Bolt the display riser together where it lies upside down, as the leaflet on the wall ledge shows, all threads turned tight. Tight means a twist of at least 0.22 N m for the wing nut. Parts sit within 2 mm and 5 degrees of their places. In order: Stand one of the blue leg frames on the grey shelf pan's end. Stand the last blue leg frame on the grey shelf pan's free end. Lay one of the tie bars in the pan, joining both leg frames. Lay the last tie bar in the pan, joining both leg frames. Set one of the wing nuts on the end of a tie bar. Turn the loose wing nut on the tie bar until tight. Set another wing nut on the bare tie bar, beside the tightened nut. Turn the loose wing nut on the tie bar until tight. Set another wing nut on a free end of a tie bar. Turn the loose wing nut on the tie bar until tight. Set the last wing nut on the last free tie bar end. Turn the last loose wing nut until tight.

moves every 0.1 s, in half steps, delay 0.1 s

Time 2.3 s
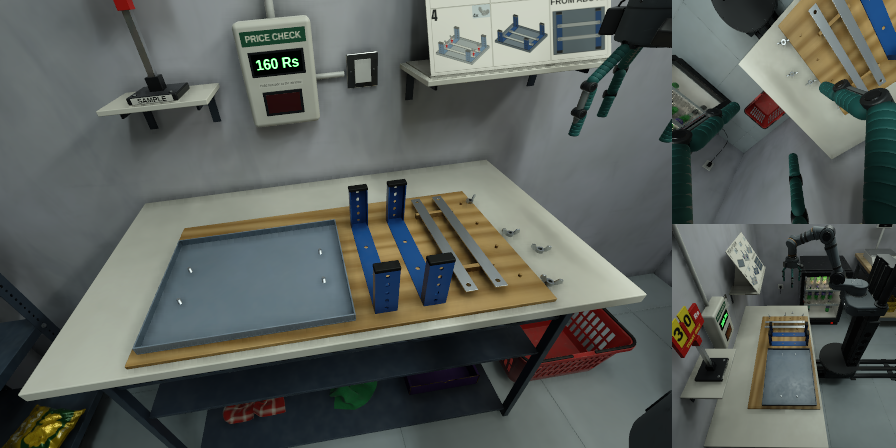C537 R620557382500600499401499487128e610467327

hold
B501500503
B503500511
B506500522
B509500534
B512499544
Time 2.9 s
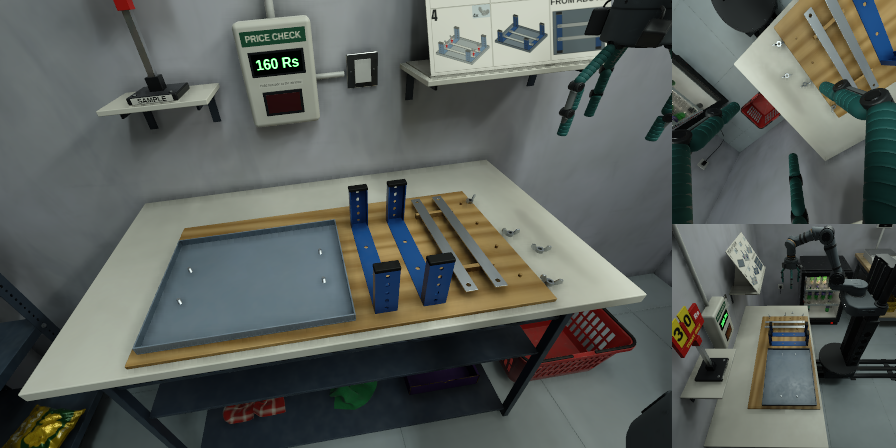C537 R613557384499600499402499482128e607467328

B515499553
B517499561
B518497568
B518496574
B519495577
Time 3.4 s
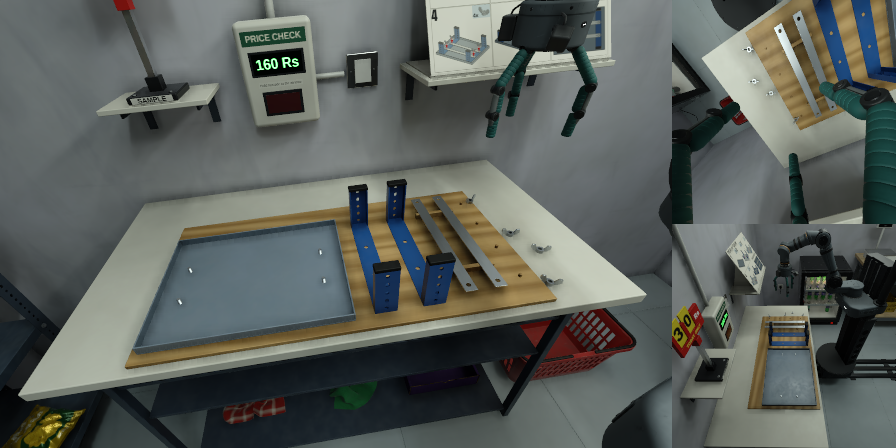C537 R581557391500600499408499461128e589467335

B519494578
B518493578
B516492577
B515492574
B514492570
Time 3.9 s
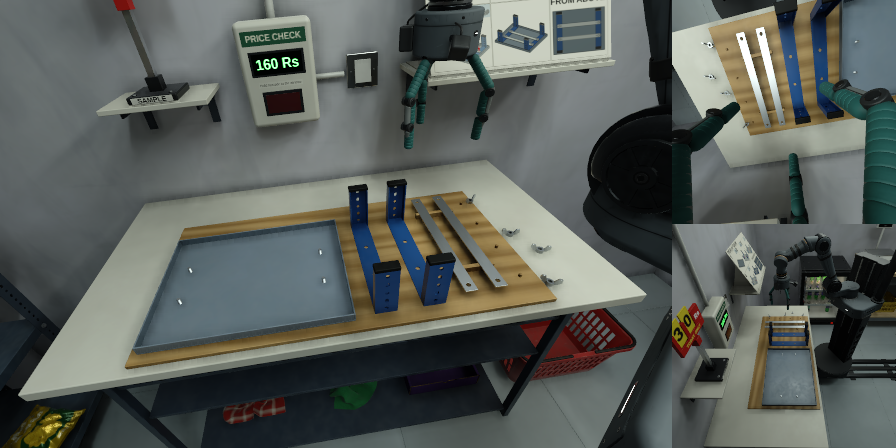C537 R541557389500600499423500436128e564467338

B511492563
B509493555
B507495546
B505495537
B503496526
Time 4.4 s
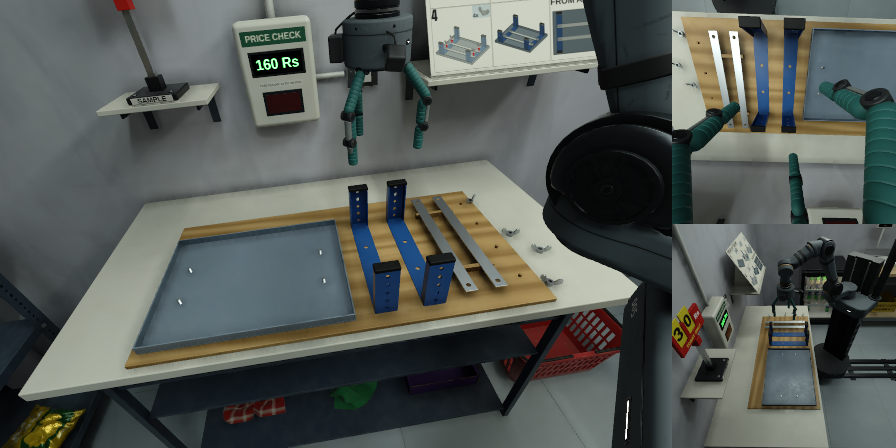C537 R515557380501600499439500421128e547467334

B502498515
hold
hold
hold
hold
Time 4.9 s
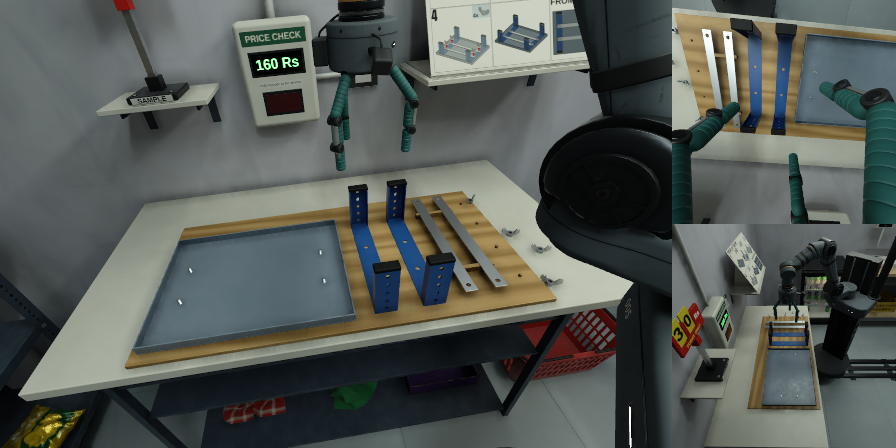C537 R511557377500600499442500419128e544467333

hold
hold
R500502500
R500514500e500514500
R500530500e500530500
R500544500e500540500
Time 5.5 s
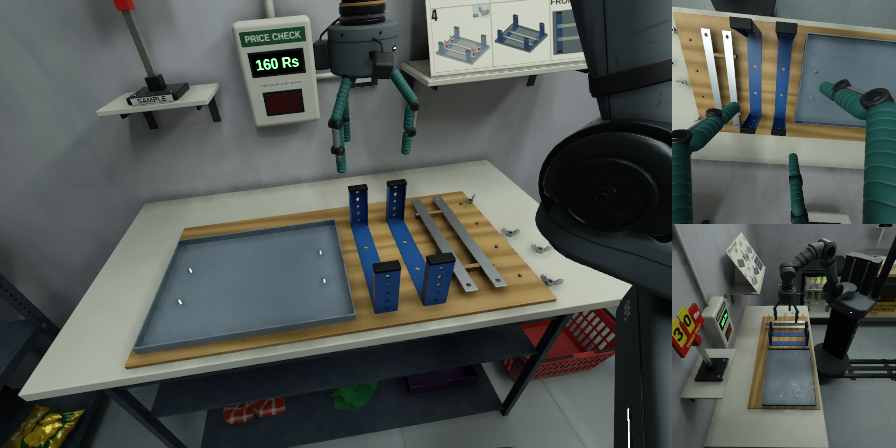C537 R511560378500600499442499419128e544468333

R500552500e499542501
R500548500e499542501
R500540500e500540500
R500538500e501540499
R500538500e501540499
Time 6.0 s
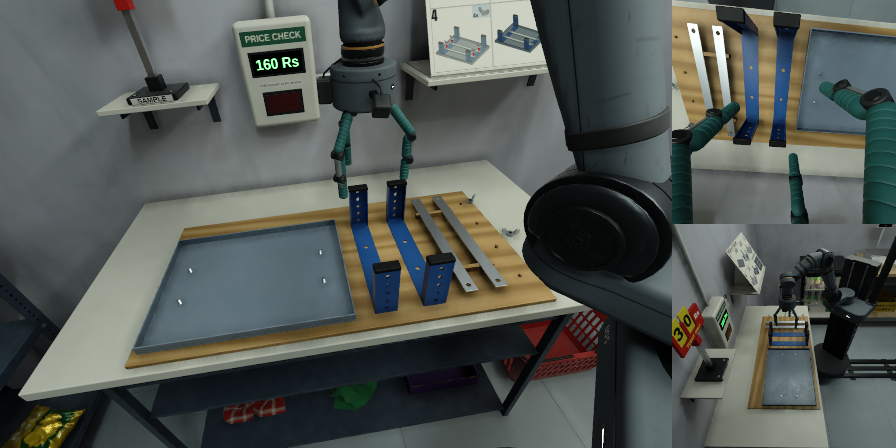C537 R511572378500600499442499419128e544479333

R500530500e501540499
R500516500e503528497
hold
hold
hold
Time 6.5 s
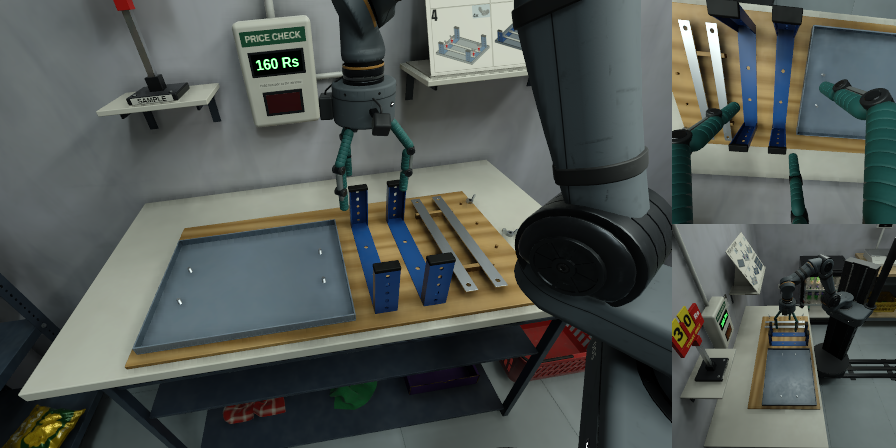C537 R511577378500600499442499419128e545487333

hold
R500502494499506501460
R501502489500512503460
R502502482500520506460
R503504473498528507460
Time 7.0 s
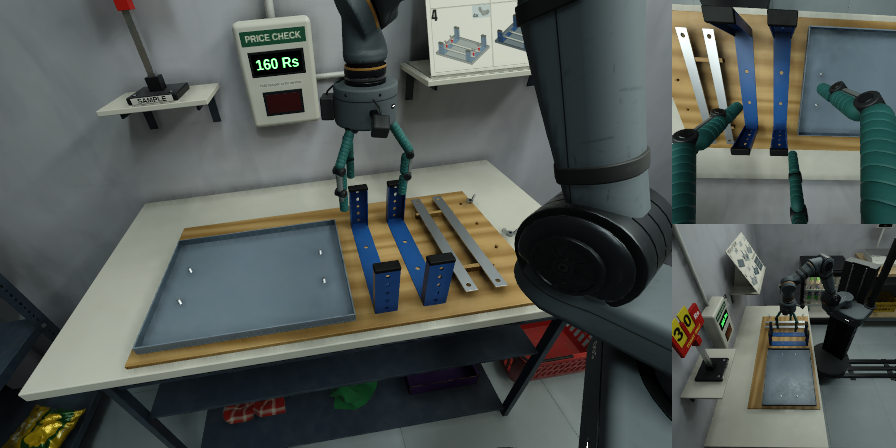C537 R511578376499600499437498422118e545486332

R503504470497532508460
R503504470497534508460
R505506469497534508462
R505506469495534510500
R505504469495534510500
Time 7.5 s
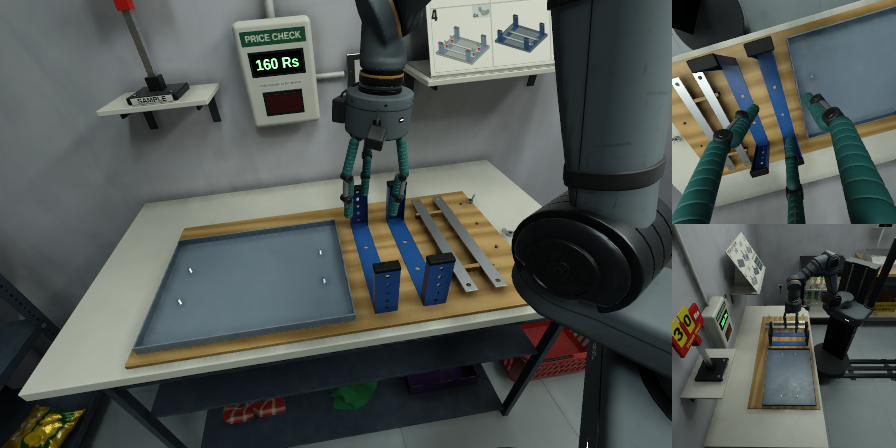C537 R512579368490600498416491446073e549484325

R505504469494534508500
R503506468492534509500
R502506469492536509500
R505504469491534508500
R503504468491534508500
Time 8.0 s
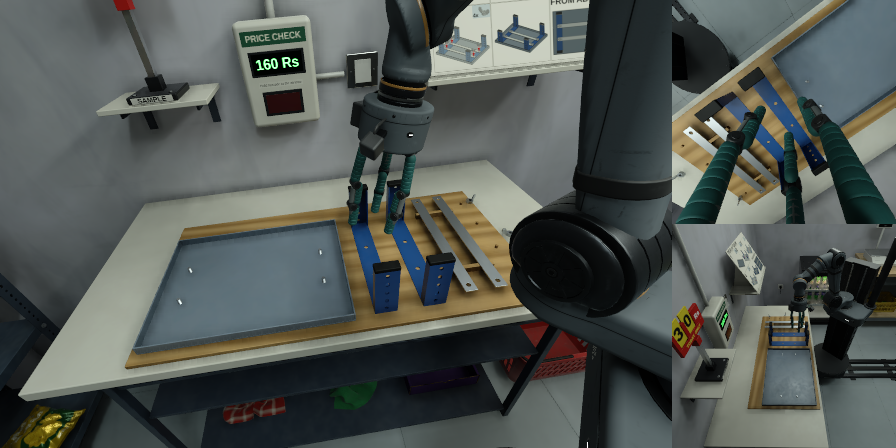C537 R513580359481598497405480477058e553482317

R505504469491534508500
R505506469490534506500
R505506469488532508500
R502504469488532508500
R505504469488534508500
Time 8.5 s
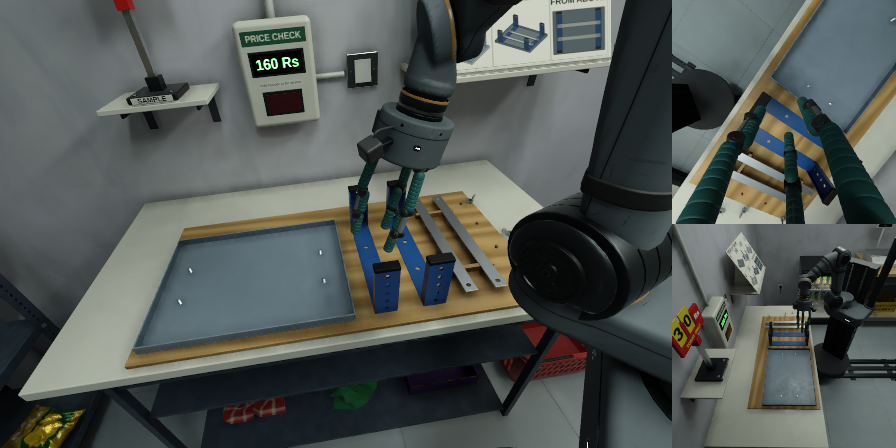C537 R514582350471596495405472514058e557481308

R503506468488532508500
R504510472490530506500
R503516476490526506500e495500486
R502524485493514504500e484498501
R500528494497504500500e479500513
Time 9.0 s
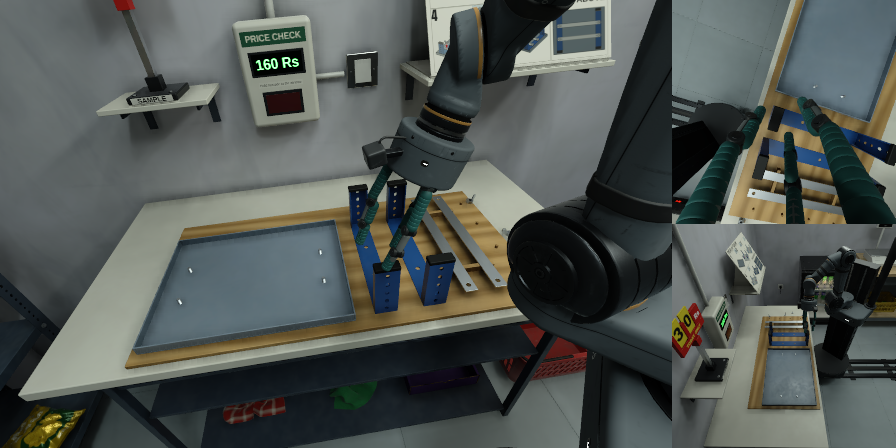C537 R515584343464593495413469539058e558481303

R500520500
R500506500
R501500499500500500500
hold
hold
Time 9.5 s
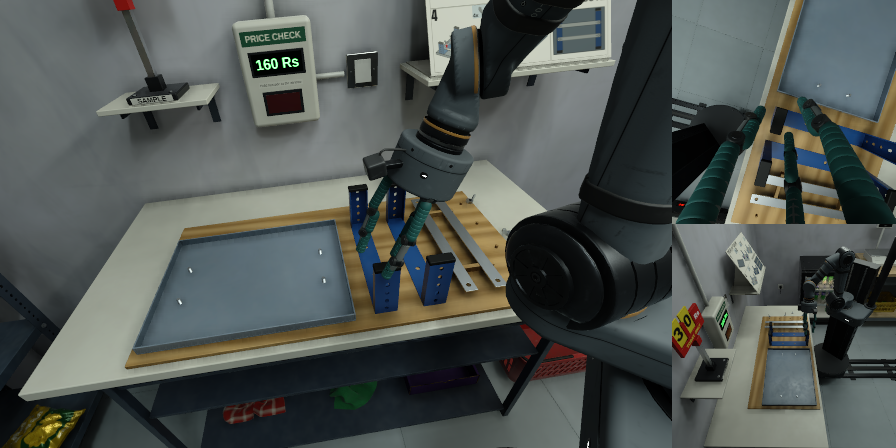C537 R515588343464593495413469540058e556480305

R499514501
R499532501e480502520
R497544500e473506530
R496548498500502500500e474508534
R499538499e480506529
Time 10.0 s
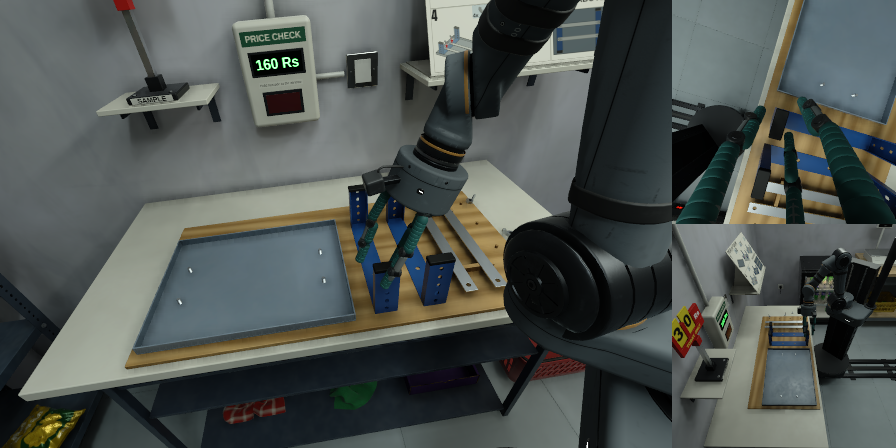C537 R515595343464593494413469540058e552481309

R500526500e488506519
R500514500
hold
hold
R501498499501500501460
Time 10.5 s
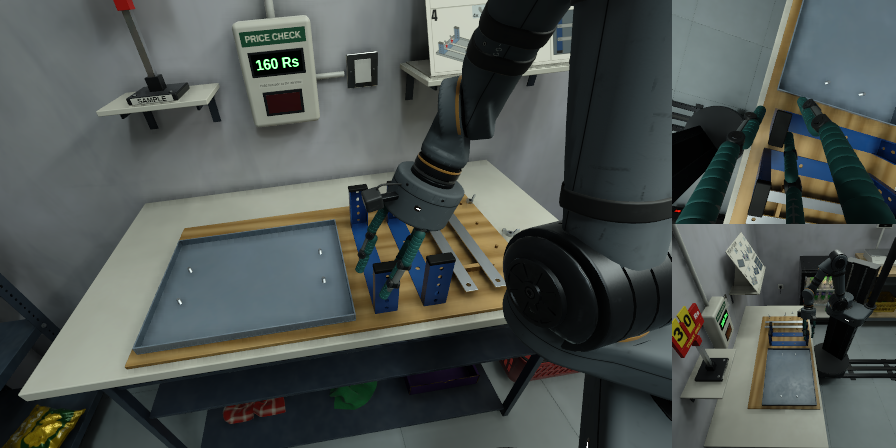C537 R515600343464593495414469540058e549483314

R500500500500500500460
R500500500500500500460
R500500500500500500460
R500500500500500500460
R500500500500500500466
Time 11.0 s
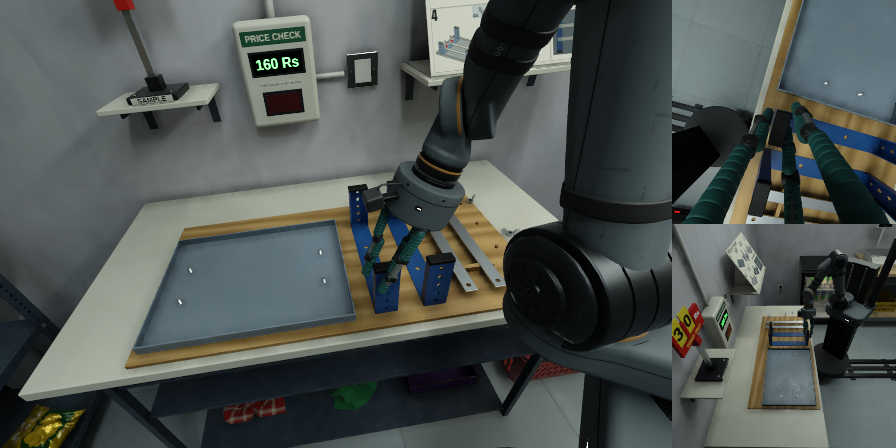C537 R515600343464593495414469540031e549483314

hold
hold
hold
hold
R500482500
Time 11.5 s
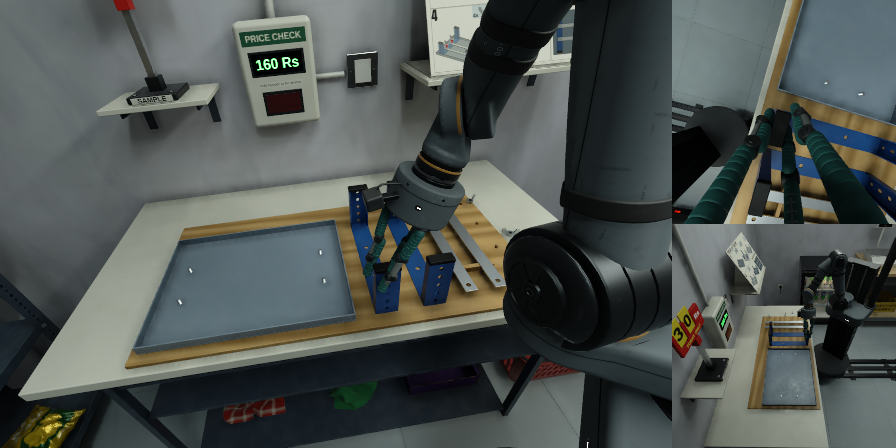C537 R515600343464593495414469540029e549483314

R499462499e502494458
R493448501e498494443
R480444499e495494443
R456458496e490496458
R434476495
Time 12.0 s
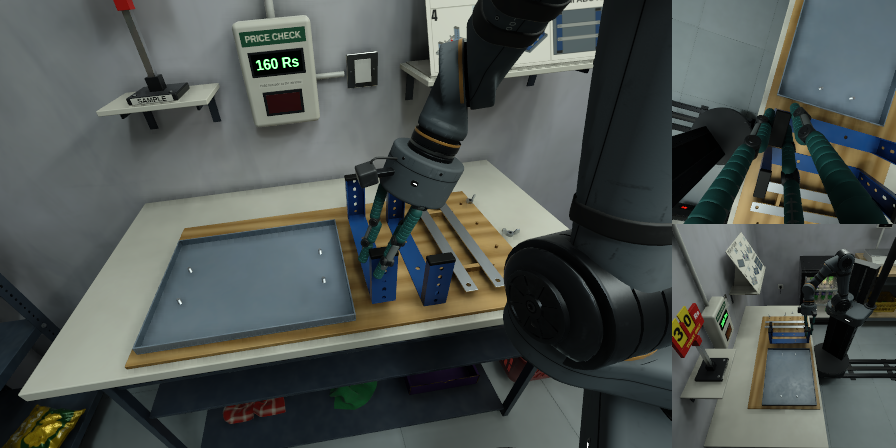C537 R510589342465593494414470541029e548481304

R413490492
R400494490
R392498487
R389496486
R390496488
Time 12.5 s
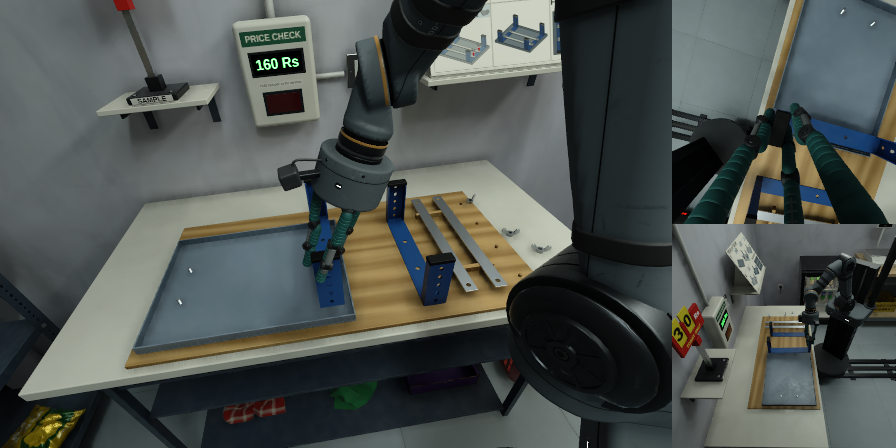C537 R487588339466594493413471541029e540483305

R392496489
R389496489
R389496489
R390496488
R392496489507500505500
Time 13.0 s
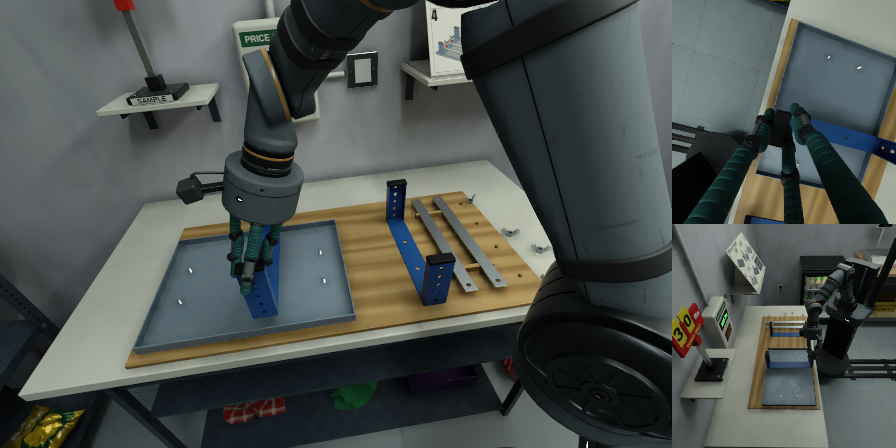C537 R457588336466594493413472541029e523490307

R392496489
R392496489
R399496491
R414498494
R444508497
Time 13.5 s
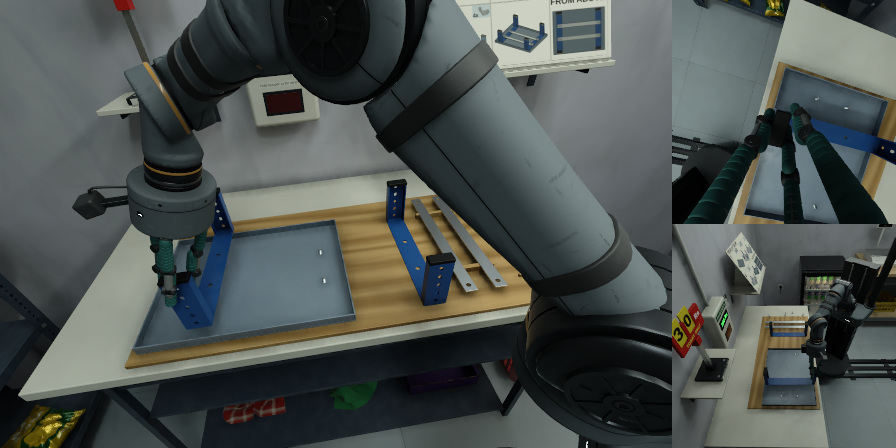C537 R429589332466594494413471540029e506501309

R472516501
R491510505
hold
hold
hold
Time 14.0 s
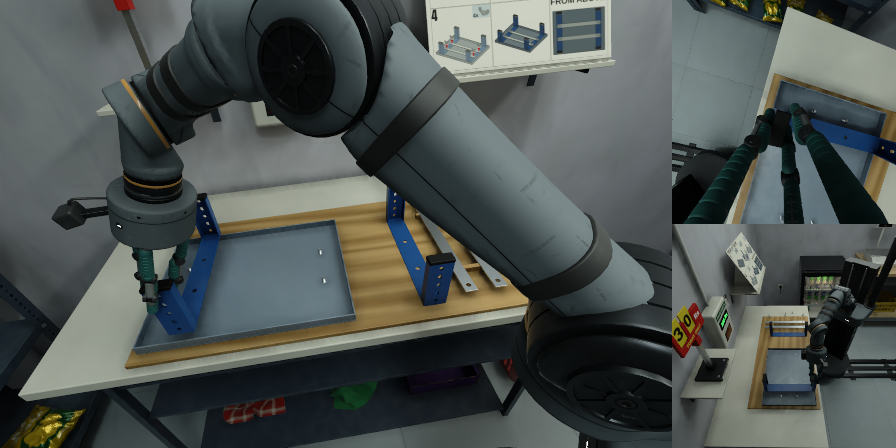C537 R423591332464593494414469540029e500507310

R486500499
R469504498506502500500
R458506498
R456506499504500502500
R469508501
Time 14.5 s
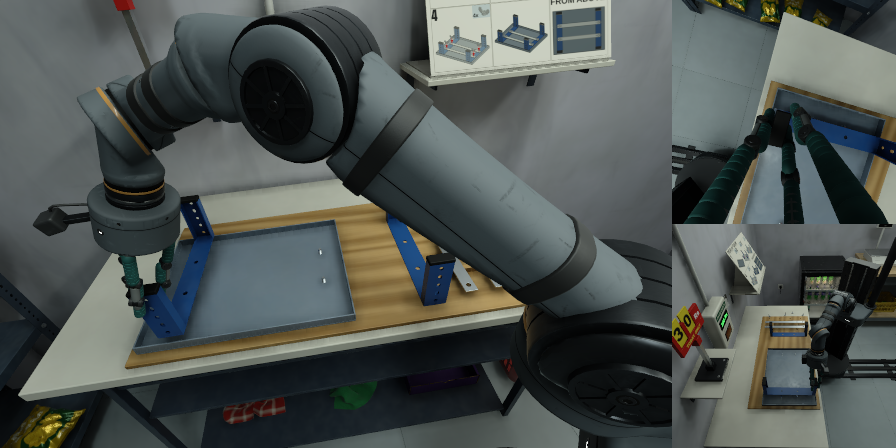C537 R417593331465594495414470541029e496512310

R481510503
R490504501
hold
hold
hold
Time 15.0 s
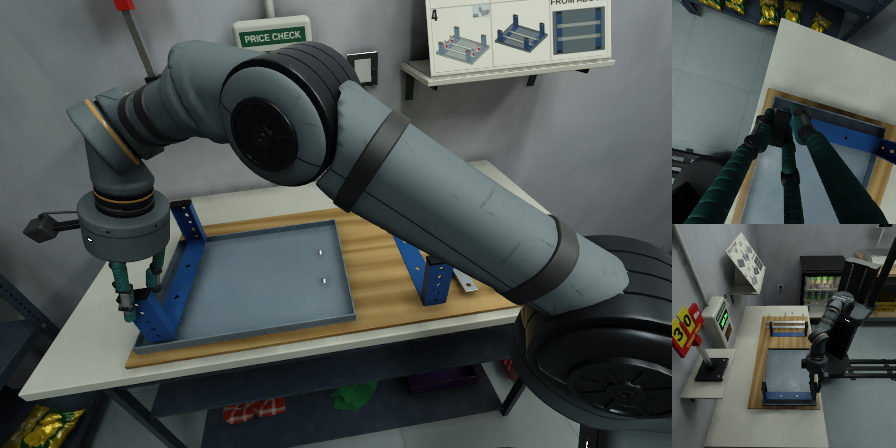C537 R413595331464593495414469541029e493517311

hold
hold
R501496501
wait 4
R500498500
R500500500
R500504500
R501508501
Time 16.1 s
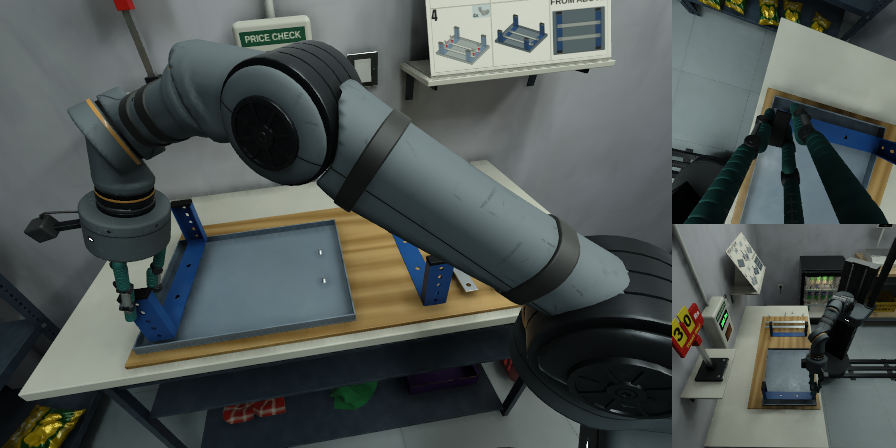C537 R413595331464593495414469541029e493517311

R501510501
R501512501
R500512500
hold
hold
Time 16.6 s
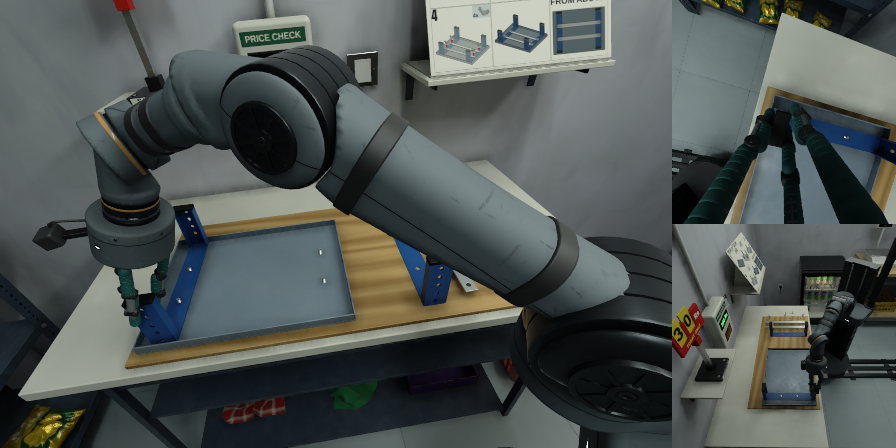C537 R413599331464593495414469541029e492518311

R501496501
hold
R500500500500500500528
hold
hold
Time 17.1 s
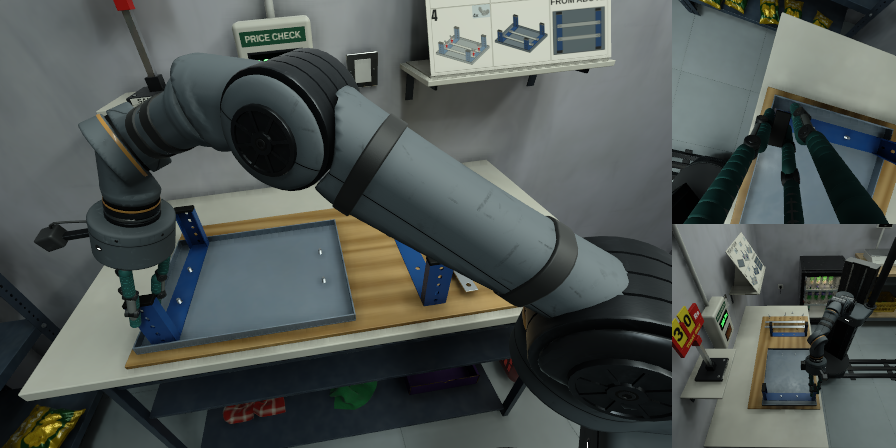C537 R413599331464593494414469541032e492518312

hold
hold
hold
R501496501
R500480500
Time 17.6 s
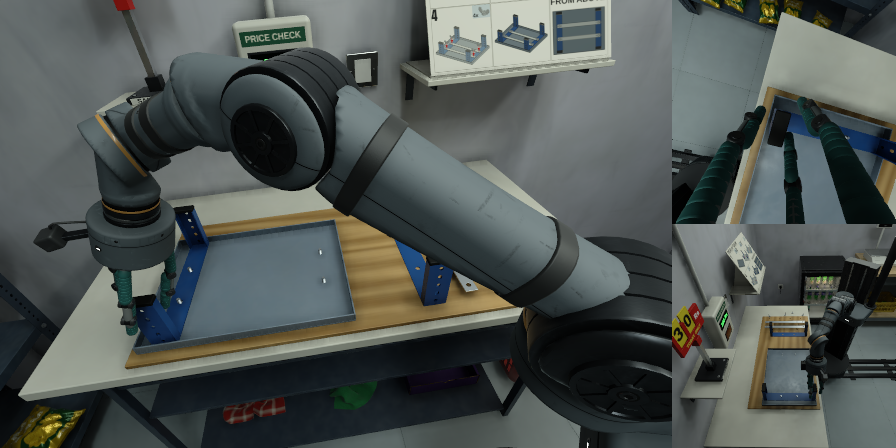C537 R413599331464593495414469541058e492518311

R503462500
R524450503500500497500
R549446507
R579464510500500494500
R603484510502500490500
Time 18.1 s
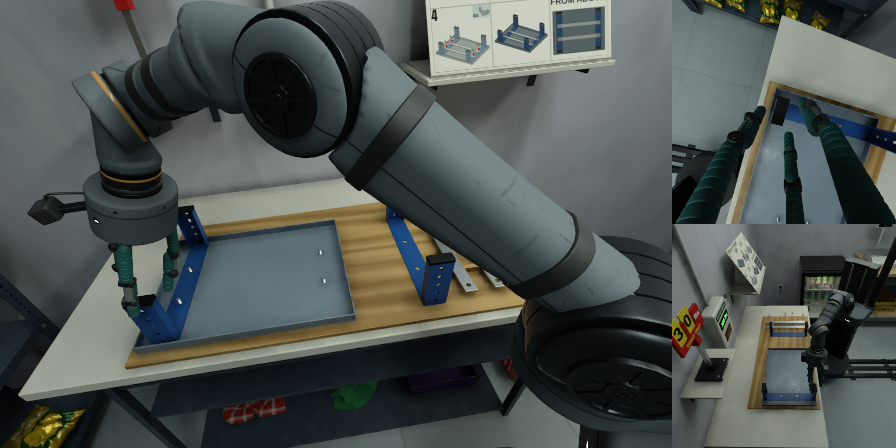C537 R420588333465594496414470541058e497511311

R611496511501498489500
R614498511499498487500
R615498512499500487500
R615498512501500489500
R615498512502500487500
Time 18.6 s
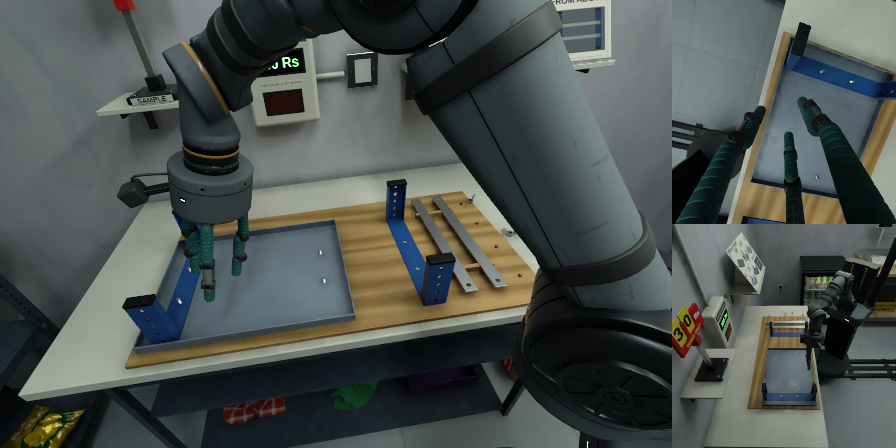C537 R450586336473596497411477540058e514495308

R615498512501500486500
R615498512499500487500
R615498512499500487500
R617496514499500487500
R617496514499498487500
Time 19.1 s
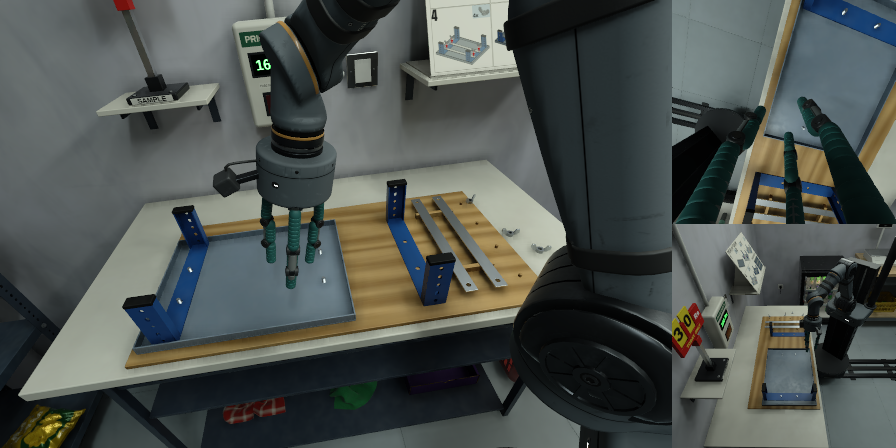C537 R481585339482598498410484540058e530486305

R615498515502500487500
R615498515502500487500
R617496514499500487500
R617496514499500487500
R617496514499500487500
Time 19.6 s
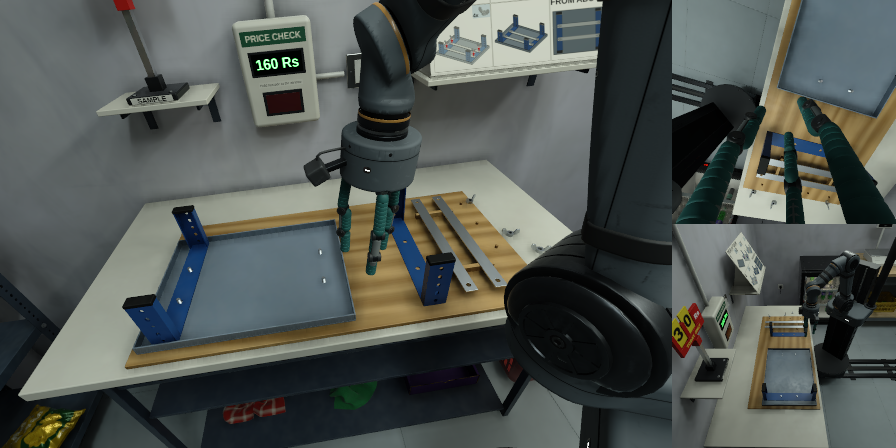C537 R512584343490600499409492540058e544481301

R615498512499500487500
R607502512501500489500e518498490
R593508511501500489500e510500496
R559518506
R525526504
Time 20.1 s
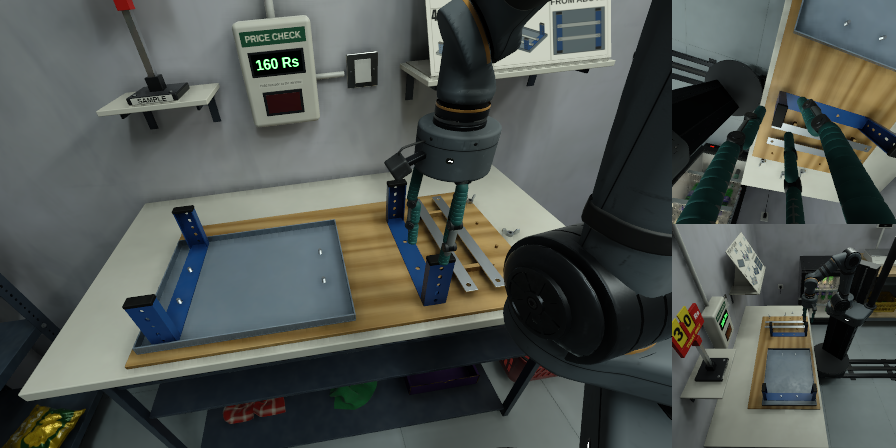C537 R539585346498600499408499539058e552480298

R505520503
R500508500
hold
hold
R501516501
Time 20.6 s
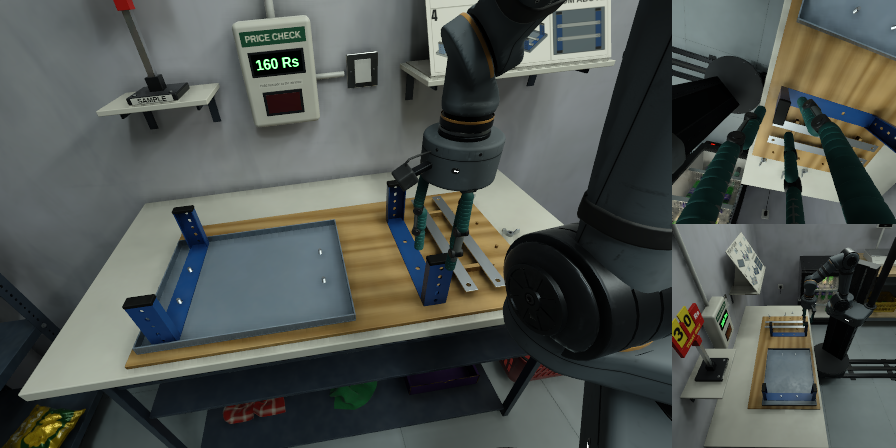C537 R540588346499600499408500539058e552481299

R501532501500498500500
R501544501
R500546500
R500538500501500499500e483508523
R500526500e485508513
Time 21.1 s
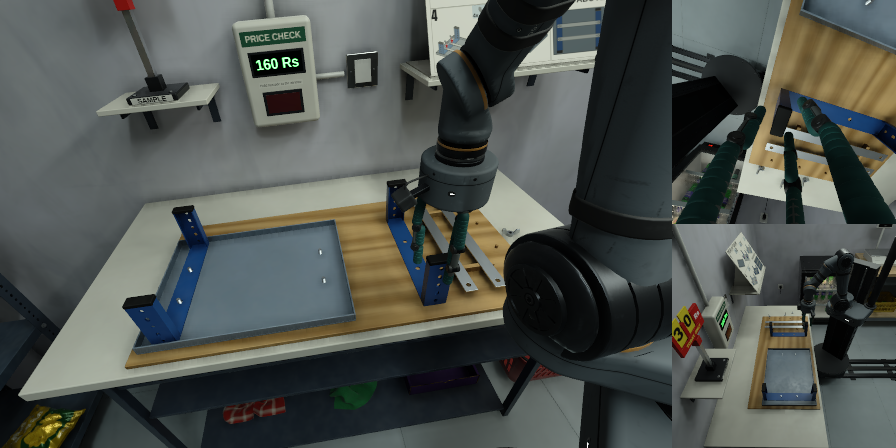C537 R541598346500600499408500539058e550481306

R499512499
hold
R501500501
R501500499500500500460
R501500499500500500460
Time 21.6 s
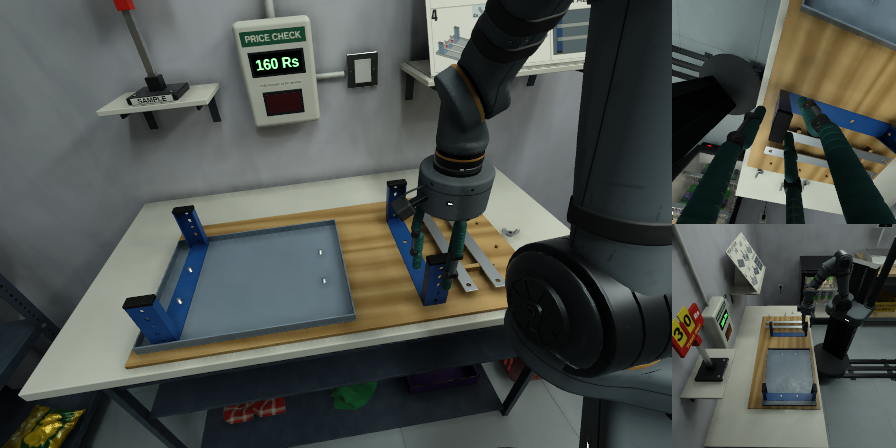C537 R540600346500600500408500539058e548482308

R500500500500500500460
R500500500500500500460
R500500500500500500460
R500500500500500500466
hold
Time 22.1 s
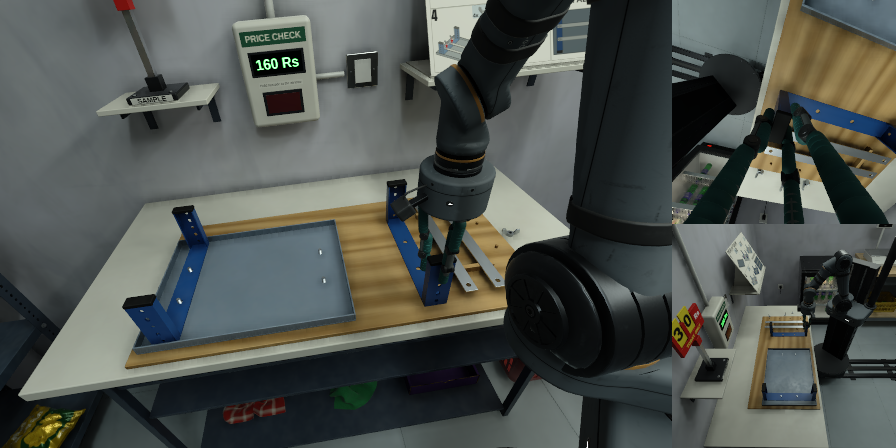C537 R540600346500600500408500539030e548482308

hold
hold
hold
R500482500
R500464500
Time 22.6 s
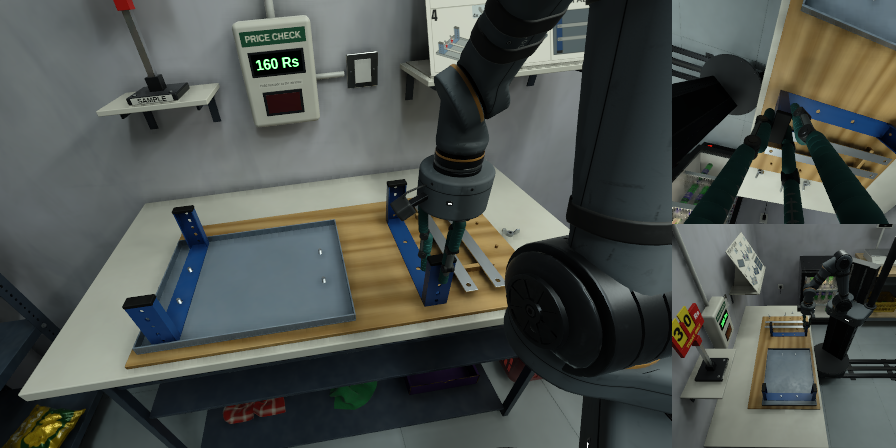C537 R540599346500600498408501539030e548482307

R493450501
R482444500e496496453
R458456498
R438476494
R418492492
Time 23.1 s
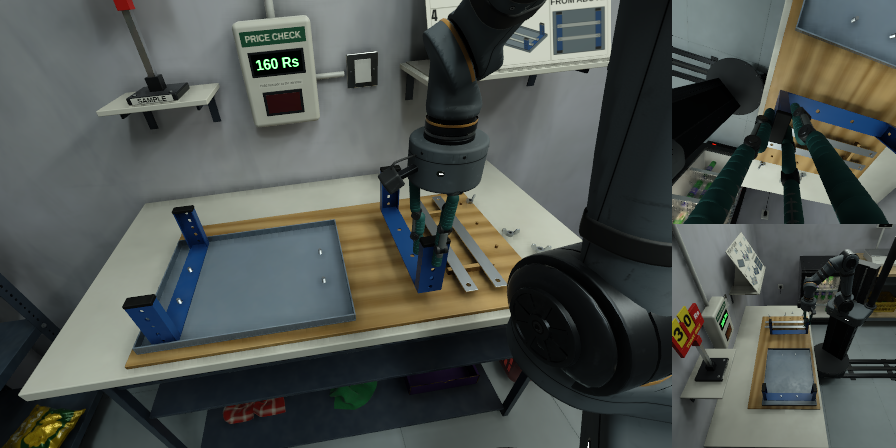C537 R534588345501600498408501539030e548481301

R403496493
R393500491505500503500
R394500490
R403498490505500503500
R417500494
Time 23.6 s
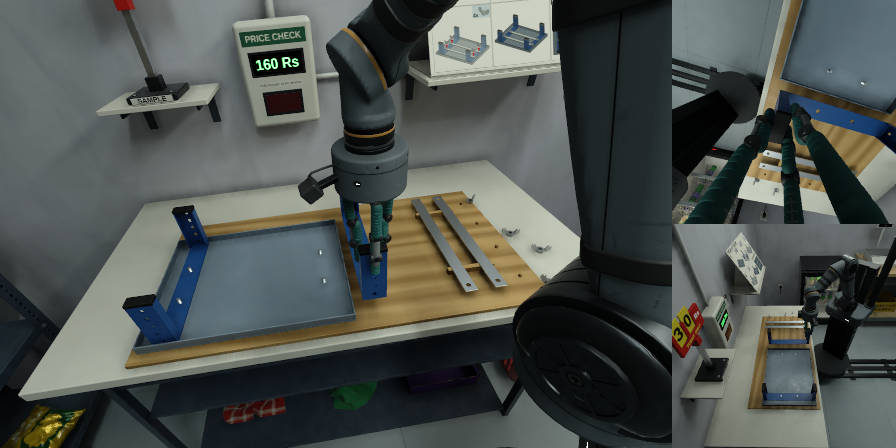C537 R508589343502600499408502539030e537484302

R446510497
R474518501
R493512501
hold
hold
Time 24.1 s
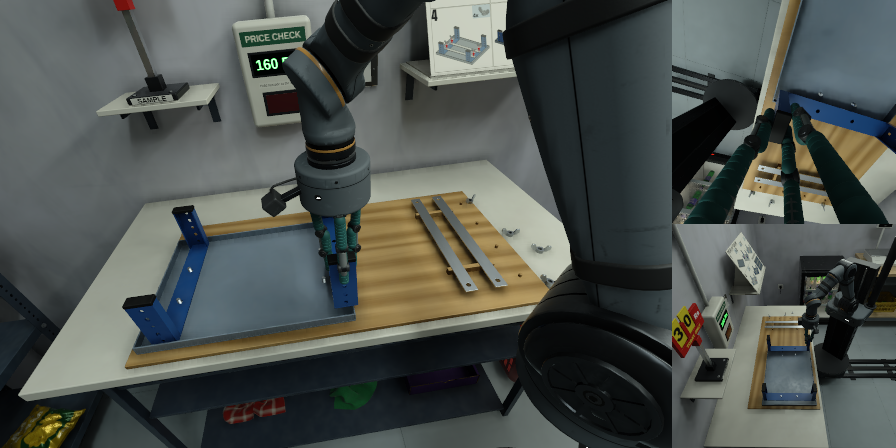C537 R498592342501600499408501539030e530487304

hold
R501496501506500500500
R494498500
R480500496
R469502495
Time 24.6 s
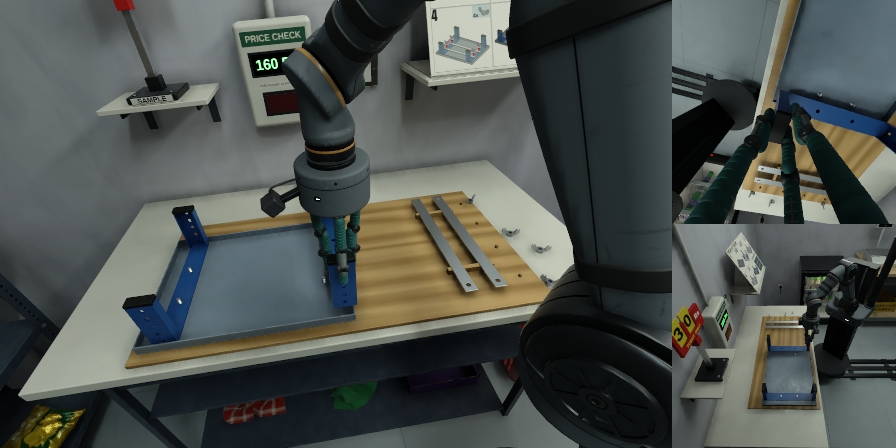C537 R497592342501600500408501539030e530487304

R462504494
R468508494503500503500
R479510497
R490506501
R497500500
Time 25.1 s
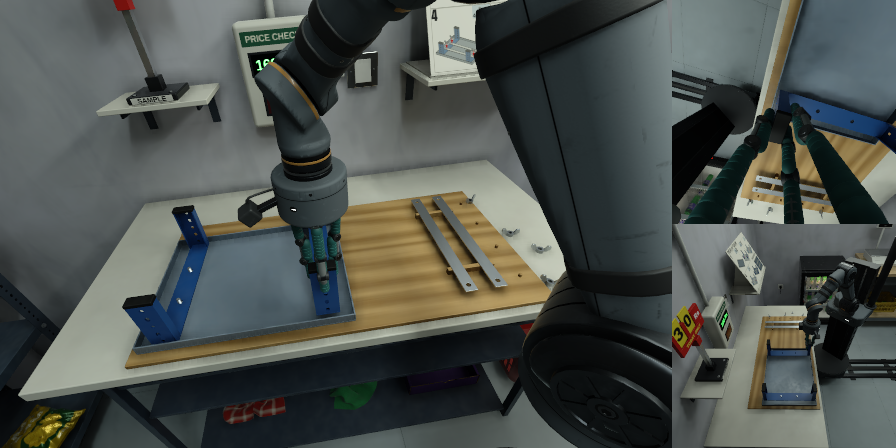C537 R490594340500600499408500539030e525489305

hold
hold
hold
R501498501
R501500501
R501502501
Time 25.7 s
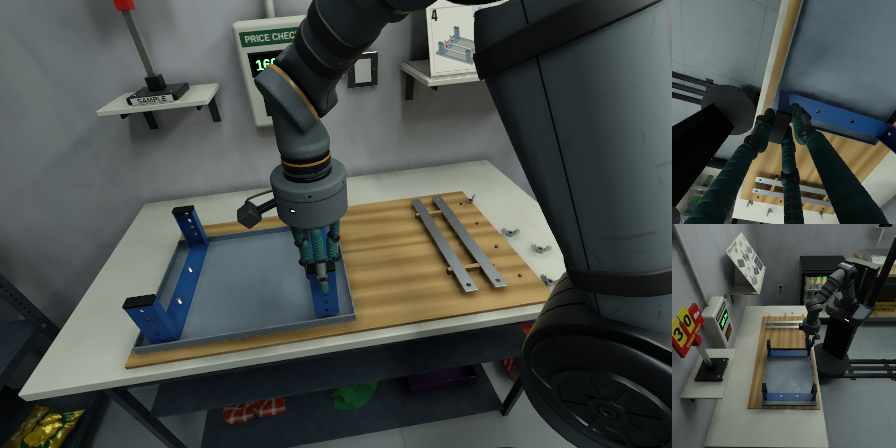C537 R490595340500600500408500539030e525489305

R500504500
R500508500
R500510500
R500512500
R500512500
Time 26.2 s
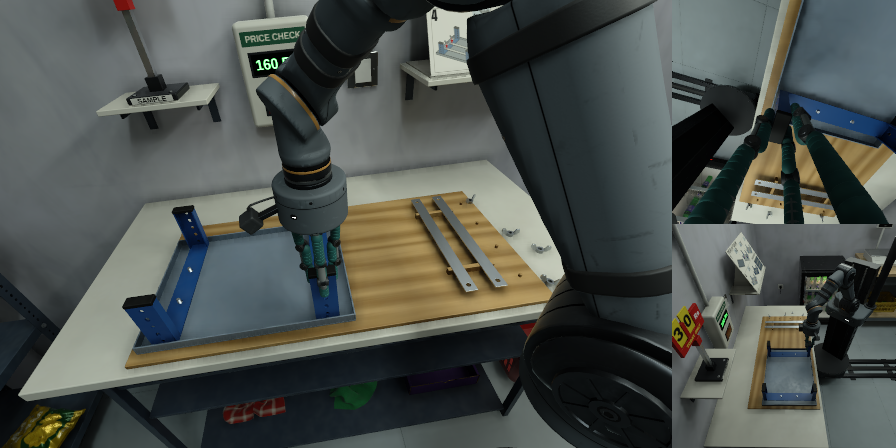C537 R490598340500600500408500539030e524490306

R500506500
hold
hold
R501498501500500500529
hold
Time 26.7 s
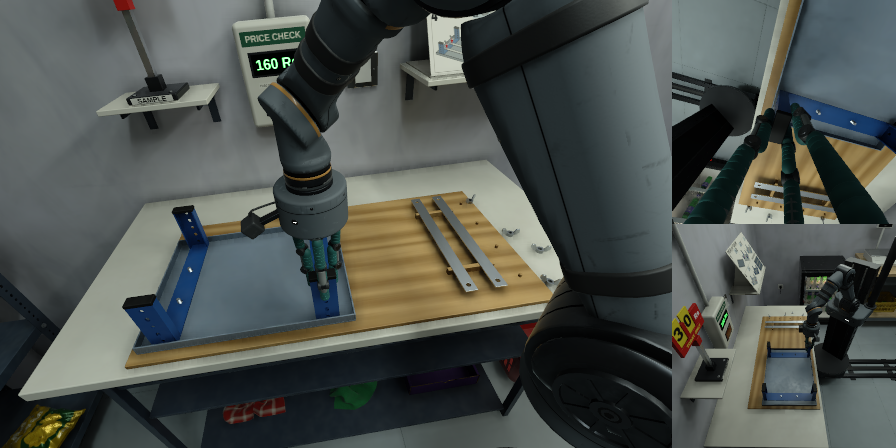C537 R490599340500600499408500539030e523491306

R500500500
hold
hold
hold
R500496500
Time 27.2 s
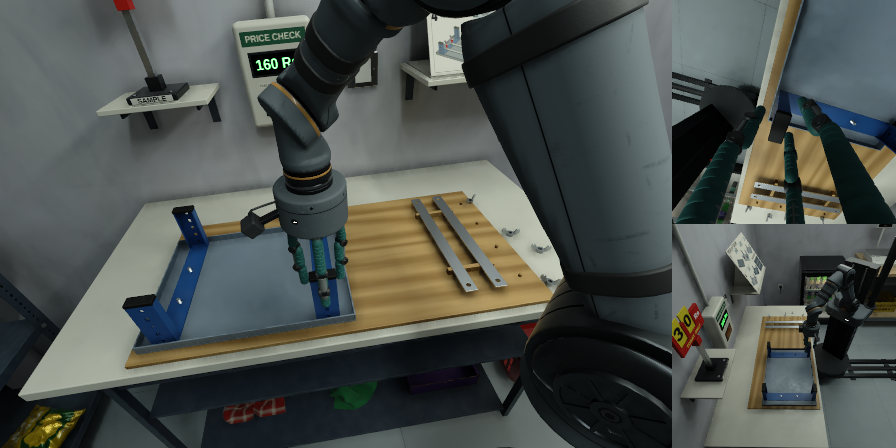C537 R490599340500600500408500539059e523491307

R500480500
R503462503500500500496
R521450511500504500500
R543448524500510500500
R568468541499516499500
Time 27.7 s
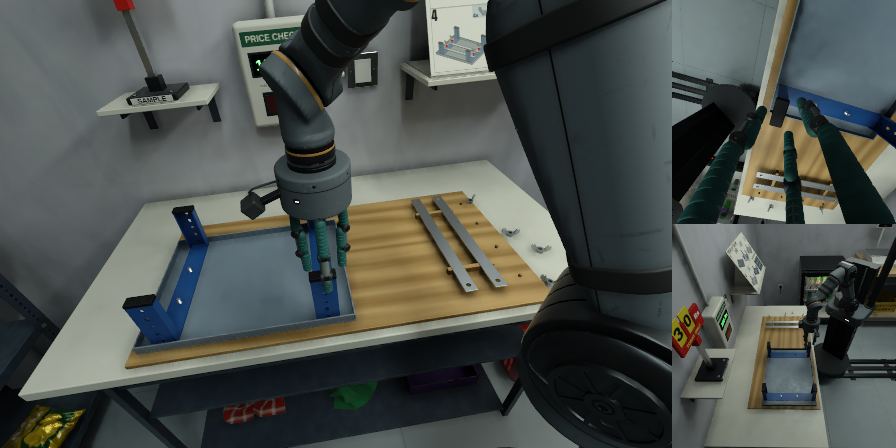C537 R492590342500600500409500541055e527488305

R588494553499520499500
R594514558499522499500
R596524557500522500500
R596528557500522500500
R593530556500522497500
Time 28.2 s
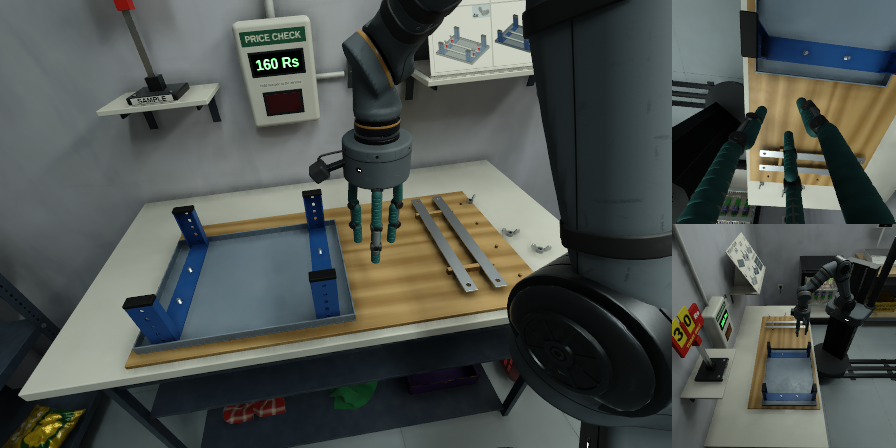C537 R516591356499600499419500558055e537486311

R593532556500522497500
R593534556501522499500
R595534555501520499500
R593534554500520500500
R584534549500520500500
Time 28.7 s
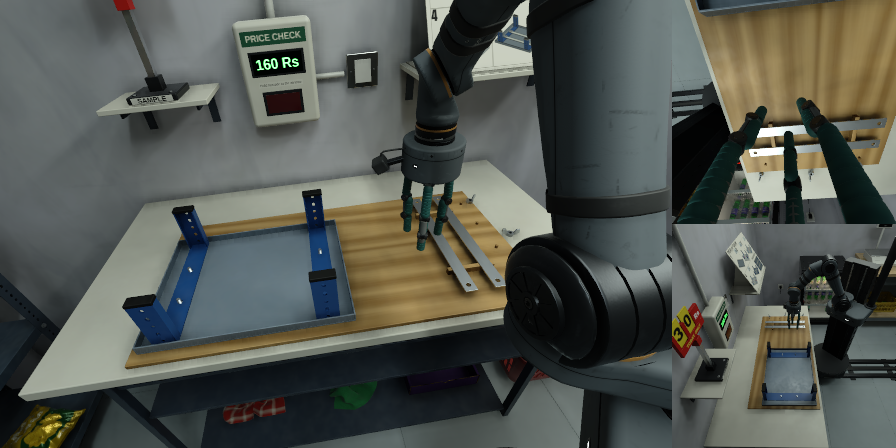C537 R541600371500600499432500573055e546488326

R570536542501516499500
R542536527501510499500
R516534509
R501520501
R499506499
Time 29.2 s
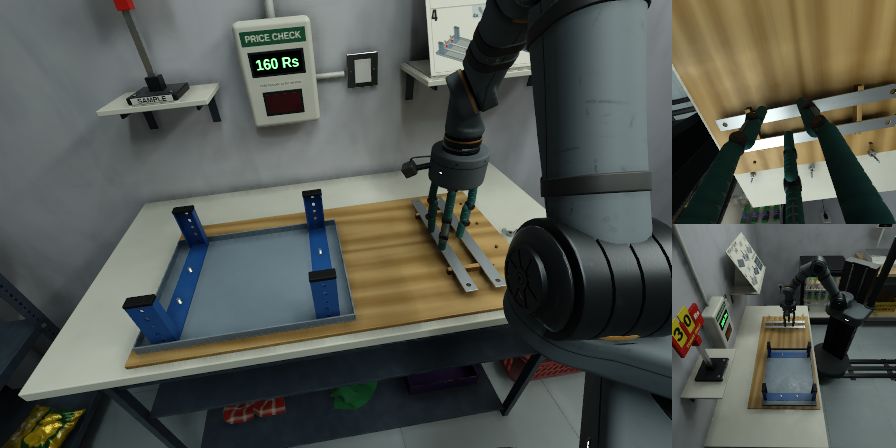C537 R554610379499600499440501580055e554493339

hold
hold
R497516500
R497530500
R499532499
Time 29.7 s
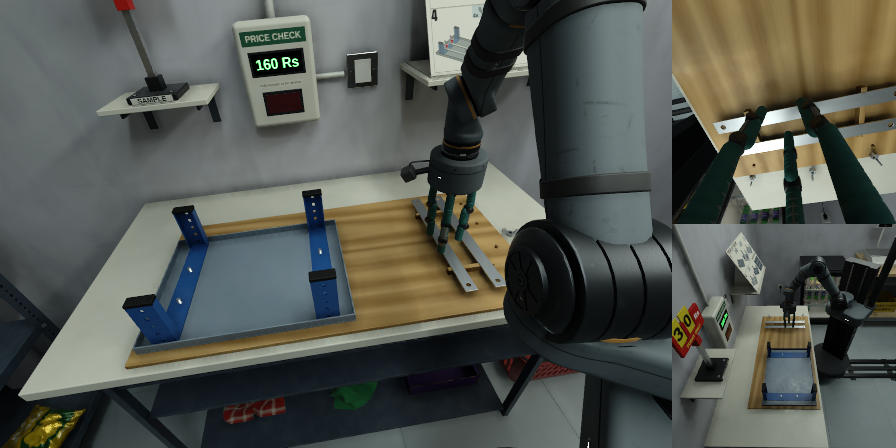C537 R553612379500600499440500580055e554494339

R501524499
R501514499
R500504500
hold
R500500500501500499460
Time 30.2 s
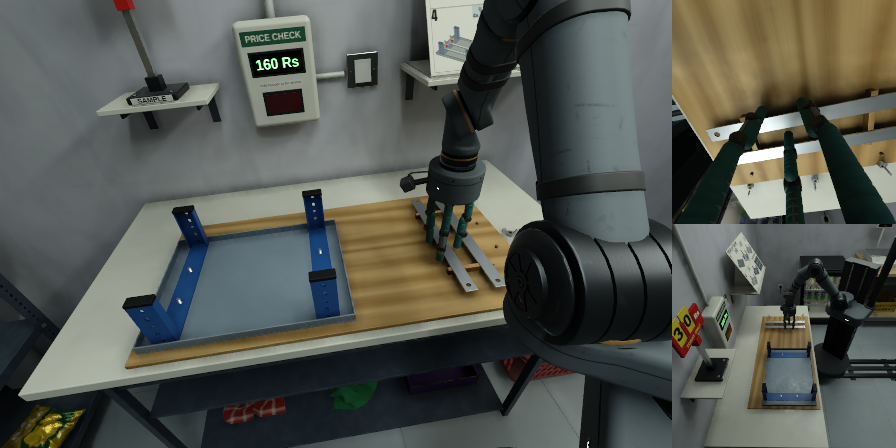C537 R553616379500600499440500580055e553497342

R500500500500500500460
R500500500500500500460
R500500500500500500460
R500500500500500500460
hold
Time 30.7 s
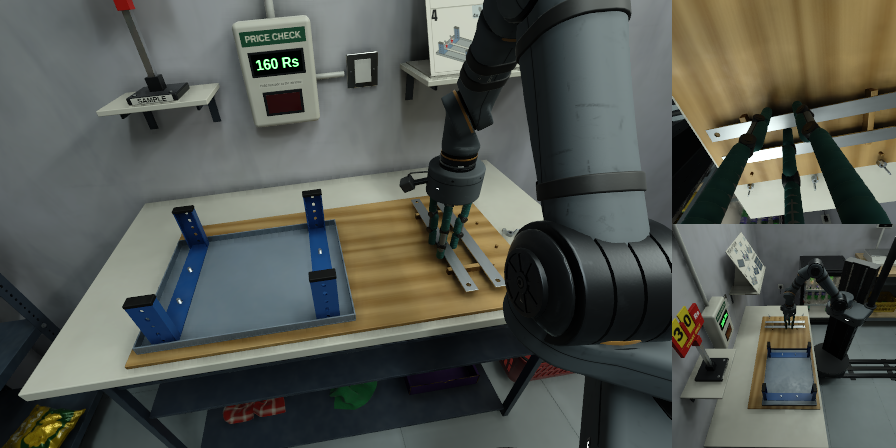C537 R553616379500600500440500580038e553497342

hold
hold
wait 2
R500482500
R497462500500498500500
R490448501500494500500
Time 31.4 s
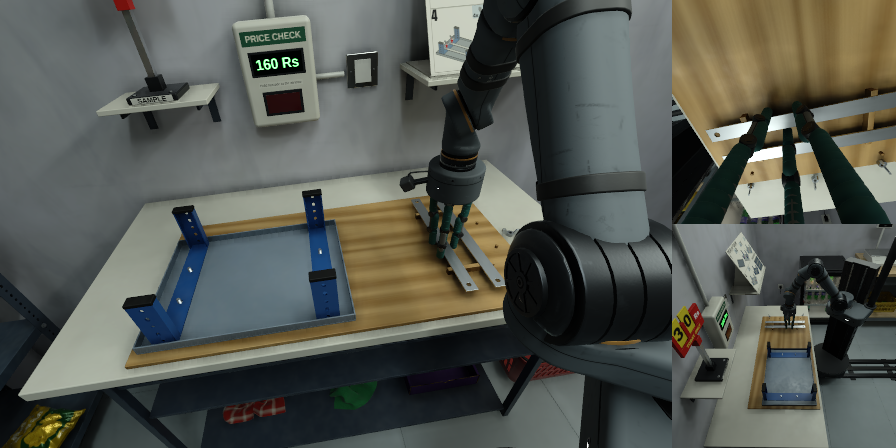C537 R553615378500600499440500580037e553496341

R477444499500490500500
R455442500500480500500
R438444499500472500500
R425442500500466500500
R422440500500464500500
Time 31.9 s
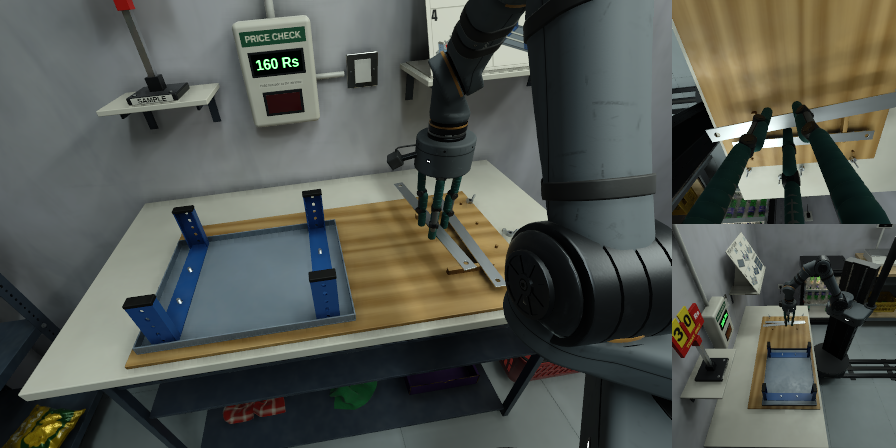C537 R544600378500600499429501570037e549490333

R419438500501464501500
R419440500501464501500
R419444500501462501500
R416454499501462501500
R418466498499464501500
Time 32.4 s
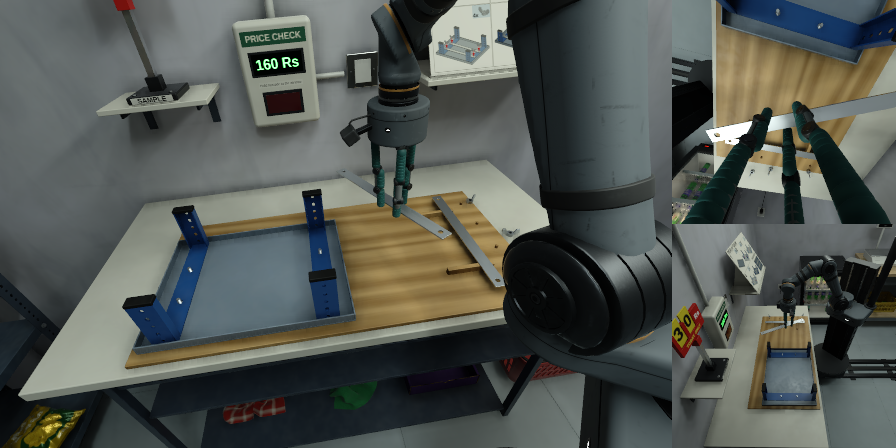C537 R521583378500600500407500538037e540488327

R419474500499464501500
R418484501501464501500
R419496500501464501500
R418506498501462501500
R421516501501462501500
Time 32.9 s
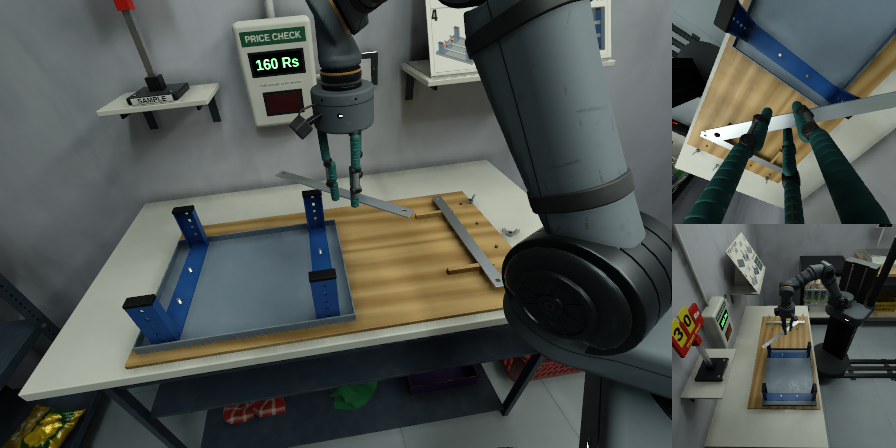C537 R501579378501600499400501507037e532492331

R421528501500464503500
R419536500500464503500
R418544501503462503500
R418550501503464503500
R419552500500464503500
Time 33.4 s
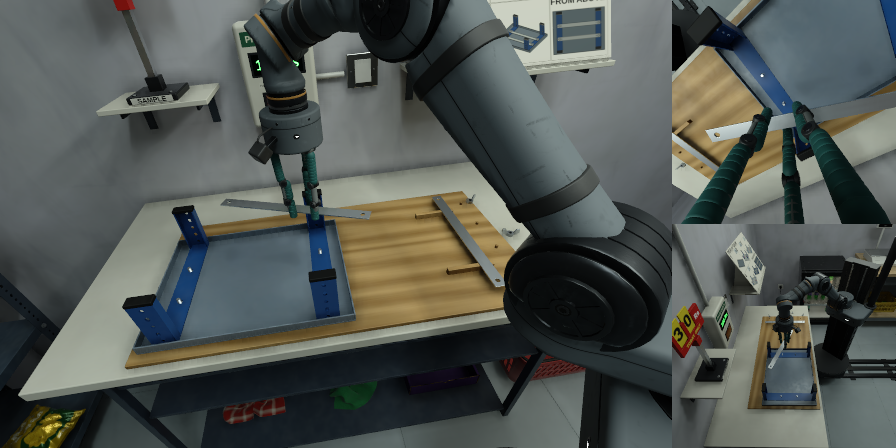C537 R477588378501600500405501469037e515506337

R419552500500464503500
R426550501501466501500
R435544502503470503500
R457538503501482504500
R481530503500492503500
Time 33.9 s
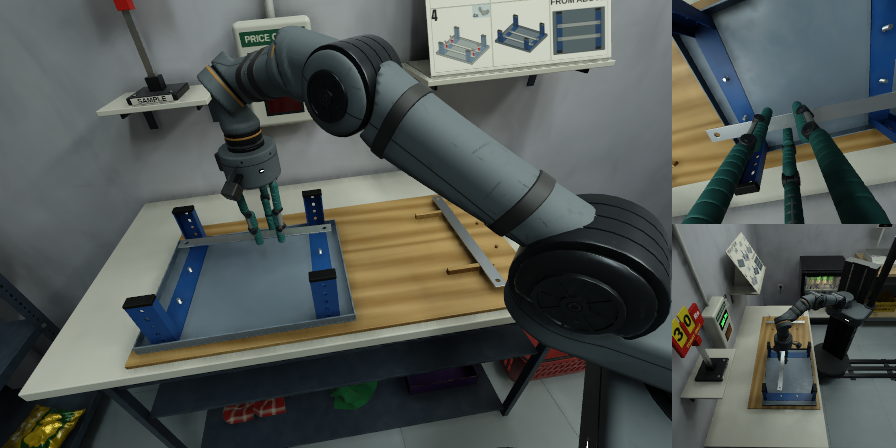C537 R459601377501600500418501443037e504522341

R496516504
hold
hold
R500498500
R500500500
R500512503
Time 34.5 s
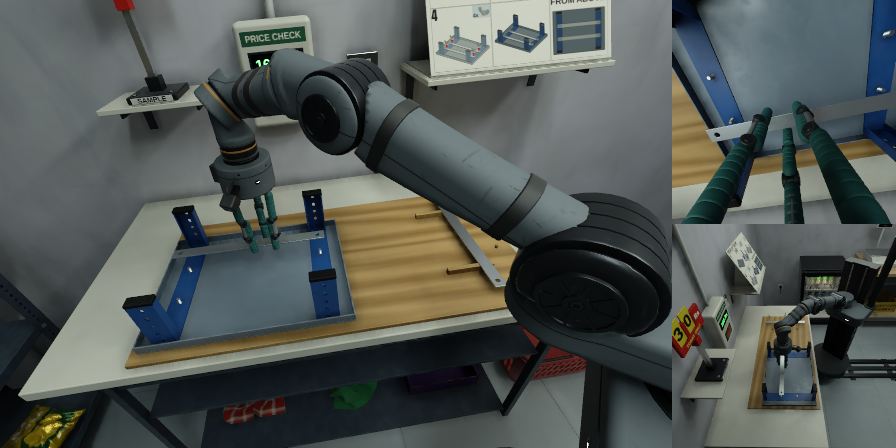C537 R456605377500600500420500440037e502526342

R500526503
R500536503
R499538501
R499530501
R499520501
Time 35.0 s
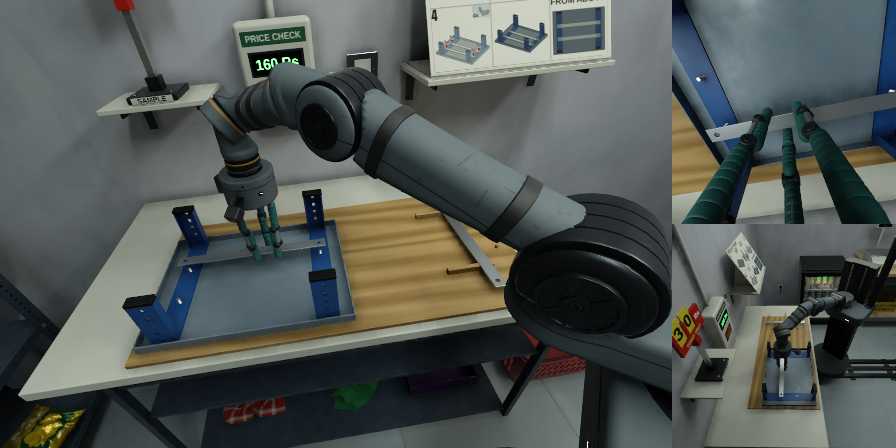C537 R456612378500600499420500440037e502528343

R499510501
R500502500
hold
hold
hold
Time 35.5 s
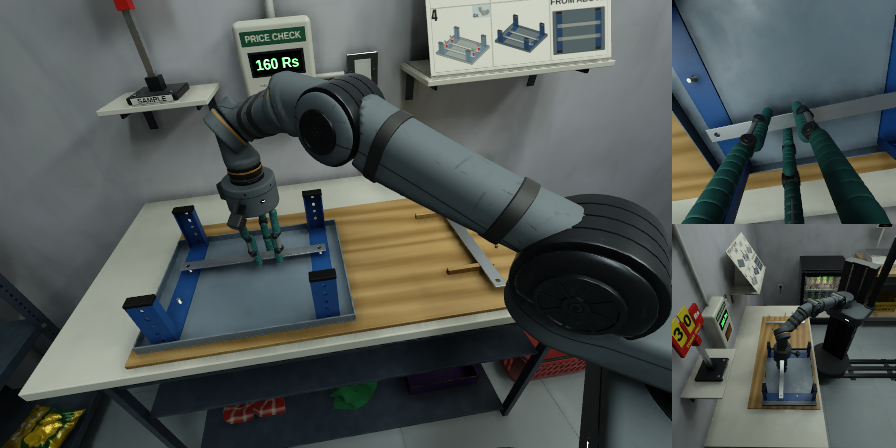C537 R456615378500600499420500440037e501530343

R500500500501498501500
R500502500
R500504500
R500508500
R500510500
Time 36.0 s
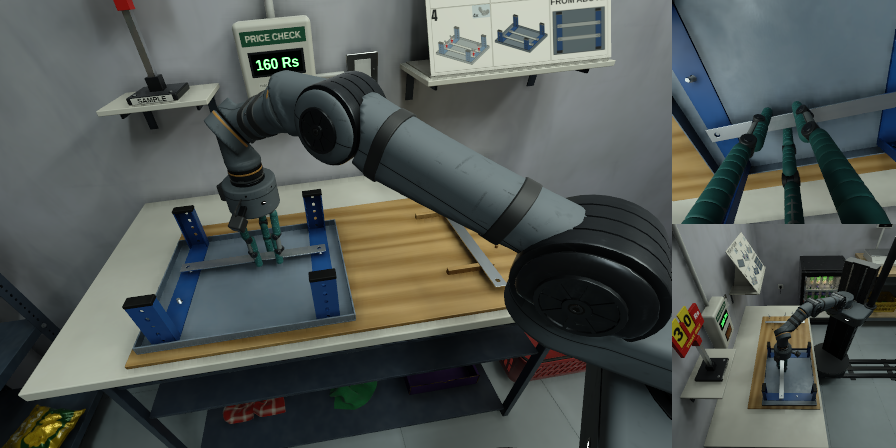C537 R456616378500600500421500439037e501529342

R500510500
R500510500
hold
hold
R500502500500500500517
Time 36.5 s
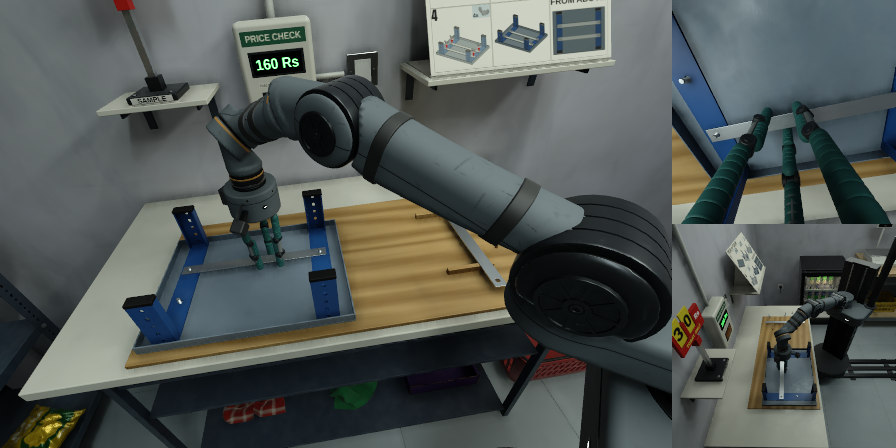C537 R456618378500600500421500439037e501530343

hold
hold
hold
hold
hold
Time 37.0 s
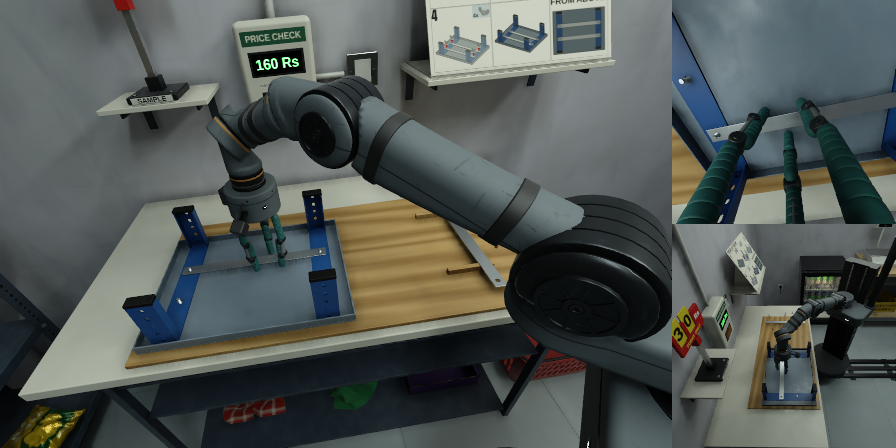C537 R456618378500600500421500439054e501530343

R500498500
R500482500
R507464502500504500500
R534454505500514500500
R562458506500526500500
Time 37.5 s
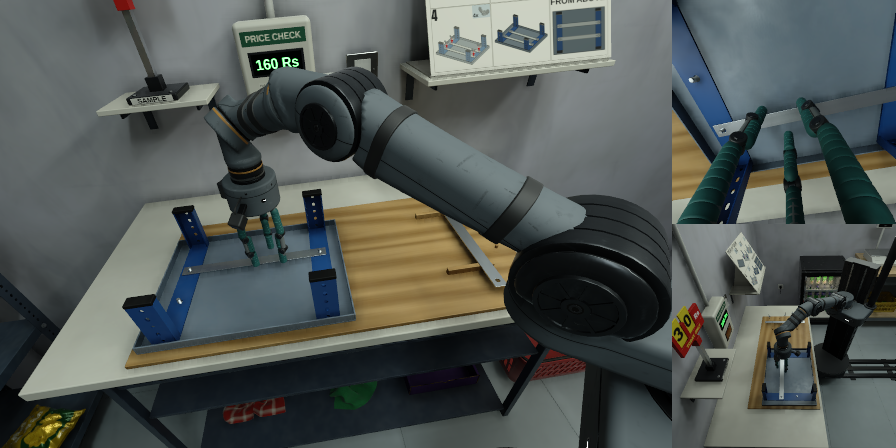C537 R457614378500600500419500441054e502528342

R582466508500534500500e546428486
R593474508499536499500e550438487
R596482508499538499500e551446492
R597488510499538499500e551454495
R597492510499538499500
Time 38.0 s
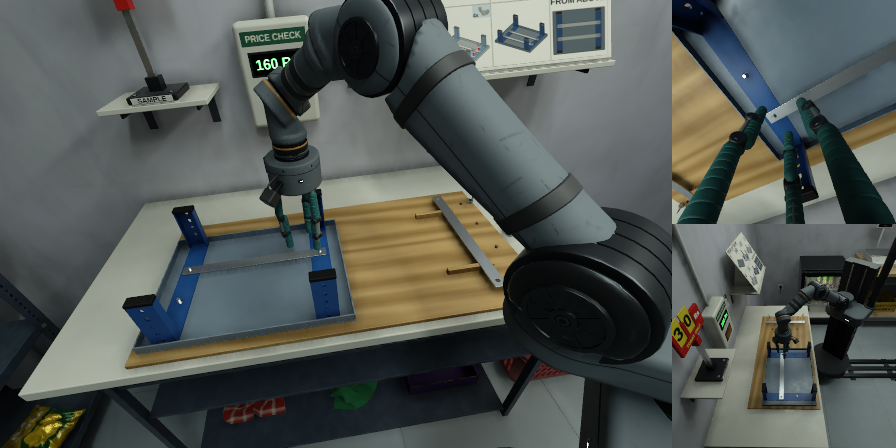C537 R480606381499600500404499470054e514510340

R596494508499538499500
R596494508500538497500
R597496510500540497500
R597498510499540499500
R597500510499538499500
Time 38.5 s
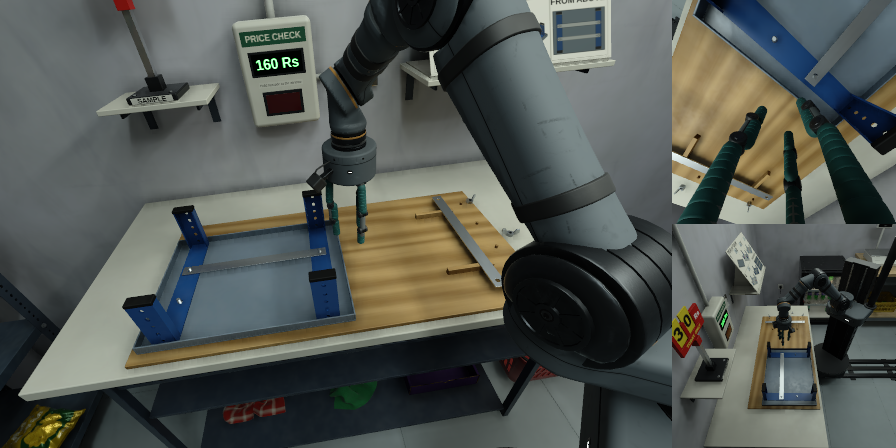C537 R507604383499600500400499507054e529500338

R594500510499538499500
R596500508499538499500
R597500510499538499500
R597500510499538499500
R596500508499538499500
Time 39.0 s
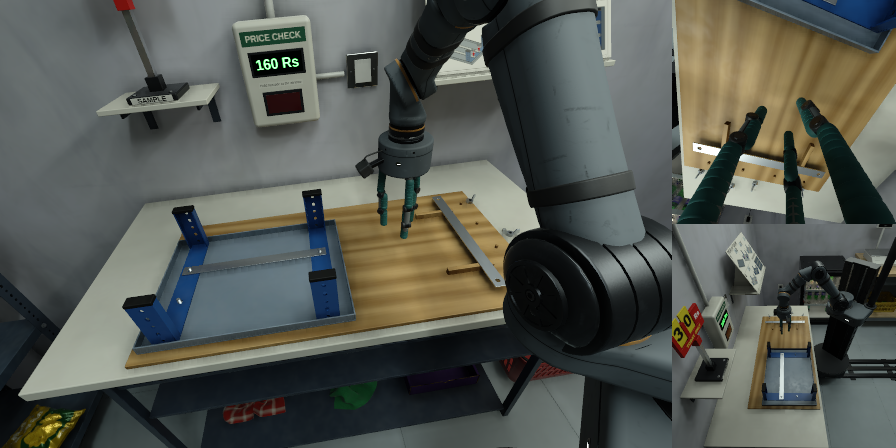C537 R533604386499600500409499542054e542496340

R597500510501538499500
R597500510501538499500
R596500508499538499500
R587504508499536499500
R576510507499532499500
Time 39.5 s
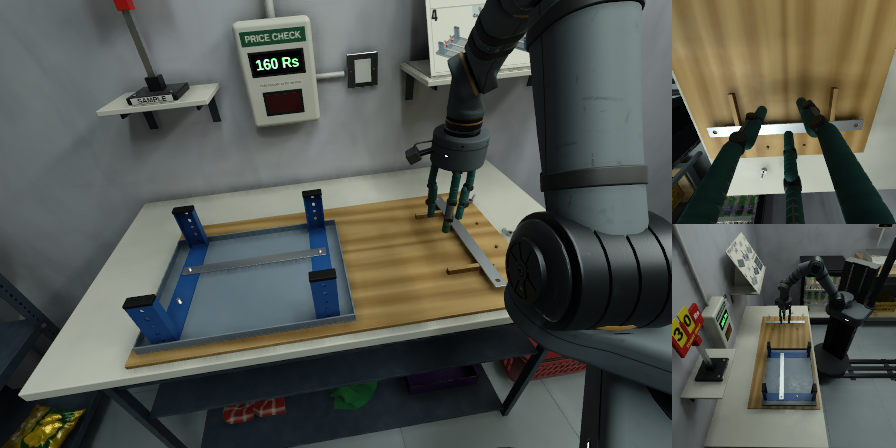C537 R558604388499600500430500571054e556494342

R547522504499520499500
R521528503
R504520502501502499500
hold
R499500499
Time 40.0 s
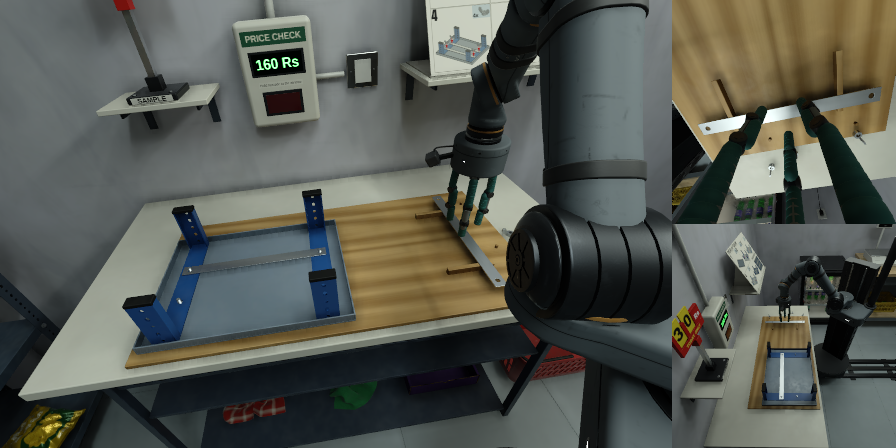C537 R567609389500600500440500580054e562496346

hold
hold
hold
R499516501
R499532501
R499536501
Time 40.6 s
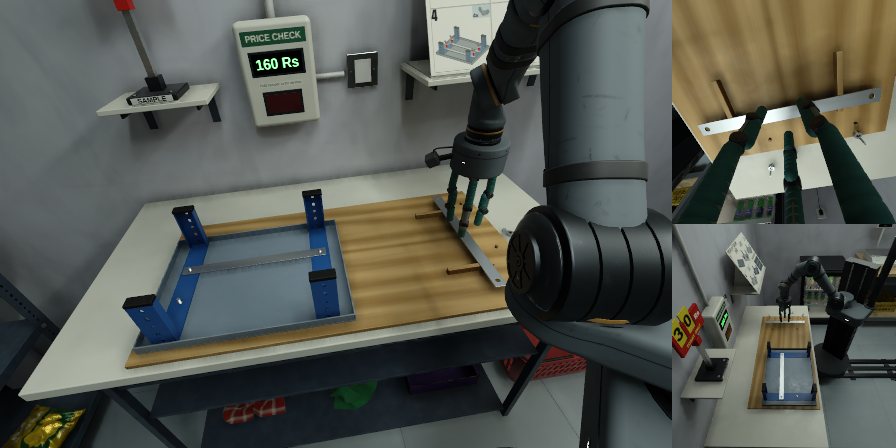C537 R567611389500600500440500580054e561497347

R499528501
R499514499
R500504500
hold
R500500500500500500460
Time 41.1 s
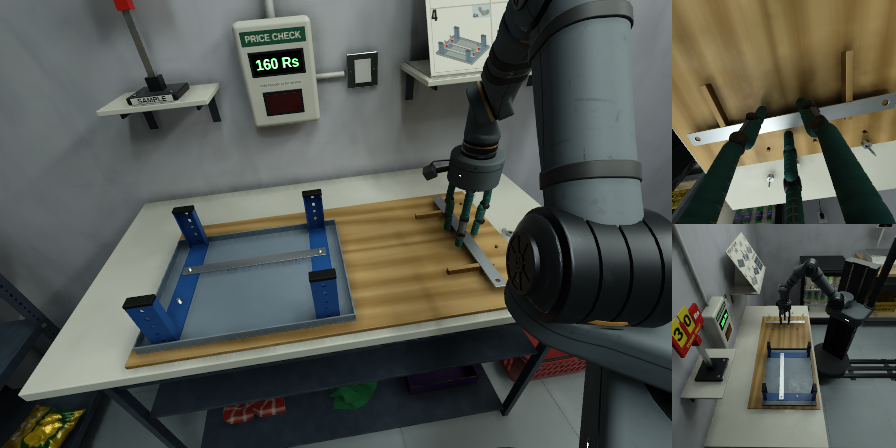C537 R567617389500600500440500580054e562500350

R500500500500500500460
R500500500500500500460
R500500500500500500460
R500500500500500500460
R500500500500500500490
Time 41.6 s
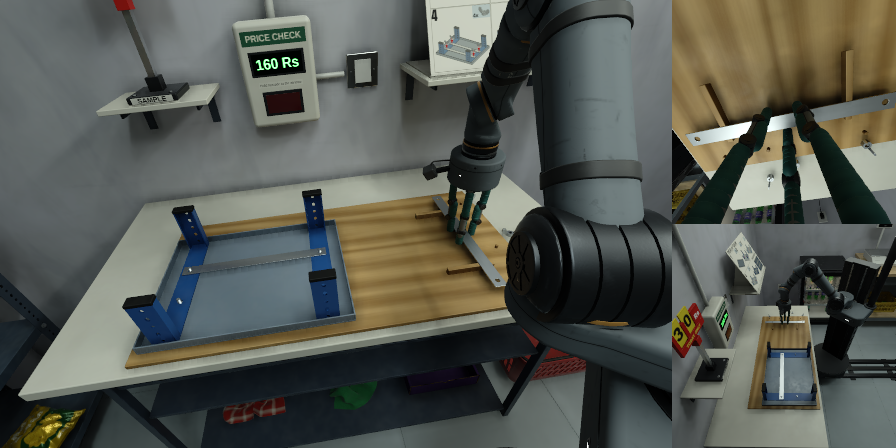C537 R567617389500600500440500580038e562500350

R500500500500500500490
R500500500500500500490
hold
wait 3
R500482500
R496464498500498500500
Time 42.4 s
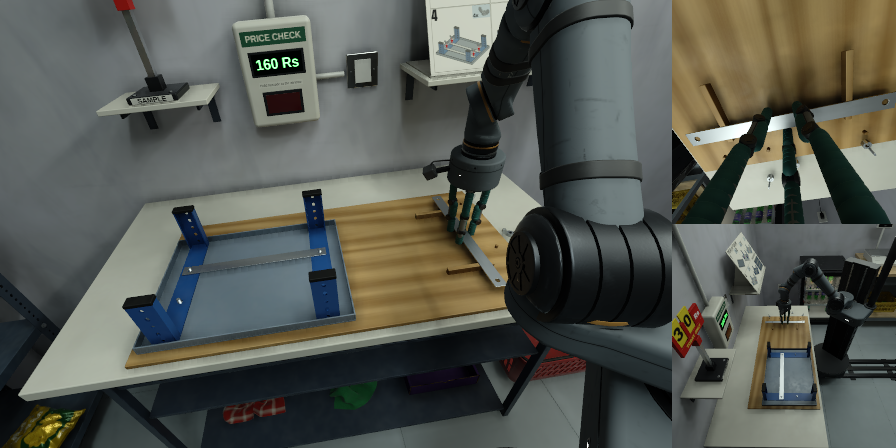C537 R567616389500600500440500580037e562500350

R483456493500492500500
R468458485500486500500
R443472475497478500500
R424488469497470500500
R413496462500466500500
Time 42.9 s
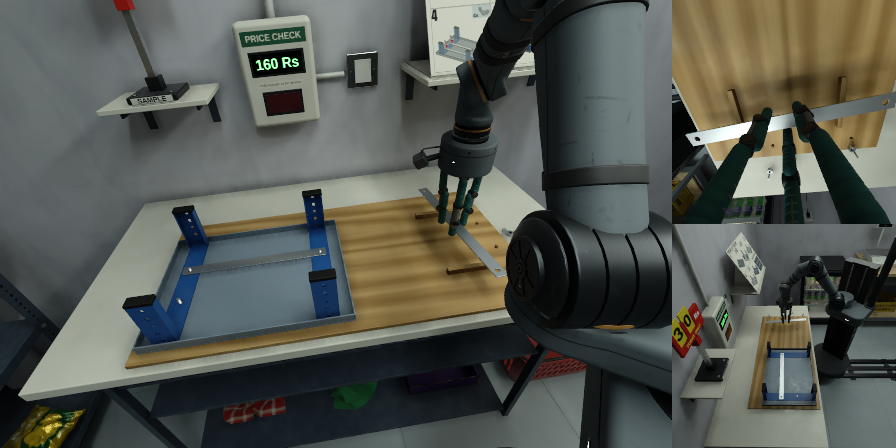C537 R555607384500600499427501569037e555494341

R409494461501464501500
R406492460500464500500
R406494460499464501500
R406496463499464501500
R406494463499464501500
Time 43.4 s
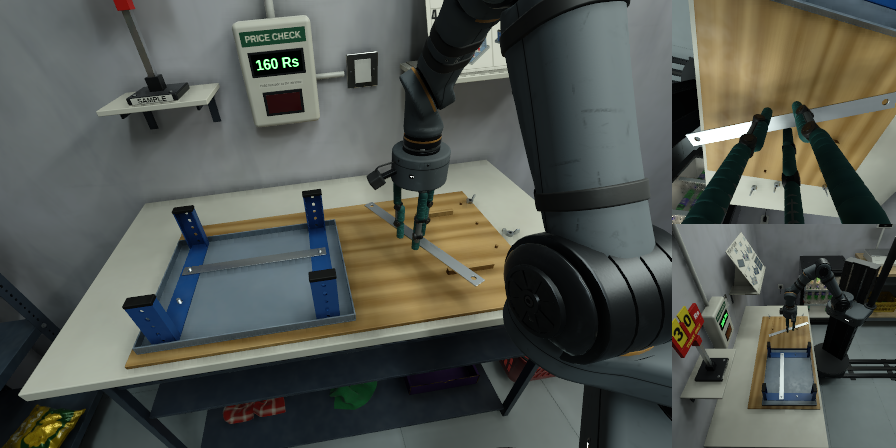C537 R533606375500600499410500544037e544492334

R406494466501464501500
R405494469501464501500
R404494470500464500500
R402494472499464501500
R402494474500462503500
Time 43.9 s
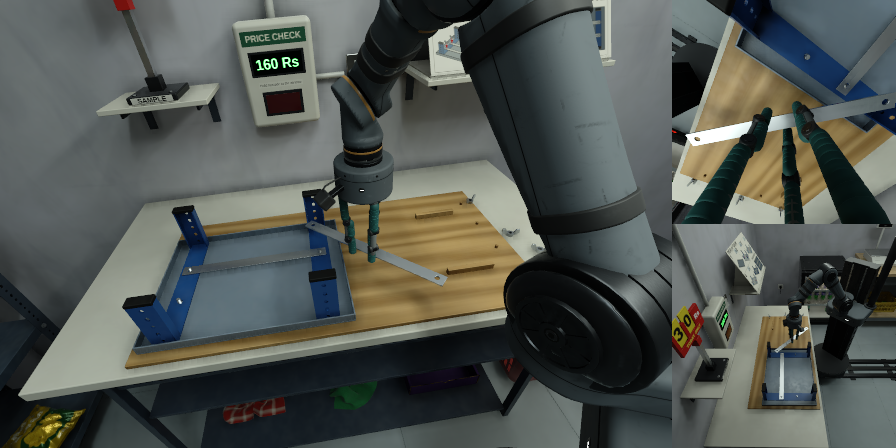C537 R507605366501600499401501510037e531494327

R402494477500462503500
R403494479501464501500
R402494480501464501500
R401494481501464501500
R400494484500464503500
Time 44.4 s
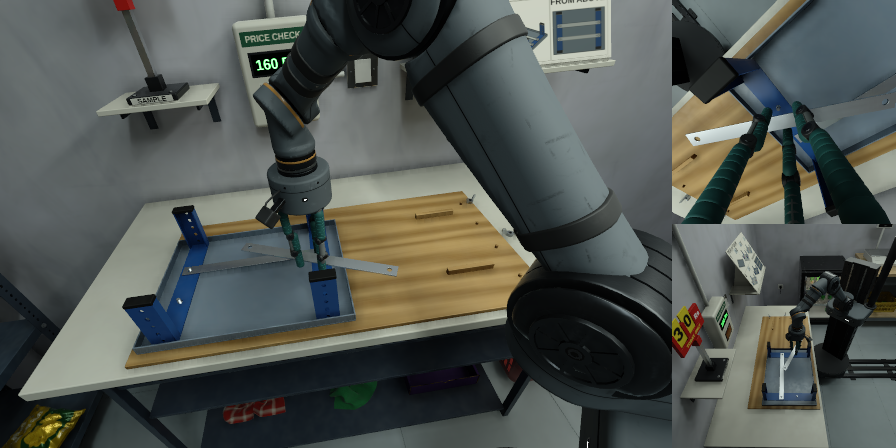C537 R481603360501600499403501475037e518499324

R402494486500464503500
R403494484500464503500
R412494485501466501500
R421496487500472503500
R448508493500482503500
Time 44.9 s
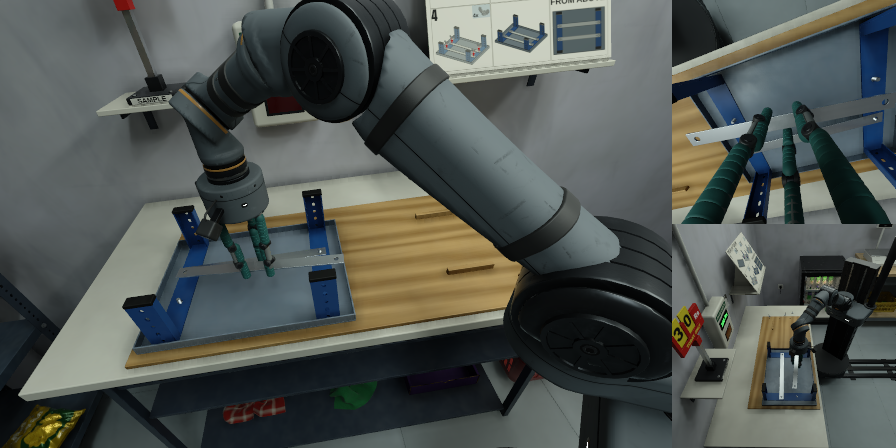C537 R456602355501600499417501445037e503510325

R473518497500490503500
R490512501
R499502501501500501500
hold
hold
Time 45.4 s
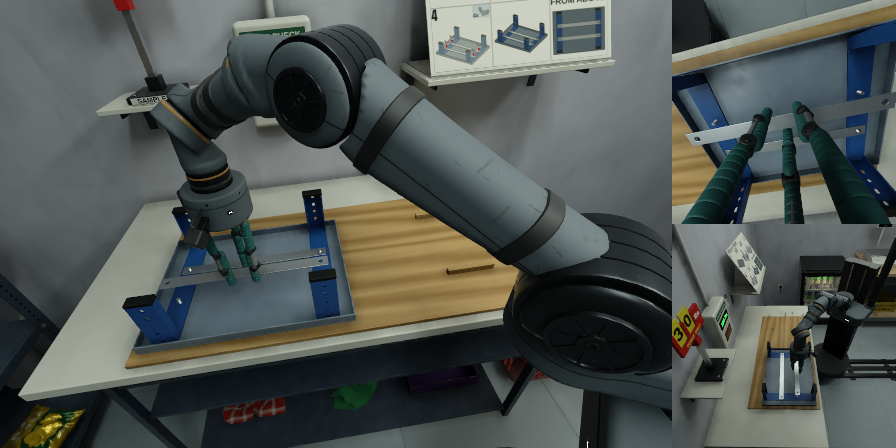C537 R450605355500600499420500440037e499516326

R500512500
R500528500
R500538500
R503540500
R503532500503500500500
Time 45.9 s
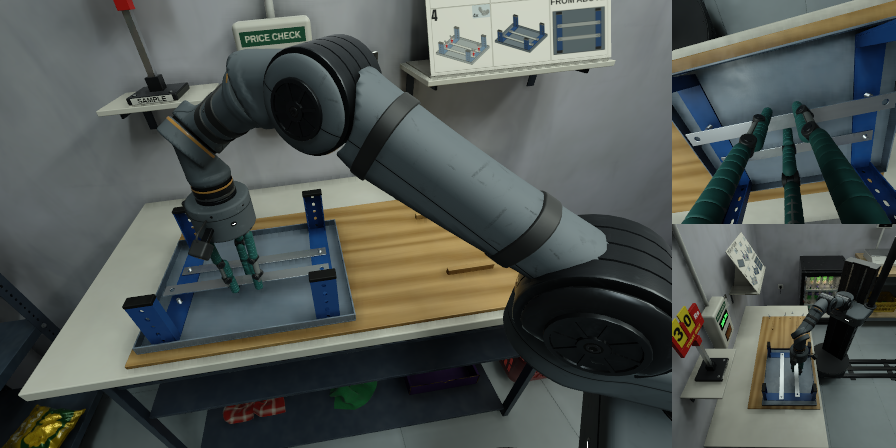C537 R450611355500600499420500440037e498518326

R500522500
hold
hold
hold
hold
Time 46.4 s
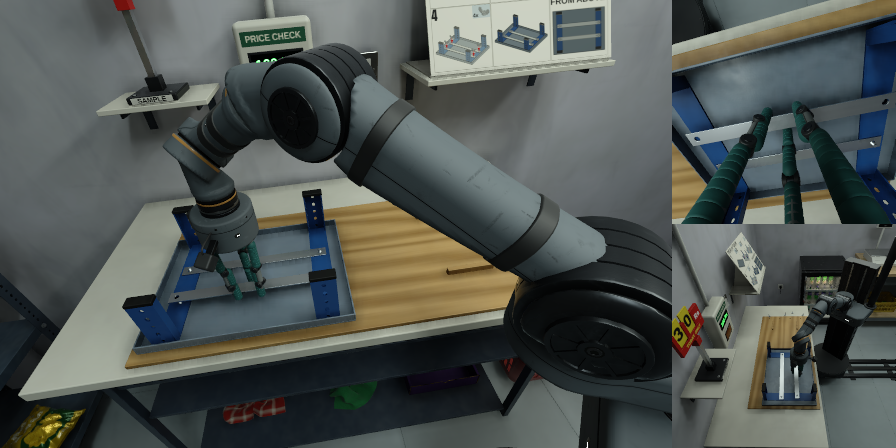C537 R450615355500600501420500440037e497519326

R501500499
R503502500499500501500
R501504501
R501504501
R500508500
R500512500
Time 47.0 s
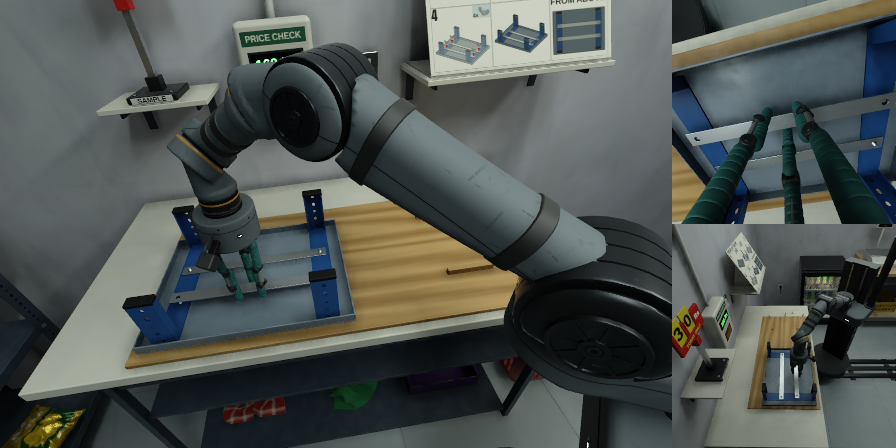C537 R451616355500600500420500440037e497520326

R500512500
R500510500
hold
hold
R500506500500500500517
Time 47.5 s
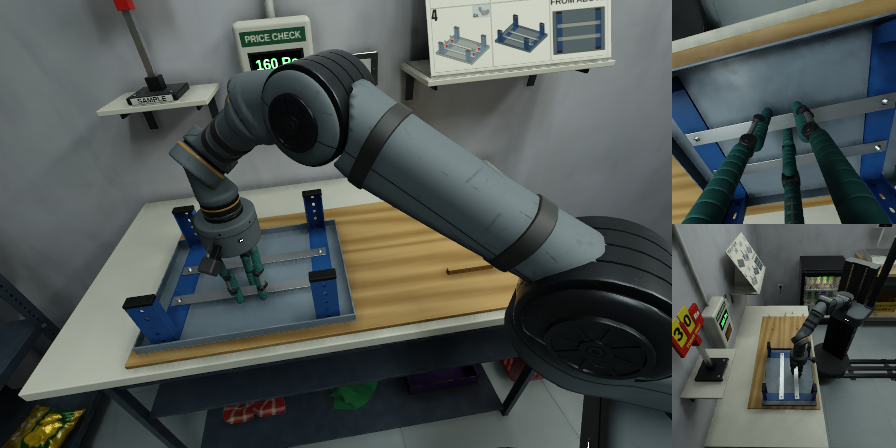C537 R450618355500600500420500440037e496521326

hold
hold
hold
hold
hold
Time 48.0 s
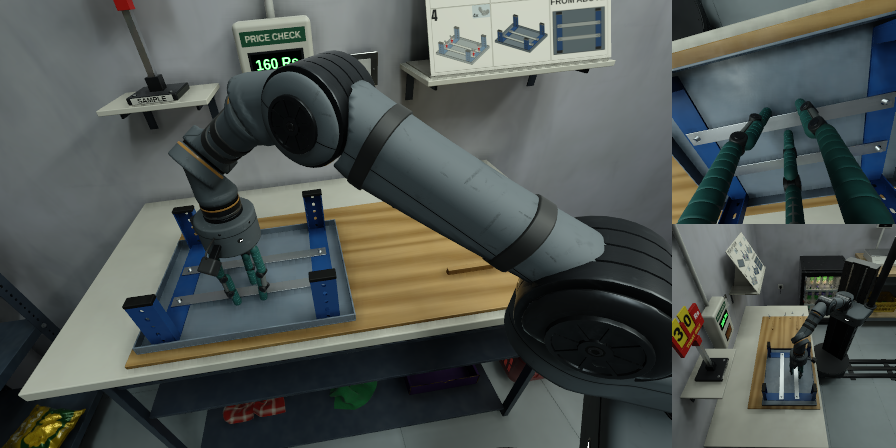C537 R450618355500600500420500440053e496521327

R500494500
R501478499
R508464503501496499460
R519460510501492499460
R534464518501484499460
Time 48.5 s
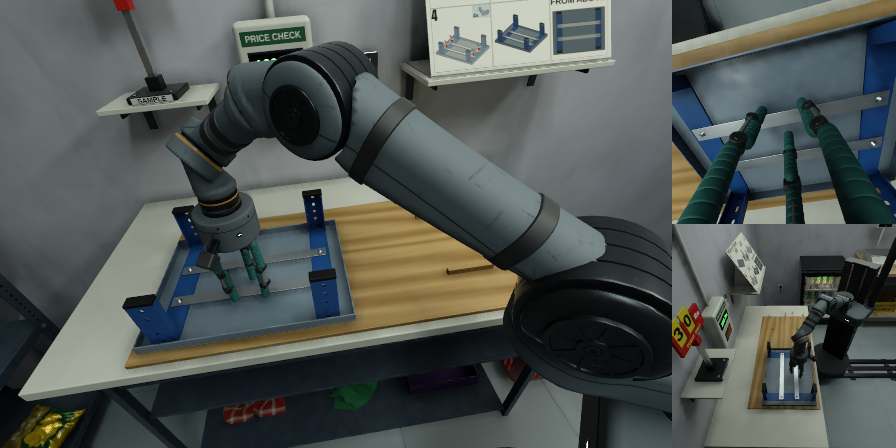C537 R451614355500600500421500439053e498518326

R552472529502476496500
R569476535502470493500e535468509
R577476541502466493500
R578476540502464493500
R580478542502464493500
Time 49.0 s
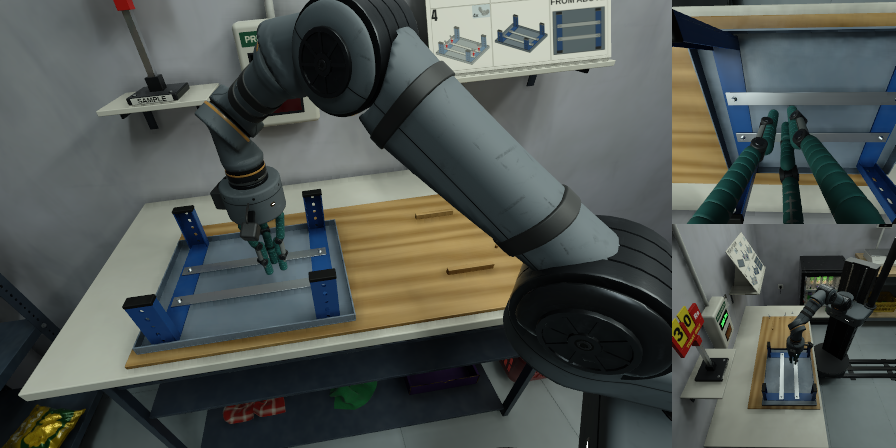C537 R466606363503600502437503422014e507509328

R581484543502464493500
R580488542502464490500
R580492542502464490500
R580496542500464492500
R581498543500464492500
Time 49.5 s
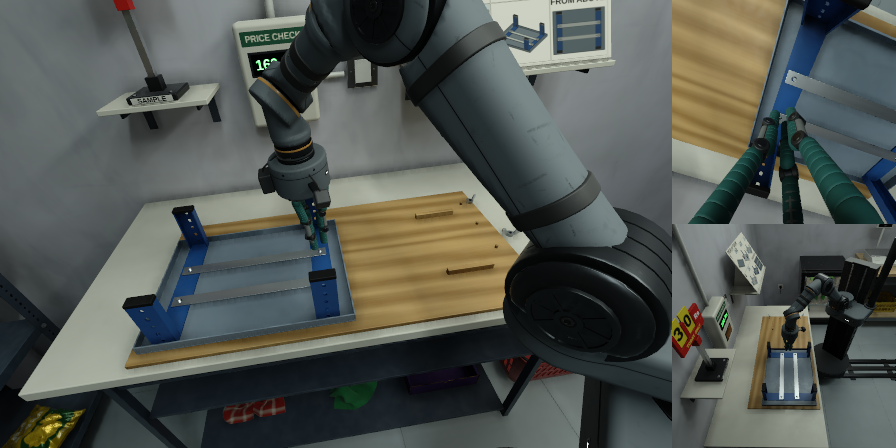C537 R487602374507600506468508406014e518501333

R580498542499466490500
R578500540499466490500
R578504540499464490500
R581506540499464490500
R580504542499464490500
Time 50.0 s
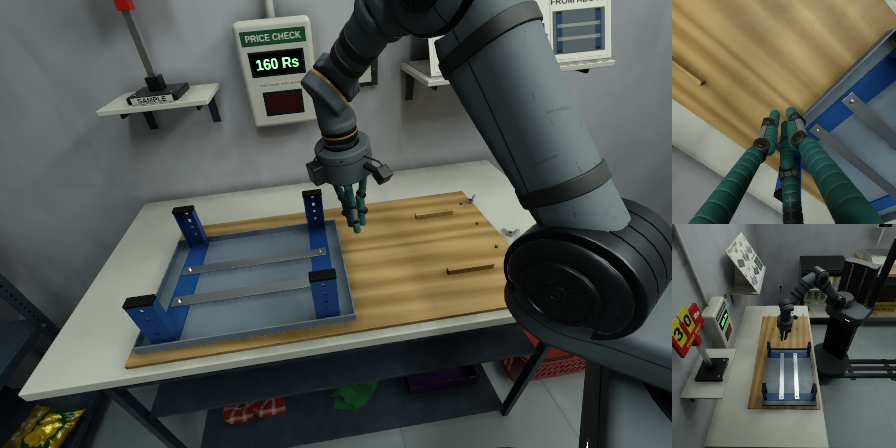C537 R509602385512599509501509400014e529497339

R580504542499464490500
R580506542499464490500
R580506542498466489500
R580504542498466489500
R580504542496464490500
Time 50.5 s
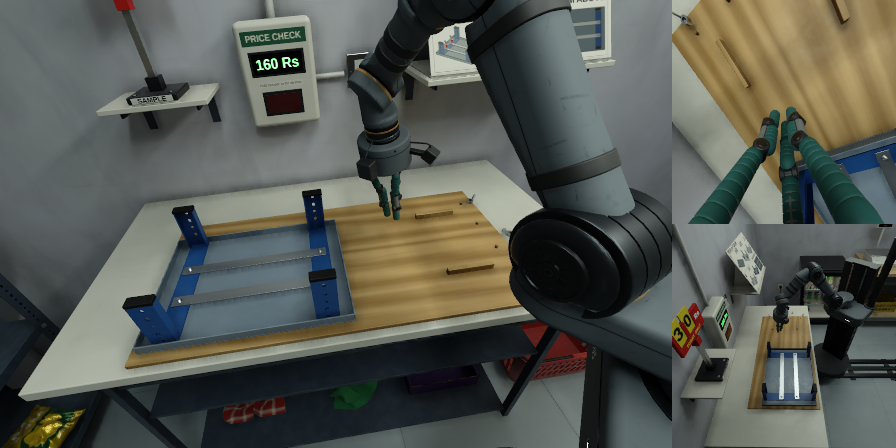C537 R530604397517598512535506407014e539496346

R581504540496464490500
R580506542498466489500
R580506542498466489500
R580504542495466488500
R581504540495466488500
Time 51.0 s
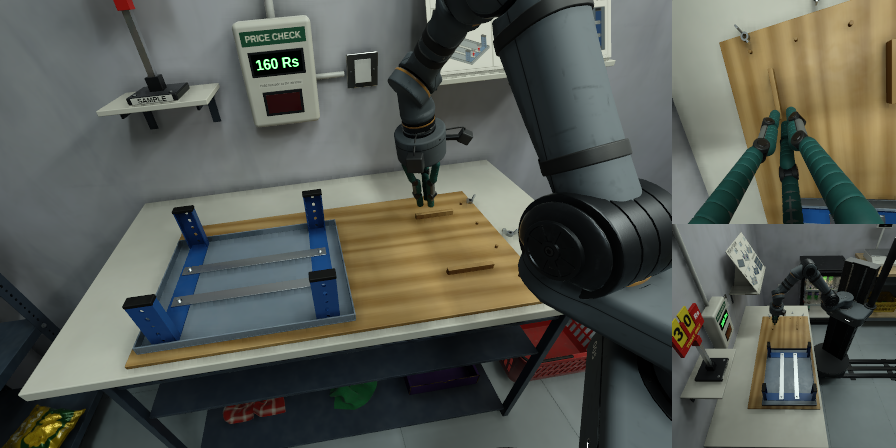C537 R552605408521597515564498423014e551496354

R580506542497466487500
R580504542497464487500
R576504540495466488500
R569506535495470488500
R551512527498478491500
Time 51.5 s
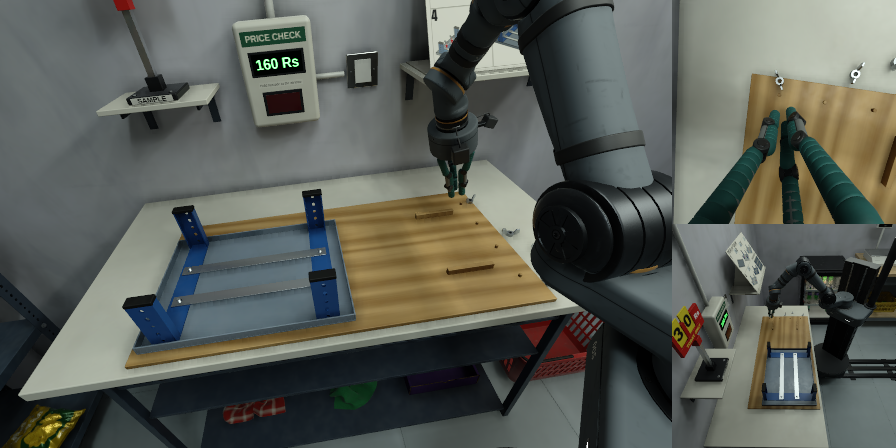C537 R573606419526595518585487448014e562498361

R527522516499488496500
R510522505
hold
R500502500
hold
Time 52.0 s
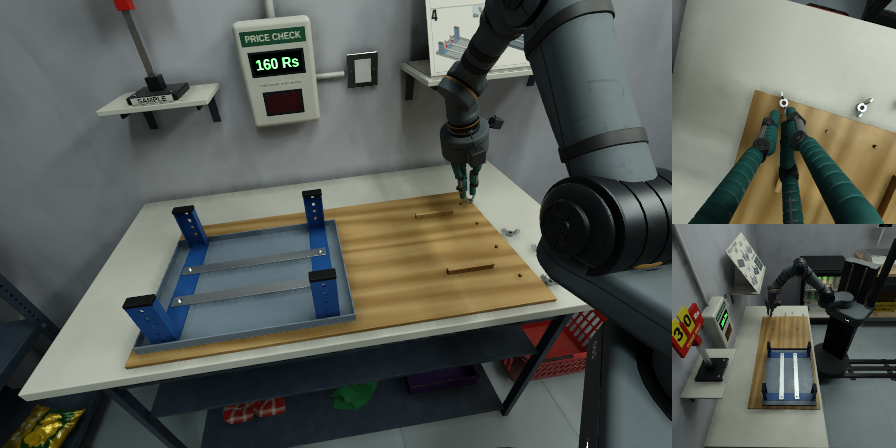C537 R581611423527594519589483458014e566501366

R500500500
hold
hold
R500500497
hold
hold
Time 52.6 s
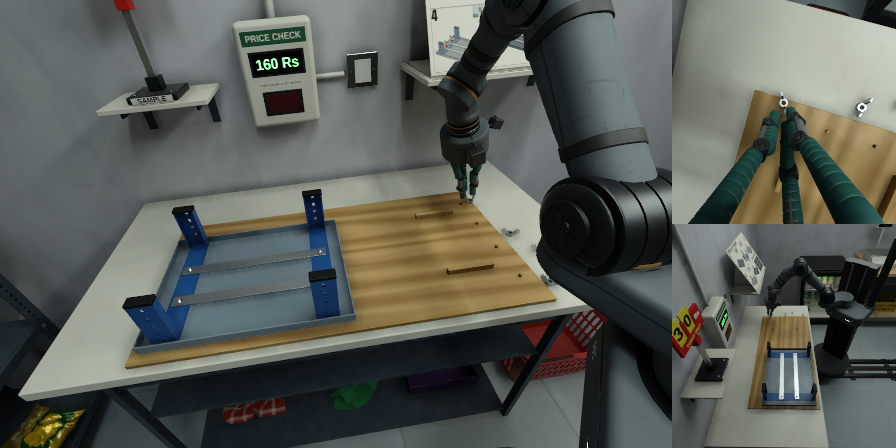C537 R581611423527594519589483458014e566501366

hold
R501512501
R501524501500502500500
R501530501
R501528501500502500500
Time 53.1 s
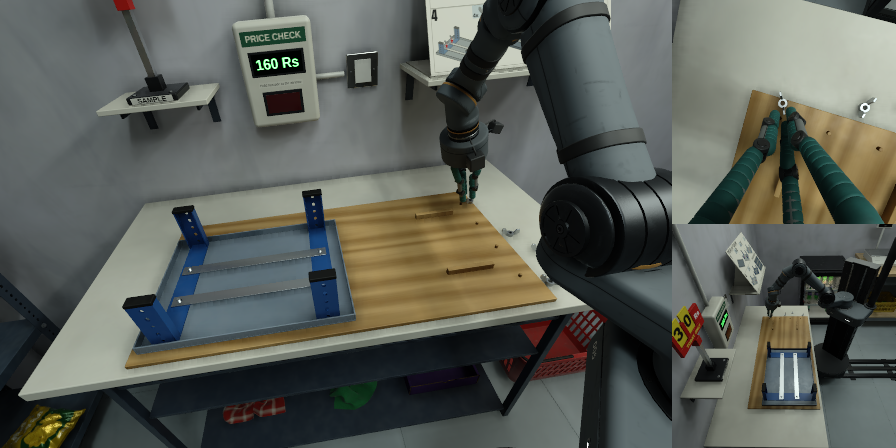C537 R581614423527594519589483457014e566502367

R500522500
R500516500
R500508500
hold
hold
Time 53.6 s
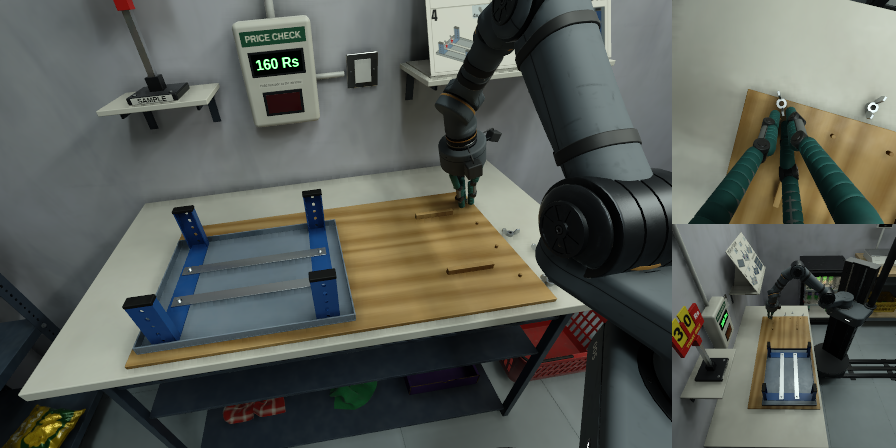C537 R581618423527594519588483456013e565505369

R500504500500502500487
hold
hold
hold
hold
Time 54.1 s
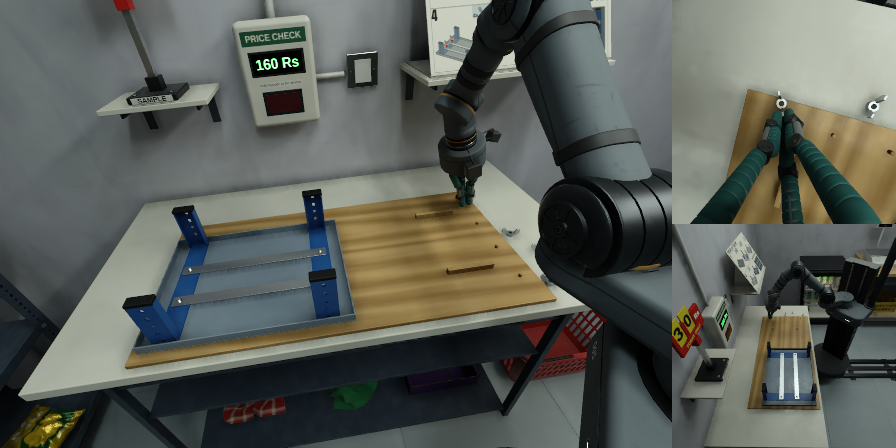C537 R581618423527594519588483455006e565505369

hold
hold
hold
R500484500
R497466497
R478462487500502500500
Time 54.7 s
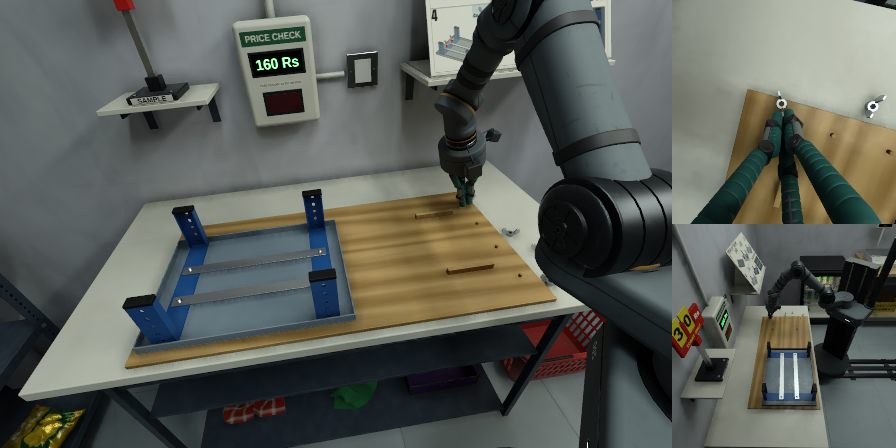C537 R581617423528594519588483455005e565504369

R456470475500508500500e465484470
R431482462500512500500
R415490453500514500500
R410496447499516501500
R407496446499516501500
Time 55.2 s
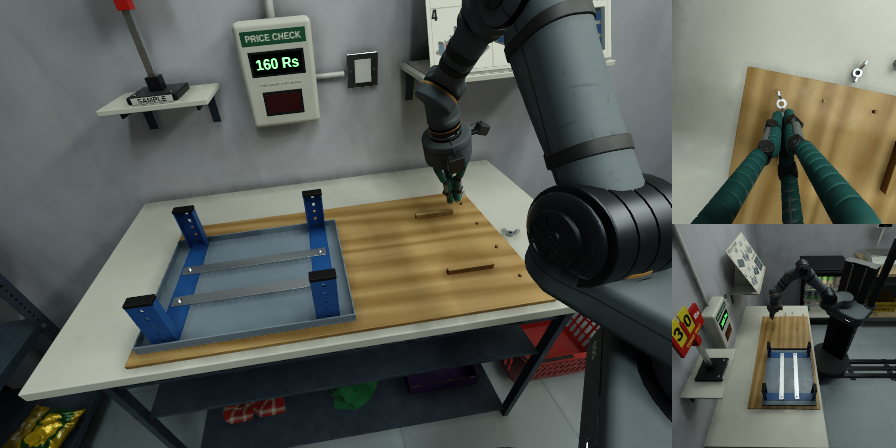C537 R567610415529594517584484449005e556500361

R405496445499516501500
R405496445499516501500
R407496446499518501500
R407496446499518501500
R405496445499516501500
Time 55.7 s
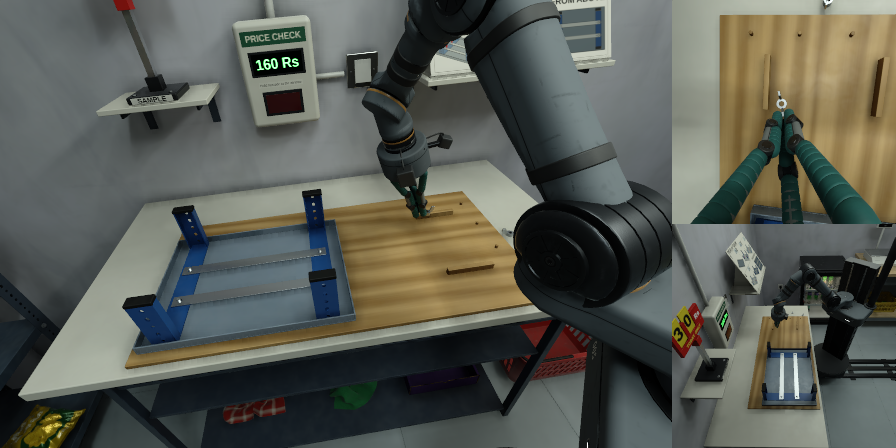C537 R542609400530595512575484436005e539500352

R405496445500516500500
R407496446500516500500
R407496446500516500500
R407496446499516501500
R407496446499516501500
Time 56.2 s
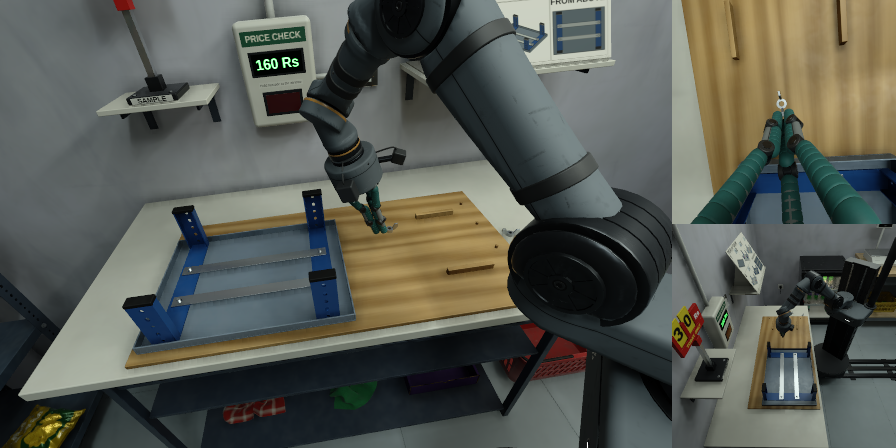C537 R515607384533594507563483424005e521504342

R407496446500516500500
R407496446500516500500
R410496447500516500500
R416498451500514500500
R436508464500510500500
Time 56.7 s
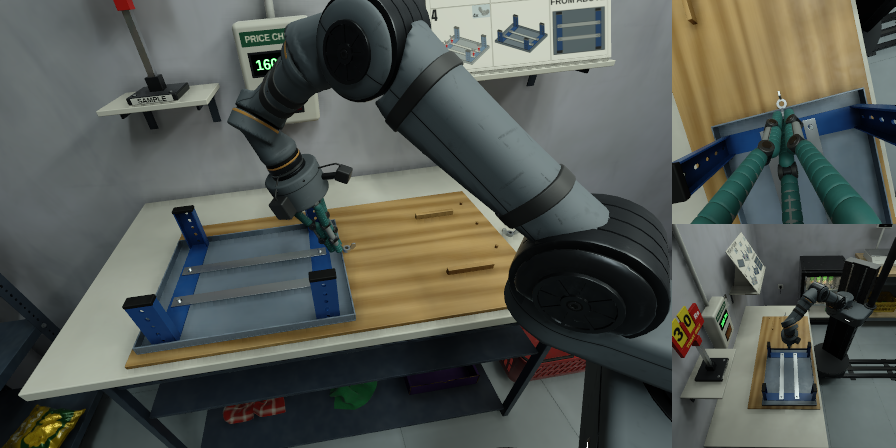C537 R490606369534594502551483416005e506513336

R456518475500508500500
R478522487
R493522498
R499514501
R501504501
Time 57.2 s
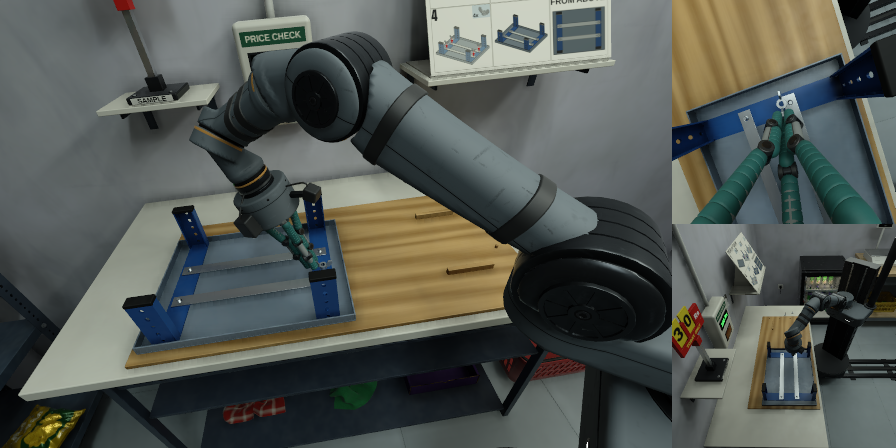C537 R481610364535594500547483413005e501519335

hold
hold
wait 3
R501500501
hold
hold
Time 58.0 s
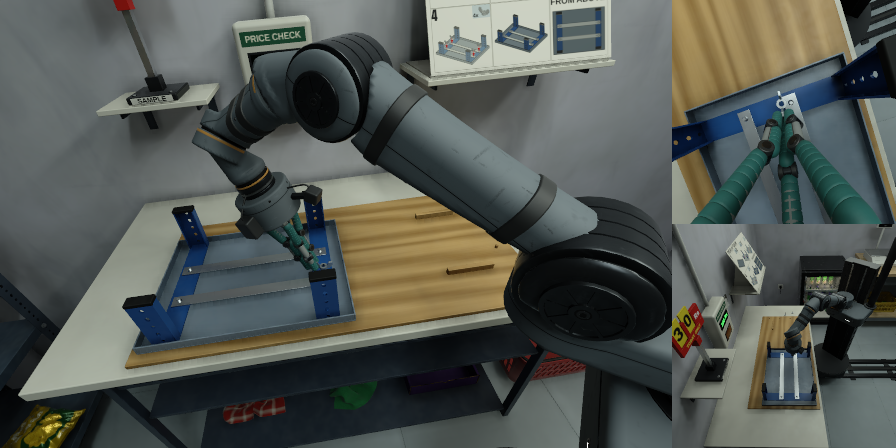C537 R482611365534594500547483413005e502519335

hold
R498504491
R497508481
R497512481
R498512486
hold
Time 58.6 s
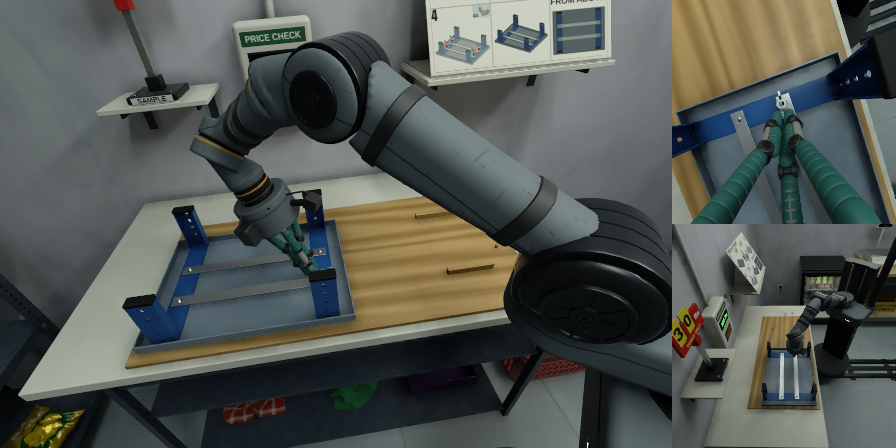C537 R481613362534594500547483413005e501518333

R501502499
hold
hold
R500502500
hold
R500504500
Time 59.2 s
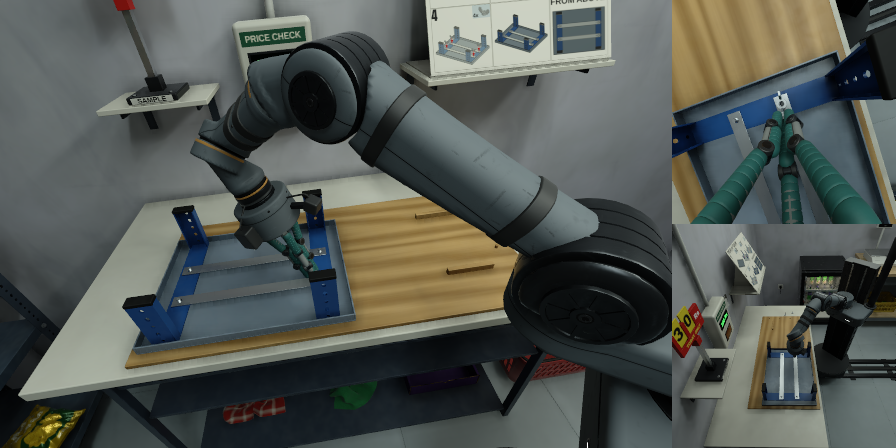C537 R481613361534594500547483413005e501518333

R500506500500502500500
R500504503500516500500
R501504507500528500500
R501504507499520501500
R501504504
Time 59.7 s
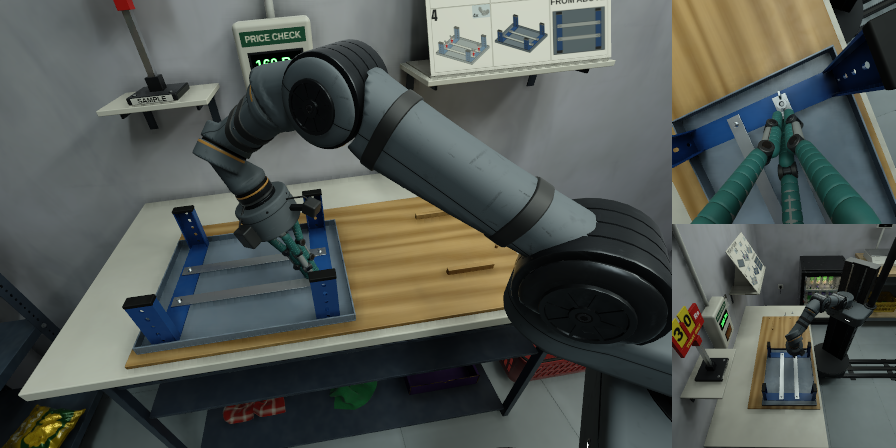C537 R481614362534594496537483409005e501520335

hold
hold
R501504501501500499522
hold
hold
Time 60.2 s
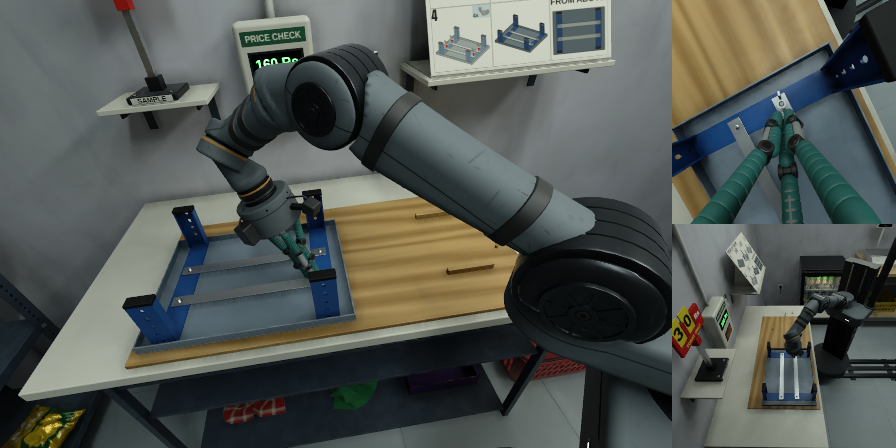C537 R481615362534594495534483408007e501521336

hold
hold
hold
R499496499500498500500
R503486497500494497500
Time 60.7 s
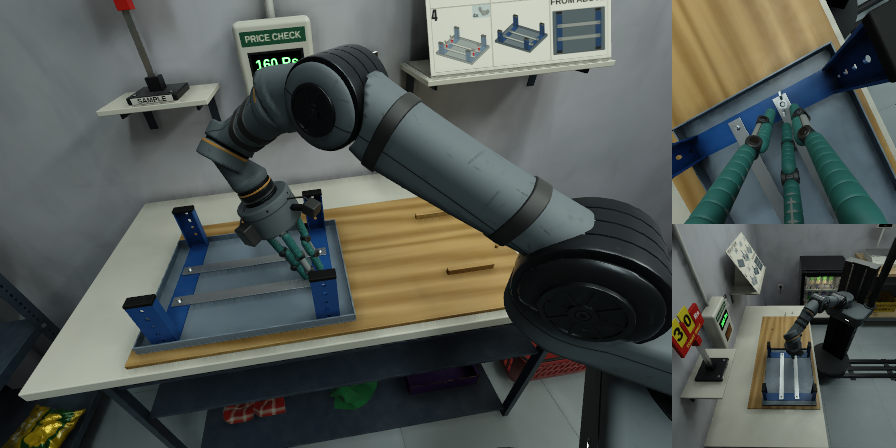C537 R482615362534594495534483408027e501521336

R510482494500488494500
R516484491502482490500
R521488487501476486500
R524488484500472482500
R525488486500472482500
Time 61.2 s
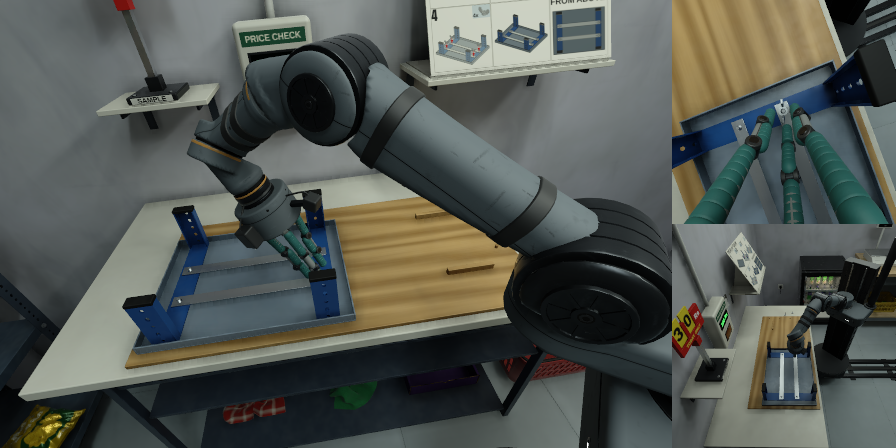C537 R485611360541591501545481413028e500518332

R525488489500476482500
R519498488498482486500
R510514494499488490500
R506518498
hold
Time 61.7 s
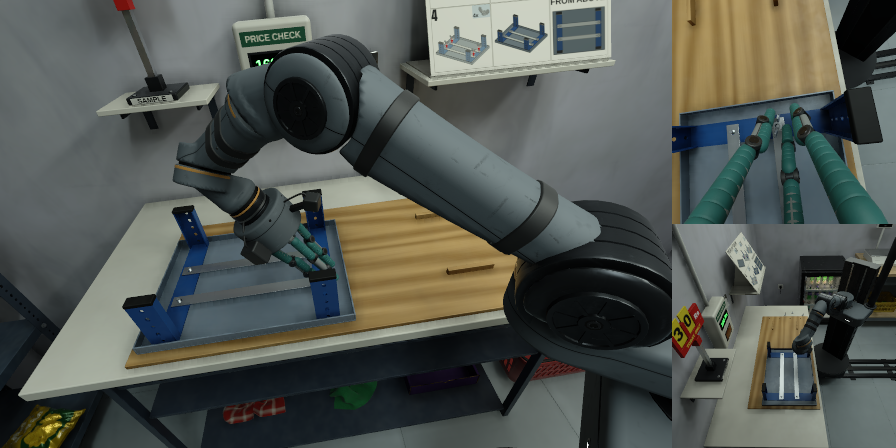C537 R490610357552585509558473423028e497518327

R494502505500498500500
R481500514
R477502526500500500500
R487502533
R505500536
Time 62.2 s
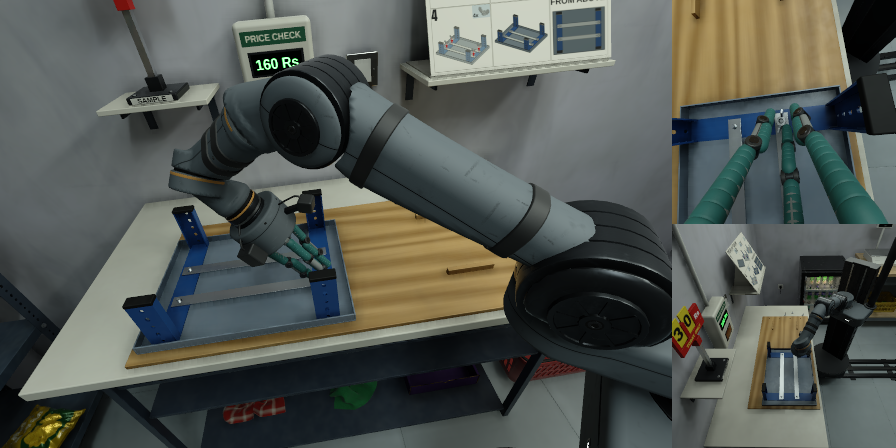C537 R487612360552585510559472424028e495523328

R522500534
R533500525
R541502507
R530496495
R505486488
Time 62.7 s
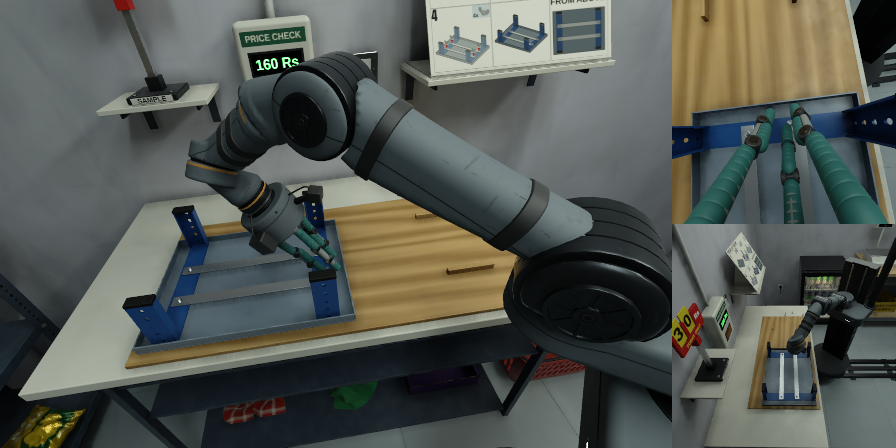C537 R492612366552585510559473424028e498521332

R486484478
R485490462
R493502458
R495514473
R488516492
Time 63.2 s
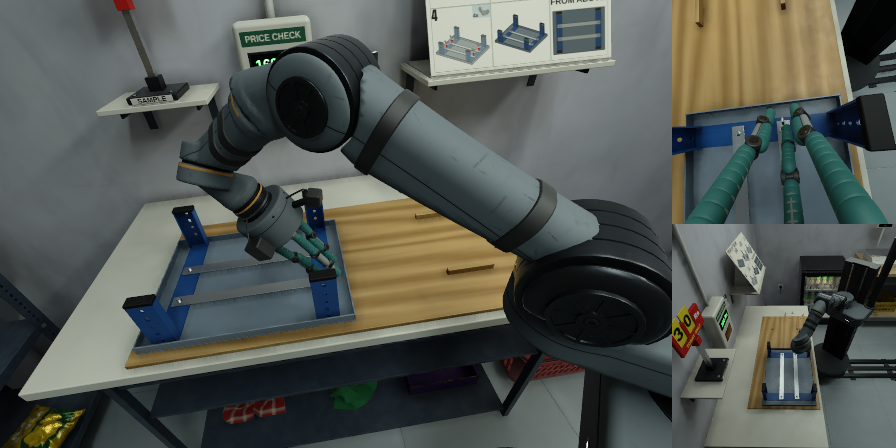C537 R491609359552585510559473424028e498518328

R475510508
R476504524
R488502535
R506500540
R521500535
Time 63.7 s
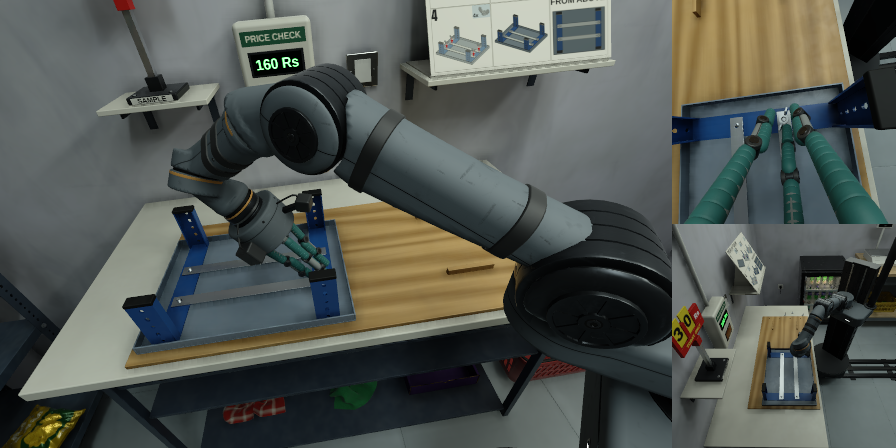C537 R486612361553585510559472424028e495525329

R534500523
R542500505
R530494495
R503486489
R486484478
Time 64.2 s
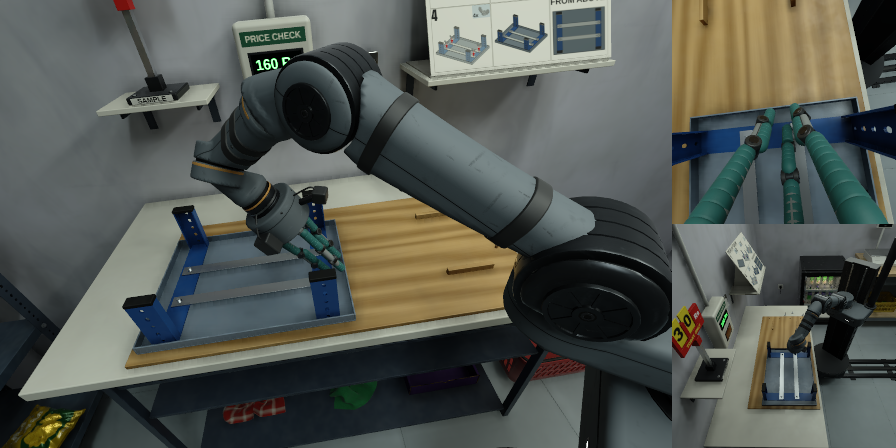C537 R493611365552585510559473424028e499520332

R487490464
R491502460
R493514471
R486518491
R477510510
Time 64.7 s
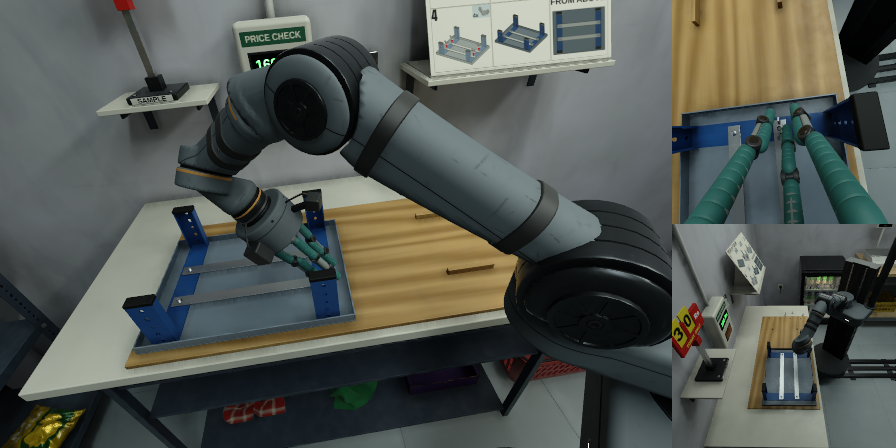C537 R490611357552585510559473424028e497520327

R477504526
R490502533
R505500539
R519500537
R533500525
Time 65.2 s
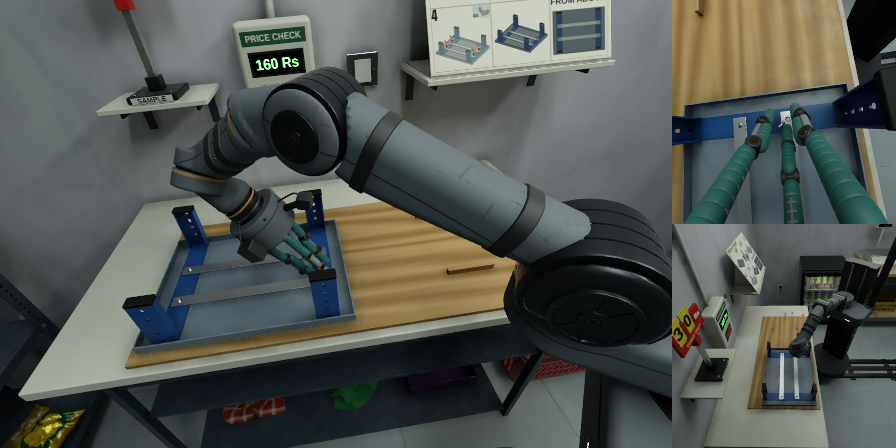C537 R487612363552585510559472424028e495525330

R544500507
R530494495
R503484489
R486484478
R487492464
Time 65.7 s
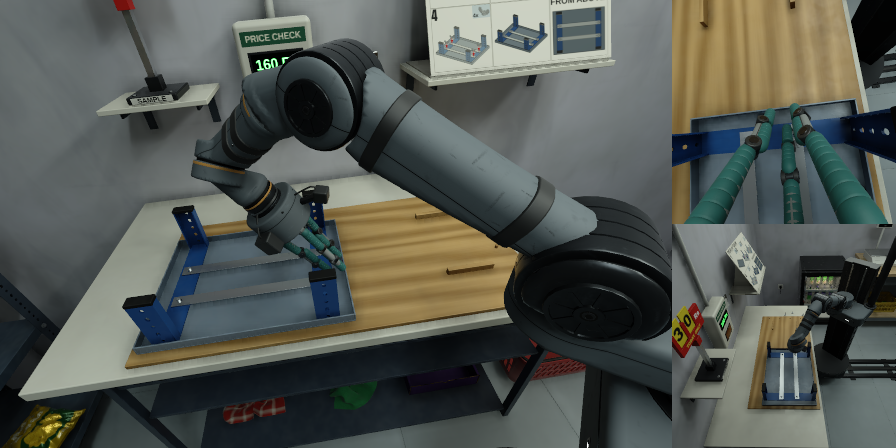C537 R492610364552585510559473424028e499519331

R491502460
R493512471
R488516489
R477512510
R477504526
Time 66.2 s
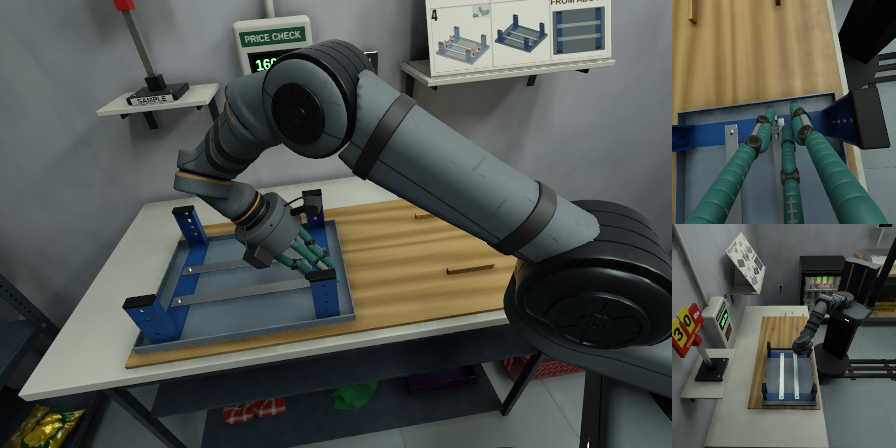C537 R490612357552585510559473424028e497520327

R488502535
R503500540
R522500537
R533500525
R541500507
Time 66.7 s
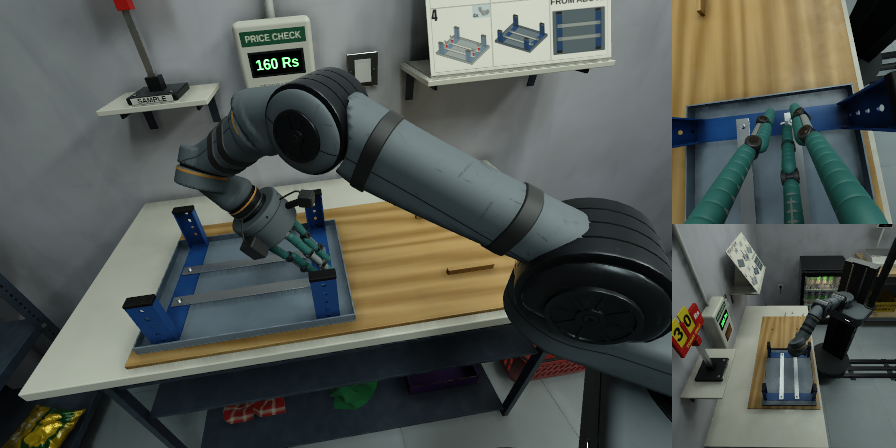C537 R489612365552585510559472424029e497523332

R529494493
R503484489
R487484479
R487492464
R494498463
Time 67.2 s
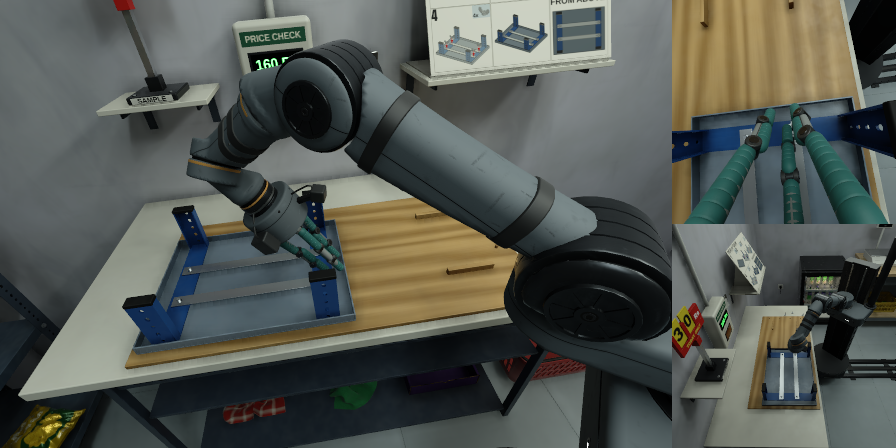C537 R492610364552585510559473424028e499519331

R498498480
hold
hold
hold
R496510493
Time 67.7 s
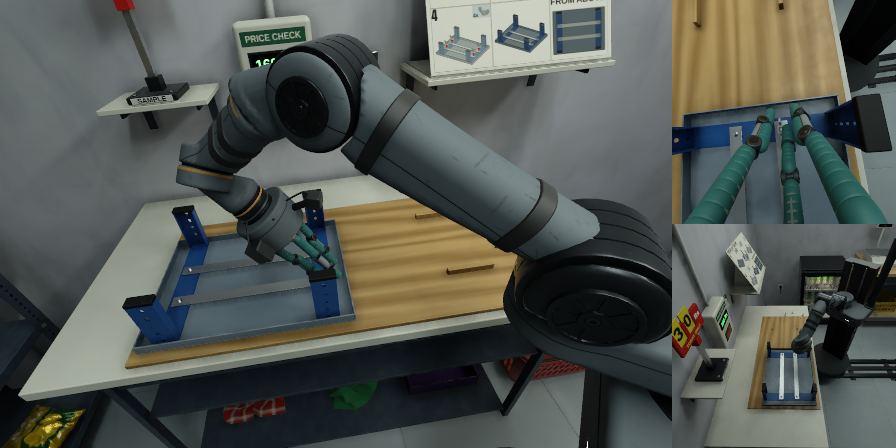C537 R491610359552585510559473424028e498518328

R491518490
R482514500
R475506517
R483502529
R496500538
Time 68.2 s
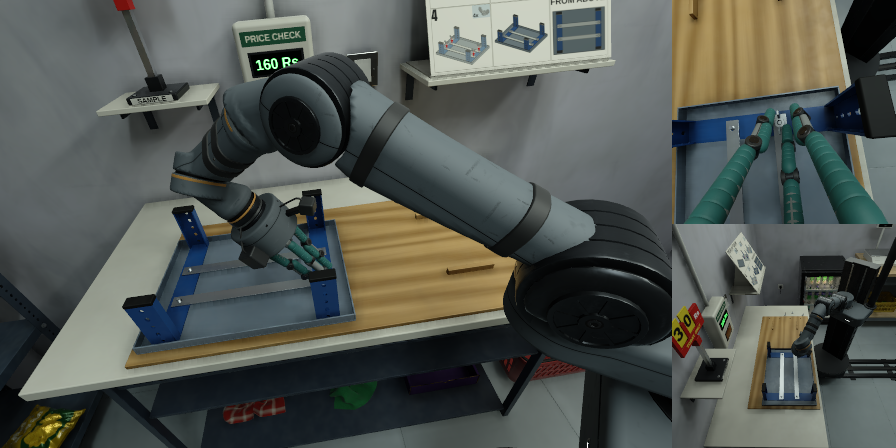C537 R488612359552585510559472424028e495523328

R513500539
R526500533
R537500515
R540500499
R516490491
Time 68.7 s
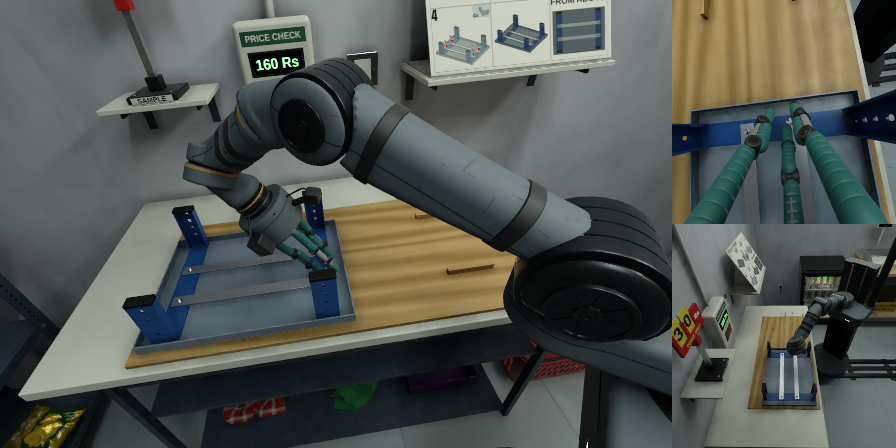C537 R491612366552585510559473424028e498522332

R492482485
R485486471
R488496460
R492508464
R491518478
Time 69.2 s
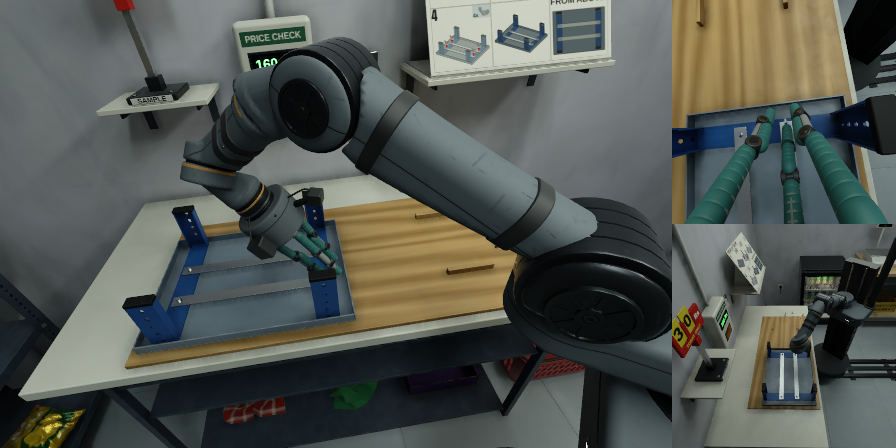C537 R491610360552585510559473424028e498518329

R483516502
R475506517
R481500530
R496500538
R513500539
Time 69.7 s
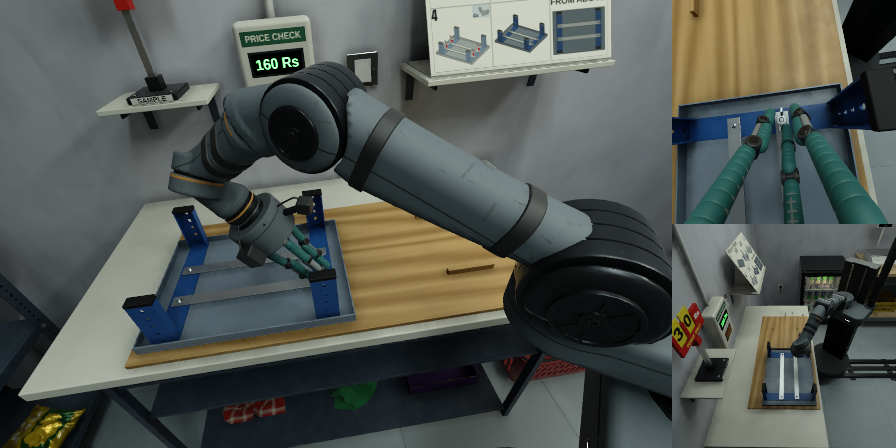C537 R487612360553584510559472424028e495524329

R528500531
R537500515
R540500499
R516490491
R492482485
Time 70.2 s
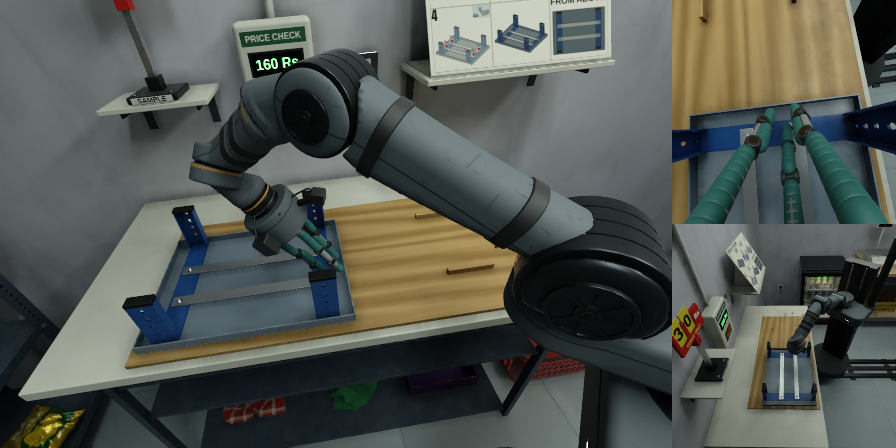C537 R493612365552585510559473424028e499521332

R483486472
R488496460e488490468
R491508463
R491516478
R483516502
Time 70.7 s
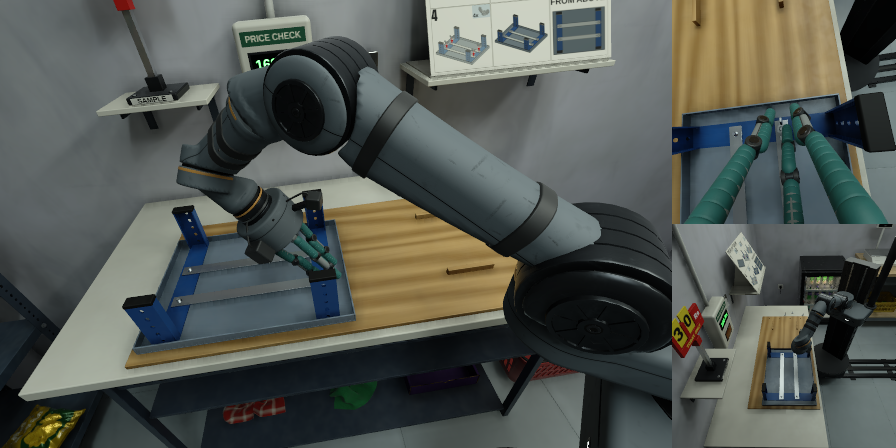C537 R491611358552585510559473424028e497518327

R475508520
R483502529
R495500537
R512500538
R528500531
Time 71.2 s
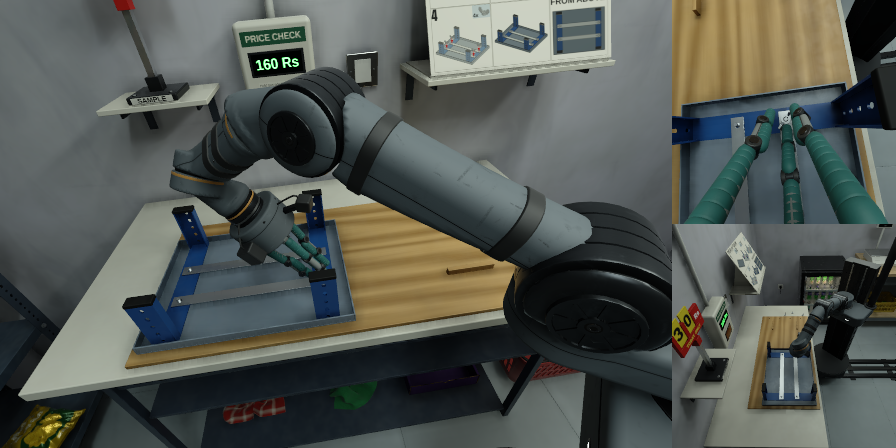C537 R487613362553585510559472424028e495525329

R539498516
R540498499
R516490491
R491484484
R483488472
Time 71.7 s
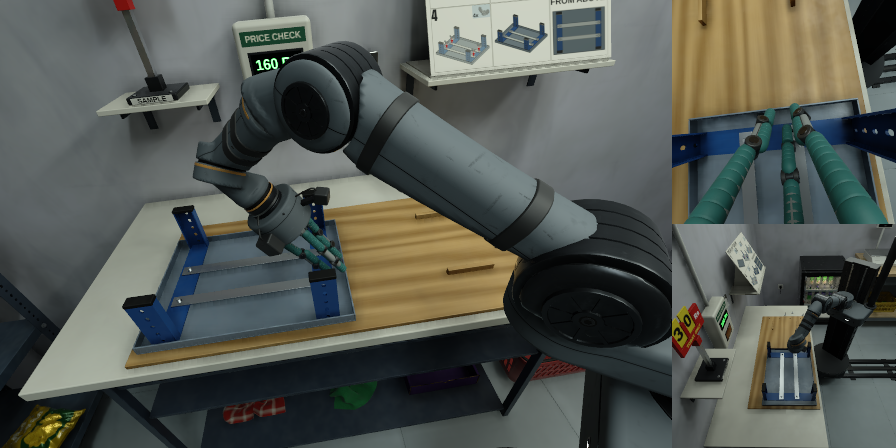C537 R493612365552585510559473424028e499520331

R488496460
R492506464
R491516478
R483516499
R476508516
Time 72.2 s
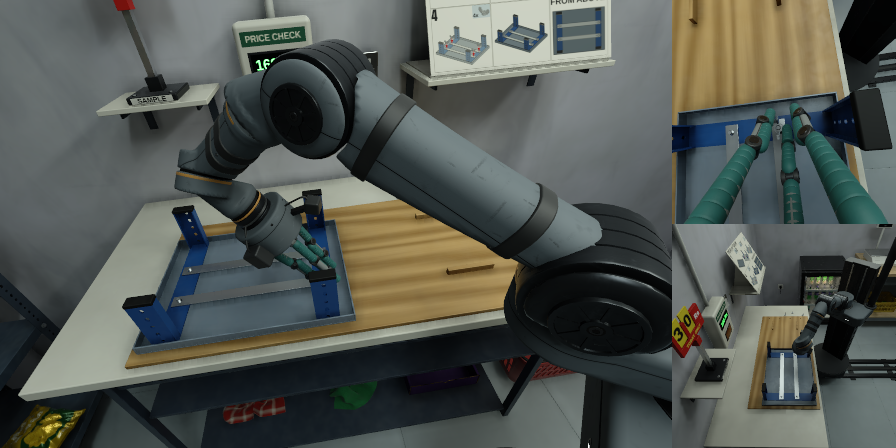C537 R490612357552585510559473424028e496519326

R483502529
R494500535
R508500539
R522500534
R534500520
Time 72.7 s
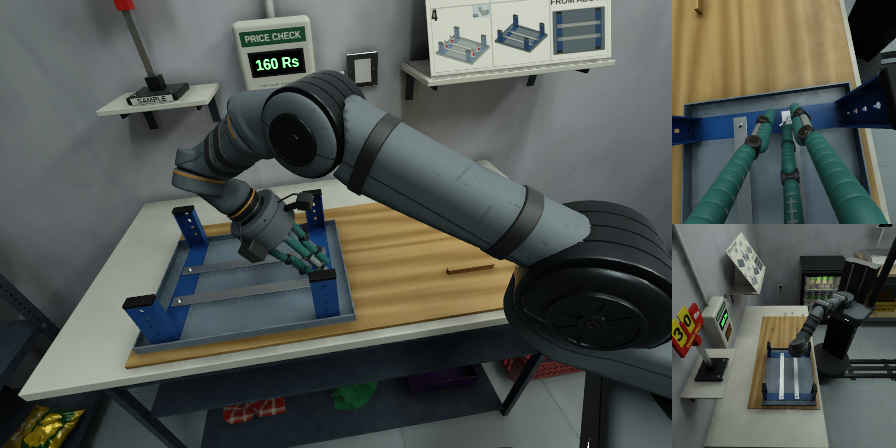C537 R487613363552585510559472424028e495526330

R536498508500500500497
R526484499
R511472498499496501500
R499478496494490505500
R495494494491484508500
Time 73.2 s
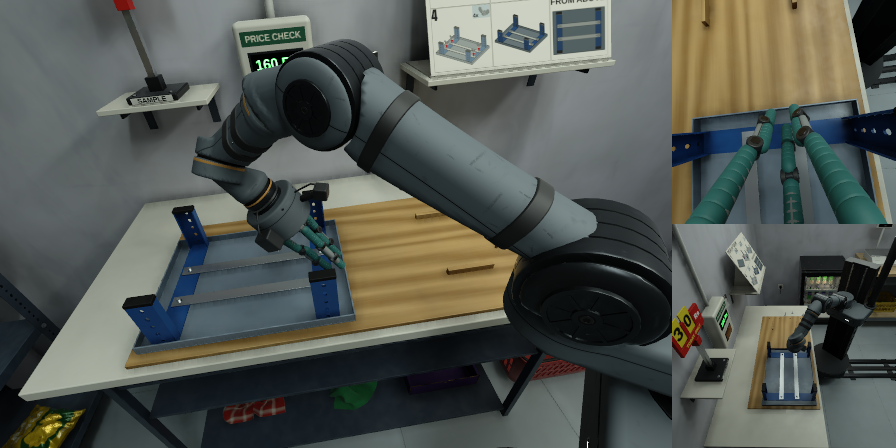C537 R493610366551585510560472425026e500519332

R493502493488480513500
R494502490486476515500
R494502490485474516500
R492504488486474518500
R492502488488472516500
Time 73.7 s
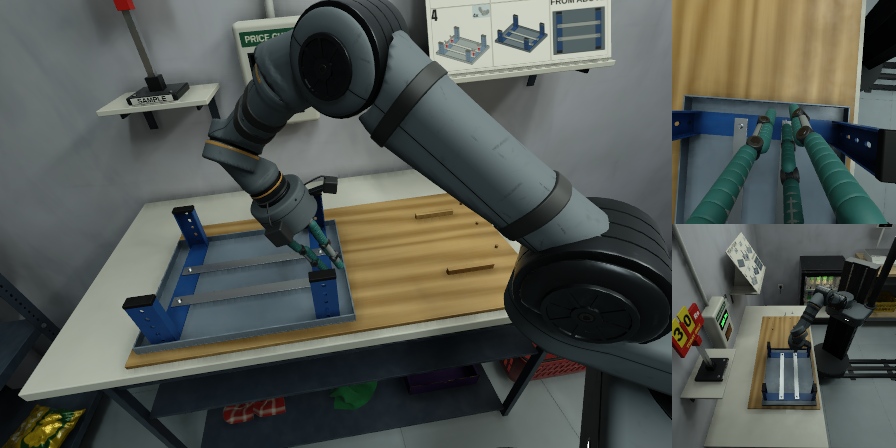C537 R492609363539592509577473442026e505510330

R494500490489472515500
R492502491489476515500
R493502493491480514500
R496502496495484510500
R498500494497488505500
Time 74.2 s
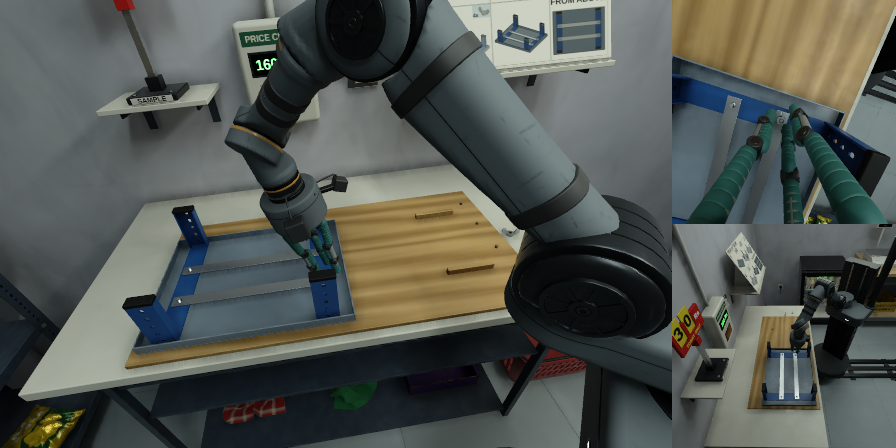C537 R490610361523597506591481464026e512503330

R497500497498494504500
hold
hold
hold
R501512499
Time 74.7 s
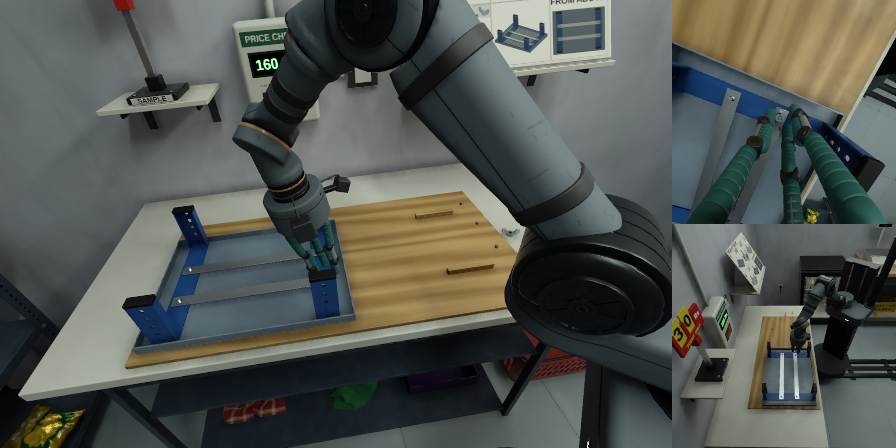C537 R490610360520598506594483469026e513501329

R501526499
R501528499499502499500
R500518500500506500500
R500508500500514500500
R499502499500522500500
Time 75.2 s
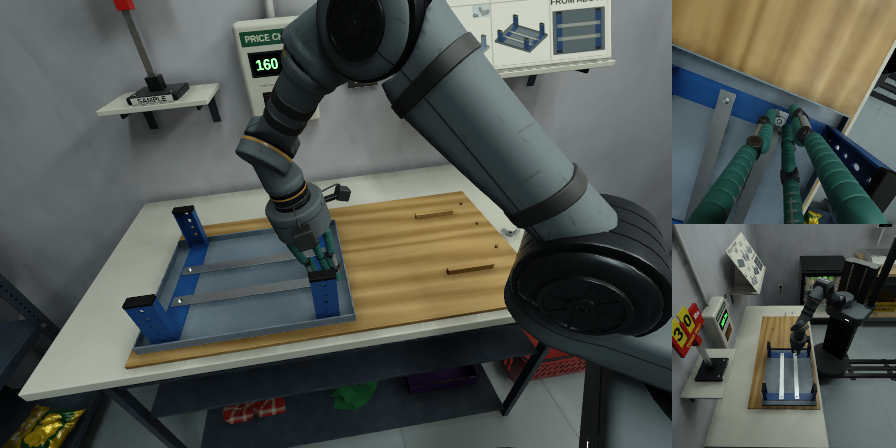C537 R490615360520598505592483466026e511504331

R499500499500528500500
R499502499500532500500
R499502499500536500500
R499500499501536501500
R497500500501536501500
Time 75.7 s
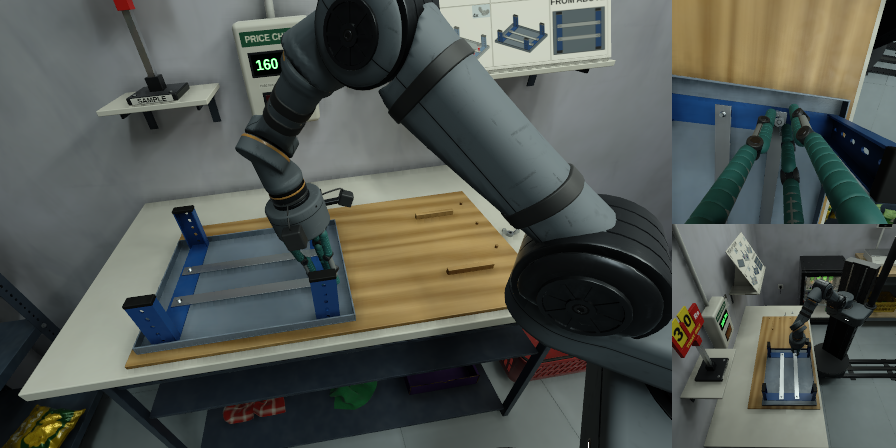C537 R490616359521598500581482444026e510506333

R497500500500536500500
R497500500500536500500
R497500500500536500500
R497500500500536500500
R497500500500538500500
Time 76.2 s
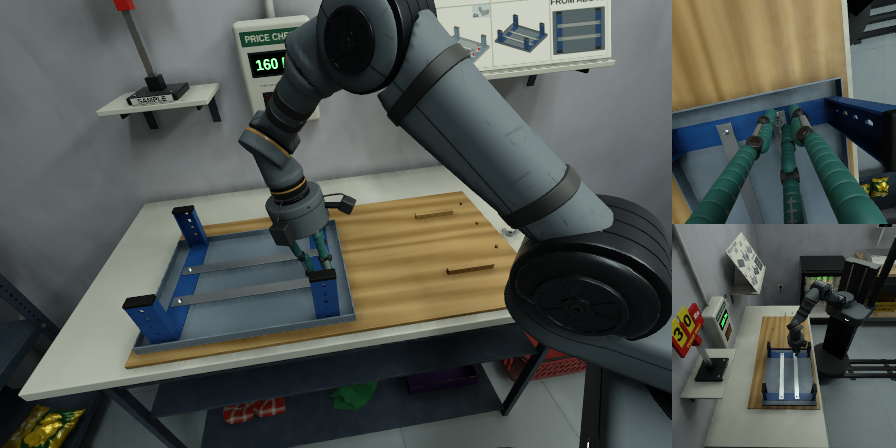C537 R489615359520598493557482420026e511507335

R497500500500538500500
R497500500500536500500
R499500501501536501500
R499500501501538501500
R497500503500538500500
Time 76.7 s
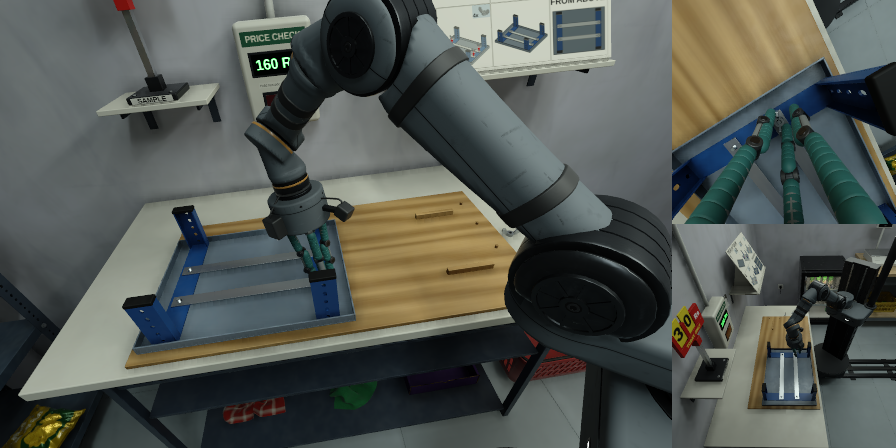C537 R488615358517598487527483405026e512508337

R497500503500538500500
R497500503500538500500
R498500504500538500500
R498500504500536500500
R500500503500532500500
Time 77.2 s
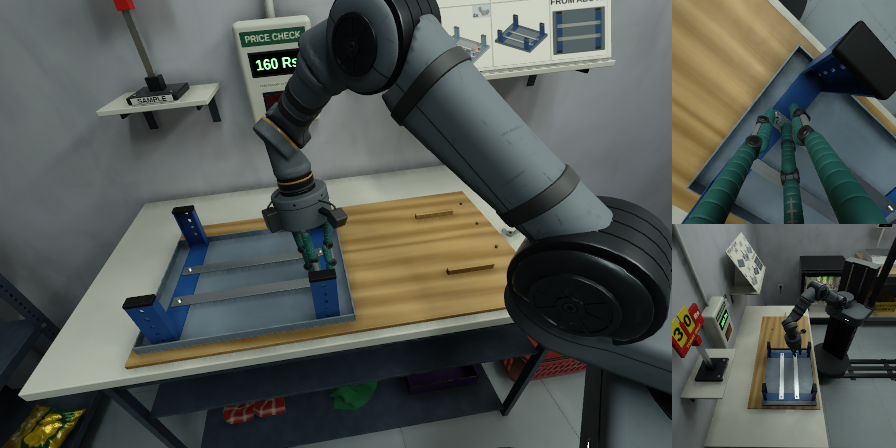C537 R487616358512598482495483402027e513509339

R500500503499526501500
R500500503499520501500
hold
hold
R503500503500498500500
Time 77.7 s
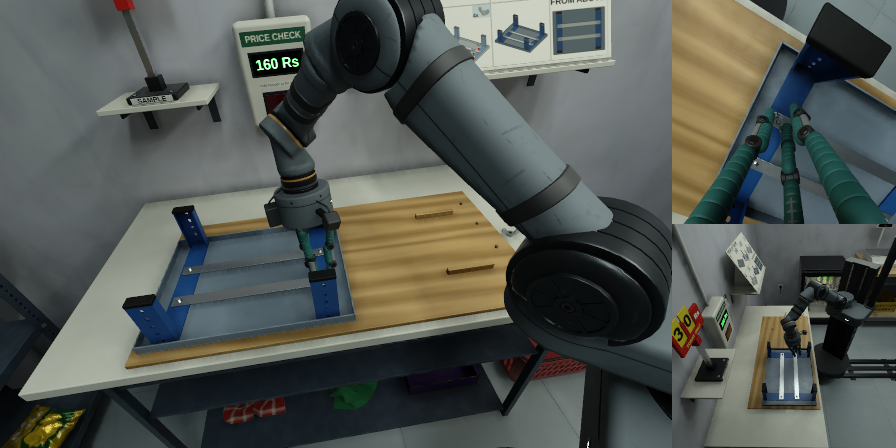C537 R487616358509598480478483404028e514509340

R503500503501490501500
R503500503501482501500
R503498503499476501500
R504490502497478500500
R506478500500484500488
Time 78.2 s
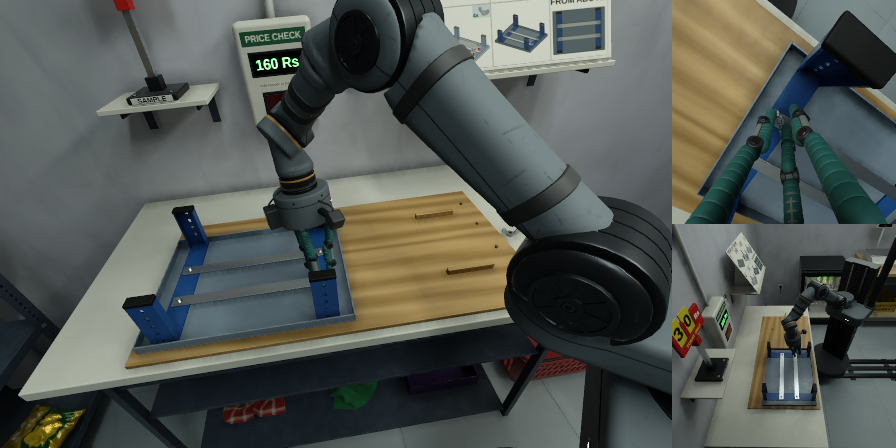C537 R487615359511598482491483402026e513508339

R517470498e511480482
R533468498500496500500
R561474499501496501500
R585484499501496501500
R599488497501496501500
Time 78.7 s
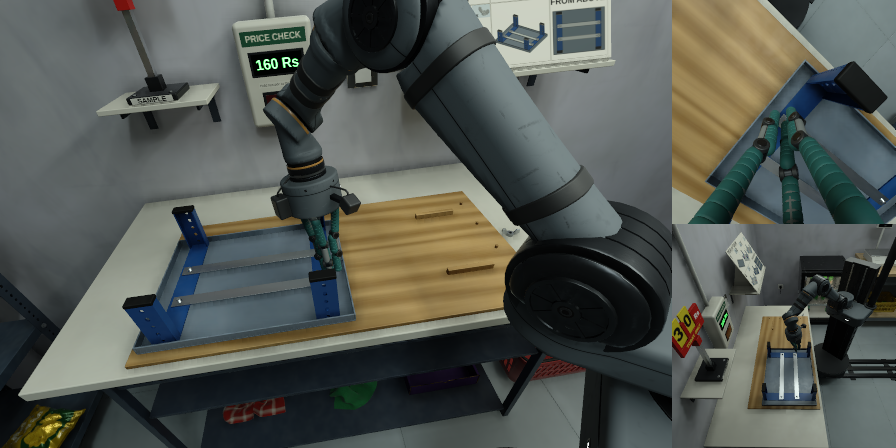C537 R494609358512598483500483401014e519502336

R606488496501494501500
R609490496501494501500
R612490497500494500500
R613492498501494499500
R613494498501494499500
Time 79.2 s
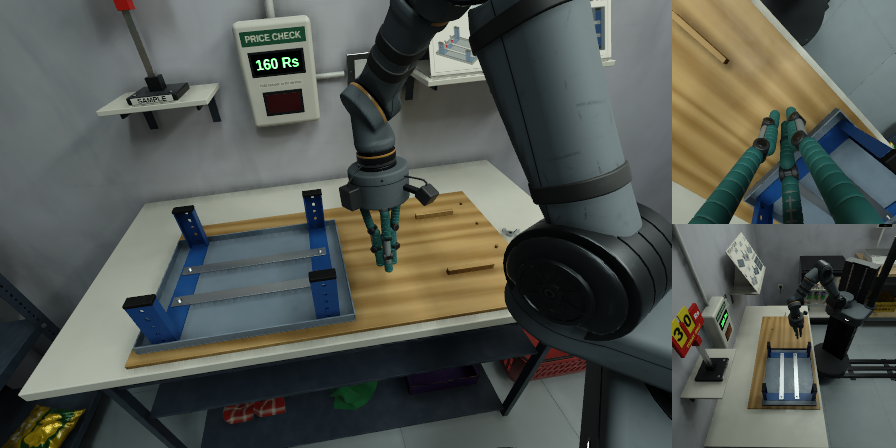C537 R523606358509599486505485401014e537491333

R612496497501494499500
R613498498501494501500
R612502499501496501500
R613504498501496499500
R612506497501494499500e550496499
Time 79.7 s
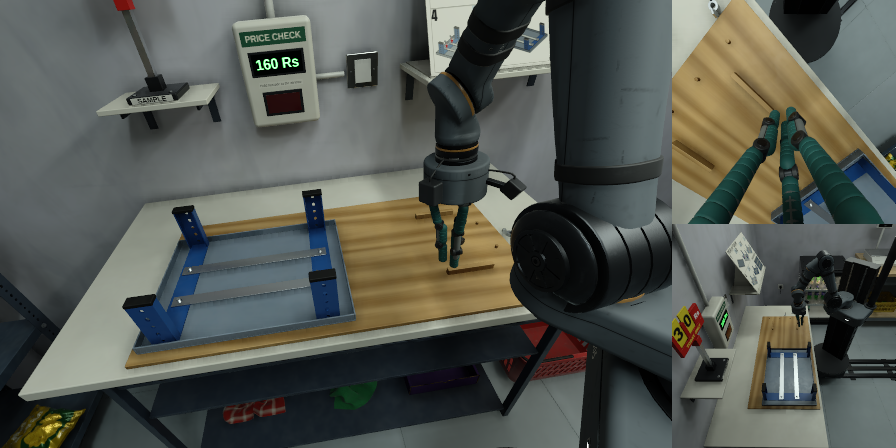C537 R553605357507599488510488401014e555485331

R612506497501494499500e545500500
R614508495501494499500e545504505
R613508498501494499500e546506507
R605508498500494500500e545510508
R591510497501496499500e541514509
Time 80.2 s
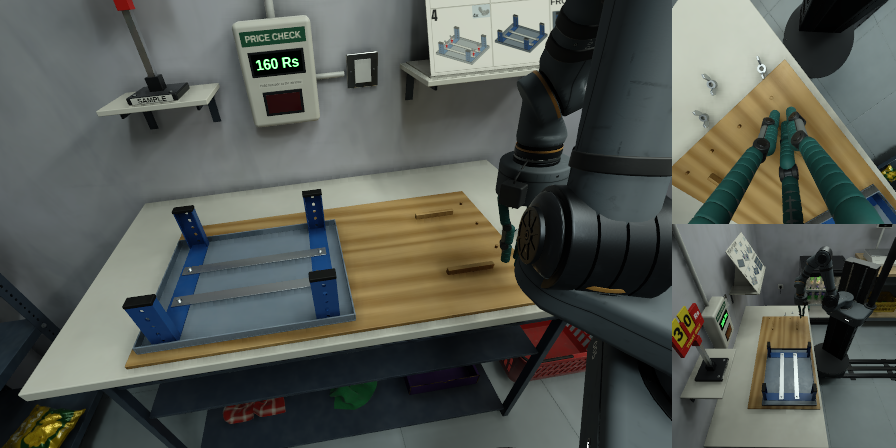C537 R585607356506599491516490402014e571485332

R558520499e528514513
R527526500500498497500e515518516
R508518503e504512510
R501506501e497506503
hold
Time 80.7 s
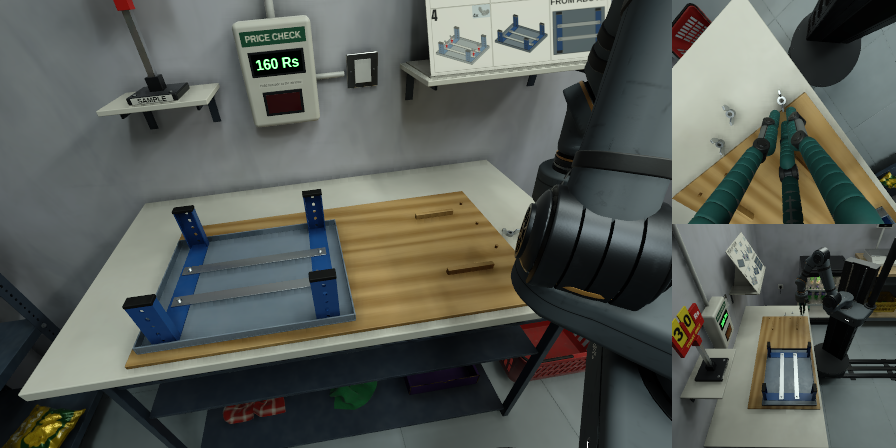C537 R596612356506599491518490402014e576488335

hold
R499510501
R499522501500502500500
R497528500
R497526500503502500500
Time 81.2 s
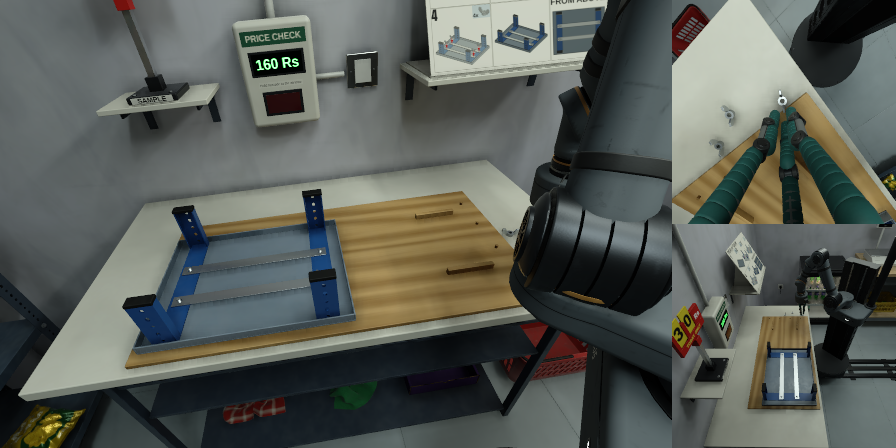C537 R596614356506599491517490402014e576490337

R499520501
R500516500
hold
hold
hold
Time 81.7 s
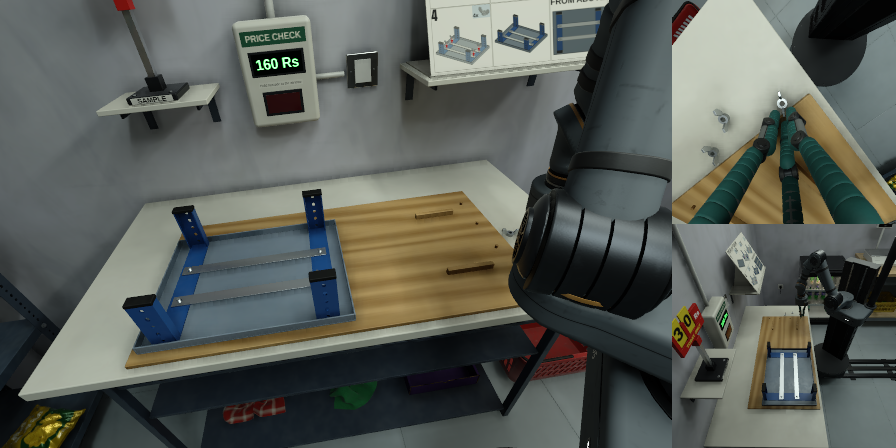C537 R595619356506600493516492402014e578492340

R500500500500500500487
hold
hold
hold
hold
hold
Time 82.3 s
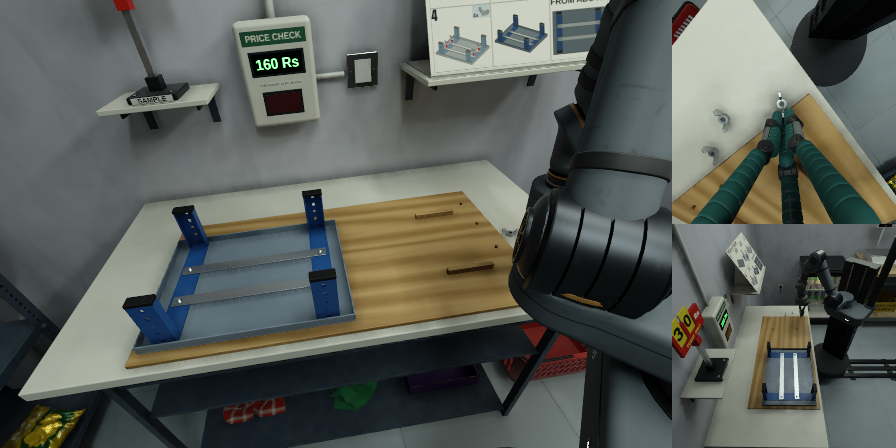C537 R595619356506600493516492402005e578492340

hold
hold
R499482501
R496464501
R481456506500508500500
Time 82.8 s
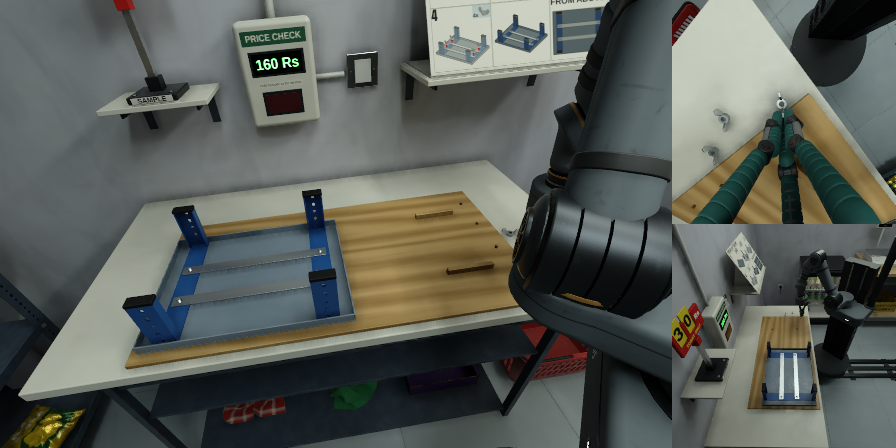C537 R595617356506600493516492402005e578491339

R462456512499518501500
R441460518499526501500
R426464523499532501500
R419470524499536501500
R418476525499538501500
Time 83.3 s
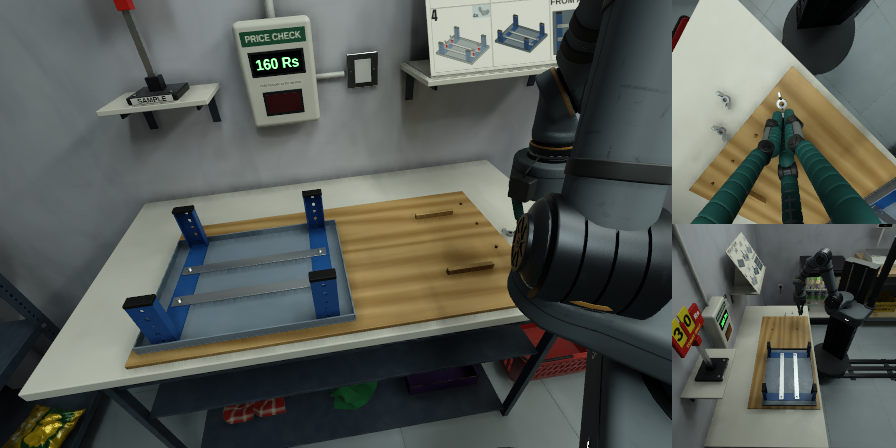C537 R581605360505599490495491401005e565487331

R416484523499538501500
R416488523499536501500
R418494525500536500500
R418498525500536500500
R418500525499536501500
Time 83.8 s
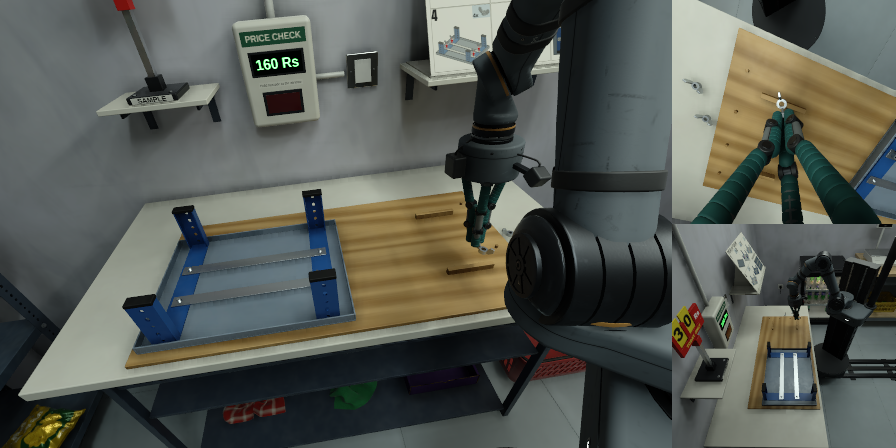C537 R561602366502599488464489407005e557488332

R418500525499538501500
R419502524499538501500
R418504525499536501500
R418506525497536500500
R418506525499538499500
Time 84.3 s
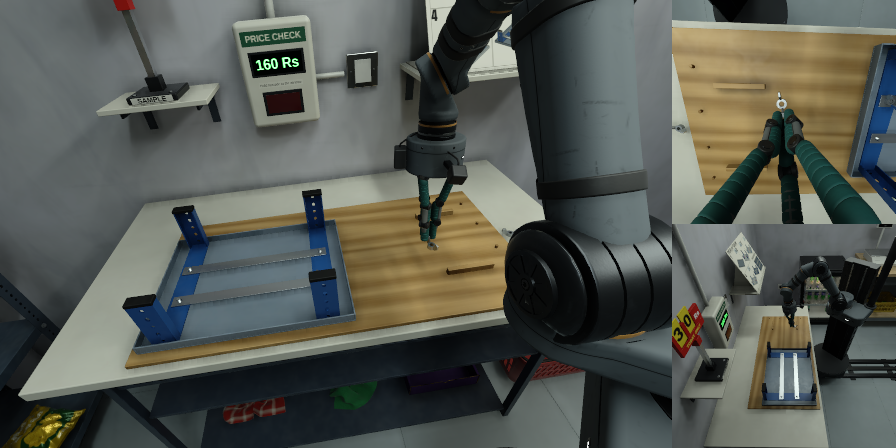C537 R539602373499599485434488425005e547493338

R419506524499538499500
R419506524497536500500
R421506525497536500500
R419506526497538500500
R418506525497538500500
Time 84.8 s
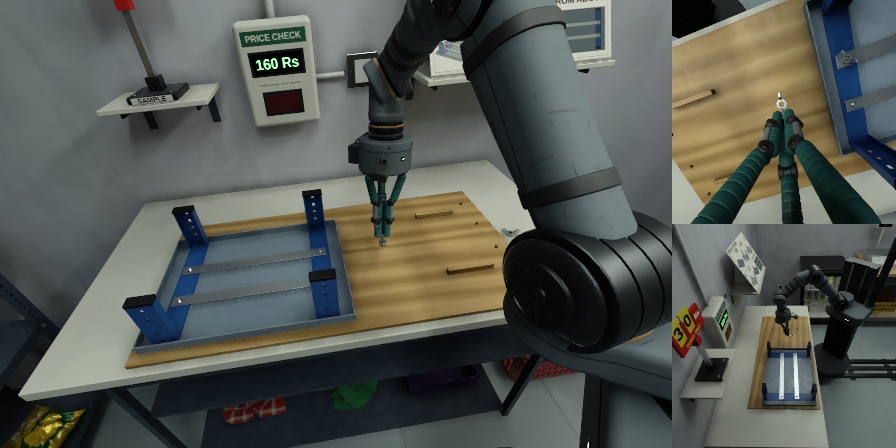C537 R517603379496598483413488453005e537500344

R419506524496536498500
R422506524496536498500
R428508524497534500500
R444514518497526500500
R461520513499518501500
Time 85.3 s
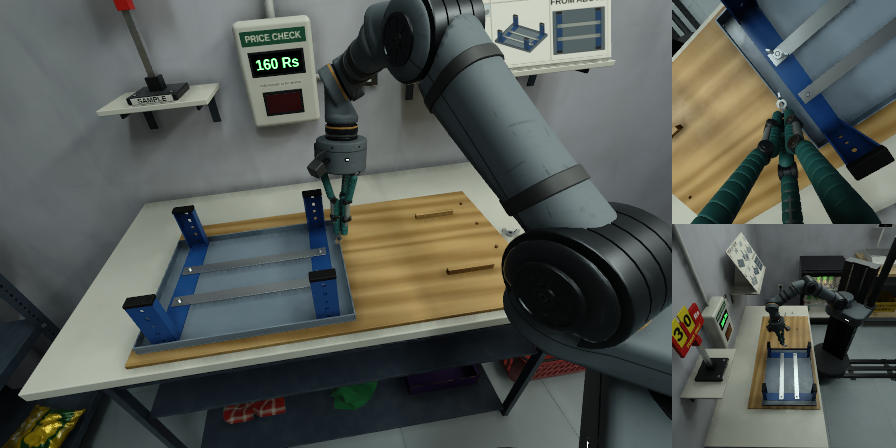C537 R496605385493598480402490485005e527511351

R480524507500510500500
R494522502
hold
R501504501
hold
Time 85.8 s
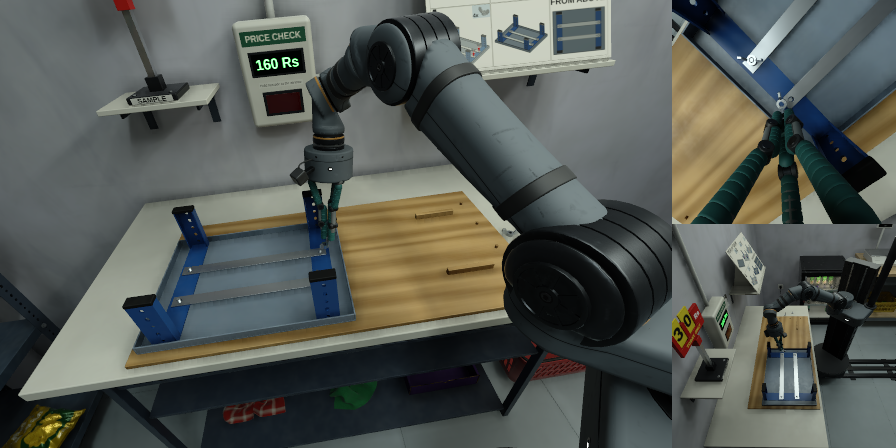C537 R490610387492598480401491494005e523517354

hold
R491502502
R483506505503500500500
R481512506
R486512505
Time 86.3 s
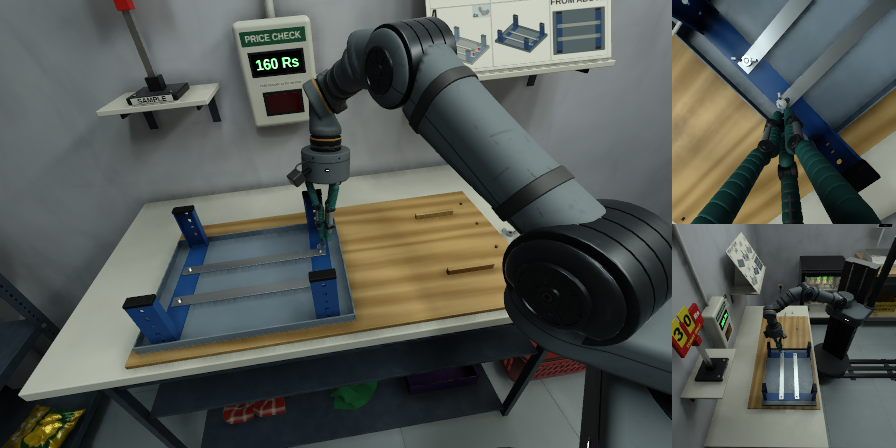C537 R488612388492598481401491493005e522519354

R494508502
hold
hold
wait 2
R500502500
R500504500
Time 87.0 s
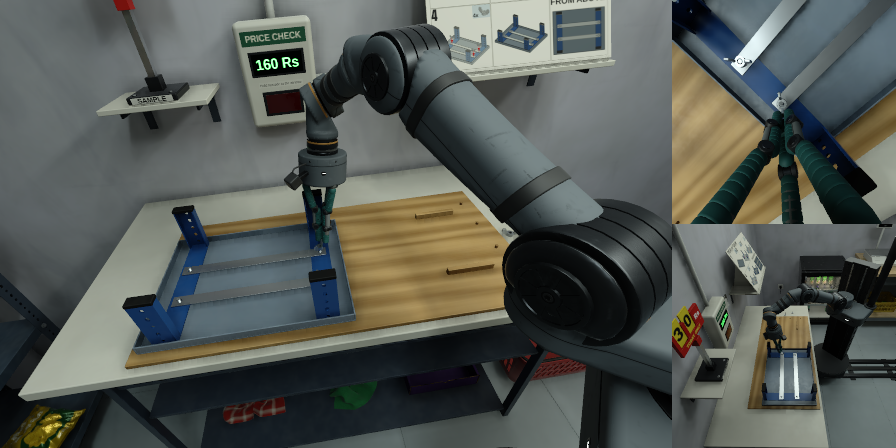C537 R487613388492598482401490493005e521520355

R501506499500502500500
R504504499500516500500
R506502498500528500500
R506504498500520500500
R503506500
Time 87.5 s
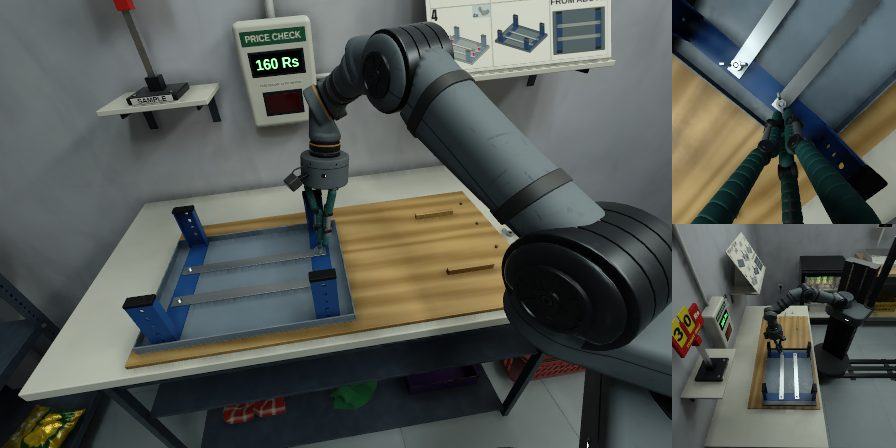C537 R487614388490598483401490504005e522519354

hold
R501506501500500497500
hold
hold
R503506500500500500522
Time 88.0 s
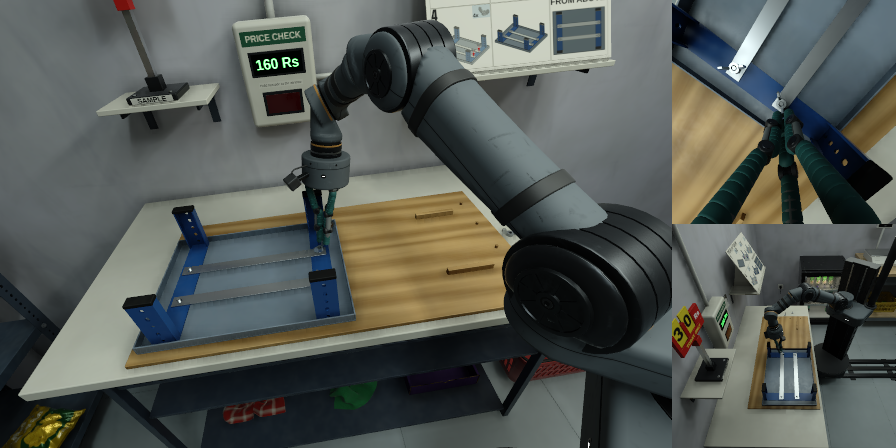C537 R487614388489598483401491508005e522519353

hold
hold
hold
hold
hold
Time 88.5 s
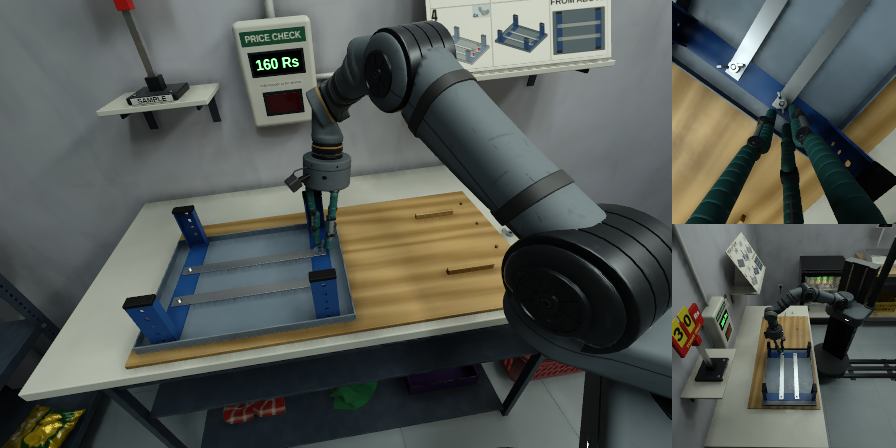C537 R488615388489598483401491508028e522519353

R499498501
R497490500499500501500
R495482497494500505500
R488482495487500509500
R482488492481500512500
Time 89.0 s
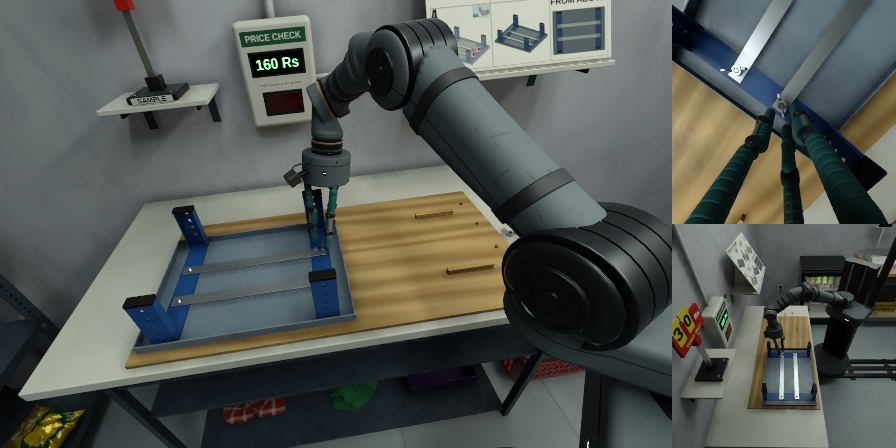C537 R487612387487597480401488508028e523518354

R478492490476500516500
R475492487473500518500
R479490489476500518500
R482494492479500516500
R486506494485500510500
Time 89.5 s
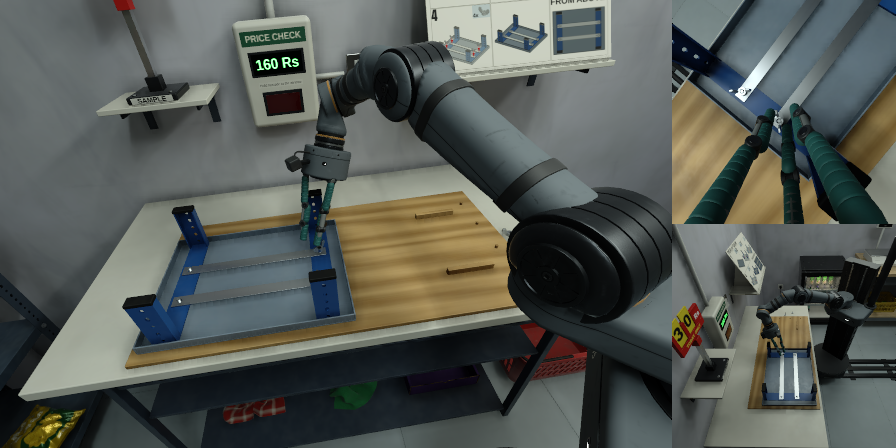C537 R481609385474588460403477512028e526526364

R492518497493500507500
R496514498
R503506500
R517502501500500500500
R531502502
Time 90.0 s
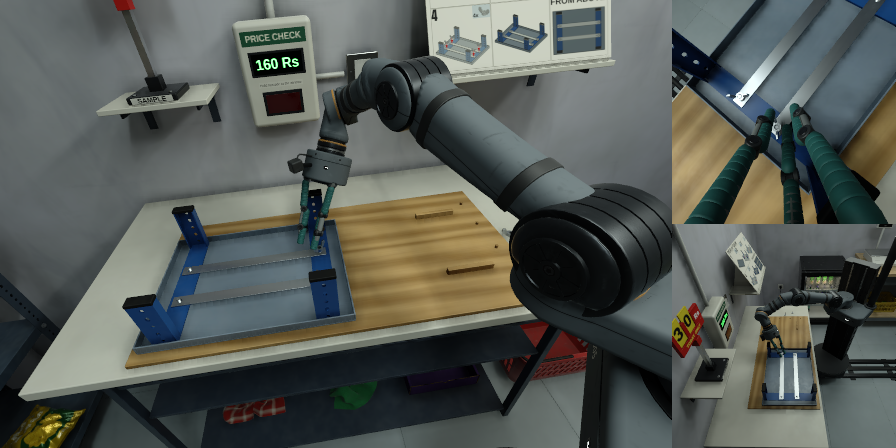C537 R481612384470585456404473513028e528530367

R536500492
R535500477e508476482
R518498466
R499500460
R481500466
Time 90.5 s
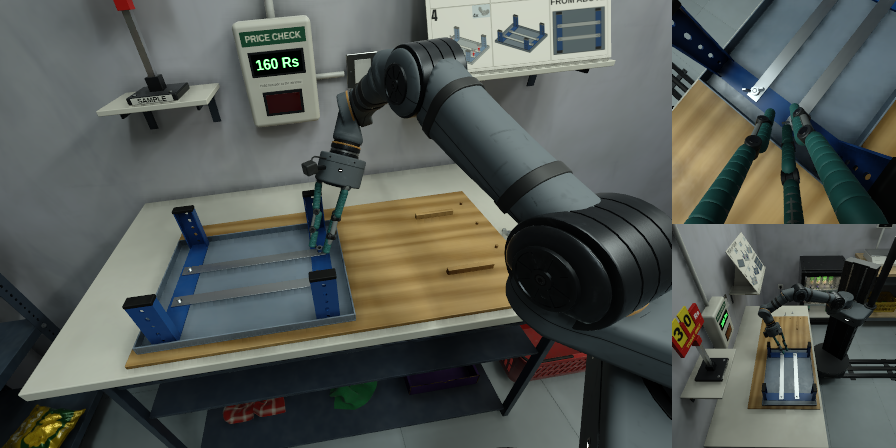C537 R487612380470585456405473513028e530525364

R472500477
R480490496
R493482517
R492486534
R481496539
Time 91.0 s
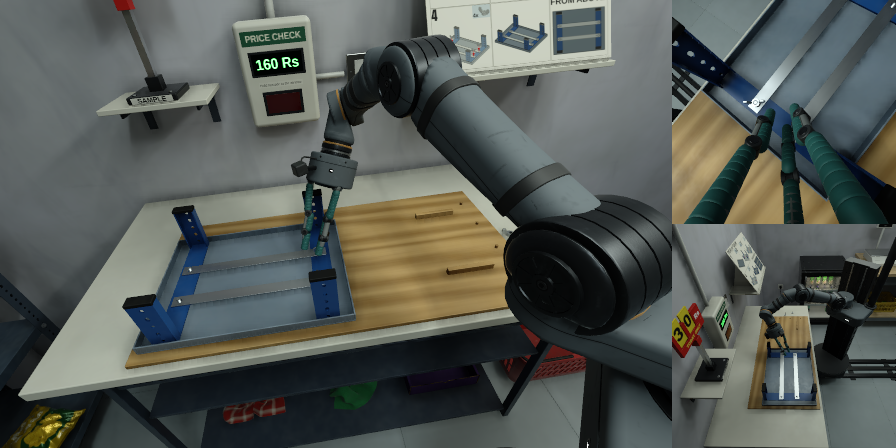C537 R482609379471585456404474513028e527525363

R481510530
R490518519
R513514512
R531506507
R539502492
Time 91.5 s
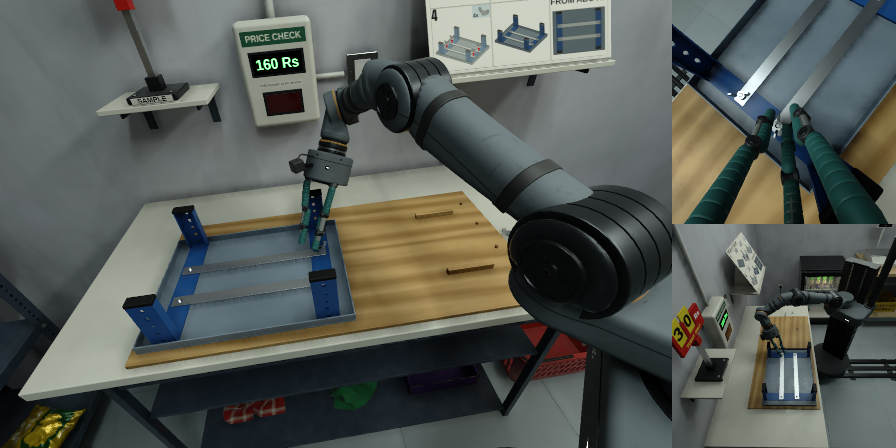C537 R481612384471585456404474513028e527531367

R530500476
R515500465
R499500460
R481498466
R472498477
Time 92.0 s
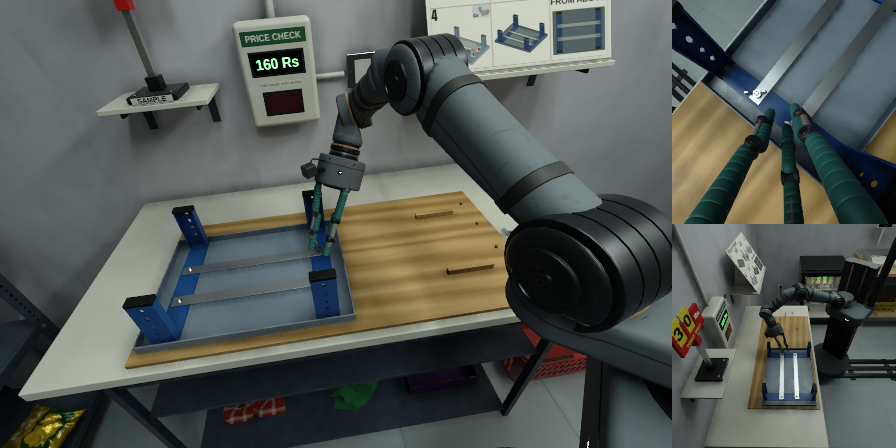C537 R486612378470585456405473513029e530524363

R480490496
R493484517
R491486532
R481496539
R481510530
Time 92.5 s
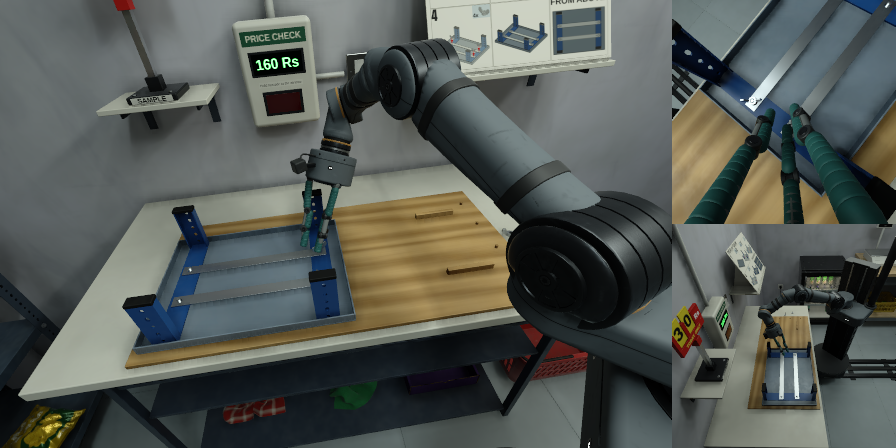C537 R481609380471585456404474513028e528525363

R493518519
R513512512
R529506506
R537504494
R530500479
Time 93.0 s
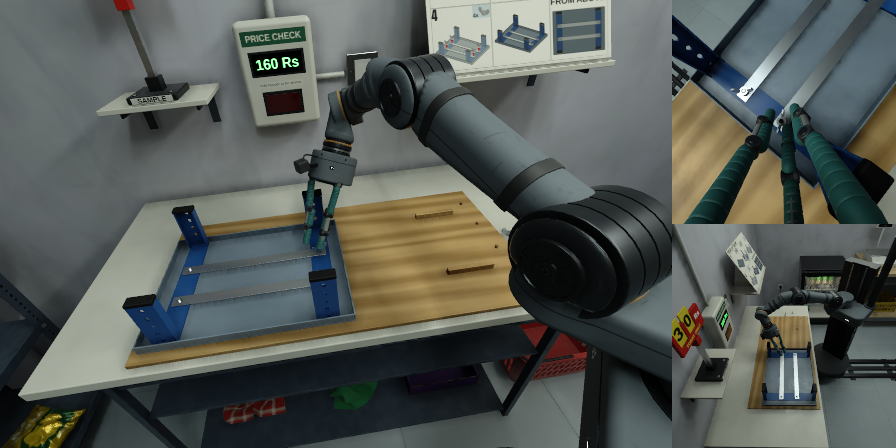C537 R484612384471585456404474513028e529530367

R513498467
R500500457
R481500463
R470498476
R480490496
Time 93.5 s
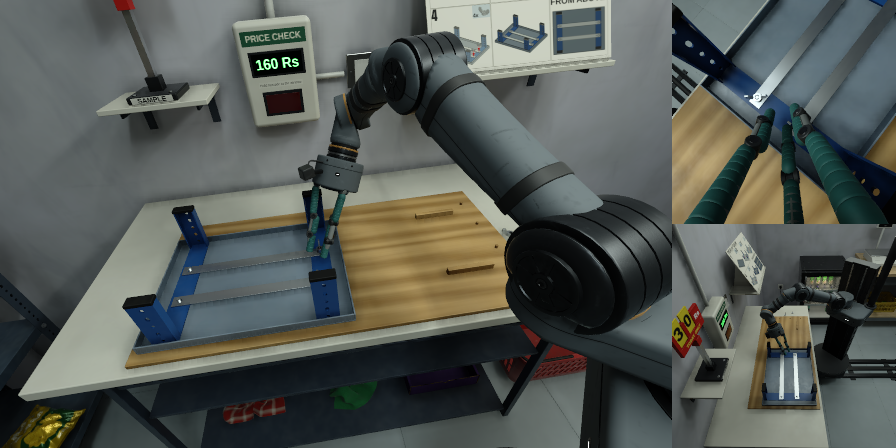C537 R484612376471585456404474513028e528523361

R494484514
R493486531
R481494539
R481508533
R492518521
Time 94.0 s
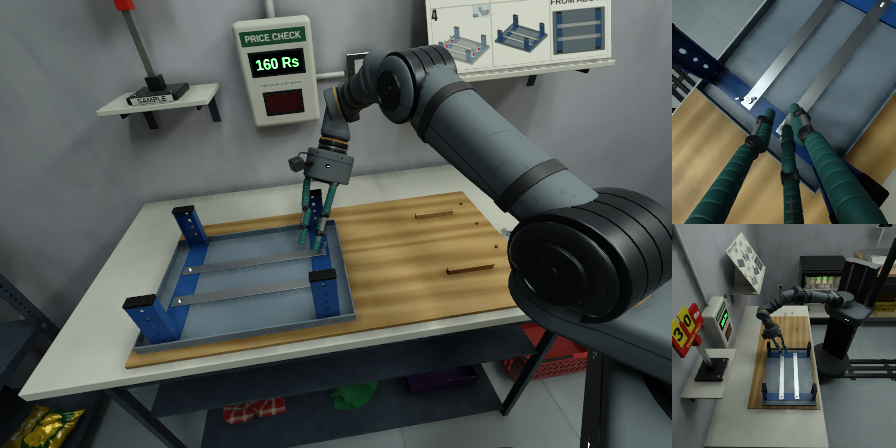C537 R480610382471585456404474513028e527527365

R512514513
R529506506
R537502494
R530500476
R515500465
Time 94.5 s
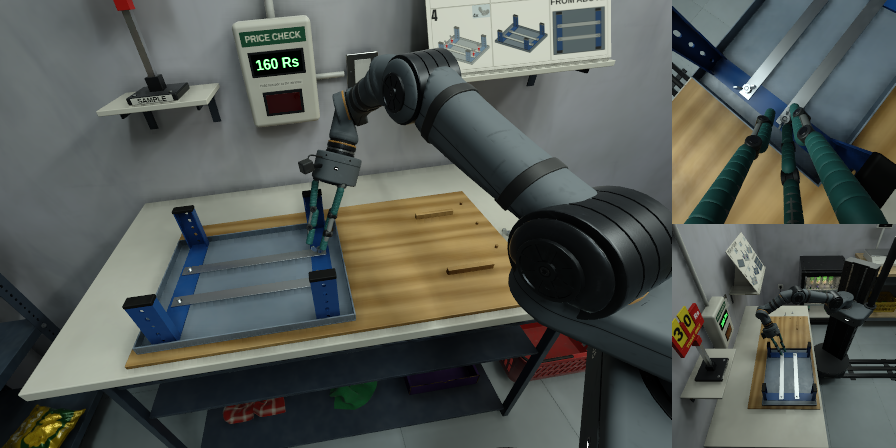C537 R486612383470585456405473513029e530526366

R501500459
R482498465
R470498476
R479492495
R492484515
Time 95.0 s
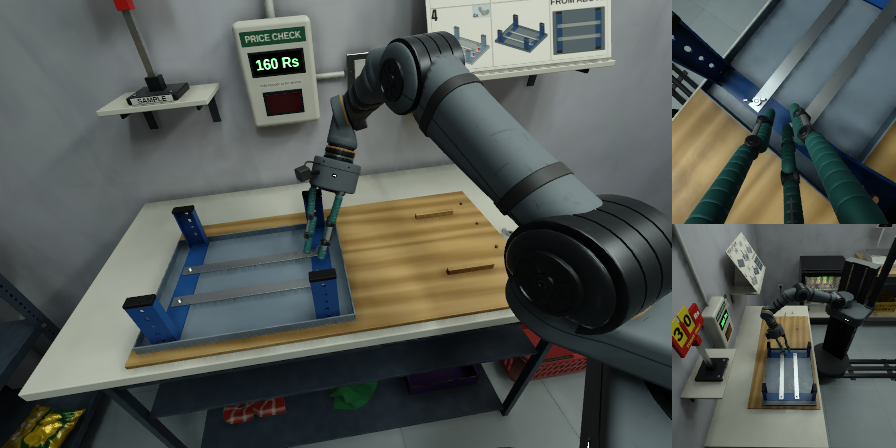C537 R483612376471585456404474513028e527523361

R491486532
R482494537
R483498526
hold
hold
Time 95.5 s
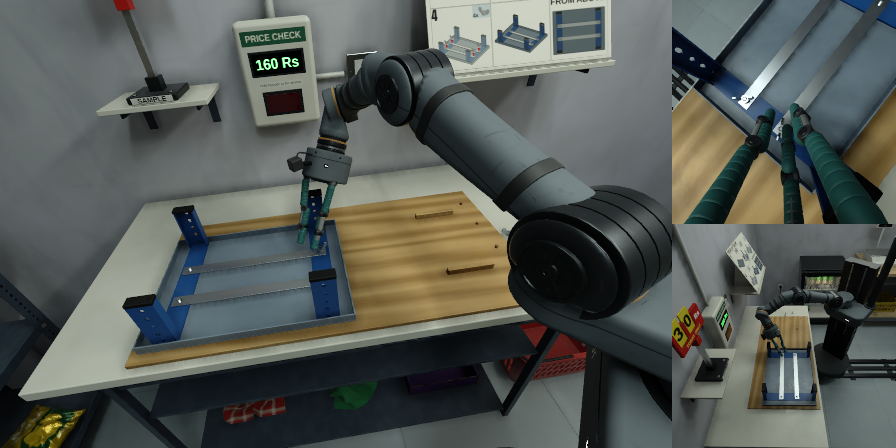C537 R480610382471585455404474513028e527528366

hold
R497510505
R498518513
R513516512
R531506507
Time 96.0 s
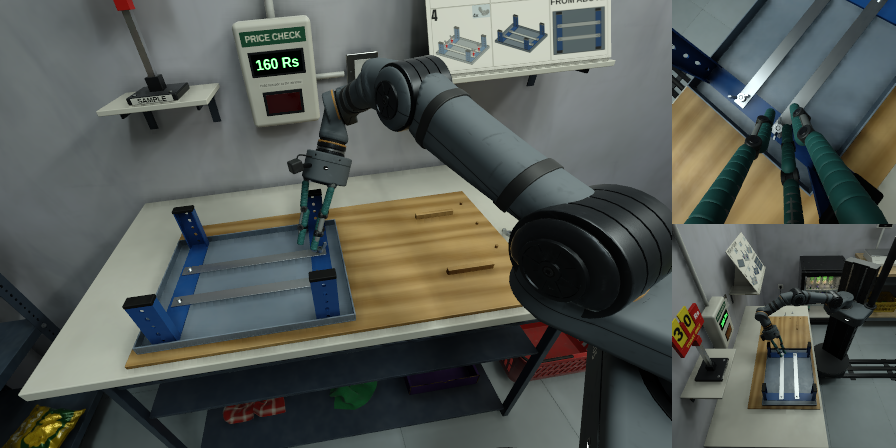C537 R480612384471585456404474513028e527530367

R539502492
R534500478e510474481
R513500467
R498500462
R481498466
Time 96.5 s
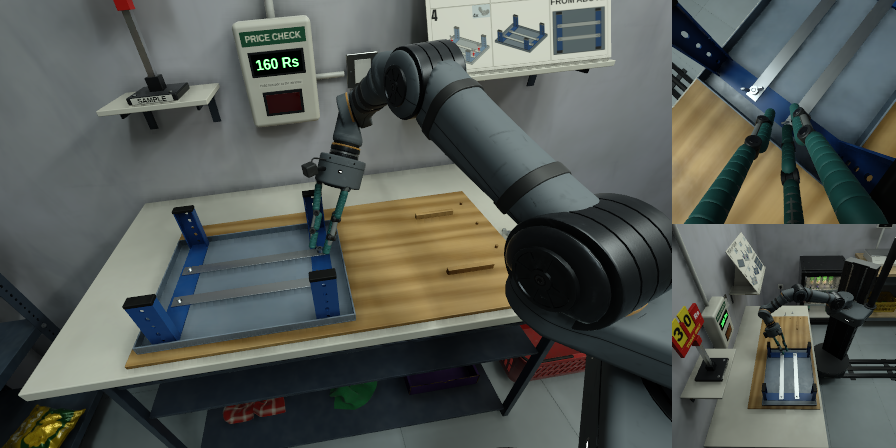C537 R486613380470585456405473513028e530525364

R472498477
R479490495
R494484514
R494486532
R481496539
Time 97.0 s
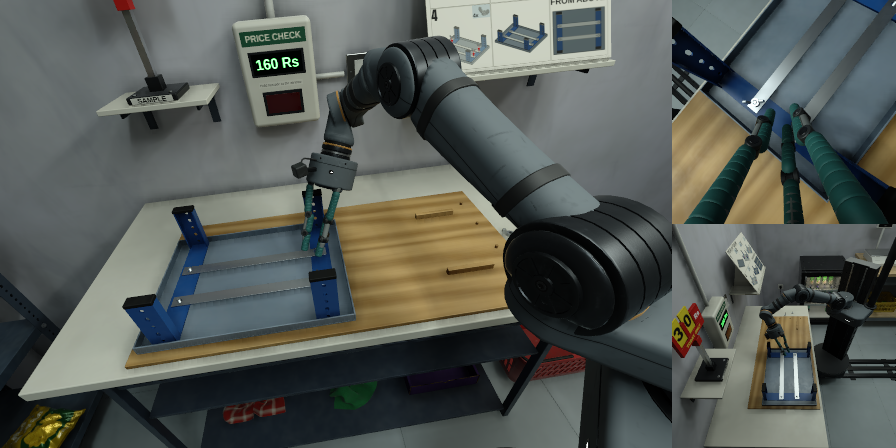C537 R483610378471585456404474513028e527524362

R480510531
R490518519
R513512512
R531506505
R537502494
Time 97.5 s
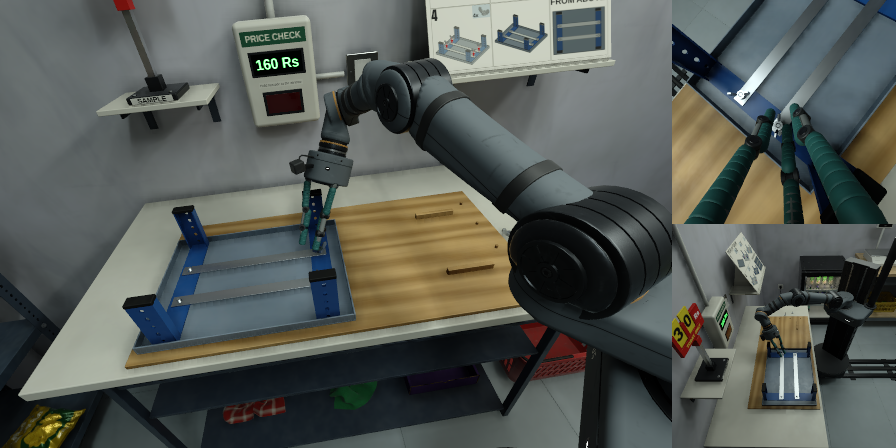C537 R482612384471585456404474513028e528531367

R528500478
R515500465
R501500459
R481500466
R470498476
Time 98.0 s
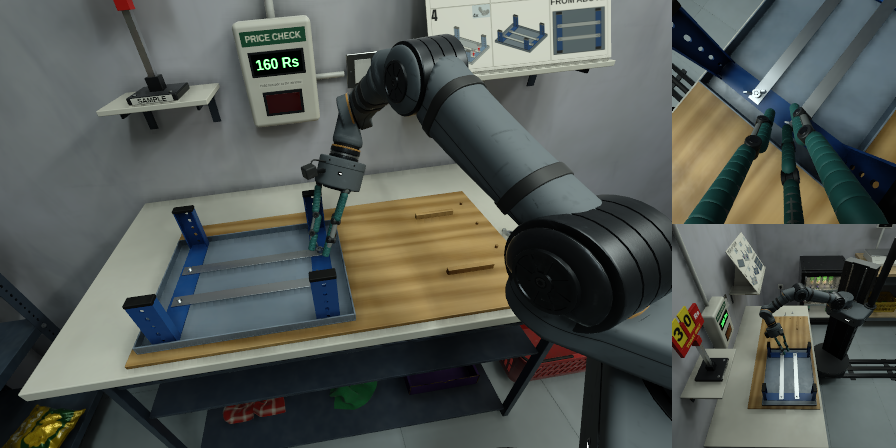C537 R486613378470585456405473513029e530524363

R480490496
R494482514
R493486531
R481496539
R480510531
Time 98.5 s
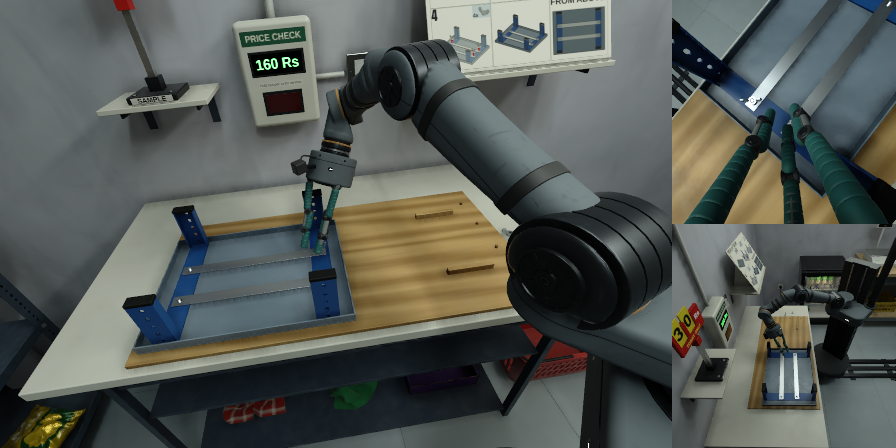C537 R482610380471585456404474513028e528525363

R490518519
R513512512
R531506507
R540502494
R533500476
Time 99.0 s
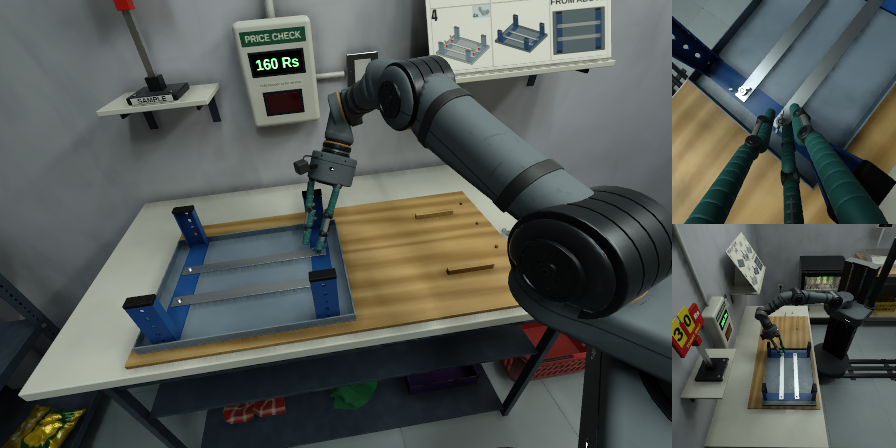C537 R484613384471585456404474513028e529530367

R513500464
R499500460
R481500466
R472498477
R480490496
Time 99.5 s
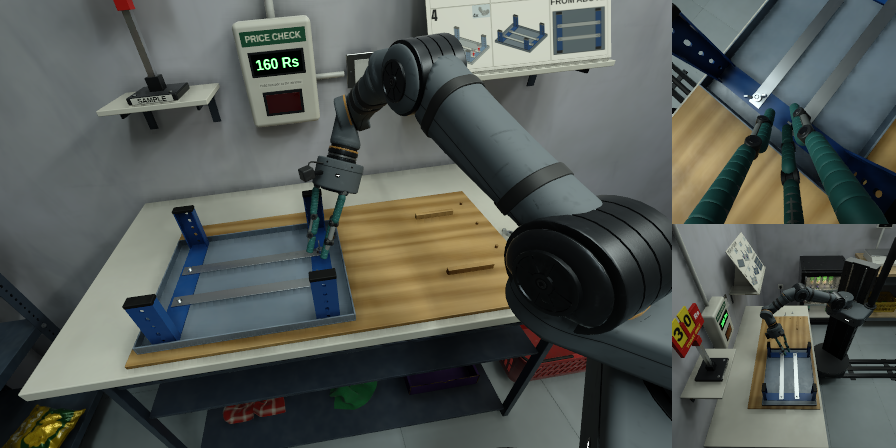C537 R485613377470585456404473513028e529523362

R495482515
R493486531
R481496539
R481510530
R493518519
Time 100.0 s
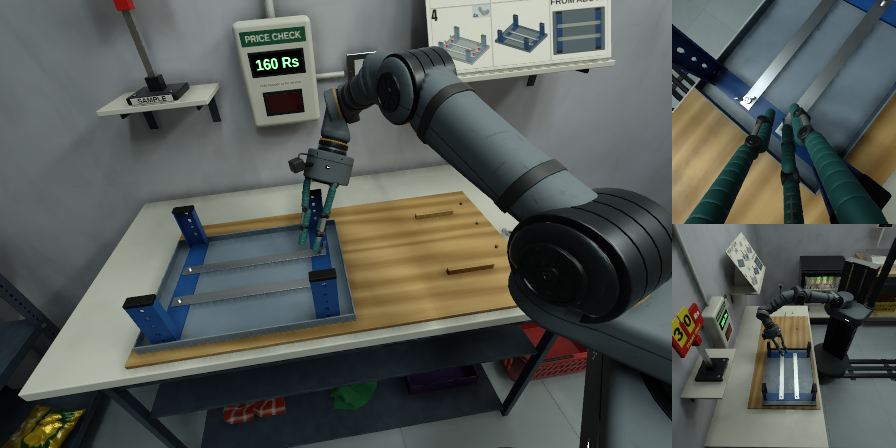C537 R480611383471585455404474513028e527529366

R515514511
R532506506
R539504490
R529500472
R509500459
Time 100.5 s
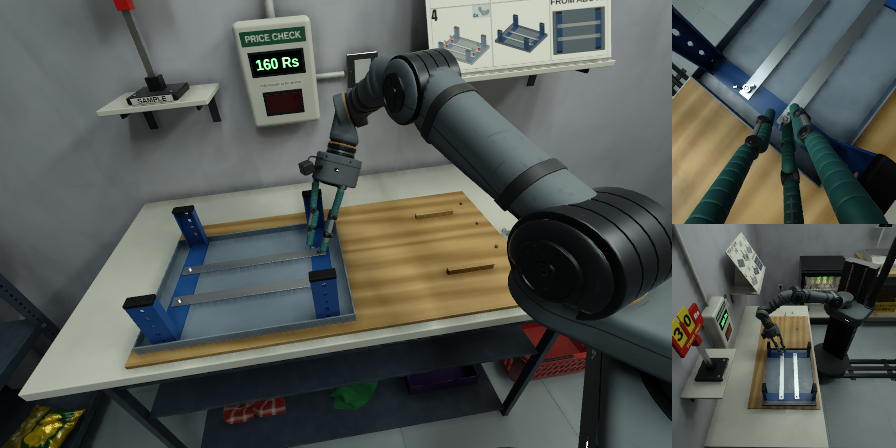C537 R485613383470585456405473513029e530528367

R494498457499498499497e486482469
R490484471e489486475
R494474487501496499500
R497478500507488502500
R498492504511480503500
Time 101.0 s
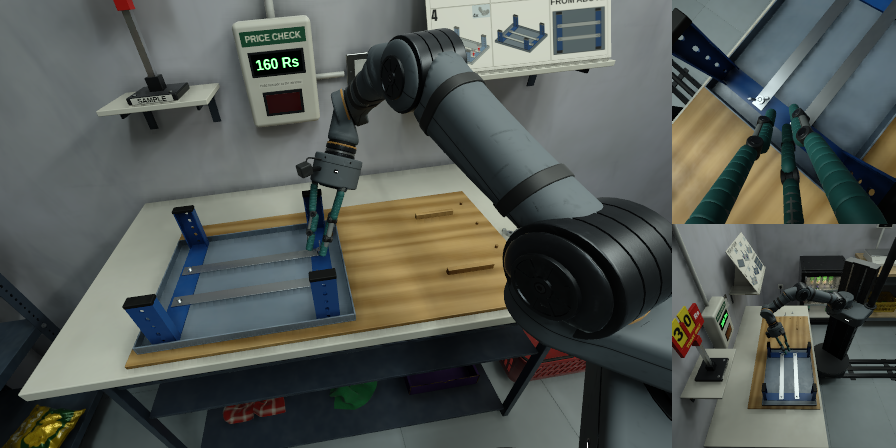C537 R485609376472586457404473510025e528522360

R495502507514474504500
R495504507515470502500
R495502507517470501500
R497500508517470501500
R495502507517468501500
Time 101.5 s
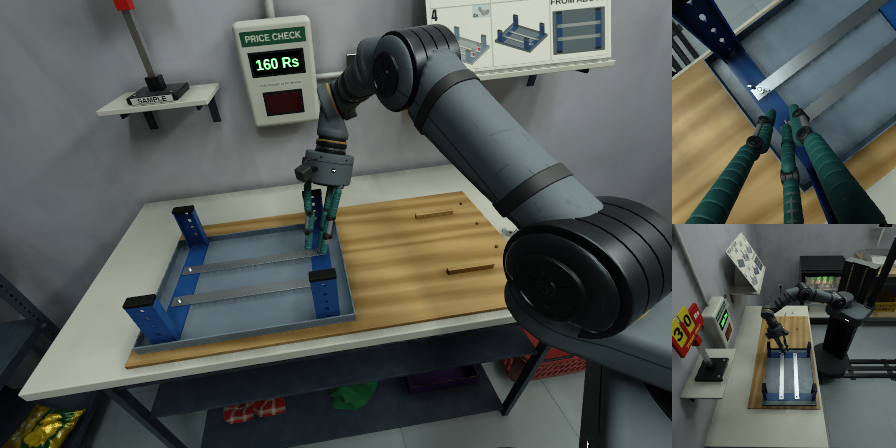C537 R484609378480591463406471482025e525520358

R495502507517468501500
R497502505516468499500
R497502505514468498500
R497502508514468498500
R497502508513468499500
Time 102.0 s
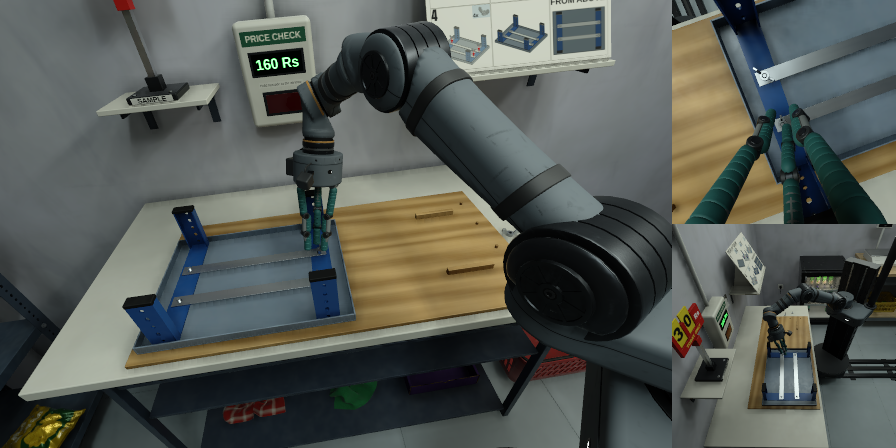C537 R483610380491596473418477448025e520519354

R497500505511470498500
R497500505509474498500
R498500504506480498500
R500502503504488499500
hold
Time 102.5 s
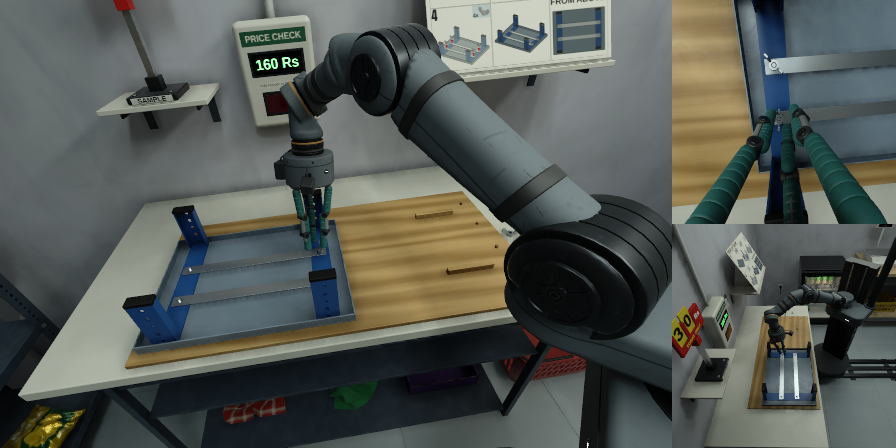C537 R483610382497598478431482430025e518519353

R499500499500498500500
hold
hold
R500512500500502500500
R500524500
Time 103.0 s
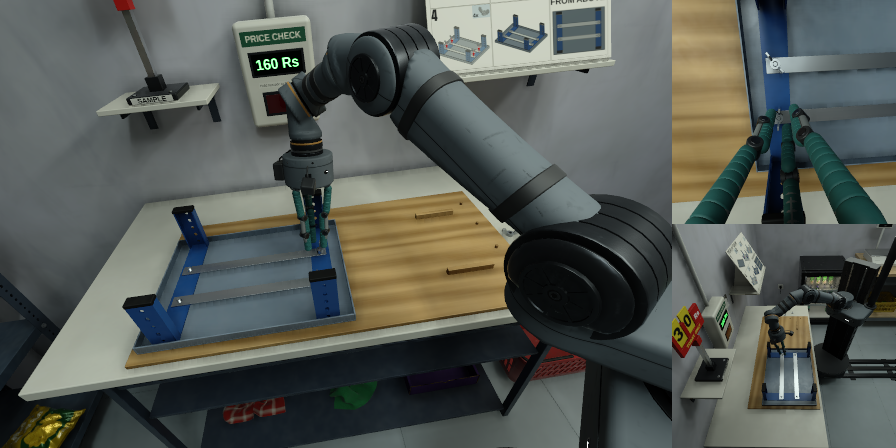C537 R482611382497598479432483429025e517519353

R499526501500504500500
R499520501500506500500
R500510503500514500500
R500502500500522500500
R499500501503528500500
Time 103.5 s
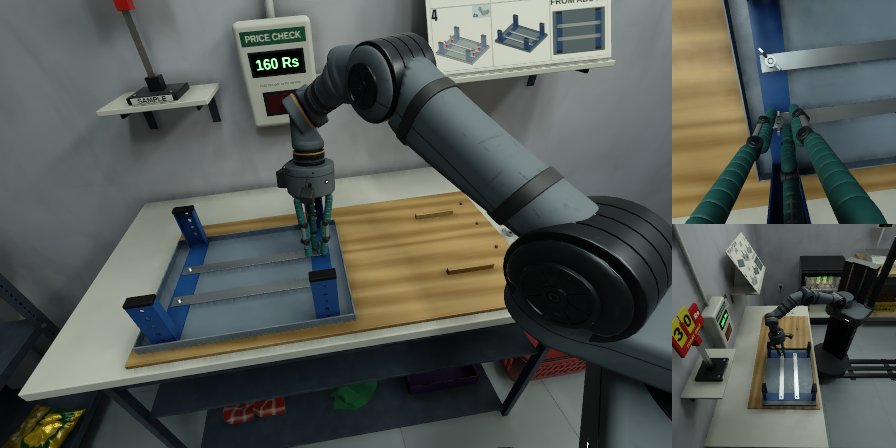C537 R482616382496598479426483435025e517522353

R499500501501532499500
R497498503500536500500
R497500503500536500500
R497500503500534500500
R497498503500534500500
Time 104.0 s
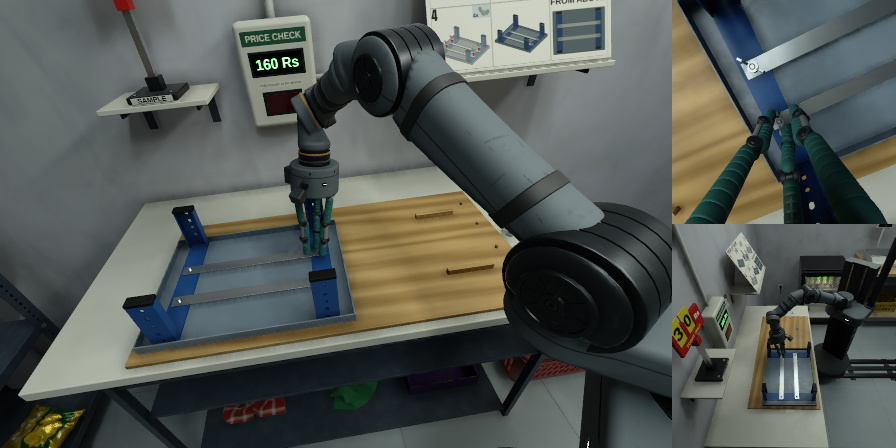C537 R482616382490598482409484461026e518519351

R497498503501536501500
R500500503501536501500
R500500503500536500500
R498500504500534500500
R498500504500536500500e502500485
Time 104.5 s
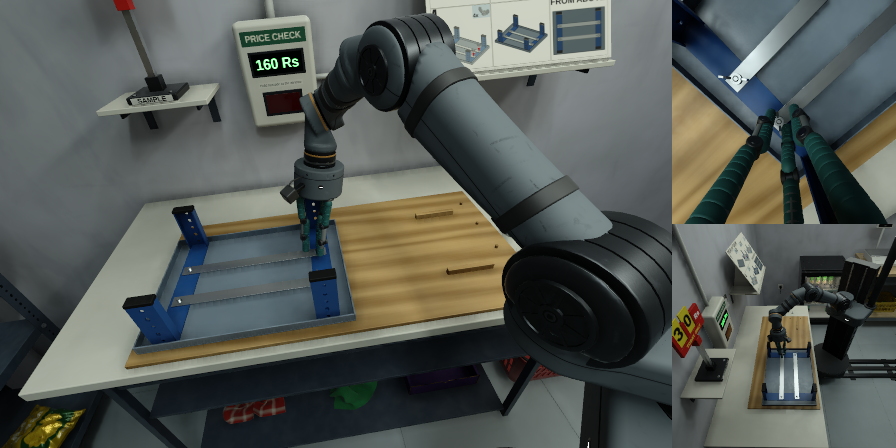C537 R482616383485598486402484493026e520517349

R500500503500536500500
R500500503500536500500
R500500503500536500500
R500500503500536500500
R500500503500536500500
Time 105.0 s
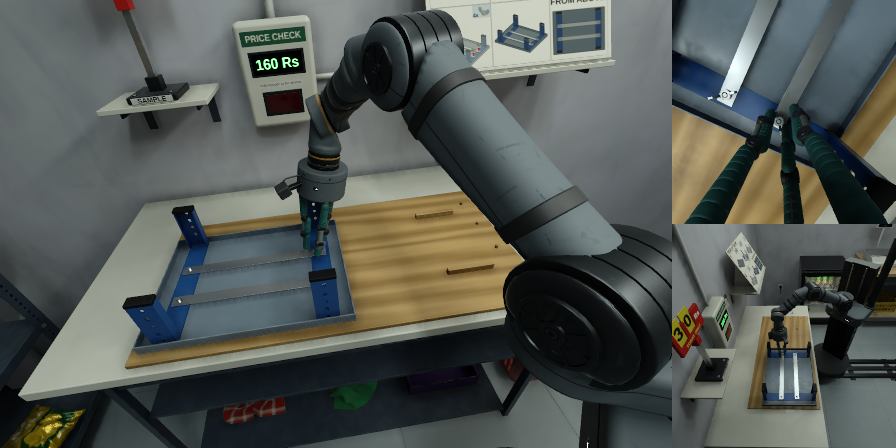C537 R482616384481598492405484525027e521516345

R500500503500538500500
R500500503501538501500
R500500503501536501500
R499500501500532500500
R499500501500524500500
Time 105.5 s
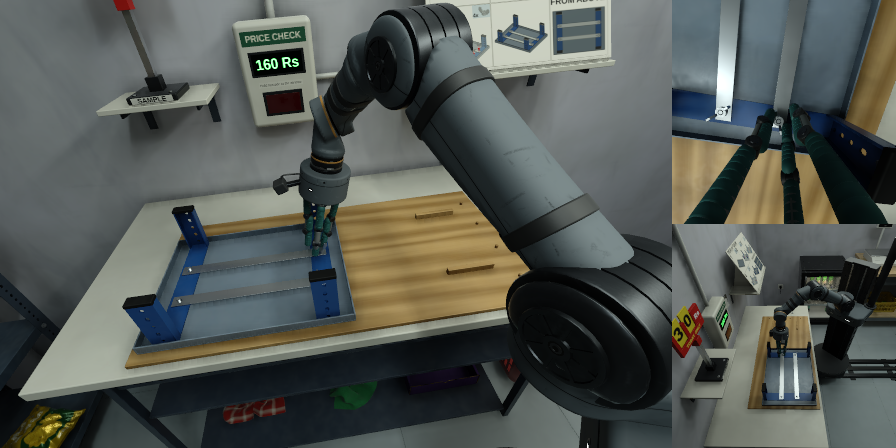C537 R483616385480598497417484553028e522514342

R499498501501518501500
hold
R497498500501508501508
hold
hold
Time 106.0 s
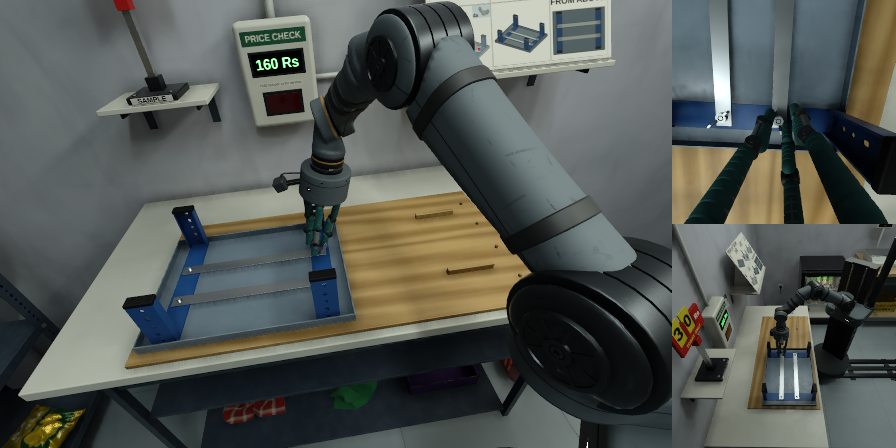C537 R483616385479598499421484560028e522514341

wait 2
R496498498503498500500
R496500498503492500500
R496500498500482500500
R496498498500476500500
R499492499500476500500
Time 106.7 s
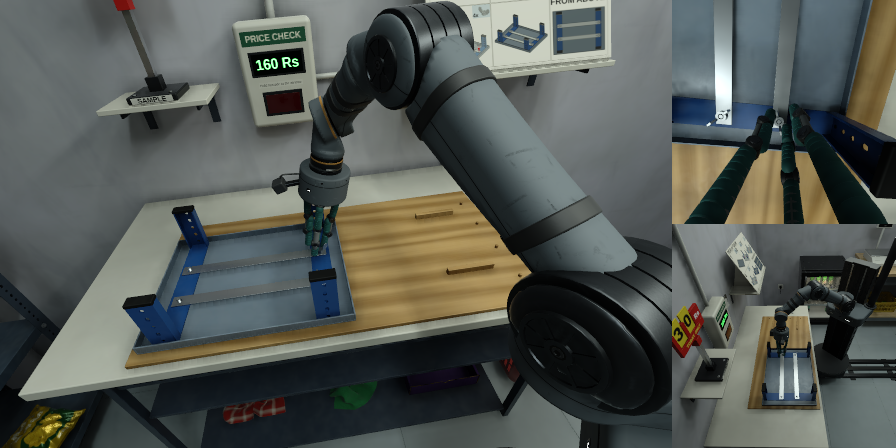C537 R482616384480598498417484554027e521514341

R501482499501482501484
R511470501500492503500
R525466501500502503500
R552474504498508504500
R573486504497512505500
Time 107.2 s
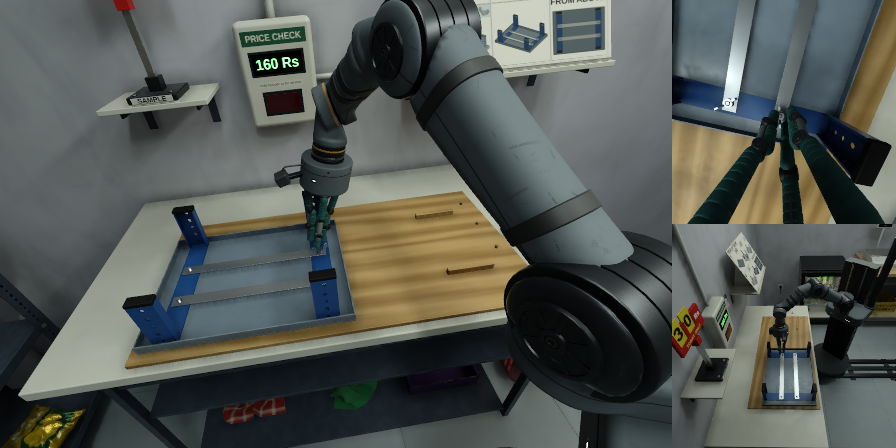C537 R485610385479598496412483544012e524510341

R592490507498516507500
R602488506498518507500
R606488505497518508500
R606488508497518508500
R606490508497518508500
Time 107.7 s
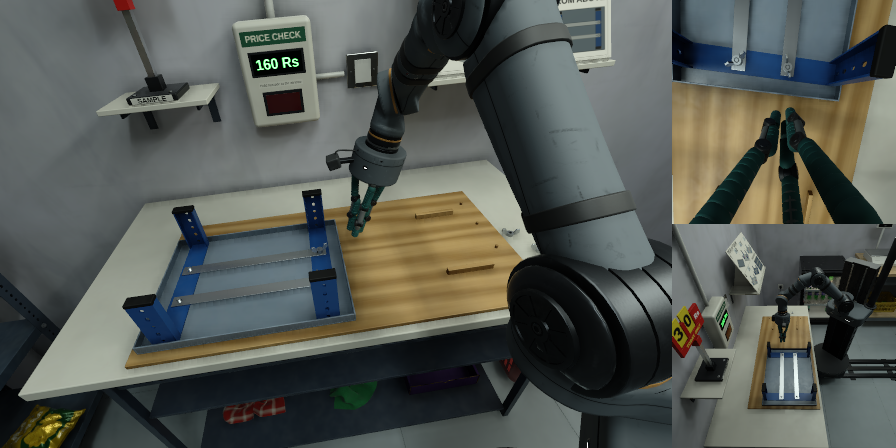C537 R509606386471596498421477557011e540503340

R606490505497516508500
R606490505495516510500
R607488506494518508500e566496508
R606490508494518508500e563504505
R606492505494518508500e567504512
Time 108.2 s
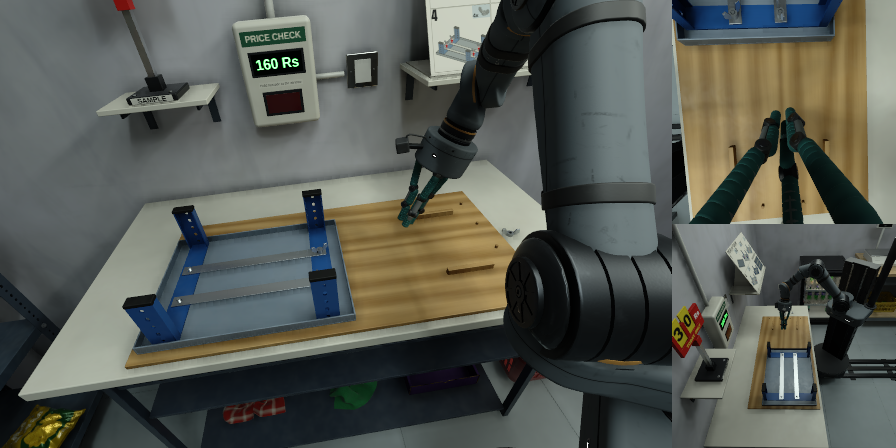C537 R537603388463593501434472570011e558499341

R606494505494516508500
R609496508495516510500
R607498506495518510500
R606500505494518508500
R605506503494516508500
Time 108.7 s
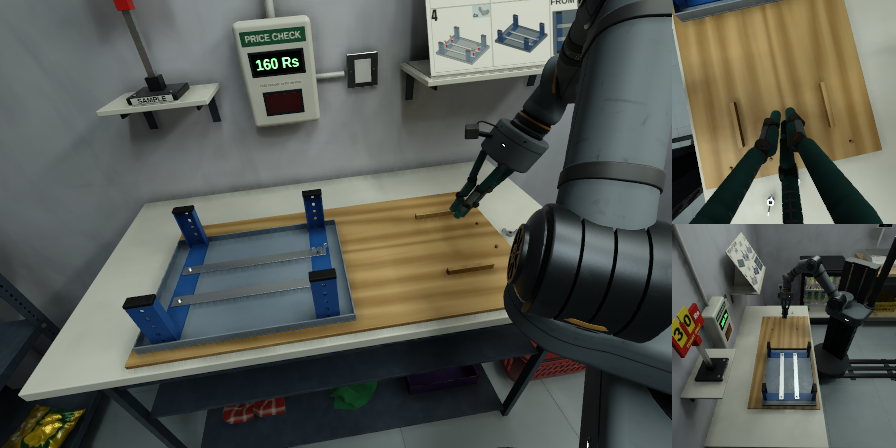C537 R566601390454589504449470581011e578500345

R604512506494516511500
R604522506494516511500
R602528506494516508500
R590530505494514508500
R575530503495512507500
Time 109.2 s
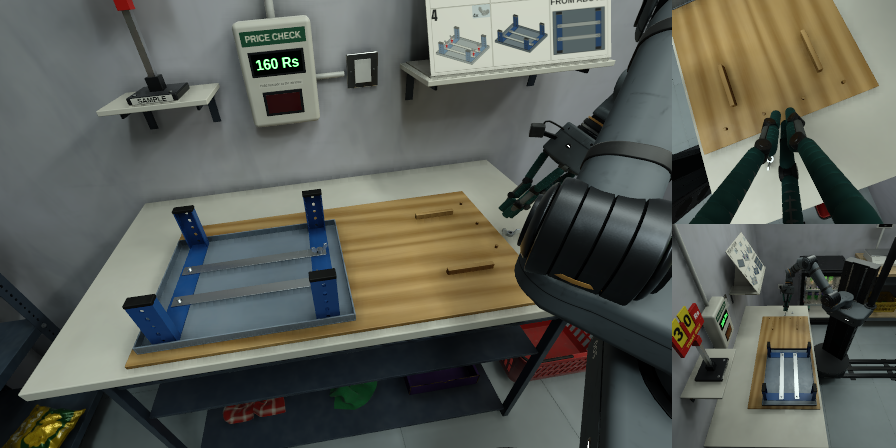C537 R594605391447585506465471589011e601508352

R548532503498508504500
R520530501
R503518500
hold
hold
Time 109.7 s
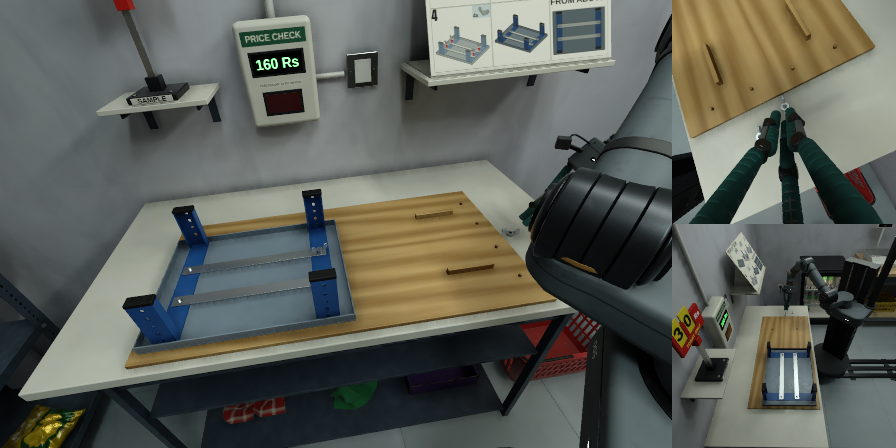C537 R605613392444583507471472592011e613515355

hold
hold
R499510501
R498520504
R497526505
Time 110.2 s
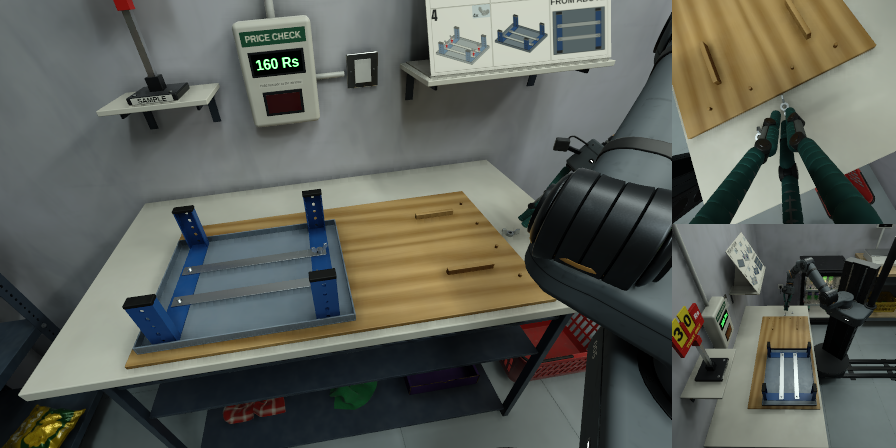C537 R605614392444583508471472592011e612516355

R497526503
R499522501
R500516500
hold
hold
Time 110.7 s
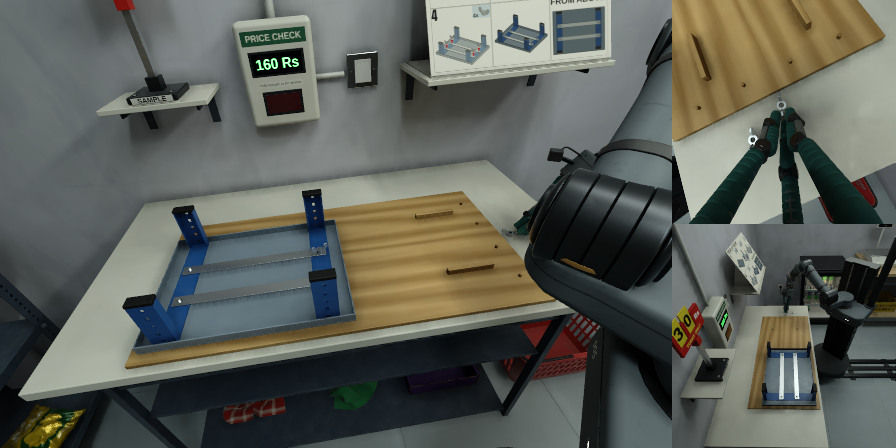C537 R605619393444583508471472592010e613520357

hold
R500502500500500500490
hold
hold
hold
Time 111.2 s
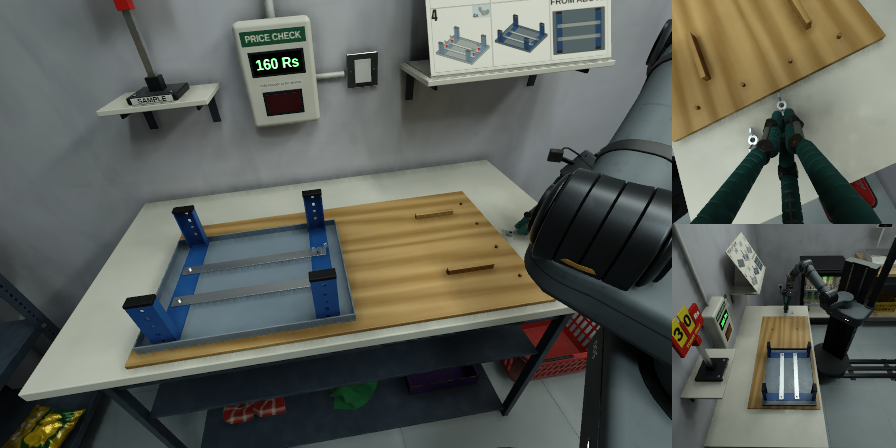C537 R605620393444583508471472591006e613520357

hold
hold
hold
hold
R500482500
R494464500
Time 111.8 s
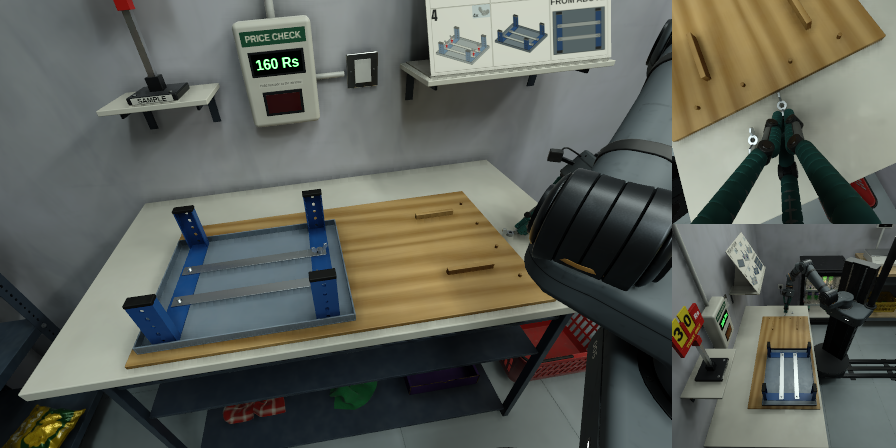C537 R605619393444583508471472591005e613520357

R476454497
R456454496
R431456495499498501500
R411458493
R401458491
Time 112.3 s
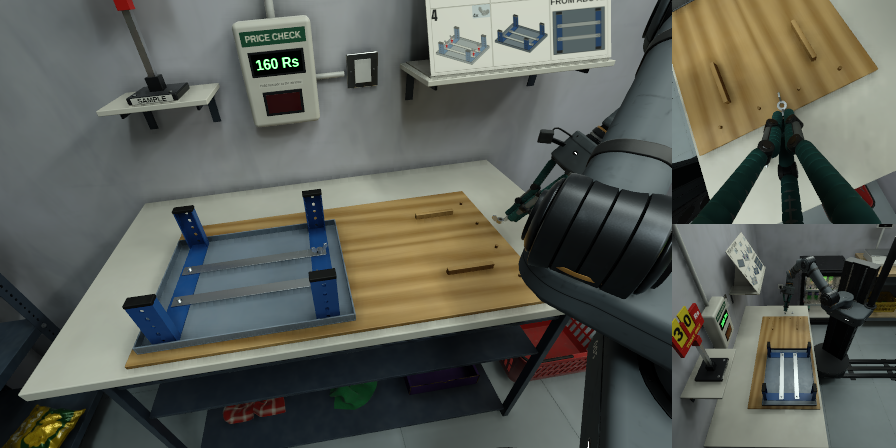C537 R593607392445583508471472591005e605511353

R399460491500496500500
R396464491
R394470492
R394476492500498503500
R393480491
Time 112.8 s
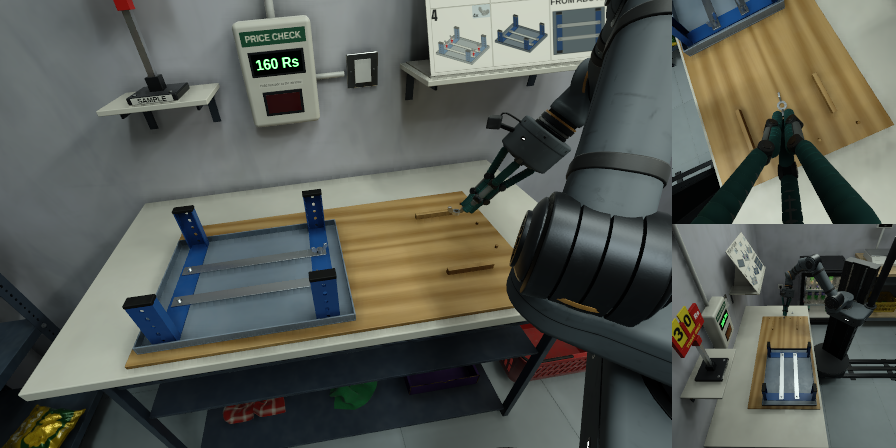C537 R565598389445583506469472591005e584500346

R391486492500498500500
R390492491500496500500e433498476
R390498491
R390500491
R390502491501498501500
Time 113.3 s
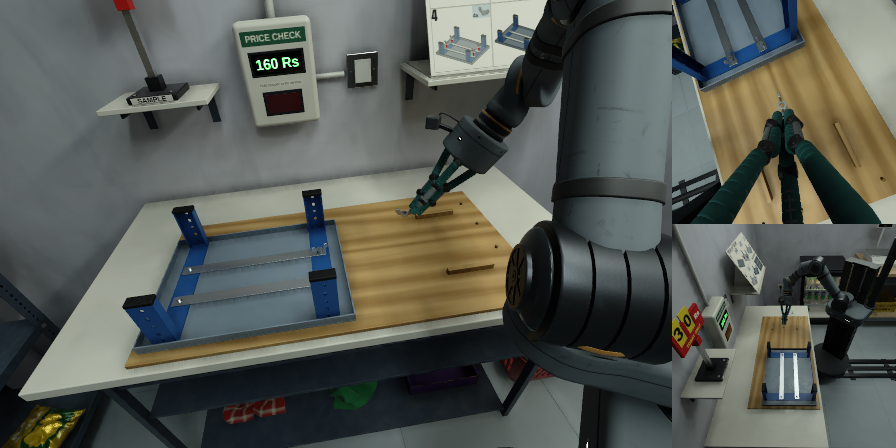C537 R536596387445583505467473590005e566498339

R392506489
R390508491
R390508491501498501500
R390508491
R391508492501498501500
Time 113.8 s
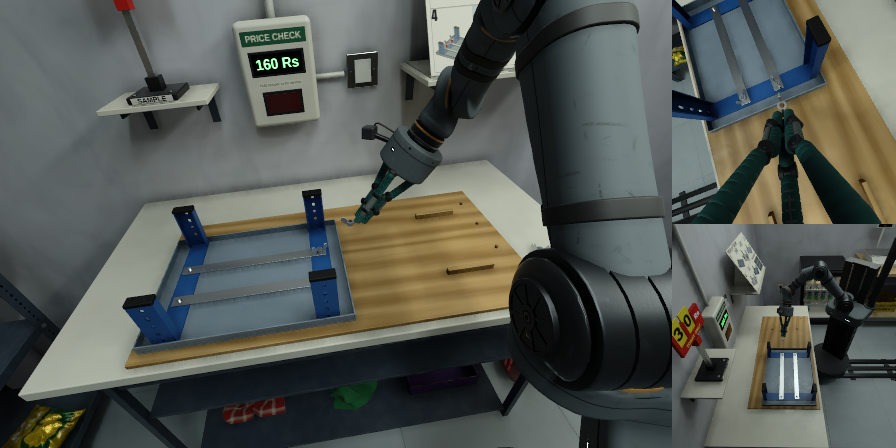C537 R506598384444583503465473590005e550499336

R393508491
R390508491501498501500
R390510491
R391510492500498500500
R393508491
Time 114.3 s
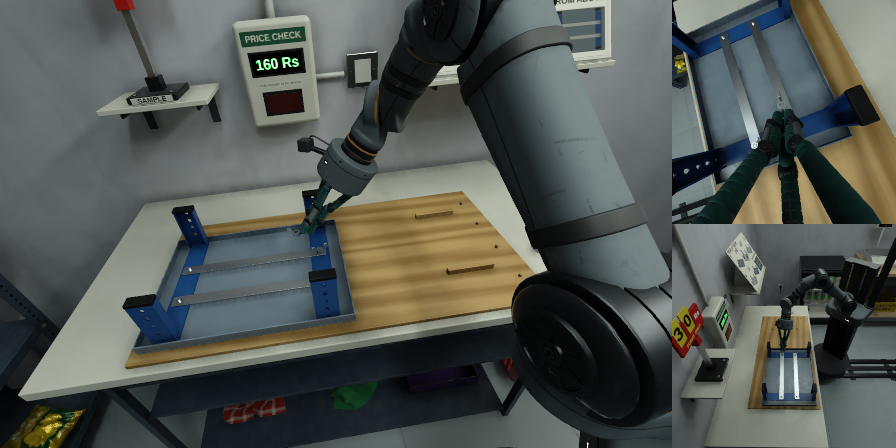C537 R477600381444583502463473589005e535503335

R391508492501498501500
R391508492
R391508492
R393508494501498501500
R393508494
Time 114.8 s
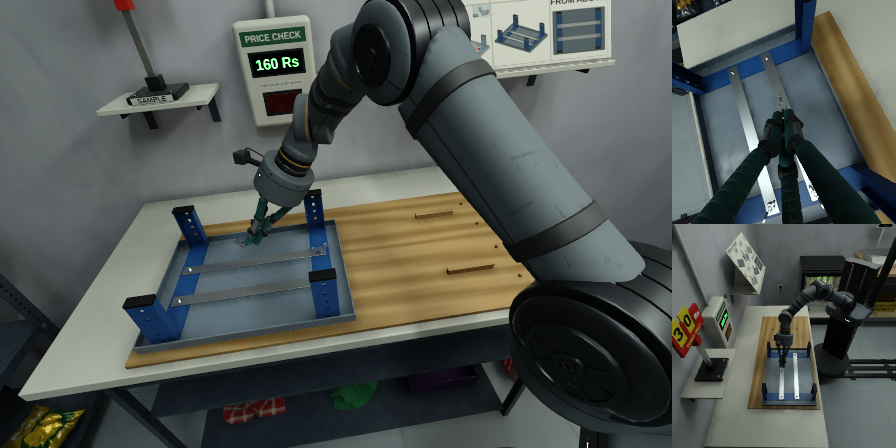C537 R447603378445583501461473588005e518511335

R396508494
R404510494503500503500
R425514497
R449520500
R476524503
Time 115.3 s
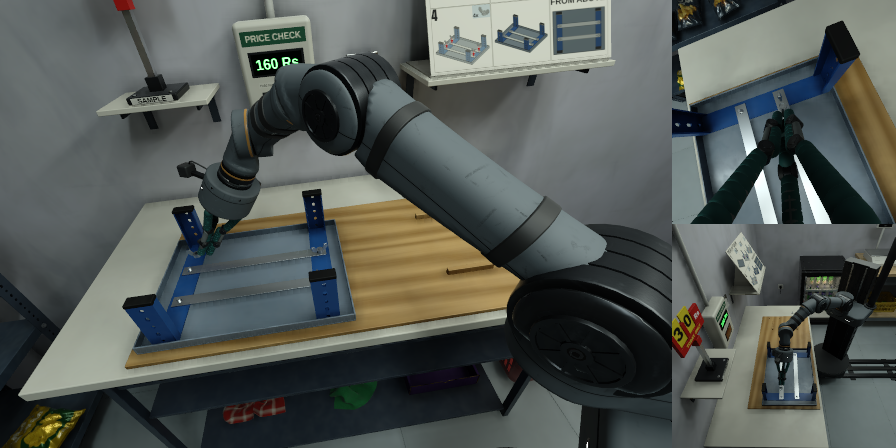C537 R423606375445583501460473588005e504523336

R493522504
R501514504
R503504503500498500500
R501500501
hold
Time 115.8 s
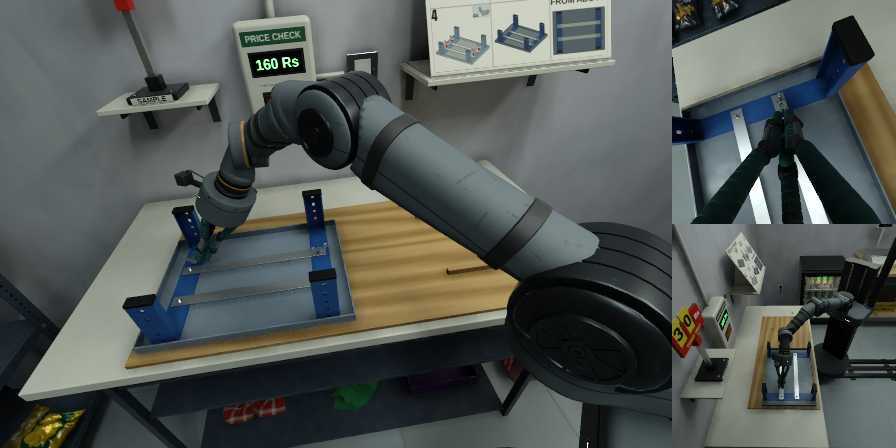C537 R421610376444583500460472587005e502528337

R499500501
R492504497
R483508493
R482512492
R486514494
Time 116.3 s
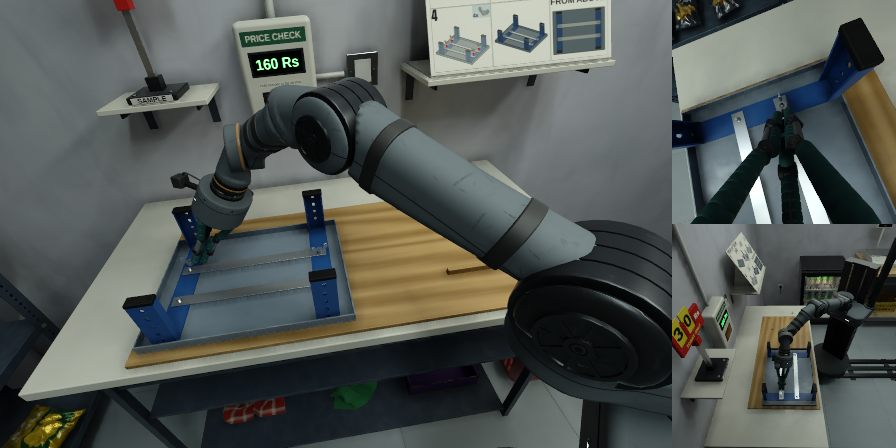C537 R418611375444583500460473587005e501529337

hold
hold
R500500500
hold
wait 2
R497502500
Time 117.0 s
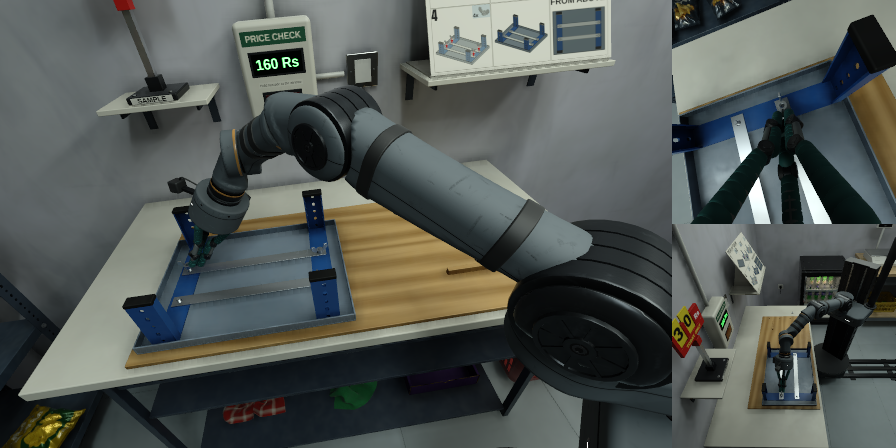C537 R417613374444583500460472587005e500531337

R497504500
R499506501500498500500
R498504504500484500500
R500504506500472500500
R501506504499480501500
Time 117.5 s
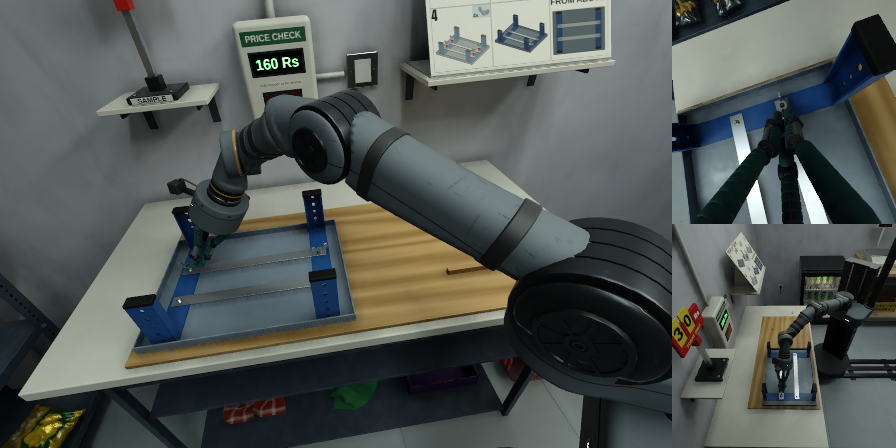C537 R416614374445583498455472585005e499534339

R500506503
hold
hold
R500504500500500500522
hold
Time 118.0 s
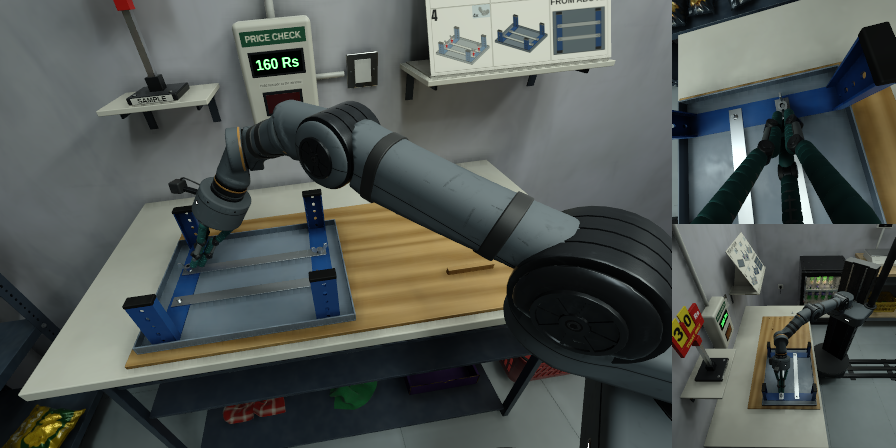C537 R416614375444583493448472581005e500537343

hold
hold
hold
hold
R500500500
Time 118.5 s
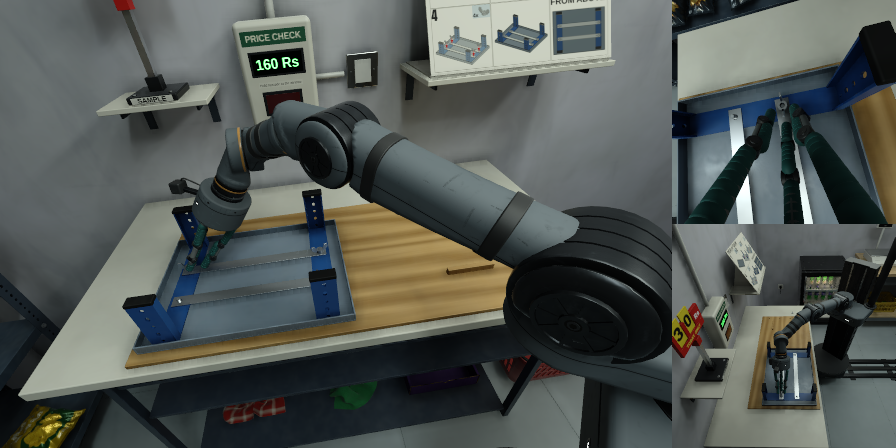C537 R416614375444583493448472581027e500537343

R497490500500502500500
R494482502501506501500
R490482506501510504500
R484486509501516507500
R479488513501522510500
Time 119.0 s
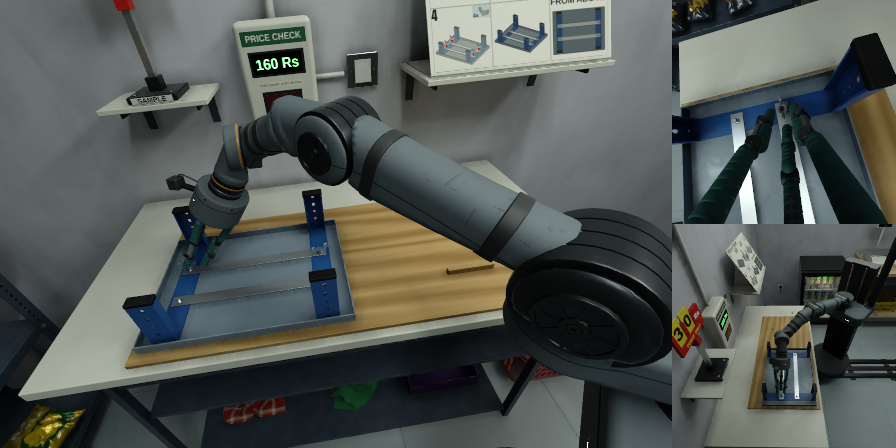C537 R415612376443582495452471583028e500535342

R475488511501524510500
R475488511501522510500
R480492510500518508500
R488504508500512506500
R496518504500506503500
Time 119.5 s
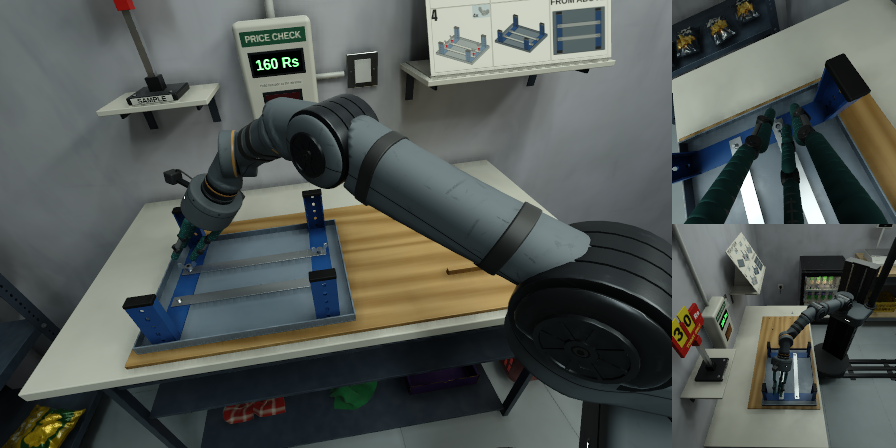C537 R409609379436576508473468591028e498534336

R499516501
R500506497501500501500
R509500486e502492482
R517500474
R508500464
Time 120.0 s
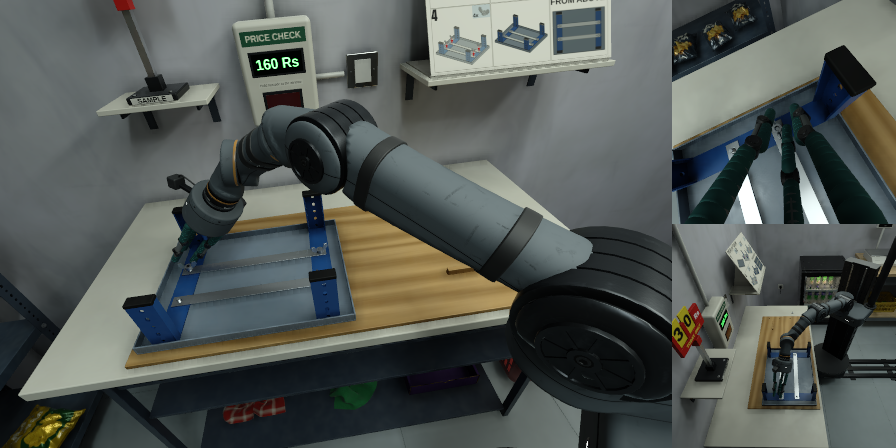C537 R410612378435576509475467591028e499534335

R494500460
R477502465
R463500474
R456502493
R455504510
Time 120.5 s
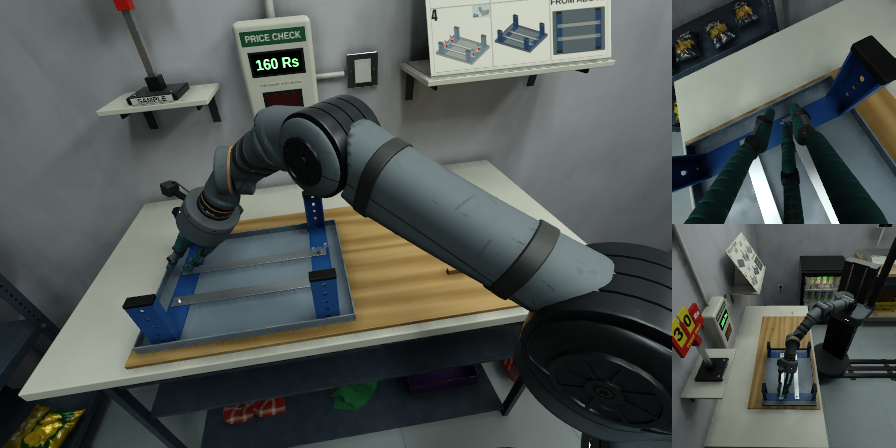C537 R409611371436576510475467591029e497532329

R484496515
R513482515
R527480524
R523494535
R519510534
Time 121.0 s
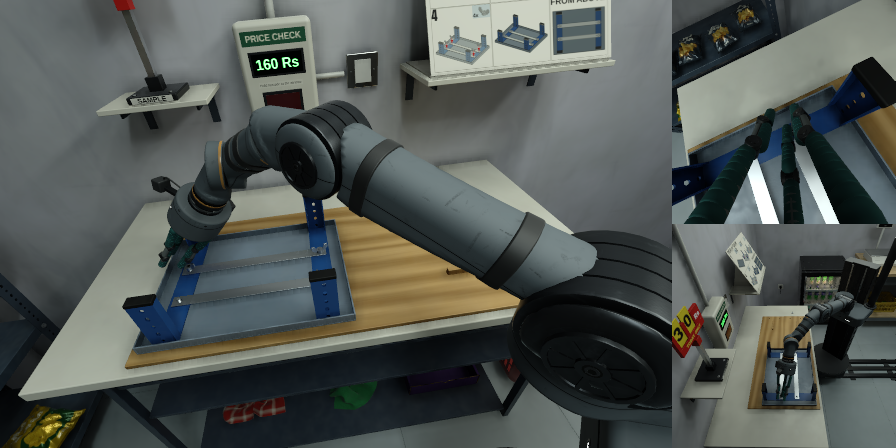C537 R406609374435576509474467591028e497534332

R513520515
R513514491
R516506473
R508500464
R491500460
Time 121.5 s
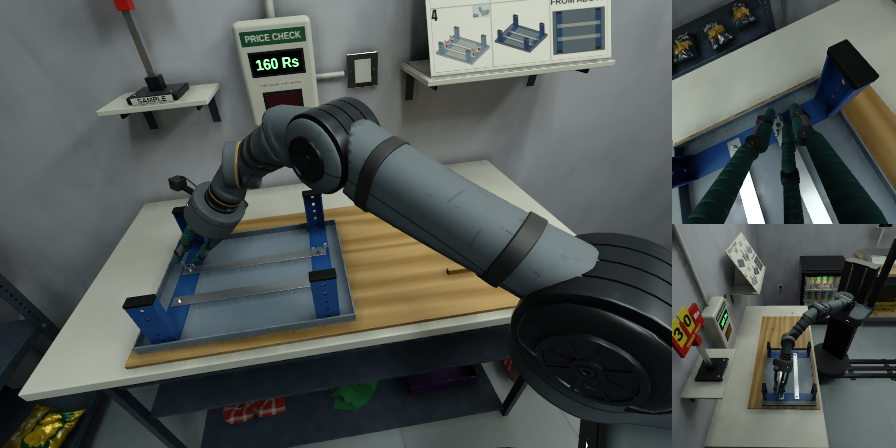C537 R411612377435575509475467591028e499533333

R475500466
R463500477
R455502492
R456504507
R482498513
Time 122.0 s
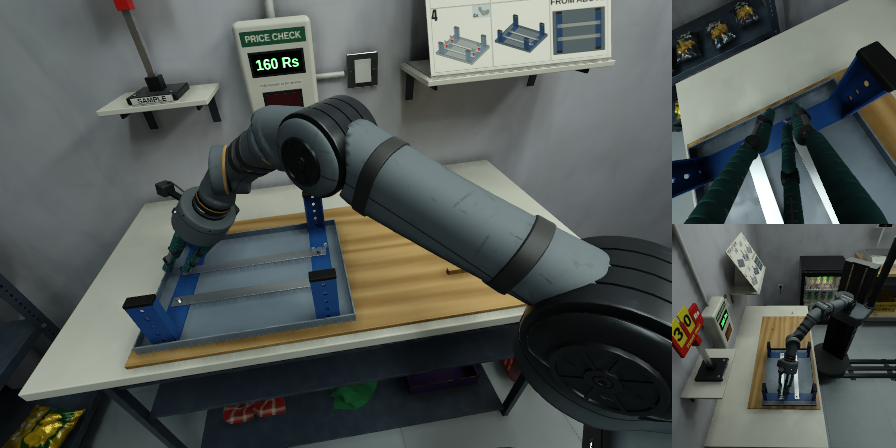C537 R406611371436576509474467591028e496533330

R513482515
R526480523
R523494535
R519512534
R515520516
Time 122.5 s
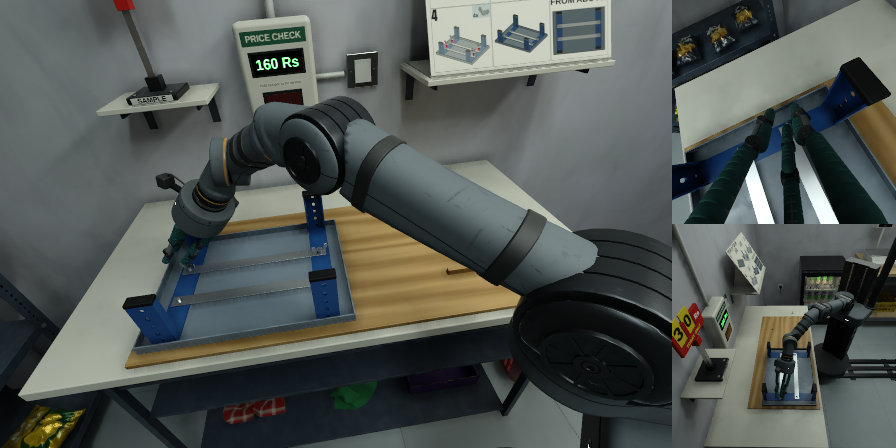C537 R407609376435576509475467591028e498533334

R515512492
R516504473
R505500463
R492502461
R475502466
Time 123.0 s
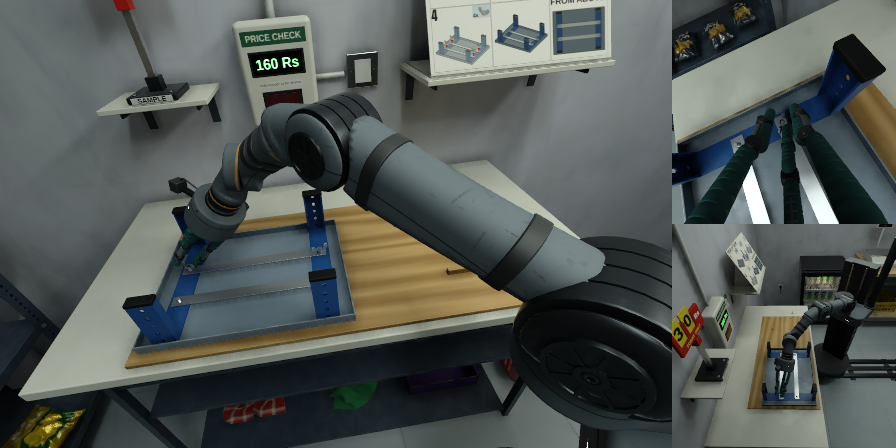C537 R411612375435575510475467591028e499532332

R463500474
R455502492
R453504507
R484496515
R515480514
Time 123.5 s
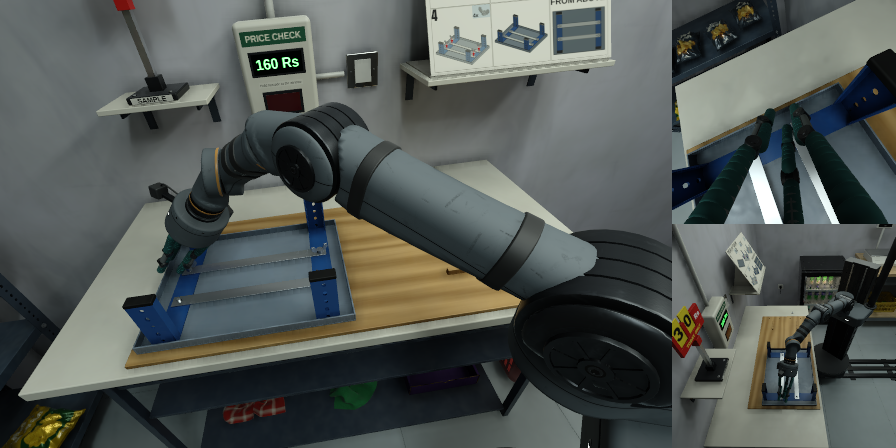C537 R404612371436576509474467591028e495535331

R526480523
R523494535
R519512534
R513520515
R515514490
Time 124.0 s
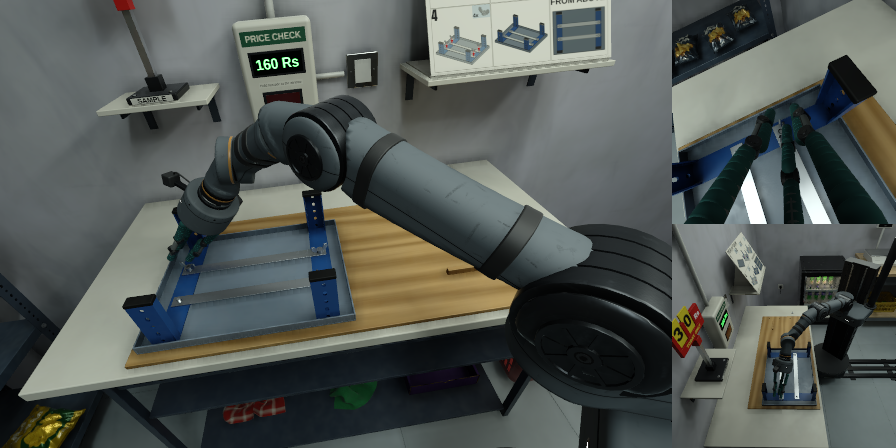C537 R408610379435576509475467591028e498534336

R516506473
R506500465
R491500463
R475500466
R463502474
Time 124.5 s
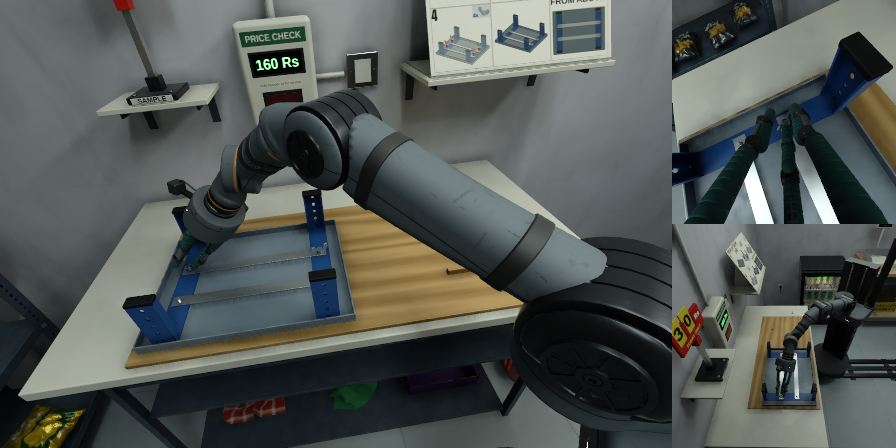C537 R411612374435575510475467591028e499531331

R457502490
R454504506
R479498513
R513484515
R527480524
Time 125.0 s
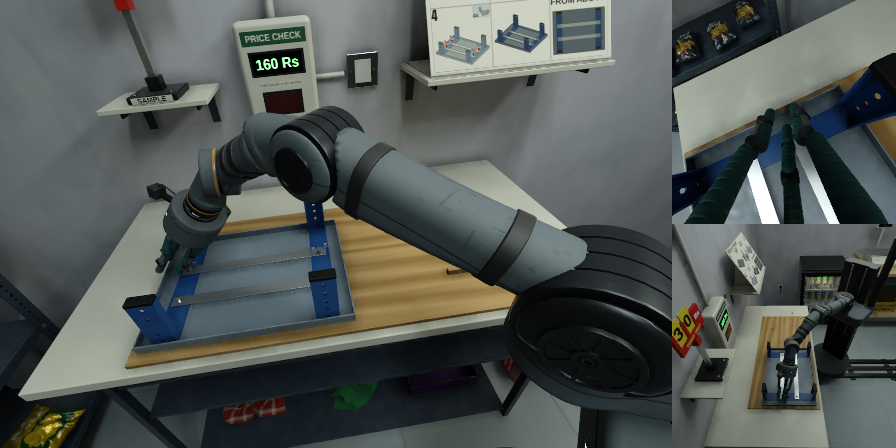C537 R403612372436576509474468591028e495535332

R523490535
R512502529
R504502510
hold
hold
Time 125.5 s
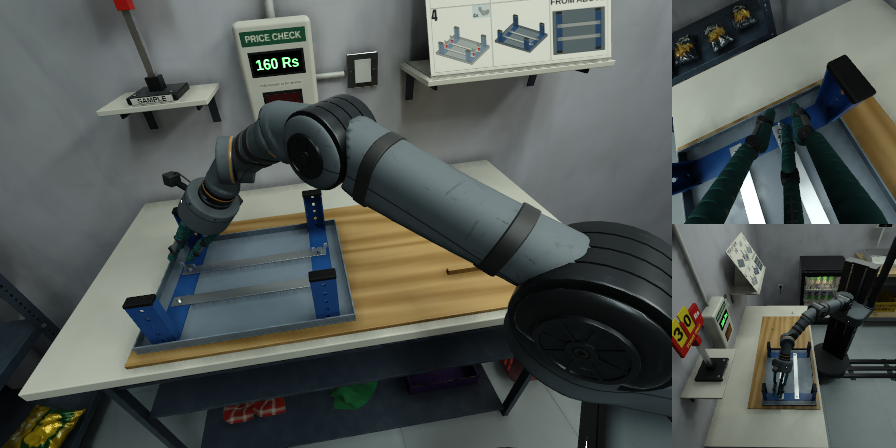C537 R408610378435576509474467591028e498533336

hold
hold
R504510504
R509518508
R517516495
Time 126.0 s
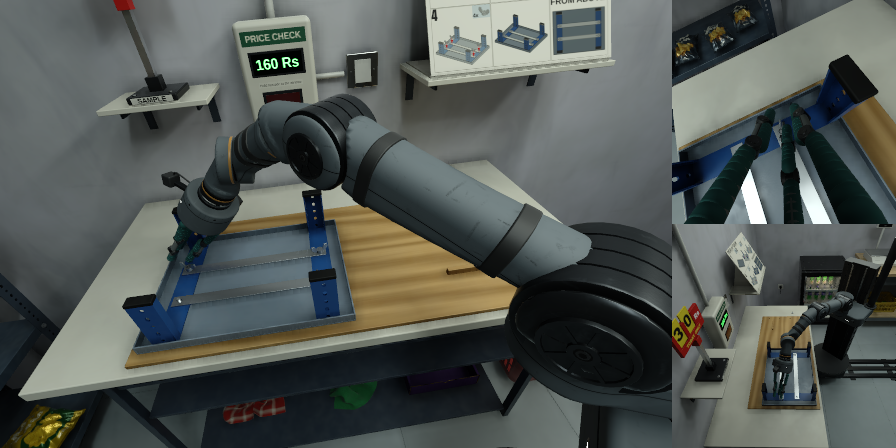C537 R408610378435576509474467591028e498534336

R517506477
R506498462
R491500460
R475502466
R463500477
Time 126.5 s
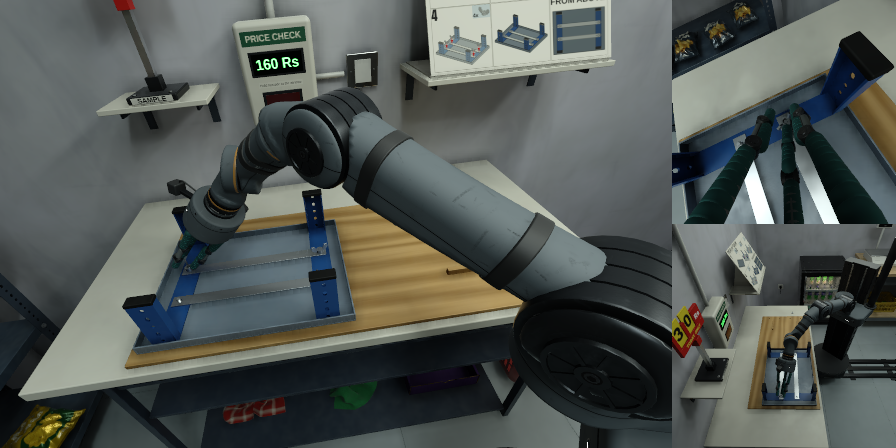C537 R411612373435575510475467591028e498531331

R455502495
R458504510
R488494516
R515480514
R526480523
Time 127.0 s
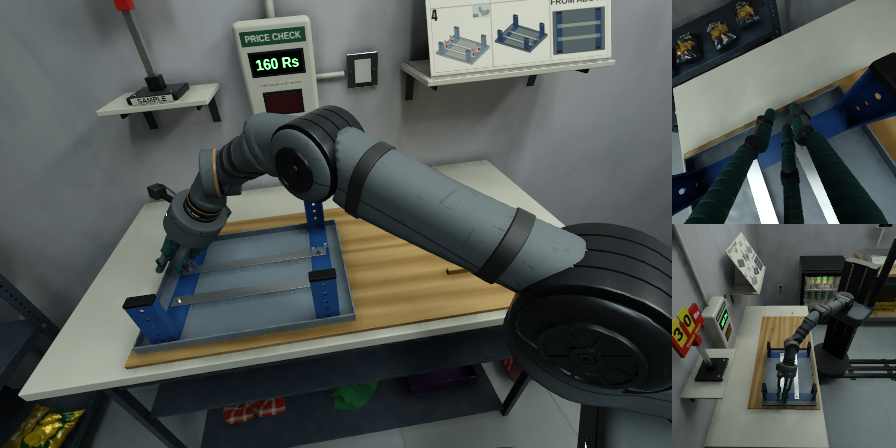C537 R403612372436576509474468591028e495535332

R523494535
R521512535
R513518515
R513514491
R517506474e503488473
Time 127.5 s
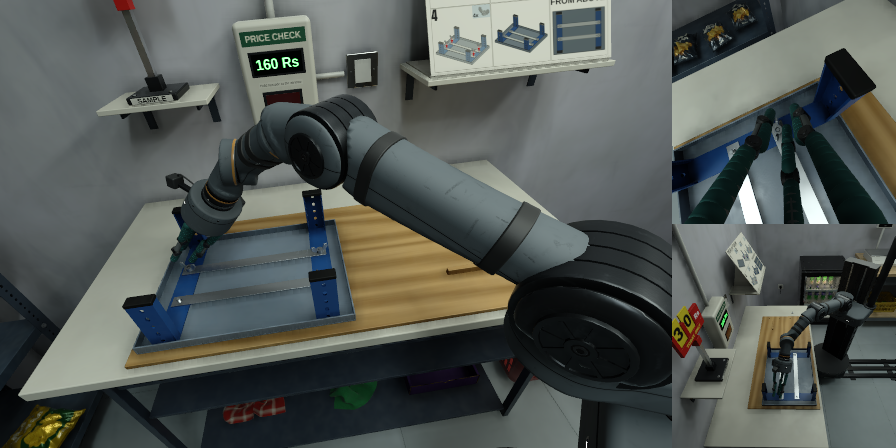C537 R409612379435576509474467591028e498534336

R508502464e499486466
R491500460
R474500464
R463500477
R456502493
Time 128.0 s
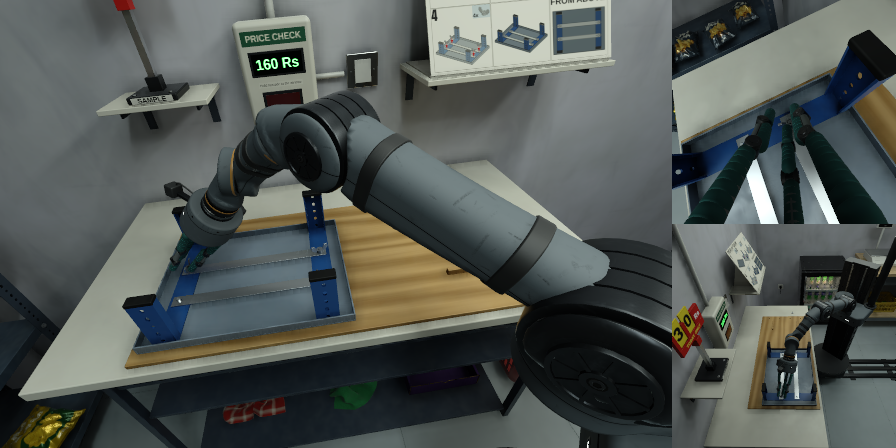C537 R409612372436576510475467591029e497532330

R458504510
R488494516
R516480515
R526482523
R525494534
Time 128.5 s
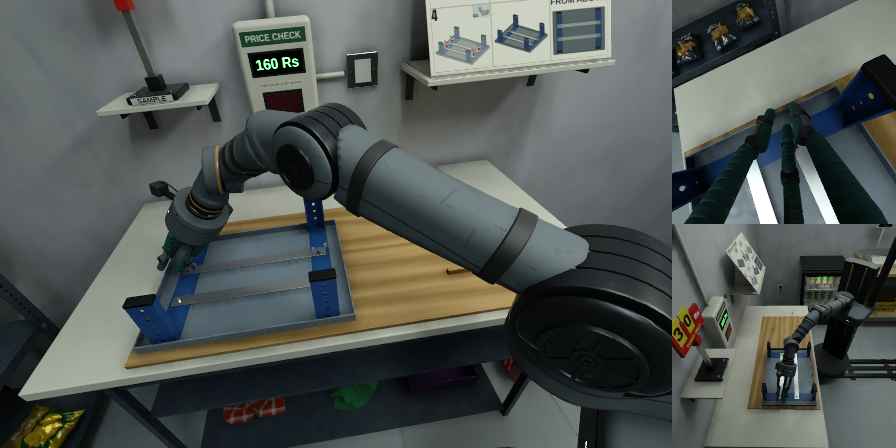C537 R405611373435576509474467591028e496534332

R519510534
R513518518
R513514491
R517506471
R508500464
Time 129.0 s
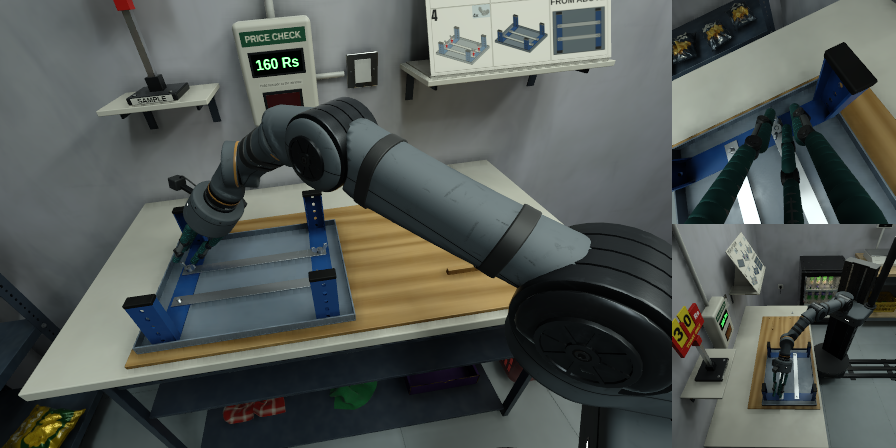C537 R410613378435576509474467591028e499534336

R491500460
R475502466
R462502475
R455502492
R456504507
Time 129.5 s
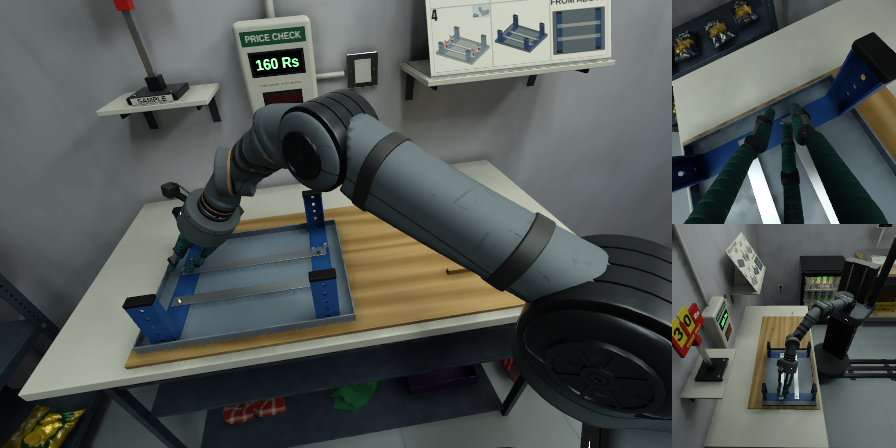C537 R409612372436576510475467591029e497531331

R484496515
R515482514
R527480524
R523494535
R519512534
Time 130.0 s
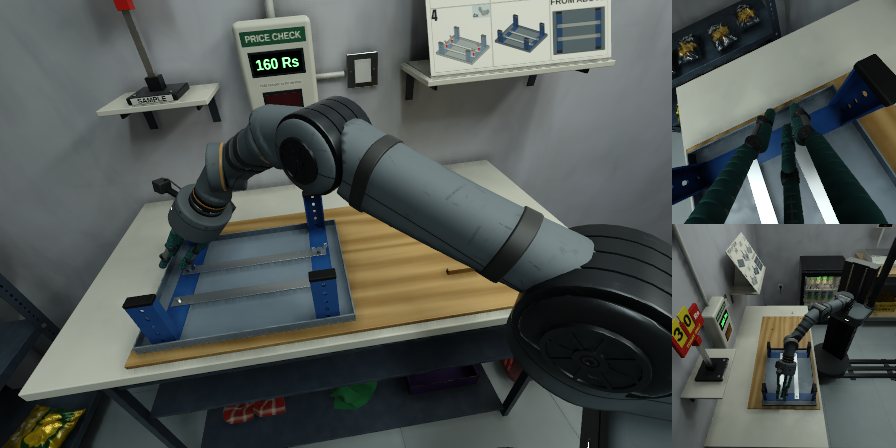C537 R406610374435576509474467591028e497533333

R512518513
R513512491
R517504474
R508502464
R492502461
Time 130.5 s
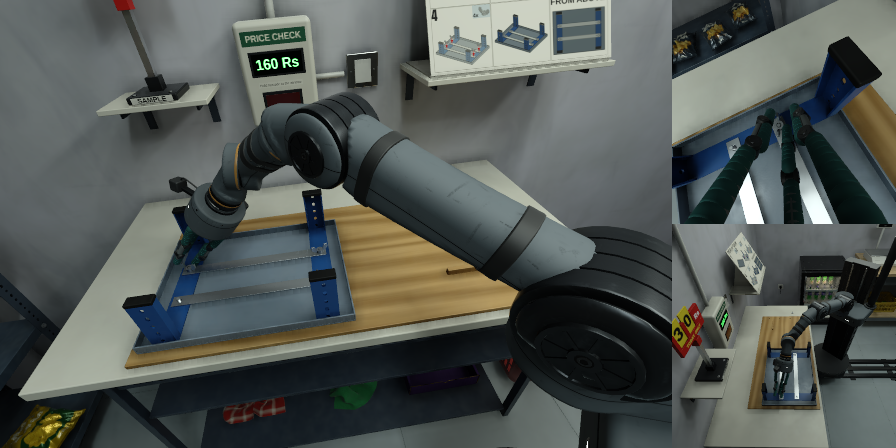C537 R411613377435575509475467591028e499532334

R474502464
R465498472497498500497
R468486483500496500500
R479476492503494500500
R499478501510490499500
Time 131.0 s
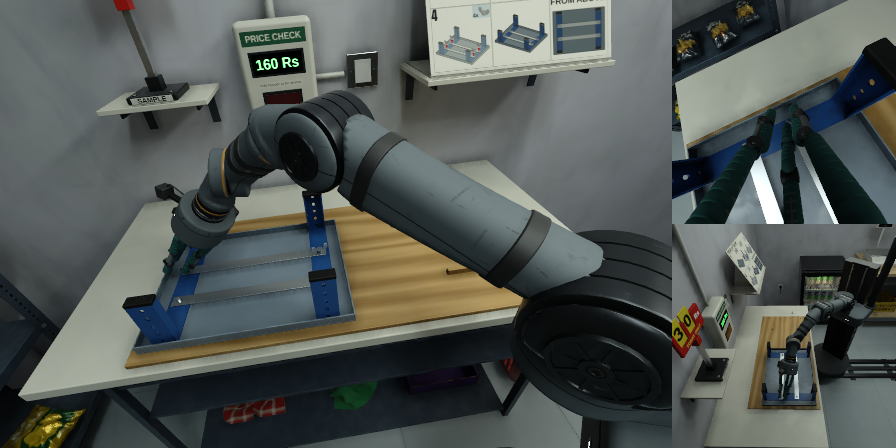C537 R407612370436576509474467591025e496531330

R505490503516482497500
R504500502520476496500
R503502503523472493500
R505500503526472493500
R508498503526472493500
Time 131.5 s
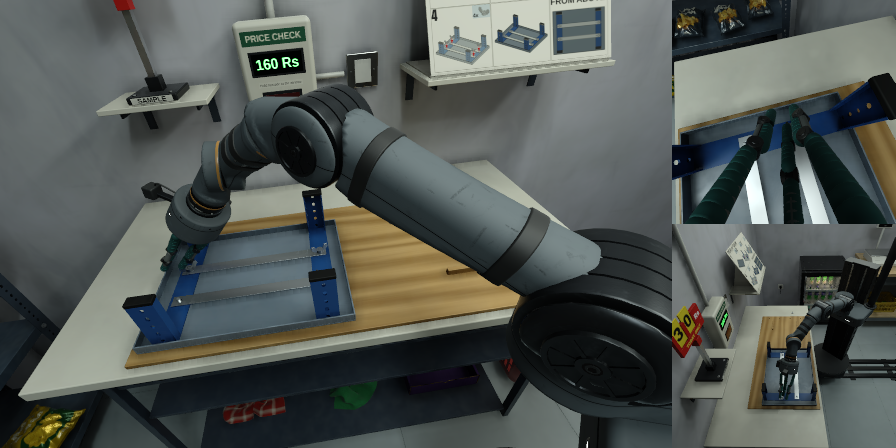C537 R407609371437577510457455578025e497529330

R508500503523472493500
R507502505523472493500
R505502503523472493500
R506500500525472492500
R507500502525470492500
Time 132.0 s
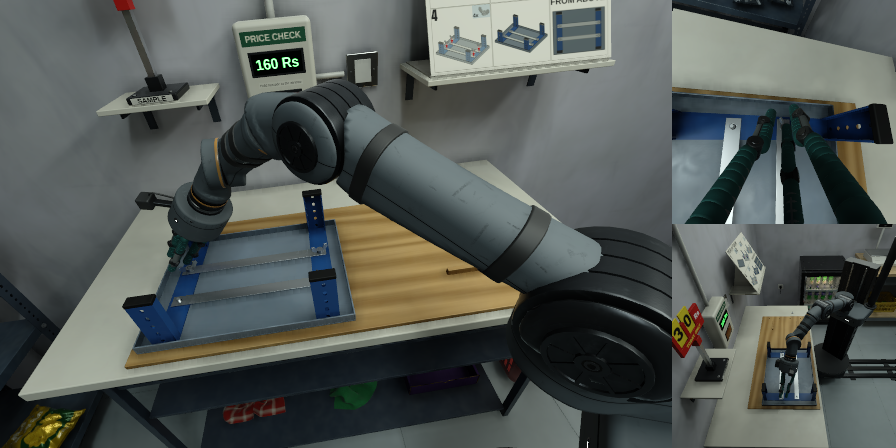C537 R409609372439579511436443552025e497528330

R507500502523470493500
R505500503523472493500
R505500503523472490500
R507502502523472490500
R507502505522470491500
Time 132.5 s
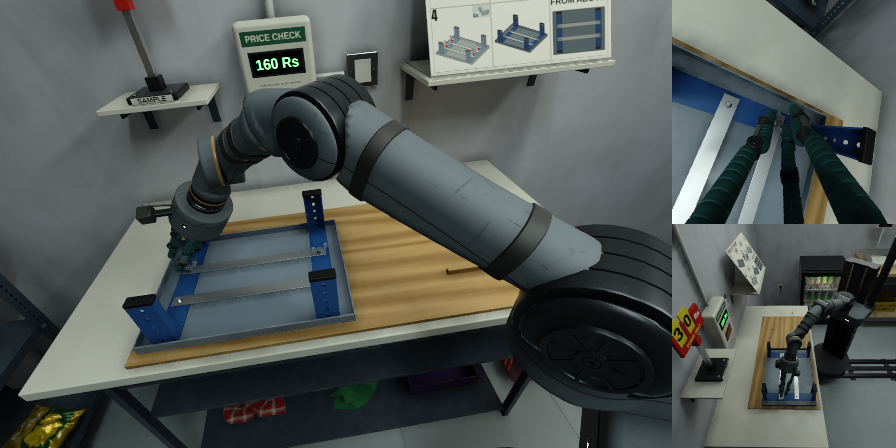C537 R410609372442581512422441519025e497527330

R505500503520472493500
R505500503519476494500
R504502499514482495500
R503500500507488496500
hold
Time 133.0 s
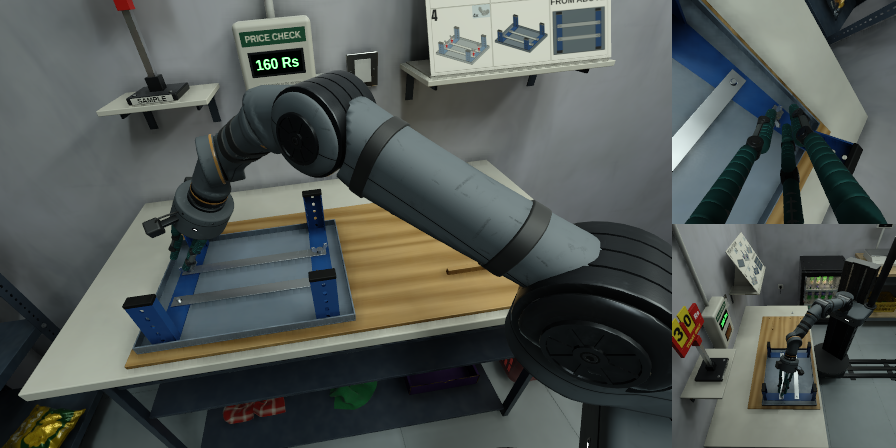C537 R412609373444582514417445489025e497526330

hold
hold
R493512501500504500500
R486524505500506500500
R483526505
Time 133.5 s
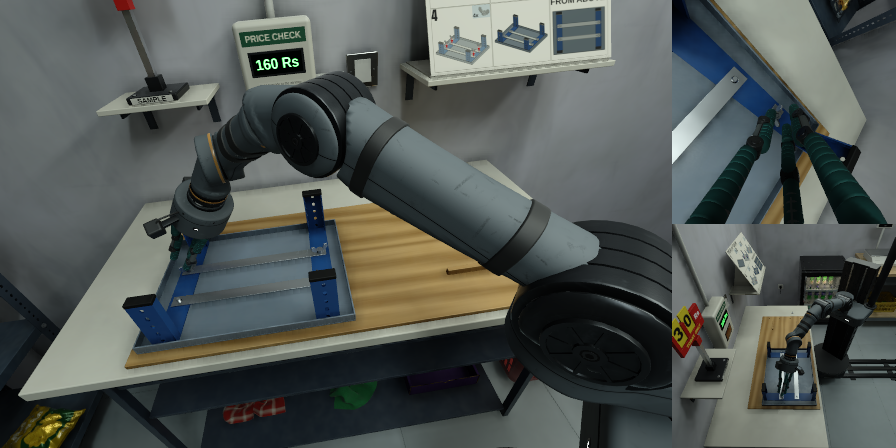C537 R411611373445582514417446488025e496529331

R487520506501504501500
R494510502501510501500
R497502500500516500500
R497498500500520500500
R499500501500526500500
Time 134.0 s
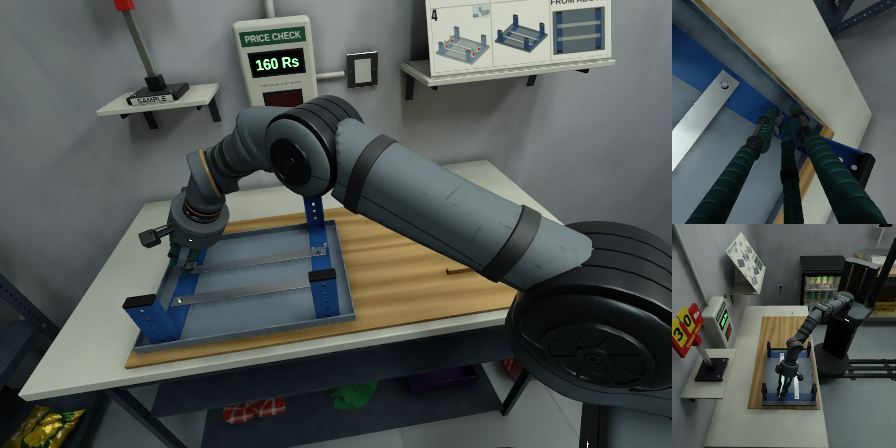C537 R409614374446582518416446494025e494532329

R500500503499530501500
R499500501497532503500
R498502504491532505500
R500502506487530506500
R500502506488530508500
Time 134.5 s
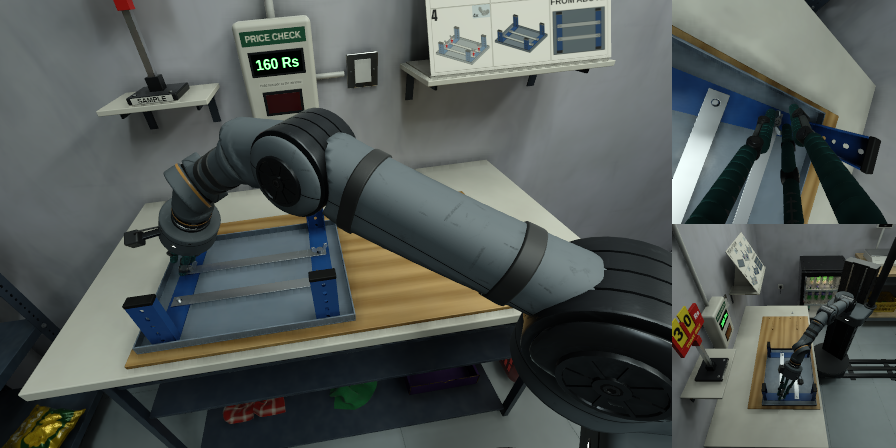C537 R409614374451582529420444521026e491534323

R501502504494532508500
R500502503500530506500
R500500503504530504500
R500500503502530506500
R501500504500532508500
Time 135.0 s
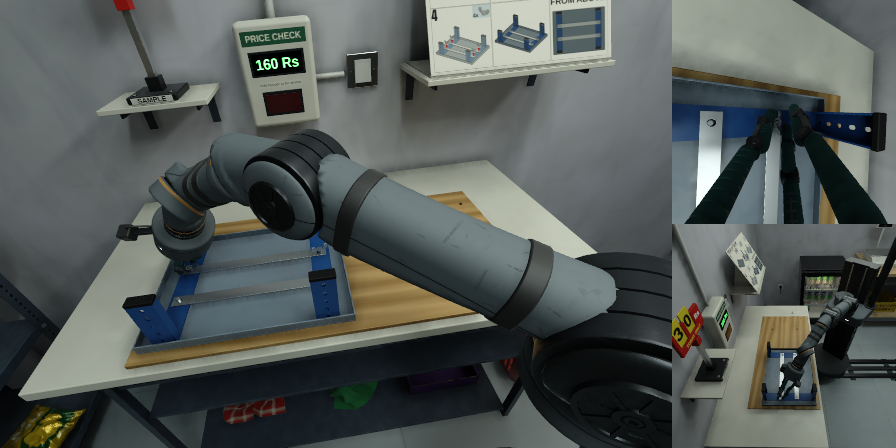C537 R409615375455581539431441542026e490537317

R501500504494532511500
R501502504492530512500
R501502504492530512500
R501504504495530510500
R501504504504528504500
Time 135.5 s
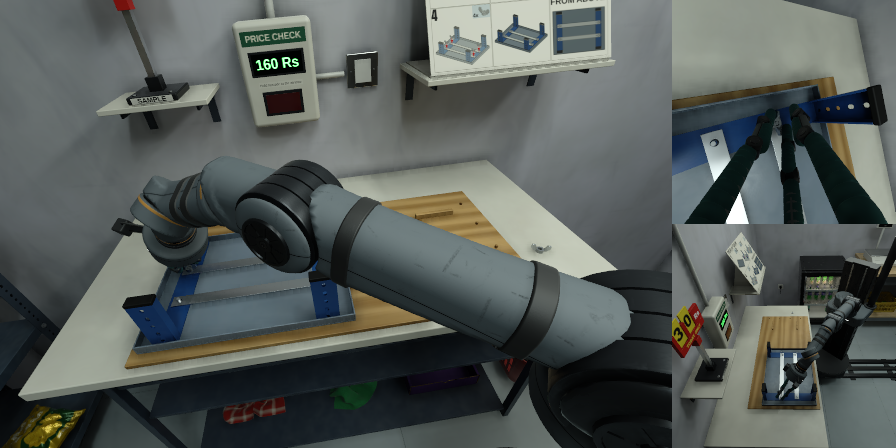C537 R409614375460579547451439562027e488543312

R500504503513526499500
R501504501516524499500
R501504501514522501500
R500504503511518501500
R500504503507512502500
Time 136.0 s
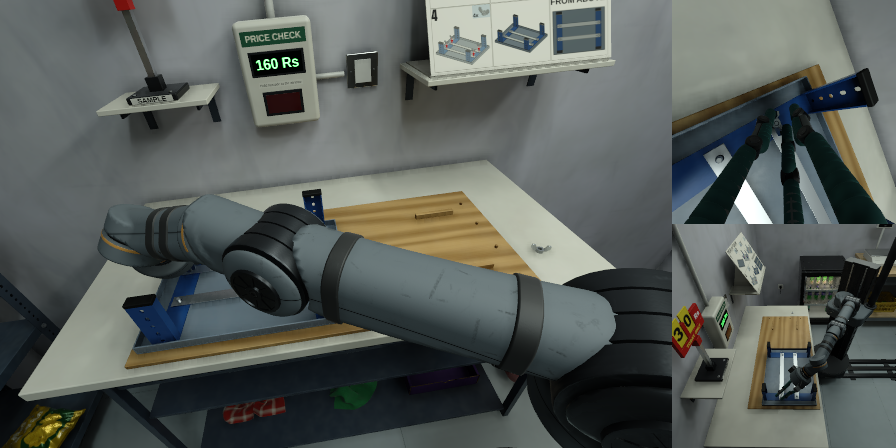C537 R409614375472573562465432564027e484552306

hold
hold
R501506504500506506500
R502508506497512511500
R502510506496518517500
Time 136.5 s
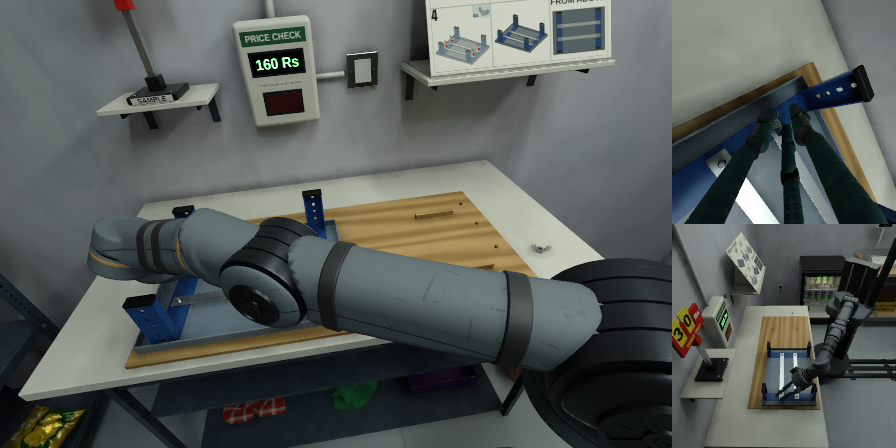C537 R409614375474571565469430564028e483555306

R502510506496522520500
R502510506495524521497
R502510506493524519500
R504510504493520517500
R502512506495516512500
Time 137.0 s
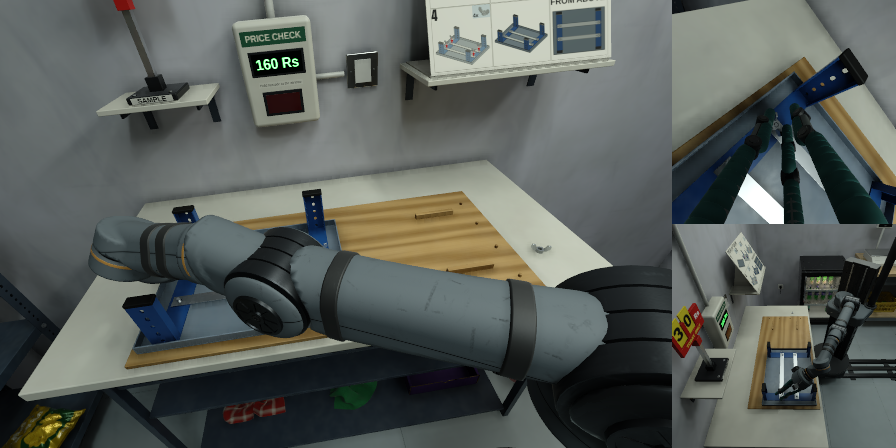C537 R410613376474570566491430571028e483557305

R501512504498510507508
hold
hold
hold
hold
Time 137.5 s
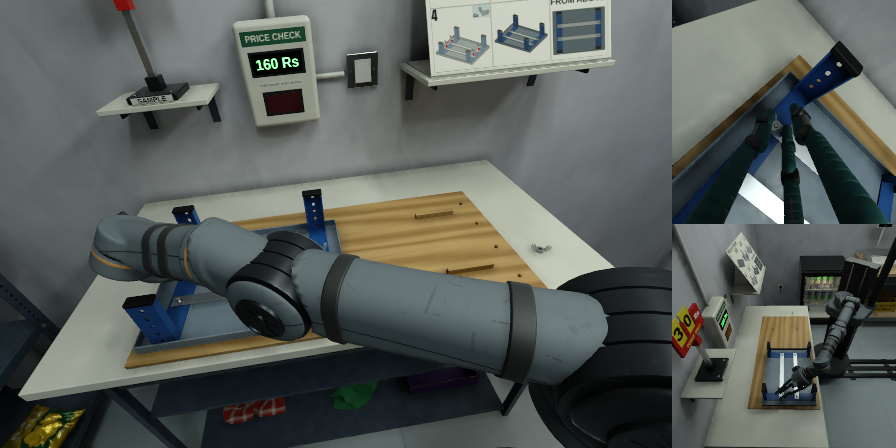C537 R410613376474570566499431572029e483558305

R500512503499498496500
R500512503500492492500
R500510503504484486500
R500508500507478481500
R500506500507476478500
R500498500507474478500
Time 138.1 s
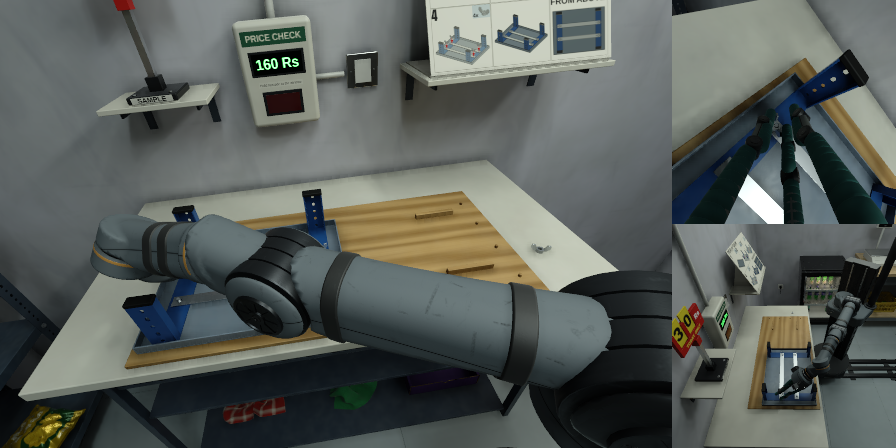C537 R409613376473570566485430569027e484557304

R500484500507480483500
R501472499505486490486
R516464499497494497500
R536462498490500501500
R562458498483502505500
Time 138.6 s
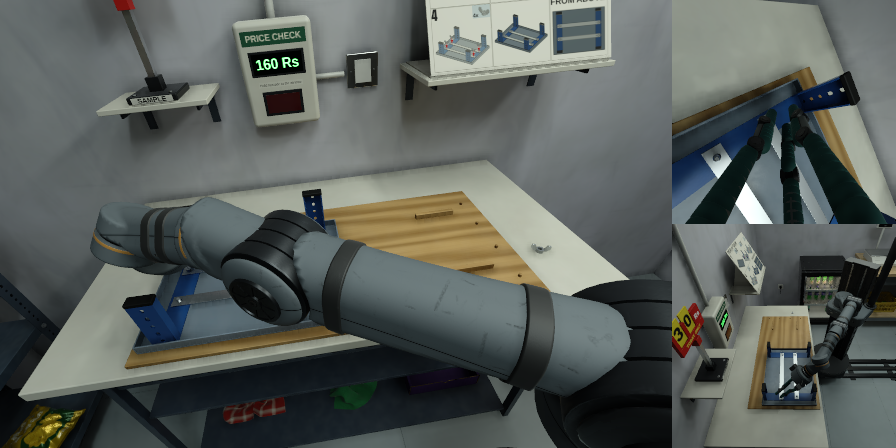C537 R411609376471572564466430563020e485550304

R584456498478502506500
R598454499475504508500
R601456499474504507500
R605458500473504505500
R606462499474504504500
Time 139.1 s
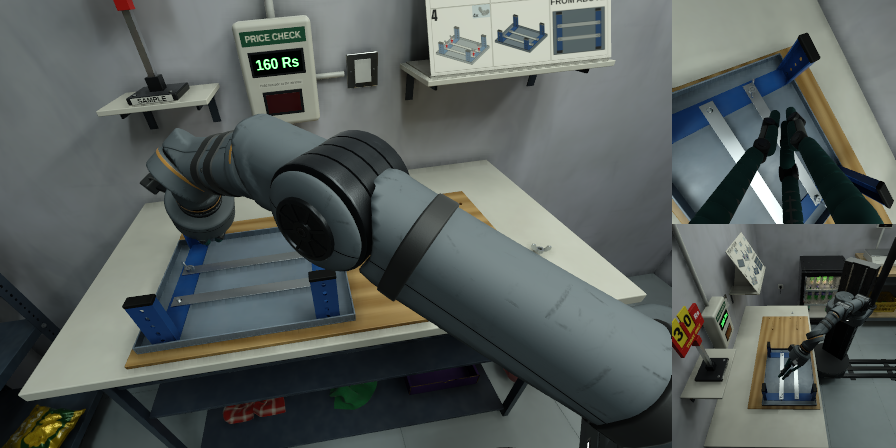C537 R432597375467580550472441576013e502529302

R609468499476504503500
R608476498479502503500
R612484499480502502500
R613492498483502502500
R615498500484502501500
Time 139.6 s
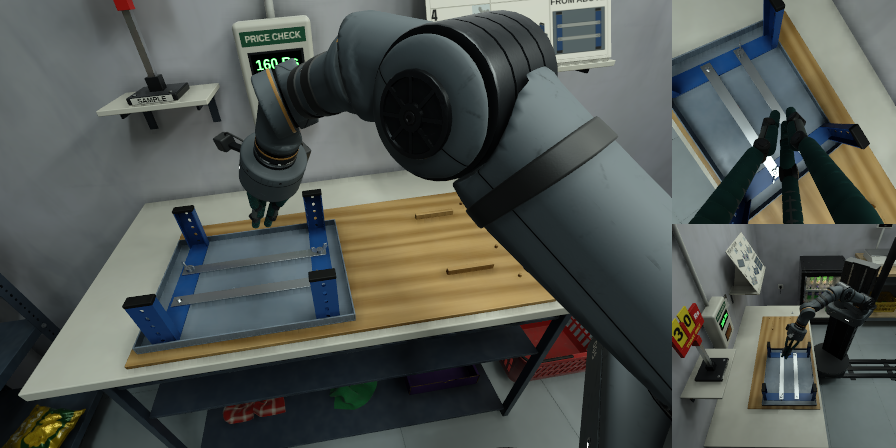C537 R462588375464587534476456587013e523513304

R613504501487502501500
R613508501490502501500
R615514500490502501500
R612516499492500500500
R612520502493500498500
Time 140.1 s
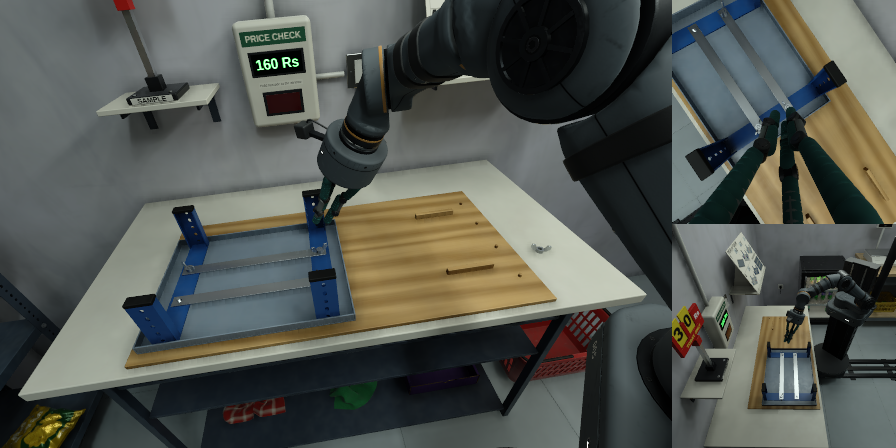C537 R492589375462589526479464591013e541506304

R613522501493500498500e549482510
R613520501e543476515
R613520501494502500500e540476521
R610520501e537480526
R610518501494500500500e538484531
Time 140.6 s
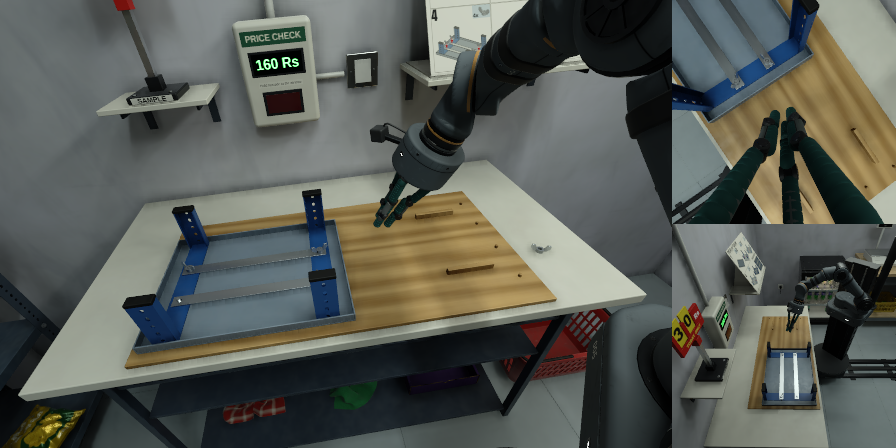C537 R523594375462590522480469593013e554501307

R613520501494500500500e540488536
R615520500494500500500e543492542
R613520501493500498500e544498544
R610520501e547498547
R612520499494500500500e554502548
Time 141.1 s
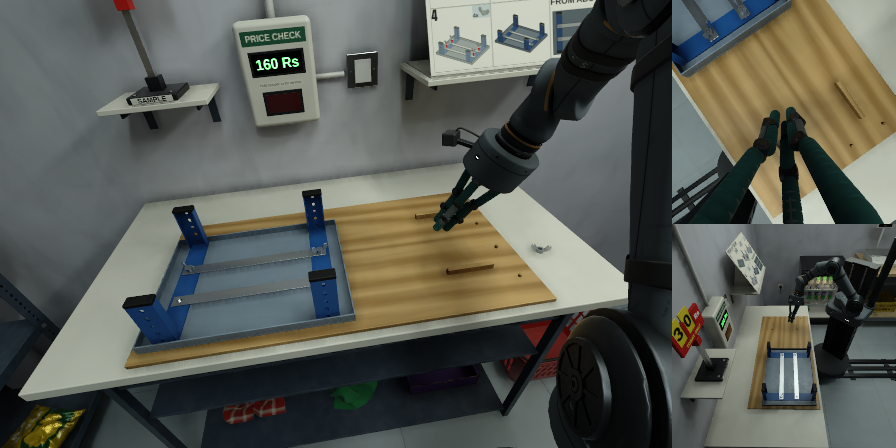C537 R553599376462590519481472594013e566498316

R615518500494500500500
R615518500494502500500
R613520498494502500500
R612520499
R613520501497500500500
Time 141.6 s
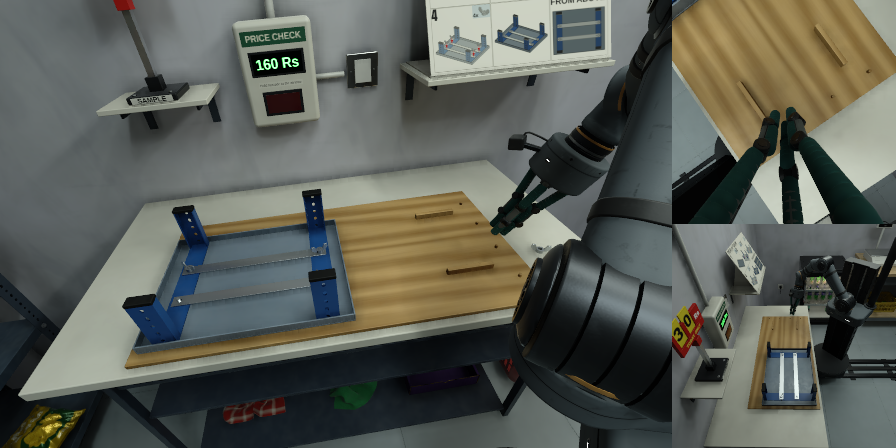C537 R583604376461591515481476595013e582502328

R612518499494502500500
R602518500
R588520499497500500500
R557526500497500500500
R527528500
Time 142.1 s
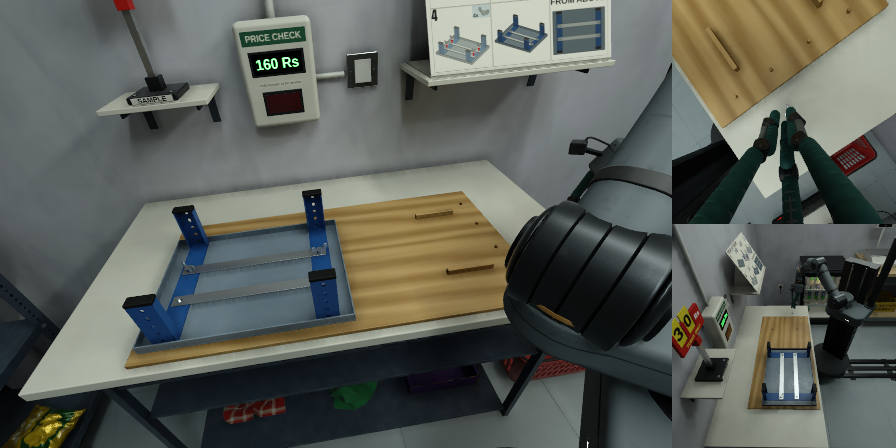C537 R611609376460591512482480596013e601511336

R506518500
R500506500
hold
hold
R499510501
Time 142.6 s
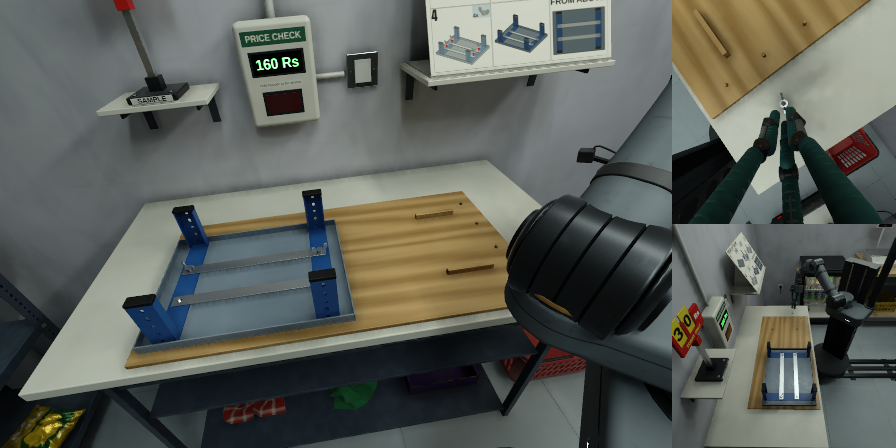C537 R614613376460591511482480596013e604514338

R497522503
R496528504
R496526504501500499500
R497520503e497516497
R499516499
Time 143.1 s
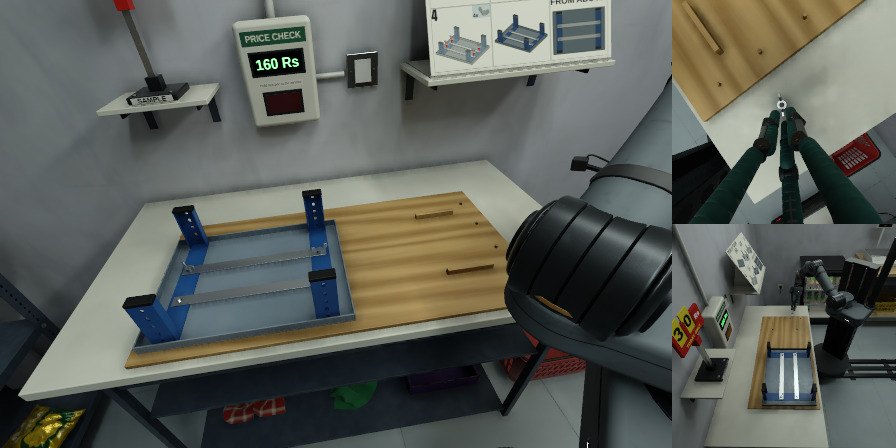C537 R613618377461591511482480596013e605516339

hold
R500502500
hold
R500502500500500500488
hold
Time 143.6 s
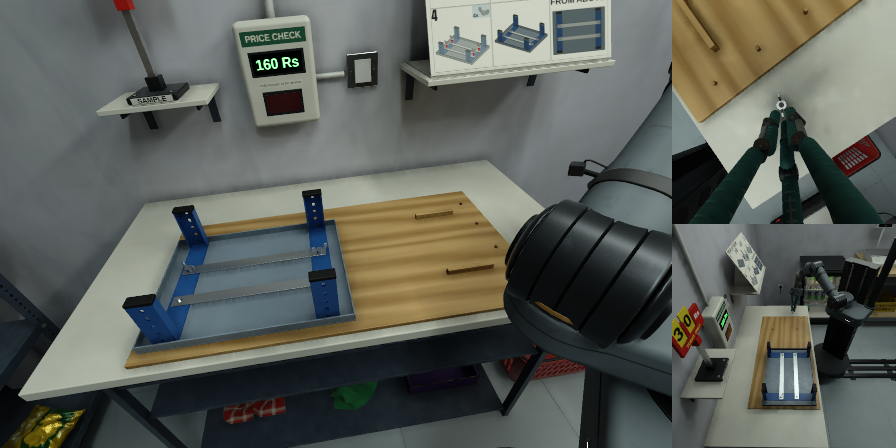C537 R613620376461591512482480596013e605518338

hold
R499500501
hold
hold
hold
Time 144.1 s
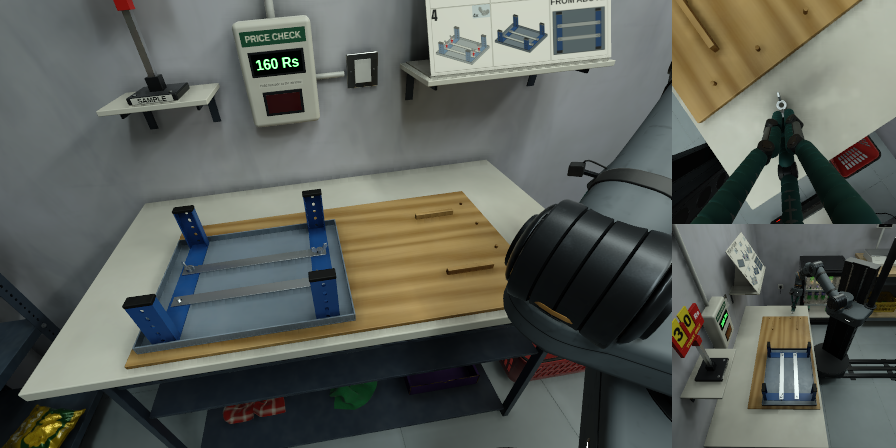C537 R613620377461591512482480596005e605518339

hold
R500480500
R494462500
R476452497500498500500
R452454494500494500500
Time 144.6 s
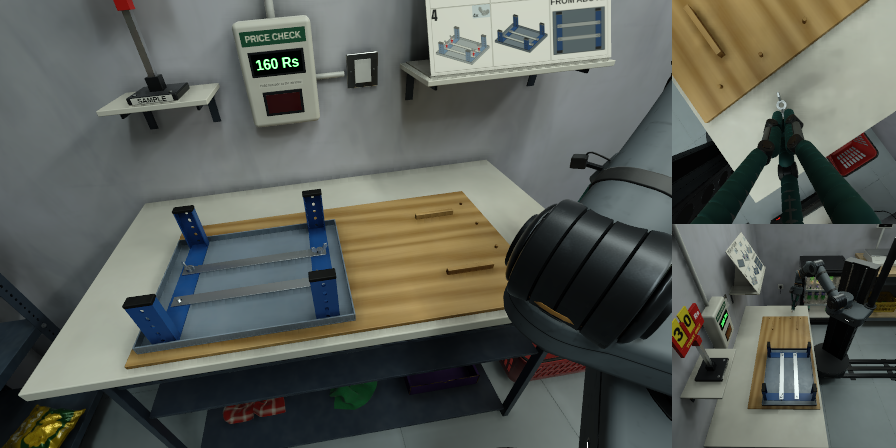C537 R612615377461591512482480596005e603516338

R425456491500492500500
R407458489497492500500
R397460487497490500500
R394460490500488500500
R392464489500488500500
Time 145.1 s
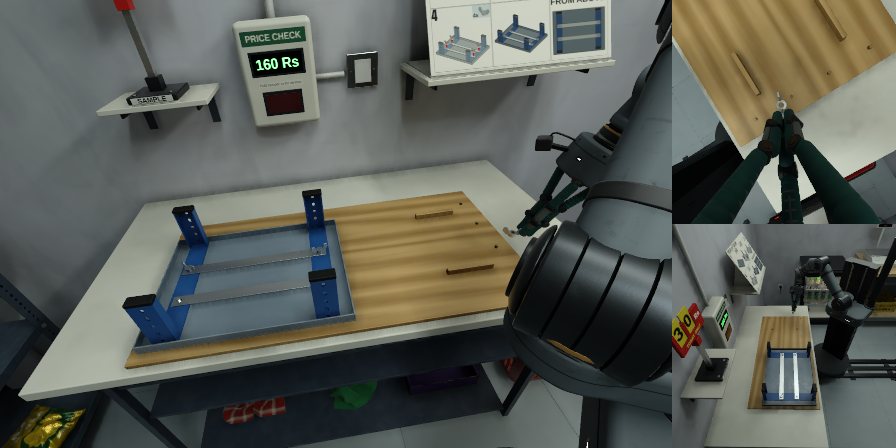C537 R590603374462592509474480595005e588504331

R392470487499490501500
R387476488499490501500
R389482489500488500500
R387488488500488500500
R387492488501490501500
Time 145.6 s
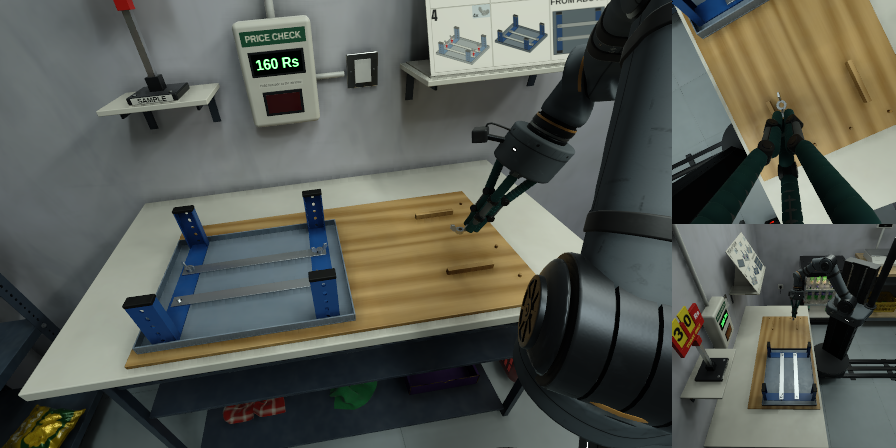C537 R560596370462592505464481591005e570496323

R386496489501490501500
R387500488499488501500
R387504488499488501500
R387508488501488501500
R386508486501490501500e451514487
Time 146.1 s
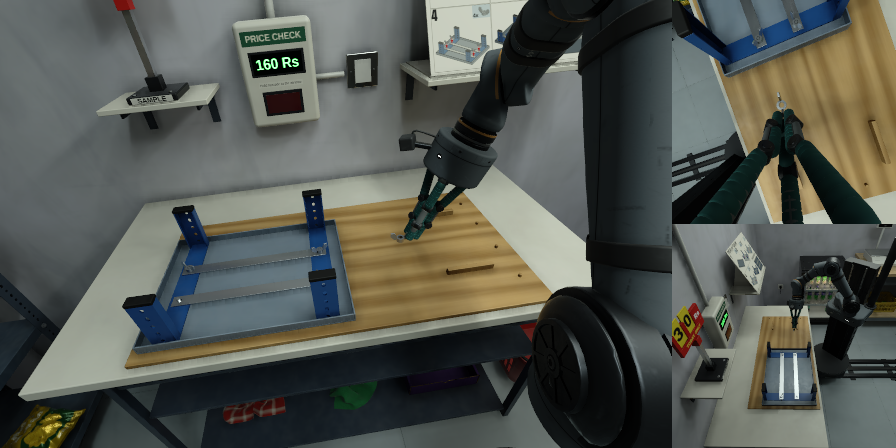C537 R530596367462592500455482587005e555494319

R386508486501490501500
R387508488501490501500
R389510489501490501500
R387510488500490503500
R387508488501490501500
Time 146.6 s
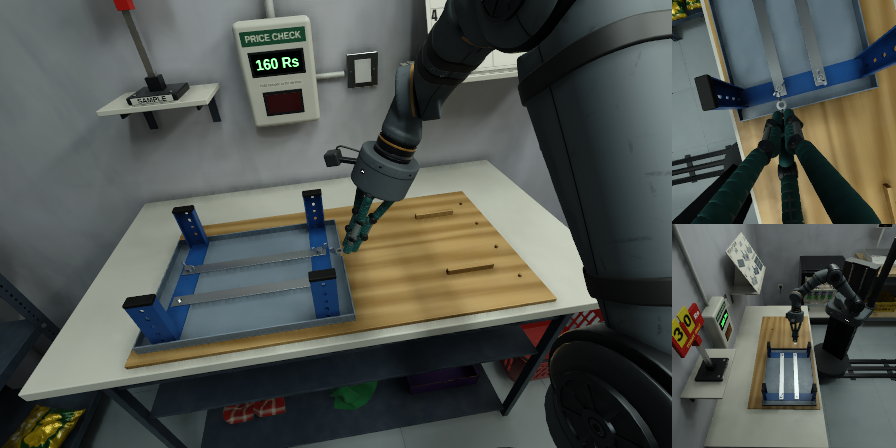C537 R499599363462592496446482582005e541498318

R387508488501490501500
R387508488500488503500
R389508489501488504500
R389508489501490504500
R389508489501490504500
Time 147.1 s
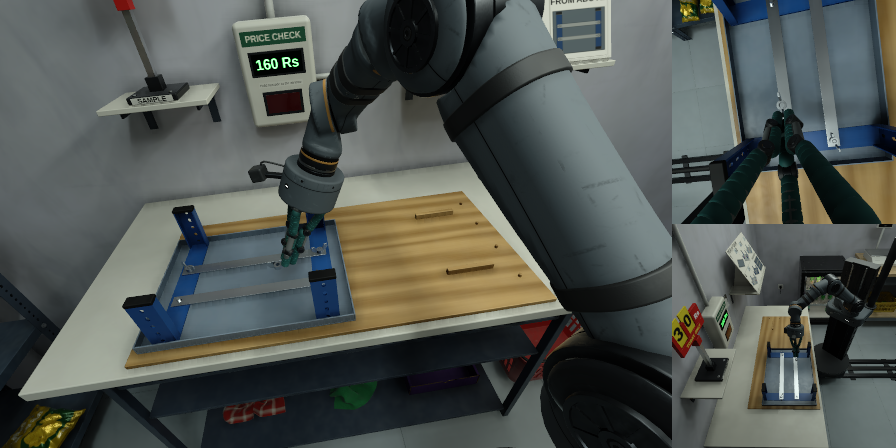C537 R466602358463592491437482576005e521507320

R389508489500490503500
R387510491501490501500
R387510491501490504500
R390508491501490504500
R399508491501490504500
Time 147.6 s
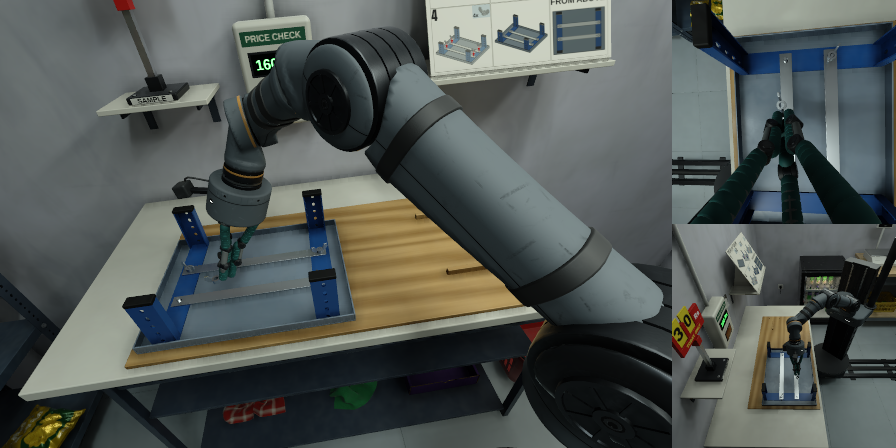C537 R438604355463592488430482569005e507517324

R420516494501494504500
R445522498501496504500
R470524502
R490522506500500503500
R501514507
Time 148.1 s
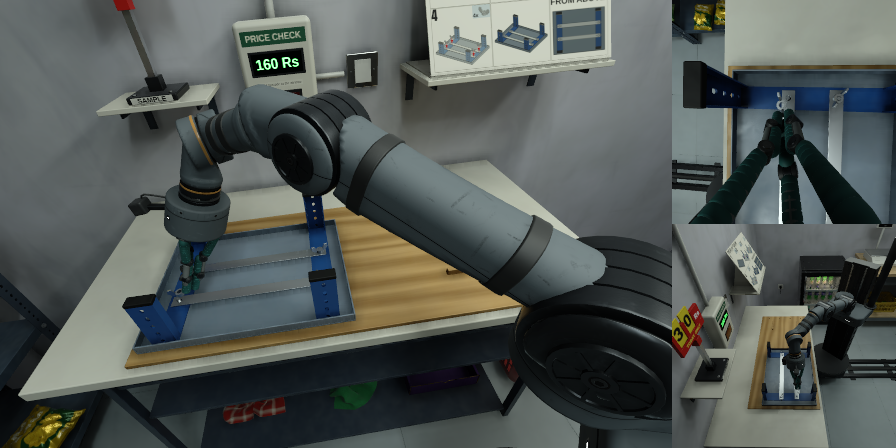C537 R422610353463592486427480566005e496530328

hold
hold
hold
R490504504
R480508504500500497500
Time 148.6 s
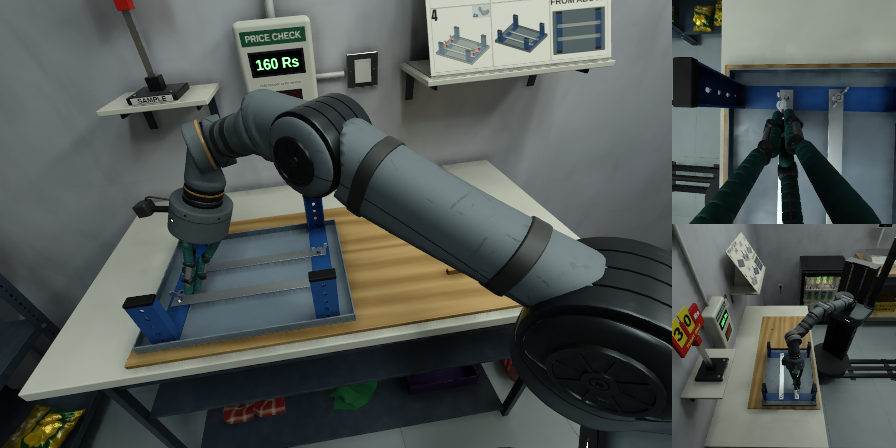C537 R422611353462591486428480566005e496531328

R480512504
R486512505499500499500
hold
R497502500
hold
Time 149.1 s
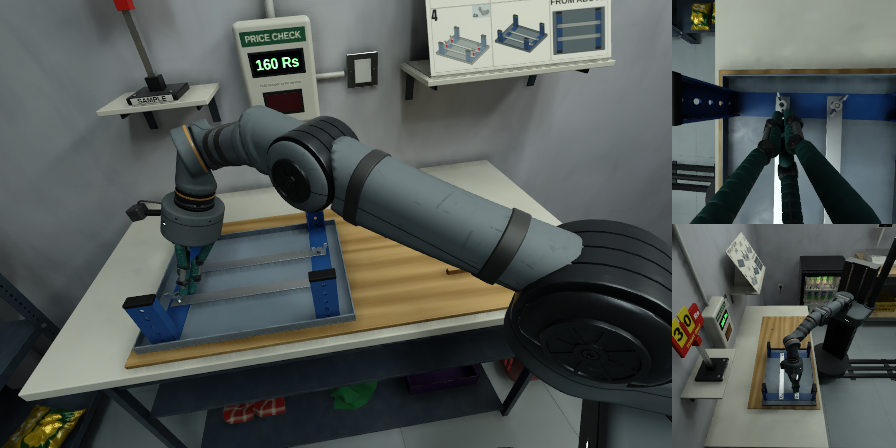C537 R418613354464592486427482566005e493538332

hold
hold
R500502500
R499504499
R499506499500502500500
R500504497500516500500
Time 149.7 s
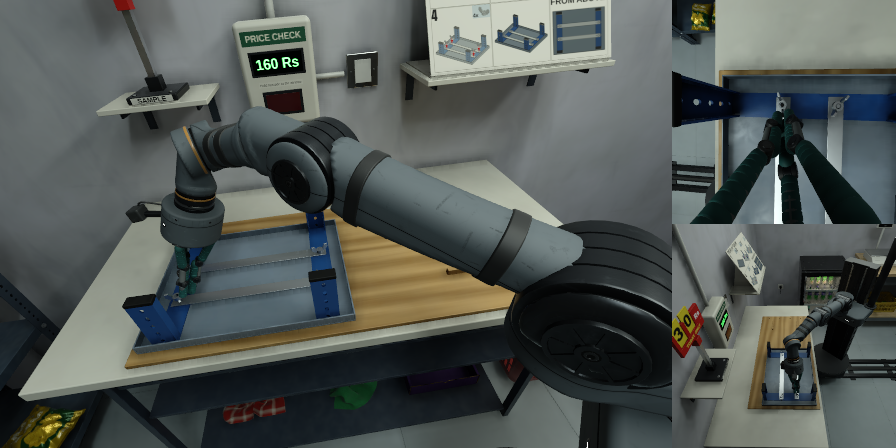C537 R418614354464592486427482566005e493538331

R502502496500528500500e501484462
R500502494500520500500
R500504497501508499500
hold
hold
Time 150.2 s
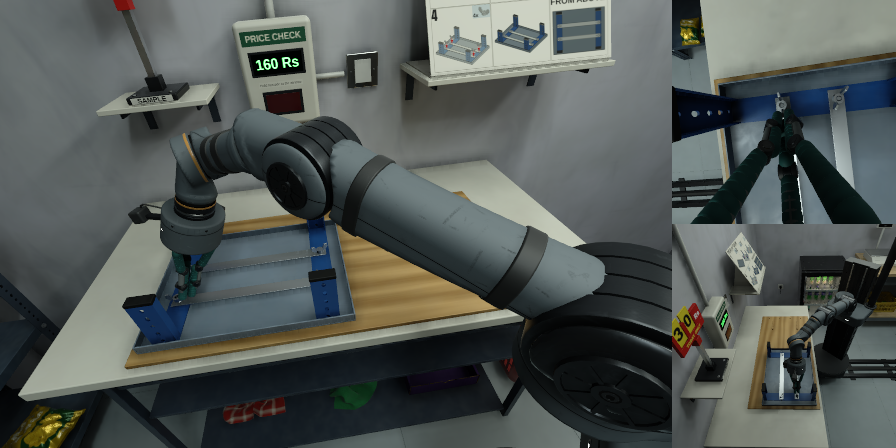C537 R418614353462592491437481576005e493536326

R500502500500500500522
hold
hold
hold
hold
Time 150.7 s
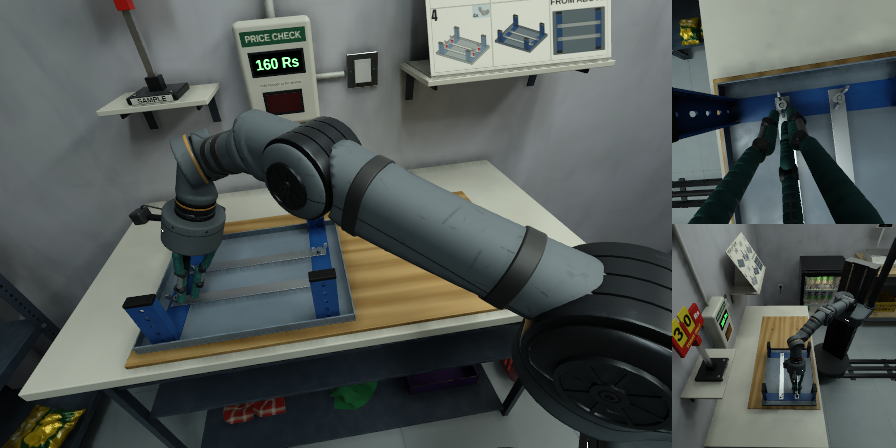C537 R418615353462592491437482576019e493536326

hold
R499500501
R493490504500502503500
R484478506500504508500
R471474510498508515500
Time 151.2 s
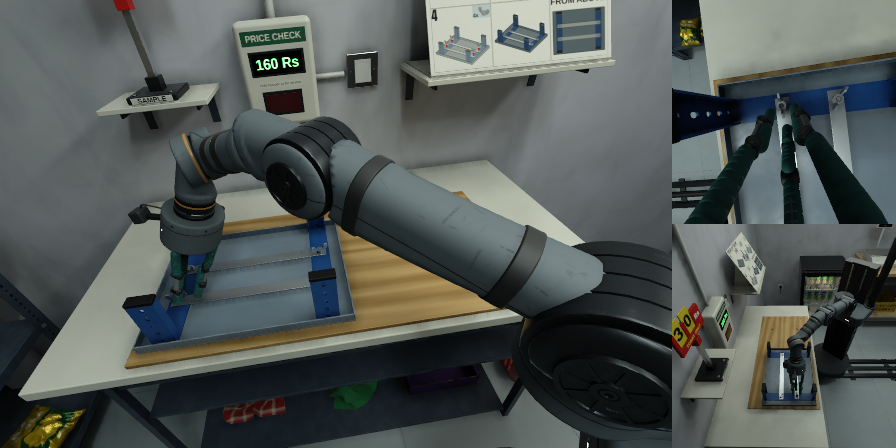C537 R418614354461592491438481576028e493536326

R462480512499510520500
R467496511499510517500
R480510507499506511500
R490510504
R499504501500502503500
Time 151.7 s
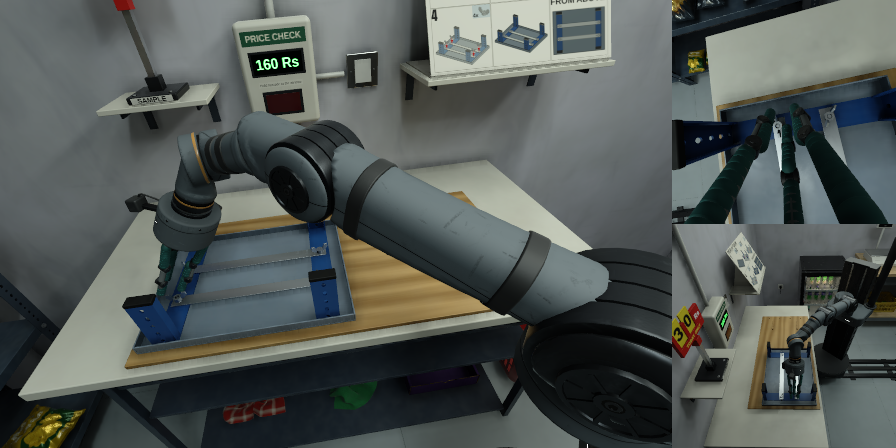C537 R410611356449585493447474581028e494538326

R512502489
R523502477
R516500467
R504500462
R485500462
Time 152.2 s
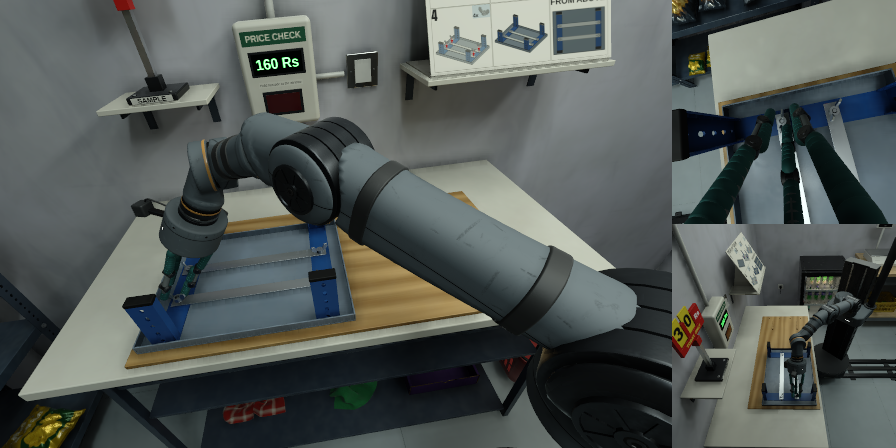C537 R413612352447585494448473581028e496534319

R469500468
R461500486
R460502503
R484494512
R510484515
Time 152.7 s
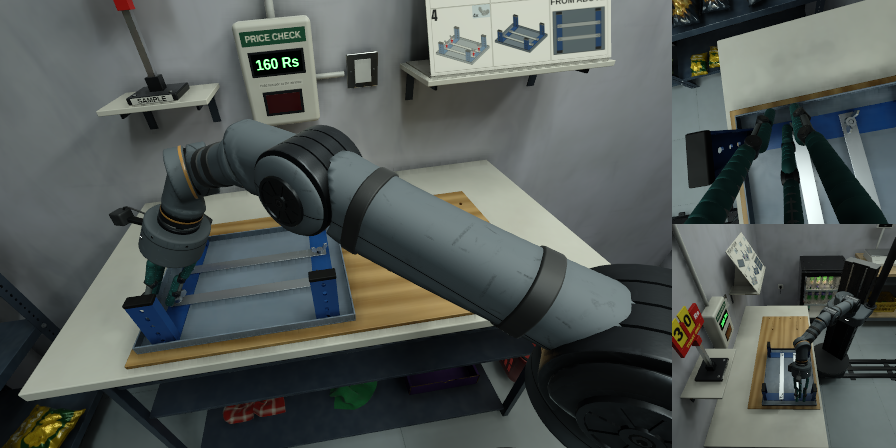C537 R407612348448585494447474581028e492537320

R520482528
R515494541
R511512536
R509520519
R516512494
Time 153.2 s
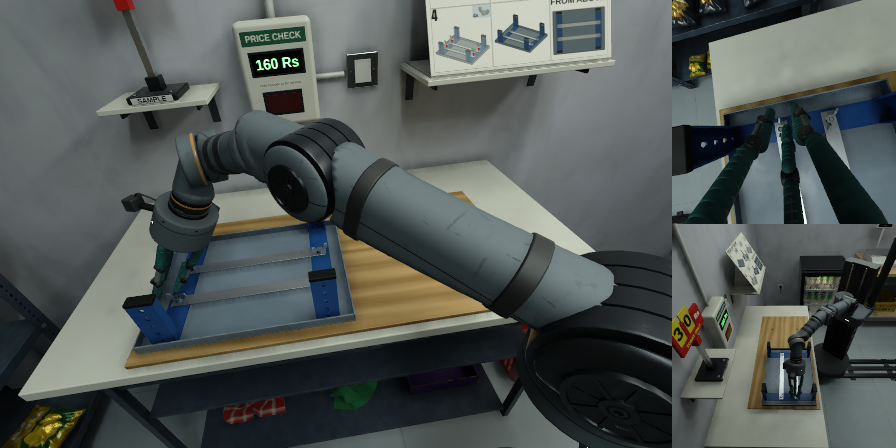C537 R410610356448585494448474581028e494537325

R523504477
R516500467
R502500463
R484502464
R471502470
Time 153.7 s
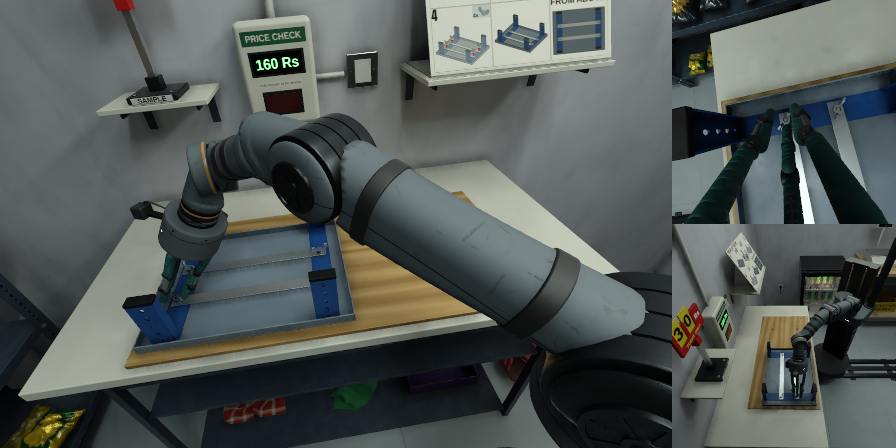C537 R413612350447585494448473581028e495533319

R461500486
R459502502
R482494510
R510484515
R520482528
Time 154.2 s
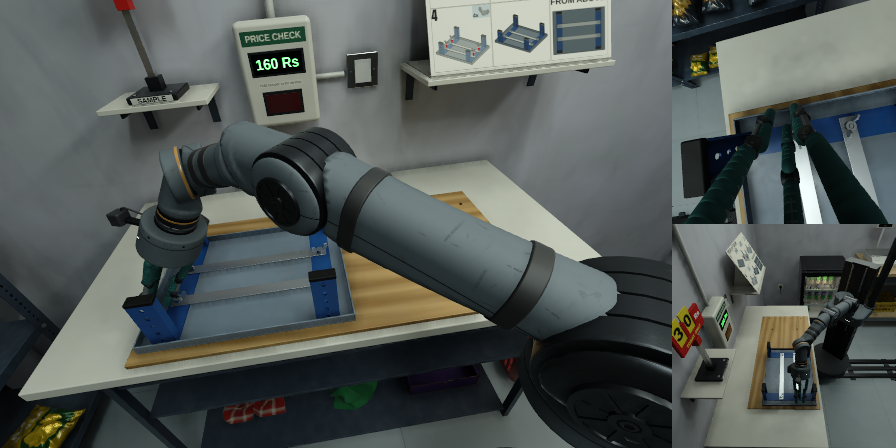C537 R407611349448585494447474581028e493535320

R515494541
R509512537
R509520519
R516512494
R524504479
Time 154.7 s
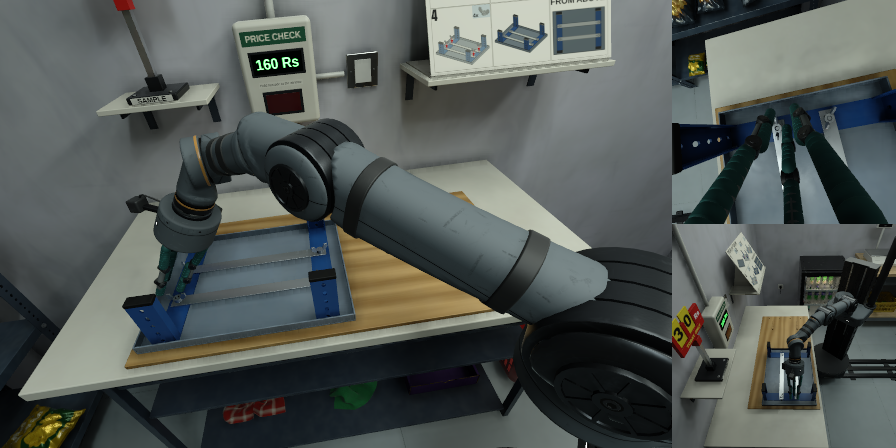C537 R410612356448585493447474581028e494537325

R516500467e508484466
R502502463e500494467
R482502462
R469500468
R461500486
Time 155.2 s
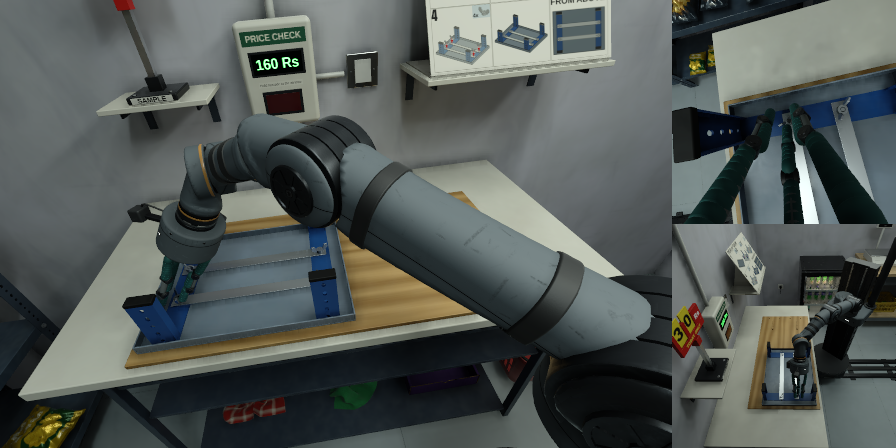C537 R412612350448585494448473581029e495534319

R459502502
R482494510
R510482515
R520482528
R515494541
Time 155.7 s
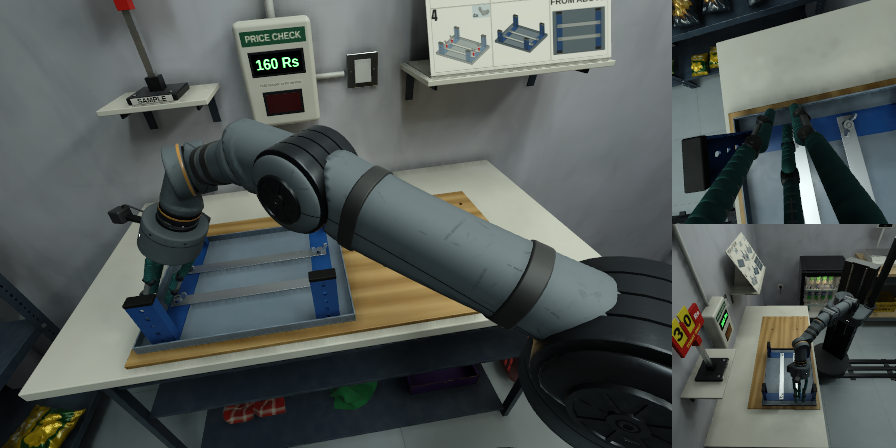C537 R407611349448585493447474581028e493536320

R509512537
R509520519
R516512494
R524506479
R516500467
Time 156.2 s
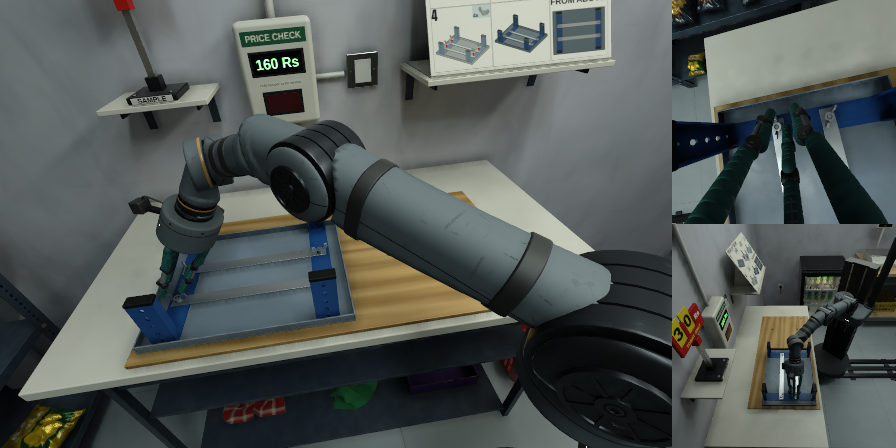C537 R411612355448585493448474581028e495536324

R502500463
R484500461
R471500470
R460502485
R459502502499498501500
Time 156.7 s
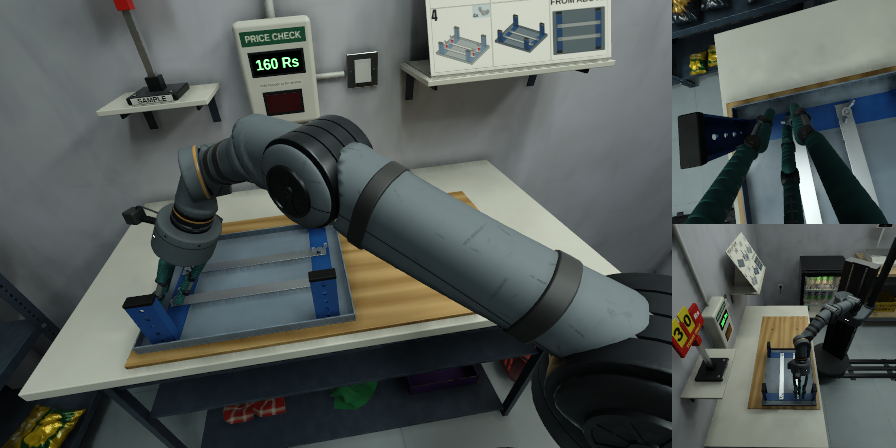C537 R411612348448585494448474581029e494534318

R484494512
R510482515
R518482527
R513492539
R505504530
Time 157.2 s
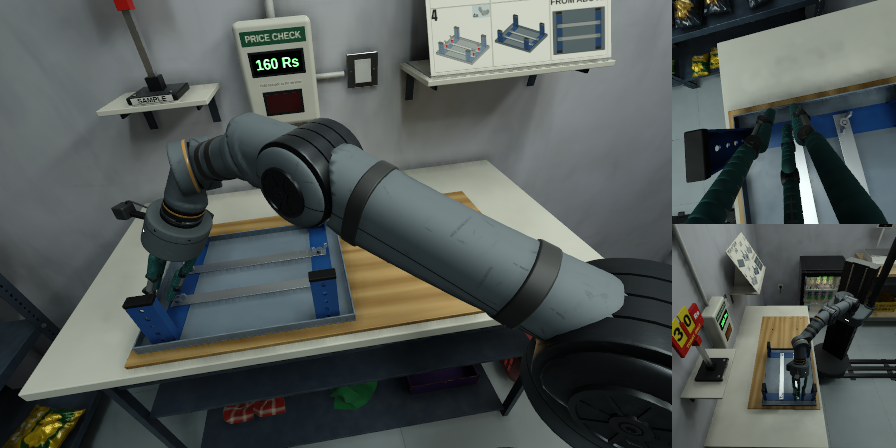C537 R408609351447585494447473581028e493535322

R501504510
hold
hold
R504508507
R508518512
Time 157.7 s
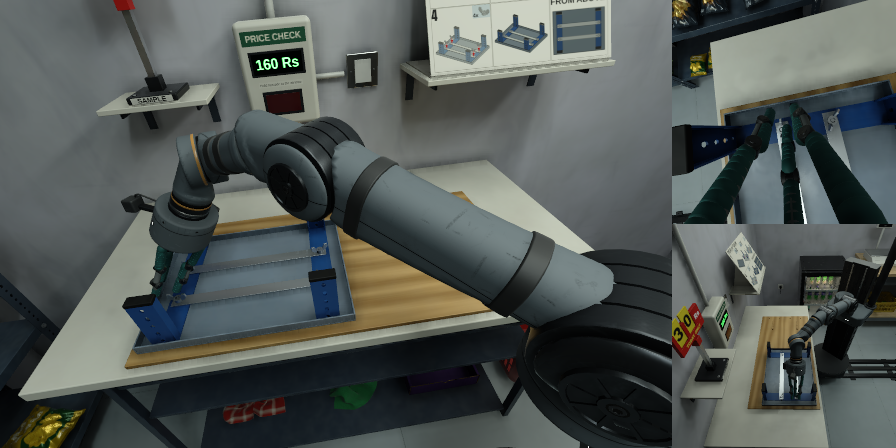C537 R409610354448585493447474581028e494536325

R517516498e509504489
R524506482
R515500465
R501500462
R485502462
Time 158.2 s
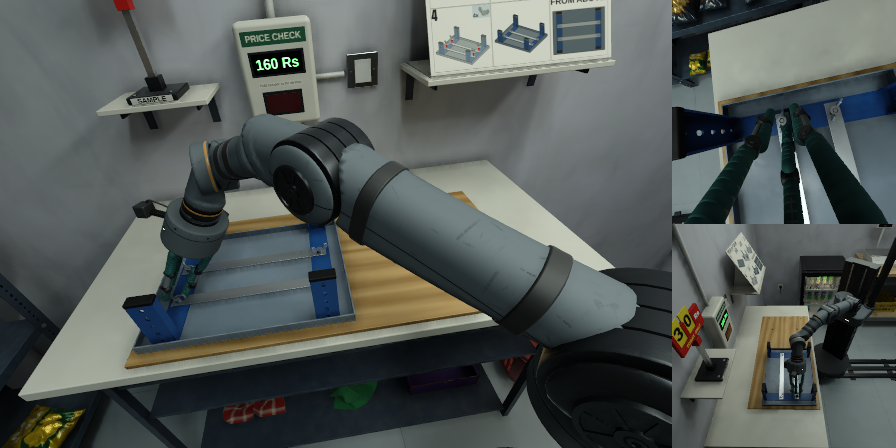C537 R413612353447585494448473581028e496535321

R469500468
R460500485
R459502502
R484494512
R512482516
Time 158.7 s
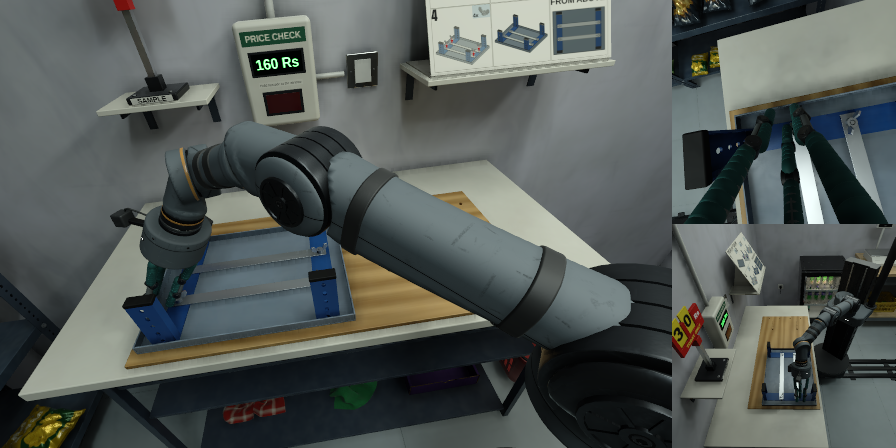C537 R406612348448585493447474581028e492537320

R520482528
R513494539
R509512535
R509520519
R517512495
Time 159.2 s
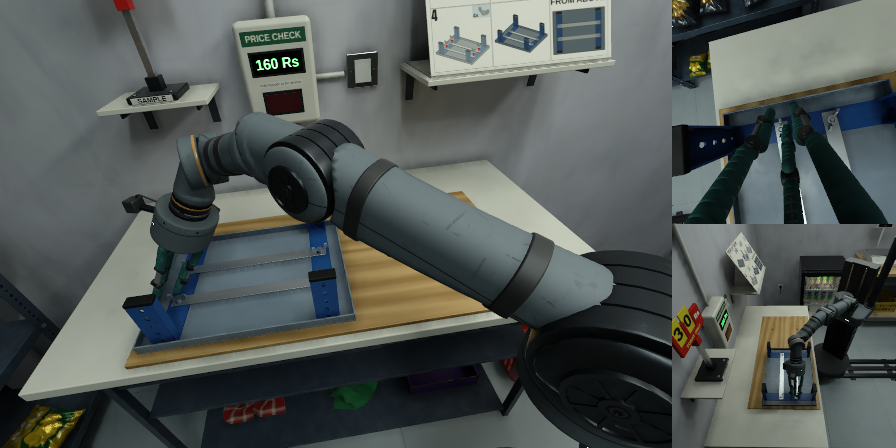C537 R409611356448585493447474581028e494537325

R524506479
R516500467
R502500463
R484500464
R469500471
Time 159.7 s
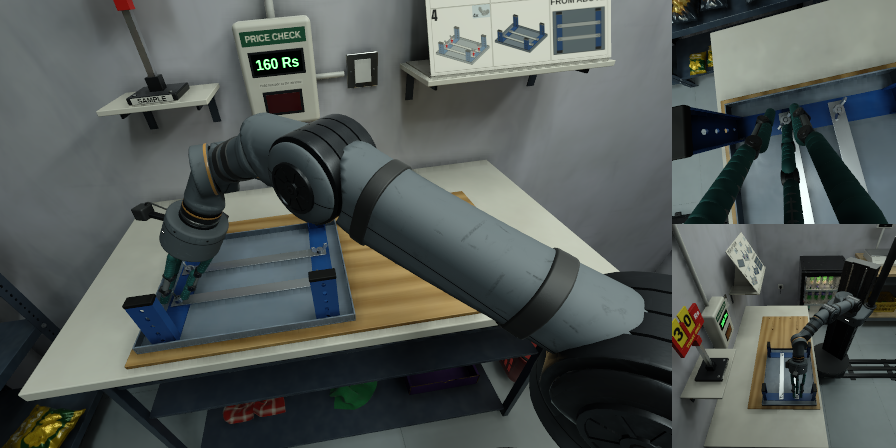C537 R413613351447585494448473581028e496534320

R460500485
R456502499
R481496509
R510484515
R521482530
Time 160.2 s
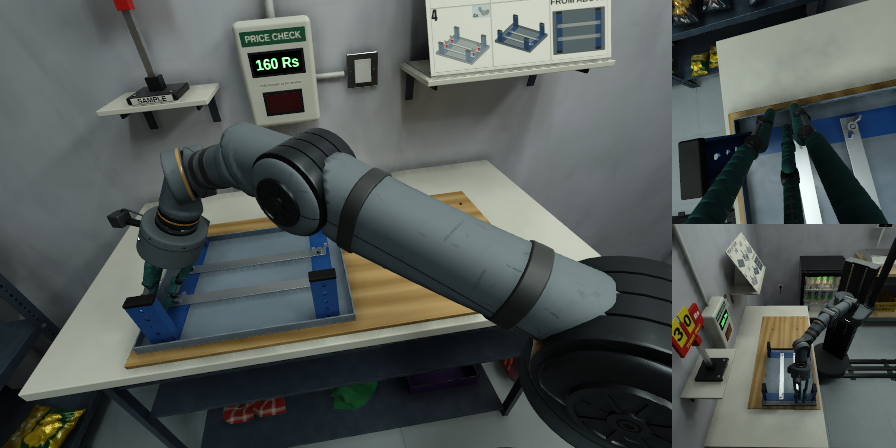C537 R406612348448585493447474581028e492537320

R515494541
R509512537
R507518517
R516512494e508500491
R524504479e513486472
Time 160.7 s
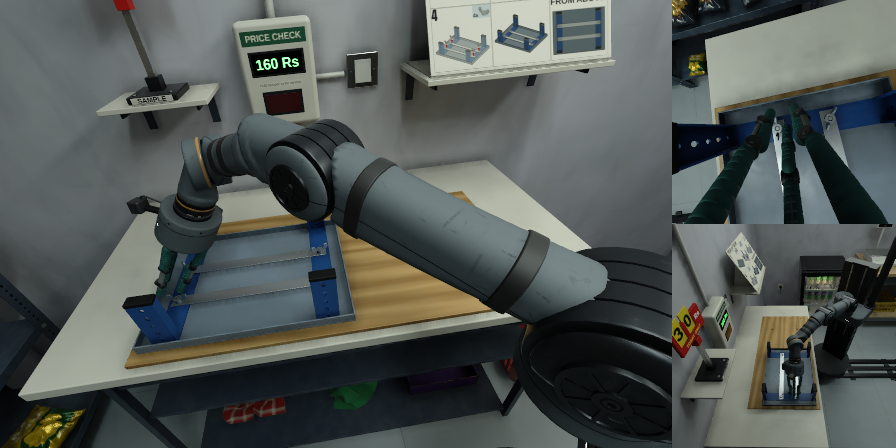C537 R410612356448585493447474581028e494537325

R515500468e509486465
R502500463
R484502461
R471502467
R461502486
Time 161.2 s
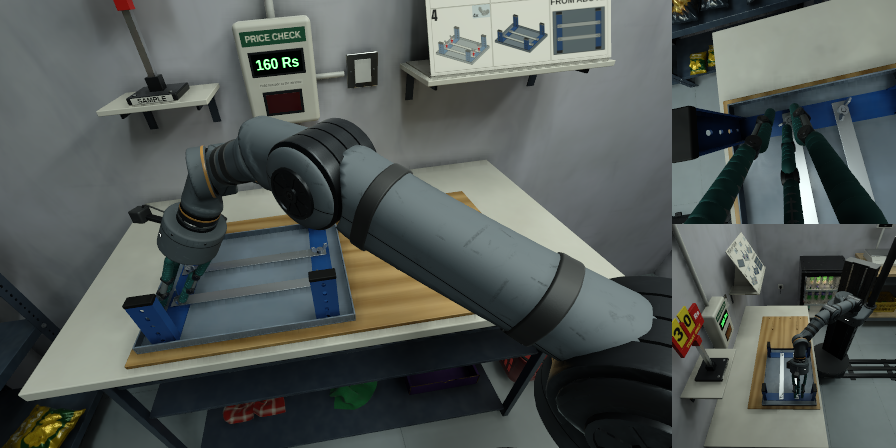C537 R412613350447585494448473581029e495535319

R460502501
R484494512
R512482516
R520482528
R513494539
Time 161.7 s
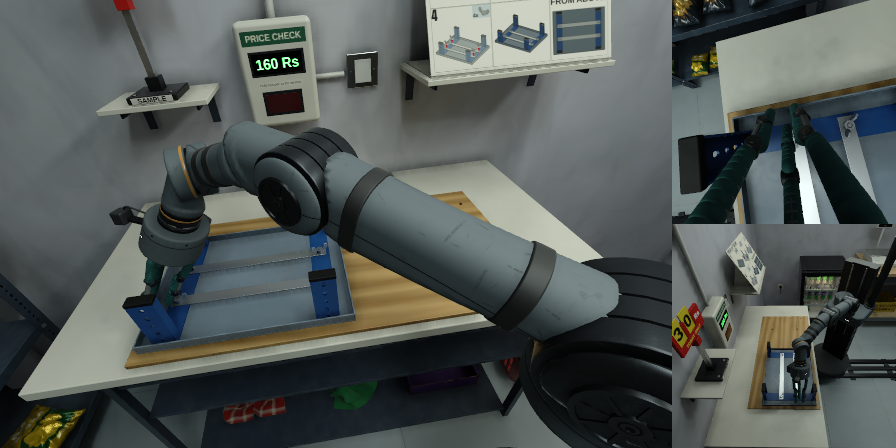C537 R407611349448585493447474581028e493536320

R509512537
R509518519
R517512493
R524506476
R516500467
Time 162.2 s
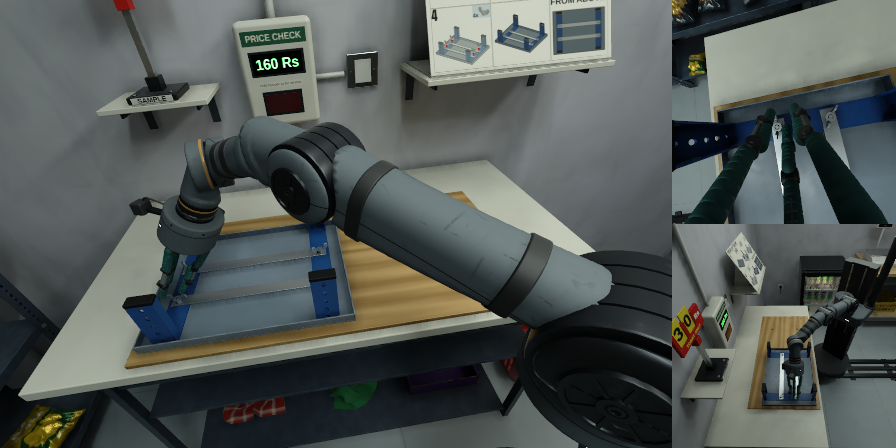C537 R411613355448585493447474581028e495537324

R499500460
R480500462
R466498471499500499497
R471486483500498500500
R486476494504494499500
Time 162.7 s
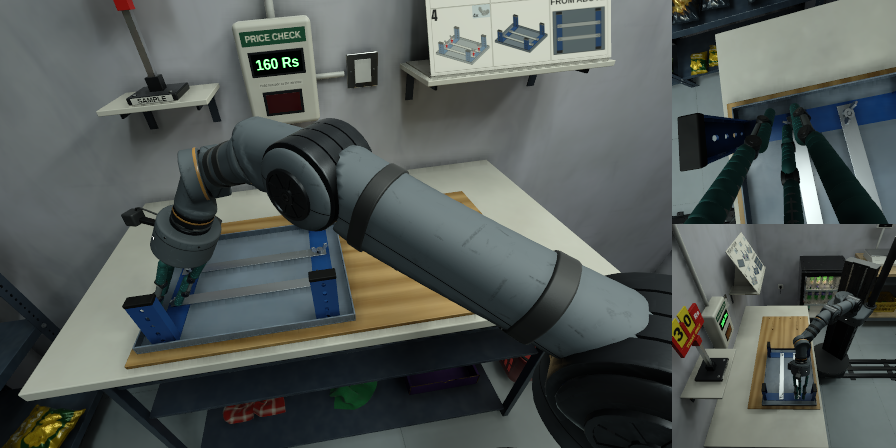C537 R410613348448585494448474581028e494535318

R501478501510488499500
R504488504516480499500
R505500506520474498500
R504502504523472499500
R507502505524470497500
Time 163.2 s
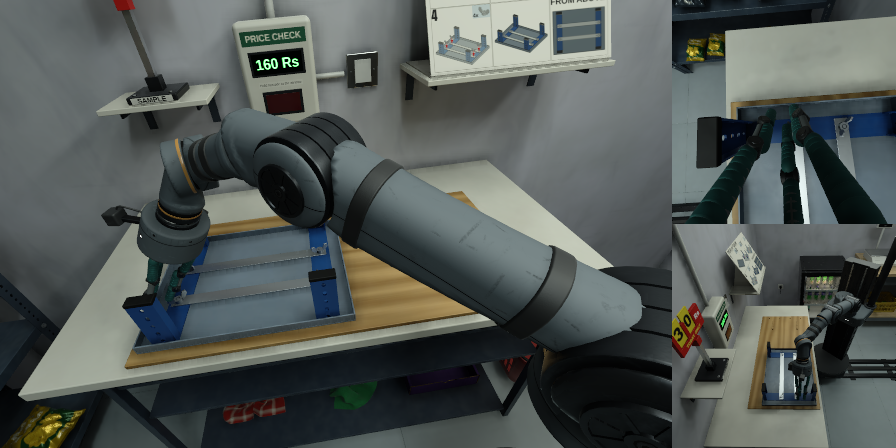C537 R409609348450586496434465567025e493532317

R507500505524470497500
R504500504523470496500
R505500503523470496500e499502490
R507500505523468496500
R507500505523468496500
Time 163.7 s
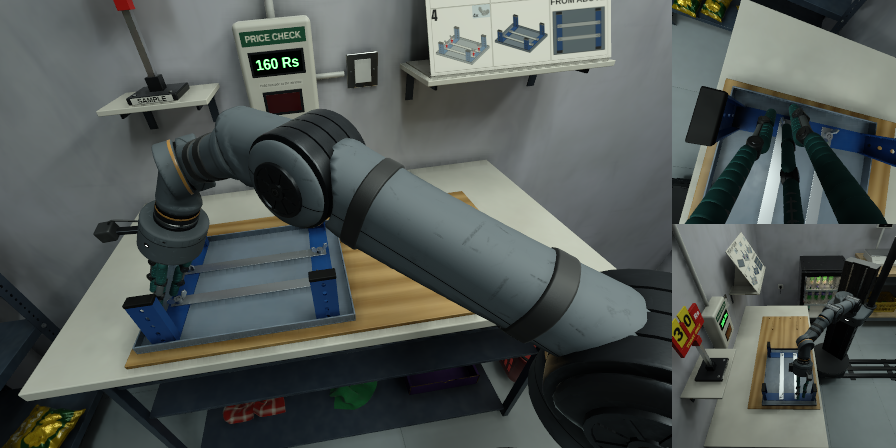C537 R411609349452588501419456540025e493531315

R505500506523468496500
R505502503522470494500
R505502503522470494500
R505500503522470494500
R504500504519472494500
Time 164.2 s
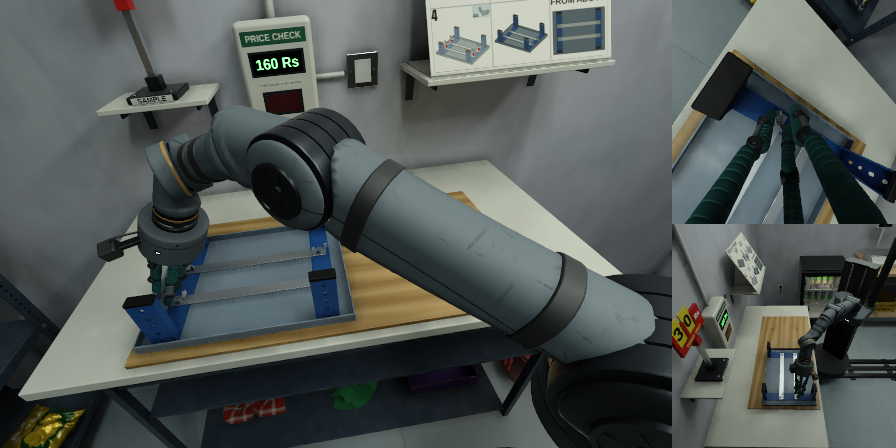C537 R412609350455589505411455505025e493530314

R503500503516474494500
R504500504513480497500
R504500502509488498500
hold
hold
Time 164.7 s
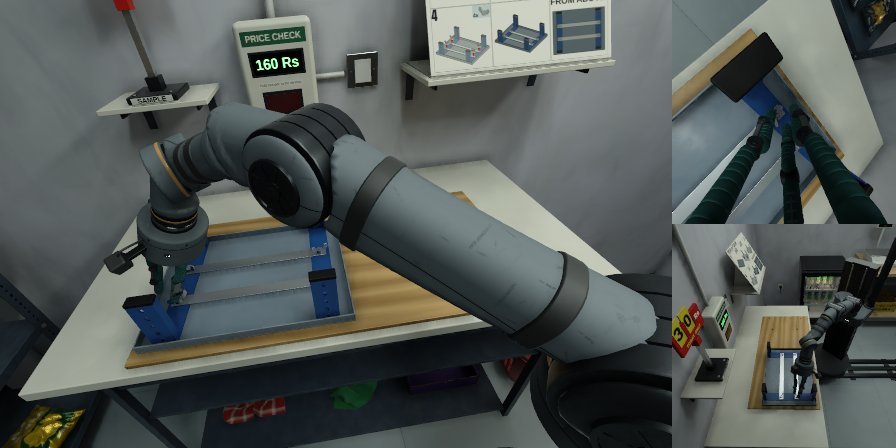C537 R414609351457590509411460479025e493529313

R499502501500500500500
hold
hold
R497506500500506500500
R496512501500512500500
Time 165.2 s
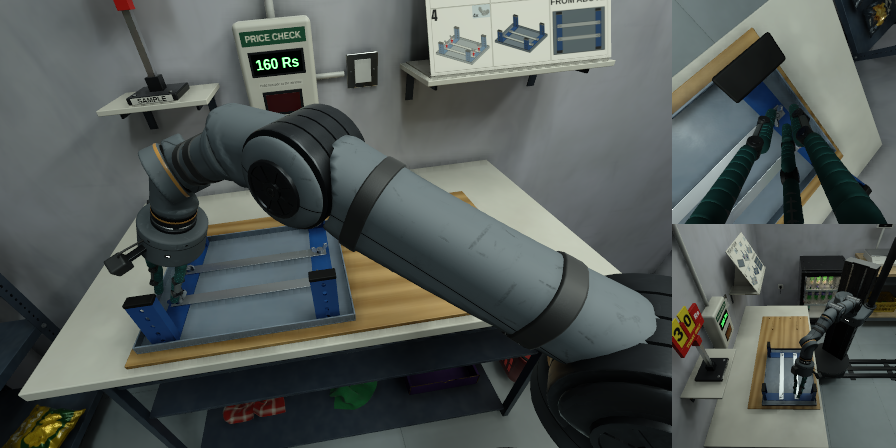C537 R413610351457590509411460479025e493529313

R491518502500510500500
R490522504500508500500
R491520505500508500500
R493512501500510500500
R497504500500518500500
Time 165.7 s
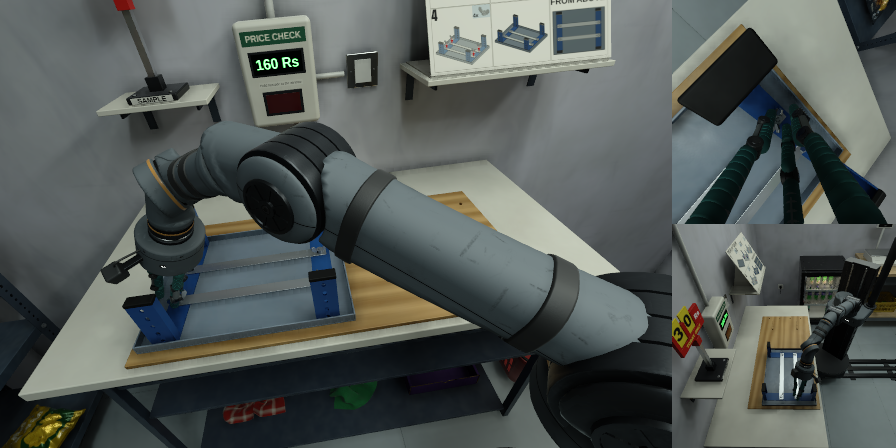C537 R411614352458590512409460487025e491533312

R499500501500524500500
R499500501500528500500
R499500501500532500500
R498500504496534504500
R498502504488534508500
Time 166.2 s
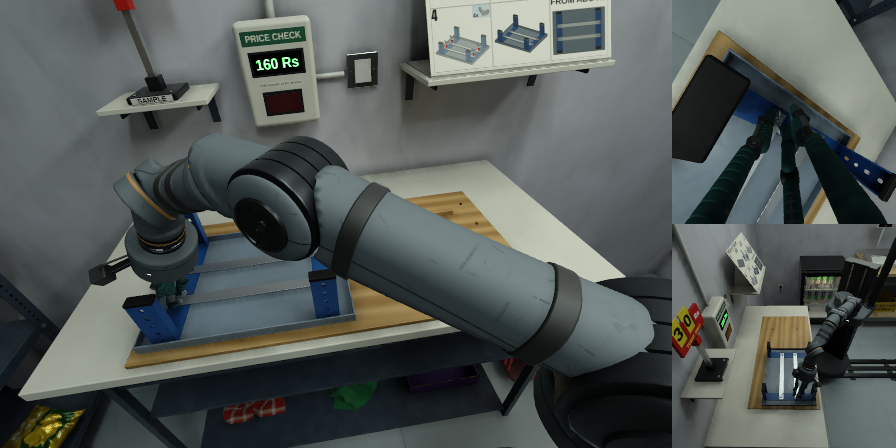C537 R411615352463590521409460508026e489535309

R500504506485532510500
R500504506484532509500
R501502504484532509500
R501500504482532510500
R501498504482532510500
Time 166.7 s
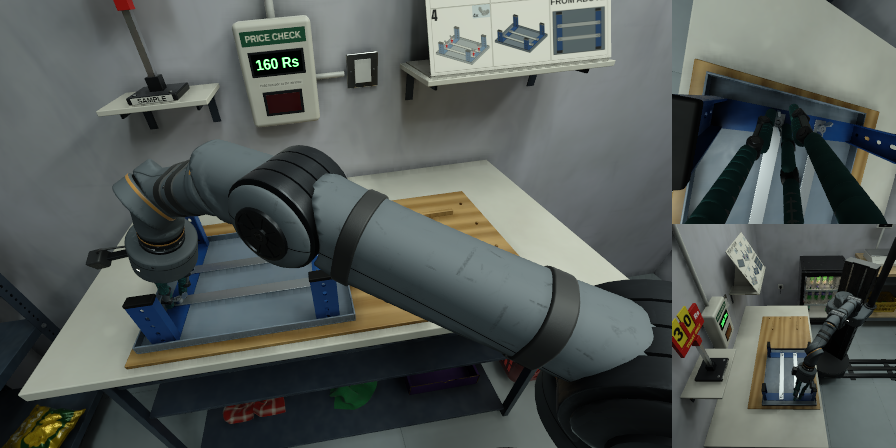C537 R411615353462590521419457540025e489537309

R503498503484532509500
R503498503485534508500
R503498503488534505500
R503500503494534502500
R503500503499534501500
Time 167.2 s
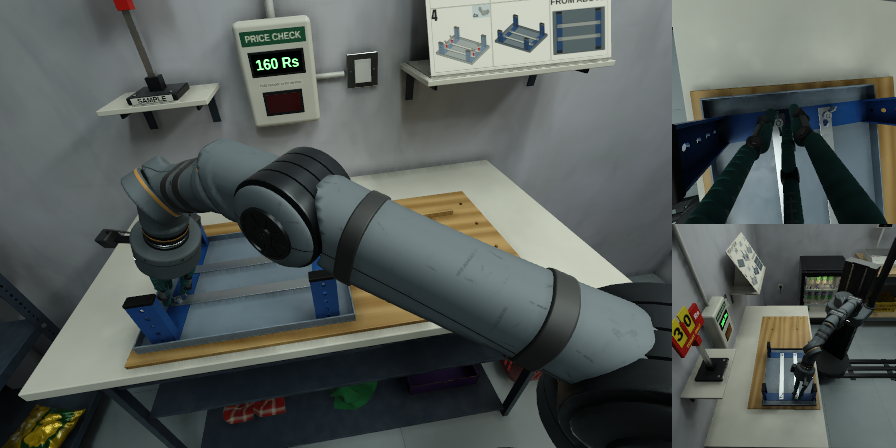C537 R411615354462590519439460568026e490538310

R504498502501534501500
R503498500501536501500
R503498500499536501500
R503498500499536501500
R503498500500534500500
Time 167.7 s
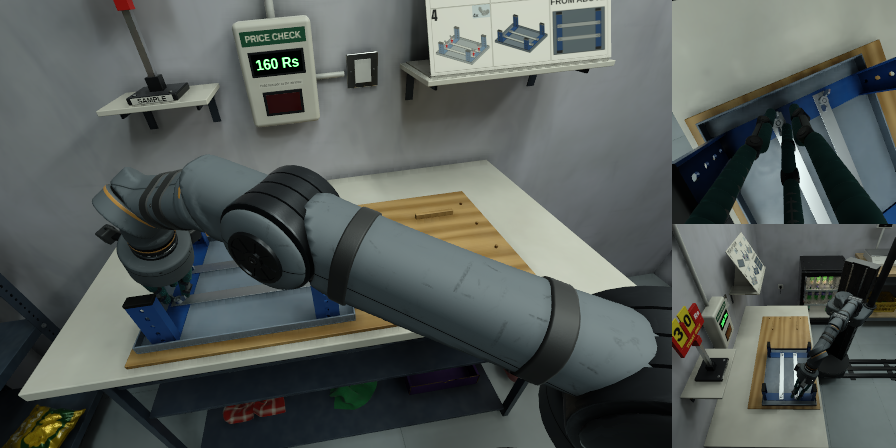C537 R412615354469590530463460584027e487540306

R503498500501530501500
R503498500501522501500
R501498499501516501500
R500498500500510503497
hold
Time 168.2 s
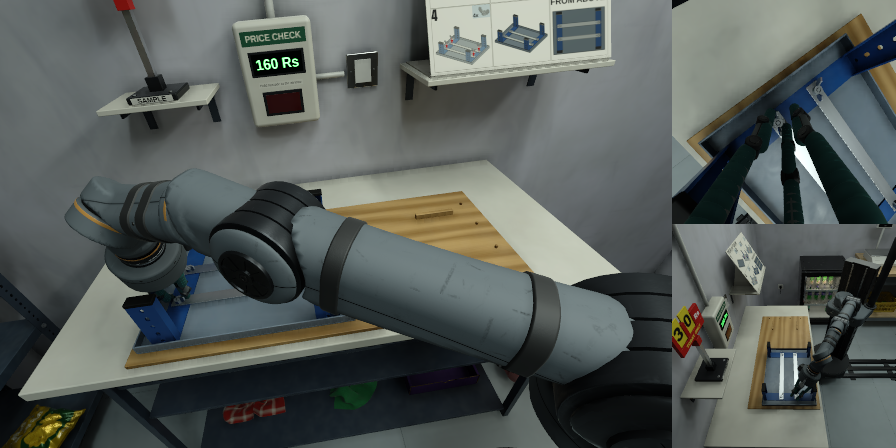C537 R412615354476590536482459590028e484543304

R500498500501506501500
hold
R500498500501504501508
hold
hold
R499500499500498500500
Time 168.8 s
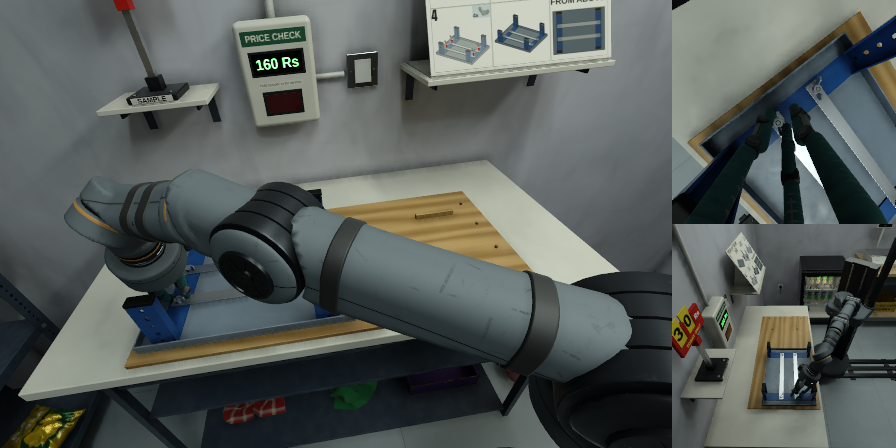C537 R413615354476590536483460590028e484543305

R499500499500492500500
R499500499501486501500
R500500500501478501510
R499496499501476499500
R500492500501480499500e507494502
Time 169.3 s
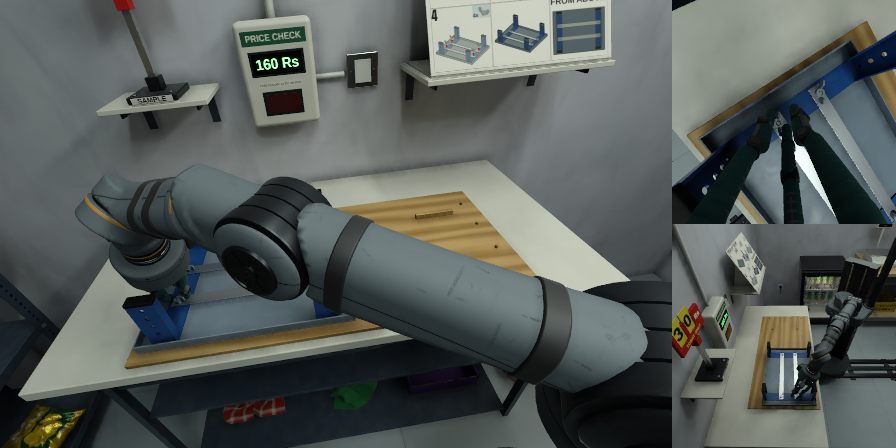C537 R412615354472590533473459587027e486542304

R500476500500488500494
R503458497
R512448495
R519446491
R529432488
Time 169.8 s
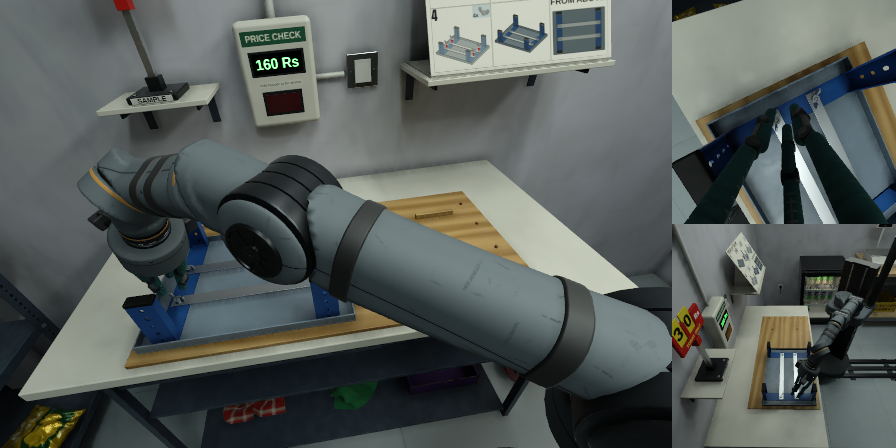C537 R413607354469590530465459584026e488536304

R536418484499500499540
R541410483499500499540
R539412484501500499540
R535418485501500499540
R526428487499500499540
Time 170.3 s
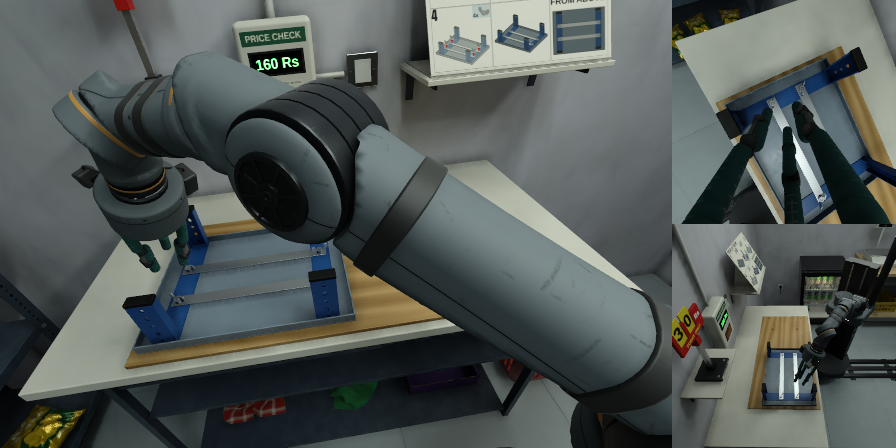C537 R422585350468590531465459584041e497519298

R514446495499502499540
R506466500500502497540
R500484500499500499540
R500494500500500500540
R501500501500500500540
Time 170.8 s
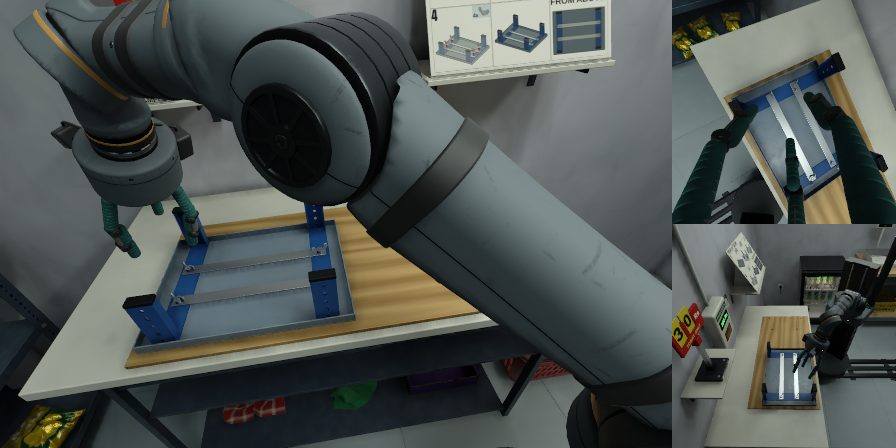C537 R426572348469590530465459584085e500512297

R500500500500500500534
hold
hold
hold
hold
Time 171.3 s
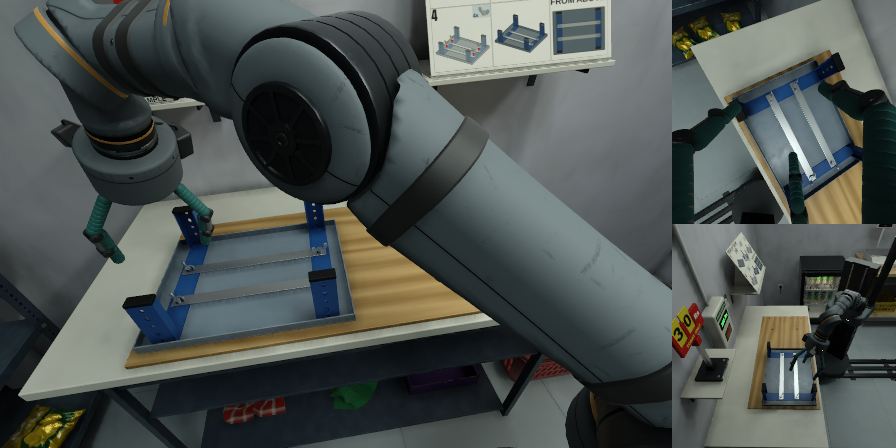C537 R426572348469590530465459584128e500512297

hold
hold
hold
hold
hold
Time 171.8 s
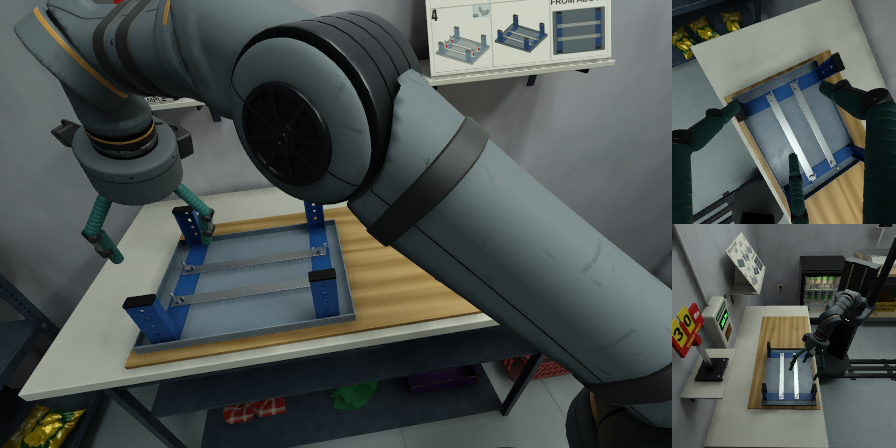C537 R426572348469590530465459584128e500512297

hold
hold
hold
hold
hold
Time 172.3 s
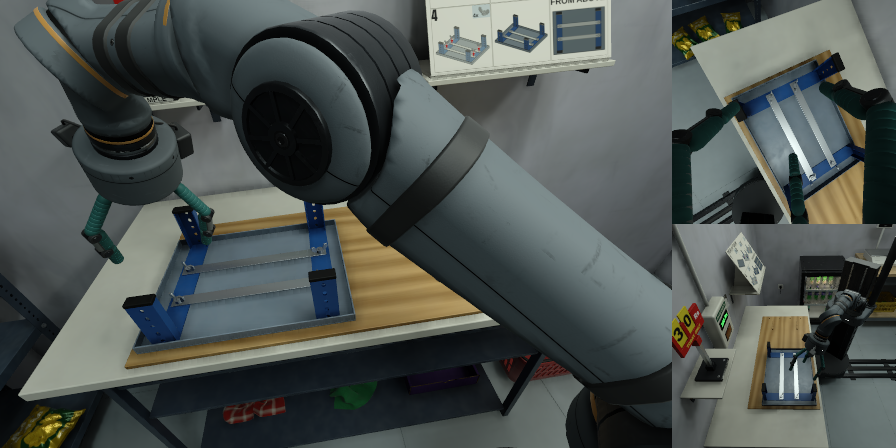C537 R426572348469590530465459584128e500512297

done
